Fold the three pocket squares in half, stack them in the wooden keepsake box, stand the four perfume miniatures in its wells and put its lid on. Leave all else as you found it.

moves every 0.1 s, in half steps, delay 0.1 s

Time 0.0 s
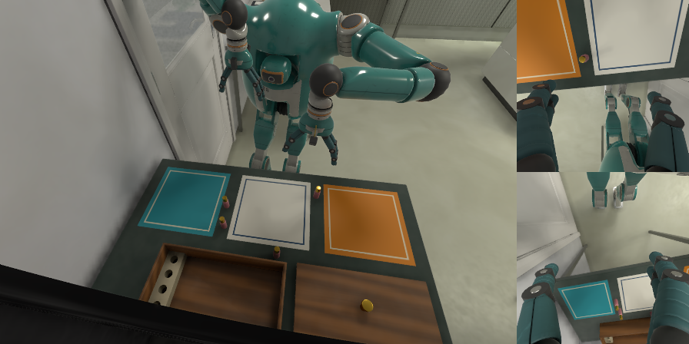C552 R480610431500600500595500470126t500425646i512574647m488574647e433507469 L533624370500600499405500530126t500575645i512426647m488426647e605579389

hold
B500501501
B499504502
B498508503
B498513505
B497517508
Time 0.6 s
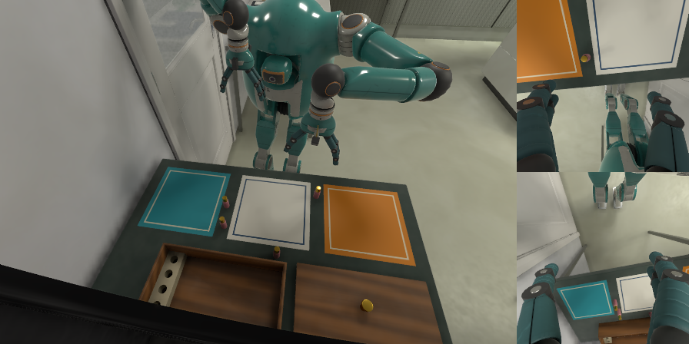C552 R482610431500600500596500470126t500425646i512574647m488574647e436507467 L536623370500600499404500529126t500575645i512426647m488426647e609579390

B496520510
B495524511
B495527512
B494530513
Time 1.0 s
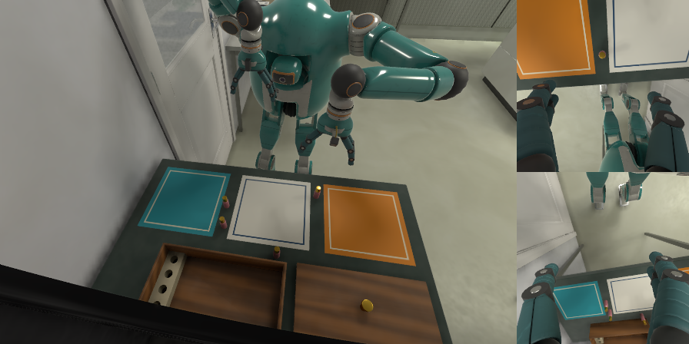C552 R492610429500600501596500473126t500425646i512574647m488574647e444507465 L547623370500600499404500527126t500575645i512426647m488426647e618579391

B493532514
B493534515
B493536517
B492538517
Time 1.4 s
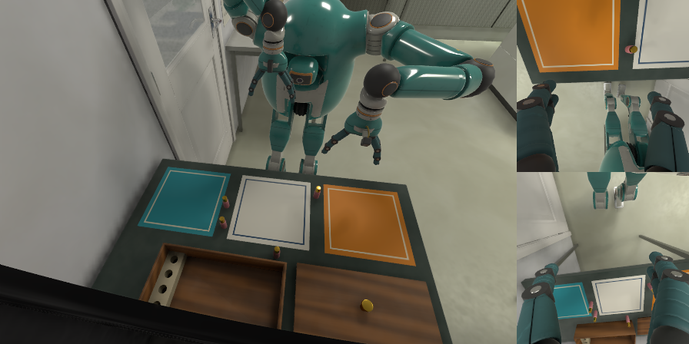C552 R508610426500600501597500477126t500425646i512574647m488574647e459507460 L566623369500600499403500523126t500575645i512426647m488426647e636579394

B492538517
B492539517
B492538518
B492538517
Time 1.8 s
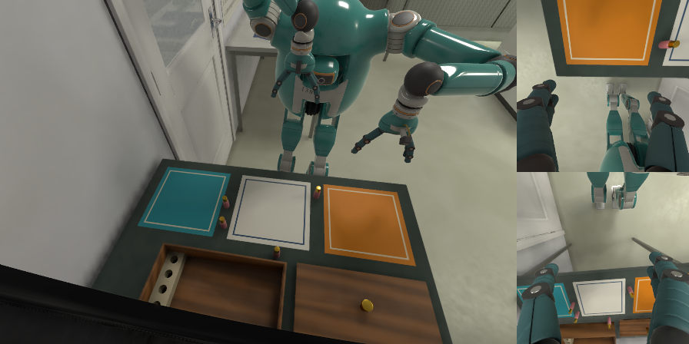C552 R531610424500600500598500483126t500425646i512574647m488574647e482507454 L593623370500600499401500517126t500575645i512426647m488426647e664579400

B493537517
B493535516
B493533515
B494531514
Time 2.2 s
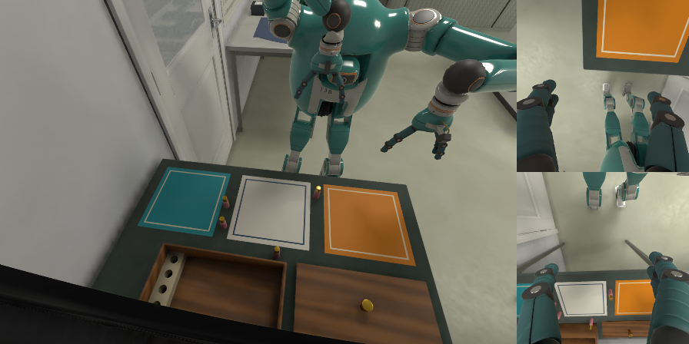C552 R551610423500600501599500488126t500425646i512574647m488574647e500507451 L615624372499600499401500512126t500575645i512426647m488426647e684579405

B495528513
B495526512
B495522510
B496518508
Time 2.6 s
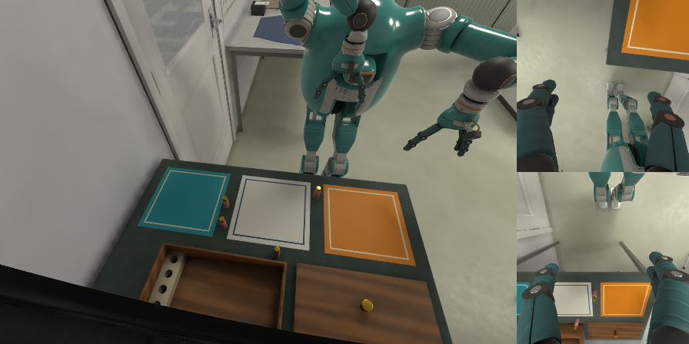C552 R566610423500600501600500491126t500425646i512574647m488574647e513507449 L631624375499600499400500508126t500575645i512426647m488426647e698579410

B497515506
B498511505
B499506503
hold
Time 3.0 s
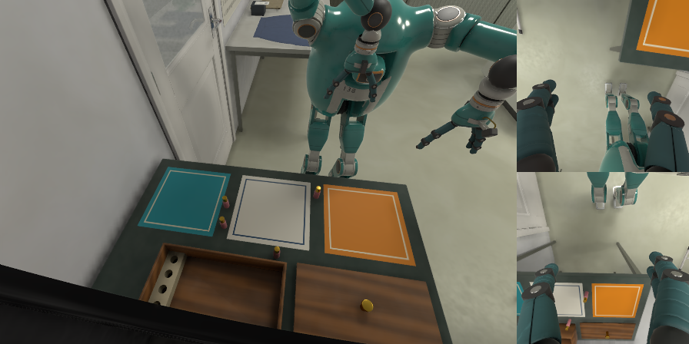C552 R572610423500600500600500493126t500425646i512574647m488574647e518507448 L639623376499600499400500507126t500575645i512426647m488426647e704579411

hold
hold
hold
hold
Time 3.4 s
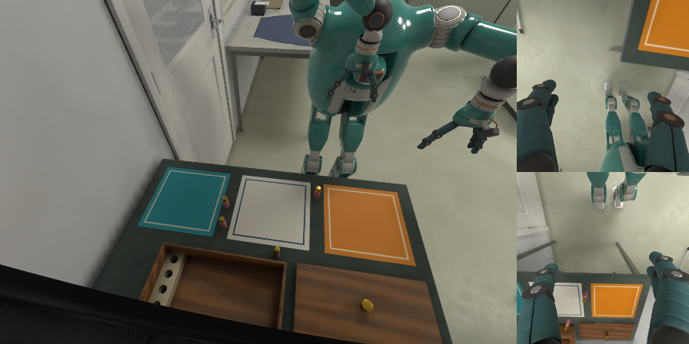C552 R572610423500600500600500493126t500425646i512574647m488574647e518507448 L639623376500600499400500507126t500575645i512426647m488426647e704579412

R498506490498490500500t500505500i500495500m500495500e490512485 L494502499498490500500t500495500i500505500m500505500
R494510477496480503500t500512500i500488500m500488500e482524472 L483504497496480501500t500488500i500512500m500512500
R491516467496472503500 L477508493496472501500t500488500i500512500m500512500
R490520461496468503500t500510499i500490499m500490499 L474510492496468501500t500490500i500511500m500511500
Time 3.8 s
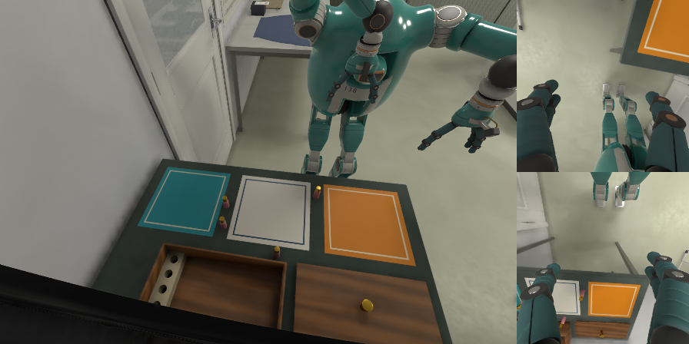C552 R572611421499600499600501500121t500430646i512568647m488568647e516509445 L638624376499600498400499500122t500570646i512431647m488431647e703579411

R490518459494466503500t500507499i500489499m500489499 L472506492494464503500t500493500i500511500m500511500
R490520459495464505500t500506500i500489500m500489500 L472508492494464503500t500494500i500511500m500511500
R490520459495464505500t500506500i500495500m500495500 L472510492494464503500t500495500i500510500m500510500
R490520459495464505500t500506500i500494500m500494500e492526473 L472510492494464503500t500494500i500504500m500504500
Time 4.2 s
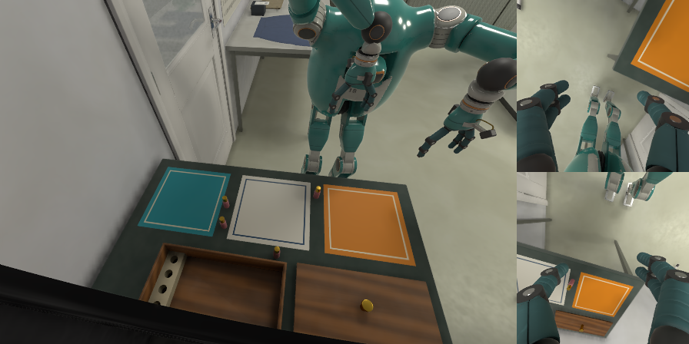C552 R570616411497600495596504529094t500442645i512553646m488553646e515515438 L631626374499600494404497471094t500558646i512447647m488447647e698581408

R490520459495466505500t500507500e483534470 L472508492494464503500t500493500i500503500m500503500
R489520457495466505500t500500501i500496500m500496500e488530474 L472508492495466505500t500501500i500503500m500503500
R490520459495464507500t500511501i500488500m500488500e494526477 L472510492495466505500t500490501i500512500m500512500
R492518459495464507500t500502500i500499500m500499500e499518482 L472508492495464505500t500497500i500501500m500501500
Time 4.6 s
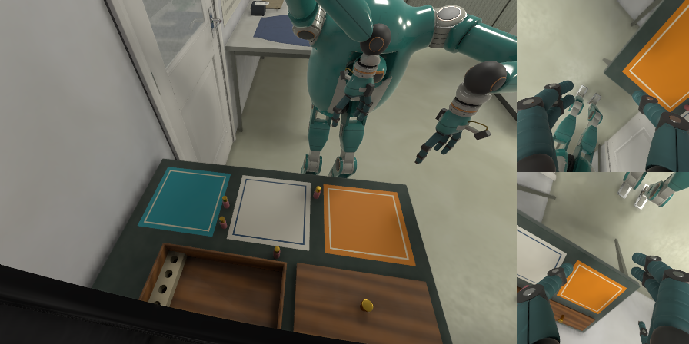C552 R567620402495599491585509552085t500447646i512549646m488549646e513522432 L625628372498599489415493447085t500554646i512452647m488452647e694583406

R490522459495466507500i500499500m500499500e501522480 L473510494495464505500t500490500i500505500m500505500
R490520459495466507500t500498499i500505500m500505500e501520482 L472508492495464505500t500501499i500495500m500495500
R490520459497466509500 L472508492495466507500
R490520459497464509500 L472510492495466507500
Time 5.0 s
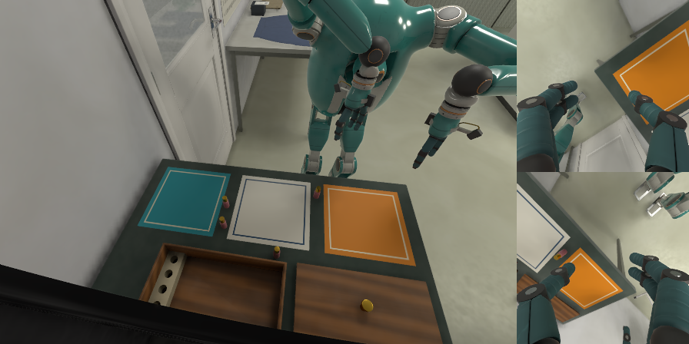C552 R566624394494599487570514570079t500450646i512546647m488546647e513525429 L620629370498599486430488429073t500546646i512456647m488456647e691584404

R490520459495464509500 L472510492495464507500
R490518459495466507500 L472508492495464507500
R490520459497466509500 L473508494495466507500
R490520459498466510500 L472508492495466507500
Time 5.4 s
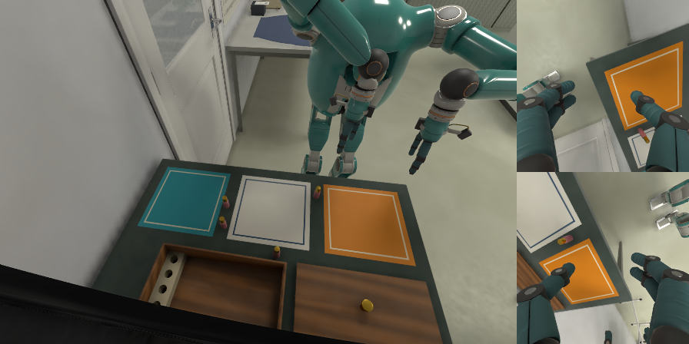C552 R563628385492598482548519585081t500450645i512548647m488548647e513530425 L614631369497598482452482414080t500549646i512452647m488452647e686586402

R492520459498466510500 L472508492495466509500
R492518461497468509500 L474508492495466509500
R493514469497472507500 L479508495495472507500
R494512477497480507500 L483506497497480505500
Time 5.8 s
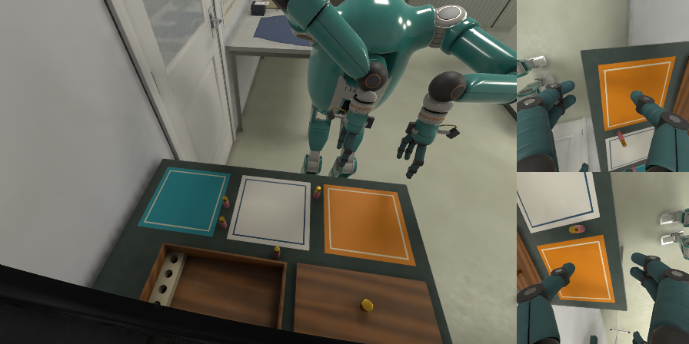C552 R561633375490597478522523595081t500450645i512548647m488548647e514535421 L608633367496597477479477405080t500550646i512452647m488452647e680589401

R496506488499490504500 L491502497498490502500
R499502496
L500500500
hold
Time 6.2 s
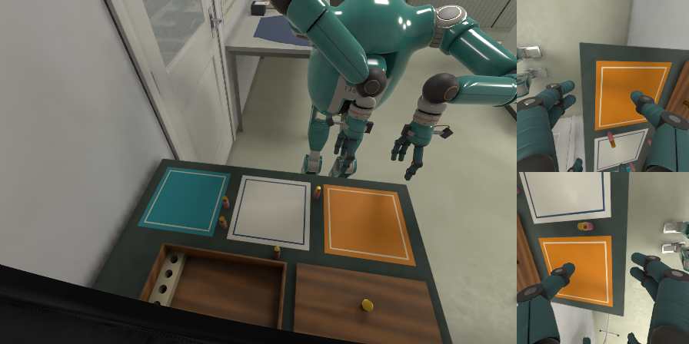C552 R561634373489597477514525596081t500450645i512548647m488548647e514536420 L606634366497597475486475404080t500550646i512452647m488452647e679589401

hold
hold
R500522500e505504495 L500520500
R500548500e514520484 L500544500
R502570500e516534475 L502564498
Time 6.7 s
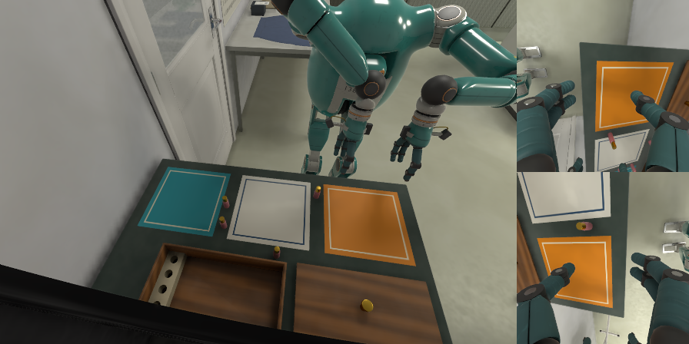C552 R561639373489597477514524596081t500450645i512548647m488548647e516538419 L606638366497597476486475404080t500550646i512452647m488452647e679592401

R504576499e518540473 L500570498
R502580500e518544473 L500574500
R502578500e518546475 L500572500
R500572500e517544479 L502568498
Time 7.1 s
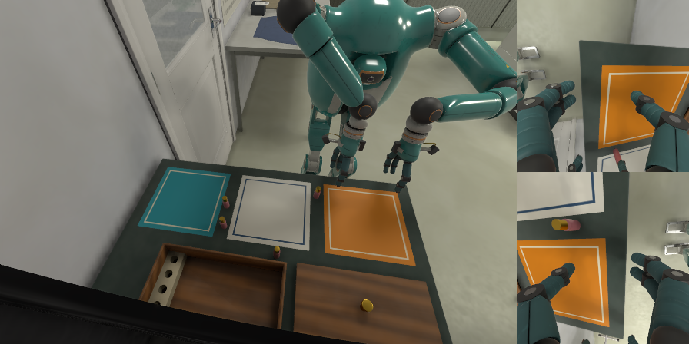C552 R561656373489597477514524596081t500450645i512548647m488548647e520548413 L606654366497597476486475404080t500550646i512452647m488452647e679600402

R500564500 L500562500
R500546500 L500546502
R500532500 L500532500
R500514500 L500514500
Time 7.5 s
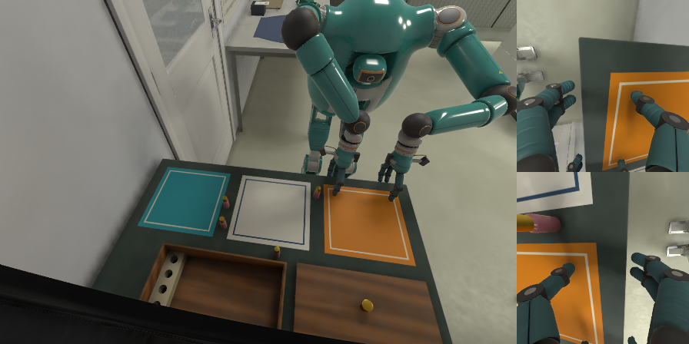C552 R561666373489597477515525596080t500451645i512548647m488548647e522555410 L606664366497597476486475404080t500550646i512452647m488452647e679605404

R500508502500498500500 L500506500
hold
hold
Rt500501501 L500502500
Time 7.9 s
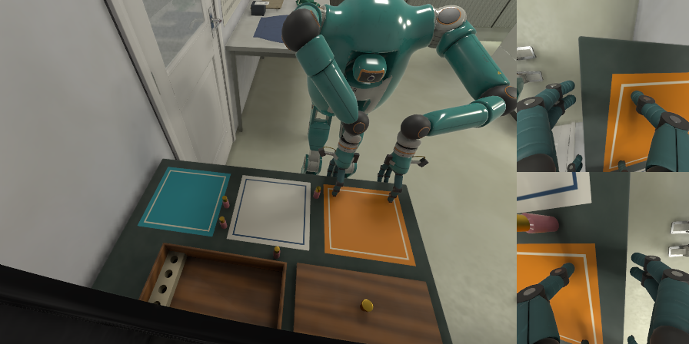C552 R561666373489596476514526596081t500450645i512548647m488548647e523555410 L606665366497597475486475404081t500550646i512452647m488452647e679605404

R501504504 L501502504t500499500
R502504510 L502504510
R503504520 L503504518
R504502528t500504500 L506502525
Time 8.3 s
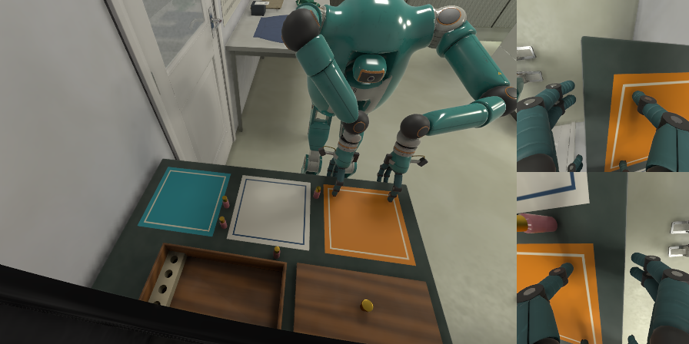C552 R561666374489596475514526596084t500447645i512548647m488548647e522554410 L606665367496597475486474404083t500552645i512452647m488452647e679605405

R503502534 L507502531t500495501
R503502534502500500500t500507500 L507504533
R503502532t500507501 L507504531t500494501
R503502532t500507501 L507504531t500493500
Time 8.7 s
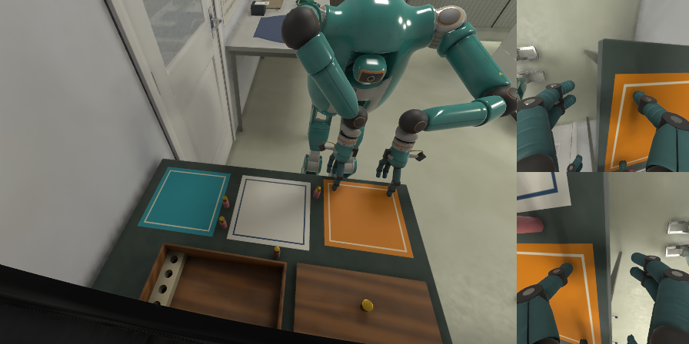C552 R562666381489596475514526596083t500448645i512548647m488548647e522553411 L607665374496597474486474404084t500553646i512452647m488452647e683606406

R503502534t500508501 L507504533t500492500
R503504534 L507504533
R503504534t500508500 L507504533t500493500
R503504534t500508500 L505504532t500493500
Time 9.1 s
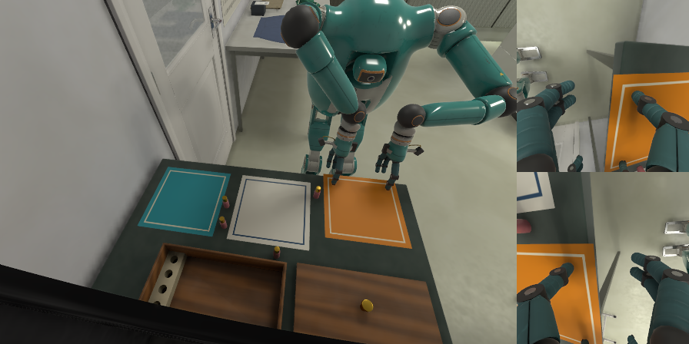C552 R563666387489596475514526595082t500448646i512548647m488548647e522553411 L608665380496597474486474405082t500551645i512452647m488452647e685607407

R502504526t500509500 L504504524
R500504516 L504506516t500493500
Rt500508500 Lt500493500
R499504506t500508500
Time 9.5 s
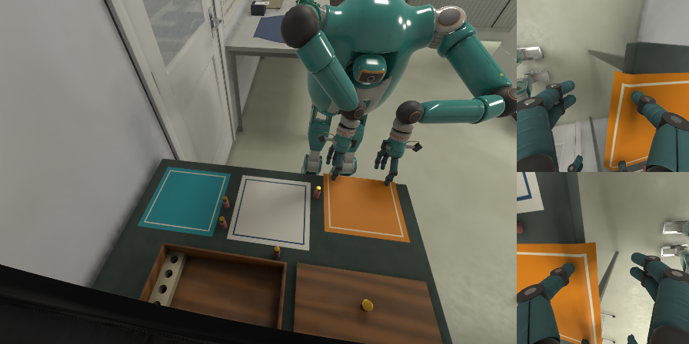C552 R564666390489596475514526595081t500450645i512548647m488548647e522553411 L609665383496596474486474405082t500551645i512452647m488452647e686608408

Lt500492500
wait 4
Lt500492501
R499500506 L503502504
R499490508500500500500 L503490506500500500500
R499482506494502501500 L503484506494500501500
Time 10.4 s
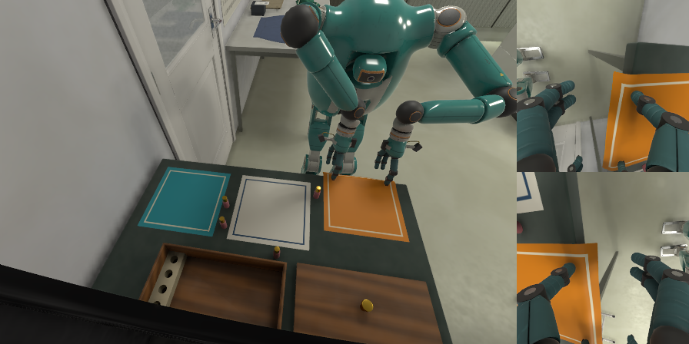C552 R563666391489596475514526596078t500453645i512548647m488548647e521552411 L609665383496597474486474405080t500549646i512452647m488452647e686608408

R498490500480502503500t500501500 L502492502482498503500
R497506494468500505500t500497500i500498500m500498500 L499506494470498505500t500502500
R497518482464500505500t500496500 L497516482464500505500t500504500i500502500m500502500
R497516468462500506500t500499500i500496500m500496500 L495516468462500506500t500503500i500504500m500504500
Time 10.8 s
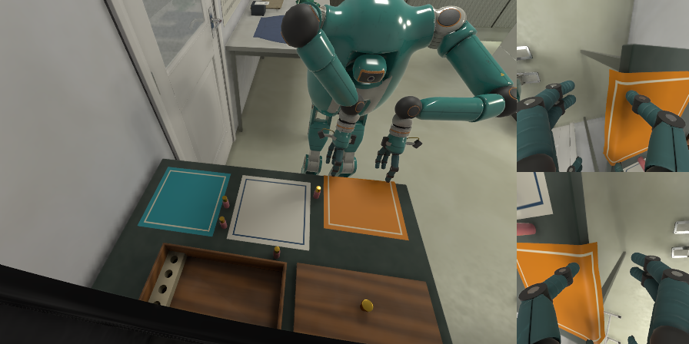C552 R563665390487591460514542590075t500456645i512548647m488548647e523556410 L609664382494591459487459410074t500543646i512452647m488452647e688610409

R496514460462500506500t500504500i500498500m500498500 L494514460462500506500t500498500i500502500m500502500
R494510460466500505500t500503500i500496500m500496500e502554488 L494512458466500505500t500492499i500503500m500503500
R494508462474500504500 L494508462474500504500t500501500i500500499m500500499
R493504469482500503500t500506500i500494500m500494500 L495506470482500503500t500497500i500505500m500505500
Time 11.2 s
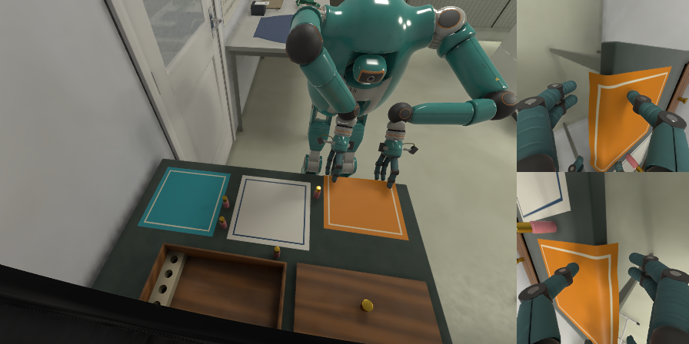C552 R562667382484578440512562578071t500457645i512545646m488545646e525563407 L608666374491579439489438422071t500543646i512455647m488455647e688613411

R498494484490500502500t500501500i500499500m500499500 L498494484490502502500i500504500m500504500
R500494502t500504500i500497500m500497500 L500494500t500496499i500505500m500505500
R501492506i500496500m500496500 L501492506500500500500t500496500i500505500m500505500
R501490506t500503500i500498500m500498500 L501492506t500495500i500505500m500505500
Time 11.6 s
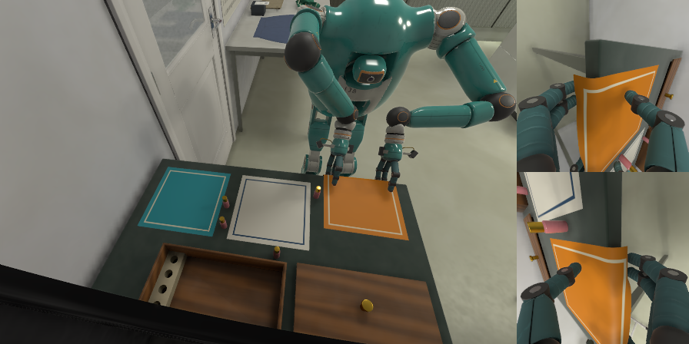C552 R562666378483573434511568572064t500460645i512541647m488541647e525566407 L607665371490573433489432428063t500540646i512459647m488459647e688614411

R501490504t500507499i500495500m500495500 L501490504t500496500i500505500m500505500
R501492504t500505500i500495500m500495500 L501490504t500495500i500505500m500505500
R501492506t500505500 L501492504t500496500i500505500m500505500
R501492506t500504500i500495500m500495500 L501492506t500495500i500505500m500505500e502490498
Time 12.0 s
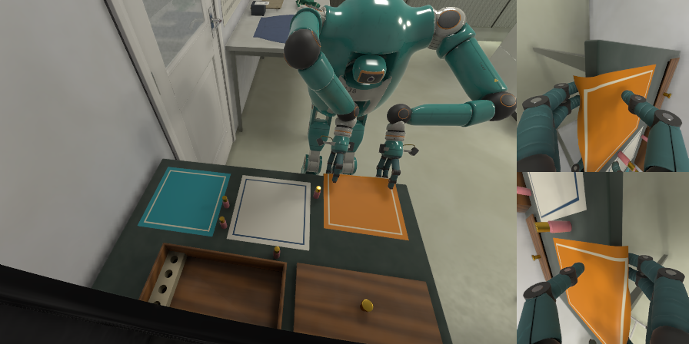C552 R562664379483573434511568572054t500466645i512537647m488537647e524565407 L607663372490573433489432428054t500535646i512464647m488464647e688614411

R501492504t500504500i500495500m500495500 L501492506t500495500i500505500m500505500
R501494504t500505500i500495500m500495500 L501492504t500495500i500505500m500505500
R501496508t500504500i500495500m500495500 L501496506t500495500i500505500m500505500
R501494508t500504500i500495500m500495500 L501494508t500495500i500505500m500505500
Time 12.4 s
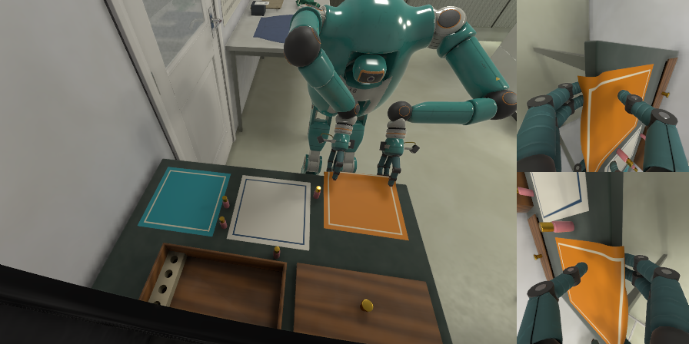C552 R562662380483573434511568572043t500471645i512531647m488531647e524563408 L608661373490573433489432428042t500529646i512470647m488470647e688612410

R501496508t500504500i500495500m500495500 L501496508t500495500i500505500m500505500
R501500508t500504500i500495500m500495500 L501500508t500495500i500505500m500505500
R501504508t500504500i500495500m500495500 L501502508t500495500i500505500m500505500
R501506508t500504500i500495500m500495500 L501504508t500495500i500505500m500505500
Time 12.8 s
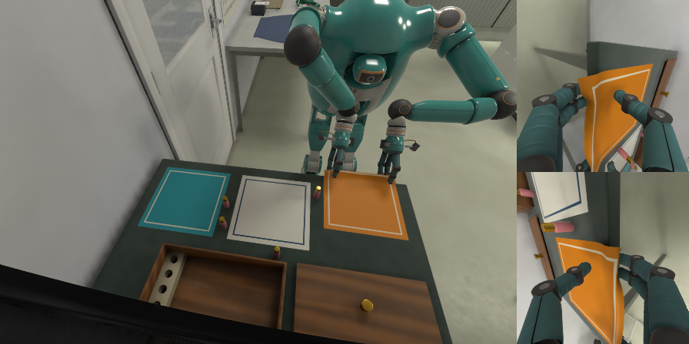C552 R562662382483573434511568572034t500475645i512526647m488526647e524563408 L608661374490573433489432428032t500524646i512475647m488475647e688612410

R501506508t500504500i500495500m500495500 L501506508t500495500i500505500m500505500
R501506508t500504500i500491500m500491500 L501508508t500495500i500505500m500505500
R501506508t500504500i500495500m500495500 L501508508t500495500i500505500m500505500
R501506506t500504500i500495500m500495500e508502499 L501506506t500496500i500505500m500505500
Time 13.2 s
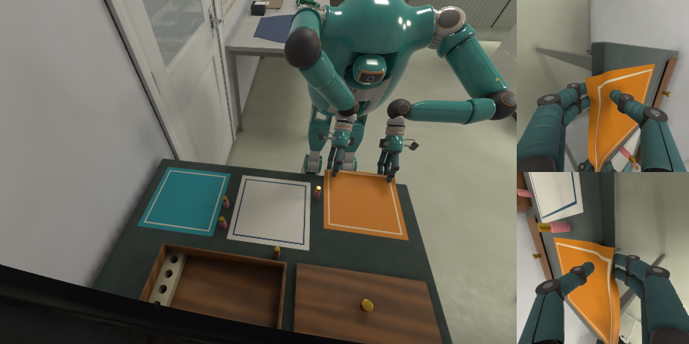C552 R562663384483573434511568572021t500480645i512518647m488518647e525565407 L608662376490573433489432428019t500517646i512481647m488481647e689614411

Rt500504500i500496500m500496500 Lt500499500i500501500m500501500
Rt500499500i500499500m500499500 Lt500495499i500504499m500504499
Rt500503499i500497499m500497499 Lt500499500i500501500m500501500
Rt500503500i500496500m500496500 Lt500496499i500503499m500503499
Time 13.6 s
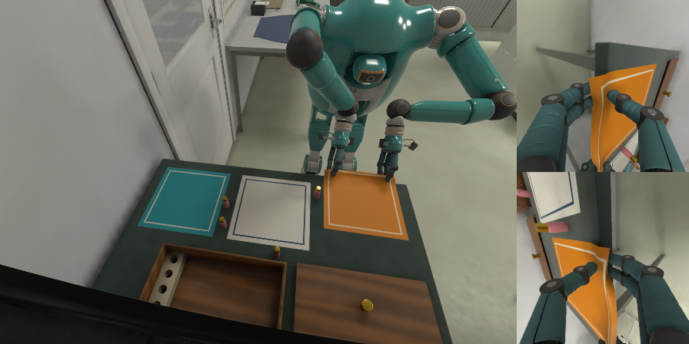C552 R562664384483573434511568572014t500483645i512515647m488515647e526565407 L608663377490573433489432428011t500513645i512485646m488485646e689614411

Ri500495500m500495500 Lt500497500i500503500m500503500
Rt500503501 Lt500496500i500505500m500505500
Rt500504501i500495500m500495500 Lt500496500
Rt500504500i500495500m500495500 Lt500496500i500504500m500504500
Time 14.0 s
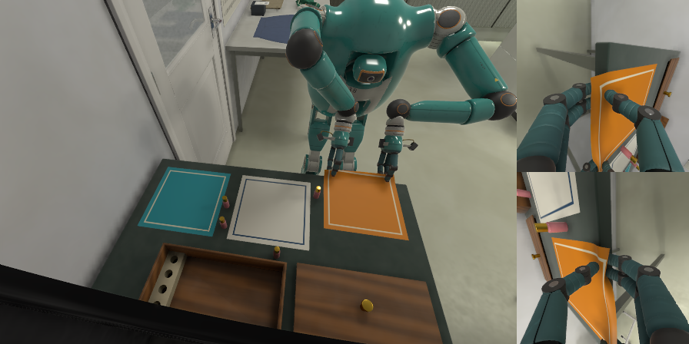C552 R562664384483573434511568572006t500487645i512510647m488510647e526565407 L608663377490573433489432427004t500510645i512489646m488489646e689614411

Rt500505500i500495500m500495500 Lt500496500i500505500m500505500
Rt500505500i500495500m500495500 Lt500496500
Rt500505500i500495500m500495500 L500500502t500496500i500505500m500505500
Rt500505500i500495500m500495500 Lt500495500i500505500m500505500
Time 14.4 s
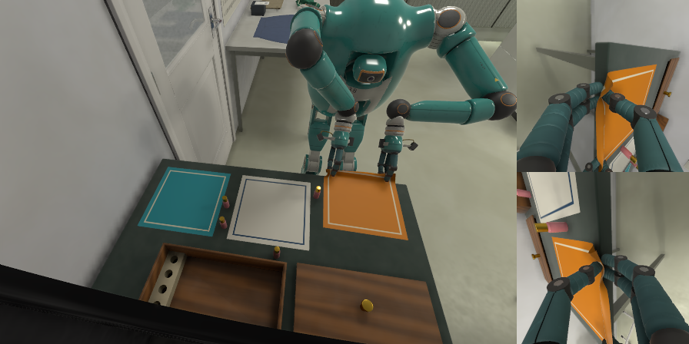C552 R562663384483573434511568572000t500492646i512505647m488505647e526564407 L608663377490573433489432428000t500507646i512492647m488492647e689614411

Rt500506499m500495499 Li500506500m500506500
Rt500505498i500496498m500496498 Lt500499499i500507499m500507499
Rt500510495i500492496m500492496 Lt500493497i500506497m500506497
Rt500513494i500489495m500489495 Lt500487494i500509495m500509495
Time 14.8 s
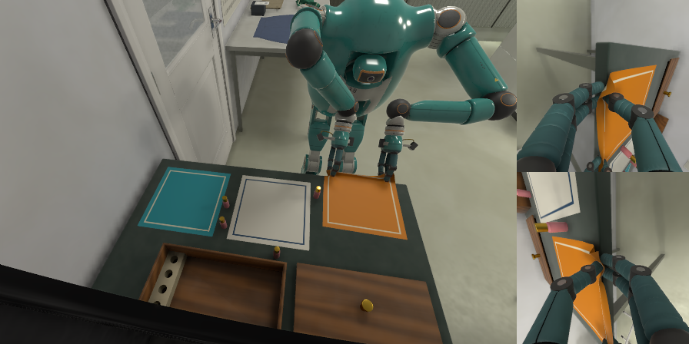C552 R562663384483573434511568572000t500492647i512505648m488505648e526565407 L608662377490573433489432428000t500507647i512495648m488495648e689614411

Rt500514494i500488495m500488495 Lt500484493i500511495m500511495
R500494500t500514494 L500494498i500511495m500511495
R500482500502500500500 L500484498502500500500
R499468496506500499500 L499468496506500499500
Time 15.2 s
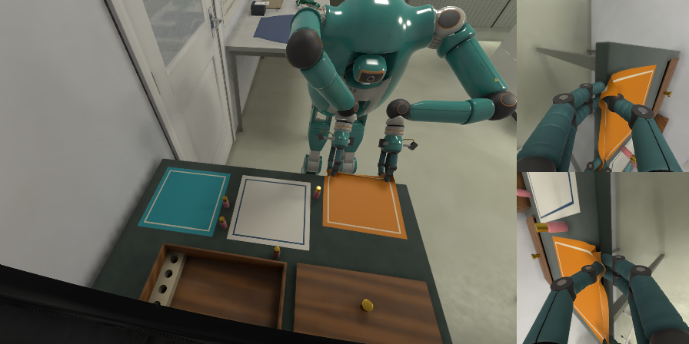C552 R563663384483573434511568572000t500493646i512504648m488504648e525563407 L608662377490573433489432427000t500506647i512495648m488495647e689613411

R497458494508500499500 L499456492508500499500
R497456490510500498500e482446517 L498456490508500499500
R498460490510500498500 L500462490510500498500
R499474492506500499500 L501474492508500499500
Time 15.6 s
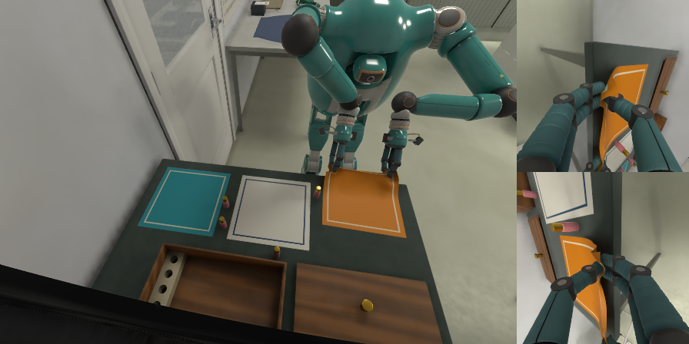C552 R562654383484577439512563577000t500493646i512504648m488504648e521553411 L608653375490577437489437424000t500506647i512495648m488495647e688607408

R499488496
hold
hold
hold
hold
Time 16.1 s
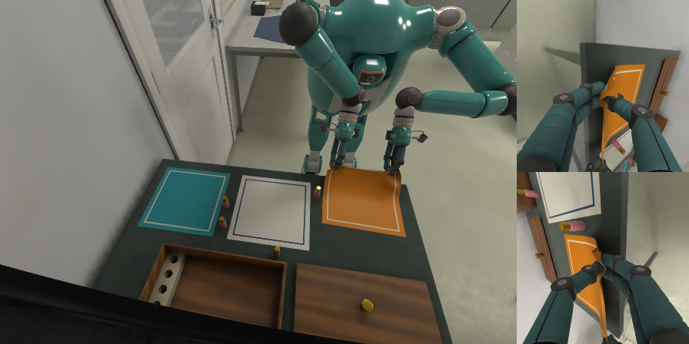C552 R562652382484578440512562577000t500493646i512504648m488504648e520551411 L608651375491579439488438422000t500506647i512495648m488495647e688606408

hold
R498502500
hold
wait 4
R499472496504500499500 L499474496504500499500
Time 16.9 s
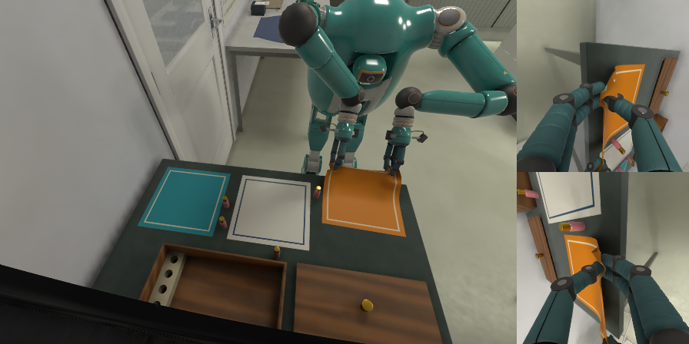C552 R562652382484578440512562577000t500493646i512504648m488504648e520552411 L608651375491579439488438422000t500506647i512495648m488495647e688606408

R499444494508500499500e484446525 L499444492506500499500e496460484
R499420492510500498500e479426538 L498422490508500499500e493444481
R497414494510500498500e474428544 L499416492510500498500
R499408492510500498500e471430549 L500410490510498497500
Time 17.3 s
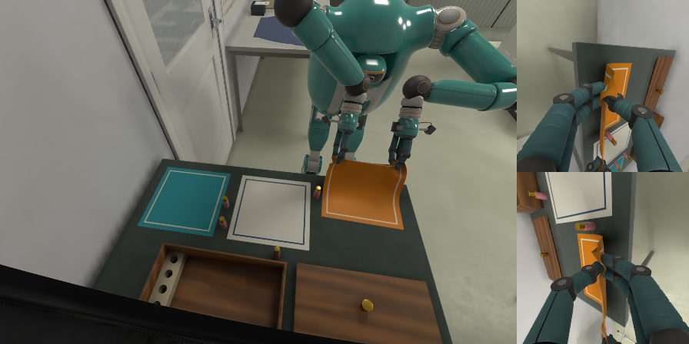C552 R562637381485582445512557581000t500493647i512504648m488504648e516538419 L608636373491582444488443419000t500506647i512495648m488496647e687596404

R498408490512500498500e475440548 L500410490512498496500
R498410490512500498500e475450546 L498412490512500498500
R498406490512500498500 L498406490510500498500
R499408492512500500500 L498408490510500498500e488426490
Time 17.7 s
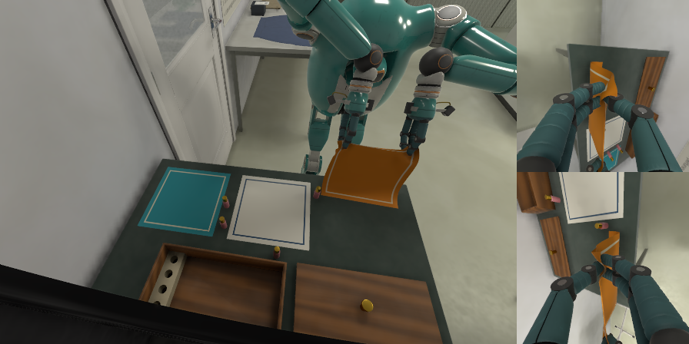C552 R561619379486586451513551585000t500493647i512504648m488504648e511529426 L607619371492586449487449415000t500506647i512495648m488496647e685587402

R497414492512500500500e483474535 L498418490512500498500e490426489
R497408490510500498500e487474534 L500410488510500498500e490416498
R498400488508500499500e491472532 L500402488510500498500e487414506
R497412482510500498500e499484518 L497412482510498498500e483418509
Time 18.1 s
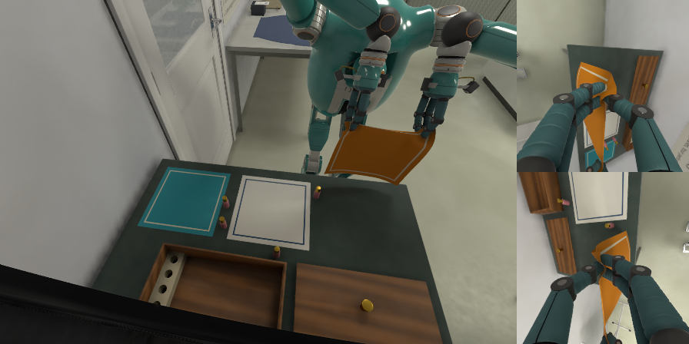C552 R561597377487590459513543589000t500493647i512504648m488504648e507521436 L607597369494590457487457411000t500506647i512495648m488496647e682566402

R495422468510498498500 L495422470510496498500e477434506
R490442449508496499500 L493442455508496499500e470458501
R488460433506494501500 L491462441504494499500e463478496
R488484423504492501500 L490484435502492498500
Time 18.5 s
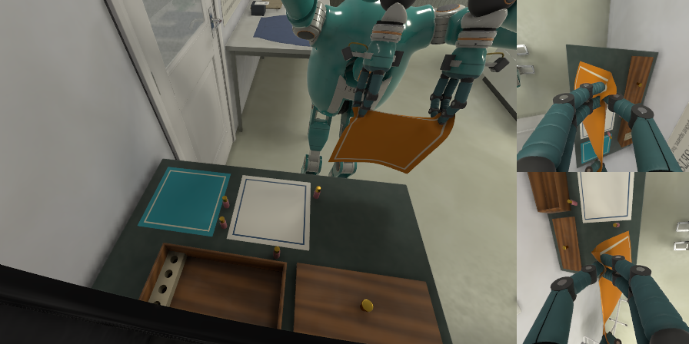C552 R560585369488592464512538592000t500493647i512504648m488504648e508520437 L606585363495593463489462408000t500506647i512495648m488496647e678556402

R488496419500492500500 L489496431500492500500
R486502419498492500500 L489504431498492500500
R486504419498492500500 L490506433498492500500
R488506421498492500500 L488504433498494500500
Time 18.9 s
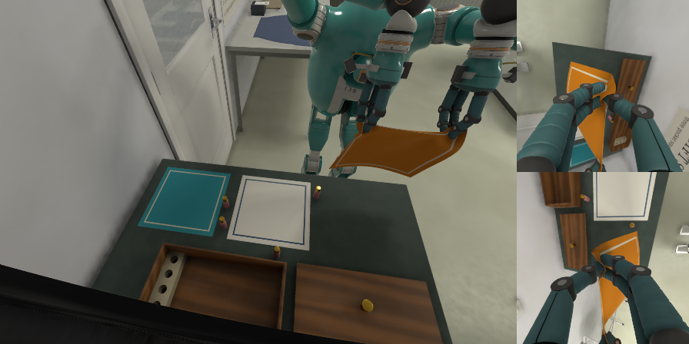C552 R557583352490593464506536593000t500493647i512504648m488504648e512525429 L604584348498593463494463407000t500506647i512495648m488496647e669555401

R488506421498494500500 L488504433498494500500
R487504431498494500500 L491504441498494498500
R489504445498494500500 L493504453498494498500
R495502468 L496502472498496500500
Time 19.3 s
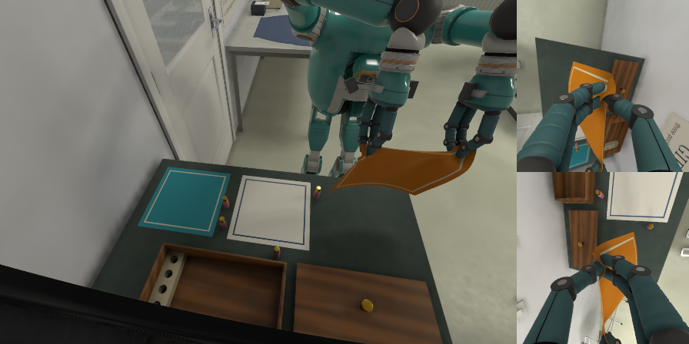C552 R555585335492593464501536593000t500493647i512504648m488504648e520534420 L601585334500593463499463407000t500506647i512495648m488496647e657555400

hold
hold
hold
R498500500
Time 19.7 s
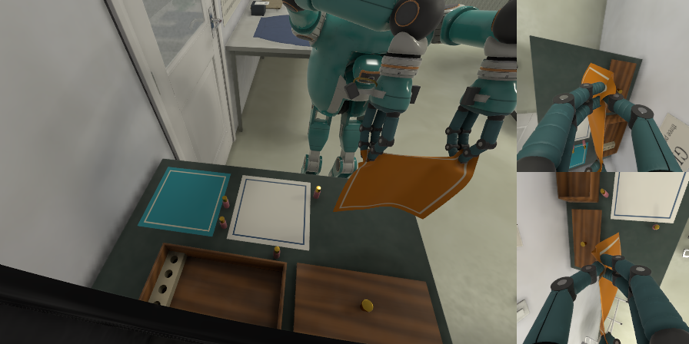C552 R555585334492593463500537593000t500493647i512504648m488504648e521534419 L601585333500593462499462407000t500506647i512495648m488496647e656555400

hold
hold
hold
hold
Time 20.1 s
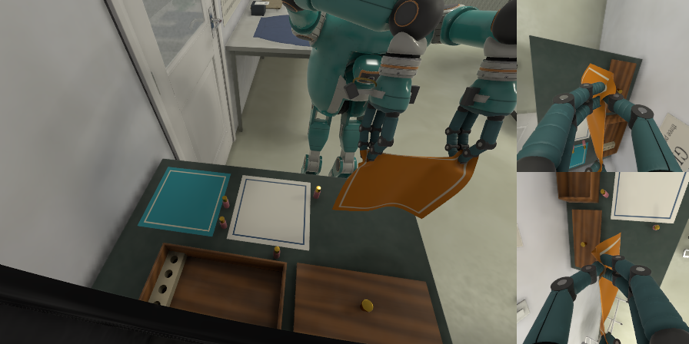C552 R554585334492593463501537593000t500493647i512504648m488504648e520534419 L601585332500593462499462407000t500506647i512495648m488496647e656555400

hold
hold
hold
hold
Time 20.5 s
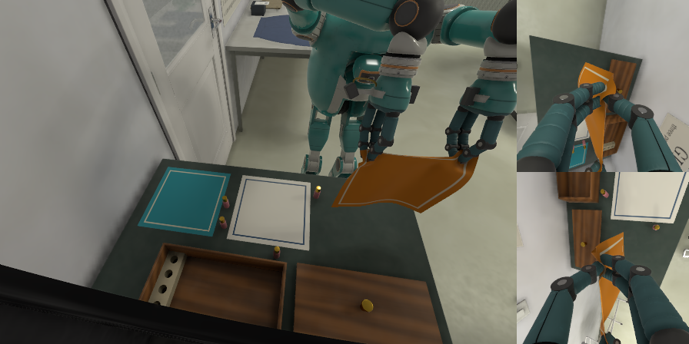C552 R554585334492593463501537593000t500493647i512504648m488504648e520534419 L601585332500593462499462407000t500506647i512495648m488496647e656555400

hold
hold
hold
hold
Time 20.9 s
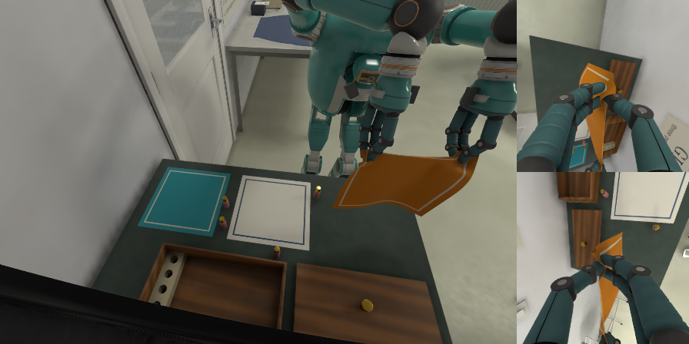C552 R554585334492593463501537593000t500493647i512504648m488504648e520534419 L601585332500593462499462407000t500506647i512495648m488496647e656555400

B502498499
B506494498
B511489497
B515485495
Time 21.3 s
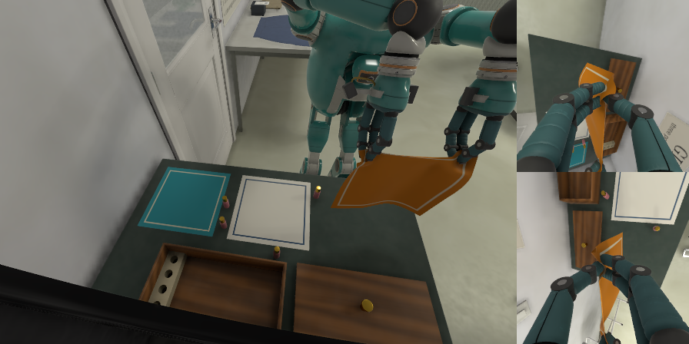C552 R552584332492593463501537593000t500493647i512504648m488504648e518534418 L598584331500593462499462407000t500506647i512495648m488496647e653555397

B519481493
B524478492
B528474492
B530471491
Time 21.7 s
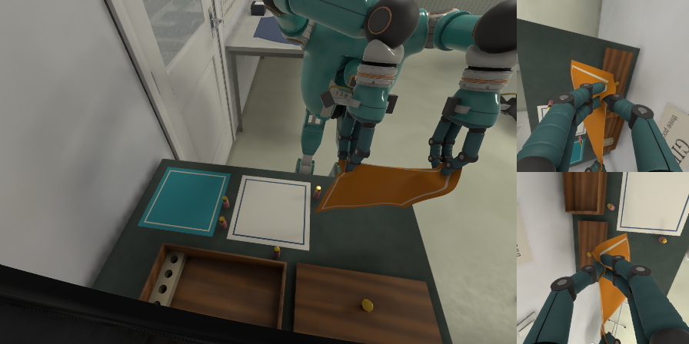C552 R538584324491593463503537593000t500493647i512504648m488504648e506534410 L584584322499593462497462407000t500506647i512495648m488496647e641555387

B532468489
B535465488
L498500500 B538463488
B539462487
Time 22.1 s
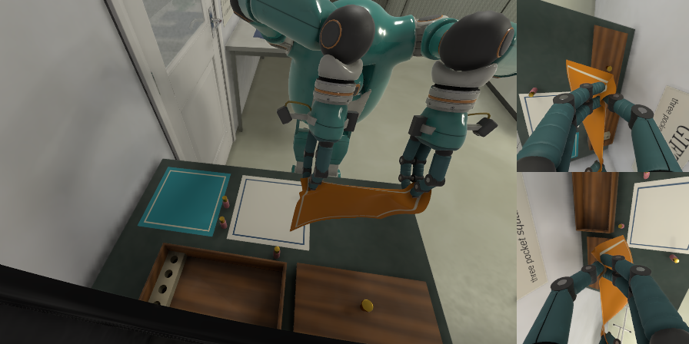C552 R516584313490593463506537593000t500493647i512504648m488504648e487534400 L562584308498593462494462408000t500506647i512495647m488496647e621555372

B539462487
B539462487
B539462487
B539462487
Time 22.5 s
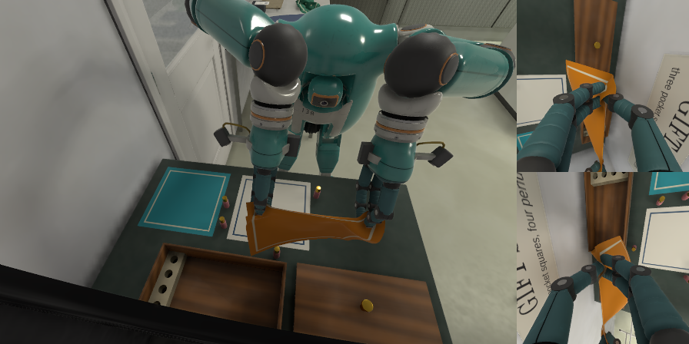C552 R491585300489593464510537592000t500493647i512504648m488504648e466534389 L537585294496593463490462408000t500506647i512495647m488496647e598555355

B537463488
B535466489
B532469489
B530471490
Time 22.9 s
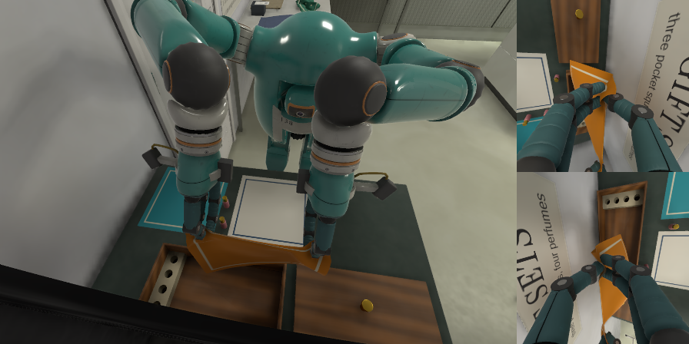C552 R468585290488593464513537592000t500493647i512504648m488504648e446534379 L514585282495593463487462408000t500506647i512495647m488496647e577555341

B527474492
B523478493
B519482494
B515486495
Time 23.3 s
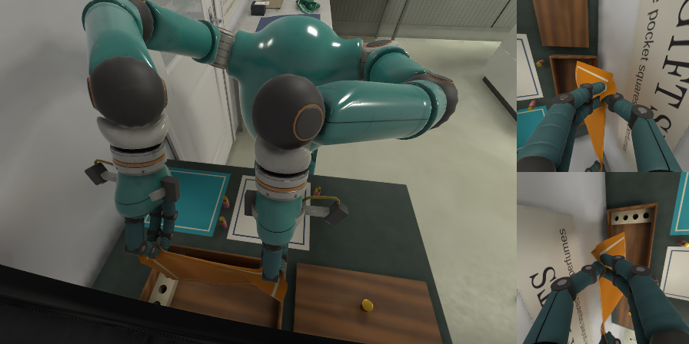C552 R452585283487593465515537592000t500493647i512504648m488504648e433534373 L498585274494593463485463409000t500506647i512495647m488496647e563555332

B510490496
B505494498
hold
hold
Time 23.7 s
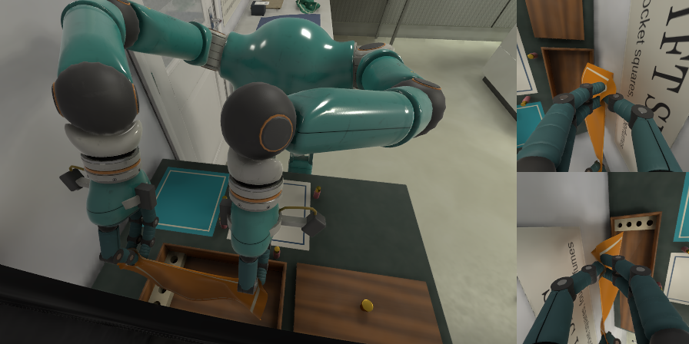C552 R448585282487593465516537592000t500493647i512504648m488504648e429534372 L494585273494593463484463409000t500506647i512495647m488496647e559555330

hold
hold
hold
hold
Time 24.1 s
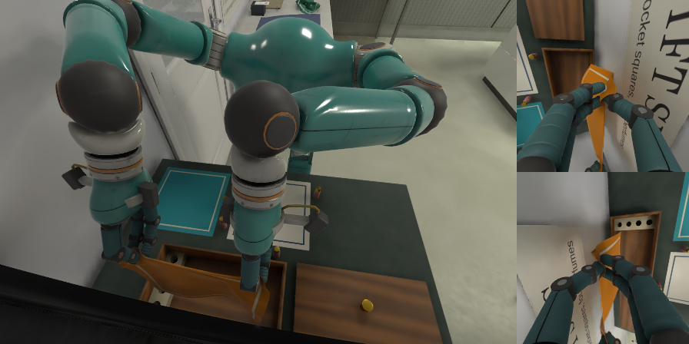C552 R449585282486593465516537592000t500493647i512504648m488504648e429534372 L494585273494593463484462409000t500506647i512495647m488496647e559555330

hold
hold
R500500500 L500500500
hold
hold
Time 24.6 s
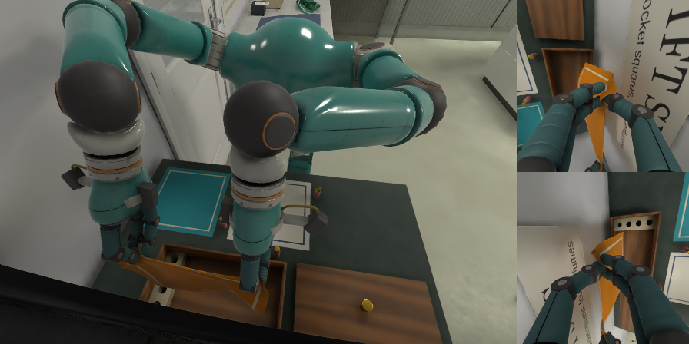C552 R449585282486593465516537592000t500493647i512504648m488504648e429534372 L494585273494593463484462409000t500506647i512495647m488496647e559555330

hold
hold
hold
hold
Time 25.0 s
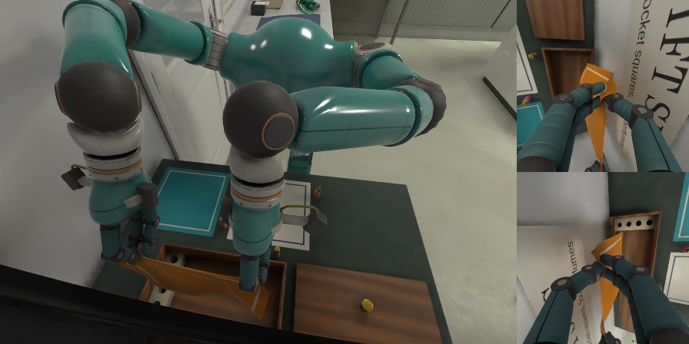C552 R449585282486593465516537592000t500493647i512504648m488504648e429534372 L494585273494593463484462409000t500506647i512495647m488496647e559555330

R504518485 L501510492
R508536472500498500500 L502520484500498500500
R508542472 L502526484
R503534483498498500500 L498524490
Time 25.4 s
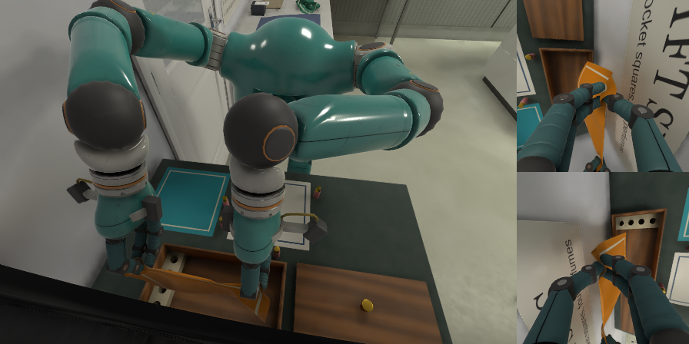C552 R450591278487593465515537592000t500493646i512504648m488504648e431538368 L494588270494593463485463408000t500505647i512495647m488496647e558557330

R501534494 L500530498
R501542504 L501542506
R505558530 L507558529
R509574557 L511574557
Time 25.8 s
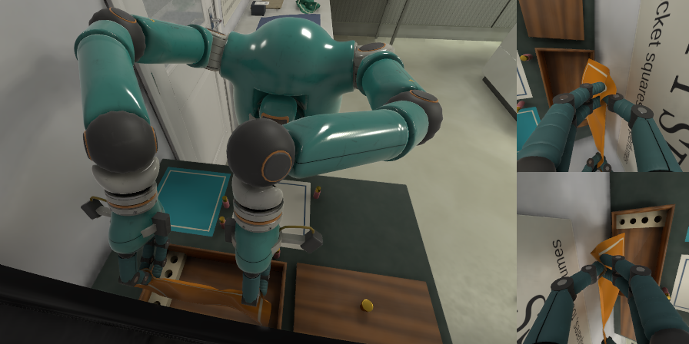C552 R450600279487592464514538591000t500493646i512504648m488504648e428540369 L495597272494593463485462409000t500505647i512495647m488496647e562562328

R511580573 L513580573
R511578573 L511578573
R510580567 L510578567
R511580559e483504509 L509578561
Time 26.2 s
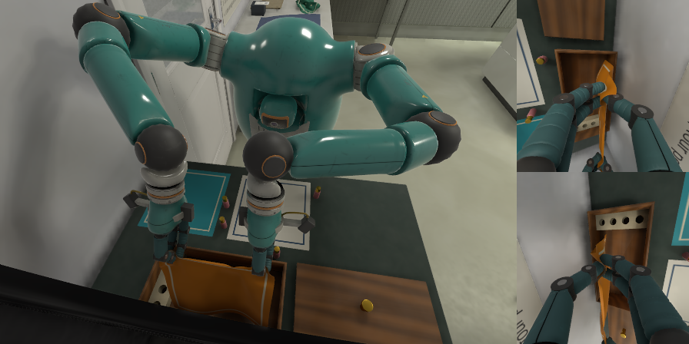C552 R452615293487592464514538591000t500493646i512504648m488504648e421540373 L497612286494592462485462409000t500505647i512495647m488496647e571569326

R510572551e491502505 L508574551
R507566545 L509568545
R505562536 L507562535
R504556526 L504554528
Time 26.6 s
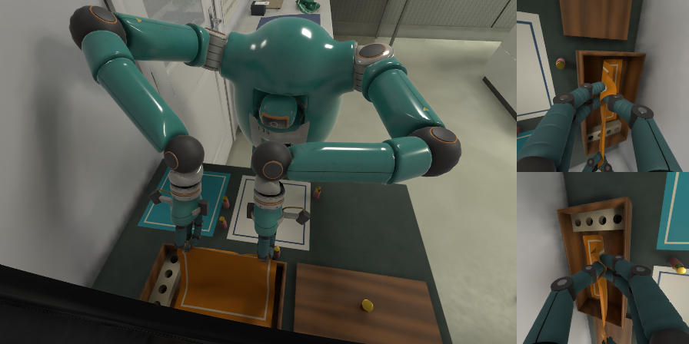C552 R454632304487592464515538591000t500493646i512504648m488504648e418542374 L499629297494592462485462409000t500505647i512495647m488496647e577578326

R503544518 L501544520
R502534514 L502534514
R501518508
L502506502
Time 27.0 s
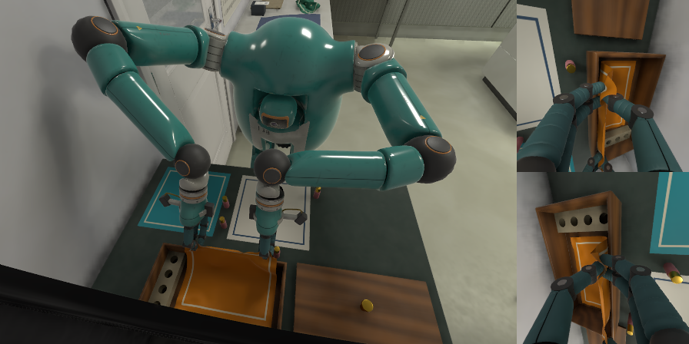C552 R455639307487592464514538591000t500493646i512504648m488504648e417545372 L499636300494593463485462409000t500505647i512495647m488496647e578582326

L500500500
hold
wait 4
R502498498
hold
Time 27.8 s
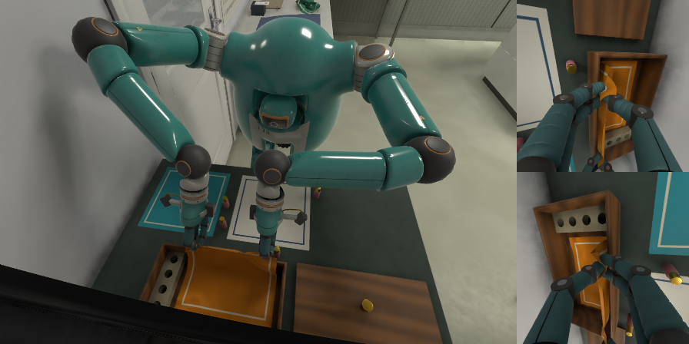C552 R455639307487592464515538592000t500493646i512504648m488504648e417545372 L499636300494593463485462409000t500505647i512495647m488496647e578582326

R500500500
hold
R497504496 L499504494502500500500
R496512488502500500500 L498512486
R494516477504500499500 L496518472504498499500
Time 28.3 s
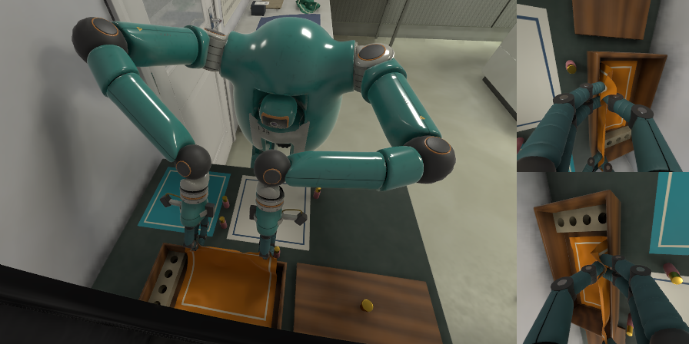C552 R455640307487592464515537592000t500493646i512504648m488504648e418546372 L499637299494593463485463408000t500505647i512495647m488496647e577583326

R492518461504500499500 L494518458504498499500
R490520451504500499500 L492520447506500499500
R491526443506500499500 L491528441506502499500
R491530441506500499500 L491534439506500499500
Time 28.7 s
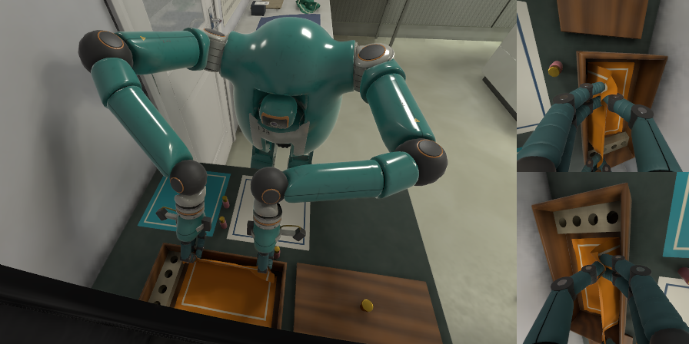C552 R453644298487594468515534593000t500493646i512504648m488504648e421553367 L498641290495594467485467407000t500505647i512495647m488496647e573585326

R491536443506500499500 L491538439506500499500
R490538447506500499500 L491540443504500499500
R491540455504500499500 L492542451504500499500
R495536464502500500500 L492540463
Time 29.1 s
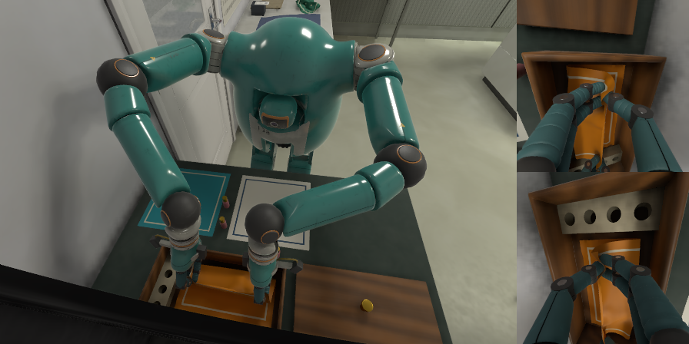C552 R451652286488595473515529595000t500493646i512504648m488504648e427565361 L496650277496596471485471405000t500505647i512495647m488496647e564589327

R496532474502500500500 L496534474502500500500
R498524484 L498524484
R499514492 L499514492
L499506496
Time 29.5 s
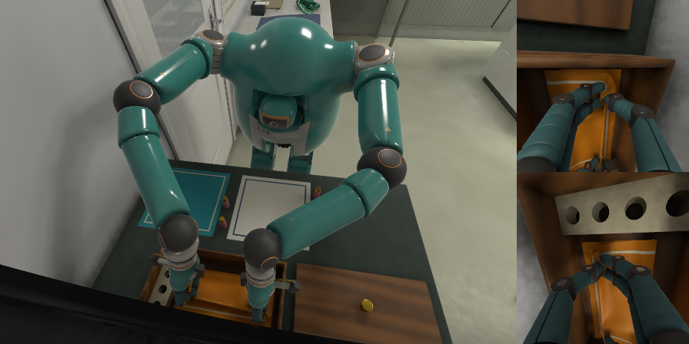C552 R451658281488596474515528595000t500493646i512504648m488504648e430571359 L495656272496596473485473405000t500505647i512495647m488496647e560592328

R500502500
L500502500
hold
hold
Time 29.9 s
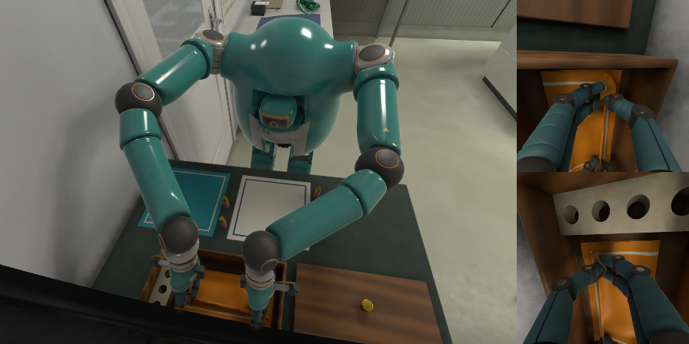C552 R451659281488596474515528595000t500493646i512504648m488504648e430571359 L495657272496596473485473405000t500505647i512495647m488496647e560592328

hold
R500498498t500511494i500491495m500491495 L502498500t500488494i500509496m500508496
R500496498t500503496i500499497m500499497 L500496498t500497497i500501498m500500498
R500496498t500493499i500509499m500508499 Lt500507499i500493499m500492500
R498498498t500490500i500512500m500511500 L500498498t500511499i500490499m500489500
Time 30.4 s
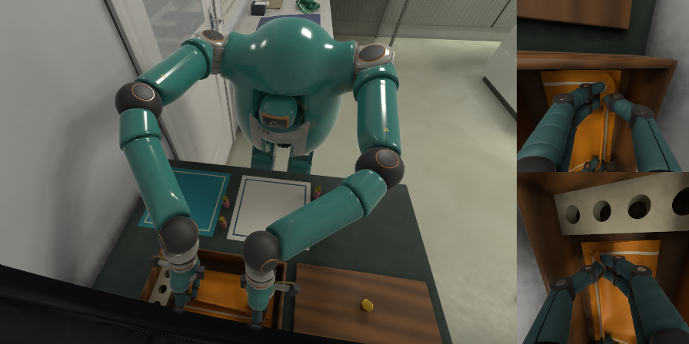C552 R451658281488596474515528595000t500492645i512505646m488505646e431571359 L495656272496596473485473405000t500506646i512494647m488494646e560592328

R498498498t500489500i500513500m500512500 L500498498t500512500i500489500m500488500
R500496498t500494500i500507500m500507500 L499496496t500507500i500493500m500493500
R500484498t500498500 L500486498i500497500m500497500
R500470498 L500474500
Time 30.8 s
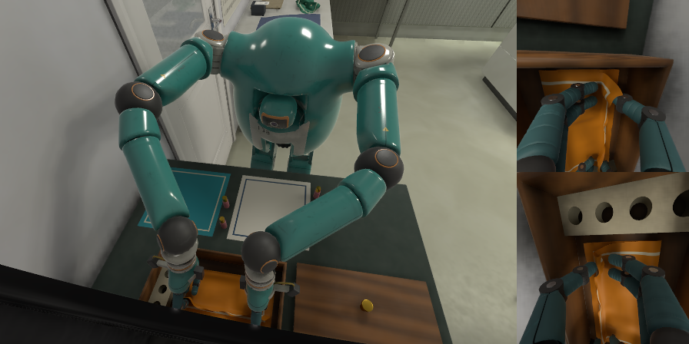C552 R450657280488596474515528595016t500483645i512516646m488516646e430570359 L495655271496596473485473405016t500517645i512484646m488484646e559591328

R500464500492500501500 L500468502492500503500
R500468500484502502500e487456510 L501472504483500505500
R500482500476502504500 L501484506474500504500
R500494500470500505500 L501494508470500505500
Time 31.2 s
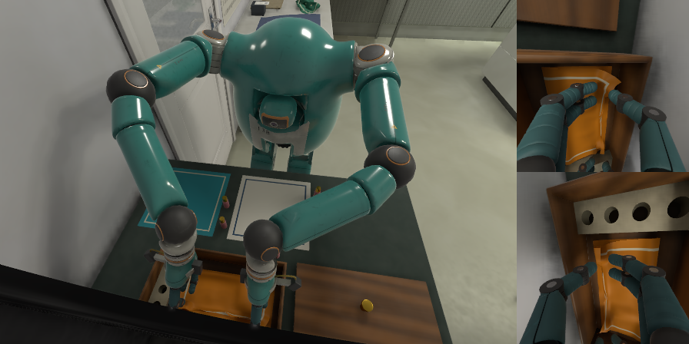C552 R450650280486592464515538591016t500483645i512516646m488516646e428562361 L495649272494592462486462409016t500517645i512484646m488484647e565589327

R502502498468500505500 L501500506468500505500
R501510494470500505500 L500508500470500505500m500501500
R499528482478500503500 L496524486478500503500
R495538470484500502500 L494538473486502502500
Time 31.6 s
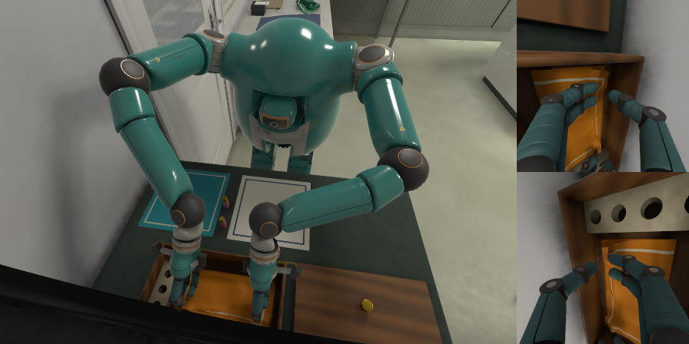C552 R450653278484582446513557581016t500483645i512516646m488516646e428561361 L495651271491582444487443419016t500517645i512484646m488484647e570592327

R494540473 L494540473492502501500
R497528480496500501500 L497528480496500501500
R500512488 L498512490
hold
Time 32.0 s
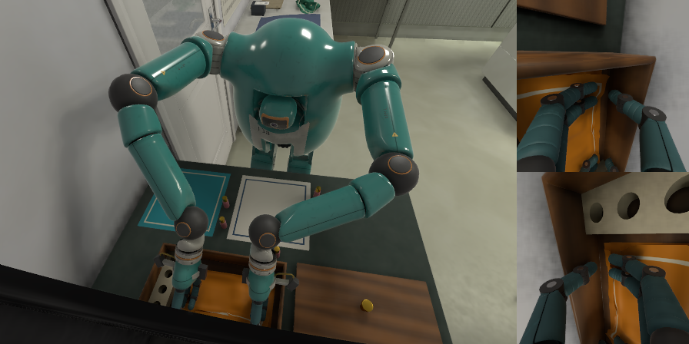C552 R449659273483580442513560579015t500483645i512516646m488516646e430567359 L494657266490580441487440421015t500517645i512484646m488485647e568595327

hold
hold
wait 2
R501476508506500499500 L501474506506500499500
R500450516514500498500m500500501 L502446514514500498500
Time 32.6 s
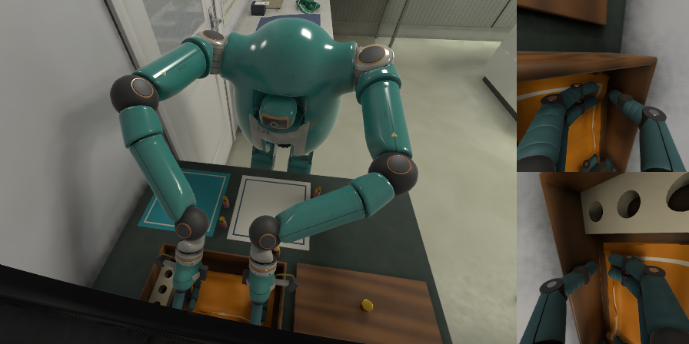C552 R449657274483581444513558580015t500483645i512516646m488515646e429566359 L494656267491581442487442420015t500517645i512484646m488485646e568595327

R503430522518500497500 L503426518520500497500
R502428528520500497500e491448518 L504426524524500496500
R503428532519500495500e489448520 L500432536524504496500
R502434542521502495500t500496500i500504500m500504499 L496442553525510494500t500504500i500496500m500495500
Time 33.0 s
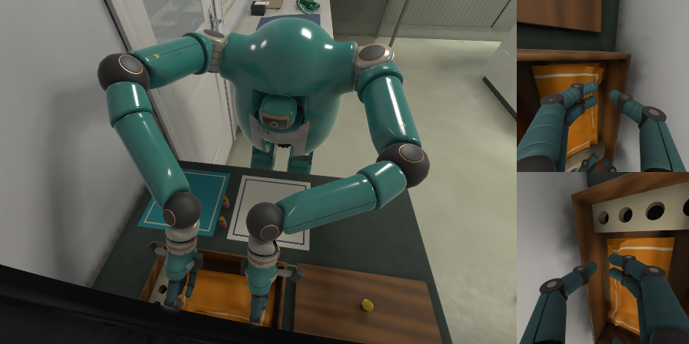C552 R450642280485588455515547587015t500483645i512516646m488516647e427554364 L494640273492589456485455412015t500517645i512484646m488485646e569585326

R498460567521508495500t500487500i500512500m500513499 L490468576527518492500t500513500i500487500m500487500
R495478586519514495500t500480500i500520501m500521500 L485482589525522492500t500521500i500479500m500479500
R491490599519520495500t500474500i500526500m500526500 L488494583519520495500t500526500i500474500m500474500
R491494597519520495500t500478500i500523500m500523500 L493496560514514498500t500522500i500477500m500477500
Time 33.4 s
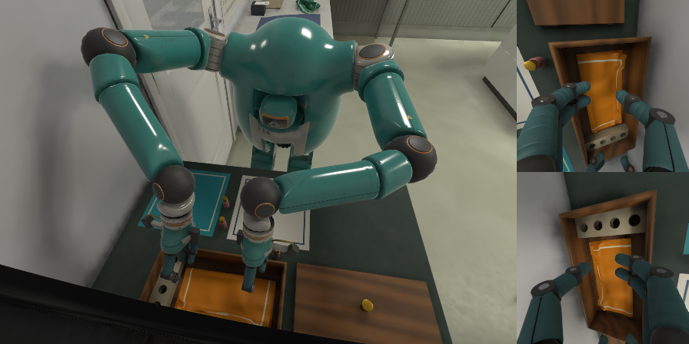C552 R449636297486594470524533591051t500465646i512533647m488533647e420546370 L492635290492596473470471409052t500535646i512467647m488467647e569582326

R494496580516516496500 L497498531510508498500
R495498557512512496500 L498500510
R497500531 L498502500
hold
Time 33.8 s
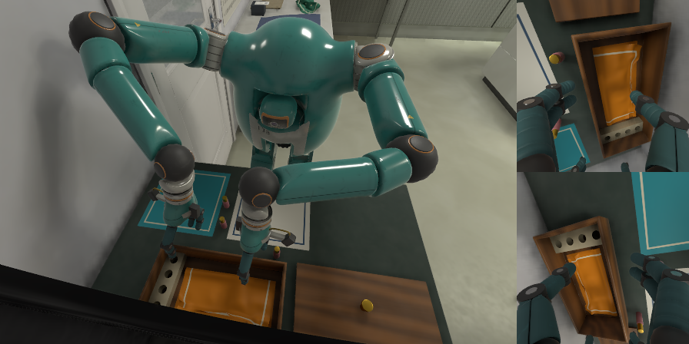C552 R448635310486597479533525591079t500451646i512548647m488548647e416543375 L491635295491597477467476409080t500549646i512452647m488452647e569582326

hold
hold
B497500501
B490500503
R500500502 B479501507
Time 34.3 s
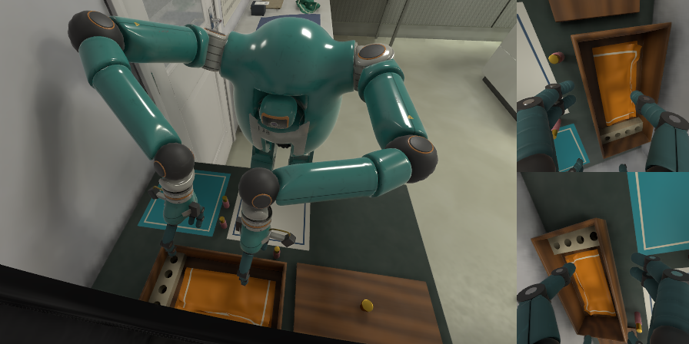C552 R448635311486597479533524591080t500451646i512548647m488548647e416543376 L492636295491597477467476409080t500549646i512452647m488452647e570582328

B468501511
B458501515
B449501518
B442501520
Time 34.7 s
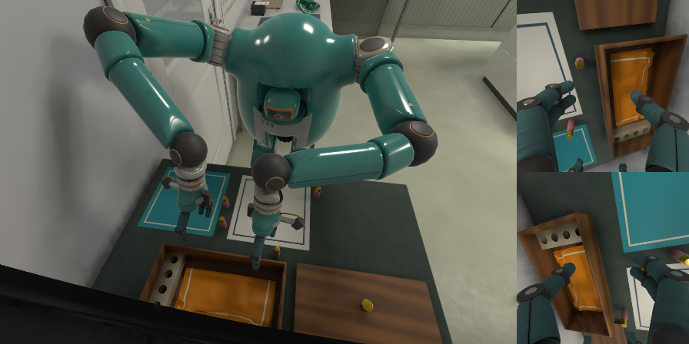C552 R457635322487597479530524592080t500451646i512548647m488548647e423543388 L500635308492597477470476408080t500549646i512452647m488452647e578582346

B437501521
B434501523
B432501524
B433501523
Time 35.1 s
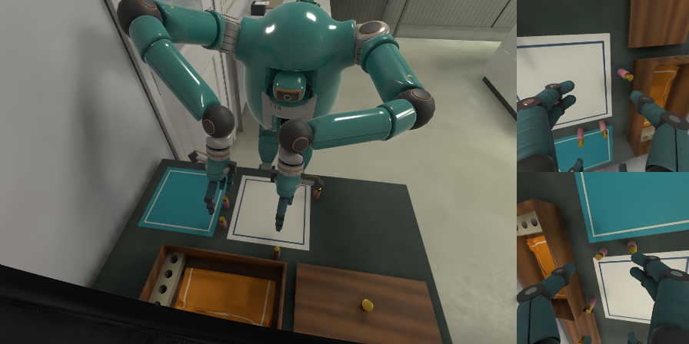C552 R470635345488597478524525594080t500451646i512548647m488548647e433543409 L515635334494597476476476406080t500549646i512452647m488452647e591582378

B436501522
B440501521
B447501519
B454501516
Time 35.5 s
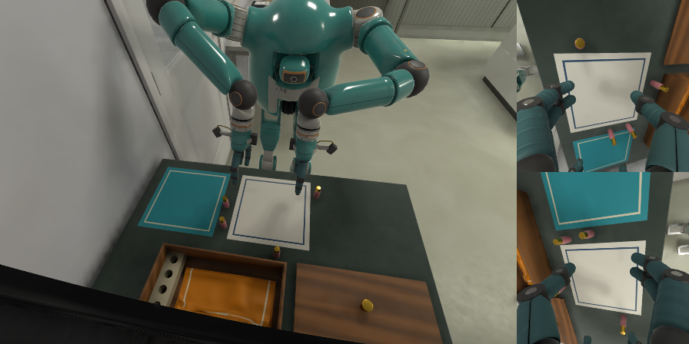C552 R481635366489597477518525595080t500451646i512548647m488548647e439543424 L527635358495597476482475405080t500549646i512452647m488452647e598582401

B463501512
B473500509
B485500506
hold
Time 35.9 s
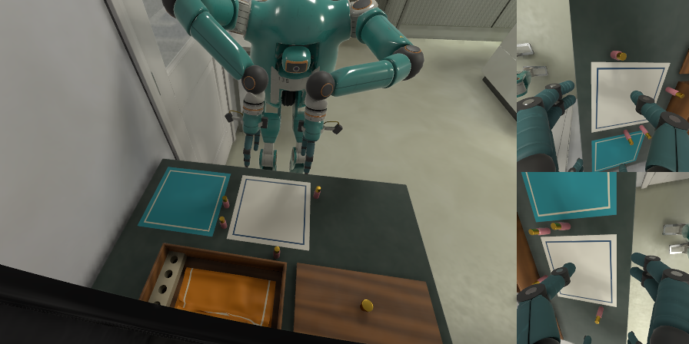C552 R488635382490597476514525596080t500451646i512548647m488548647e444543438 L534635376496597476486475404080t500549646i512452647m488452647e604582422

hold
hold
hold
hold
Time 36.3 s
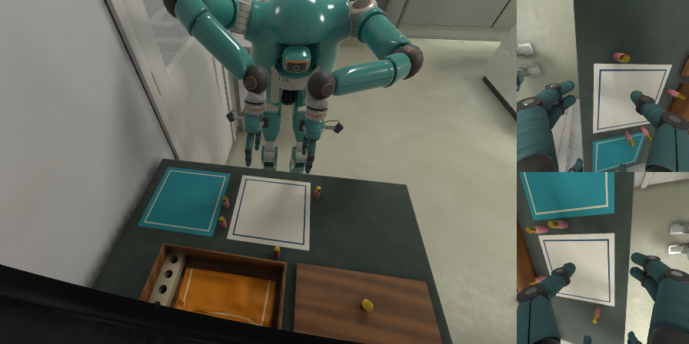C552 R489636382490597477514525596080t500451646i512548647m488548647e444543438 L534636375496597476486476404080t500549646i512452647m488452647e604582422

hold
hold
R500530502 L498526502
R499562508 L495554505
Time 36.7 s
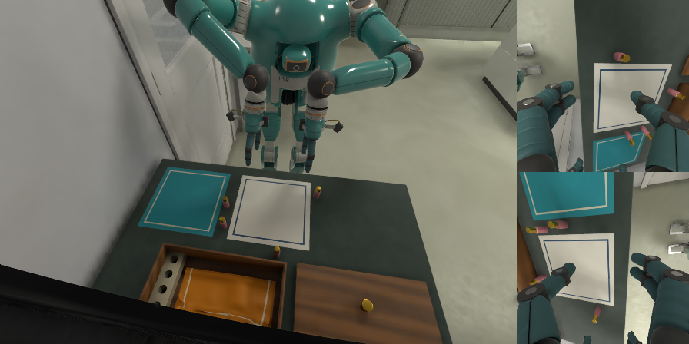C552 R489636382490597476514525596080t500451646i512548647m488548647e444544438 L534636375496597476486475404080t500549646i512452647m488452647e604583422

R498586510 L493578507
R499592508500502500500 L493584507
R499590506 L497586507
R499580504e519542479 L498582502500502500500
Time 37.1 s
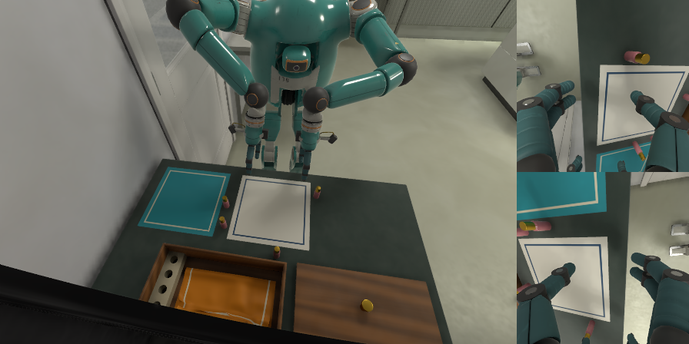C552 R488651384490597477515524596080t500451646i512548647m488548647e446551434 L533650377496597476486476404080t500549646i512452647m488452647e603590423

R500558502 L498562500
R500540502 L500542502
R500520500 L500520500
L500508500
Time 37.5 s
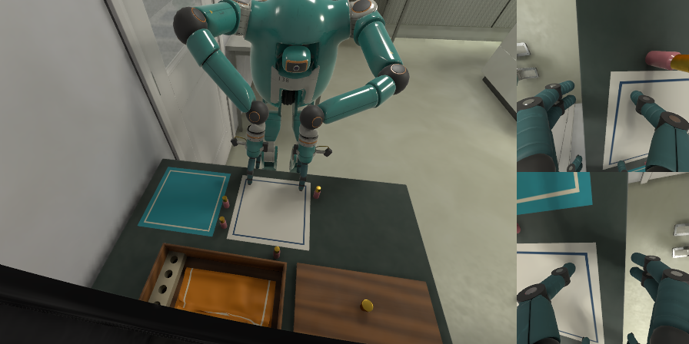C552 R488665384490597477515524596080t500451646i512548647m488548647e449559431 L533664377496597476485476404081t500549646i512452647m488452647e602597424

hold
hold
Rt500499500
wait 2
R500502498
R500504498 L500504500
R500506500
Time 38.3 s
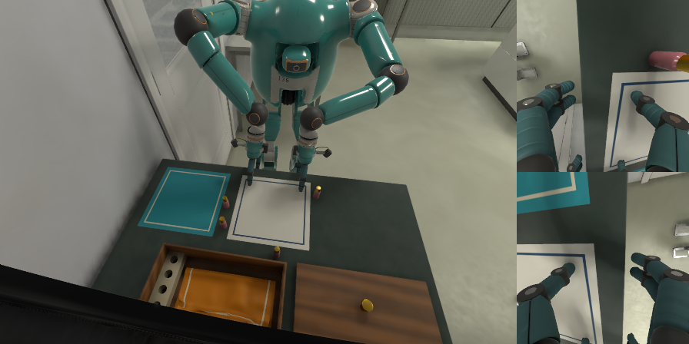C552 R488666384490597476515525596080t500451646i512548647m488548647e449559431 L533664377496597475485475404081t500550646i512452647m488452647e602597424

hold
hold
hold
R500504502 L500502502
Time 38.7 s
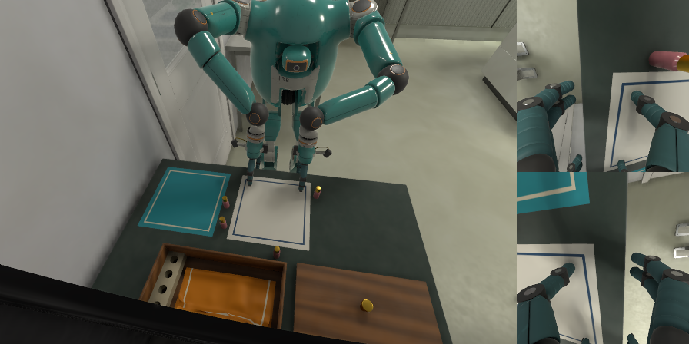C552 R488666385490597476515525596080t500450645i512548647m488548647e449559431 L533664377496597475485475404081t500550645i512452647m488452647e602597424

R501504506 L501504506
R502504512 L502504512
R503504522 L503502522t500498500
R503504530t500503500 L507502529
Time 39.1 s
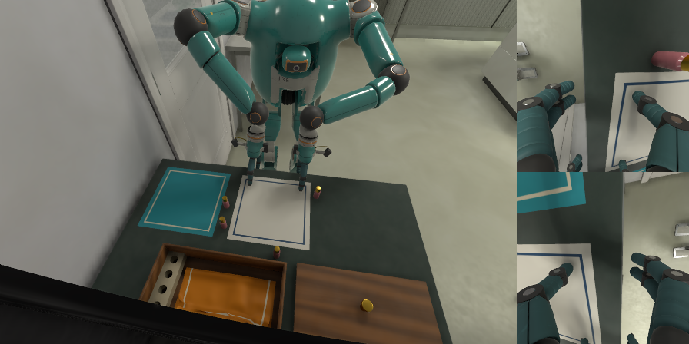C552 R488666386490597476515525596084t500447645i512548647m488548647e449559431 L533665379496597475485475404084t500552645i512452647m488452647e603598424

R503504534t500505500 L507504533t500496500
R503504532 L507504531t500495500
R505504532t500506500 L507504531
R505504532t500506500 L507504531t500494500
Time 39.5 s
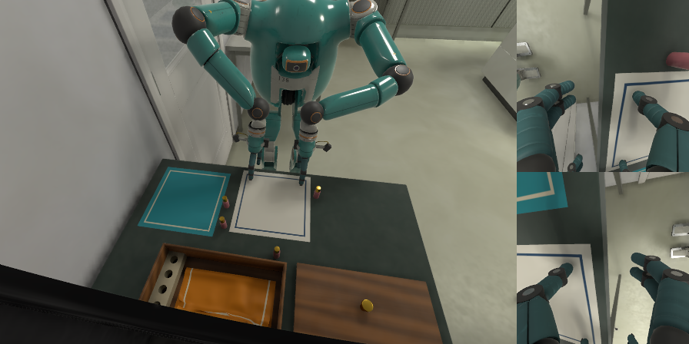C552 R489666393490597476515526596083t500448645i512548647m488548647e447558431 L534665386496597475485475404083t500552645i512452647m488452647e607598425

R503506534t500507500 L507504531
R503506534 L507504531t500494501
R503504532t500507501 L507504531t500494501
R502504528 L506506527
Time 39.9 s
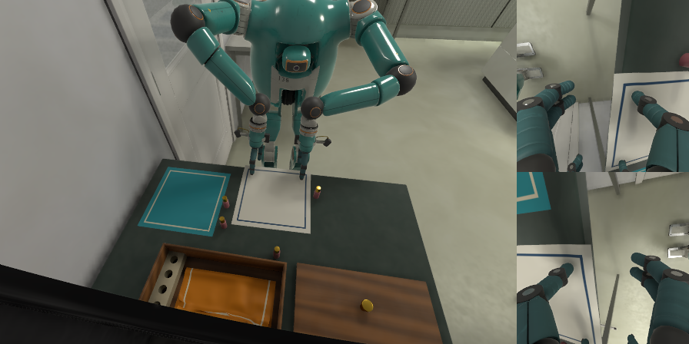C552 R490666399490596476515526596082t500449645i512548647m488548647e446557432 L535665392496597475485474404082t500551645i512452647m488452647e610599425

R503506520t500508501 L505506519t500493501
R502506512
L503504506
Rt500509500 Lt500492500
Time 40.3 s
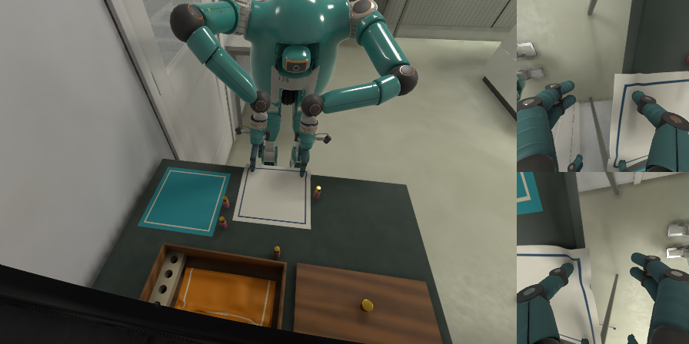C552 R490666401490596475515526595082t500449645i512548647m488548647e446557432 L535665394496597475485474405083t500551646i512452647m488452647e610599426

Lt500491500
hold
Rt500509501
Lt500492500
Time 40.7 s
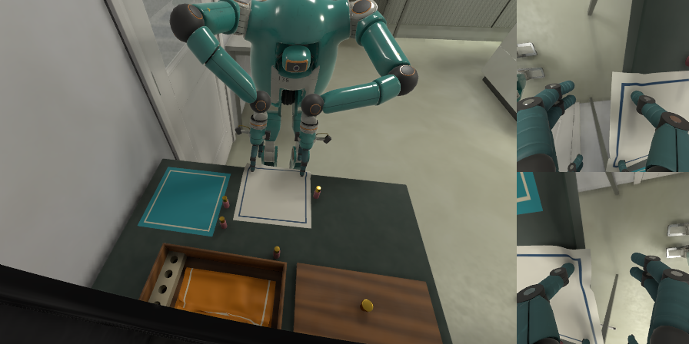C552 R490666401490596475515526595081t500450645i512548647m488548647e446557432 L536665394496597475485474404081t500550645i512452647m488452647e611599426

Rt500509501
hold
Rt500509500
R501498506 L501496504
R501486506506500501500 L503484504504498497500
R503484495t500507500 L502484500t500495500
R507494481t500499500 L499494492t500502500
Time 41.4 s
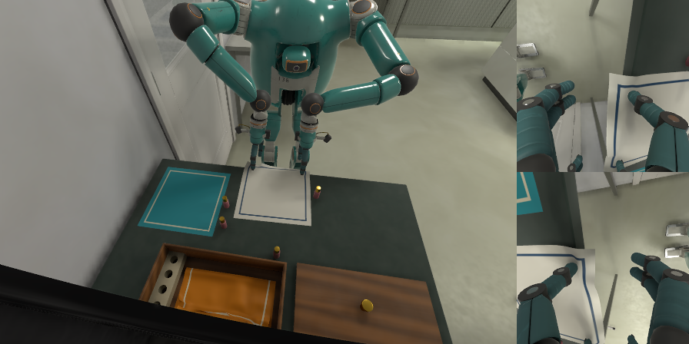C552 R491664402490597477515524596073t500457646i512548647m488548647e446555433 L536663394497597476486475404074t500543645i512452647m488452647e610597425

R505510483502500500500t500494500 L499510492t500506500
R501520492t500493500 L499518496t500506500
R500516498 L500516500
Rt500496500 Lt500502500
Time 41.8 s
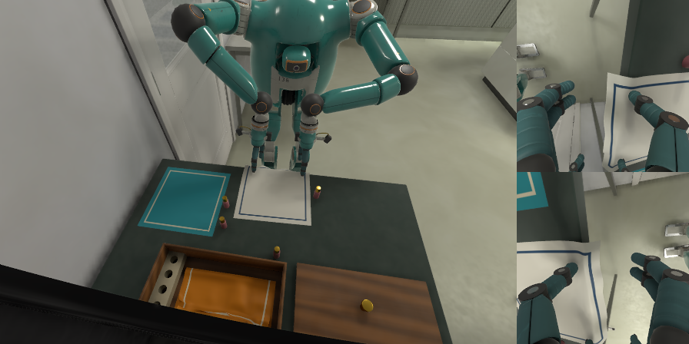C552 R491665399490597478515524596077t500454645i512548647m488548647e447557432 L536664393497597476486476404079t500548645i512452647m488452647e610598425

Rt500496500 Lt500502500
Rt500496500
Rt500496500
hold
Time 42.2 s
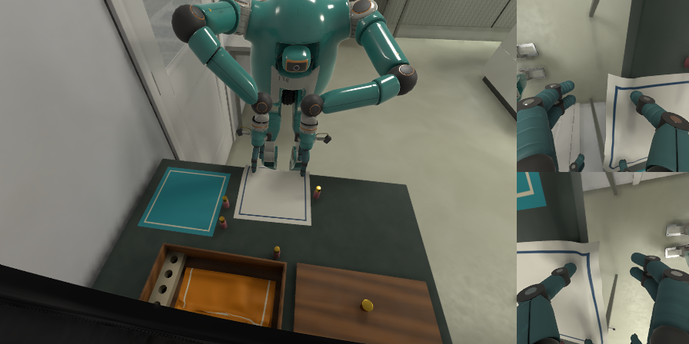C552 R492666399489597477515524596079t500452645i512548647m488548647e447557432 L536664393497597475486475404080t500549645i512452647m488452647e610599426

R498506502t500496500 L500504500
R495506509t500496501 L500506502
R494506515 L501506506t500501501
R493504517t500499501 L501504508
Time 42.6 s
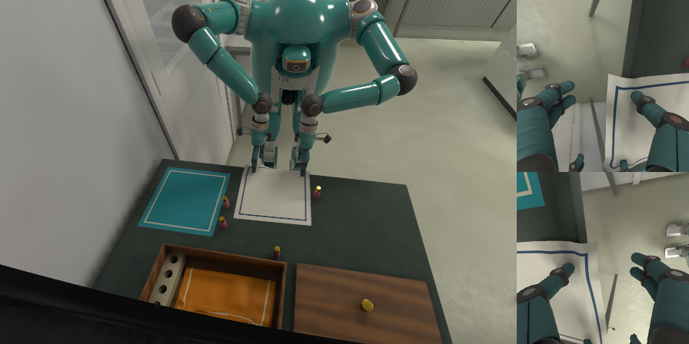C552 R491666400490597477514524596083t500448645i512548647m488548647e447557432 L536665394497597475486475404081t500550645i512452647m488452647e610599426

R492506515 L501504508
Rt500504500 L501506504
Rt500506500 Lt500497500
Rt500507500 Lt500496500
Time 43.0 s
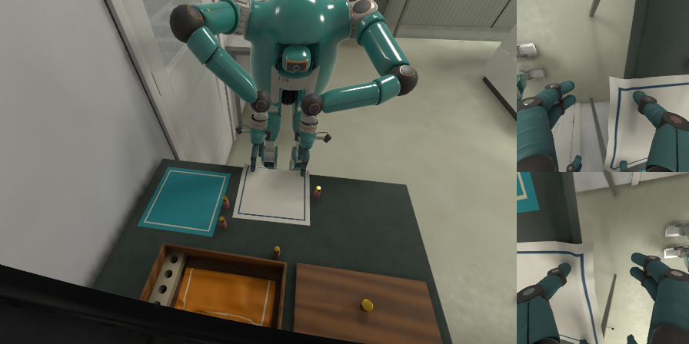C552 R491666402490597477514524596086t500445645i512548647m488548647e446557432 L536665395497597475486475404084t500553646i512452647m488452647e610599426

Rt500508500 Lt500495500
Rt500509500 Lt500494500
hold
Rt500509500 Lt500494501
Rt500509501 Lt500493501
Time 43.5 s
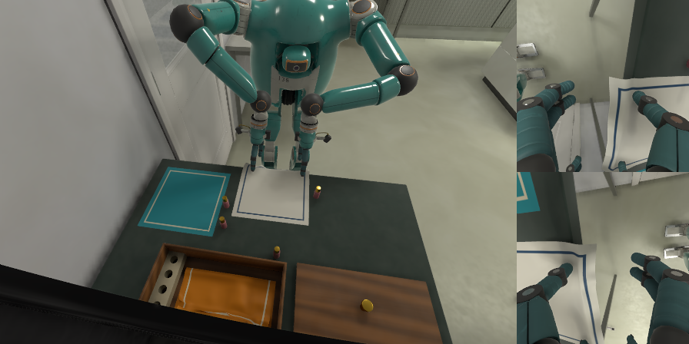C552 R491666402490597477514524596083t500448645i512548647m488548647e446557432 L536665394497597475486475404083t500552645i512452647m488452647e610599426

Rt500509501
Rt500509501 Lt500492500
hold
Ri500501500m500501500 Lm500499500
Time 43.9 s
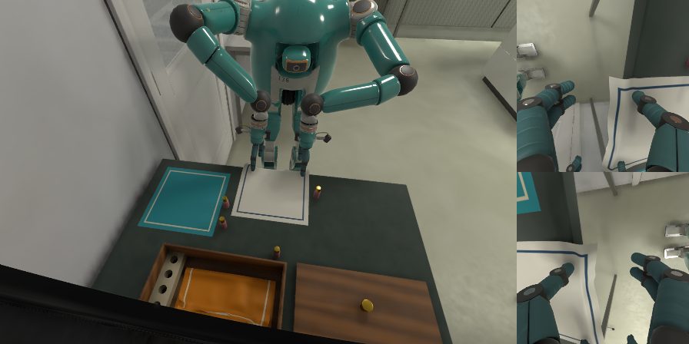C552 R491666402490597477514525596081t500449645i512548647m488548647e446557432 L536665394497597475486475404083t500551646i512452647m488452647e610599426

R497498507502500500500 L501498504502502500500t500493500
R497486505498500500500 L501486504500502500500t500493500
R496488501488502502500 L500488500488502502500
R497500496474500504500t500498500 L499500494472502504500t500501500i500499500
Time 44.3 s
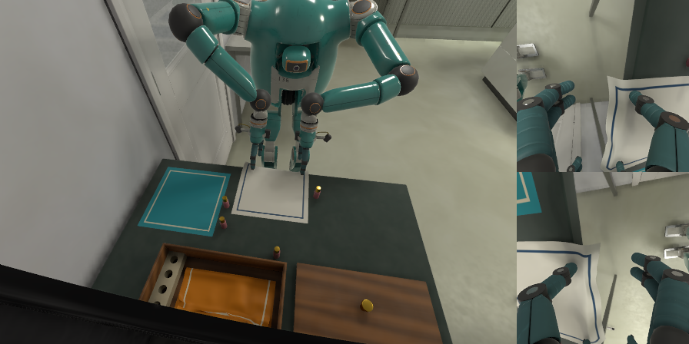C552 R490664402489596475514527595075t500456646i512549647m488549647e445556433 L536663395496596474485473405076t500545645i512452647m488451647e611598426

R498516486465500507500t500493500i500501500m500501500 L498516486464500505500t500505500m500499500
R497520470460500506500t500496500i500498500m500498500e516536485 L495518470462500506500m500500499
R494520458460500506500t500494500i500502500m500502500e516540485 L494520458462500506500t500505500i500498500m500498500
R493518453462500506500t500498499i500501500m500501500e514544488 L491518453462500506500t500502500i500499500m500499500
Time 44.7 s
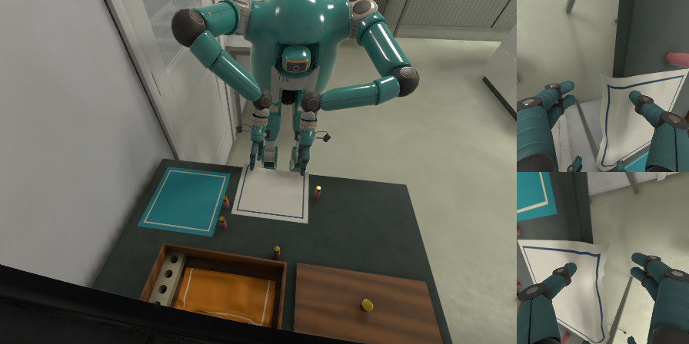C552 R489667397485586451513551585079t500452646i512548647m488548647e448562430 L535665389493586450486449415080t500549645i512451647m488451646e613602427

R493516455468500505500t500496499i500503500m500503500e511542490 L493518455468500505500t500503500i500498500m500498500
R494512458476500504500t500500499i500499500m500499500e509532493 L494512458477500506500t500499500i500501500m500501500
R496506472486500502500t500501500 L496506474486500502500t500499500
R499498492i500499500m500499500 L499498492i500501500
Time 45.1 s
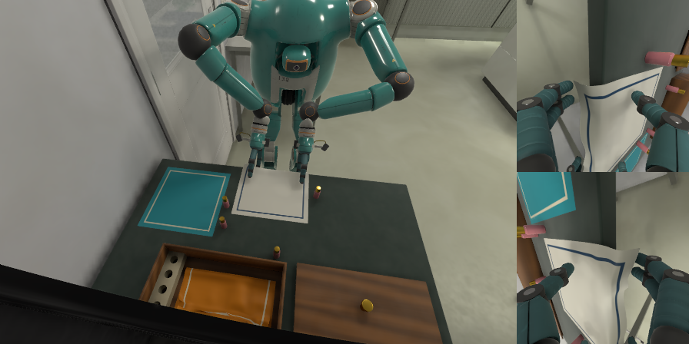C552 R488669388483574435511568573083t500449645i512550647m488550647e450569429 L534668380490574433489432427083t500550645i512450647m488450646e611606428

R500492502t500503500i500499500m500499500 L500492502t500498500i500501500m500502500
R501492506t500506500i500496500m500496500 L503492506t500495500i500504500m500504500
R503494506t500504500i500495500m500495500 L501494506t500496500i500505500m500505500
R503494506i500495500m500495500 L501494504i500505500m500505500
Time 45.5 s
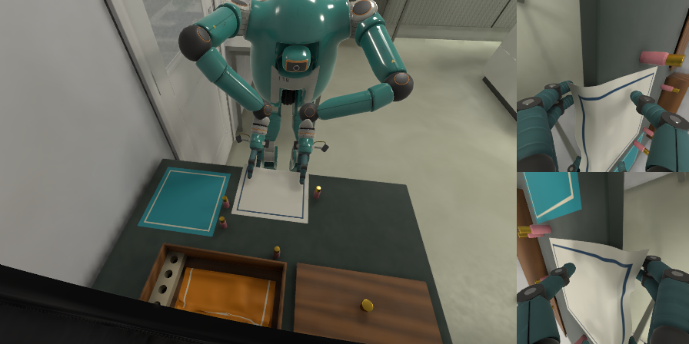C552 R488668388483573433511569572077t500453645i512547647m488547647e449568429 L534666380490573432488431428078t500547645i512452647m488453646e612606428

R501494506t500501500i500495500m500495500 L501494504i500505500m500505500
R499494504t500502500i500495500m500495500 L501492504t500498500i500505500m500505500
R501494504t500507500i500495500m500495500 L501494506t500492500i500505500m500505500
R501494506t500505500i500495500m500495500 L501494506t500496500i500505500m500505500
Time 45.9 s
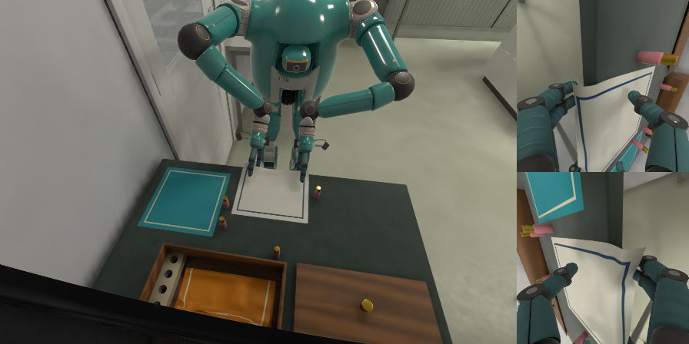C552 R488666389483573434511568572069t500455645i512542647m488542647e449567429 L534665381490573432488431428070t500545645i512458647m488458646e612605428

R501492506t500505500i500495500m500495500 L501494506t500495500i500505500m500505500
R501492504t500505500i500495500m500495500 L501492504t500495500i500505500m500505500
R501494504t500505500i500495500m500495500 L501492504i500505500m500505500
R501494504t500505500i500495500m500495500 L501494504t500495500i500505500m500505500
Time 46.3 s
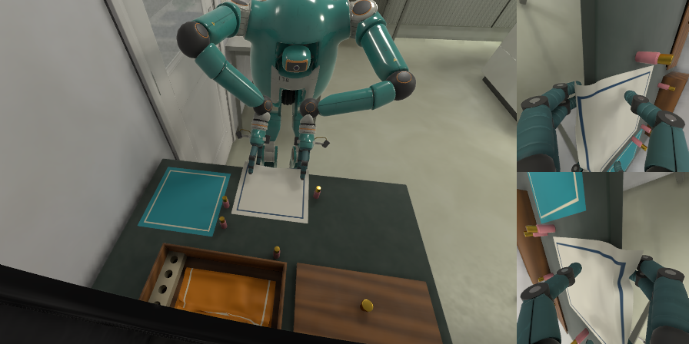C552 R488665390483573434511568572059t500461645i512537647m488537647e449566429 L534663382490573432488432428059t500539646i512463647m488463646e613604428

R501494504t500505500i500495500m500495500 L501494506t500495500i500505500m500505500
R501492506t500505500i500495500m500495500 L501494506t500495500i500505500m500505500
R501494508t500505500i500495500m500495500 L501494506t500495500i500505500m500505500
R501494508t500505500i500495500m500495500 L501492506t500495500i500505500m500505500
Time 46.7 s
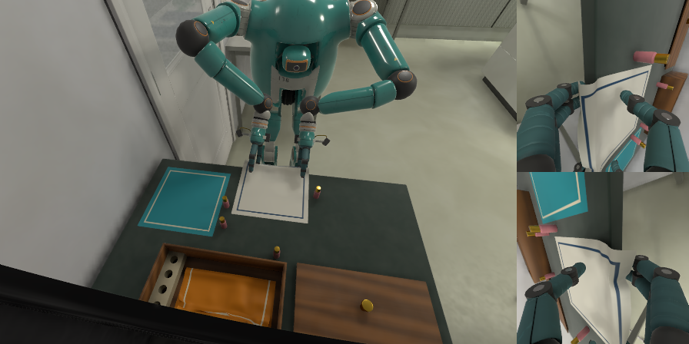C552 R489663391483573434511568572046t500468645i512531647m488531647e448565430 L534662383490573432488432428047t500532646i512469647m488469647e613604428

R501496508t500505500i500495500m500495500e504492499 L501494508t500495500i500505500m500505500
R501496508t500505500i500495500m500495500 L502496510t500495500i500505500m500505500
R502500510t500505500i500495500m500495500 L502502510t500495500i500505500m500505500
R501502508t500505500i500495500m500495500 L501504508t500495500i500505500m500505500
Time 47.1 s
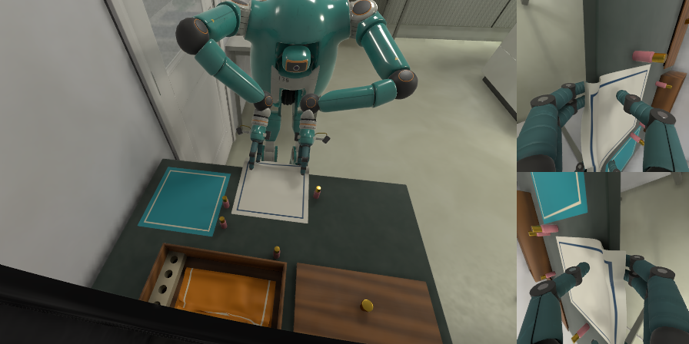C552 R489662393483573434511568572034t500474645i512525647m488525647e449564430 L534661385490573432488432428035t500527646i512474647m488475647e614604428

R501506508t500504500i500495500m500495500 L501506508t500495500i500505500m500505500
R501506508t500505500i500494500m500494500 L501506508t500494500i500506500m500505500
R501506508t500504500i500495500m500495500 L501506508t500495500i500505500m500505500
R501506506t500504500i500495500m500495500 L501506506t500495500i500505500m500505500
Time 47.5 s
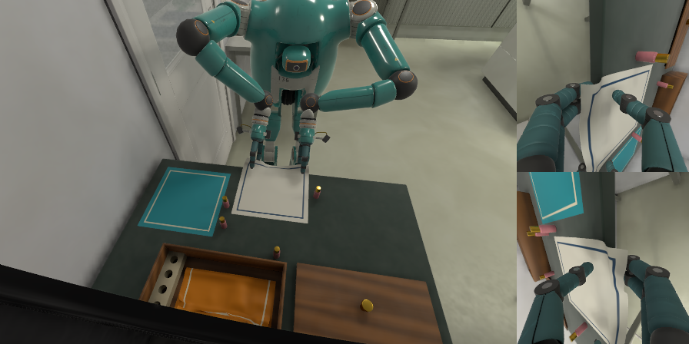C552 R489663394483573434511568572025t500478645i512520647m488520647e449565429 L535662386490573432488432428025t500521646i512479647m488480647e614604428

R501506506t500504500i500495500m500495500 L501506504t500495500i500505500m500505500
Rt500504500i500496500m500496500 Lt500499500i500501500m500501500
Rt500501500i500499500m500499500 Lt500496499i500503499m500503499
Rt500504499i500497499m500497499 Lt500499500i500501500m500501500
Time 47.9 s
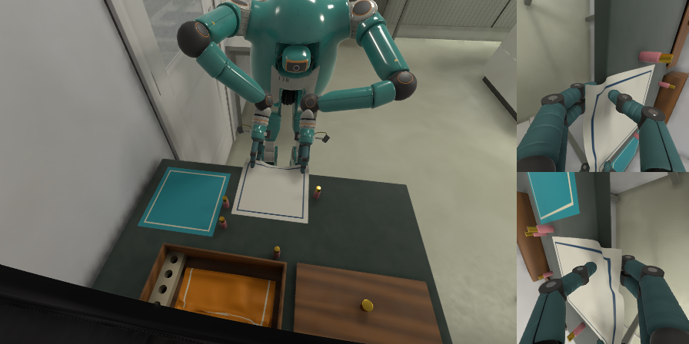C552 R489664395483573434511568572013t500484645i512514647m488514647e449566429 L535663387490573432488432428013t500515645i512485646m488485646e614605429

Rt500503500i500496500m500496500 Lt500496499i500503499m500503499
Rt500504500i500495500m500495500 Lt500497500i500503500m500503500
Rt500503500i500496500 Lt500496500i500504500m500504500
Rt500504500i500495500m500495500 Lt500496501i500504501
Rt500504500i500495500m500495500 Lt500496501i500504501m500504501
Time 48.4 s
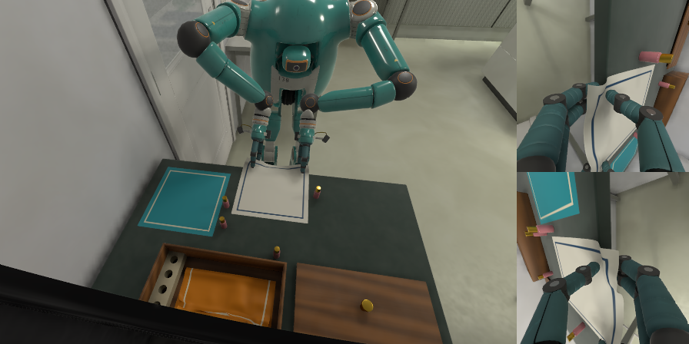C552 R489664395483573434511568572005t500487645i512510647m488510647e449566429 L535663387490573432488432428007t500512645i512488646m488488646e614605429

Rt500504501i500495500m500495500 Lt500496500i500505500m500504500
Rt500504501i500495500m500495500 Lt500495500i500506500m500504500
Rt500504500i500495500m500495500 Lt500494500i500506500m500505500
Rt500506500i500495500m500495500 Li500506500m500505500
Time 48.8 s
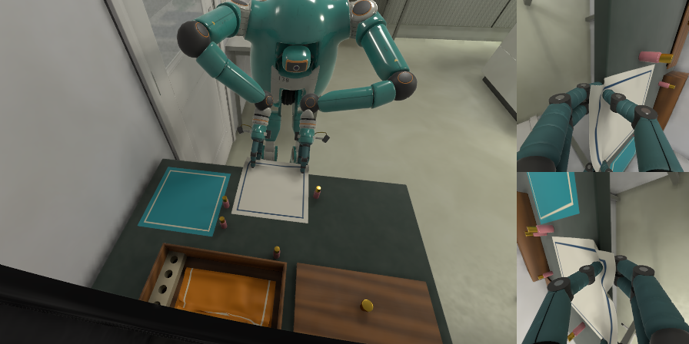C552 R489664395483573434511568572000t500492646i512505647m488505647e449566429 L535663387490573432488432428000t500507646i512494647m488492646e614605429

Rt500507499 Lt500495499i500506499m500505500
Rt500506498i500495498m500495498 Lt500497499m500506500
Rt500511495i500490496m500490496 Lt500493497i500506497m500504498
Rt500515493i500487494m500487494 Lt500489495i500509496m500507496
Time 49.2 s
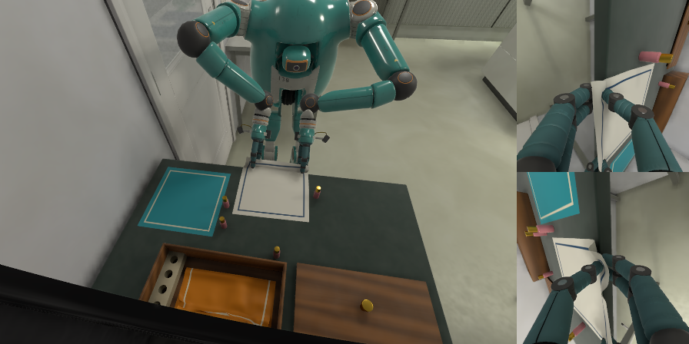C552 R489664395483573434511568572000t500492647i512505648m488505648e449566429 L535663387490573432488432428000t500506647i512495648m488495648e614605429

Rt500515493m500487494 Lt500485493i500512495m500510495
R500494498 L500494500i500512495
R500484498502500500500 L500482498504500499500e501480496
R499468496506500499500 L499468496506500499500e503470491
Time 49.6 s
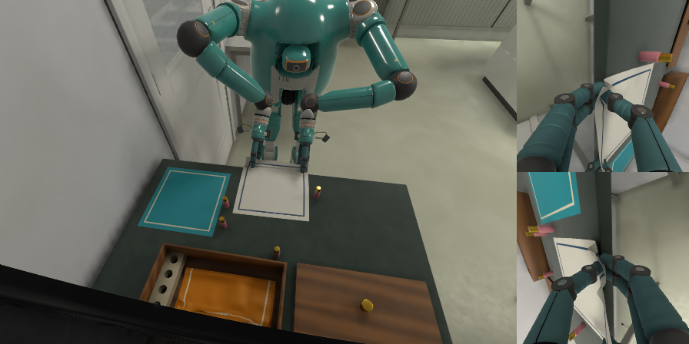C552 R489662395483573434511568573000t500493647i512504648m488504648e449565430 L535661387490574433488432427000t500505646i512496648m488495647e614604428

R499456494508500499500 L499456494508500499500e502464490
R499456492510500498500 L499458492510500498500
R498458488510500498500e488456516 L498460488510500498500
R499474492e494470511 L501474492
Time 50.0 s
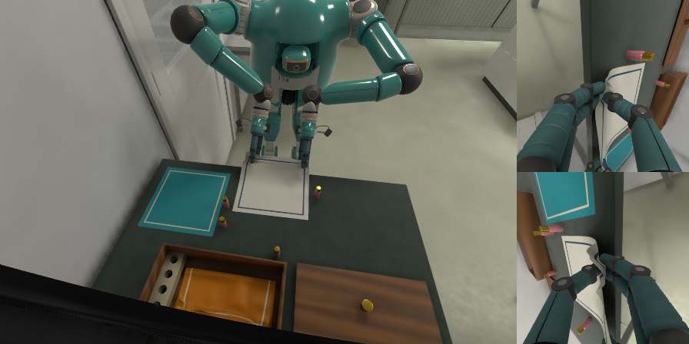C552 R489653394484578439512563577000t500493647i512504648m488504648e446555433 L534652386491578438487437423000t500505646i512496648m488495647e614597426

R499490496e499486504
hold
hold
hold
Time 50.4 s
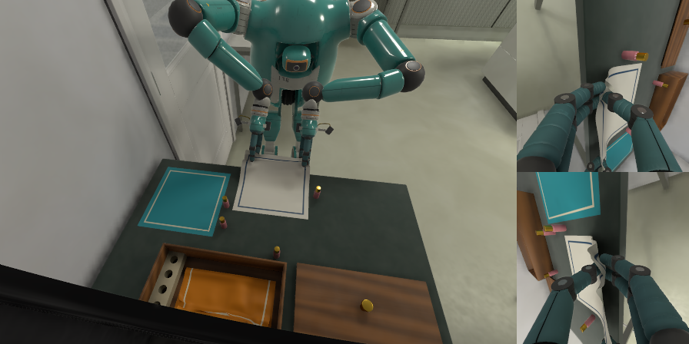C552 R489652393484578440512562578000t500493647i512504648m488504648e446553433 L535651385491578439487438423000t500505646i512496648m488495647e614596426

hold
hold
R499472496504500499500 L499472496504500499500
R499442494508500499500 L499442492508500499500
R497418492510500497500e481432537 L498418490510500498500
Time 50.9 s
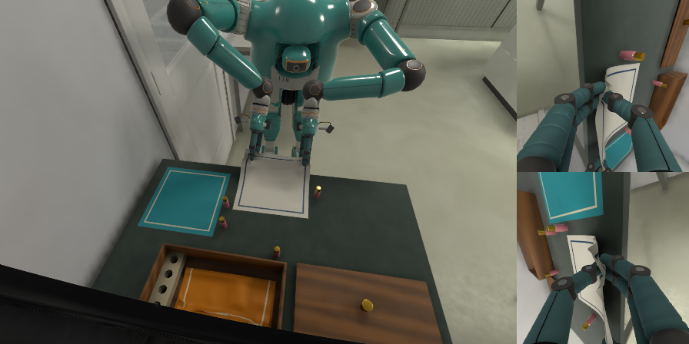C552 R489648392484579441512561578000t500493647i512504648m488504648e445552434 L534647385491579440487439422000t500505646i512496648m488495647e614595426

R497410494512500498500e482430541 L499414492512498498500
R498404490512500498500e483432545 L498408490512498498500
R498406490512500498500 L498410490512500498500
R498402490510500498500 L498402488510500498500
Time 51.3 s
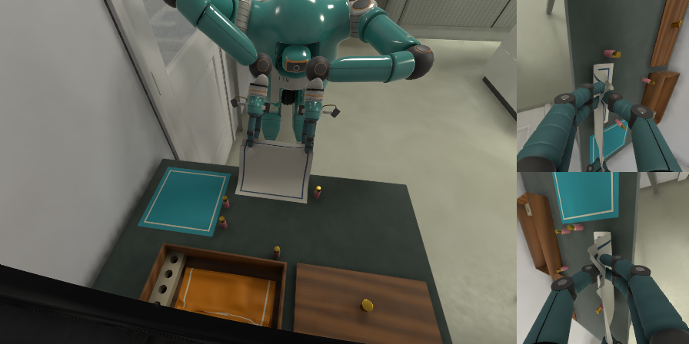C552 R489626391486584448513553584000t500493647i512504648m488504648e440534445 L534625383492585447487447416000t500505646i512496648m488495647e613580424

R497408492512500498500 L498410490512500498500
R498404490512500498500 L498406488512500498500
R498402490512500498500e495468531 L498406488512500498500
R498406490512500498500e500468528 L498408490512498498500
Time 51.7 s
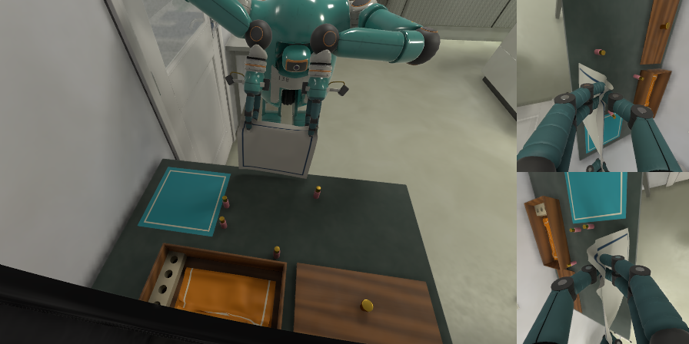C552 R488606389487589456513546588000t500493647i512504648m488504648e437527453 L534605381493589455486455412000t500505646i512496648m488496647e609569424

R500408486512500498500e505478517 L500408488510498498500
R504414471510498498500 L504414475508496499500
R509430456508494499500 L510432462508494499500
R515452437506492499500 L516454449506492499500
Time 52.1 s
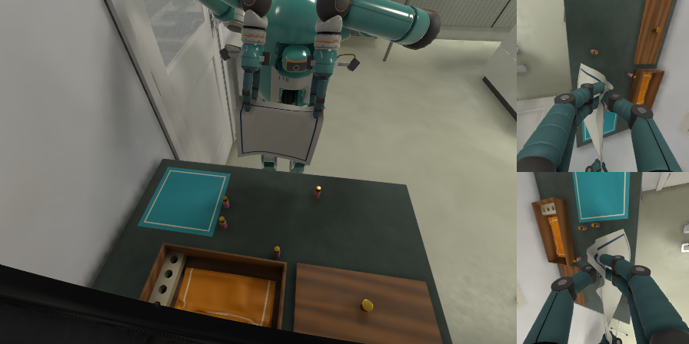C552 R489589385489592462513539591000t500493647i512503648m488504648e438524455 L534589377495592461488461409000t500505646i512496648m488496647e605561424

R519476424504490501500 L521476442504490499500
R522496420502488502500 L525496439502488500500
R524502419500486500500 L525504437500486500500
R522504420498488500500 L523506438498486500500
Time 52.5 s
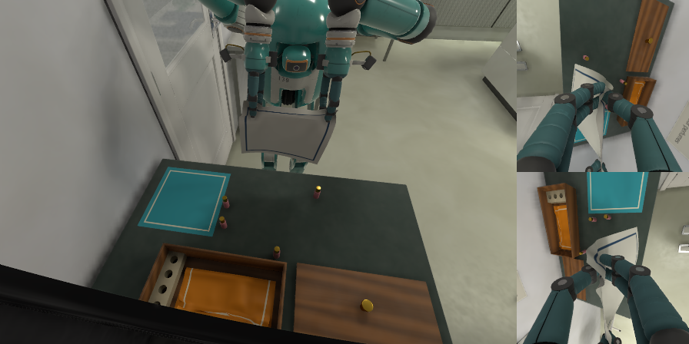C552 R494585366492593464504536593000t500493647i512503648m488504648e450529444 L540585364498593464496464407000t500505646i512496648m488496647e599557424

R520504422496488501500 L521504442498488500500
R519504428498490500500 L520504448498490498500
R515504443498492498500 L518504457498492498500
R509502466 L510502474498494500500
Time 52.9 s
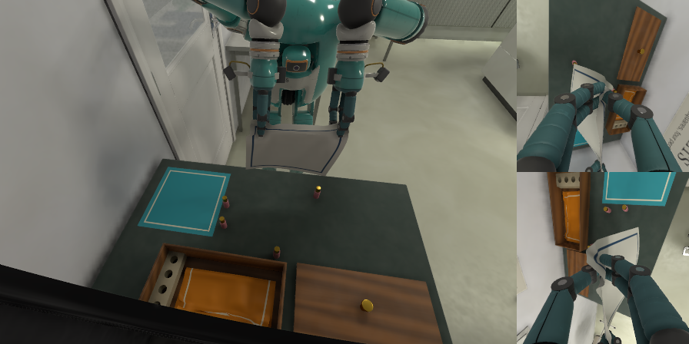C552 R498586352495593463497537593000t500493647i512503648m488503648e461536436 L544586352501593463503463407000t500505646i512496648m488496647e593557424

R500500488498498500500
hold
hold
hold
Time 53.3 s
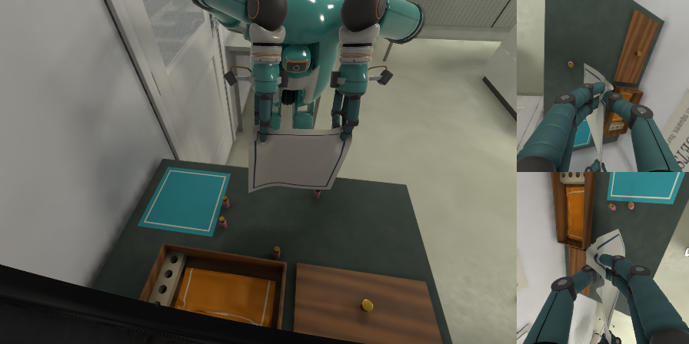C552 R498586350495593463496537593000t500493647i512503648m488504648e462537436 L545586351502593463505463407000t500505646i512496648m488496647e593557424

hold
hold
hold
hold
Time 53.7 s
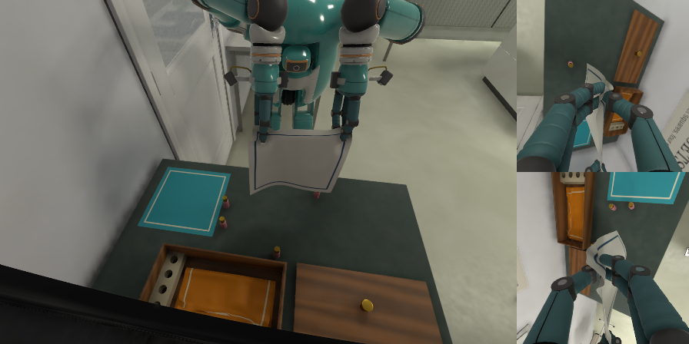C552 R498586350495593462496537593000t500493647i512503648m488504648e462537436 L545586351502593463505463407000t500505646i512496648m488496647e593557424

hold
hold
hold
hold
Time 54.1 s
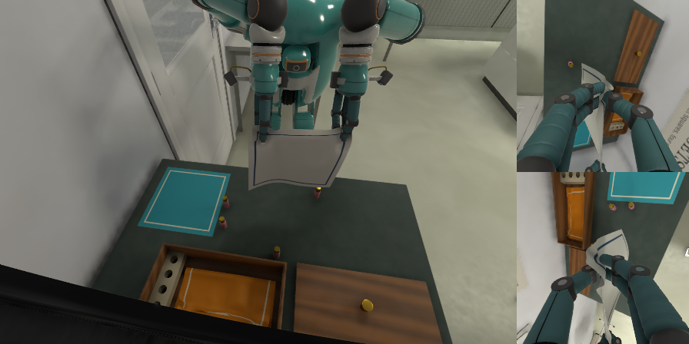C552 R498586350495593462496537593000t500493647i512503648m488504648e462537436 L545586351502593463505463407000t500505646i512496648m488496647e593557424

B503500499
B511499496
R500502498 B522498492
B534498488
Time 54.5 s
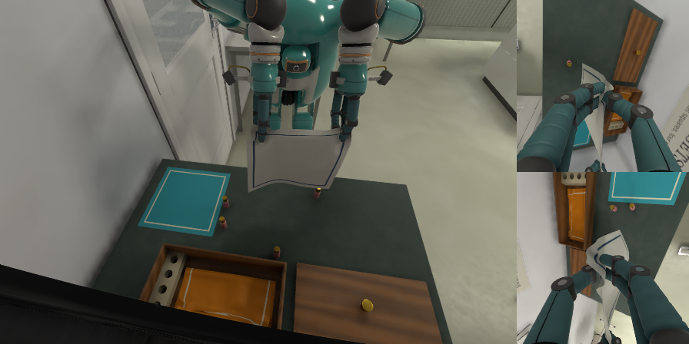C552 R496585347495592462497538593000t500493647i512503648m488504648e461537432 L542585348501593462504462407000t500505646i512496648m488496647e592557419

B544497484
B552496481
B558496479
B563495477
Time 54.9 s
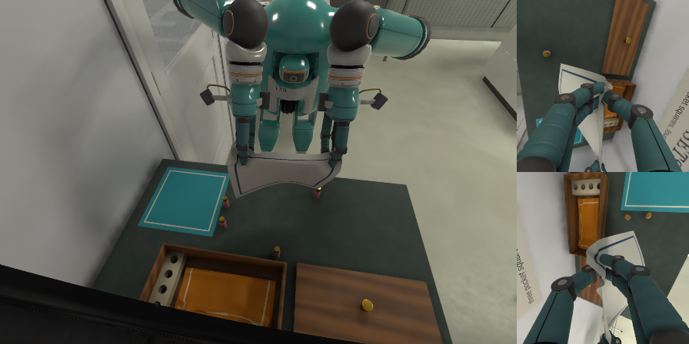C552 R485586327493592463502538593000t500493647i512503648m488503648e454537415 L531586326499593463499463407000t500505646i512496648m488496647e584557394

B566495476
B568495475
B566495476
B563495477
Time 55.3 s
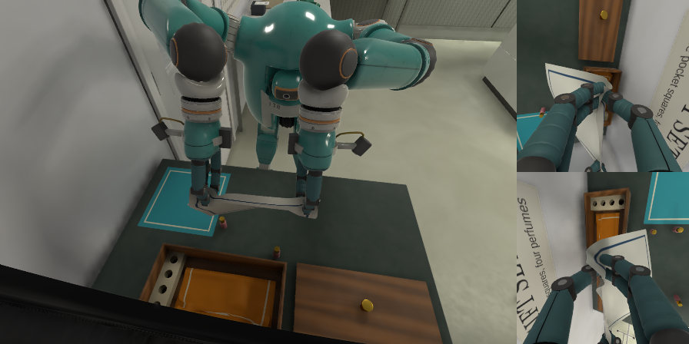C552 R468586302490593464509537592000t500493647i512503648m488503648e443537392 L513586297497593463492463407000t500505646i512496648m488496647e571557362

B558495479
B551496481
B544496484
B536497487
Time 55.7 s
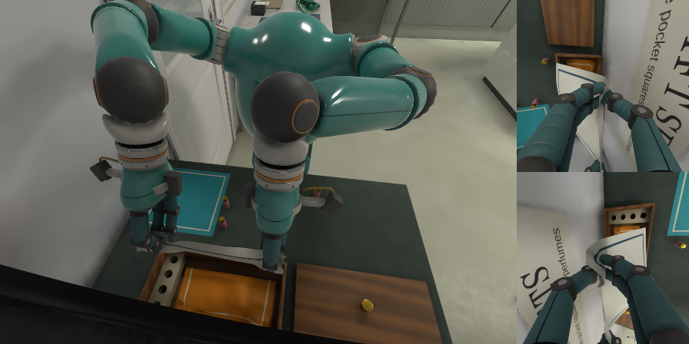C552 R452586284488593464514537592000t500493647i512503648m488503648e433537375 L498586276494593463487463408000t500505646i512496648m488496647e560557338

B525498491
B513500495
hold
hold
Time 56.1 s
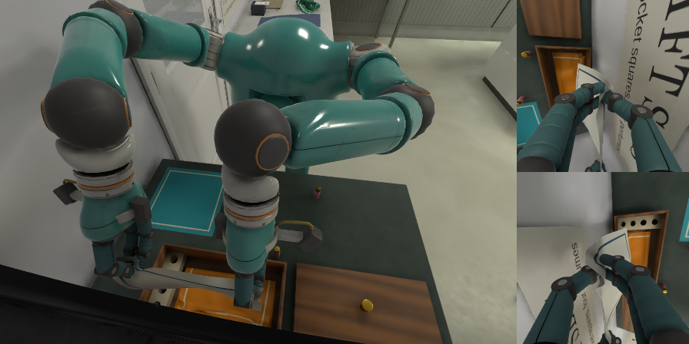C552 R447586278488593465516537591000t500493647i512503648m488503648e430537370 L493586269494593464485463408000t500505646i512496648m488496647e556557330

hold
hold
hold
hold
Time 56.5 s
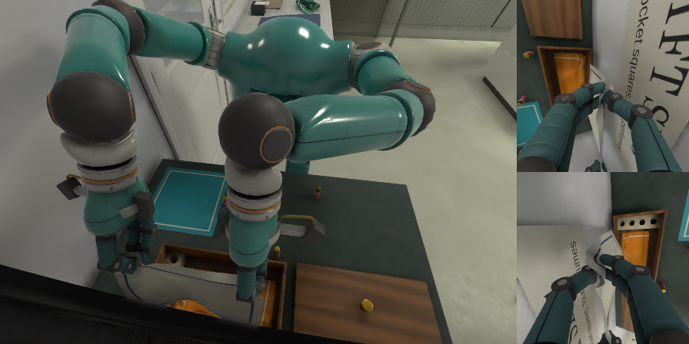C552 R448586278488593464516537591000t500493647i512503648m488503648e431537370 L493586270494593463485463408000t500505646i512496648m488496647e556557330

hold
hold
hold
hold
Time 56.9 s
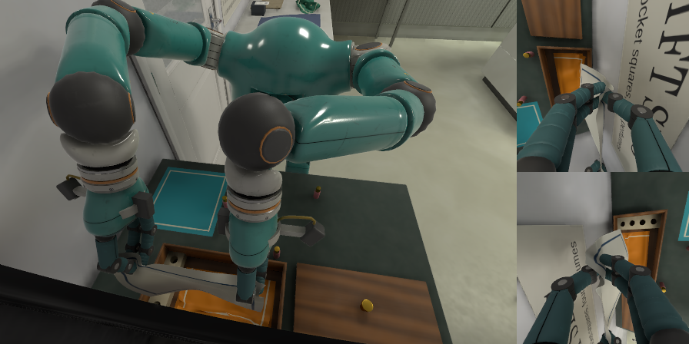C552 R448586279487593464516537591000t500493647i512503648m488503648e431537370 L493586270494593463485463408000t500505646i512496648m488496647e556557330

R500500500
hold
hold
hold
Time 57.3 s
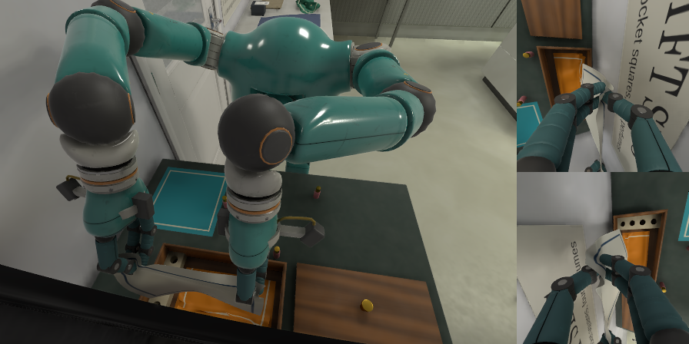C552 R448586279487593464516537591000t500493647i512503648m488503648e431537370 L493586270494593463485463408000t500505646i512496648m488496647e556557330

hold
hold
R506514497 L504510499
R513528492 L508524499
R517550489500498500500 L510544497
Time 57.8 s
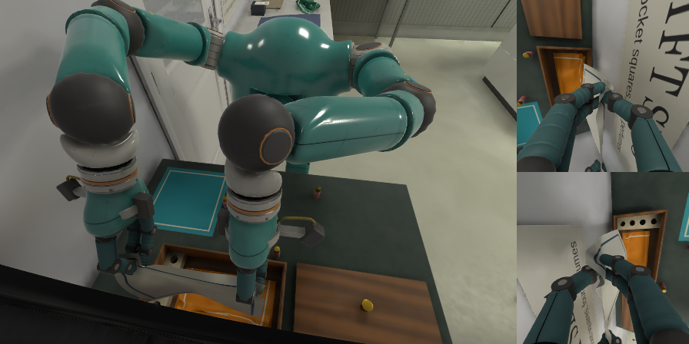C552 R449588278487593464516537591000t500493647i512503648m488503648e431538369 L494587270494593463485463408000t500505646i512496648m488496647e557558330

R516562496 L510556502
R512574524 L511570531
R511578557 L511576559
R511580573 L511580573
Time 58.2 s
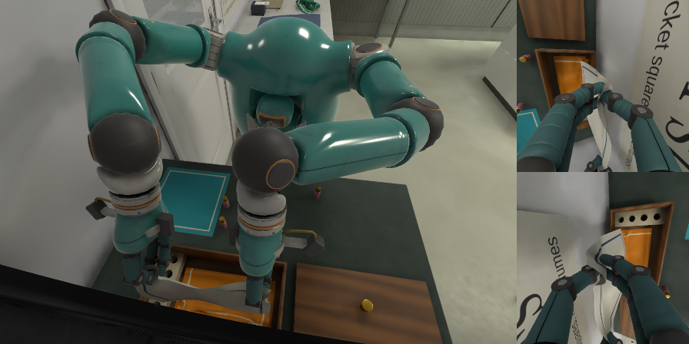C552 R452602280488593464515537591000t500493647i512503648m488503648e426540370 L496601274494593463485463408000t500505646i512496648m488496647e566566327

R513580573500500500500 L511580573
R512580567 L512580567
R511578559e483502509 L511578559
R508574551 L508574553
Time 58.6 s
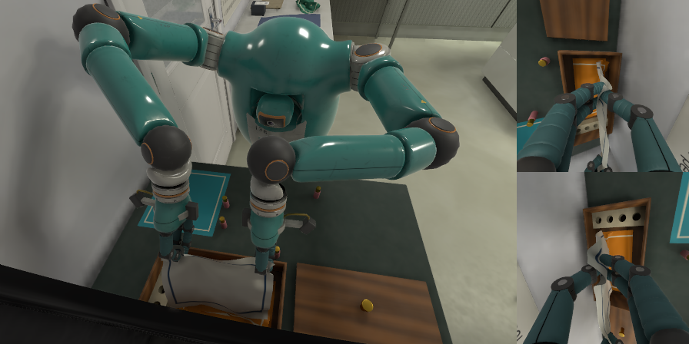C552 R454619296488592464515538591000t500493647i512503648m488503648e419540374 L498618288494593463485462409000t500505646i512496648m488496647e575575326

R507568545 L507568545
R505562536 L505560536
R504554526 L504554528
R503544518 L503544520
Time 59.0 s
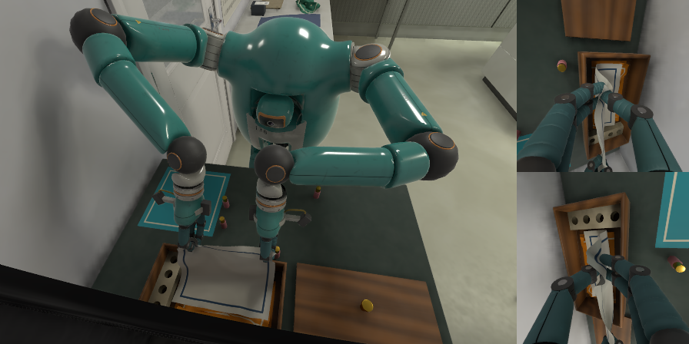C552 R456632304488592464515538591000t500493647i512503648m488503648e418542374 L500630297494593463485462409000t500505646i512496648m488496647e578581326

R502532512 L502532512
R501518508 L501518508
L500506502
R500500500
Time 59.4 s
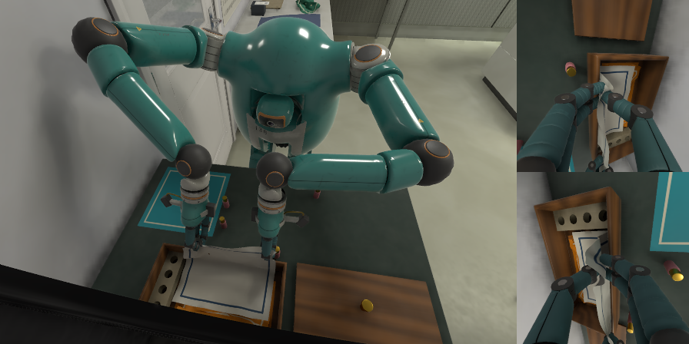C552 R456639307488592464515538591000t500493647i512503648m488503648e417545372 L500638300494593463485463408000t500505646i512496648m488496647e579585327

hold
hold
hold
hold
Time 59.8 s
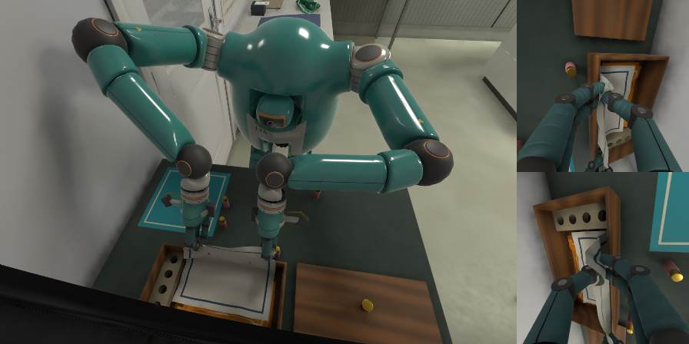C552 R456639307488593464515538591000t500493647i512503648m488503648e417545372 L500638300494593463485463408000t500505646i512496648m488496647e579585327

hold
hold
R491504495 L491498493
R482510489502500502500 L484496486502500498500
R482514476504500501500 L484504472504500497500
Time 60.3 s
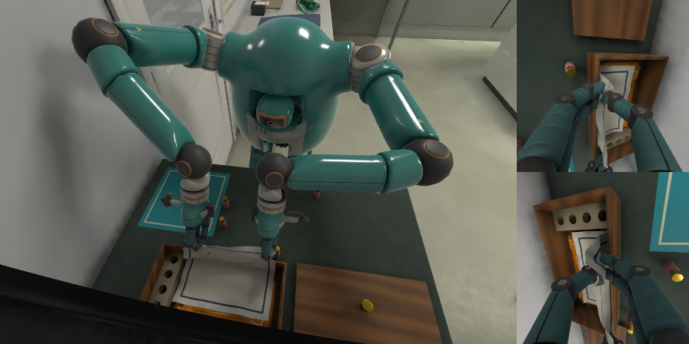C552 R455639306488593464515537592000t500493647i512503648m488503648e417546372 L499637299494593463485463408000t500505646i512496648m488496647e576585326

R491516465506500499500 L488514459506500499500
R494520458506500499500e517526479 L492524451506500499500
R493526455506500499500e523530476 L491528445506500499500
R493532455506500499500 L491534445506500499500
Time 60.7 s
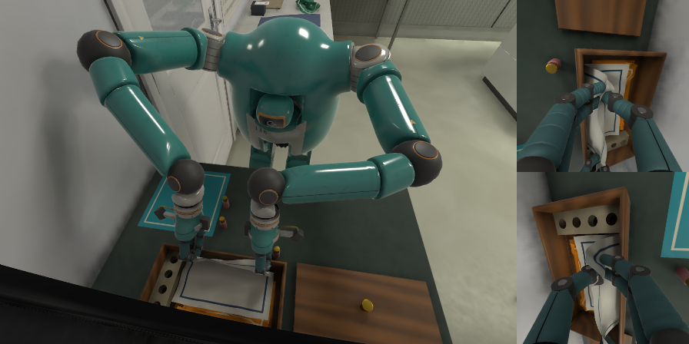C552 R453643299488594468515533593000t500493647i512503648m488503648e420552368 L496641290495594467485467407000t500505646i512496648m488496647e571586326

R493536457506500499500 L490538447506500499500
R492536463506500499500 L491540455504500499500
R493532469504500499500 L494538460502500500500
R497530478502500500500 L496534472502500500500
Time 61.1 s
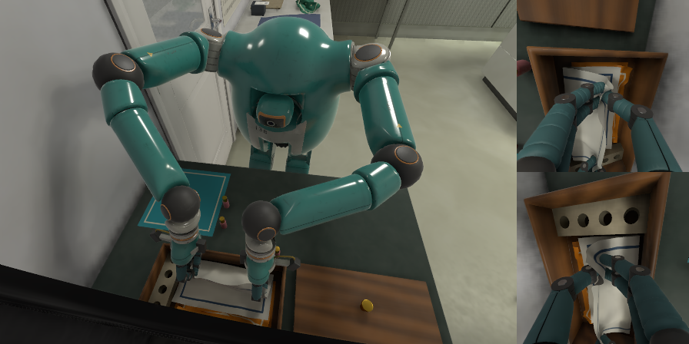C552 R451651290488596473515528595000t500493647i512503648m488503648e425561363 L494649279496596472484471405000t500505646i512496648m488496647e564590327

R500526486 L497528480
R498516490500500500500 L498518490
R499508494 L499510496
R500502498
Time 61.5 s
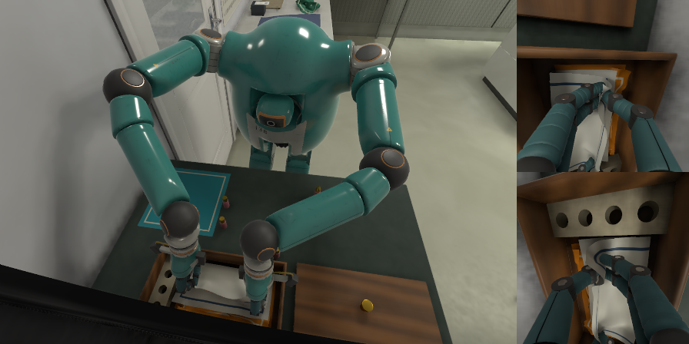C552 R451656287489596474515527595000t500493647i512503648m488503648e426565361 L494654276496596472484472405000t500505646i512496648m488496647e562592328

hold
hold
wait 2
Rt500512494i500490495m500491495 L500500498t500488494i500509495m500507496
R500498498t500503496i500499497m500499497 L500498498t500498497i500501497m500500498
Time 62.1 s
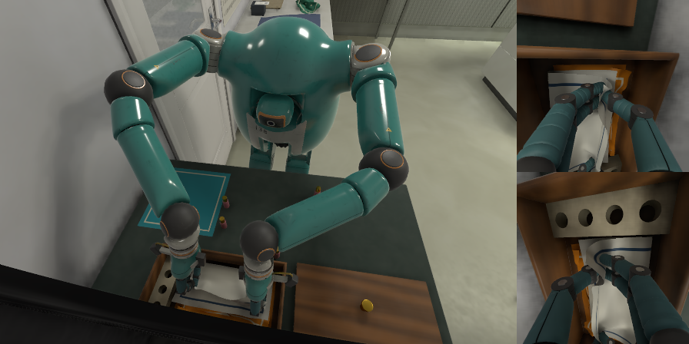C552 R451656287488596474515528595000t500493647i512503648m488503648e426565361 L494654276496596472484472405000t500505646i512496648m488496647e562592328

Rt500494498i500509498m500509498 L500496498t500508499i500492499m500492500
R500498498t500490499i500512499m500512499 L500496498t500512499i500489499m500489500
R500496498t500490500i500513500m500513500 L499498496t500513500i500488500m500489500
R500494498t500494501i500508501m500507501 L500496498t500507500i500492500m500493500
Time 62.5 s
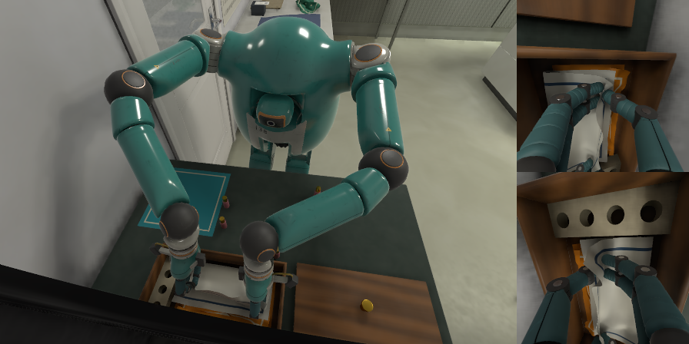C552 R450655287488596474515528595007t500487645i512511646m488511646e427565361 L494654275496596472484472405007t500512645i512489646m488488646e561592328

R500478498i500503500 L500486500i500497500m500497500
R500464498 L500478500
R500460500492500501500 L500474500492500503500
R498470500484500502500 L500476502484500504500
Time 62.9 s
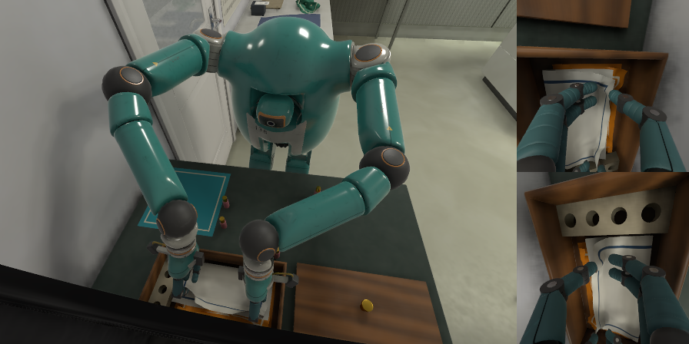C552 R451650286488596473515528595016t500483646i512516646m488516647e426561363 L494650275496596472484471405016t500517645i512484646m488484646e563590328

R498484498474500504500 L501484504476500504500
R499502496468500505500 L501494504470500505500
R499516496468500505500 L500504502469500507500
R498520490470500505500 L499510496471502507500
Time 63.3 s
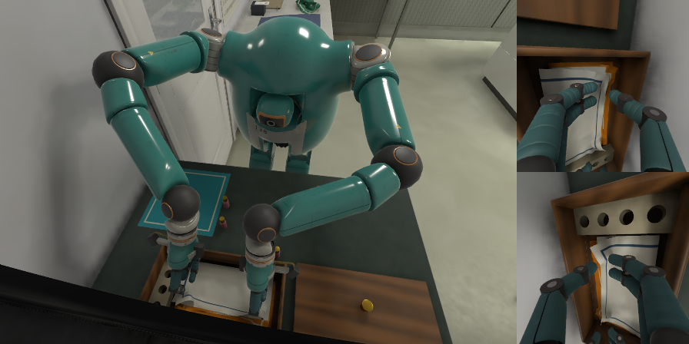C552 R450647286486589458514544589016t500483646i512516646m488516647e424557365 L494647275493590457486456411016t500517645i512484646m488484646e568590327

R497534480476500502500e509518491 L498528484478502503500
R496546472484500500500 L494542475486500502500
R496542472492500501500 L494544475492500501500
R497530478 L497530480
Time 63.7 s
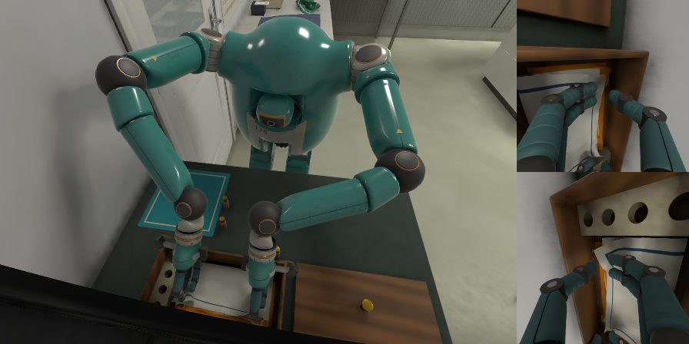C552 R450654282485581443513559580016t500483646i512516646m488516647e425561363 L493653272490581443487442420016t500517645i512484646m488484646e570594328

R498514490 L498514490
hold
L500500500
hold
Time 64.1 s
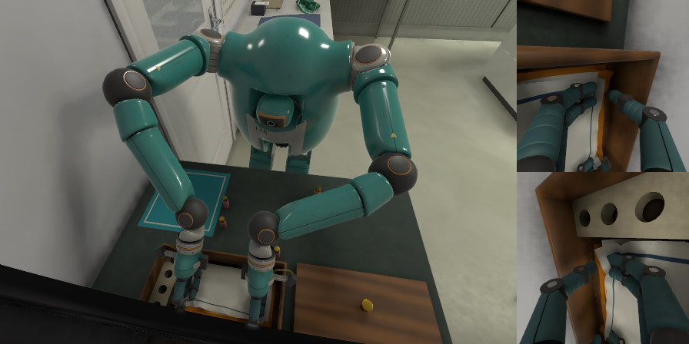C552 R449658279484580442513560579016t500483646i512516646m488516647e426565362 L493656269490580441487440421016t500517645i512484646m488484646e568596328

hold
hold
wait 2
R501474508506500499500 L503474508506500499500
R503446518514500498500 L504448516514498498500
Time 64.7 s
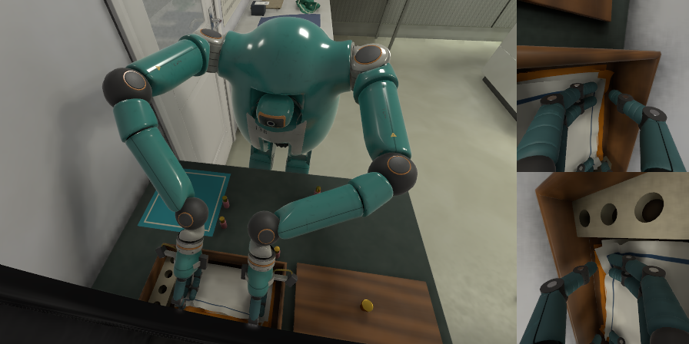C552 R449658279484580442513560579016t500483646i512516646m488516647e426565362 L493657269490580441487440421016t500517645i512484646m488484646e568596328

R504424526518500497500 L503428520518498497500
R505426532522498499500 L500428526522498497500
R498430529522494499500 L493434533522494501500
R488438526522488501500t500496500i500504501m500504500 L485444545521488505500t500505500i500495500m500495500
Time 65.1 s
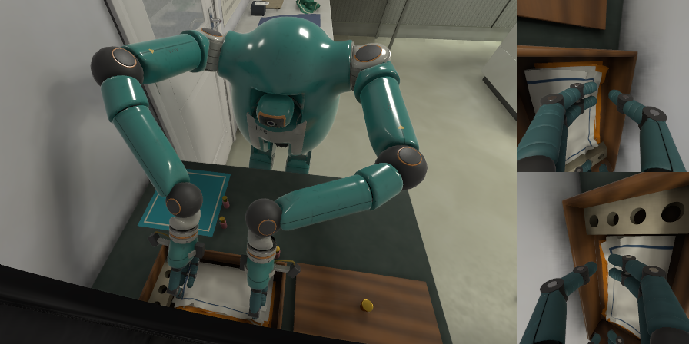C552 R450642285486587453513548587016t500483646i512516646m488516647e423552367 L493642274492588453487452413016t500517645i512484646m488484646e568587327

R472462518519478505500t500488500i500512501m500512500 L473466561516480510500t500513500i500487500m500487500
R461484510515470508500t500480500i500520501m500520500 L461484573512472514500t500521500i500479500m500479500
R457498509515466508500t500474500i500526500m500526500 L457496575511468517500t500526500i500474500m500474500
R455498507513464508500t500477500i500523500m500523500 L455498578511468519500t500521500i500478500m500478500
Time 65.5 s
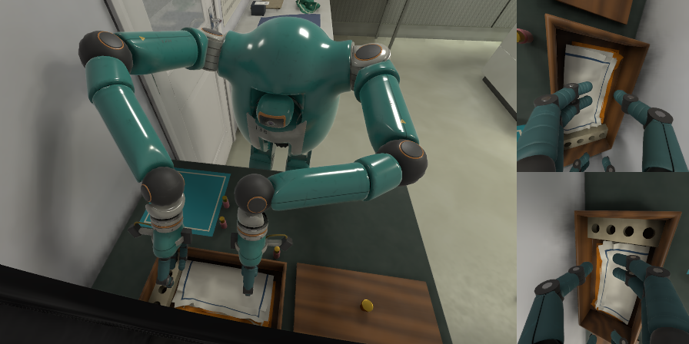C552 R444636289490592463496536593042t500469646i512529647m488529647e416551370 L487636288491592462506462408045t500532646i512470647m488470647e565586327

R457496507511464506500t500485499i500516499 L457498577511468517500e474506504
R457498509511464506500i500508499 L457496573511470517500t500506500i500493500
R465496507509470505500 L465496560510476513500
R472498504507478503500 L474500544509482509500
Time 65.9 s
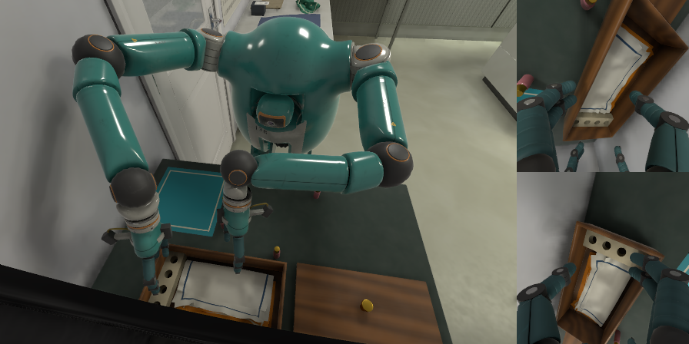C552 R435635291494595469470528591079t500451645i512548647m488547647e411553373 L478635304487593466531471409079t500549646i512453647m488453647e559588328

R486500502504488501500 L488500524505490505500
hold
L500500500500500500500
hold
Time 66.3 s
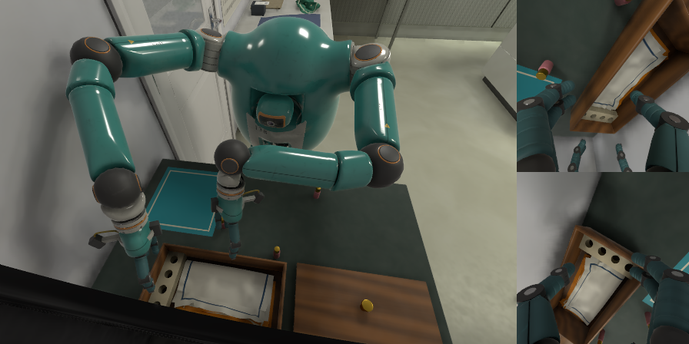C552 R432635291496596472463525589080t500450645i512548646m488548647e410554374 L475635309486594468537475411080t500549646i512452647m488452647e558589328

B499500499
B495502493
B486506480
B475510465
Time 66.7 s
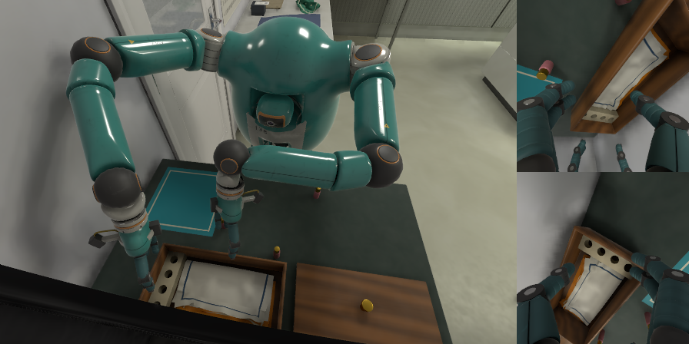C552 R431635293495596472464525590080t500450645i512548646m488548647e410554379 L474635310486594469536475410080t500549646i512452647m488452647e556589329

B466514452
B458517441
B453520434
B449522428
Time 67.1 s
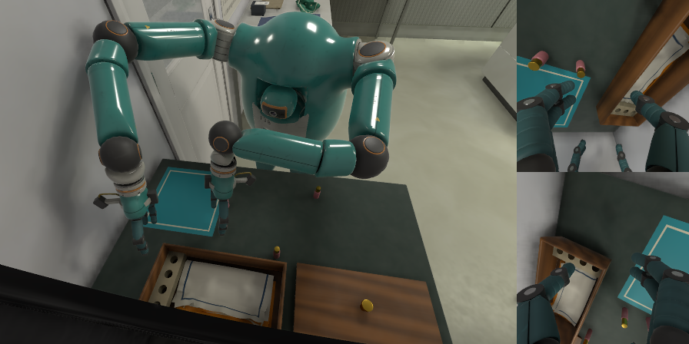C552 R421635321491596473478525594080t500450645i512548646m488548647e414554412 L466635331482594471522475406080t500549646i512452647m488452647e550589339

B448523426
B449523427
B452522430
B457519438
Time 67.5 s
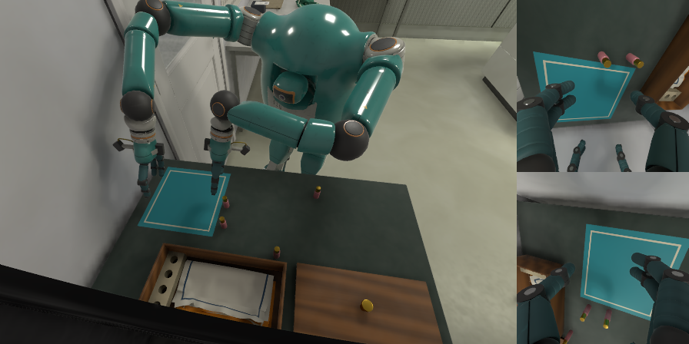C552 R415635364485596475500525597081t500450645i512548646m488548647e427554453 L461635364476594476500475403080t500549646i512452647m488452647e544589352

B464515448
B472512459
B482508473
B491503488
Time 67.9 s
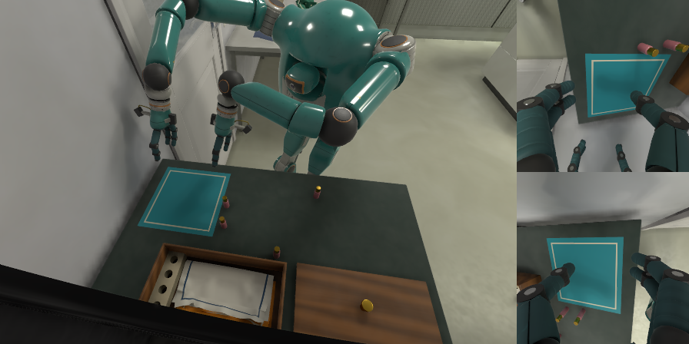C552 R416635392482596477514525596081t500450645i512548646m488548647e439554475 L462635385472594479486475404080t500549646i512452647m488452647e542589360

hold
hold
hold
hold
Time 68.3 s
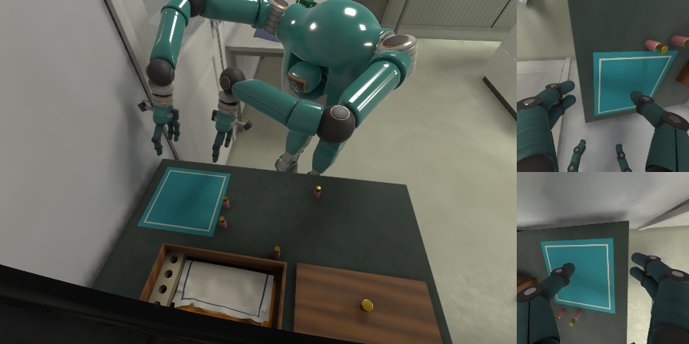C552 R415635393482596478515525596081t500450645i512548646m488548647e439554476 L461635386472594480485475404080t500549646i512452647m488452647e542589360

hold
hold
hold
R500522502 L498520502
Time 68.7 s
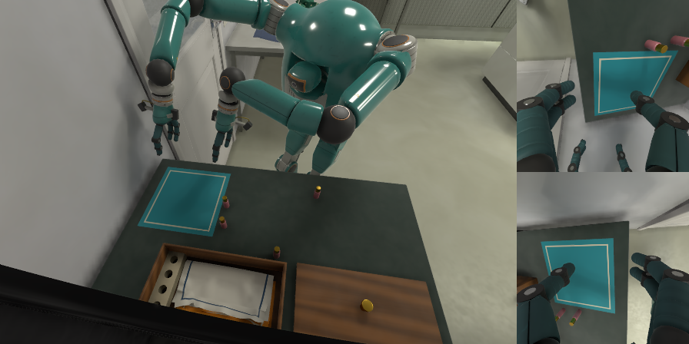C552 R416635394481596478515525596081t500450645i512548646m488548647e439554476 L461635386472594480485475404080t500549646i512452647m488452647e542589360

R501546504 L497540505
R501568506500502500500 L495560507500502500500
R501576504500502500500 L495568507
R503580504 L497572505
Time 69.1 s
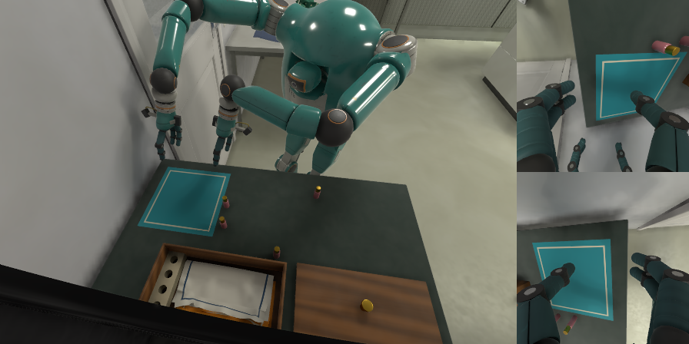C552 R416646395481596478516525596081t500450645i512548646m488548647e438560474 L461644388472594480485475404080t500549646i512452647m488452647e542595362

R501578504 L497572505
R501568504 L498568502
R500558502 L500560500
R500542500500502500500 L500544502
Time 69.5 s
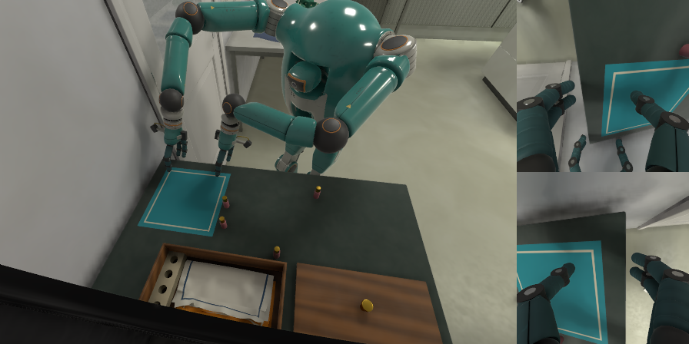C552 R416661395481596478516525596081t500450645i512548646m488548647e438569472 L460659388472594480485475404080t500549646i512452647m488452647e542602364

R500530500 L500530502
R498514500 L500514500
hold
hold
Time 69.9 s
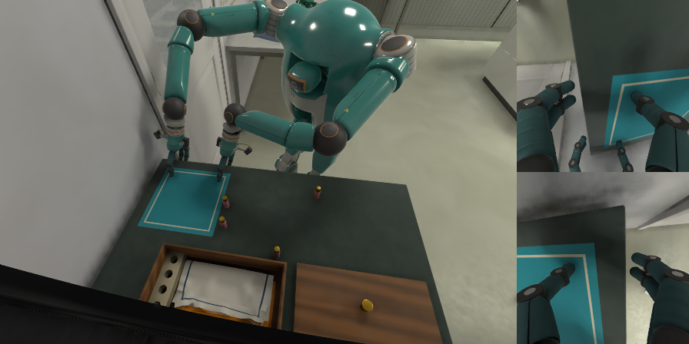C552 R416666395481596478516525595081t500450645i512548646m488548647e438571471 L460664388472594480485475404080t500549646i512452647m488452647e543604365

L500504498
hold
Rt500501501
hold
L500504498
R500504500 L500506498
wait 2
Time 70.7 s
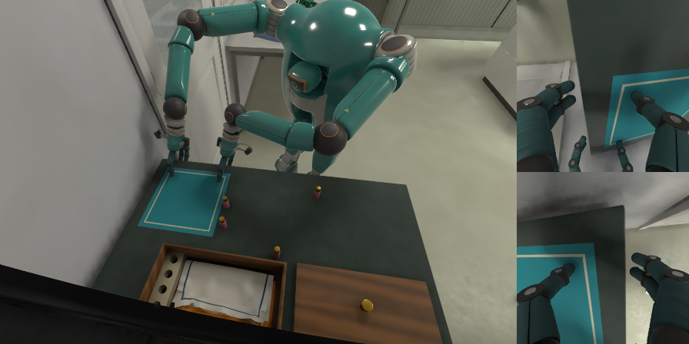C552 R416666395481596478516526595081t500450646i512548646m488548647e438571471 L460665388472594479485474405080t500550645i512452647m488452647e543605365

R500504502 L500504500
R501504506 L501504504
R502504514 L502504514
R504504524 L504504524
R505504532t500504500 L507502529
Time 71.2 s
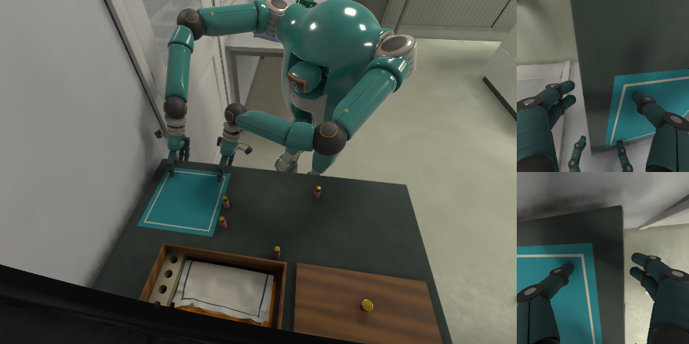C552 R416666397481596477516526595083t500448646i512548646m488548647e437570473 L460665390472594479485474405083t500553645i512452647m488452647e542605366

R503504534t500505500 L507502533t500496500
R503504534 L507504533t500495500
R503504534t500506500 L505504532
R505504534t500506500 L505504532t500494501
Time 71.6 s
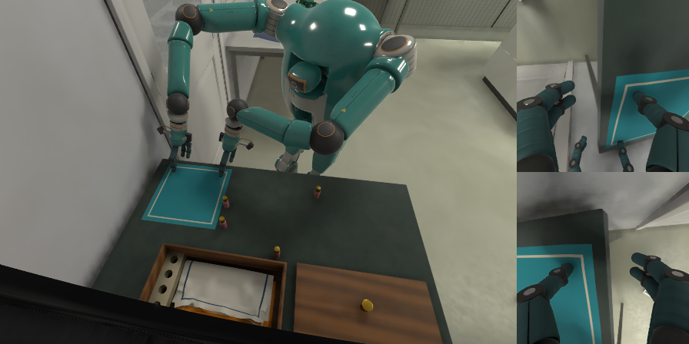C552 R417666403481596477516526595083t500448645i512548646m488548647e435568478 L462665396472594479485474405084t500553645i512452647m488452647e541606367

R505506534t500506500 L507504533t500493501
R504506536t500506500 L507504533
R504506536t500507501 L507504531t500492500
R503506530 L504504528
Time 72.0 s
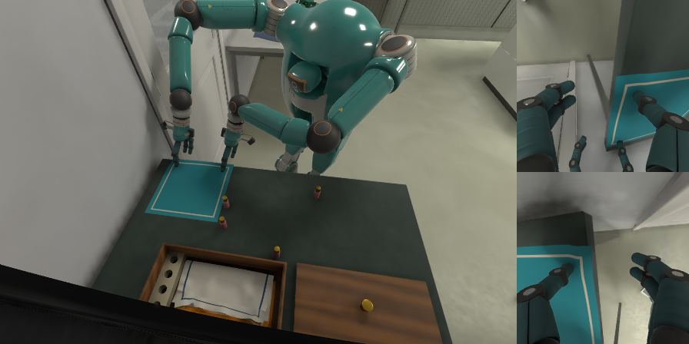C552 R418666409481596477516526595082t500449645i512548646m488548647e434566483 L463665402471594479485474405083t500552645i512452647m488452647e539607370

R501504522 L503504520t500491500
R500506514504500499500t500508500 L502504514
hold
Lt500492501
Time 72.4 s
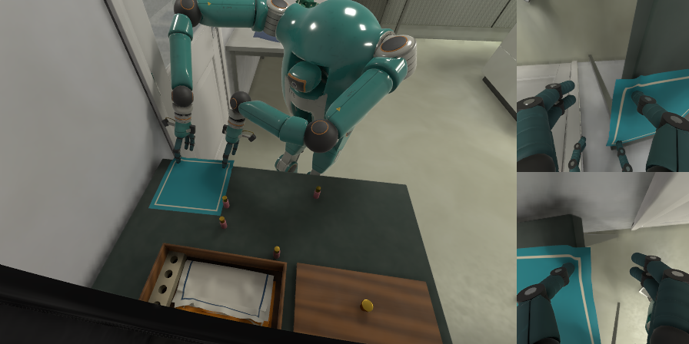C552 R419666412481595477516526595081t500450646i512548646m488548647e434565485 L463665405472594479485474405081t500551645i512452647m488452647e538607371

hold
hold
R501494508 L503492504504502497500
R501484508506500499500 L503484504506502497500t500492500
R502488498 L500488498
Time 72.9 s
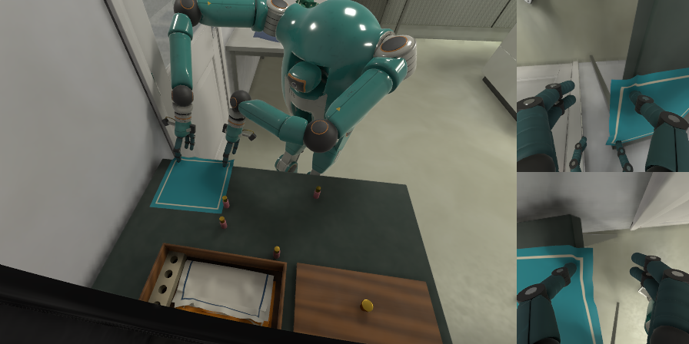C552 R419665413481596479516524596075t500455645i512548646m488548647e434564486 L464663406472594481484476404075t500544646i512452647m488452647e538606370

R502498488t500497500 L499498494t500503500
R502512490t500495500 L499510496t500506500
R499516496t500495500 L500516498
Rt500497500 L500512502
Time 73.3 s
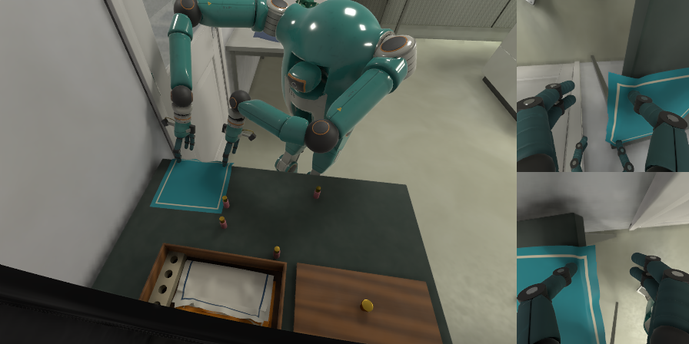C552 R419666411481596480516523596078t500453646i512548646m488548647e434565484 L463664405473594481484476404078t500547646i512452647m488452647e539606370

R500506500t500497500 Lt500502500
Lt500502500
R500506500 L500506498
Rt500497500
hold
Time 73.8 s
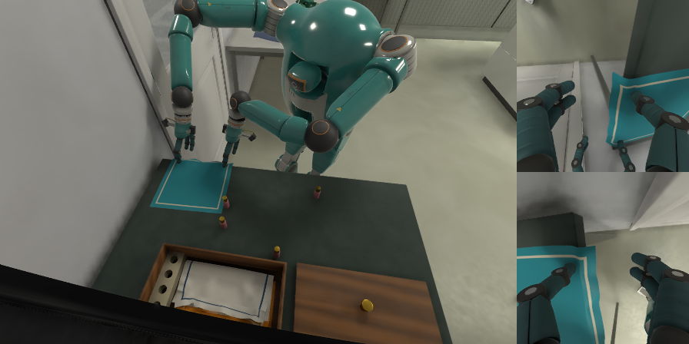C552 R419666411481596479516524596079t500452645i512548646m488548647e434565484 L463664405472594481484476404080t500549645i512452647m488452647e539607370

R499506508t500497500 L500506500
R498506516 L501506504t500502500
hold
Rt500501501
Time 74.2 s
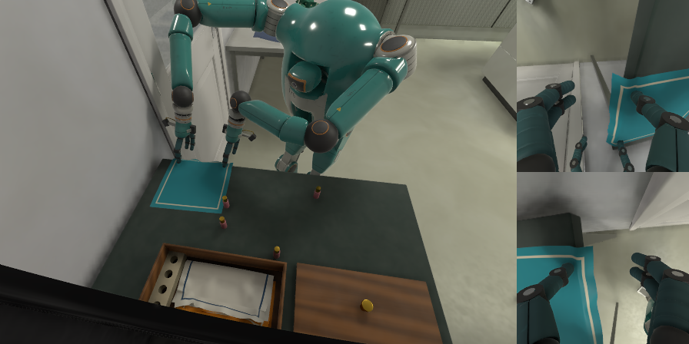C552 R419666413481596479516524596084t500447645i512548646m488548647e434565485 L463665406472594481484476404082t500551645i512452647m488452647e538607371

R499504504
Rt500503501 Lt500499500
Rt500504501
Rt500505500
Rm500501500 L500502498t500498501
R498492502500502500500t500506500 L500492498500500498500
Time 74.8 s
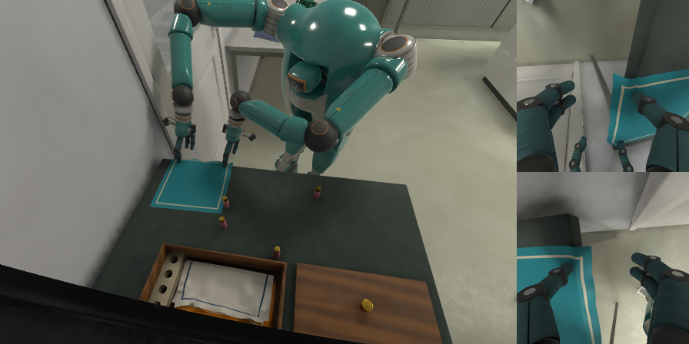C552 R419666413481596479516524596083t500447646i512548646m488548647e434565485 L463665406472594481484476404082t500551645i512452647m488452647e538607371

R496484503494502501500 L499482496494500499500t500498501
R496490499481502505500t500503500 L499490494480500503500t500499500
R497508492469500507500t500498500i500501500m500501500 L499508492469500507500t500501500i500499500m500499500
R497520480462500506500 L497518482462500506500
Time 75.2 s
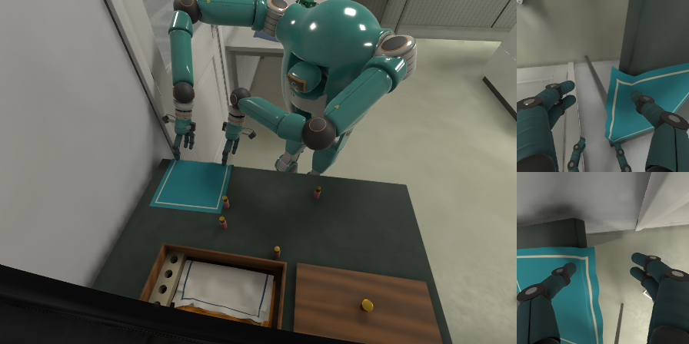C552 R418664413479593470516534593079t500452646i512548646m488548647e433564489 L463663405471591471484466407080t500549646i512452647m488452647e537605371

R495520466460500506500t500496500i500502500m500502500 L493520467460500506500t500502500i500498500m500498500
R493518457462500506500 L491520457462500506500
R493518453464500505500i500502500m500502500 L493518453464500505500t500502500i500498500m500498500e488490512
R491512455470500505500 L493512455473500506500e489486508
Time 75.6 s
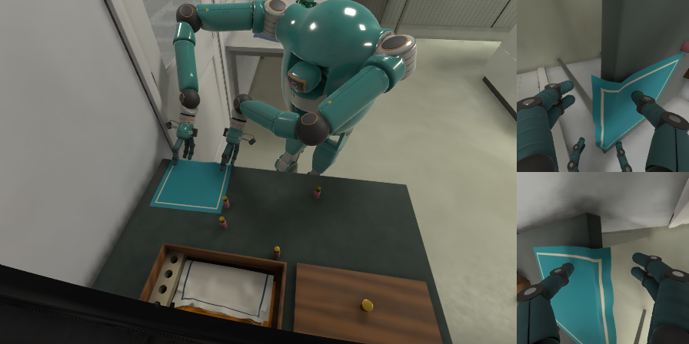C552 R417668405475580446514559580084t500449646i512550646m488550647e431574495 L462667397468579447486441420083t500551646i512451647m488451647e533605376

R492508463481500505500t500502500i500499500 L495508464481500505500t500498500i500501500m500501500
R497502480488500504500t500506500i500496500m500497500 L497502482t500494500i500503500m500504500
R502496498t500504500m500497500 L502498498t500496500m500503500e494488501
R501492506t500503500i500496500m500496500 L501492504i500501500m500501500
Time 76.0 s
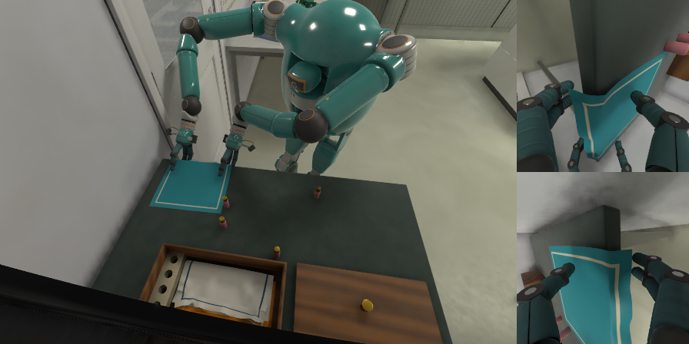C552 R416669398473572436513569571079t500452646i512548646m488549647e431584497 L461667390465571438488431428078t500547646i512452647m488452647e532602377

R501492504t500499500i500498500m500499500 L501492506t500496500i500504500m500504500
R501494504t500504500i500496500m500497500 L503494506t500498500i500505500m500505500
R501494504t500502500i500495500m500496500 L501494504m500505500
R501494506t500503500i500495500 L501494504t500498500i500505500m500505500
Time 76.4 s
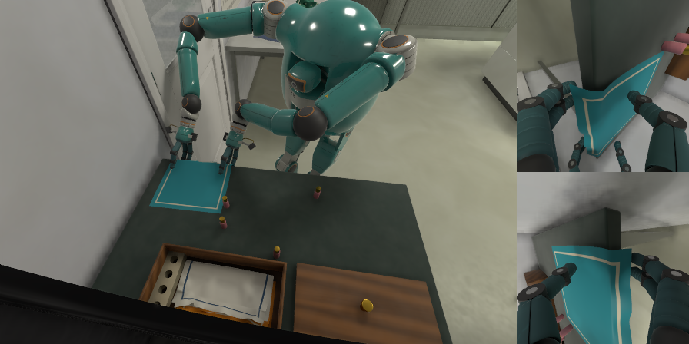C552 R416667399473572436513569571074t500454646i512544646m488546647e431583499 L461666391465571438488432428072t500545646i512456647m488456647e531601377

R501494506t500506500i500495500m500495500 L501494506t500494500i500505500m500505500
R501492506t500503500i500495500m500495500 L501492506t500493500i500505500m500505500
R501492504t500506500i500495500m500495500 L501492504t500496500i500505500m500505500
R501494504t500505500i500495500m500495500 L501492504t500496500i500505500m500505500
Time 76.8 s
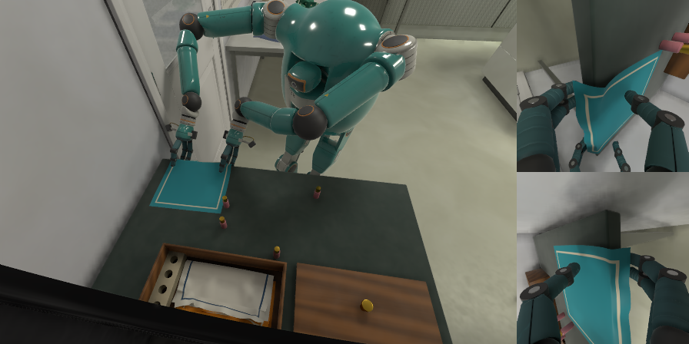C552 R416666400473572436512569571065t500458646i512539646m488541647e430582500 L461664393465571438488432428062t500540646i512461647m488461647e531600377

R501494504i500495500m500495500 L501492504t500495500i500505500m500505500
R501494506t500505500i500495500m500495500 L501494506i500505500m500505500
R501494506t500505500i500495500m500495500 L501494506t500495500i500505500m500505500
R501494504t500505500i500495500m500495500 L501494506t500495500i500505500m500505500e494488503
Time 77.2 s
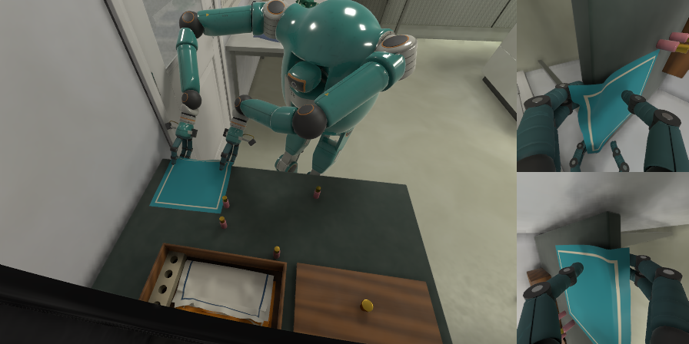C552 R417664401473572436513569571053t500464646i512533646m488535647e430581501 L462662394465571438488432428051t500535646i512467647m488467647e530600377

R501492504t500505500i500495500m500495500 L501494504t500494500i500505500m500505500e492482503
R501492506t500505500i500495500m500495500 L501494506t500494500i500505500m500505500
R501494508t500505500i500495500m500494500 L501494508t500494500i500505500m500505500
R502496510t500506500i500495500m500494500 L502496510t500494500i500505500m500505500
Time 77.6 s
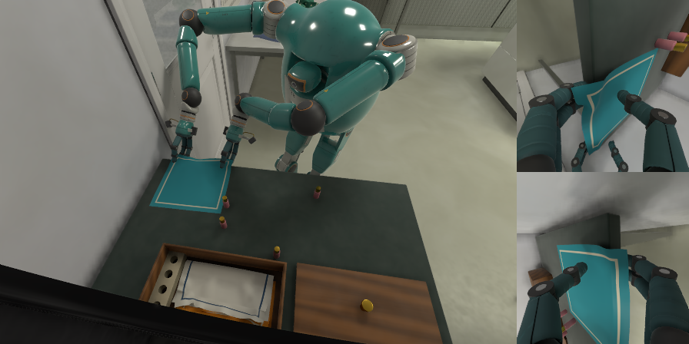C552 R417663403473572436513569571041t500470646i512528647m488530647e430579503 L462661395465571438488432428039t500528646i512472647m488473647e529597377

R502498510t500506500i500495500m500494500 L502498510t500494500i500506500m500505500
R502502510t500506500i500495500m500494500 L501502508t500494500i500506500m500505500
R501504508t500506500i500495500m500494500 L501504506t500494500i500505500m500505500
R503506508t500506500i500495500m500494500 L501506506i500506500m500505500
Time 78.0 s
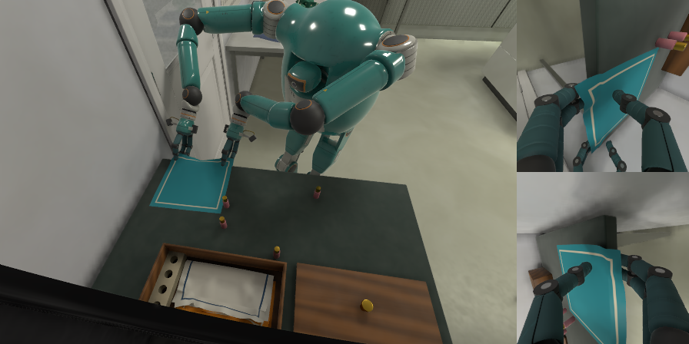C552 R417663405473572436513569571028t500477646i512522647m488523647e430580505 L462661397465571438488432428026t500521646i512478647m488478647e529597378

R503506506t500506500i500495500m500494500 L501506508t500494500i500506500m500505500
R501506506t500506500i500495500m500494500 L501506508t500495500i500506500m500505500
R501506506t500505500i500495500m500494500e500496500 L501506506i500505500m500505500
R501504504i500495500m500495500e500494498 L503504504t500498499i500501499m500501499
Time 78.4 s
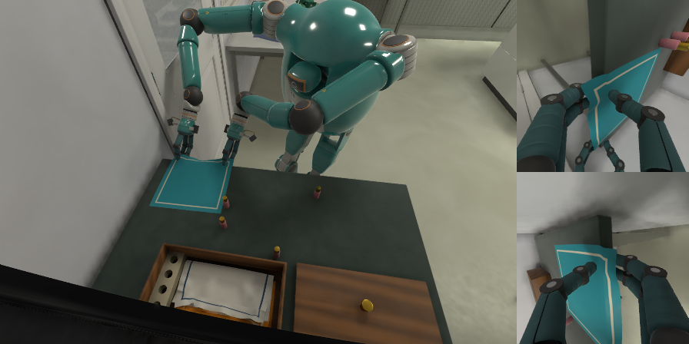C552 R417664406473572436513569571015t500484646i512517647m488516647e430580505 L462662398466571438488432428014t500515646i512485647m488484647e528598380

Rt500503499i500498500m500497499e500496498 Lt500495498i500504499m500503499
Rt500507497i500495498m500495498 L500500500t500499500i500501500m500502500
Rt500504500i500496500m500495500 Lt500496500i500503500m500503500
Rt500503500i500496500 Lt500497501i500504501m500503501
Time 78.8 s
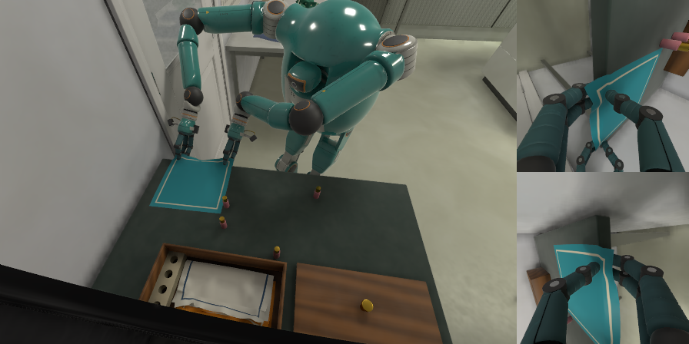C552 R417664406473572436513569571005t500490644i512512646m488511646e430579505 L462663398466571438488432428009t500513645i512487646m488486646e528599380

Rt500502502i500497501m500497501 Lt500495500i500505500m500504500
Rt500503501i500496501m500495500 Lt500495500i500505500m500504500
Rt500504500i500496500m500494499 Lt500495500i500506500m500505500
Rt500505500i500495500m500494500 Lt500495500i500505500m500505500
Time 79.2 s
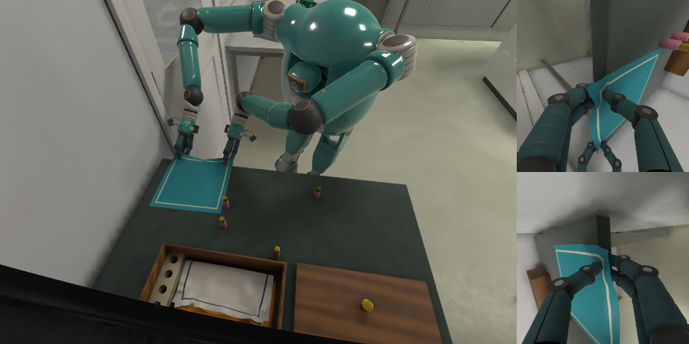C552 R417664406473572436513569571000t500492646i512508647m488506647e430579505 L462663398466571438488432428000t500507645i512492647m488490646e528599380

Rt500505500i500494500m500495500 Lt500495500i500505500m500505500
Rt500505500i500495500m500495500 Lt500495500i500507499m500505500
Rt500505499i500494499 Lt500497499m500505500
Rt500507497i500495498m500494497 Lt500498499m500506500
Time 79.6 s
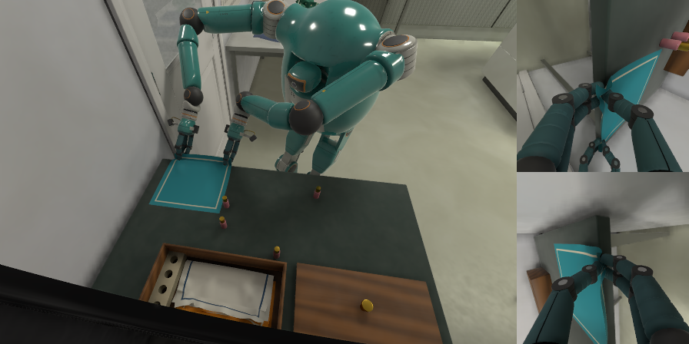C552 R417664406473572436513569571000t500494647i512505648m488505648e430579505 L462662398465571438488432428000t500506647i512494648m488494648e528599380

Rt500512494i500492496m500490495 Lt500494497m500504498
Rt500515493i500489495m500487494 Lt500489495i500508496m500506497
Ri500490495 Lt500484493i500511494m500508495
Li500512494m500509495
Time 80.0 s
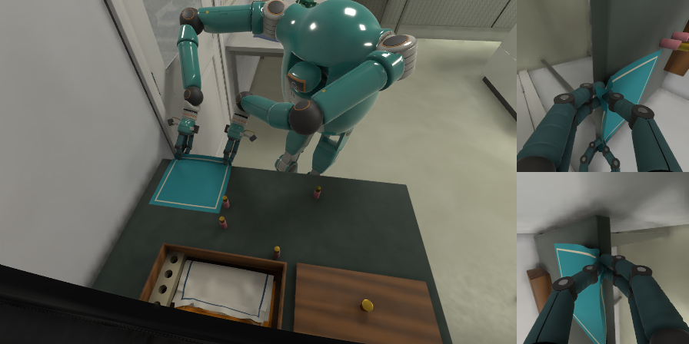C552 R417664406473572436513569571000t500495646i512504647m488504648e430579505 L462663398465571438488432428000t500506647i512495648m488495647e528599380

R500498500m500488495 L500498500
R500490500502500500500 L500490498t500485493
R500478498504500499500 L500478498504500499500
R499462494508500499500 L499464494508500499500
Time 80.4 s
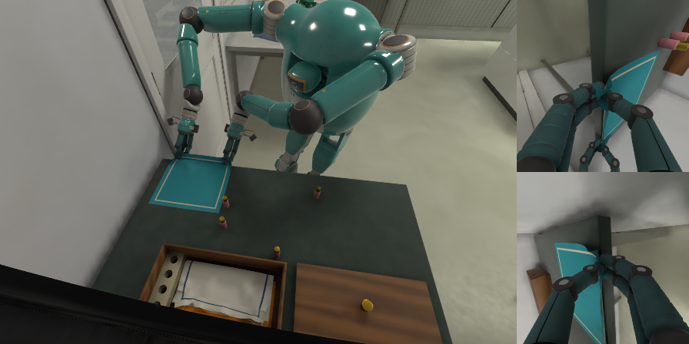C552 R417663406473572436513568572000t500495646i512504647m488504648e430579505 L462661398466571439488432428000t500505647i512494648m488495647e528598379

R499454492510500498500 L499454492508500499500
R498456490510498498500 L498456490508500499500
R498468490508500499500 L499466492508500499500
R499480492506500499500 L499482494506500497500
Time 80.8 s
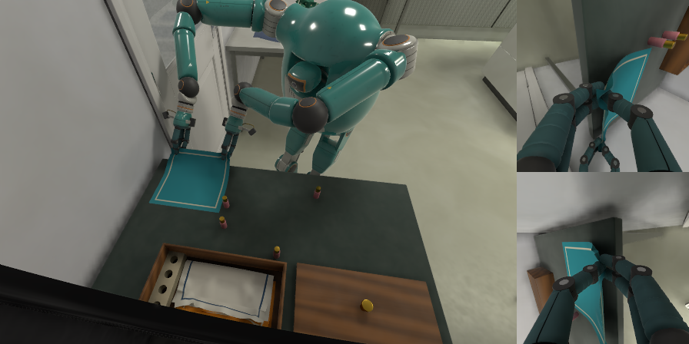C552 R417653404474577441513563577000t500495646i512504647m488504648e431567501 L462652397466575444487437423000t500505647i512494648m488495647e530592374

L500494498
hold
hold
hold
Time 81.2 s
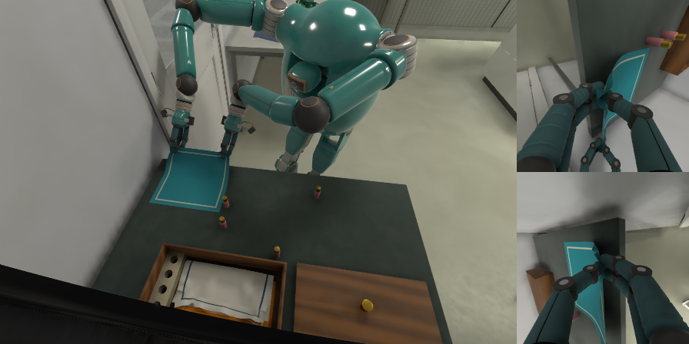C552 R417652404474578442513562578000t500495646i512504647m488504648e431566500 L462651396467576445486438423000t500505647i512494648m488495647e530592374

R500472498502500500500 L499474496504500501500
R499442494506500499500e511446492 L497444494506500501500
R499418492510500498500 L499420492508500499500
R501410492512500496500 L498412490510500497500
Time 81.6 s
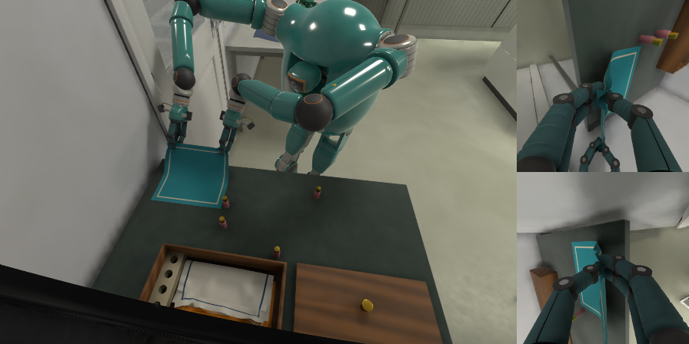C552 R417642403475580445513559580000t500495646i512504647m488504648e433557500 L462640395467578448487441420000t500505647i512494648m488495647e532586371

R499408492512500496500 L498410490512500498500
R498406490512500498500 L497408490512498498500
R498406490512500498500 L498408490512498498500
R500404490510500498500e517456495 L498408490510500498500
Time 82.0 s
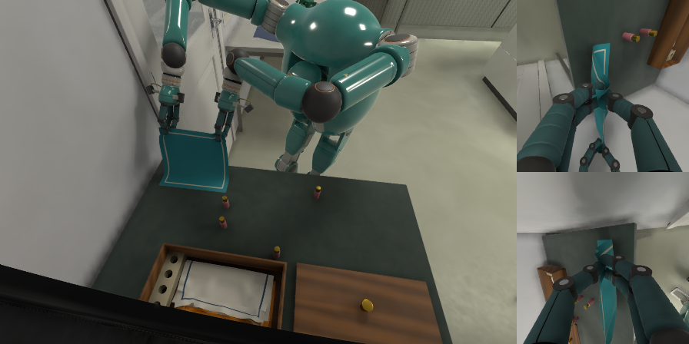C552 R416622401476585452514552584000t500495646i512504647m488504648e436547499 L461621394468583455486449415000t500505647i512494648m488495647e534576368

R500406490510500498500 L498408490510500498500e511434492
R500406490512500498500 L498408490510500498500e514422496
R498404490512500496500 L496404488512500498500e514430500
R497408490512500496500 L496410488512500498500
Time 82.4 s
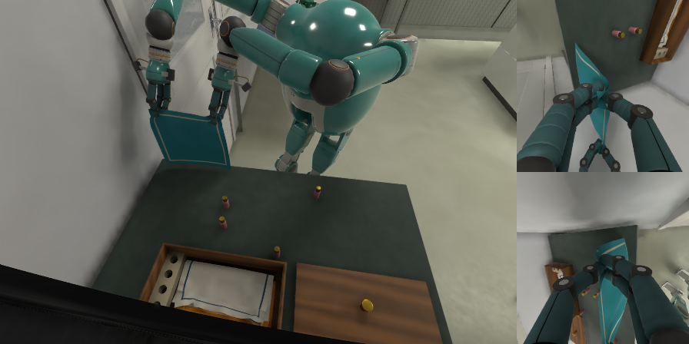C552 R416604400477588458515545588000t500495646i512504647m488504648e439541498 L461603392469586460486454412000t500505647i512494648m488495647e536565367

R496414488512506498500 L493416479512506498500
R496420486510512498500 L487422468510512497500
R498446484508520497500 L481446456508518497500
R496472484506524497500 L476472451504524497500
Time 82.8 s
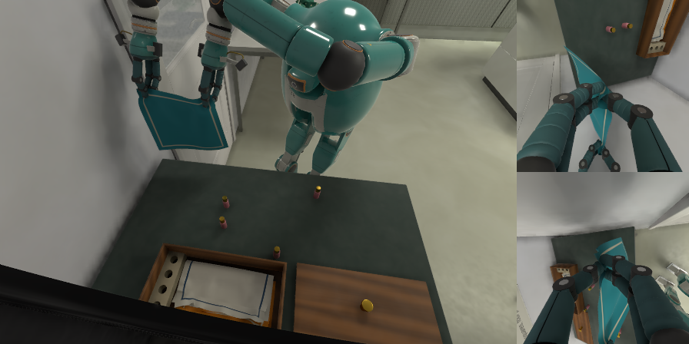C552 R416585397477592467523538590000t500495647i512504647m488504648e444534489 L459585386468590471477463410000t500505647i512494648m488495647e539555367

R494492485504526499500 L476494449502526500500
R494500487500526500500 L476502449502526500500
R494504487500528500500 L476504449500526500500
R494504489500528500500 L476504449500526500500
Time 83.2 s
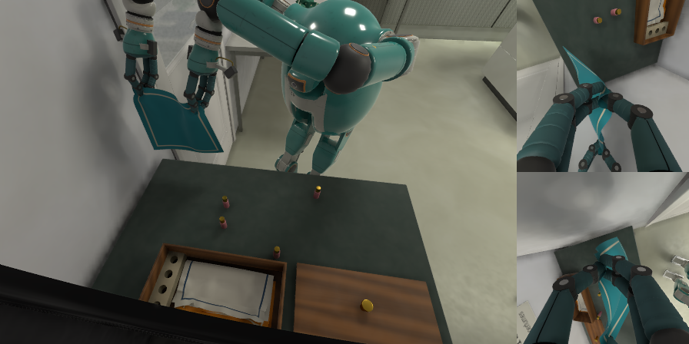C552 R414584394472592474541536584000t500495646i512504647m488503648e447533482 L453584375464591479460464416000t500505647i512494648m488495647e541557364

R496504486500526502500 L476504451500526502500
R496504486500526502500 L476504451500528502500
R494504487500526502500 L476504451498528502500
R494504489498526502500 L476504451498526502500
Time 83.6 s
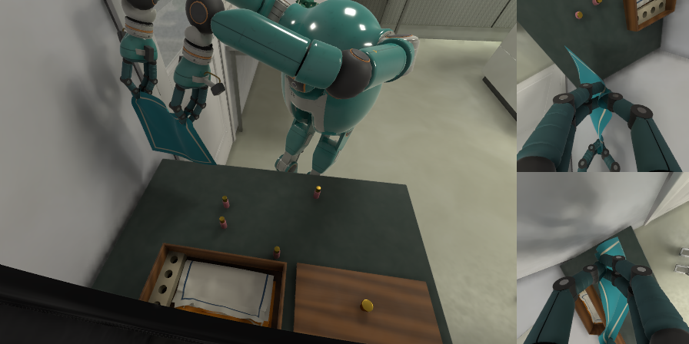C552 R413585391466592480556537574000t500496646i512504647m488503648e450532476 L448585364460591486444464425000t500505647i512494648m488495647e541559363

R497504490498522502500 L479504457498522502500
R497502492498518500500 L483502466498518502500
R497500494498510500500 L489502481498510502500
R500500498500504500500
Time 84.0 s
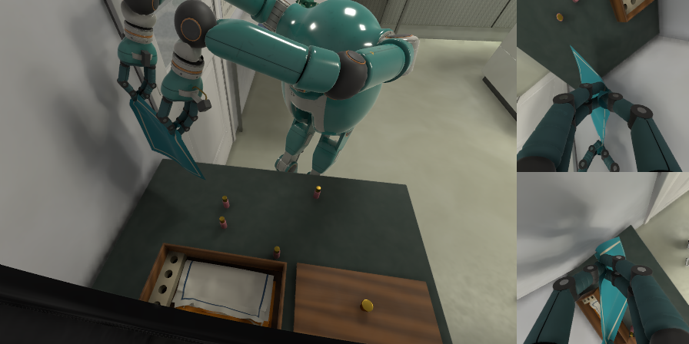C552 R412586390463592484565538566000t500496646i512504647m488503648e451533472 L445586357457590491435463433000t500505647i512494648m488495647e540559364

R500500500
hold
hold
hold
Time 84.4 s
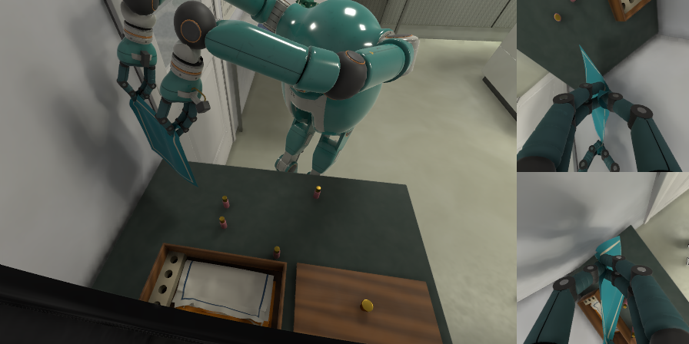C552 R412586390463592484565538566000t500496646i512504647m488503648e451533472 L445586357457590491436462433000t500505647i512494648m488495647e540560364

hold
hold
hold
hold
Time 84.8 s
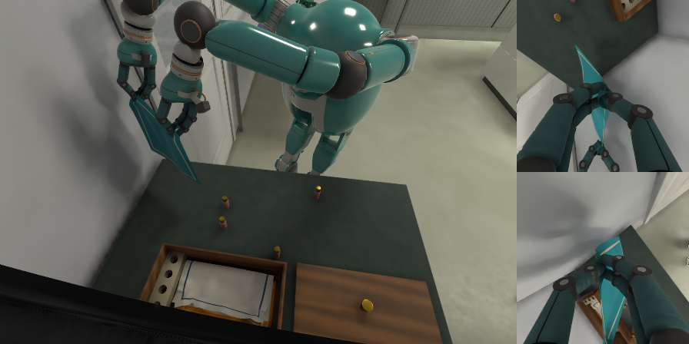C552 R412586390463592484565538566000t500496646i512504647m488503648e451533472 L445586357457590491436462433000t500505647i512494648m488495647e540560364

L500500500500502500500
hold
hold
B502499503
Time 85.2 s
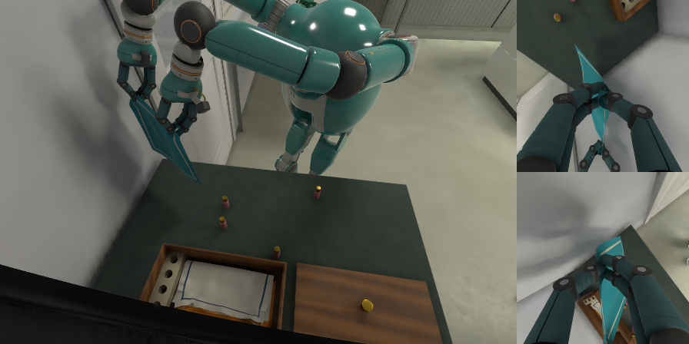C552 R412586390463592484565538566000t500496646i512504647m488503648e451533472 L445586357457590491435462434000t500505647i512494648m488495647e540560364

B508498512
B517497526
B526495539
B534494551
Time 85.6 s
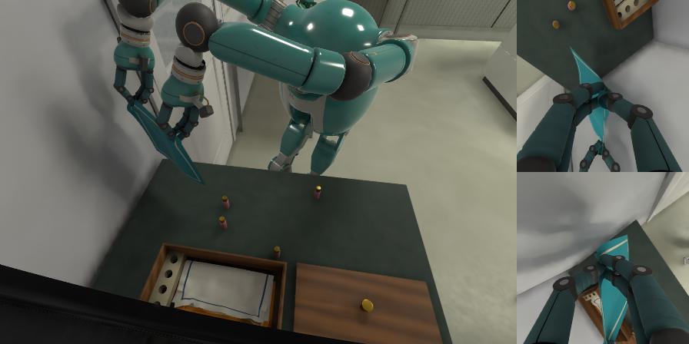C552 R413585376464591481561538570000t500496646i512504647m488503648e446533461 L448585346458590488440462430000t500505647i512494648m488495647e542560359

B540493560
B544493568
B547492573
B549492576
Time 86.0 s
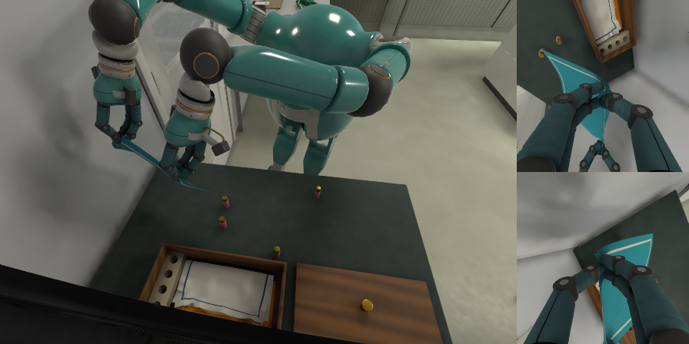C552 R418586343468592476548538579000t500496646i512504647m488503648e438533436 L457586319460590481452462421000t500505647i512494648m488495647e547560349

B549492575
B547493572
B544493568
B539493560
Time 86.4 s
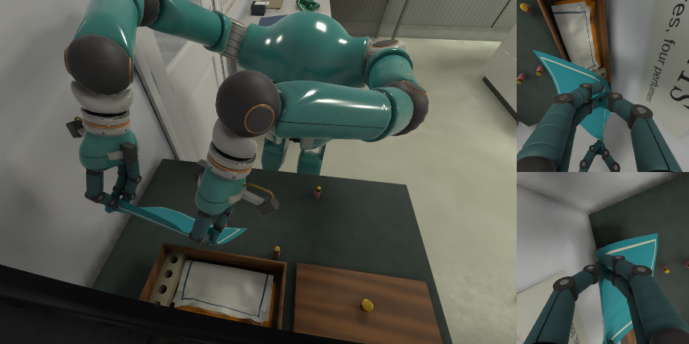C552 R435586297475592469527537589000t500496646i512503647m488503648e432533388 L479586283466590472473462411000t500505647i512494648m488495647e561560334

B533494550
B525496538
B516497525
B507498512
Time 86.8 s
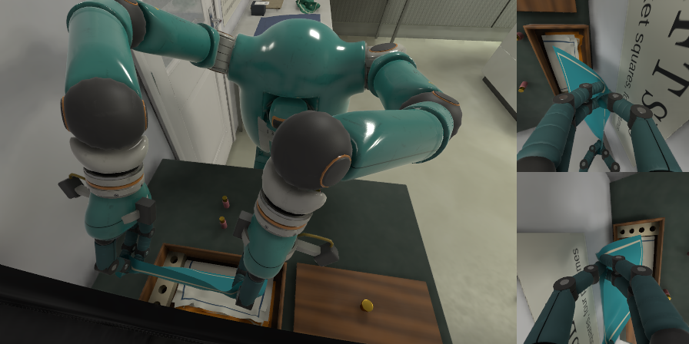C552 R448586275479592466516537591000t500496646i512503647m488503648e434533366 L493586267470590468484463409000t500505647i512494648m488495647e568560328

L501496506
hold
hold
hold
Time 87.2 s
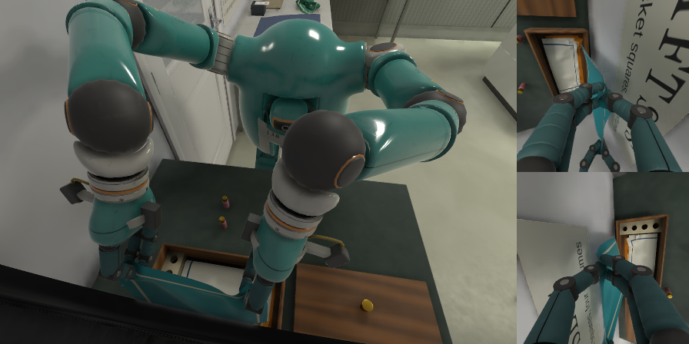C552 R449585276479591466516538591000t500496646i512503647m488503648e434533366 L494585268470590468484462409000t500505647i512494648m488495647e568559328

hold
hold
hold
hold
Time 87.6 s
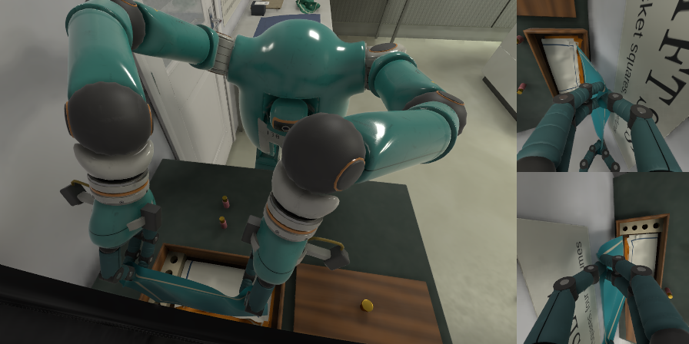C552 R449586276479592466516538591000t500496646i512503647m488503648e434533365 L494586268470590468484462409000t500505647i512494648m488495647e568560328

hold
hold
hold
hold
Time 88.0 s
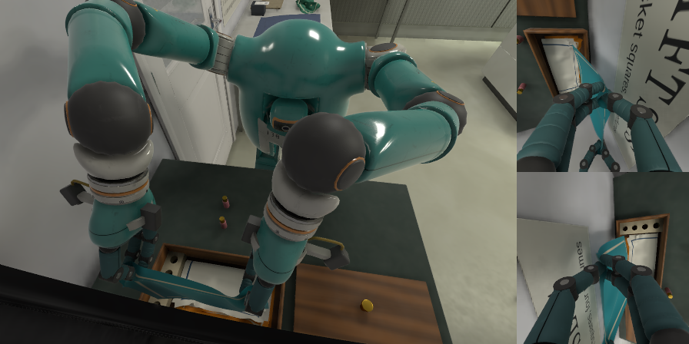C552 R449586276479592466516538591000t500496646i512503647m488503648e434533365 L494586267470590468484462409000t500505647i512494648m488495647e568560328

hold
hold
hold
hold
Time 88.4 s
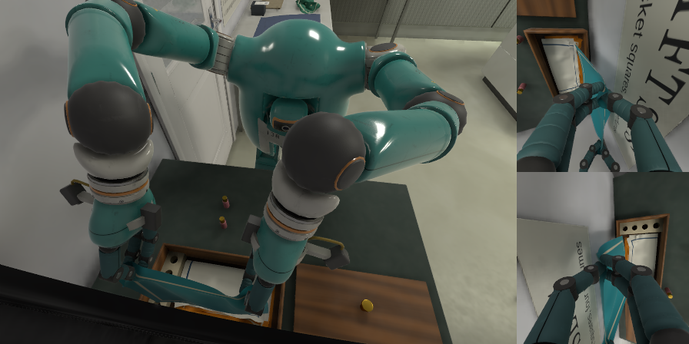C552 R449586276479592466516538591000t500496646i512503647m488503648e434533365 L494586267470590468484462409000t500505647i512494648m488495647e568560328

hold
R504504499 L502498500
R508510499 L502500500
R510524498 L504512499
R510540502 L505530505
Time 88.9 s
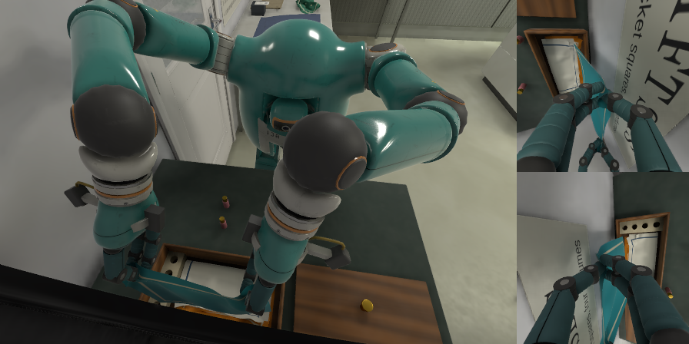C552 R450588275479592466516538591000t500496646i512504647m488503648e434533365 L494586267470590468484462409000t500505647i512494648m488495647e569560327

R511560531 L507554531
R511574561 L511572561
R512578577500498500500 L514580579
R514580577 L514580579
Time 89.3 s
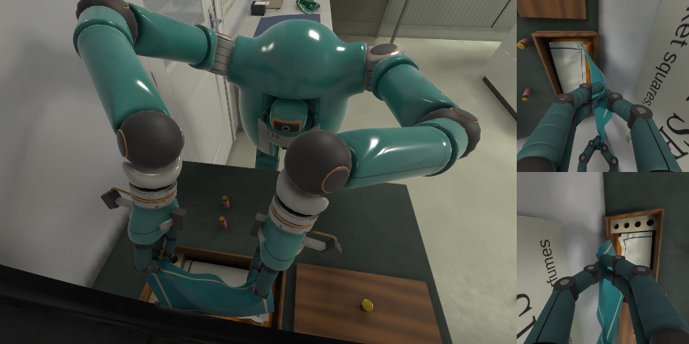C552 R452601284479591466516538591000t500496646i512504647m488503648e429534367 L496598276470590468485462409000t500504647i512494648m488495647e577566326

R513580569 L513580571
R512580563e483502511 L510580563
R508574553 L509572555
R507568547 L510568549
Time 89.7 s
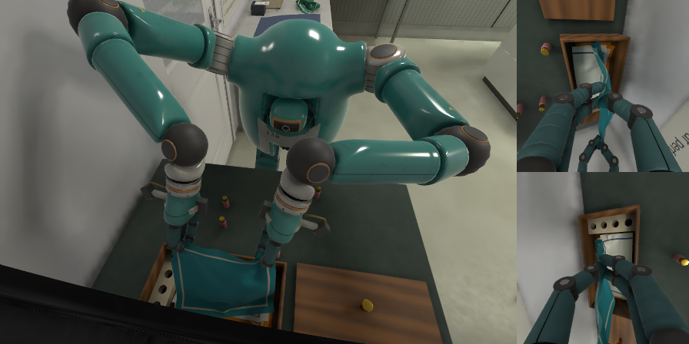C552 R455617298479591465515538591000t500496646i512504647m488503648e423534371 L499615290470590467485462409000t500504647i512494648m488495647e588576325

R506564538 L506562538
R504554528 L504554528502500500500
R505544519 L503544520
R504532514 L502532514
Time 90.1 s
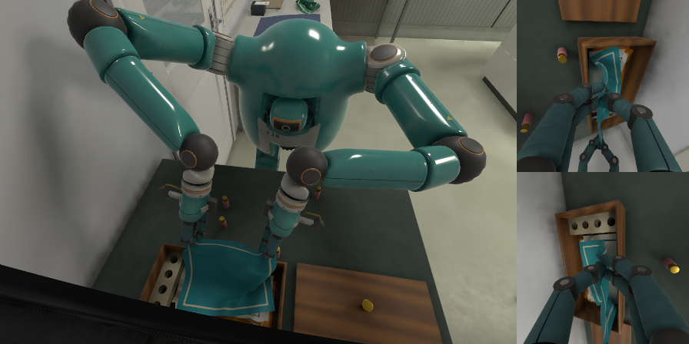C552 R456630306479592466515538591000t500496646i512504647m488503648e422537370 L500628298470590468485462409000t500504647i512494648m488495647e591583326

R501518508 L501516508
hold
hold
hold
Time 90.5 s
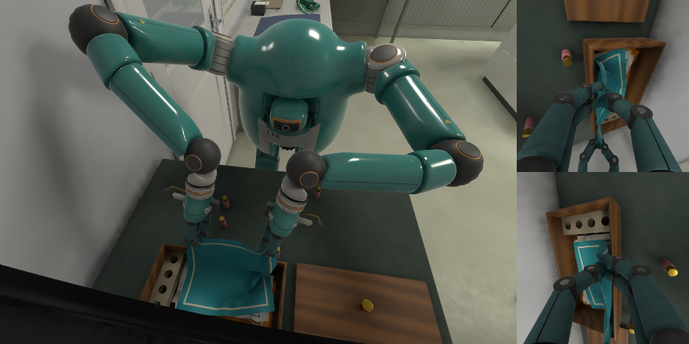C552 R456633307479592466515538591000t500496646i512504647m488503648e422539369 L500631299470590468485463408000t500504647i512494648m488495647e592585326

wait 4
R499496496 L500496498
R498478484 L496478484
R496456472 L493456469
R492440463e511478506 L492442459
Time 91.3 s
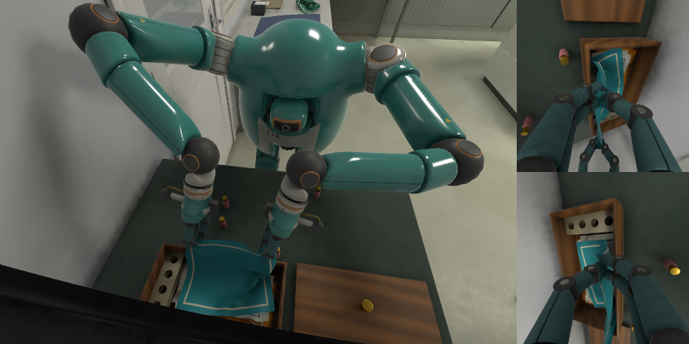C552 R456629304479592466515538591000t500496646i512504647m488503648e422538370 L500626296470590468485463408000t500504647i512494648m488495647e591583326

R492436459 L491436455
R493432457 L493434453
R493432457 L493432453
R493434457 L491436453
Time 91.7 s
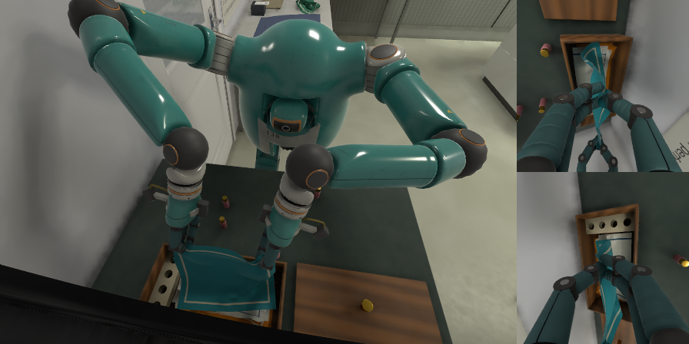C552 R454615295479592466515537591000t500496646i512504647m488503648e424534371 L498612286470590469485463408000t500504647i512494648m488495647e586575325

R492436459500502502500 L491436453
R492442461 L493440457
R495446464500500500500 L494446460
R495450464 L492450461
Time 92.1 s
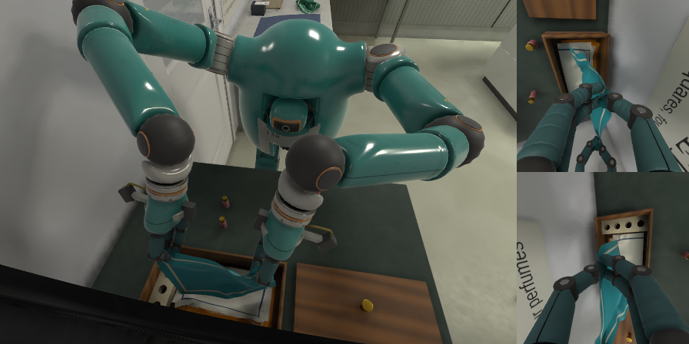C552 R453602286479592466516537592000t500496646i512504647m488503648e427533369 L496600277470590469485463408000t500504647i512494648m488495647e579568325

R495450464 L492450461
R495450464 L494450460
R495450466 L494450462
R493454469 L495454464
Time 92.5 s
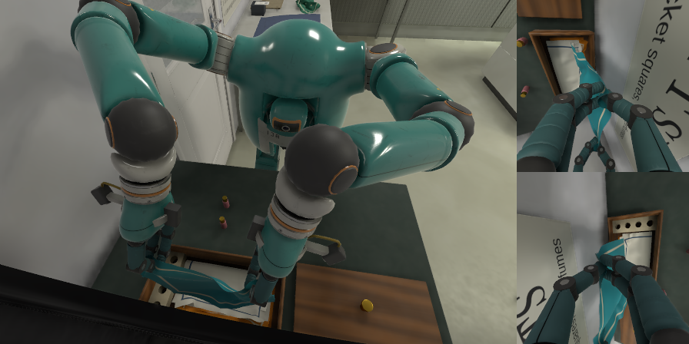C552 R451591279479592466516537592000t500496646i512504647m488503648e432533366 L495589269470590469485463408000t500504647i512494648m488495647e571562327

R496462472 L493460469
R496478484 L495476481
R499492494
L502500500
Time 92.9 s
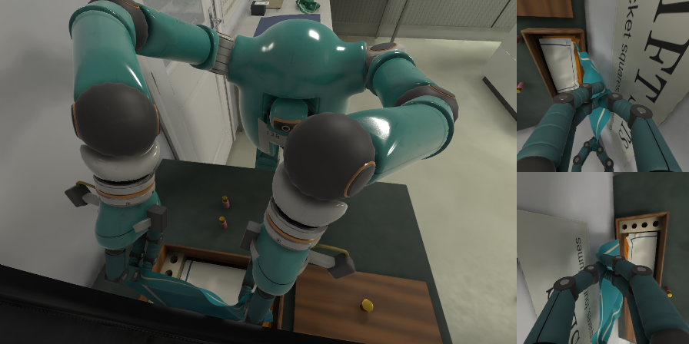C552 R451586275479592466516537592000t500496646i512504647m488503648e435533364 L494584264470590469484463408000t500504647i512494648m488495647e564558329

hold
hold
hold
hold
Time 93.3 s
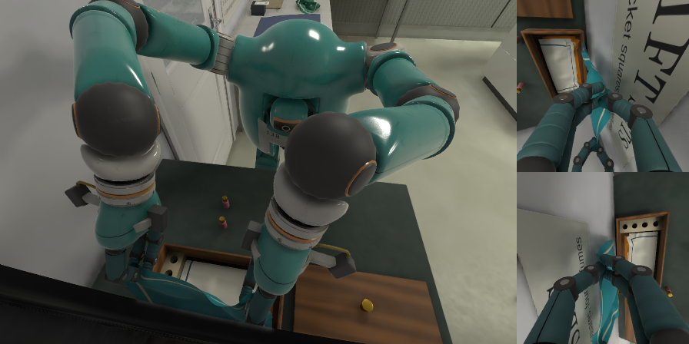C552 R451586275479592466516537591000t500496646i512504647m488503648e435533364 L494583264470590468485463408000t500504647i512494648m488495647e565558329

hold
L500500500500502500500
hold
hold
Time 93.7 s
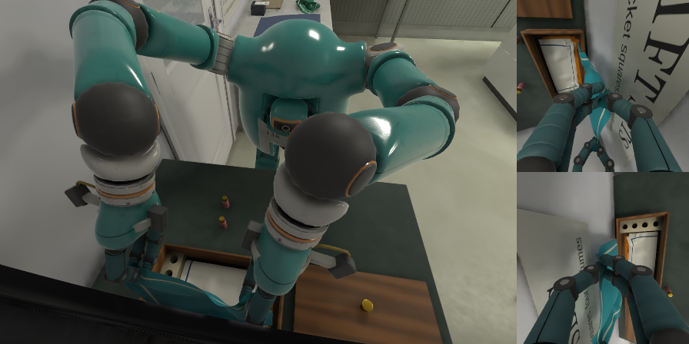C552 R451586275479592466516537591000t500496646i512504647m488503648e435533364 L494583264470590469484463409000t500504647i512494648m488495647e565558329

hold
hold
hold
hold
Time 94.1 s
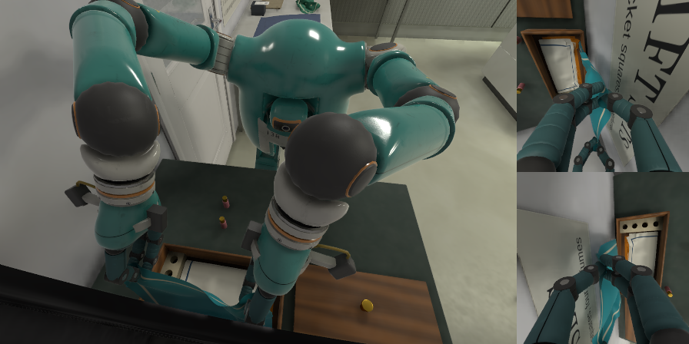C552 R451586275479592466516537591000t500496646i512504647m488503648e435533364 L494583264470590469484463409000t500504647i512494648m488495647e565558329

hold
hold
R497498517 L495508505
R494500529 L491516509
R495512523 L493526509
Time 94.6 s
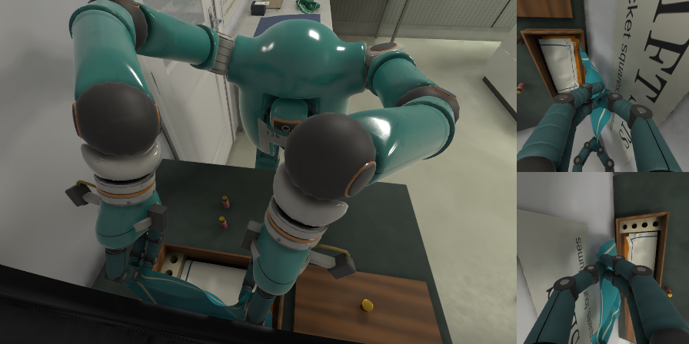C552 R450585277479592466516537591000t500496646i512504647m488503648e433532367 L494585265470590469484463409000t500504647i512494648m488495647e565559328

R497528509e492500503 L499532504
R500544500e497506496 L502544500
R502552502 L503552504
R504562528 L505560534
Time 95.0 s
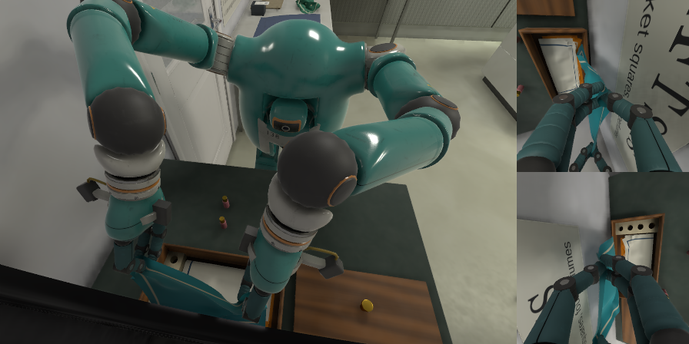C552 R450592279478592466516537591000t500496646i512504647m488503648e431533367 L493593266470590469484463409000t500504647i512494648m488495647e569564326

R509570555 L510570565
R511576569 L515578583
R512580567 L515580583
R511580561 L514580575
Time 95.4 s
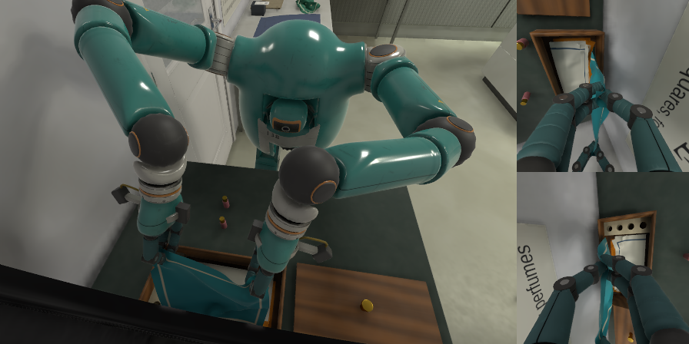C552 R452606289478591466515538591000t500496646i512504647m488503648e426533370 L495606277470590468484462409000t500504647i512494648m488495647e579571325

R508578553 L510578565
R507574547e492510499 L509574559
R508570541e495512495 L508568551
R507560533e497514492 L506560540
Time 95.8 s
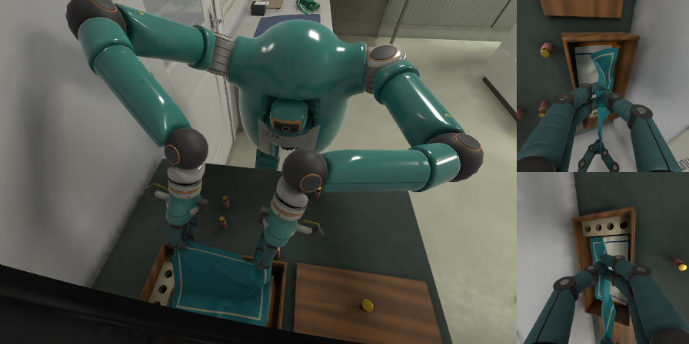C552 R454624302479591466516538591000t500496646i512504647m488503648e422536371 L498624293470590468484462409000t500504647i512494648m488495647e589582325

R504560528e500518488 L507560531
R502540516 L503538520
R502532512 L502532514
R499522508 L502522510
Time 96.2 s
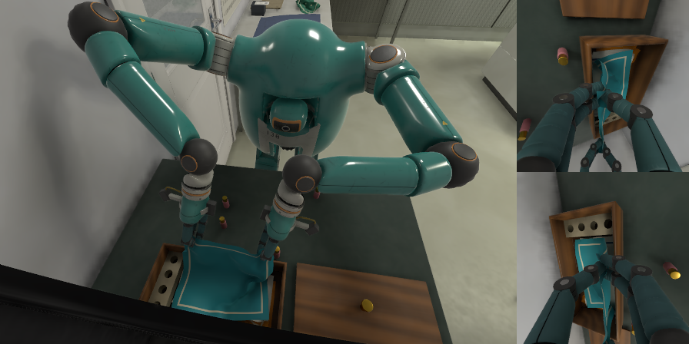C552 R455633307479592466516538591000t500496646i512504647m488503648e422538369 L499634298470590468484462409000t500504647i512494648m488495647e591586326

hold
R500498498
hold
hold
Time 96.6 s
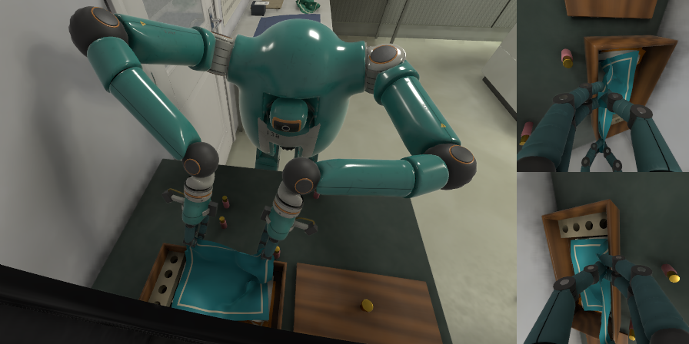C552 R455636308479592466516537591000t500496646i512504647m488503648e422540369 L499636300470590468484463409000t500504647i512494648m488495647e591588326

hold
R500502490 L501500492
R499504480502500500500 L499502482502498500500
R497510466504500499500 L495508470504498499500
R493516453506500499500 L492514461504500499500
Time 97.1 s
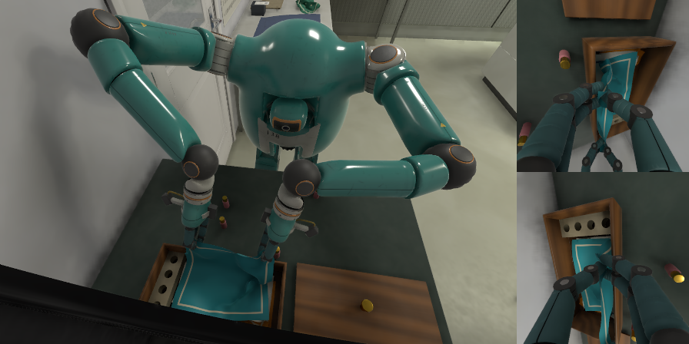C552 R454637305479592467516536592000t500496646i512504647m488503648e423542367 L499637297470590469485464408000t500504647i512494648m488495647e590588326

R491522441506498499500 L491520453506500499500
R491528439506498499500 L492524449506500499500
R489532439506500499500 L492528447506500499500
R489536439506500499500 L492532451506500499500
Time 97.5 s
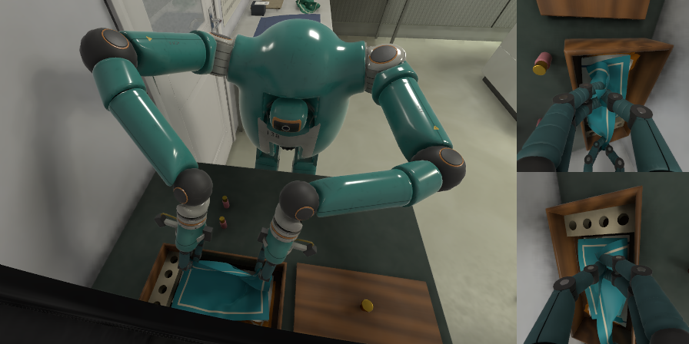C552 R453642292480594472515532594000t500496646i512503647m488503648e427550360 L497641287471592473484468407000t500504647i512494648m488495647e584590326

R490538447506500499500 L491534457506500499500
R493538457 L492534463
R495530468502500500500 L496528474502500500500
R497526478 L500524484
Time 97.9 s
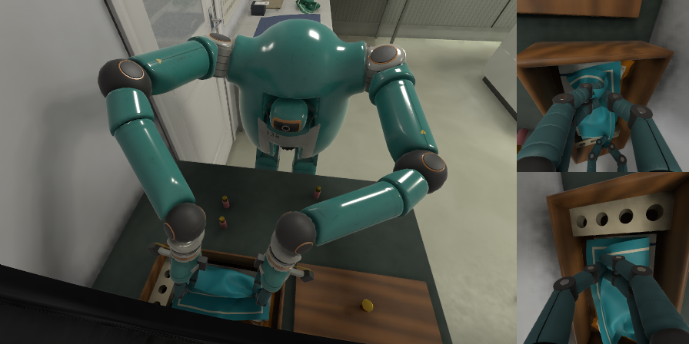C552 R451650282480595475516528595000t500496646i512504647m488502647e432560354 L495648278471593477484472405000t500504647i512494648m488495647e578593326

R498516488 L498516490
R499510494 L499510494
L500502498
hold
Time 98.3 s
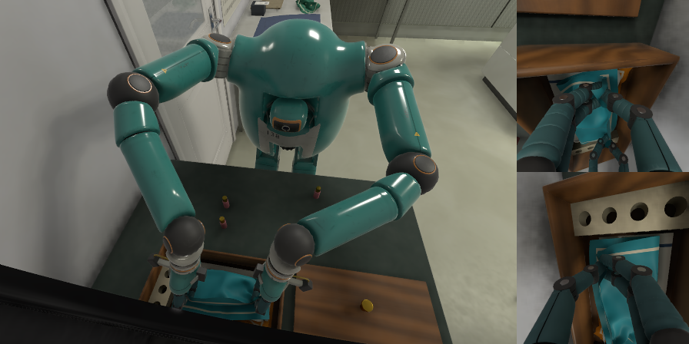C552 R450653279480595476516527595000t500496646i512504647m488503648e433563353 L495651276472593477484472405000t500504647i512494648m488495647e577594327

hold
hold
hold
R498498498t500508495i500494497m500494496 L500498498t500491494i500509495m500506497
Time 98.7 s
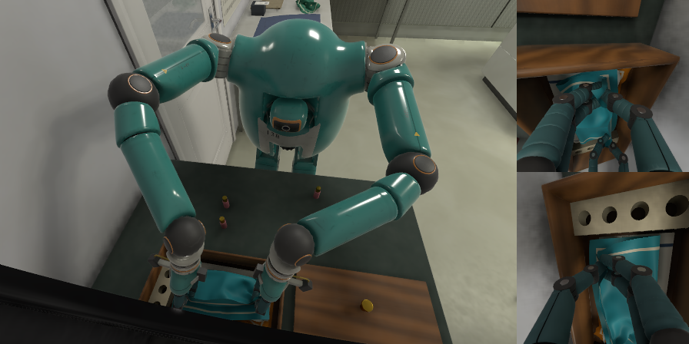C552 R450653279480595476516528595000t500496646i512504647m488503648e433563353 L495651276472593477484472405000t500504647i512494648m488495647e577594327

Rt500498498i500503499m500503498 Lt500501497i500500497m500497499
R500498498t500489499i500510500m500511499 L500496498502500500500t500510499i500492499m500491500
R500498498t500487500i500512500m500513500 L500498498t500512500i500490500m500488501
R500496498t500486501i500512501m500513501 L499496496t500512501i500490500m500490501
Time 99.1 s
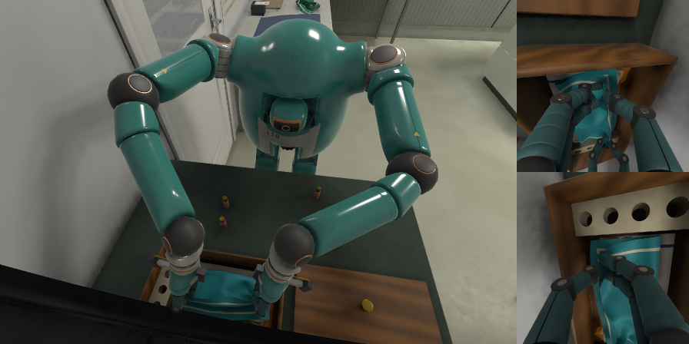C552 R450653279480595476516528595000t500491645i512508646m488507646e433563353 L495651276472593478484473405001t500509645i512491646m488491646e576594327

R500488498t500494500i500506500m500507500 L498484498t500506500i500495500m500495500
R500478500i500502500m500502500 L498472500498500498500t500501500
R500472502493498497500t500501500e489472510 L498468500491498495500
R498476502485498496500 L500472500485496492500
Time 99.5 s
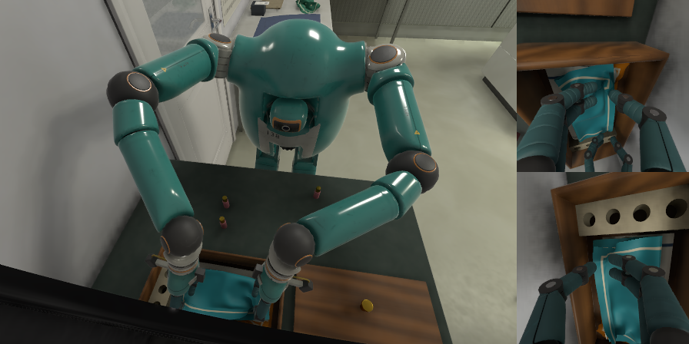C552 R450650279480595476516528595017t500482645i512516646m488516646e433561354 L495648276472593477484472405016t500517645i512484647m488484646e576592326

R497484505479496495500 L500482502478494489500
R499492506474496492500 L498494502474492488500
R499498506472496492500 L496504503474490486500
R499502506472494492500 L496506503474492486500
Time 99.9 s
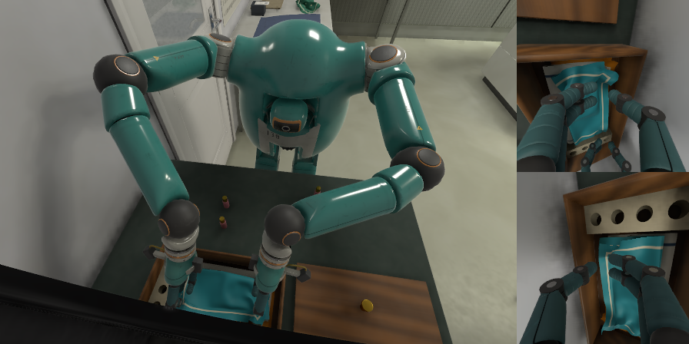C552 R450647279485591462515540590015t500483645i512516646m488516646e427555358 L495644275480591463485459410015t500516646i512484647m488484646e576589326

R498512500475494494500 L495512497474494490500
R497524492479496495500 L497524490477494493500
R497538482484498498500 L497540480483496497500
R496544474488500502500 L496548474490498500500
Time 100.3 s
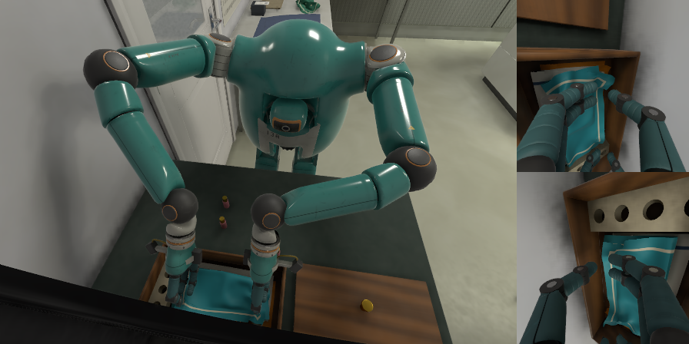C552 R450649279490583445514555582015t500483645i512516646m488516646e422556361 L494646275489583445486444418015t500516646i512484647m488484646e572590326

R496540476494500501500e514534484 L496542476494500501500
R497528482 L497530482
R498512490 L498512490
R500508498
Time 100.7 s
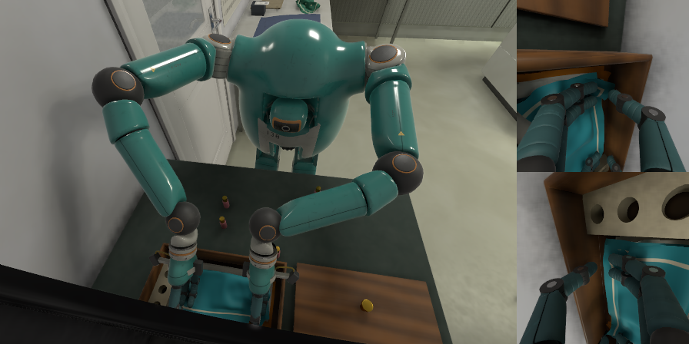C552 R449657274490580441513560579015t500483645i512516646m488516646e424563358 L493655269490580441487440421015t500516646i512484647m488484646e569595328

hold
hold
hold
R501472508509504503500 L501480508507504505500
R504442514517506507500 L504460516514508510500
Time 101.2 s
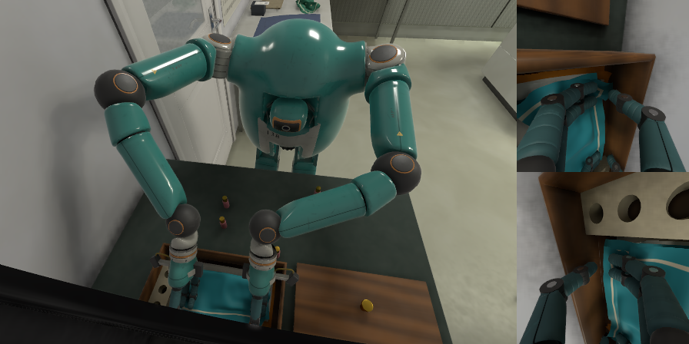C552 R449658274490580441513560579015t500483645i512516646m488516646e424564358 L494655269490580441487440421015t500516646i512484647m488484646e569595328

R509420517522508511500 L507446517518510513500
R510424525526508510500 L507446519520510513500
R511434535529508506500 L507442519520510513500
R516452550531506501500t500495500i500504500m500504500 L514444522520512513500
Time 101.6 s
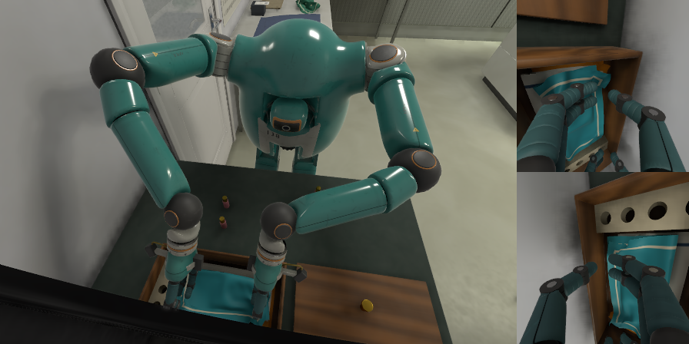C552 R450641279481588456515546587015t500483645i512516646m488516646e428550359 L495644274478586454486450414015t500516646i512484647m488484646e579589326

R525476569534502495500t500487500i500513500m500513500e500474510 L541452528519516505500
R531498584537500488500e488484514 L572462531513520494500
R532508592538500486500t500491500e483496511 L590472533510520486500
R532508592536500486500e481500511 L598478533508522485500e581468512
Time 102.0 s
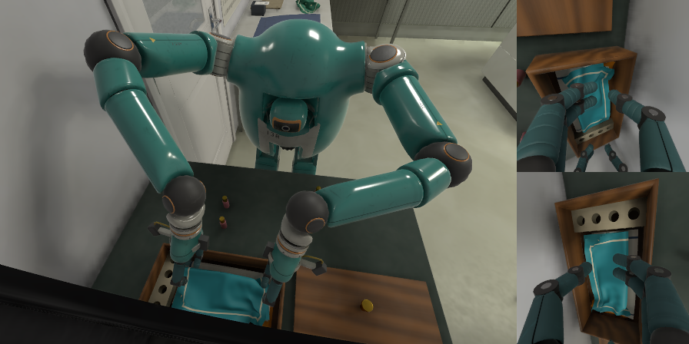C552 R456638295486597480518522596037t500472646i512526646m488526647e426546362 L505634280472590467476460412015t500516646i512484647m488484646e594584326

R532510592536498484500e483504509 L600482533507522483500
R532510592536498484500 L600480533507522483500
R532516592538500484500 L600482533507522483500
R530520587536500484500 L602482533507522483500
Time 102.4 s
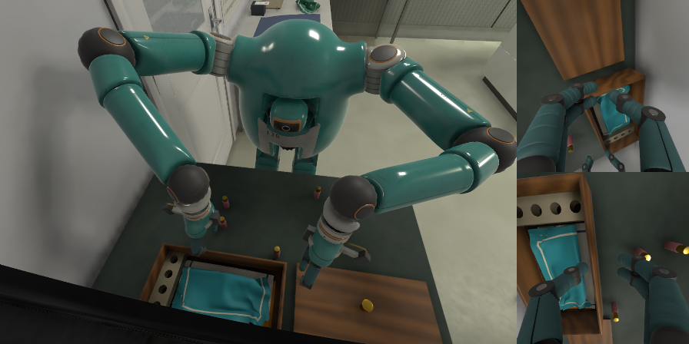C552 R463640316496600507518494598041t500470646i512529646m488529647e423548364 L527630288479595476457469415015t500516646i512484647m488484646e611578331

R524536567528500488500 L600480533510522484500
R517552546519500493500 L601480535510524484500
R510558523510500497500 L600482533510524486500
R503552510 L602482533510522486500
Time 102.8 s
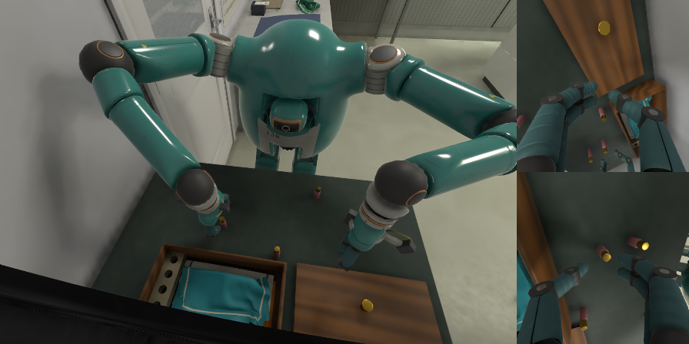C552 R468647329503597524517476596042t500470646i512529646m488529647e421553362 L546627294486597483442478422015t500516646i512484647m488484646e622574336

R500532502 L598480533510522486500
R498512500500500500500 L598480533512524486500
L600482533512524488500
L596482532512522488500
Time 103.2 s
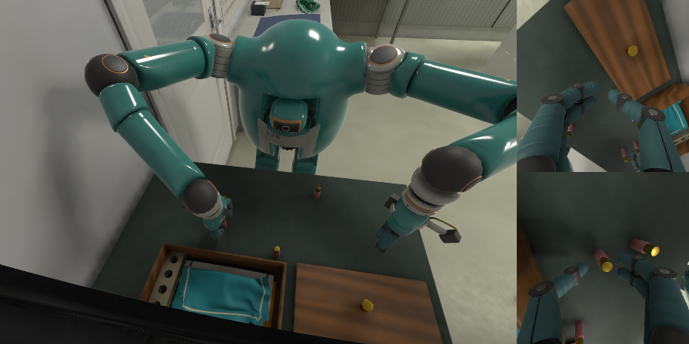C552 R468654330504597525516474595042t500470646i512529646m488529647e422557361 L571622303494600493426491433015t500516646i512484647m488484646e638568350

L581486526511518490500
L560488519507514493500
L530494512503508495500
L509498505
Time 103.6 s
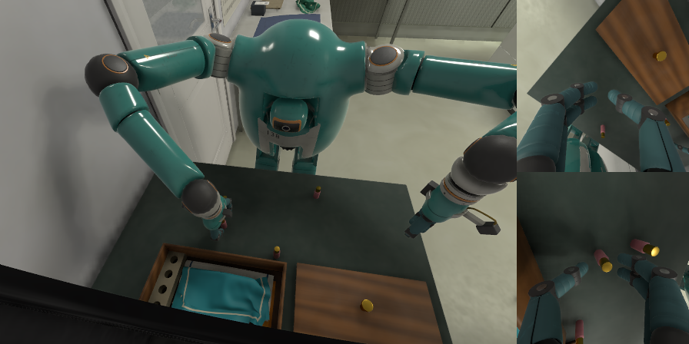C552 R468654330504597525516474595042t500470646i512529646m488529647e422557361 L586619308500600499418500443015t500516646i512484647m488484646e644565357

hold
hold
hold
R498498502t500504500i500496500m500496500
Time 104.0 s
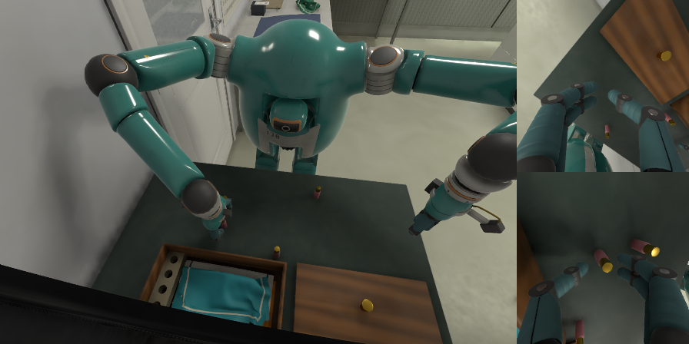C552 R468654330504597525516474595042t500470646i512529646m488529647e422557361 L587619308500600500418500443015t500516646i512484647m488484646e644565357

R499496504t500505500i500495500m500495500
R498496502500498500500t500505500m500495500
Rt500505500i500495500m500495500
R500500500t500505500i500495500m500495500
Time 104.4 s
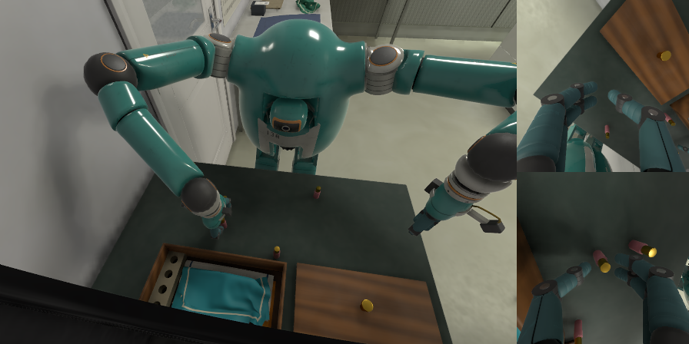C552 R468653331504597525516474595031t500475646i512524646m488524647e421557361 L587619308500600500418500443015t500516646i512484647m488484646e644565357

Rt500505500m500495500
Rt500505500i500495500m500495500
Rt500505500i500495500m500495500
Rt500505500m500495500
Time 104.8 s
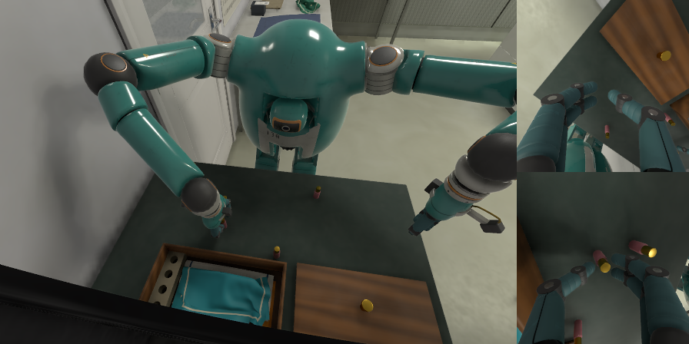C552 R468653331504597525516474595020t500481645i512518646m488518647e421557361 L587619308500600500418500443015t500516646i512484647m488484646e644565357

Rt500505500i500495500m500495500
Rt500505500i500495500m500495500
Rt500505500m500495500
Rt500505500i500495500m500495500
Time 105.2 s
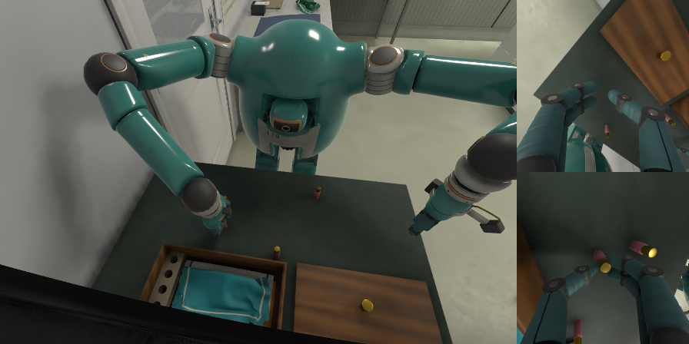C552 R468653331504597525516474595009t500487646i512514647m488512647e421557361 L587619308500600500418500443015t500516646i512484647m488484646e644565357

Rt500499500i500500499m500495500
Rt500499500m500495500
Ri500500499m500495500
Rt500505498i500497499m500499499
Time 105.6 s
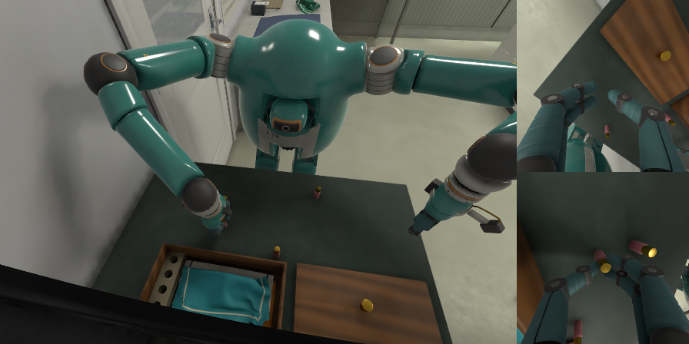C552 R468653331504597525516474595008t500486646i512514646m488507647e421557361 L587619308500600500418500443015t500516646i512484647m488484646e644565357

Rt500508497i500494499m500497498
Rt500509497m500497498
R500496500i500494498m500496498
R500470500t500506498i500493498
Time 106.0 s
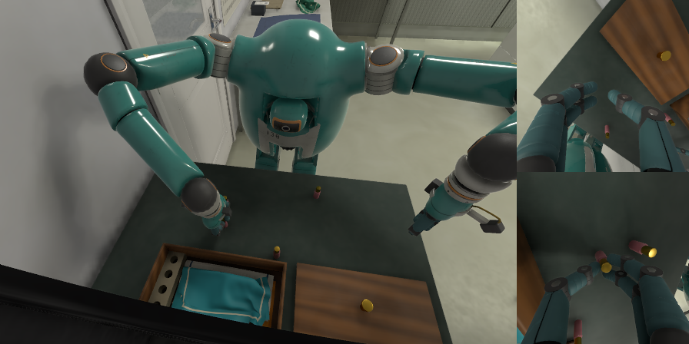C552 R468653331504597525516474595004t500489645i512514647m488506646e421556361 L587619308500600500418500443015t500516646i512484647m488484646e644565357

R498440498
R493418495i500492497m500498499e495454521
R486414488e493456523
R464424465e493474517
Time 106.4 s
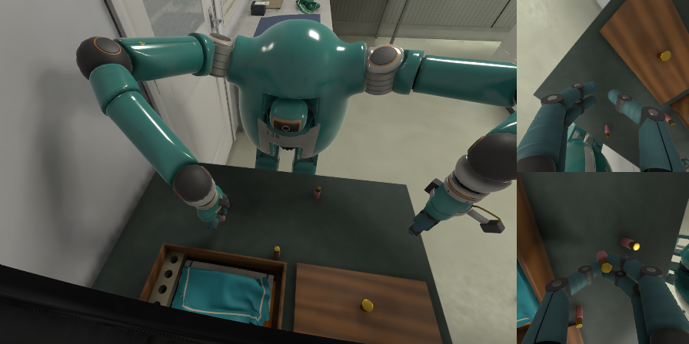C552 R467640330504597525515475595003t500490645i512514647m488505645e420551364 L587619308500600500418500443015t500516646i512484647m488484646e644565357

R441446444502502500500e495494507
R427472430
R422492425
R421504423t500507497i500492497
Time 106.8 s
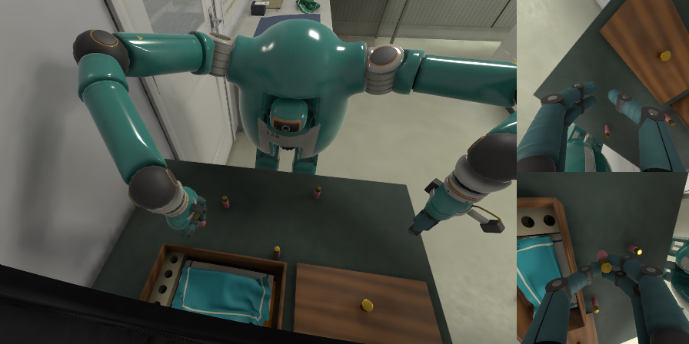C552 R452630315505596526516473595003t500490645i512513647m488505645e420550365 L587619308500600500418500443015t500516646i512484647m488484646e644565357

R424508427i500491497m500497499
R441526442t500508496i500490496
R459544460
R479554479
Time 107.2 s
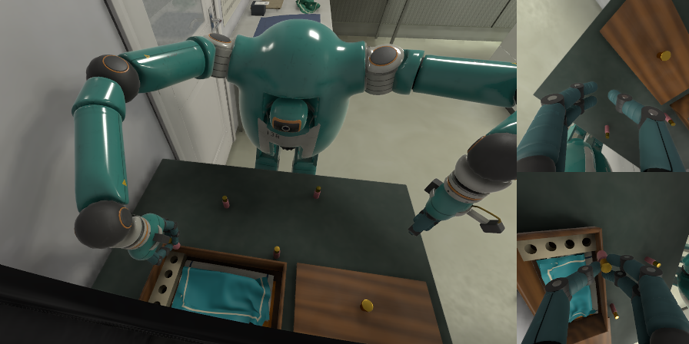C552 R439636303505596527516473595002t500490645i512513646m488505645e424560359 L587619308501600500418500443015t500516646i512484647m488484646e644565357

R493550491t500505498i500492497m500499500
R500532498
hold
hold
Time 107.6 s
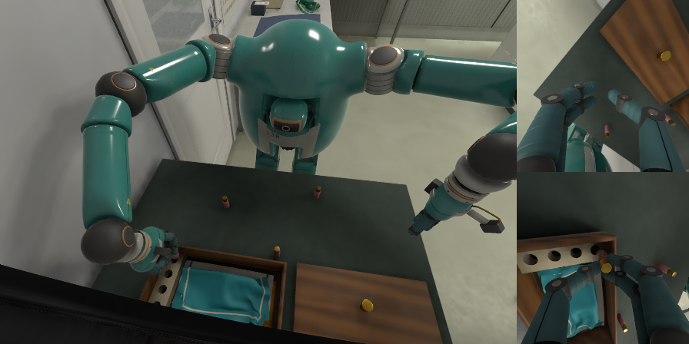C552 R438643302504596526516474595003t500489645i512513646m488506646e425564357 L587619308500600500418500443015t500516646i512484647m488484646e644565357

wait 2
R498500500498500500500
R498504500494500501500
R496506501492500501500
R496506501490500502500
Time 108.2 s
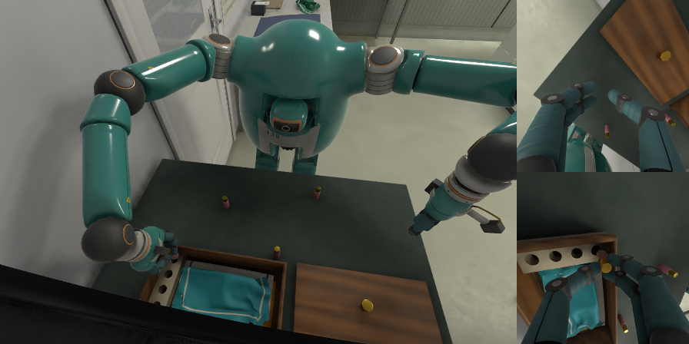C552 R438643302504597523516476596003t500489645i512513646m488505646e423563359 L587619308500600500418500443015t500516646i512484647m488484646e644565357

R496504499490502502500
R498506500490500502500
R498508500492500501500
R498510500
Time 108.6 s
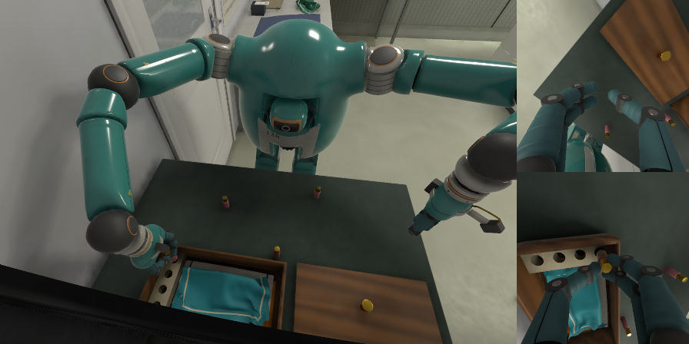C552 R437644302503599516517483597003t500489645i512513646m488505646e420561361 L587619308500600500418500443015t500516646i512484647m488484646e644565357

R498512500496500501500
R498512500
R498510500
R500512500i500491496m500500501
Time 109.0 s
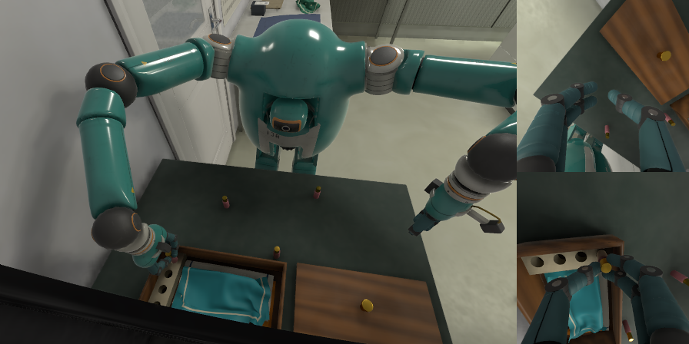C552 R436647302502599514517486598003t500489645i512513646m488505646e419562361 L587619308500600500418500443015t500516646i512484647m488484646e644565357

R500512500
R500510500
R500500500t500507497m500499499
Rt500509497i500491497m500498499
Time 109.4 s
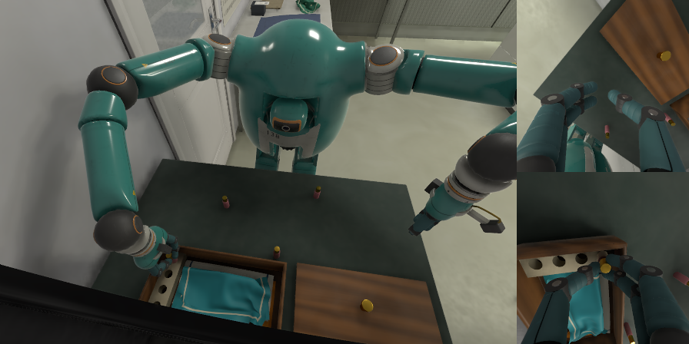C552 R436648301502599514517486598003t500489645i512512646m488505646e419563361 L587619308500600500418500443015t500516646i512484647m488484646e644565357

Rm500499499
Rt500508497
Ri500490496
hold
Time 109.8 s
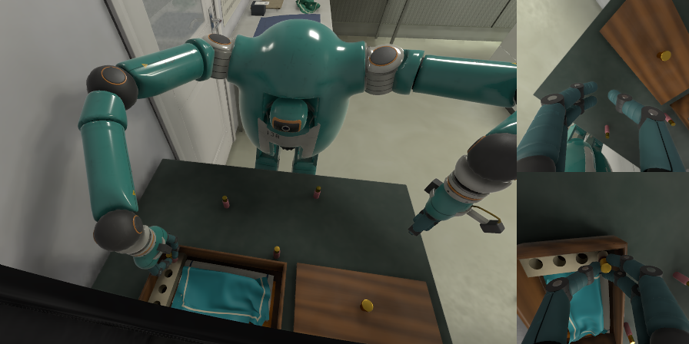C552 R436648302502599514517486597002t500490645i512513646m488505646e419563361 L587619308500600500418500443015t500516646i512484647m488484646e644565357

Rt500507497
Rt500505498i500492497m500501500
Rt500503499i500495498m500501500
Rt500501500i500499500m500499500
R502498500t500499500i500501500m500501500
Rt500497500i500503500m500503500
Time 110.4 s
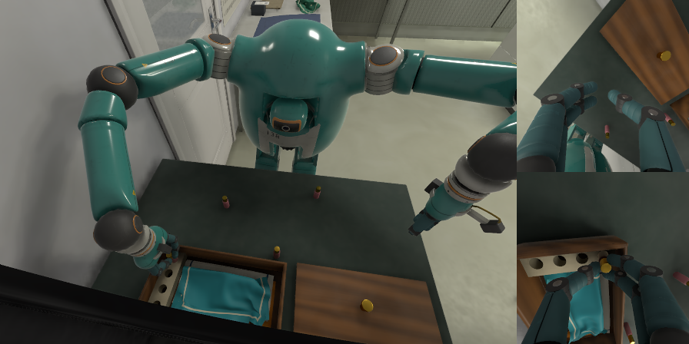C552 R436648301502599514517486597004t500489646i512514647m488506646e419563361 L587619308500600500418500443015t500516646i512484647m488484646e644565357

Rt500496500i500504500m500505500
R502500500
Ri500503500
R504500499m500503501
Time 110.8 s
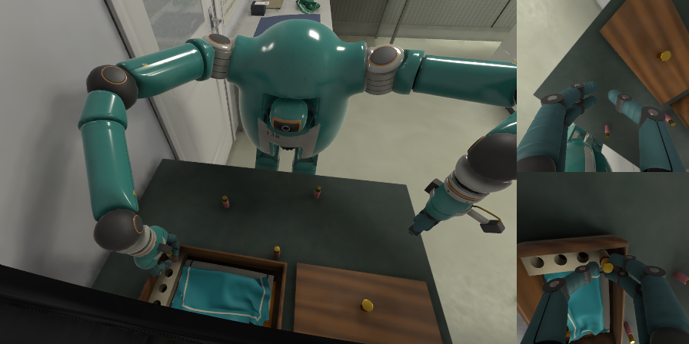C552 R437648301502599514517486598011t500485646i512517646m488509646e419563361 L587619308500600500418500443015t500516646i512484647m488484646e644565357

Rm500503501
hold
hold
Rm500502500
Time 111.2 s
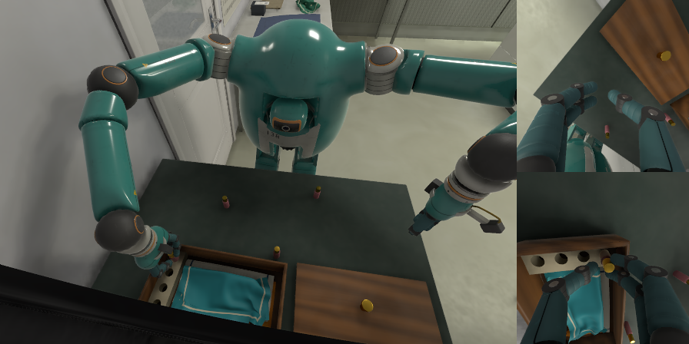C552 R437648301502599514517486598013t500485646i512519646m488511646e419563361 L587619308500600500418500443015t500516646i512484647m488484646e644565357

R500498498
R499498496
R499498494t500496499i500503499m500509500
R499500496i500504500m500511501
R499500496m500511501
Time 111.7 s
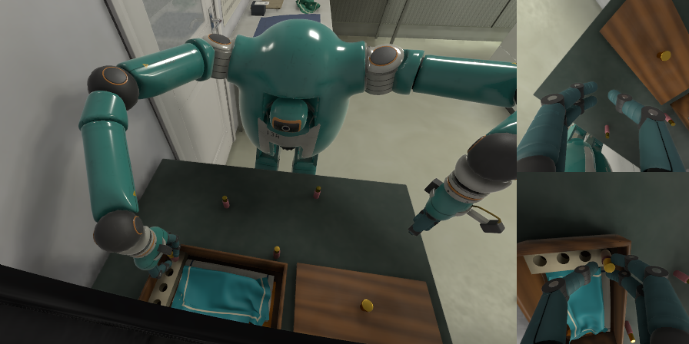C552 R437647301502599514517486597015t500484646i512520646m488512646e420563360 L587619308500600500418500443015t500516646i512484647m488484646e644565357

Rm500508501
Rm500506501
hold
Ri500499500m500501501
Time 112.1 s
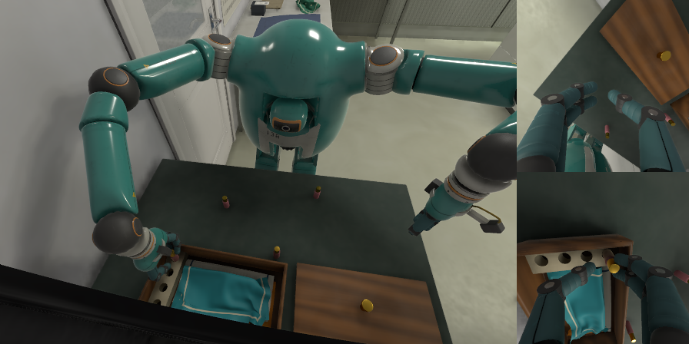C552 R437647300502599514517486598025t500481645i512524647m488523647e420563360 L587619308500600500418500443015t500516646i512484647m488484646e644565357

Rm500499500
Ri500498500m500498500
Rm500497500
Rm500497500
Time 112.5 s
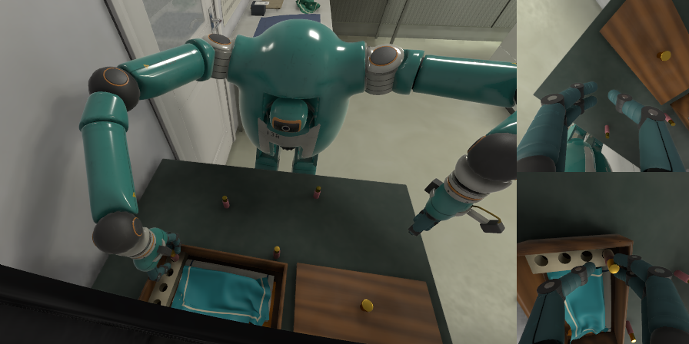C552 R437647300502599514517486598024t500481645i512523647m488522647e420563360 L587619308500600500418500443015t500516646i512484647m488484646e644565357

Ri500499500m500497500
Rm500497499
hold
Rm500498499
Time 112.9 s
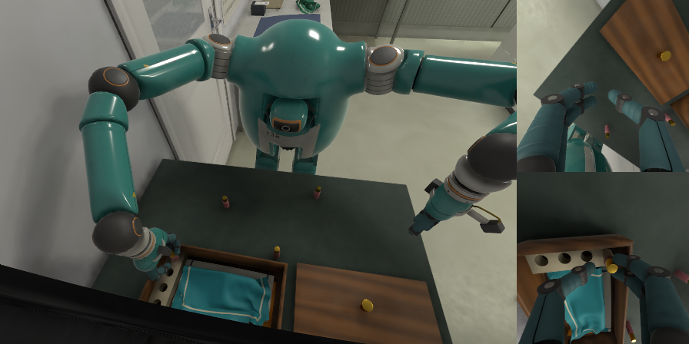C552 R437647300502599514517486598022t500481645i512522646m488519647e420563360 L587619308500600500418500443015t500516646i512484647m488484646e644565357

hold
hold
hold
R500502502
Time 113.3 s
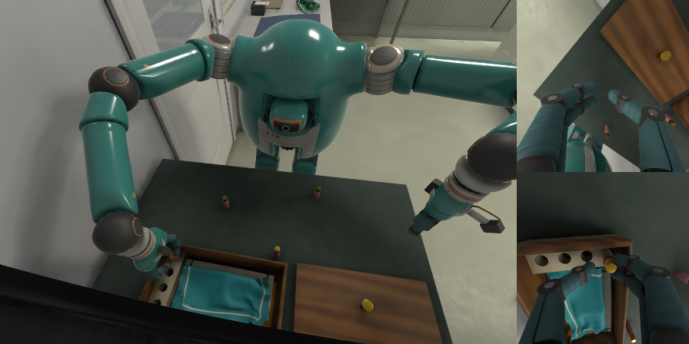C552 R437647300502599514517486598022t500481645i512522646m488518646e420563360 L587619308500600500418500443015t500516646i512484647m488484646e644565357

R500506502
R500508502
R500508500
R502504500
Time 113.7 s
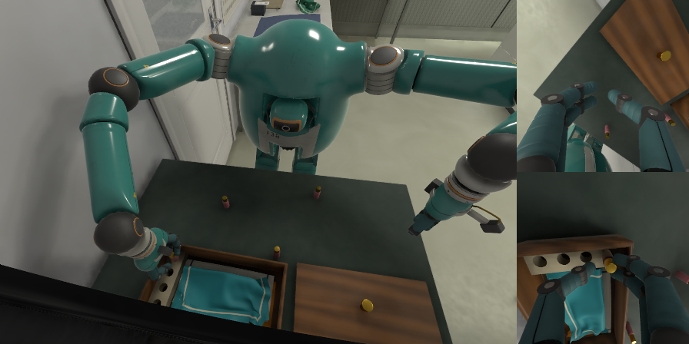C552 R437649300502599514517486598021t500481645i512521646m488517646e420564360 L587619308500600500418500443015t500516646i512484647m488484646e644565357

R504502499m500500501
R506502501
R508502501i500502501
hold
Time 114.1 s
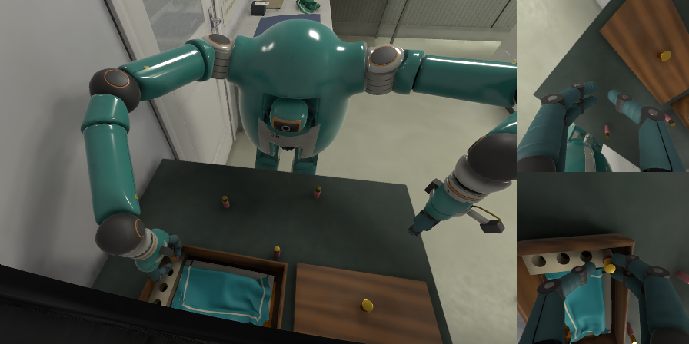C552 R438649300502599514517486597021t500481645i512520646m488518647e421564360 L587619308500600500418500443015t500516646i512484647m488484646e644565357

R502500500
Ri500502500
hold
hold
R500488500
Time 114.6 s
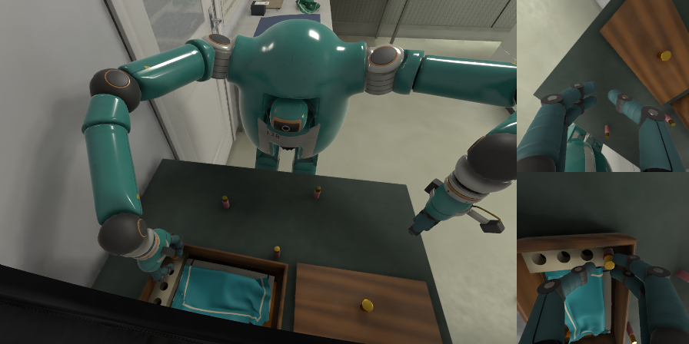C552 R438649300502599514517486598022t500481645i512522647m488518647e421564360 L587619308500600500418500443015t500516646i512484647m488484646e644565357

R500476500
R500460500i500499500
R505454507500496500500t500494501i500503500m500506500
R521462533498486500500t500489501i500508500m500511500
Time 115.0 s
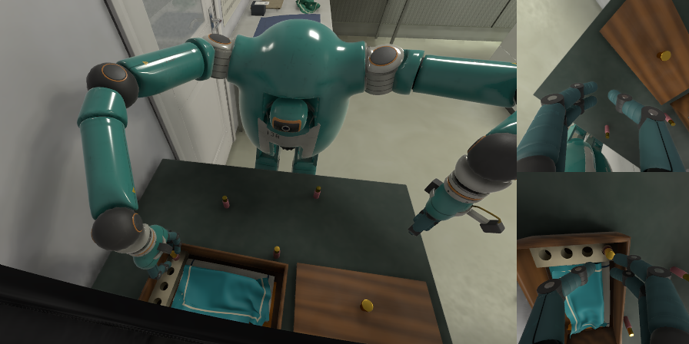C552 R439642301502599514516486598023t500480645i512523647m488518647e420560361 L587619308500600500418500443015t500516646i512484647m488484646e644565357

R535476557498474498500t500490500i500506500
R544488572498466498500i500504500
R548496576498464498500
R548500578498464498500t500499500e482470529
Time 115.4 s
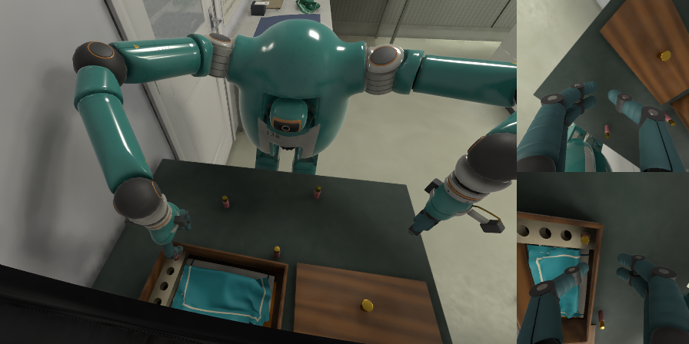C552 R447638315500599512493488599041t500470645i512529647m488528647e414552369 L587619308500600500418500443015t500516646i512484647m488484646e644565357

R548500578498464498500
R548500576498464500500
R548502578498466500500
R548500578498464500500
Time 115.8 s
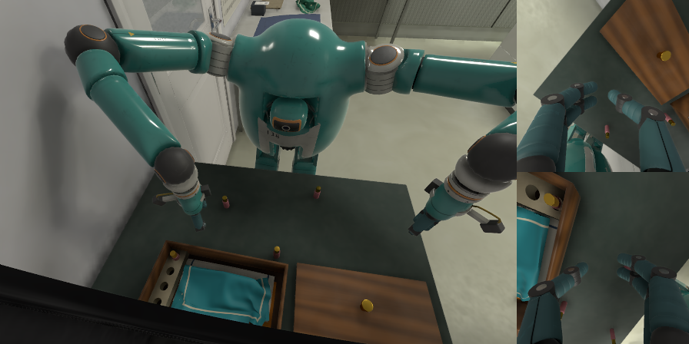C552 R458638332497600509468490594041t500470645i512529647m488528647e411547373 L587619308500600500418500443015t500516646i512484647m488484646e644565357

R548502576500464500500
R545514570500468500500
R538528561500472500500e512498488
R524544541500482500500
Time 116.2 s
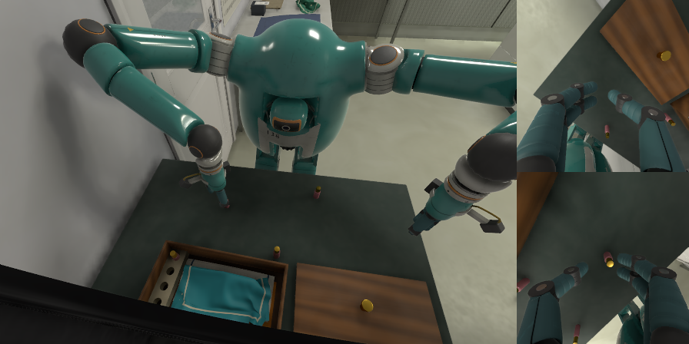C552 R467641347495600507446491584041t500470645i512529647m488529647e412546373 L587619308500600500418500443015t500516646i512484647m488484646e644565357

R513554520500490500500
R505556507
R502548502
R500530500
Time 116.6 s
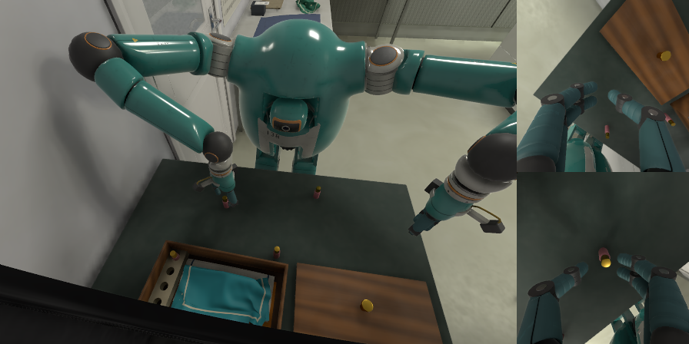C552 R469652349495600507442491581041t500470645i512529647m488529647e415552368 L587619308500600500418500443015t500516646i512484647m488484646e644565357

hold
hold
hold
R494502501t500508500i500491500m500494499
R492504503t500505500i500495500
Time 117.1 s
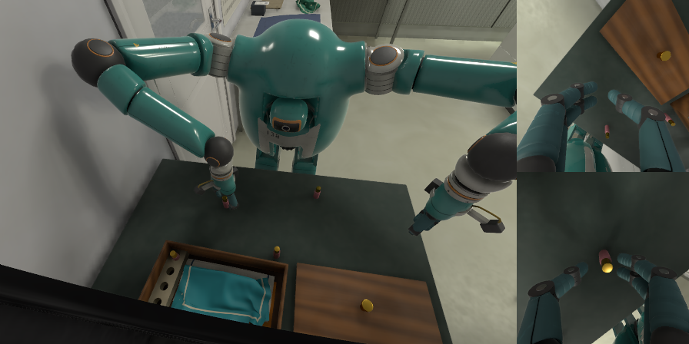C552 R469654349495600507442491581041t500470645i512529647m488528647e414553368 L587619308500600500418500443015t500516646i512484647m488484646e644565357

R494504503t500505500i500495500m500494500
Rt500505500i500494500m500495500
Rm500495500
Rt500505500i500495500m500495500
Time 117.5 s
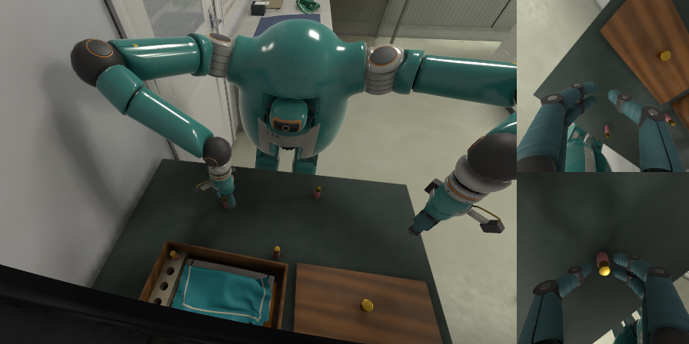C552 R468654350495600507442491581027t500477645i512521647m488522647e414553368 L587619308500600500418500443015t500516646i512484647m488484646e644565357

Rt500505500i500494500m500495500
Rt500505500i500494500m500495500
Rt500505500i500494500m500495500
Rt500505500i500494500m500495500
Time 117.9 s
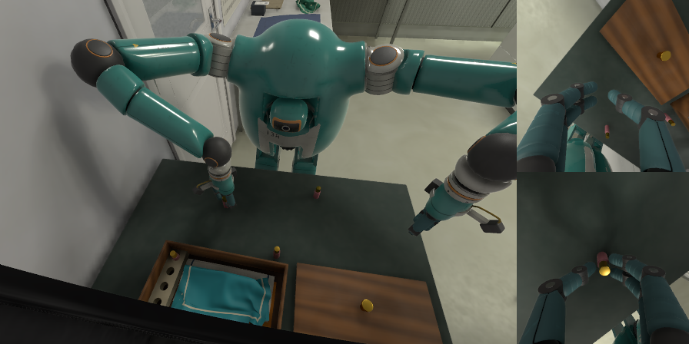C552 R468654350495600507442491581015t500483645i512515647m488516647e414553368 L587619308500600500418500443015t500516646i512484647m488484646e644565357

Rt500505500i500494500m500495500
Rt500505500i500494500m500495500
Rt500499500i500499499m500495500
Rt500499500m500497500
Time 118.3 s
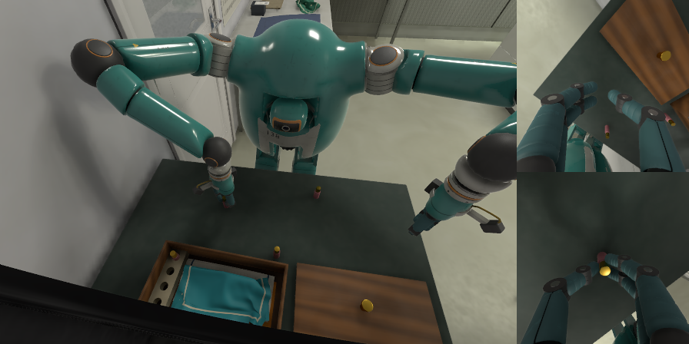C552 R468654350495600507442491581007t500487646i512510648m488511647e414553368 L587619308500600500418500443015t500516646i512484647m488484646e644565357

Rt500505498i500495498m500498499
Rt500510497i500493498m500497498
hold
R500496500t500508497m500495498
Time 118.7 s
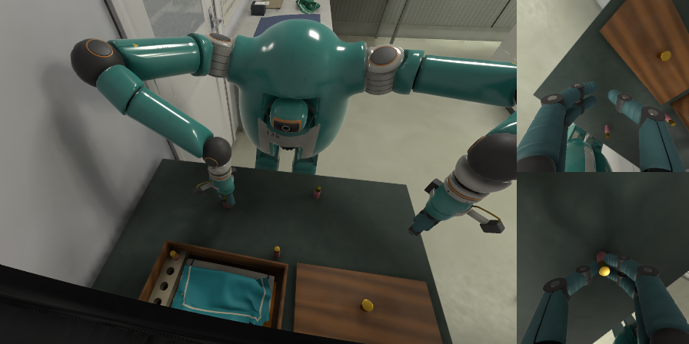C552 R468654350495600507442491581005t500488646i512510647m488510647e414553368 L587619308500600500418500443015t500516646i512484647m488484646e644565357

R500470500
R500440500i500493497
R497416494500502498500e487452536
R489410483502508498500e490452538
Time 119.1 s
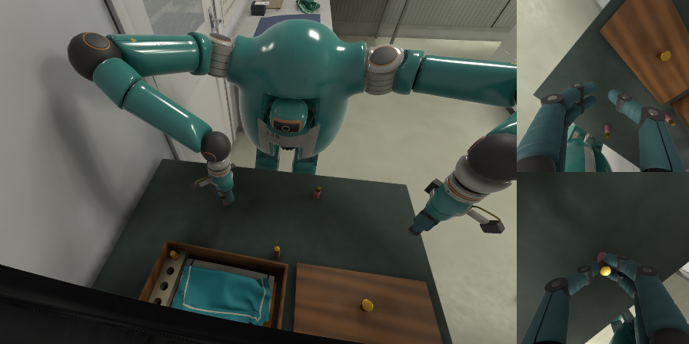C552 R468646350495600507442492581005t500488646i512510647m488510647e412547373 L587619308500600500418500443015t500516646i512484647m488484646e644565357

R475422457502518500500
R461446433500528500500i500493497m500494497
R452470414500536500500i500493498m500495498
R448490409500538500500
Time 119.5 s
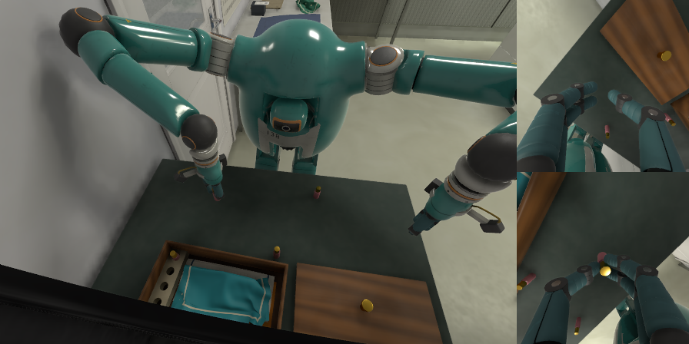C552 R462631339497600507456492589004t500488646i512510647m488510646e410543377 L587619308500600500418500443015t500516646i512484647m488484646e644565357

R447500407500538500500i500494498
R447500407498538500500i500493497e514516476
R447500405498540500500e521518468
R447500405500540500500e527522463
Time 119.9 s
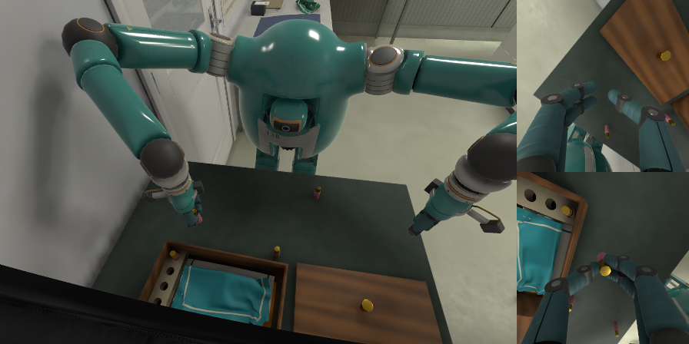C552 R450630319499600508483492598004t500488646i512509647m488510646e413547372 L587619308501600500418500443015t500516646i512484647m488484646e644565357

R447504407500540500500
R448506409498538502500t500508497m500495498
R458524427498530502500t500509496
R472544450500520500500i500492497m500493497
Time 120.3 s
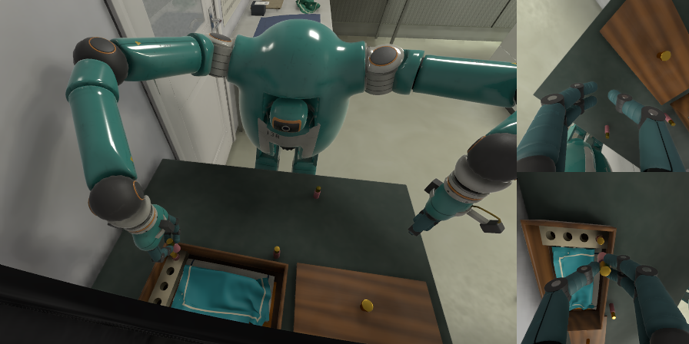C552 R441631301501600509509491599004t500488646i512509647m488510646e418552365 L587619308501600500418500443015t500516646i512484647m488484646e644565357

R486554474500510500500t500510495
R495550491498504502500t500508496i500493497m500494497
R498532498t500507497i500494498m500495498
hold
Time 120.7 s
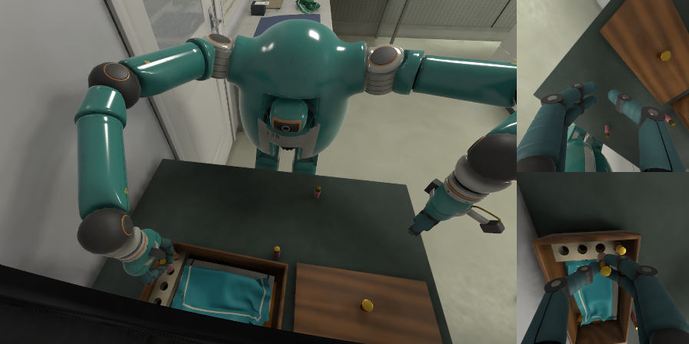C552 R437642294502600509518491598004t500488645i512509647m488510646e422562359 L587619308501600500418500443015t500516646i512484647m488484646e644565357

hold
hold
hold
R496504499500500498500
R494506499
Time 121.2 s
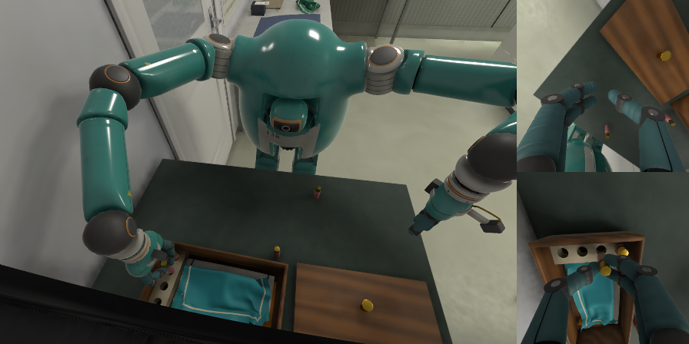C552 R437643294502600508518491598004t500488645i512510647m488510646e422562359 L587619308500600500418500443015t500516646i512484647m488484646e644565357

R492508501502500498500
R492508501
R494510501502500500500
R496510499
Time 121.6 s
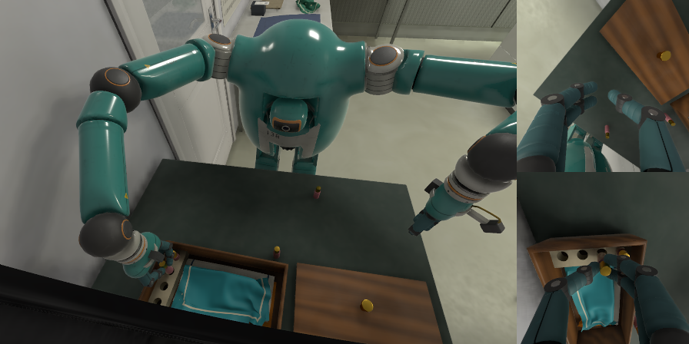C552 R435645295503600509518490598004t500488645i512510647m488510646e421564359 L587619308500600500418500443015t500516646i512484647m488484646e644565357

R496512499
R498512500
R498512500
R500512500
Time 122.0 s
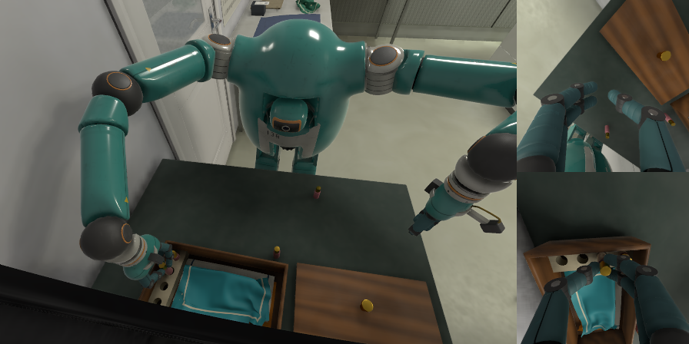C552 R434647294503599510518490598004t500488645i512510647m488510646e422565359 L587619308500600500418500443015t500516646i512484647m488484646e644565357

R500512500
R500510500
R500510500
R500512500
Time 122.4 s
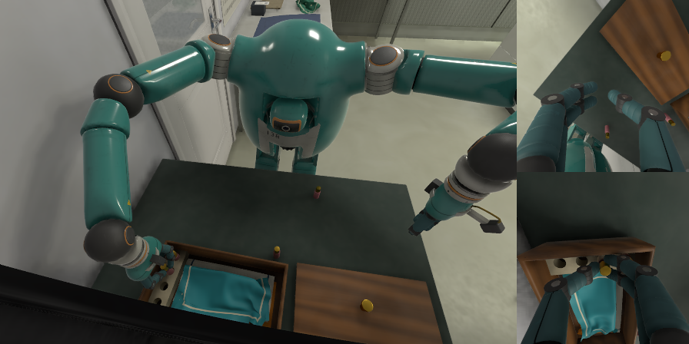C552 R434649294503599510518490598005t500488645i512510647m488510646e422567358 L587619308500600500418500443015t500516646i512484647m488484646e644565357

R498512500502500498500
R498512500
R500508500500500500500
hold
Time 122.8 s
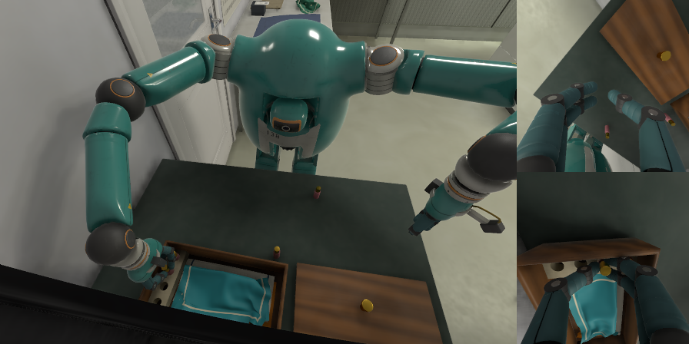C552 R434652294504599510518489598005t500488645i512510647m488510646e422568358 L587619308500600500418500443015t500516646i512484647m488484646e644565357

hold
R500498498t500505498i500495498m500496499
Rt500502499i500498499m500499499
R500498498t500499500i500501500m500501500
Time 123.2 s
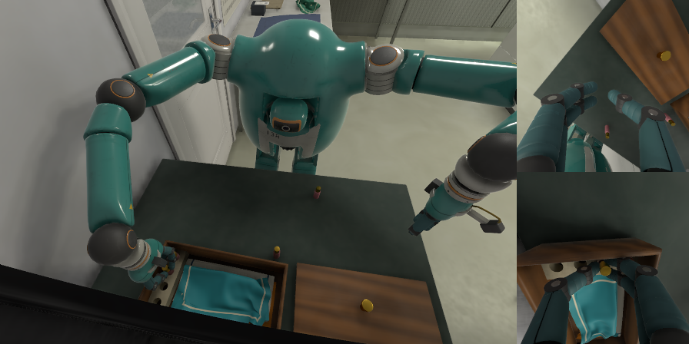C552 R434652294503599510518489598005t500488645i512510647m488510646e422568358 L587619308500600500418500443015t500516646i512484647m488484646e644565357

Rt500498500i500502500m500502500
R500498500t500497500i500503500m500503500
Rt500497500i500503500m500503500
Rt500499500i500503500m500503500
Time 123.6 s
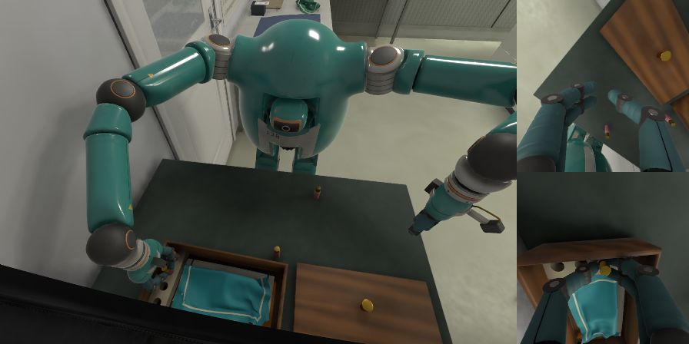C552 R434652294504599510518489598010t500485645i512512647m488513646e422568358 L587619308500600500418500443015t500516646i512484647m488484646e644565357

hold
Ri500502500m500502500
hold
hold
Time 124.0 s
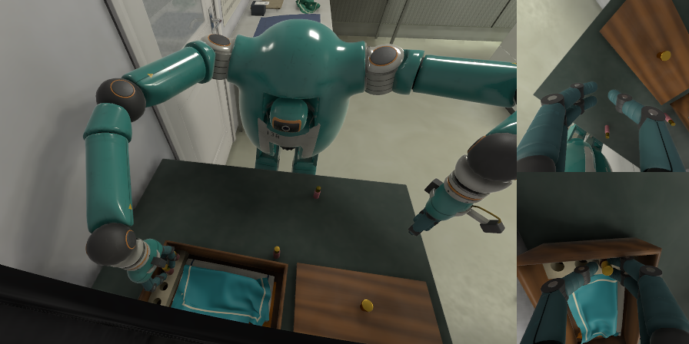C552 R434652294503599510518489598013t500485645i512515647m488515646e422568358 L587619308500600500418500443015t500516646i512484647m488484646e644565357

hold
hold
R502500500
R506500499i500499500m500499500
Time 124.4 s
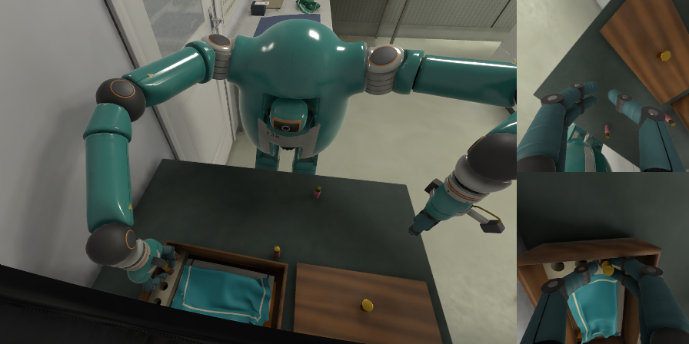C552 R434652294503599510518489598014t500485645i512515647m488516646e422568358 L587619308500600500418500443015t500516646i512484647m488484646e644565357

R508500501
R506500501
Ri500501500
hold
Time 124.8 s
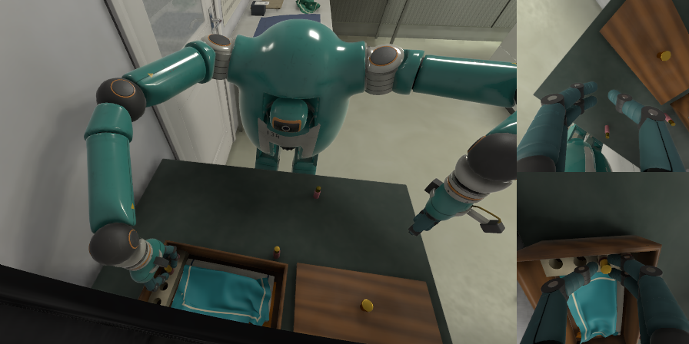C552 R436652294503599510518489598013t500485645i512514647m488515646e422568358 L587619308500600500418500443015t500516646i512484647m488484646e644565357

Rt500499500i500501499
hold
hold
R502500500
R502498500
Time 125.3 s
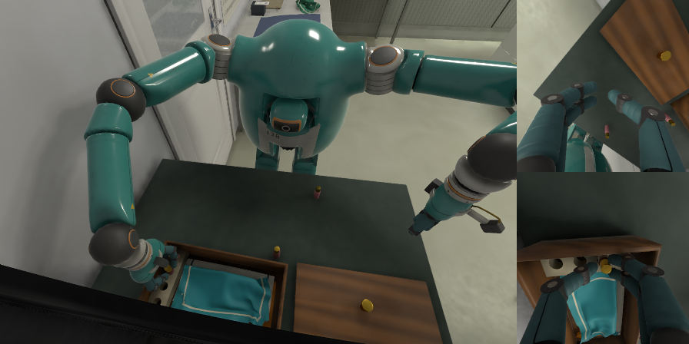C552 R436652294503599510518489598014t500484645i512515646m488515646e422568358 L587619308500600500418500443015t500516646i512484647m488484646e644565357

R500486500
R500470500
R504450501500498500500
R515440504500494500500t500496500i500504500m500505500
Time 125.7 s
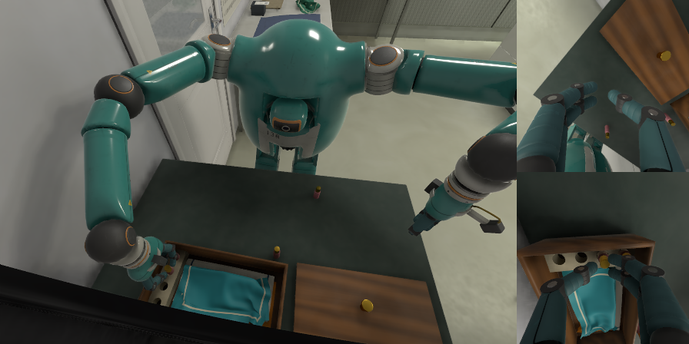C552 R436647294503599510518489598014t500484645i512515646m488515646e422566358 L587619308500600500418500443015t500516646i512484647m488484646e644565357

R542452508498480500500t500488500i500512500m500512500e507460505
R567476512498468498500i500511500e514468500
R579492514498462498500
R581498514498462500500
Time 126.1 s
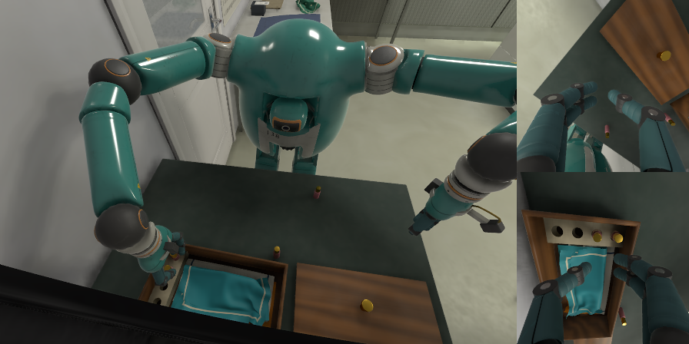C552 R448639297502600509497491600035t500473646i512526647m488525646e424558359 L587619308500600500418500443015t500516646i512484647m488484646e644565357

R581500514496462501500
R581500516496462499500
R581500516498462498500
R581500514498462500500
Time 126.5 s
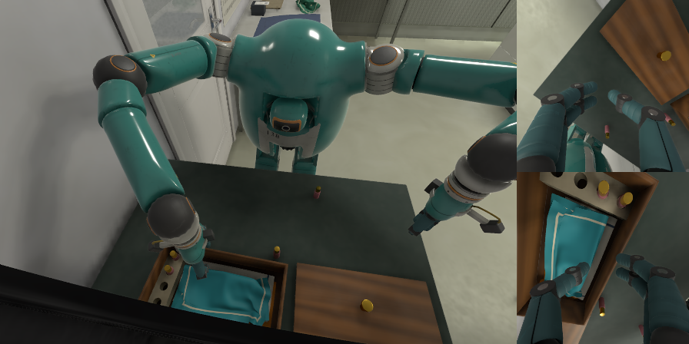C552 R463639299500600507473494596038t500472646i512527647m488527647e428556357 L587619308500600500418500443015t500516646i512484647m488484646e644565357

R581500514498462500500
R581500514498462500500
R581500516500462500500
R581500516500460500500
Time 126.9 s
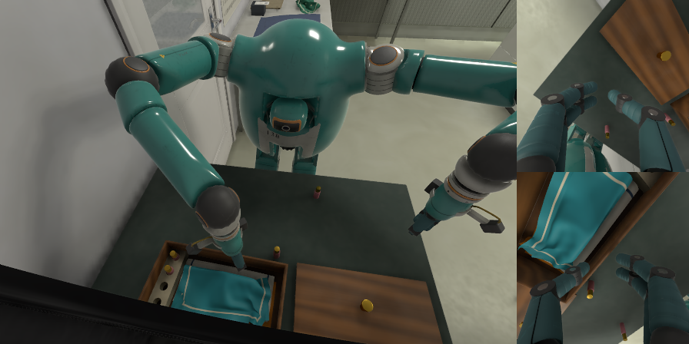C552 R483639303498600505444494582038t500472646i512527647m488527647e438556353 L587619308501600500418500443015t500516646i512484647m488484646e644565357

R581500514498460500500
R581500514498462500500e552496486
R579508514498464500500
R571518513500466500500
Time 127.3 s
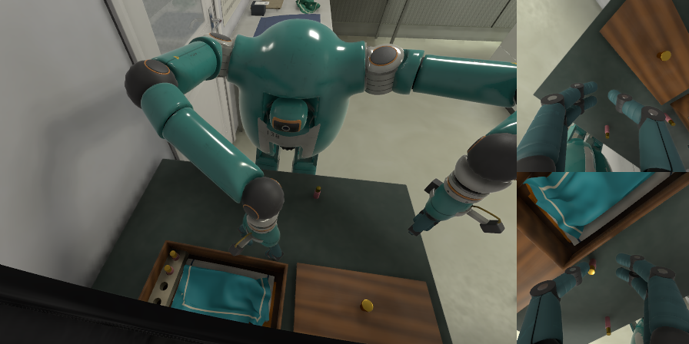C552 R500639306496600503422495563038t500472646i512527647m488527647e449556350 L587619308501600500418500443015t500516646i512484647m488484646e644565357

R552538510500476500500
R529554506500486500500
R512560502500494500500
R502552500
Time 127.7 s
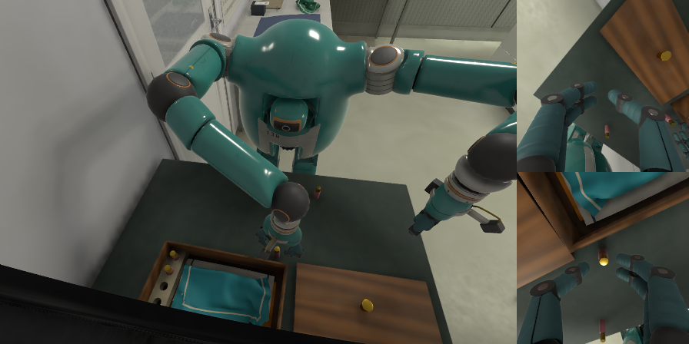C552 R508649308495600503415494552038t500472646i512527647m488527647e456562347 L587619308500600500418500443015t500516646i512484647m488484646e644565357

R500532500
hold
hold
hold
R498498500t500504500i500496500m500496500
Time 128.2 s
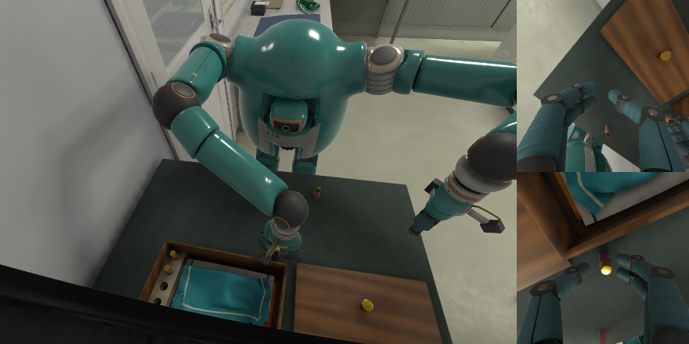C552 R508653308495600503415494552038t500472646i512527647m488527647e456565347 L587619308500600500418500443015t500516646i512484647m488484646e644565357

R496496501498500498500t500505500i500495500m500495500
Rt500505500
Rt500505500i500495500m500495500
Rt500505500i500495500m500495500
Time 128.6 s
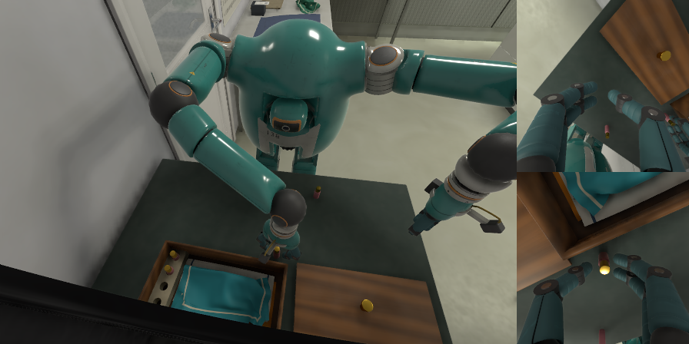C552 R508653308496600502415496552027t500477645i512522646m488522646e455564347 L587619308500600500418500443015t500516646i512484647m488484646e644565357

Rt500505500i500495500m500495500
Rt500505500i500495500m500495500
Rt500505500i500495500m500495500
Rt500505500i500495500m500495500
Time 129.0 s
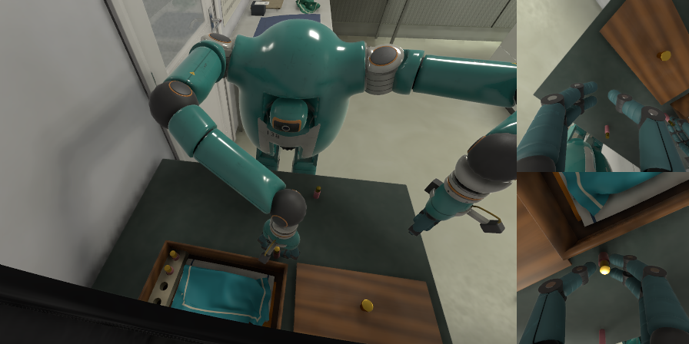C552 R508653308496600502415496552016t500483645i512516647m488516647e455564347 L587619308500600500418500443015t500516646i512484647m488484646e644565357

Rt500505500i500495500m500495500
Rt500505500i500495500m500495500
Rt500505500i500495500m500495500
Rt500499500i500495500m500500499
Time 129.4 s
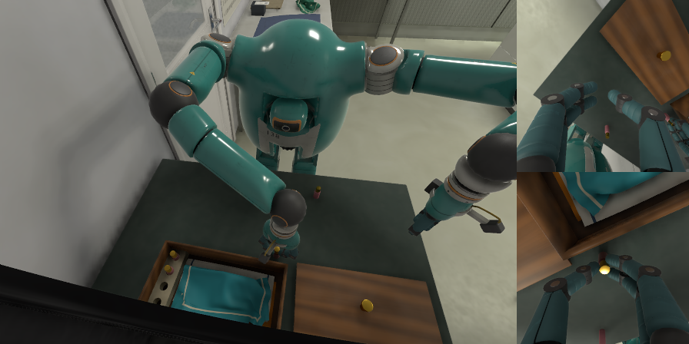C552 R508653308496600502415496552008t500487646i512511647m488513647e455564347 L587619308500600500418500443015t500516646i512484647m488484646e644565357

Ri500495500m500500499
Rt500499499i500494500
Rt500507498i500499499m500496499
Rt500510497i500497498m500493499
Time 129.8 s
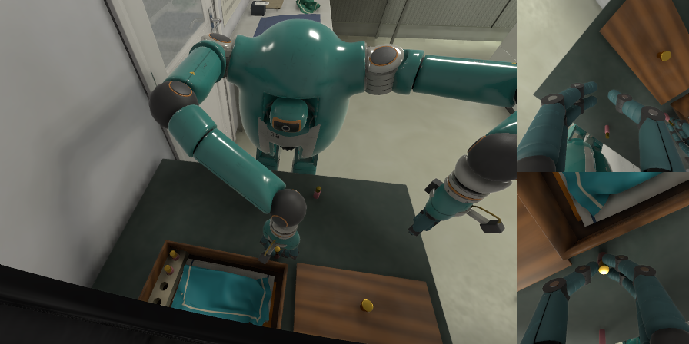C552 R508653308496600502415496552007t500486646i512507647m488513646e455564347 L587619308500600500418500443015t500516646i512484647m488484646e644565357

R500496500t500508498i500499498m500495499
R500472500i500496498m500494498
R498442500t500506498i500495498m500492497
R494418499500502500500t500507497
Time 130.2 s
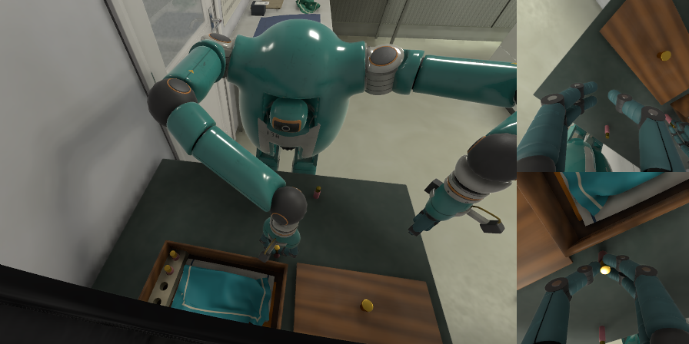C552 R507647307496600502415496553004t500488646i512508646m488512647e454561348 L587619308500600500418500443015t500516646i512484647m488484646e644565357

R485414496500506500500i500495498
R462426488500518500500
R439448483502530500500i500496498e462466518
R424472477500534500500
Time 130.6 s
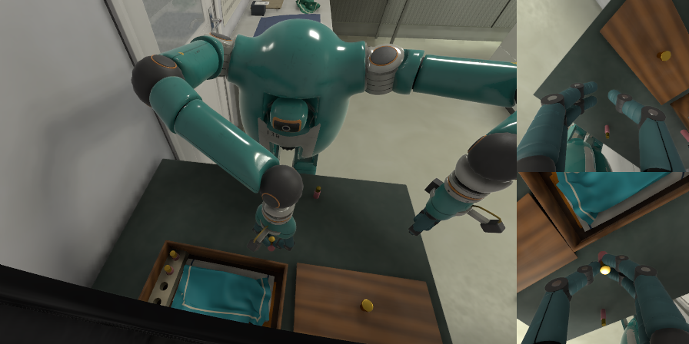C552 R500631305497600502422496563004t500489646i512507646m488512647e448552351 L587619308500600500418500443015t500516646i512484647m488484646e644565357

R419490476500536500500
R419500476500538500500
R419500476500538500500
R419500476500538500500
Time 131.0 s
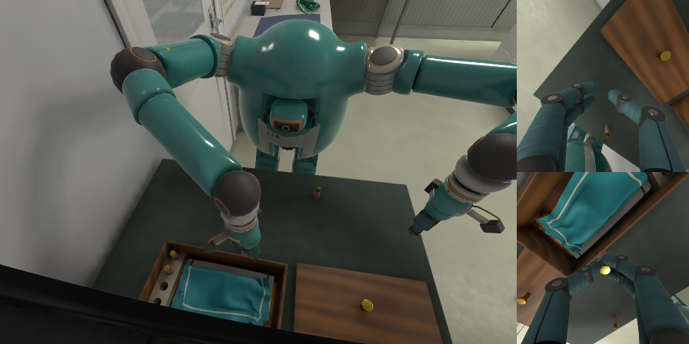C552 R483630300498600503443496582004t500489646i512507646m488512647e438551354 L587619308500600500418500443015t500516646i512484647m488484646e644565357

R421500476500538500500
R419502476500538500500
R419500476500536500500i500497499m500492497
R417500476500538500500
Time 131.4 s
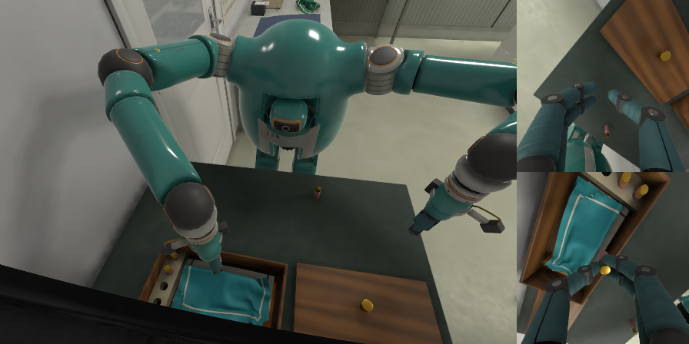C552 R468630296499600504464496593004t500489646i512507646m488512647e433553356 L587619308500600500418500443015t500516646i512484647m488484646e644565357

R421500476500538500500
R419500476500538502500
R421500476500538502500
R419502476500538500500
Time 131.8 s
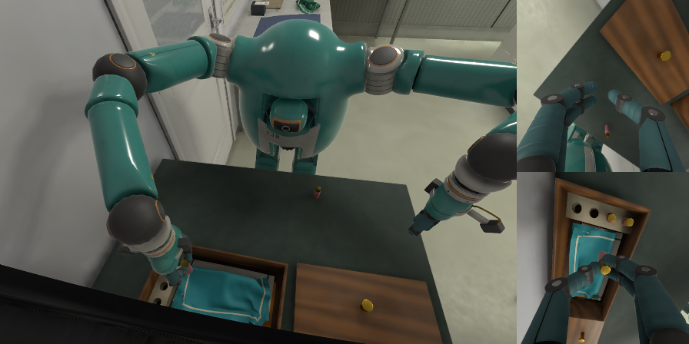C552 R448630290499600504496496600004t500489646i512507646m488512647e428556357 L587619308500600500418500443015t500516646i512484647m488484646e644565357

R424508477500536500500
R438524481500528500500
R458546488500518502500
R479554493500510502500e507530491
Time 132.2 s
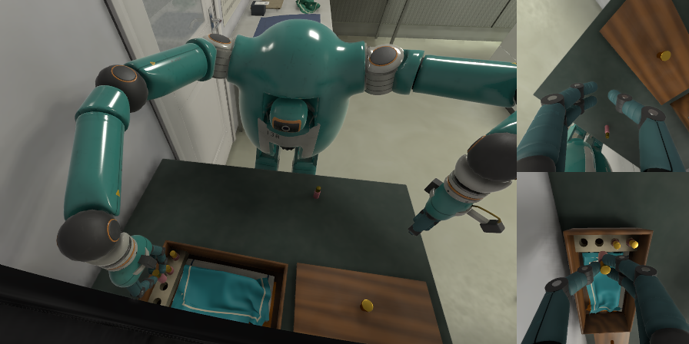C552 R436634286501600505516495599004t500489646i512507646m488512647e427561357 L587619308500600500418500443015t500516646i512484647m488484646e644565357

R493548497e507522493
R500530498i500498499m500491496
hold
hold
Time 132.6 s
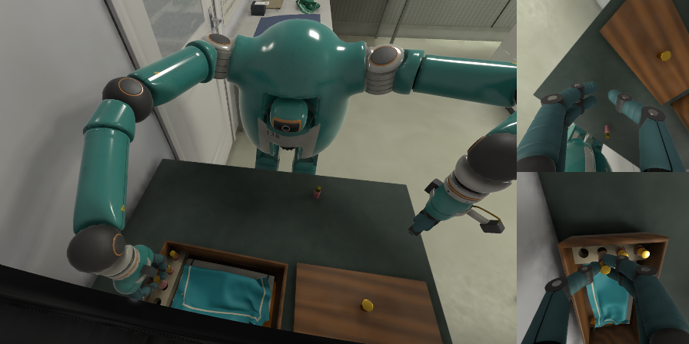C552 R434642285500600505518495598004t500489646i512507646m488512647e428566355 L587619308500600500418500443015t500516646i512484647m488484646e644565357

hold
R500502500500500498500
R496506501499500494500
R494510501501500494500t500508497m500491496
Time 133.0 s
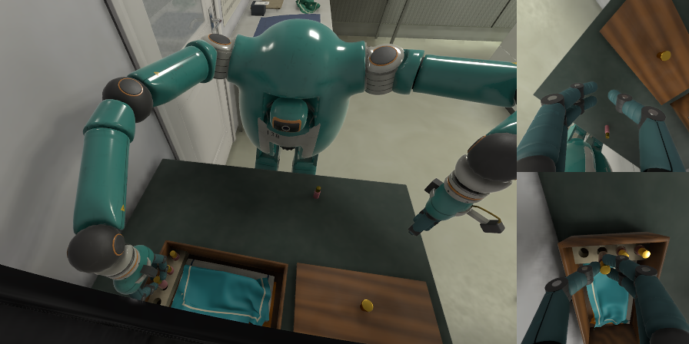C552 R434643285502600504518495598004t500489646i512507646m488512647e427567355 L587619308500600500418500443015t500516646i512484647m488484646e644565357

R492510499501500494500
R494508499501500494500i500497499m500490496
R494510501
R498512500500500498500
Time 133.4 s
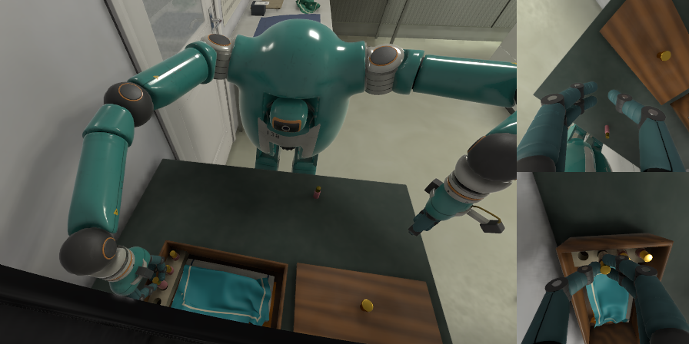C552 R432645285506600505518494598004t500489646i512507646m488512646e427569355 L587619308500600500418500443015t500516646i512484647m488484646e644565357

R500512500500500498500t500509496
R500510500
R500512500m500489496
R500512500
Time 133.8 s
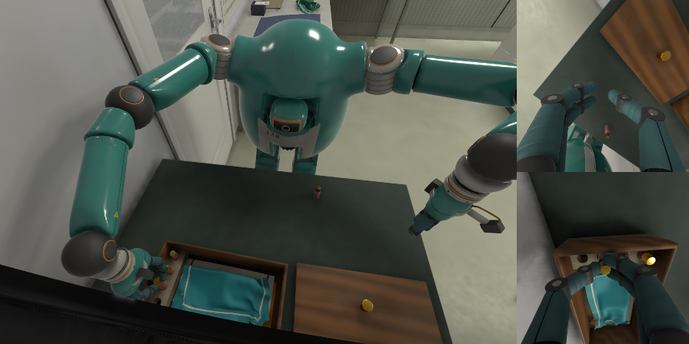C552 R432647286507600505518494598003t500489645i512507646m488512646e427571355 L587619308500600500418500443015t500516646i512484647m488484646e644565357

R500512500t500509496
R500510500i500496499m500489495
R500512500
R498512500
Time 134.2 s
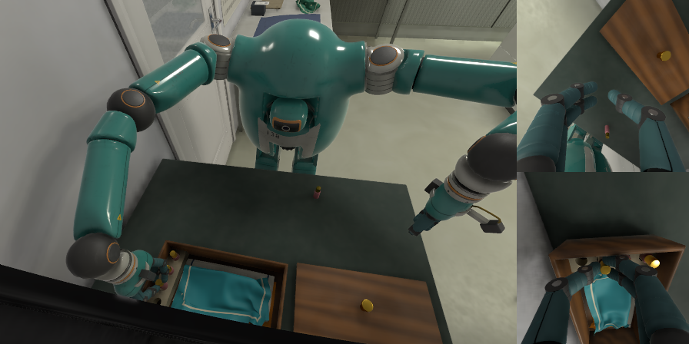C552 R432650286507600505518494598003t500489645i512507646m488512646e427572355 L587619308500600500418500443015t500516646i512484647m488484646e644565357

R498512500
R500510500
R500508500
R500500500
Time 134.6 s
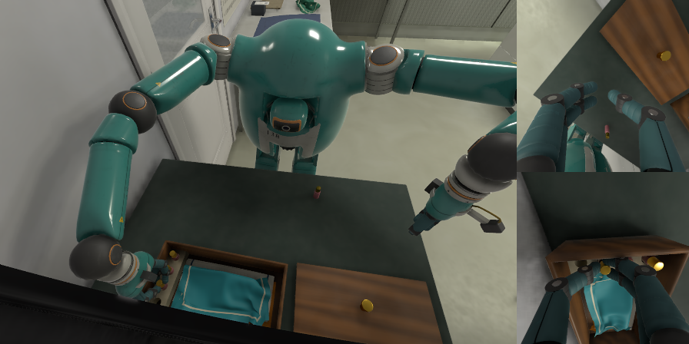C552 R432651285507600505518494598003t500489645i512507646m488512646e427573355 L587619309500600500418500443015t500516646i512484647m488484646e644565357

hold
hold
hold
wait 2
R498500500t500505498i500498500m500493498
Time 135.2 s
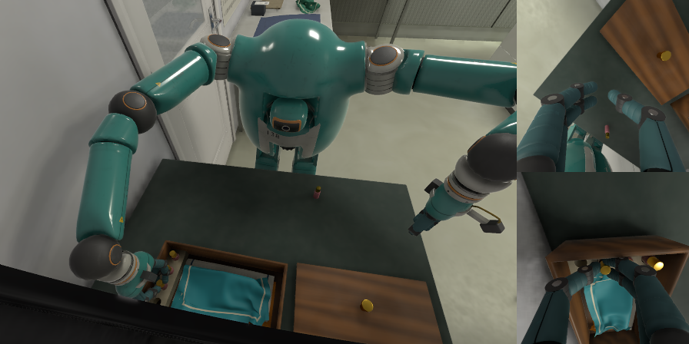C552 R432651285507600505518494598003t500489645i512507646m488512646e427573355 L587619308500600500418500443015t500516646i512484647m488484646e644565357

Rt500501500i500499500m500499500
R498500500t500499500i500501500m500501500
Rt500497500i500503500m500503500
Rt500496499i500504499m500503499
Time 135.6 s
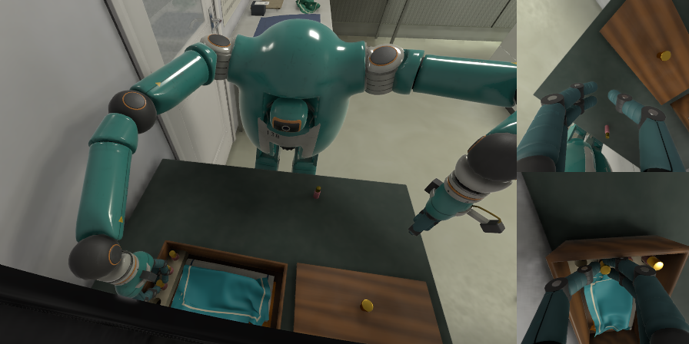C552 R432651285507600505518494598006t500488646i512507647m488514647e427573355 L587619308500600500418500443015t500516646i512484647m488484646e644565357

Ri500504500
Rt500498500i500504500m500502500
Ri500504501
Rm500501500
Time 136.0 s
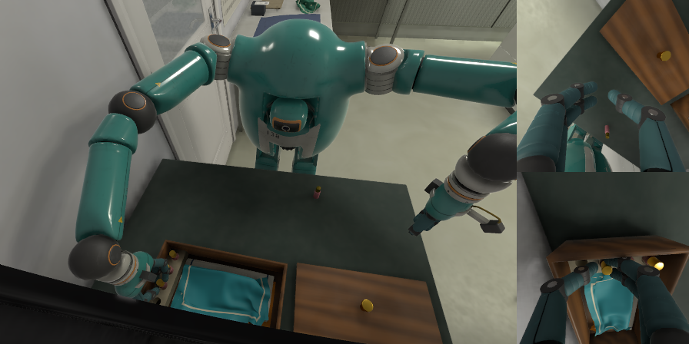C552 R432651285507600505518494598012t500484645i512510646m488517646e427573355 L587619308500600500418500443015t500516646i512484647m488484646e644565357

R498500498
hold
R498498500i500502500
R498498500m500498500
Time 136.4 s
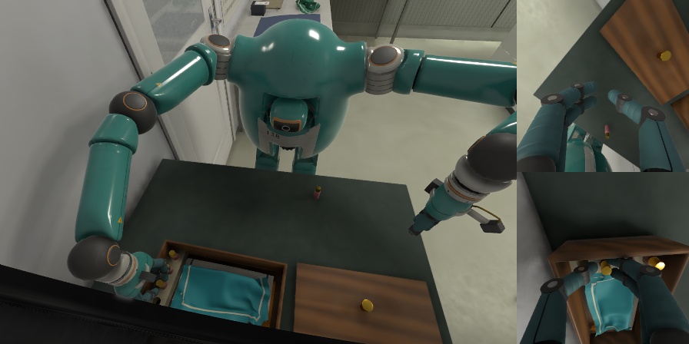C552 R432651285507600505518494598014t500484645i512513647m488517646e428574355 L587619308500600500418500443015t500516646i512484647m488484646e644565357

Rm500497500
R498500500m500497500
Ri500499500
hold
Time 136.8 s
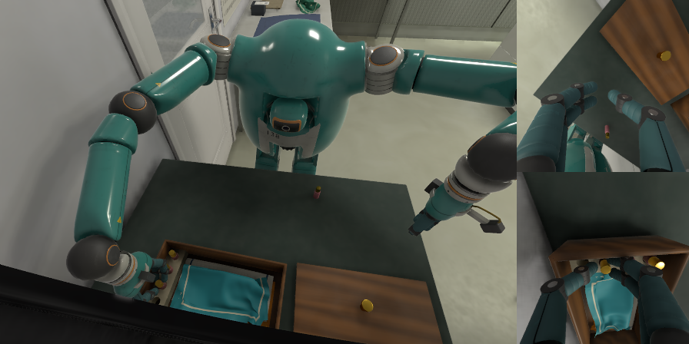C552 R431651285507600505518494598013t500484645i512513646m488515646e427573355 L587619308500600500418500443015t500516646i512484647m488484646e644565357

hold
hold
R502486500i500499500
R504470499
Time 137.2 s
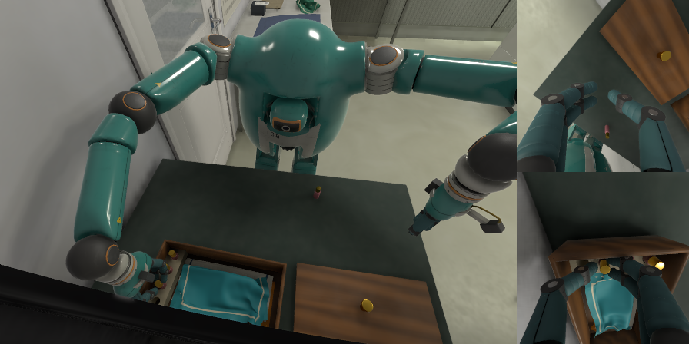C552 R431651285507600505518494598012t500484645i512513647m488514646e427573355 L587619308500600500418500443015t500516646i512484647m488484646e644565357

R509452503500498500500i500501500
R518444509500494500500t500496500i500506500m500504500
R545454528500486502500t500488500i500515500m500512500
R574476547501478504500t500486500i500516500m500514500
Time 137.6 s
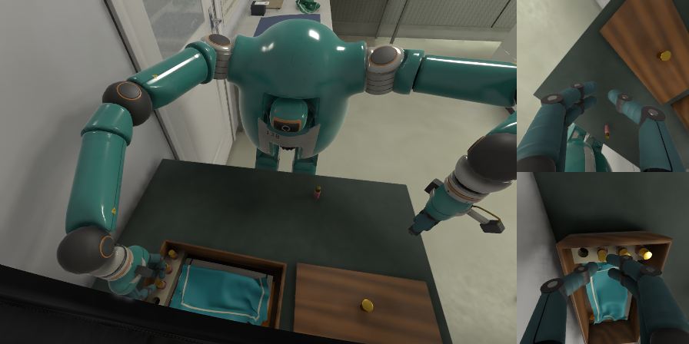C552 R434640287506600505515494599016t500483645i512515646m488516646e425564357 L587619308500600500418500443015t500516646i512484647m488484646e644565357

R590492557501472506500i500512500
R594496558503472506500
R596500558503472504500
R596502558503470504500
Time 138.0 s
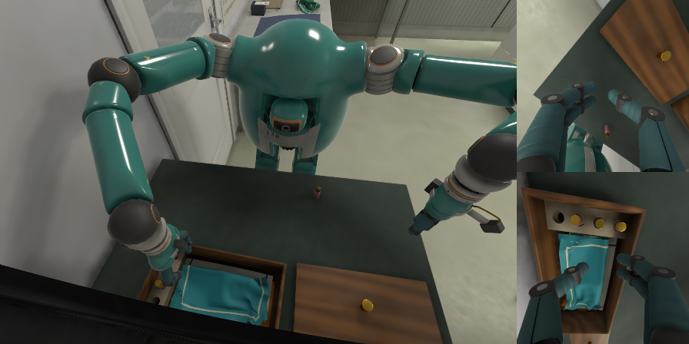C552 R453639299501600507496493600041t500470645i512529647m488528646e424556360 L587619308500600500418500443015t500516646i512484647m488484646e644565357

R596500560503470504500e527472494
R594498558505472503500e537474488
R594500560505472503500
R594504560505472505500
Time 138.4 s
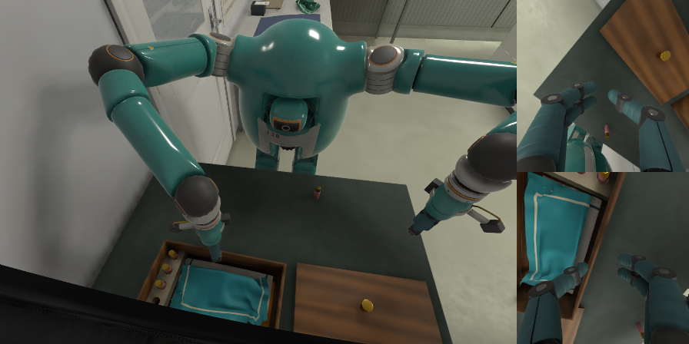C552 R473639312496600508474491596042t500470645i512529647m488529646e431551358 L587619308500600500418500443015t500516646i512484647m488484646e644565357

R594498556503472504500
R596500558505470503500
R596500560507470503500
R594500558507472503500
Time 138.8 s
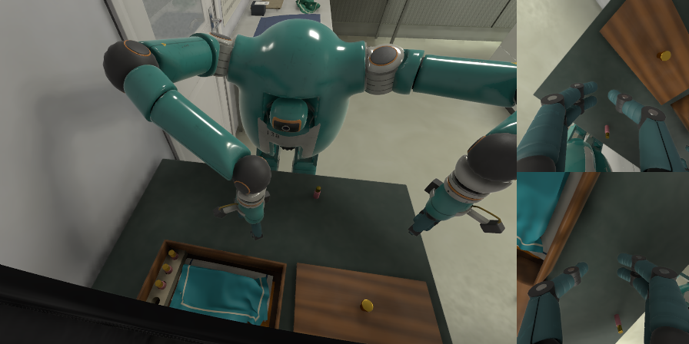C552 R491639323491599509457488589042t500470645i512529647m488529646e439549355 L587619308501600500418500443015t500516646i512484647m488484646e644565357

R594500558505472503500
R594502558507472503500
R592500559507472503500e586498491
R594500558507472503500
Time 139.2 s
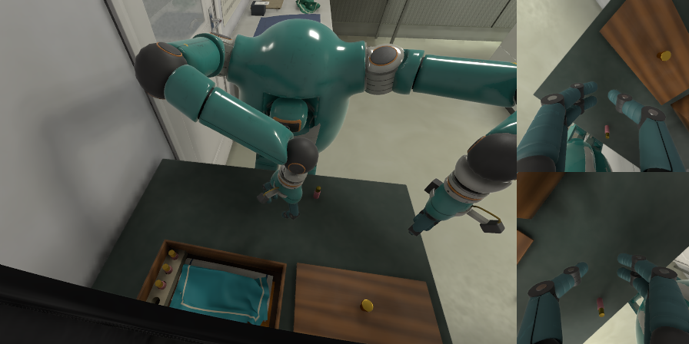C552 R514639337486598512438482576042t500470645i512529647m488529646e460549351 L587619308501600500418500443015t500516646i512484647m488484646e644565357

R596500560507472503500
R594502558509472503500
R587508555509474503500
R581518550506476501500
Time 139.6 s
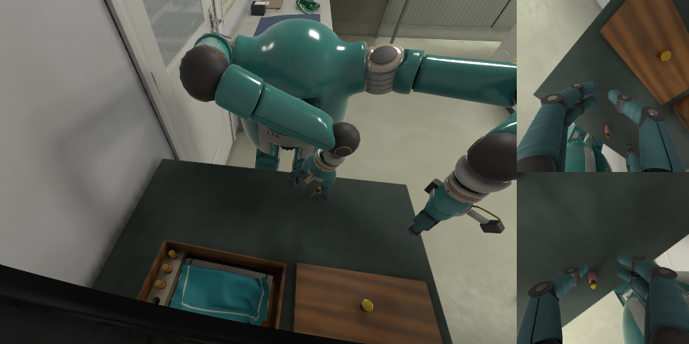C552 R534639350480597513424477560042t500470645i512529647m488529646e480552351 L587619308501600500418500443015t500516646i512484647m488484646e644565357

R558536536504484501500
R536552521502490500500
R513558508502496500500
R505552503
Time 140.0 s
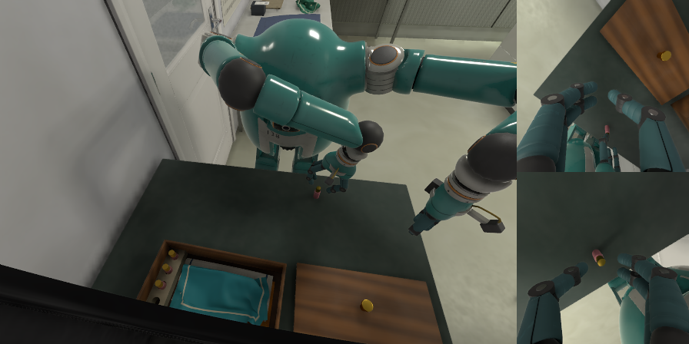C552 R544646357478597513418474551042t500470645i512529647m488529646e490557352 L587619309500600500418500443015t500516646i512484647m488484646e644565357

R500532500
hold
hold
hold
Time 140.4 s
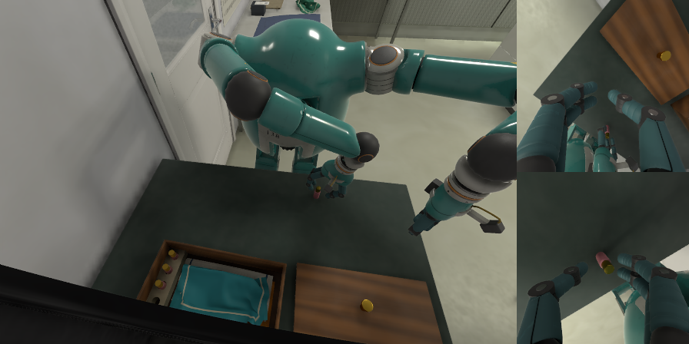C552 R545653357478597514418474551042t500470645i512529647m488529646e491562351 L587619308500600500418500443015t500516646i512484647m488484646e644565357

R496500503t500504500i500496500m500496500
R493500505t500505500i500495500
Ri500495500m500496500
Rt500505500i500495500m500496500
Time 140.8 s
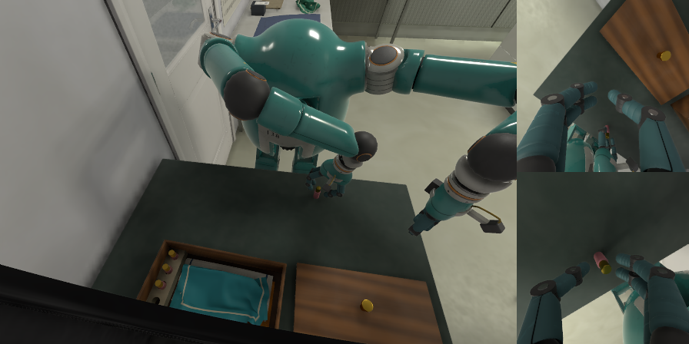C552 R544653358478597514418474551034t500474645i512525647m488525646e491562351 L587619308500600500418500443015t500516646i512484647m488484646e644565357

Rt500505500i500495500m500496500
Rt500505500i500495500m500496500
Rt500505500i500495500m500496500
Rt500505500i500495500m500496500
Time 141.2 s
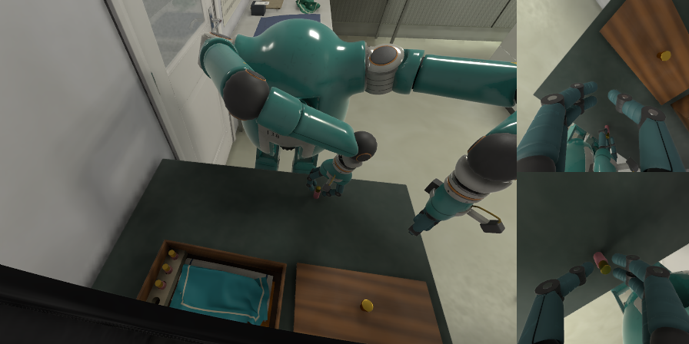C552 R544653358478597514418474551024t500480645i512520647m488521646e491562351 L587619308500600500418500443015t500516646i512484647m488484646e644565357

Rt500505500i500495500m500496500
Rt500505500i500495500m500496500
Rt500505500i500495500m500496500
Rt500505500i500495500m500496500
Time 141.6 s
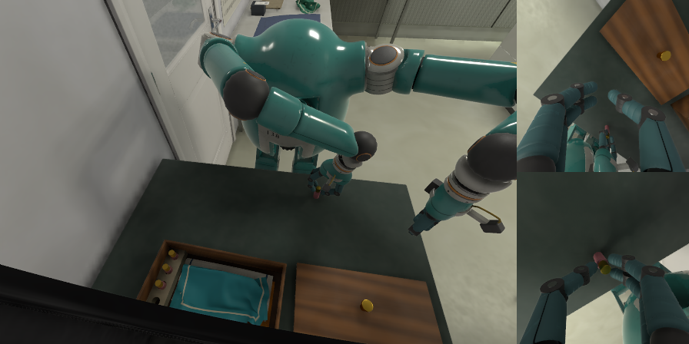C552 R544653358478597514418474551013t500485645i512514647m488517646e491562351 L587619308500600500418500443015t500516646i512484647m488484646e644565357

Rt500505500i500495500m500496500
Rt500505500i500495500m500496500
Rt500499500i500495500m500501500
Rt500501499i500499499m500499499
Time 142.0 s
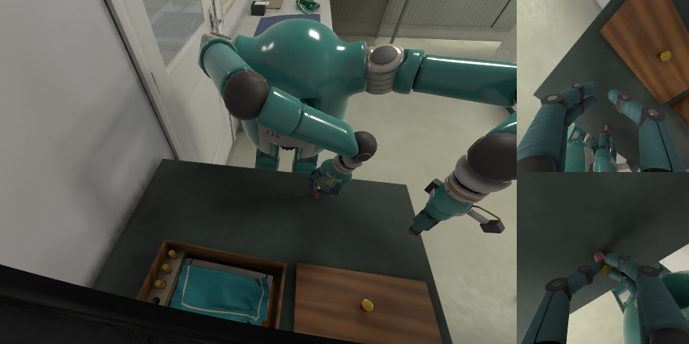C552 R544653358478597514418474551007t500488646i512510647m488515647e491562351 L587619308500600500418500443015t500516646i512484647m488484646e644565357

Rt500505497i500497498m500496498
Rt500509496i500495497m500493498
Rt500508497m500495499
R498494500m500495499
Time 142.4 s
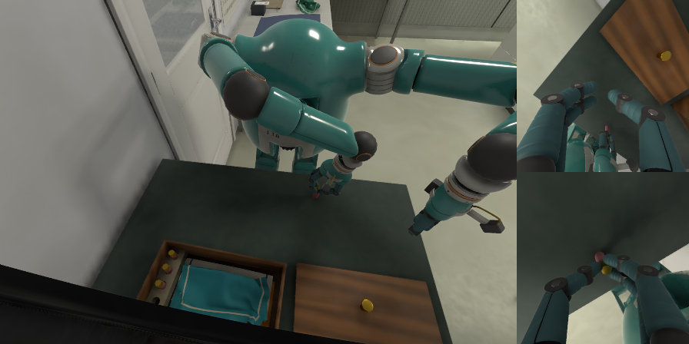C552 R544653358478597514418474551005t500490645i512509646m488514646e491562351 L587619308500600500418500443015t500516646i512484647m488484646e644565357

R498470500t500506498
R500442500498498500500i500496499m500494498
R493418497500496498500
R482412489500492498500
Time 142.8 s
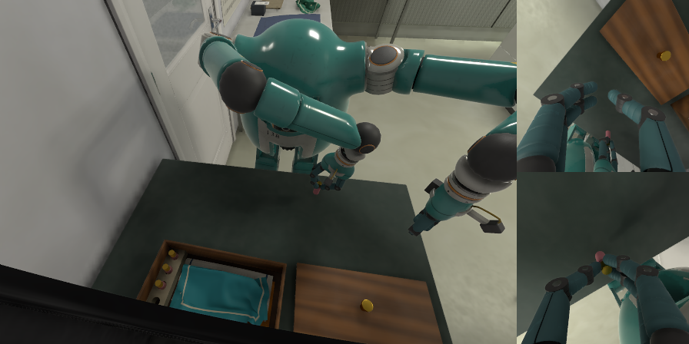C552 R543642357478597513417475550004t500490645i512508646m488514646e488555352 L587619308500600500418500443015t500516646i512484647m488484646e644565357

R460428474501482496500
R439450459501470494500
R425474449501464494500e420480494
R421492447499464494500
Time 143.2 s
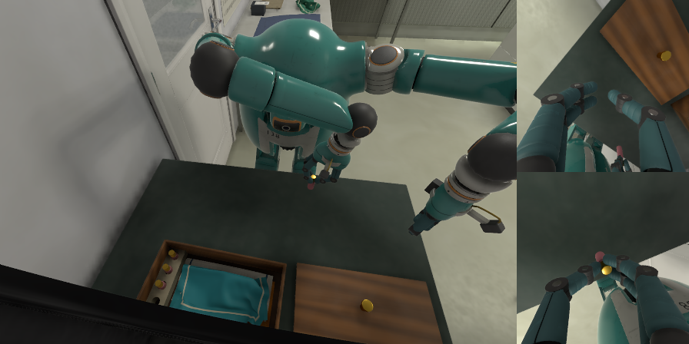C552 R532630349480598509408478533004t500490645i512508646m488514646e473548351 L587619308500600500418500443015t500516646i512484647m488484646e644565357

R421500447499464496500
R421500447499462496500
R421500445499462496500
R421500445499462496500
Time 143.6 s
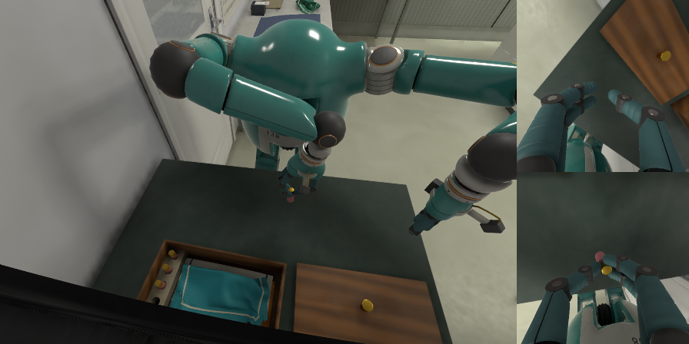C552 R515630338482598504402482506004t500490645i512508646m488514646e456548351 L587619308500600500418500443015t500516646i512484647m488484646e644565357

R419500448499462496500
R419500448497462496500
R421500447498462498500
R423500447498462498500e440504519
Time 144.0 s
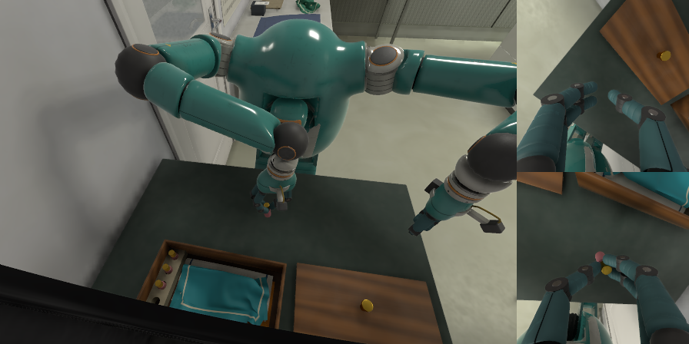C552 R498630326485599498403485479004t500490645i512508646m488514646e440551354 L587619308500600500418500443015t500516646i512484647m488484646e644565357

R421500445498462498500
R421500447498462500500
R421500447496460501500
R421498447496460501500i500497499m500493498
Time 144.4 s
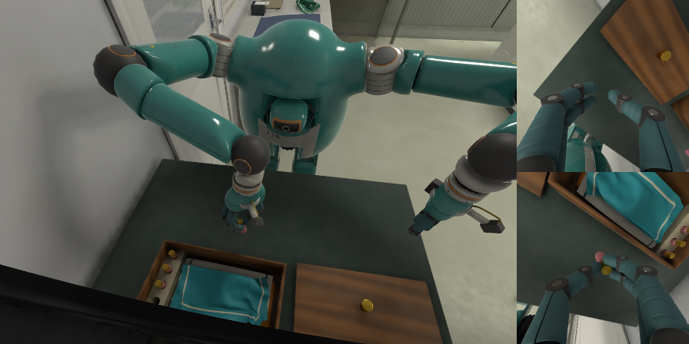C552 R481630314487599492413485453004t500490645i512508646m488514646e428553358 L587619308500600500418500443015t500516646i512484647m488484646e644565357

R421500447496462501500
R421500447496462501500
R421500447496462503500t500507497
R421500445494462503500m500493497
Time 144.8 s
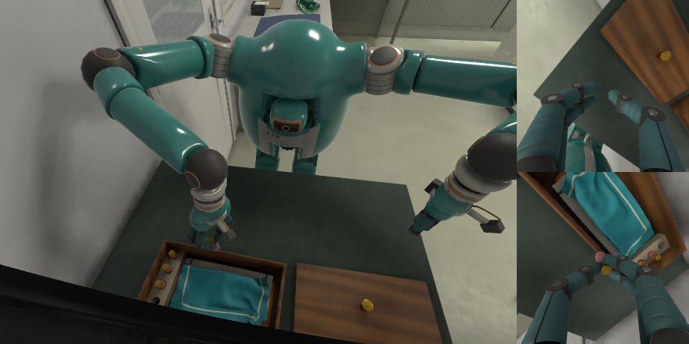C552 R466630304490599487428484433004t500490645i512508646m488514646e421555362 L587619308500600500418500443015t500516646i512484647m488484646e644565357

R423500447494462503500t500508497e476508516
R421500447496462503500i500496498
R419498448495462505500
R421502447495462505500m500492497
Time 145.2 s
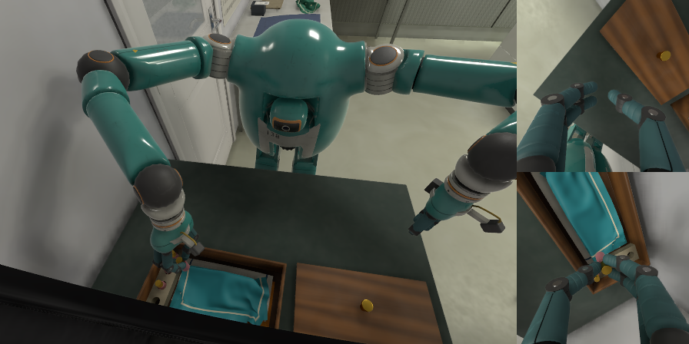C552 R447630291492598481452480415004t500490645i512508646m488514646e414559366 L587619308500600500418500443015t500516646i512484647m488484646e644565357

R421500447495460505500
R423506449495462505500
R439524459495470507500t500509496
R459544472495480505500i500496499
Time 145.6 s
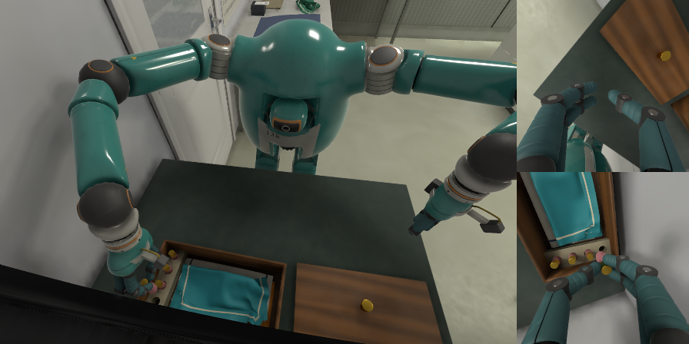C552 R431633281495597476476476406004t500490645i512508646m488514646e413564365 L587619308500600500418500443015t500516646i512484647m488484646e644565357

R479554485496490503500
R493552495m500491497
R500532500
hold
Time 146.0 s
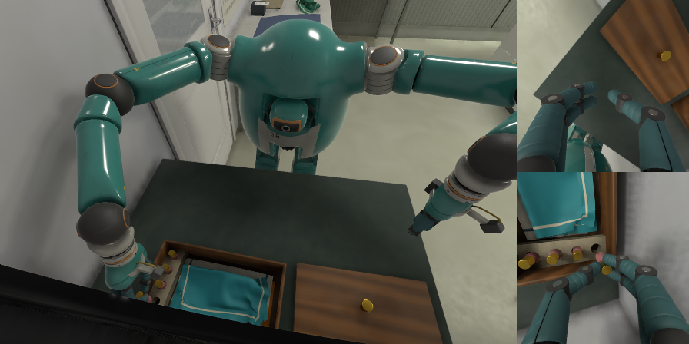C552 R429642279495597475481474405003t500490645i512508646m488514646e413569364 L587619308500600500418500443015t500516646i512484647m488484646e644565357

R500500500
hold
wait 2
R504500499502498500500
R508502499504498501500
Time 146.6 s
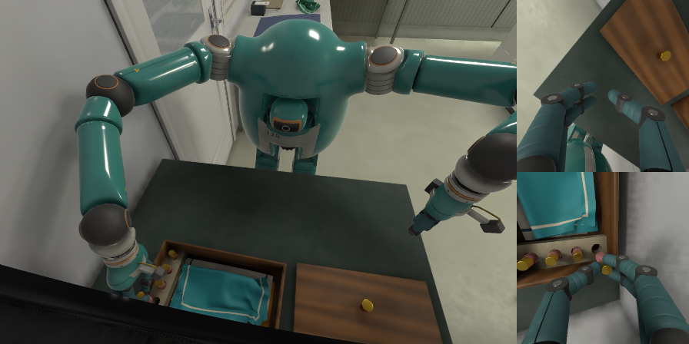C552 R429643279495597475481474405003t500490645i512508646m488514646e413570364 L587619308500600500418500443015t500516646i512484647m488484646e644565357

R510504498506500501500
R512506498506500501500
R510504497506500501500
R508506499
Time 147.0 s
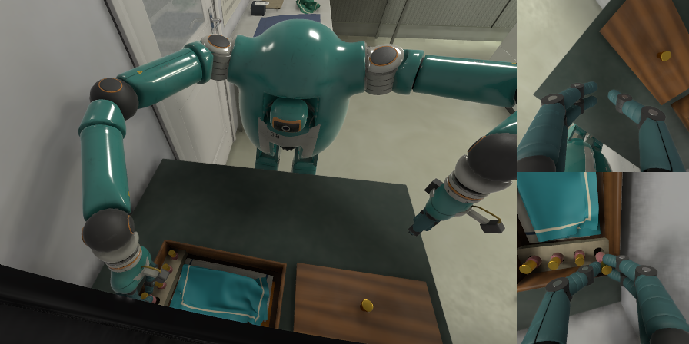C552 R431644278494598479482478404003t500490645i512508646m488514646e417571362 L587619308500600500418500443015t500516646i512484647m488484646e644565357

R506508499504500501500
R504512499
R502512500
R500512500
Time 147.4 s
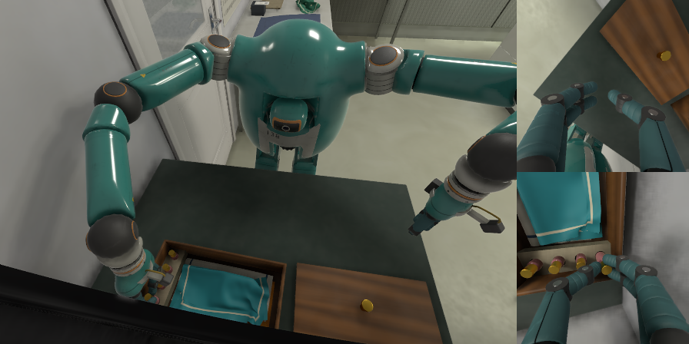C552 R432646278494598481482480404003t500490645i512508646m488514646e418572360 L587619308500600500418500443015t500516646i512484647m488484646e644565357

R500510500
R500510500
hold
hold
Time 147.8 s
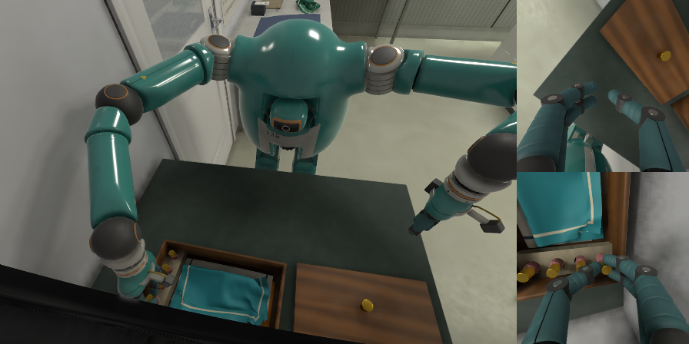C552 R432648278494598481482480404003t500490645i512508646m488514646e418573360 L587619308500600500418500443015t500516646i512484647m488484646e644565357

hold
Rt500505498i500498499m500495498
R500498502t500501500i500499500m500499500
Rt500499500i500501500m500501500
R502498502t500497500i500503500m500502500
R504500499t500497500i500504500m500503500
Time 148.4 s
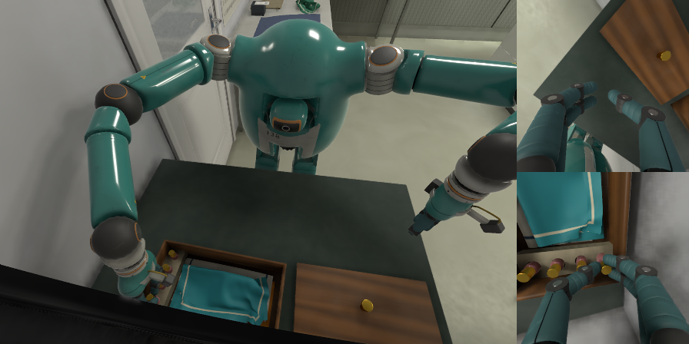C552 R432647279494598481482480404006t500488646i512508646m488515647e418573360 L587619308500600500418500443015t500516646i512484647m488484646e644565357

R504500499
R506500499m500502500
R506500499t500498500i500504500m500500499
Ri500503500m500498500
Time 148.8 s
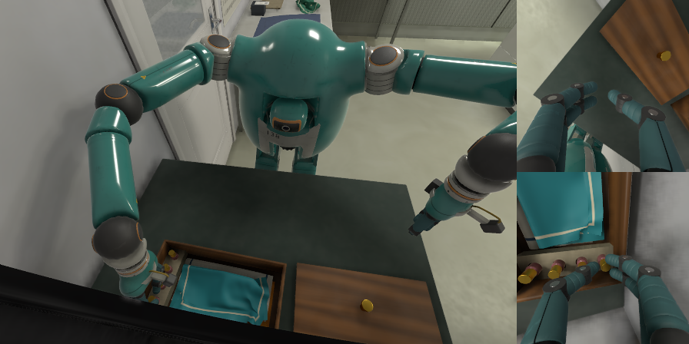C552 R433647279494598481482480404011t500486646i512512646m488518646e418573360 L587619308500600500418500443015t500516646i512484647m488484646e644565357

Rm500497500
Rt500499500
hold
hold
R500486500
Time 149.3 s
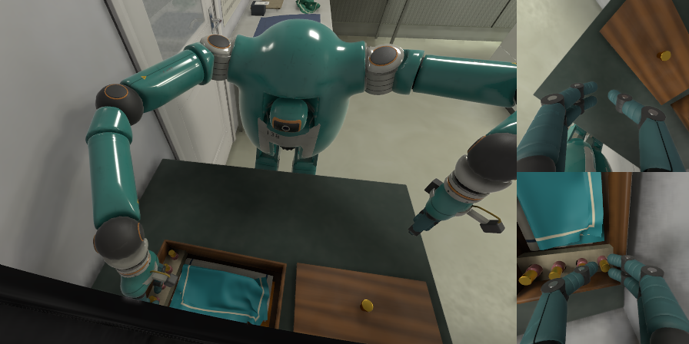C552 R433647279494598481482480404013t500484646i512515646m488515646e418573360 L587619308500600500418500443015t500516646i512484647m488484646e644565357

R500470500
R502446502500502500500
R509432507498504498500t500496500i500504500m500504500
R533428517493512497500t500487500i500513500m500513500e487448520
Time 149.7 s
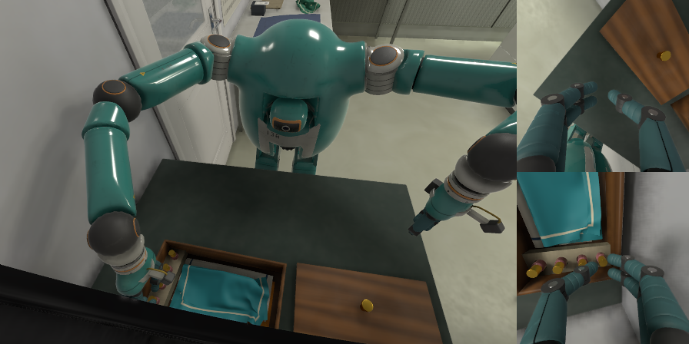C552 R433641279493598481481480404013t500484646i512515646m488515646e418570361 L587619308500600500418500443015t500516646i512484647m488484646e644565357

R556434532487522496500t500480500i500521500m500521500
R571446540485528494500t500475500i500526500m500526500
R577454543483530493500t500473500i500528500m500528500
R579458542482530491500t500473500i500529500m500529500
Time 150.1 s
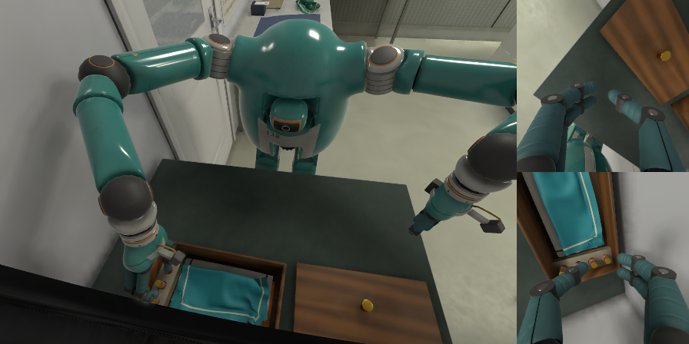C552 R444627284493596474467473409049t500466646i512532647m488532647e414559366 L587619308500600500418500443015t500516646i512484647m488484646e644565357

R579458542482530489500t500473500i500527500m500529500
R579460542482530487500t500476499i500520500m500520500
R577458543482530487500t500483499i500513500m500513500
R577458543482530487500t500492499i500509499m500508499
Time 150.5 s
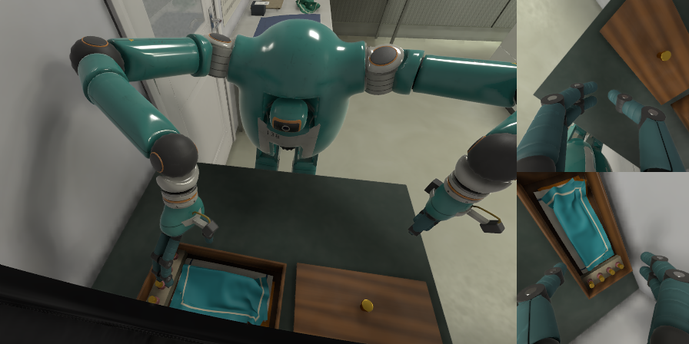C552 R463617294493592460444464426120t500430646i512567647m488568647e414550369 L587619308500600500418500443015t500516646i512484647m488484646e644565357

R580458544482528487500t500497499e522464499
R580460544481528485500t500499500e531464493
R579460542483528484500m500501500
R579460542483528482500
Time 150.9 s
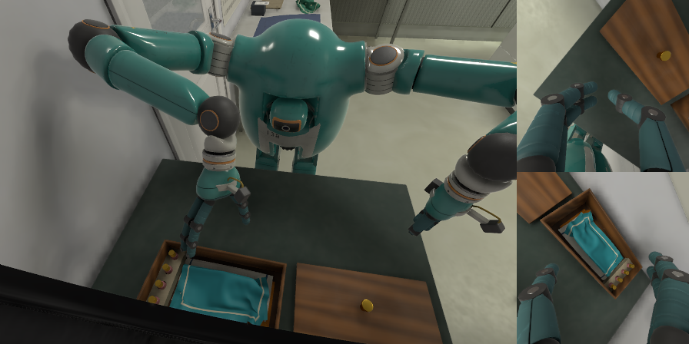C552 R480608304493586449426461445126t500425645i512573647m488574646e420543368 L587619308500600500418500443015t500516646i512484647m488484646e644565357

R579456542481528483500
R577458543481526483500
R580460544481524481500
R579460542483524478500
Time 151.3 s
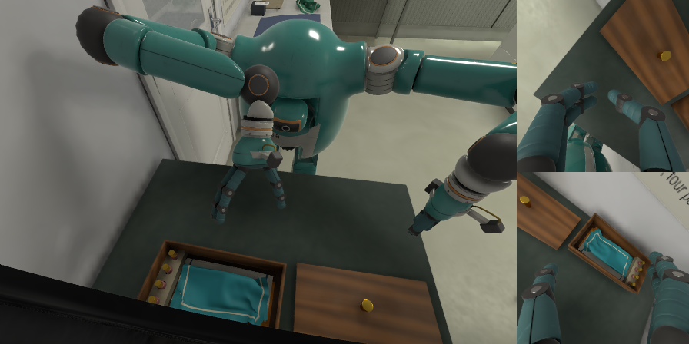C552 R497598313492579439413465466126t500425646i512574647m488574647e431537364 L587619308501600500418500443015t500516646i512484647m488484646e644565357

R577462541483524480500e569464489
R564468535485520484500
R547476527490514487500
R522488513495506493500
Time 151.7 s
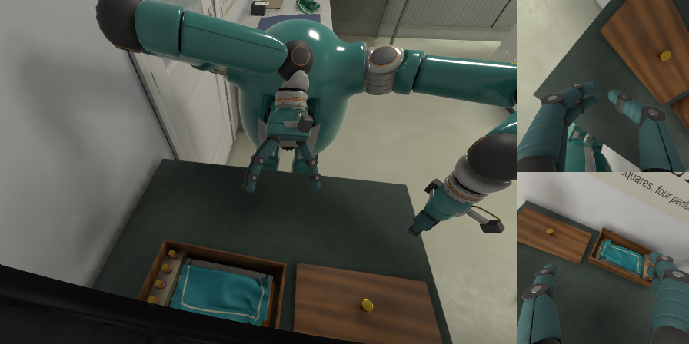C552 R511591321492572431405474484126t500425646i512574647m488574647e444531363 L587619308500600500418500443015t500516646i512484647m488484646e644565357

R507496503497502496500
hold
hold
B500500499
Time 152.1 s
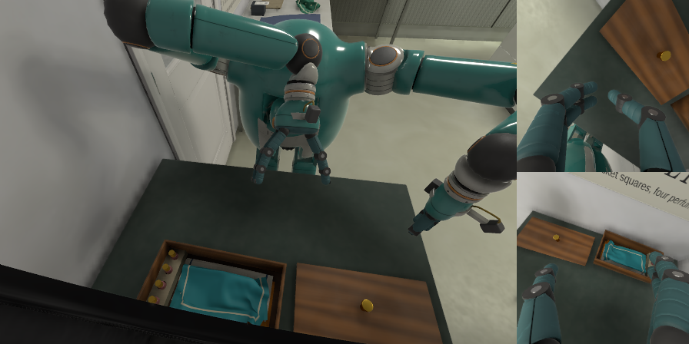C552 R513590322492571430404476486126t500425646i512574647m488574647e445530363 L587619308500600500418500443015t500516646i512484647m488484646e644565357

B500500491
B500499477
B500498460
B500497446
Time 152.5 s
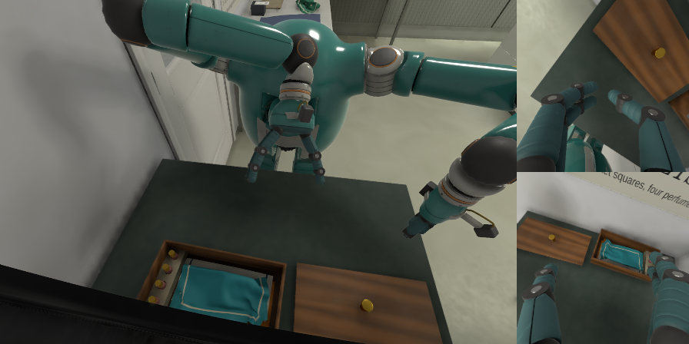C552 R506590323488571431403476492126t500425646i512574647m488574647e441530368 L579619305500600500414500448015t500516646i512484647m488484646e639565349

B500497436
B500497431
B500497431
B500497437
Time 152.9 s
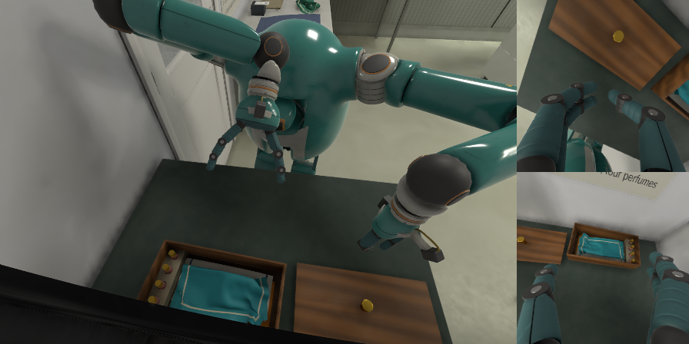C552 R484590329475571434404476511126t500425646i512574647m488574647e429530386 L552619297500600500406500466015t500516646i512484647m488484646e619565329

B500497445
B500498458
B500499473
hold
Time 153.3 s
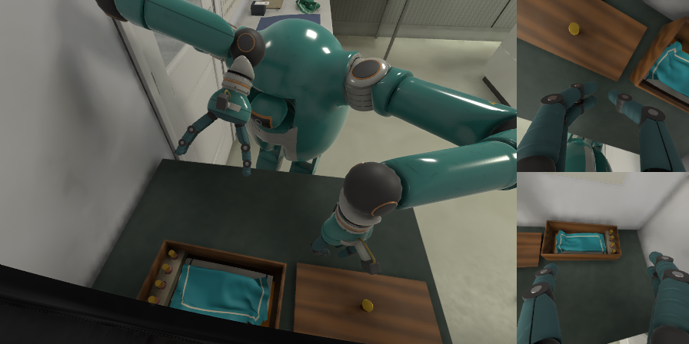C552 R470590335466571438406476524126t500425646i512574647m488574647e423530399 L533619295501600500402501479015t500516646i512484647m488484646e604565317

hold
hold
hold
hold
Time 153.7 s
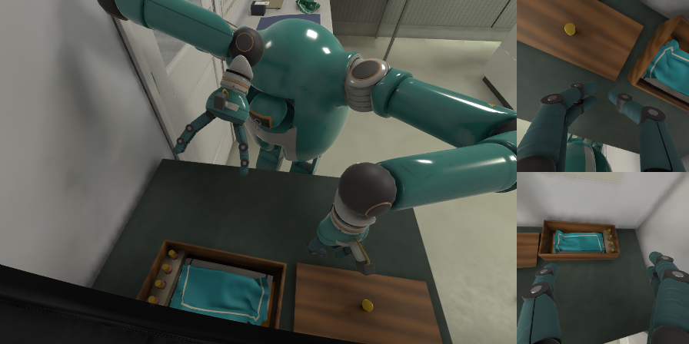C552 R471590335466571438406476524126t500425646i512574647m488574647e423530399 L533619295500600500402500479015t500516646i512484647m488484646e605565317

L520516483500508498500t500506500i500495500m500495500
L541534463500518498500t500514500i500487500m500487500
L557550449501526496500t500519500i500481500m500481500
L566558441499530494500m500485500
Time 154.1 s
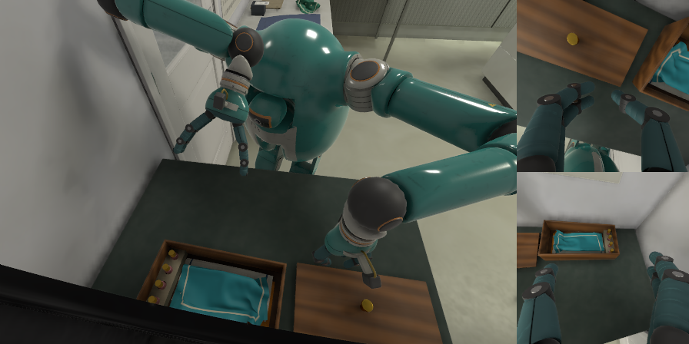C552 R471590335466571438406476524126t500425646i512574647m488574647e423530399 L541626288502600500400502490036t500528646i512474647m488474646e608566319

L569562439499530494500
L568560441499530496500
L557562451499526496500i500499500
L541564465499518496500
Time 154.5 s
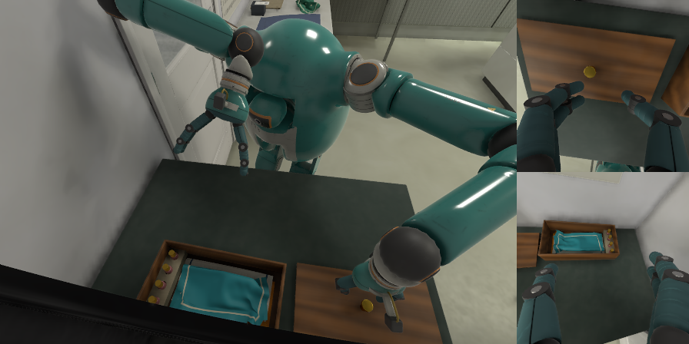C552 R471590335466571438406476524126t500425646i512574647m488574647e423530399 L555639276506600499401506512054t500536646i512465647m488465646e611570320

L523566480500510498500
L511564490500504500500
L504558497500502500500
L500550500
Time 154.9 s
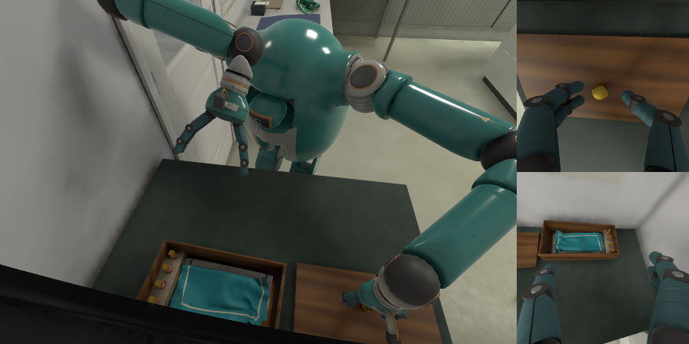C552 R471590335466571438406476524126t500425646i512574647m488574647e423530399 L558653273507600499402507517054t500536646i512465647m488465646e610575319

L498530502
hold
L500500500
hold
L502502500t500496500i500504500m500504500
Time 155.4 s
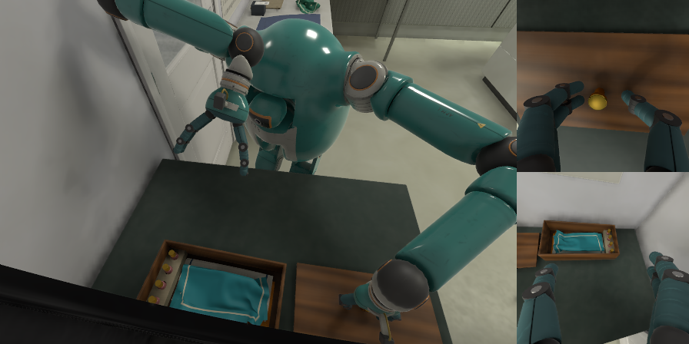C552 R471590335466571438406476524126t500425646i512574647m488574647e423530399 L558656273507600499402507517054t500536646i512465647m488465646e610577319

L505504505500498498500t500492500i500507500m500507500
L509506509500496498500t500494499i500504499m500504500
L507504505500496500500t500497500i500503500m500502500
Lt500495500i500505500m500505500
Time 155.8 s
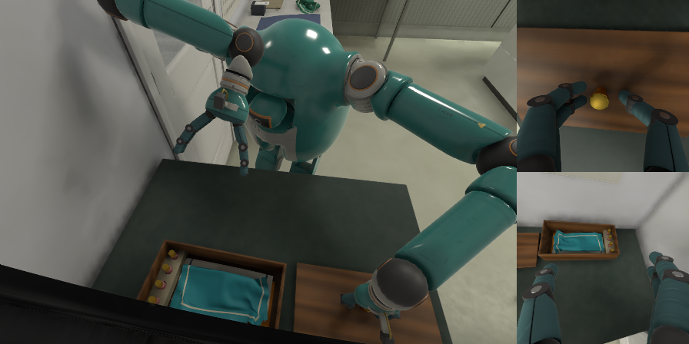C552 R471590335466571438406476524126t500425646i512574647m488574647e423530399 L559657274507600499401508515043t500530645i512470646m488470646e611577320

L500500500
Lt500495500i500505500
Lt500495500i500505500m500505500
Lt500495500i500505500m500505500
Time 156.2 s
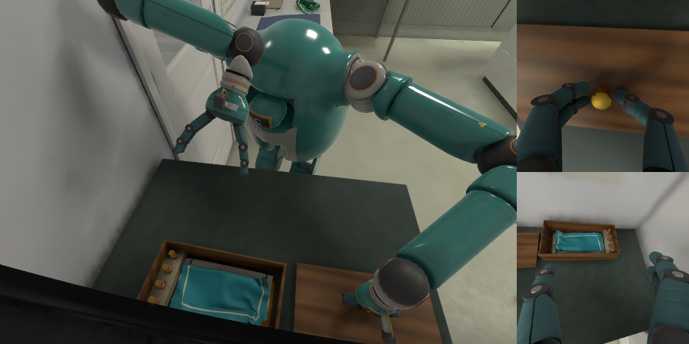C552 R471590335466571438406476524126t500425646i512574647m488574647e423530399 L559657274507600499401507514034t500525645i512475646m488474646e611577320

Lt500495500i500505500
Lt500495500i500505500m500505500
Lt500495500i500505500m500505500
Lt500495500i500505500
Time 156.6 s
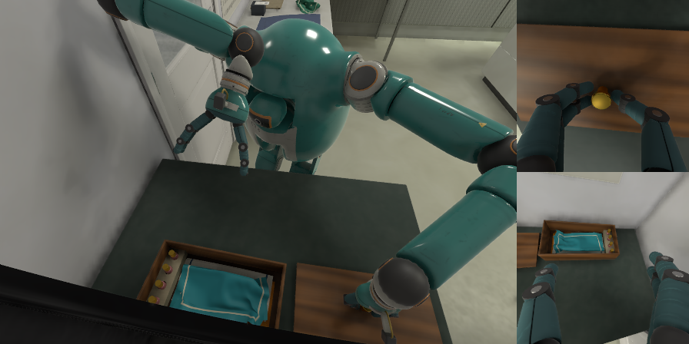C552 R471590335466571438406476524126t500425646i512574647m488574647e423530399 L559657274507600499401507514024t500520645i512480646m488479646e611577320

Lt500495500i500505500m500505500
Lt500495500i500505500m500505500
Lt500499500i500505500
Lt500501500i500505500m500505500
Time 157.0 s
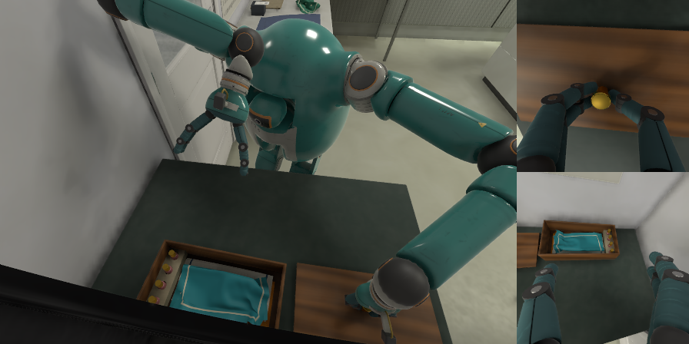C552 R471590335466571438406476524126t500425646i512574647m488574647e423530399 L559657274507600499401507514012t500515646i512486647m488485646e611577320

Li500505500m500505500
Li500505500m500501500
Lt500498499i500501499m500501499
Lt500490496i500505497m500506497
Lt500483493i500510495m500512495
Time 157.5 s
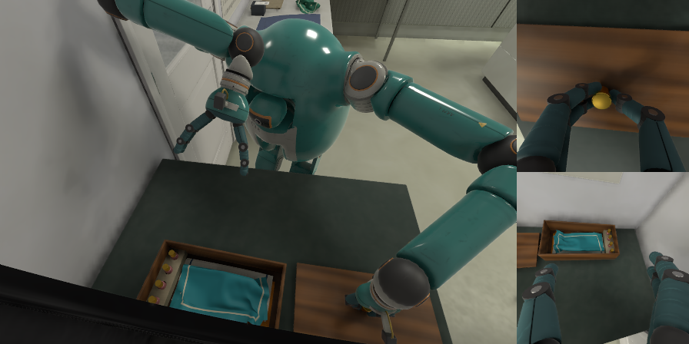C552 R471590335466571439406476524126t500425646i512574647m488574647e423530399 L559657274507600499401507514008t500514645i512490646m488488646e611577320

L500494500t500480491i500514494m500514494
L500472500t500487494i500509496m500510496
L500444498m500511496
L498426498t500486493i500510496m500512495e505464507
L494418501t500484492i500511495m500514494
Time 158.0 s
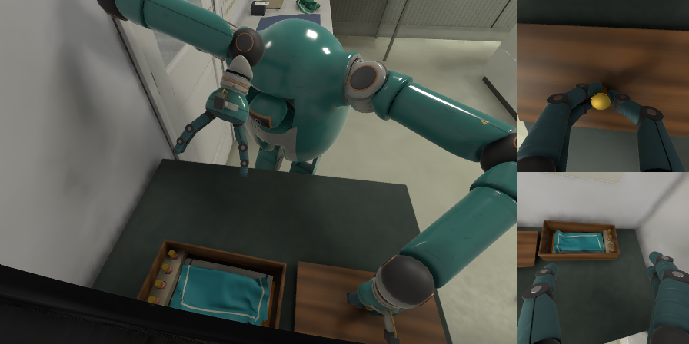C552 R471589335466571438406476524126t500425646i512574647m488574647e423530399 L559650274507600499401507514006t500513645i512491646m488489646e612572321

L476422504t500483492i500512495
L456436505
L430458507500502500500m500515494
L412476509
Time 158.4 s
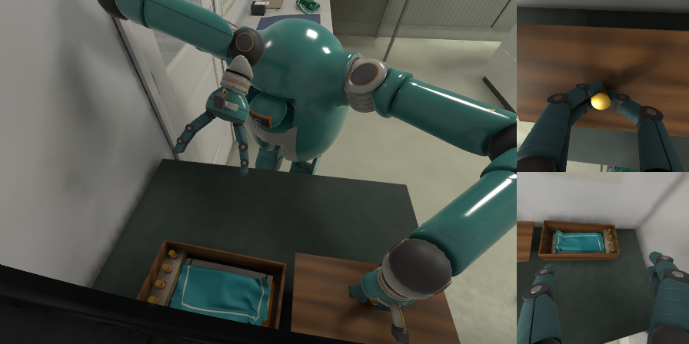C552 R471590335466571438406476524126t500425646i512574647m488574647e423530399 L554637275507600499401507515006t500513645i512492646m488489646e610569320

L403490511
L401496511500502500500
L401500511
L403498511
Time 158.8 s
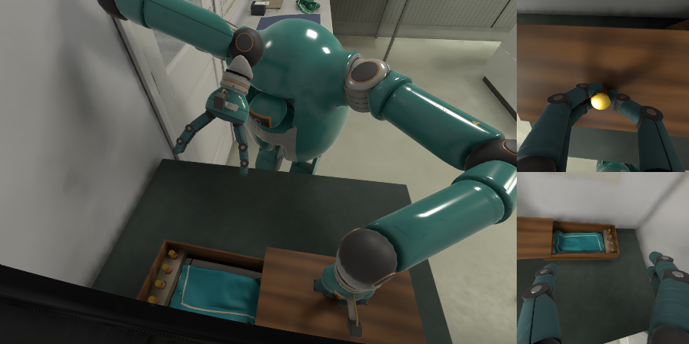C552 R471590335466571439406476524126t500425646i512574647m488574647e423530399 L532634277507600499402507516005t500513645i512492646m488489646e593575311

L401498511500502500500
L401498511
L401498511e411506485
L403498511e410502492
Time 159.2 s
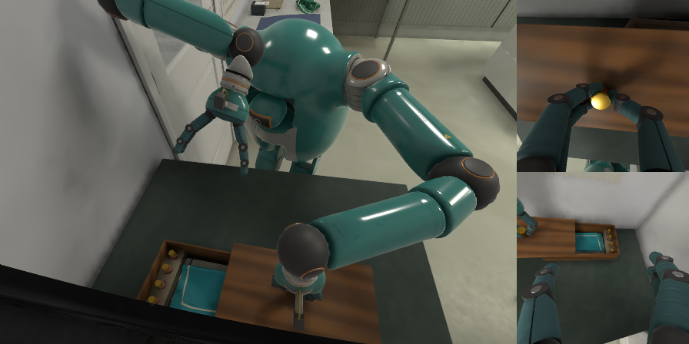C552 R471590335466571439406476524126t500425646i512574647m488574647e423530399 L511634279507600499402507517005t500513645i512492646m488489646e574577306

L401498511498502500500e406504496
L403498511e405504502
L403500511500502500500
L401496511
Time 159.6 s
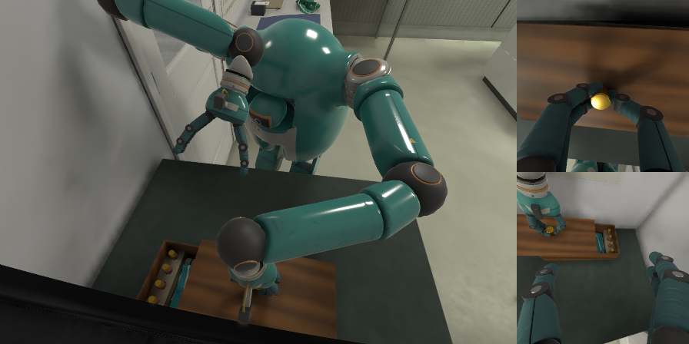C552 R471590335466571439406476524126t500425646i512574647m488574647e423530399 L489634281508600499402508518005t500513645i512492646m488489646e553578307

L405498511
L410500510498502502500
L432504508
L458510506
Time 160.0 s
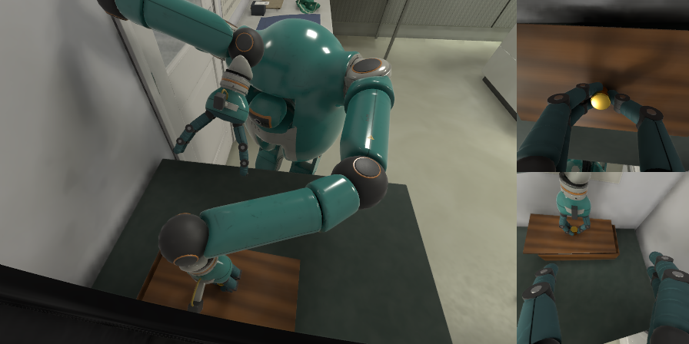C552 R470590335466571439406476524126t500425646i512574647m488574647e423530399 L469634284507600499402507519005t500513645i512492646m488489646e534579312

L482508503
hold
hold
hold
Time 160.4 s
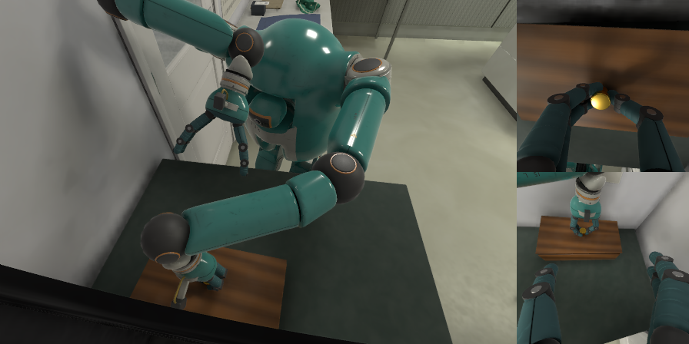C552 R471590335466571438406476524126t500425646i512574647m488574647e423530399 L466636284507600498402507519005t500513645i512492646m488489646e532579313

L500498500
hold
hold
hold
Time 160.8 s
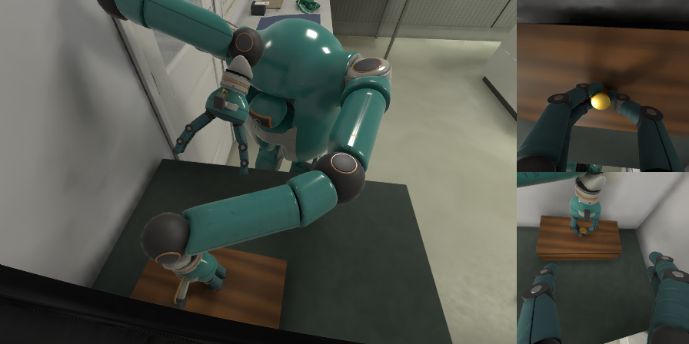C552 R471590335466571438406476524126t500425646i512574647m488574647e423530399 L466636284507600498402507519005t500513645i512492646m488489646e532579313

L497498496
L497498492
L497502494498502500500
L500506500
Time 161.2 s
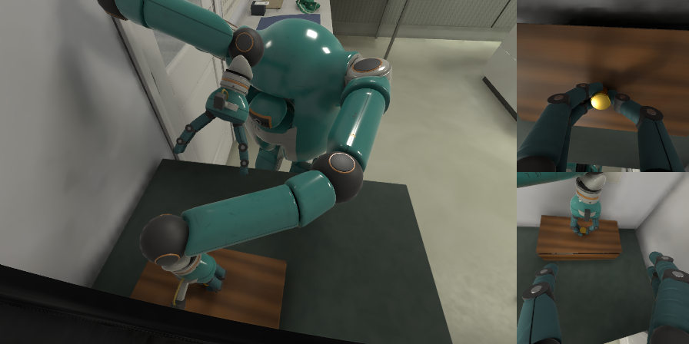C552 R471590335466571439406476524126t500425646i512574647m488574647e423530399 L465636283507600498402507519005t500513645i512492646m488489646e531580314

L502510502498500500500
L502510500
L502508502
L505504505
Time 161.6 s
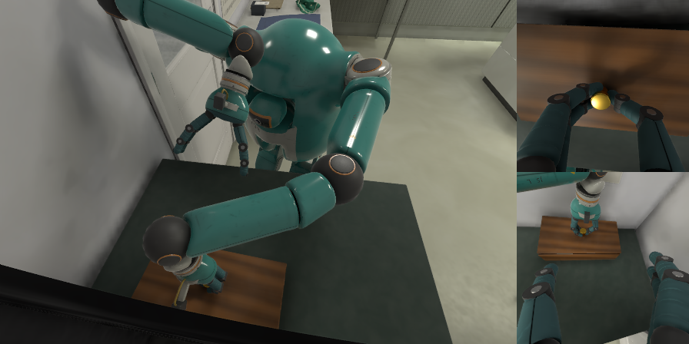C552 R471590335466571439406476524126t500425646i512574647m488574647e423530399 L466638283506600497402507519005t500513645i512492646m488489646e531581313

L507500507
L507498507
L503502504504500499500
L500506500506500497500
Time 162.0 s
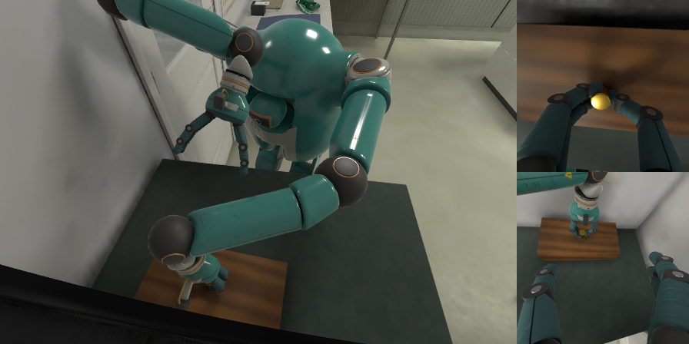C552 R471590335466571438406476524126t500425646i512574647m488574647e423530399 L467639284506600497402507519005t500513645i512492646m488489646e533581312

L498508498506500497500
L498506498504500497500
L500504500
L500506500i500510496m500515493
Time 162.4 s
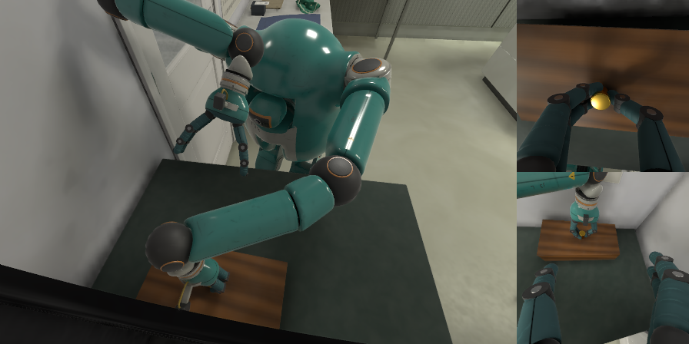C552 R471590335466571438406476524126t500425646i512574647m488574647e423530399 L467641284508600501402508519005t500513645i512492646m488489646e530582314

L500506500
hold
hold
L500498500
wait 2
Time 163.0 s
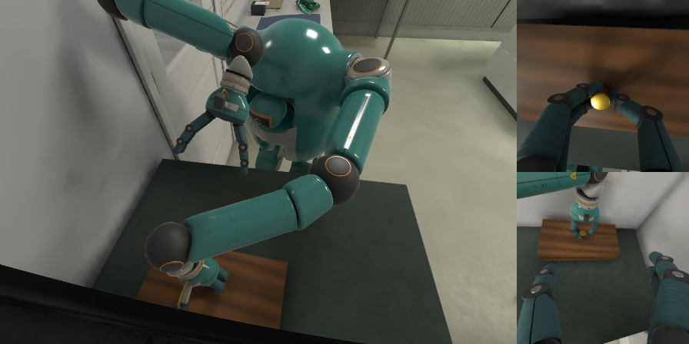C552 R471590335466571439406476524126t500425646i512574647m488574647e423530399 L466641284508600501402508520005t500513645i512492646m488489646e530582314

hold
L500498500
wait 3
L500500500t500487495i500508497m500512495
Lt500496498i500503499m500504498
Lt500501500i500499500m500499500
Lt500502500i500498500m500498500
Lt500503500i500497500m500497500
Lt500504500i500495500m500496500
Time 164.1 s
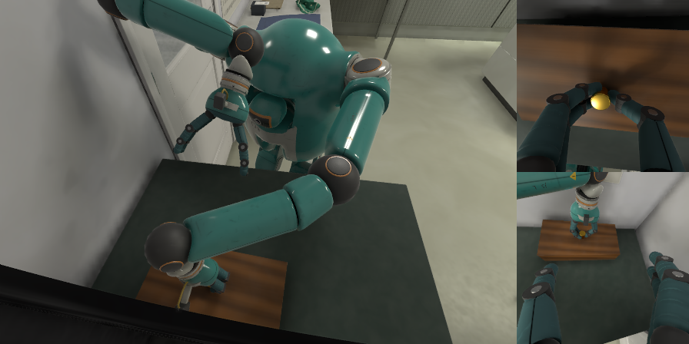C552 R471590335466571438406476524126t500425646i512574647m488574647e423530399 L466641284508600501402508519009t500515645i512490646m488487646e530582314

Lt500513500i500483500m500487500
Lt500510500i500482500m500487500
Li500488500m500491500
hold
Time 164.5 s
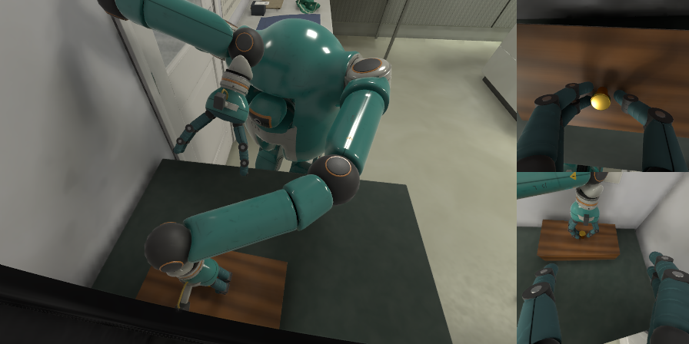C552 R471590335466571439406476524126t500425646i512574647m488574647e423530399 L466641284508600501402508520035t500526645i512474646m488475646e530582314

L500496500t500501500
L500476500
L505452503t500505500i500496500m500495500
L519434517t500513500i500487500m500487500
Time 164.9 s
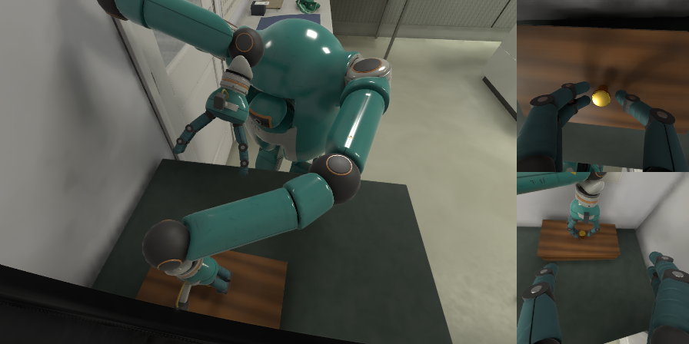C552 R471590335466571438406476524126t500425646i512574647m488574647e423530399 L467636284508600501402508520037t500527645i512473646m488473647e531579313

L535428533t500517500i500484500m500484500
L552426549t500513500m500487500
L559434558i500493500
L552450551e563464486
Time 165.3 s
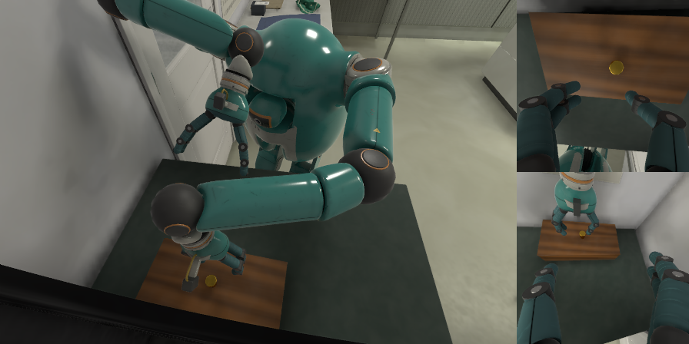C552 R471590335466571438406476524126t500425646i512574647m488574647e423530399 L477621294508600500402508520068t500543645i512458646m488458647e545572309

L538464539e545464493
L521480521
hold
hold
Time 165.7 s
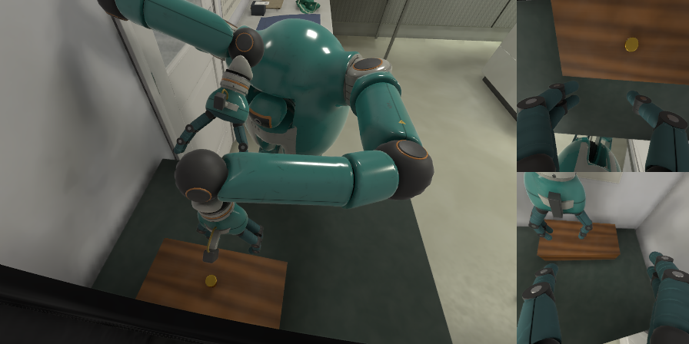C552 R471590335466571438406476524126t500425646i512574647m488574647e423531399 L482616299508600500402508519069t500544645i512458646m488457647e551568308

hold
hold
hold
L500500500
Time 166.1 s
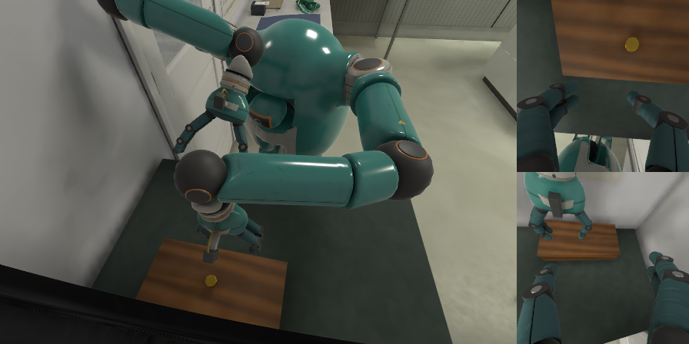C552 R471590335466571438406476524126t500425646i512574647m488574647e423530399 L482616299508600501402508520069t500544645i512458646m488457647e551568308

hold
hold
hold
hold
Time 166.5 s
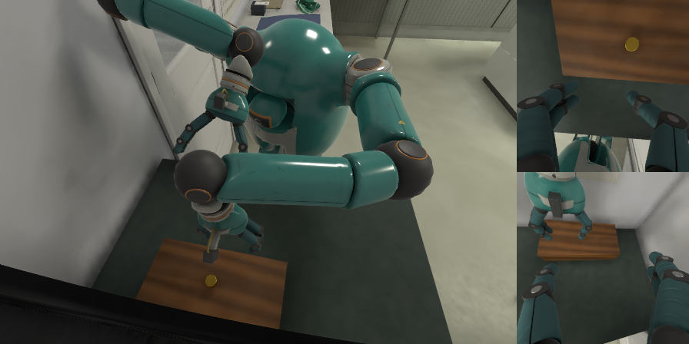C552 R471590335466571438406476524126t500425646i512574647m488574647e423530399 L482616299508600501402508520069t500544645i512458646m488457647e551568308

done
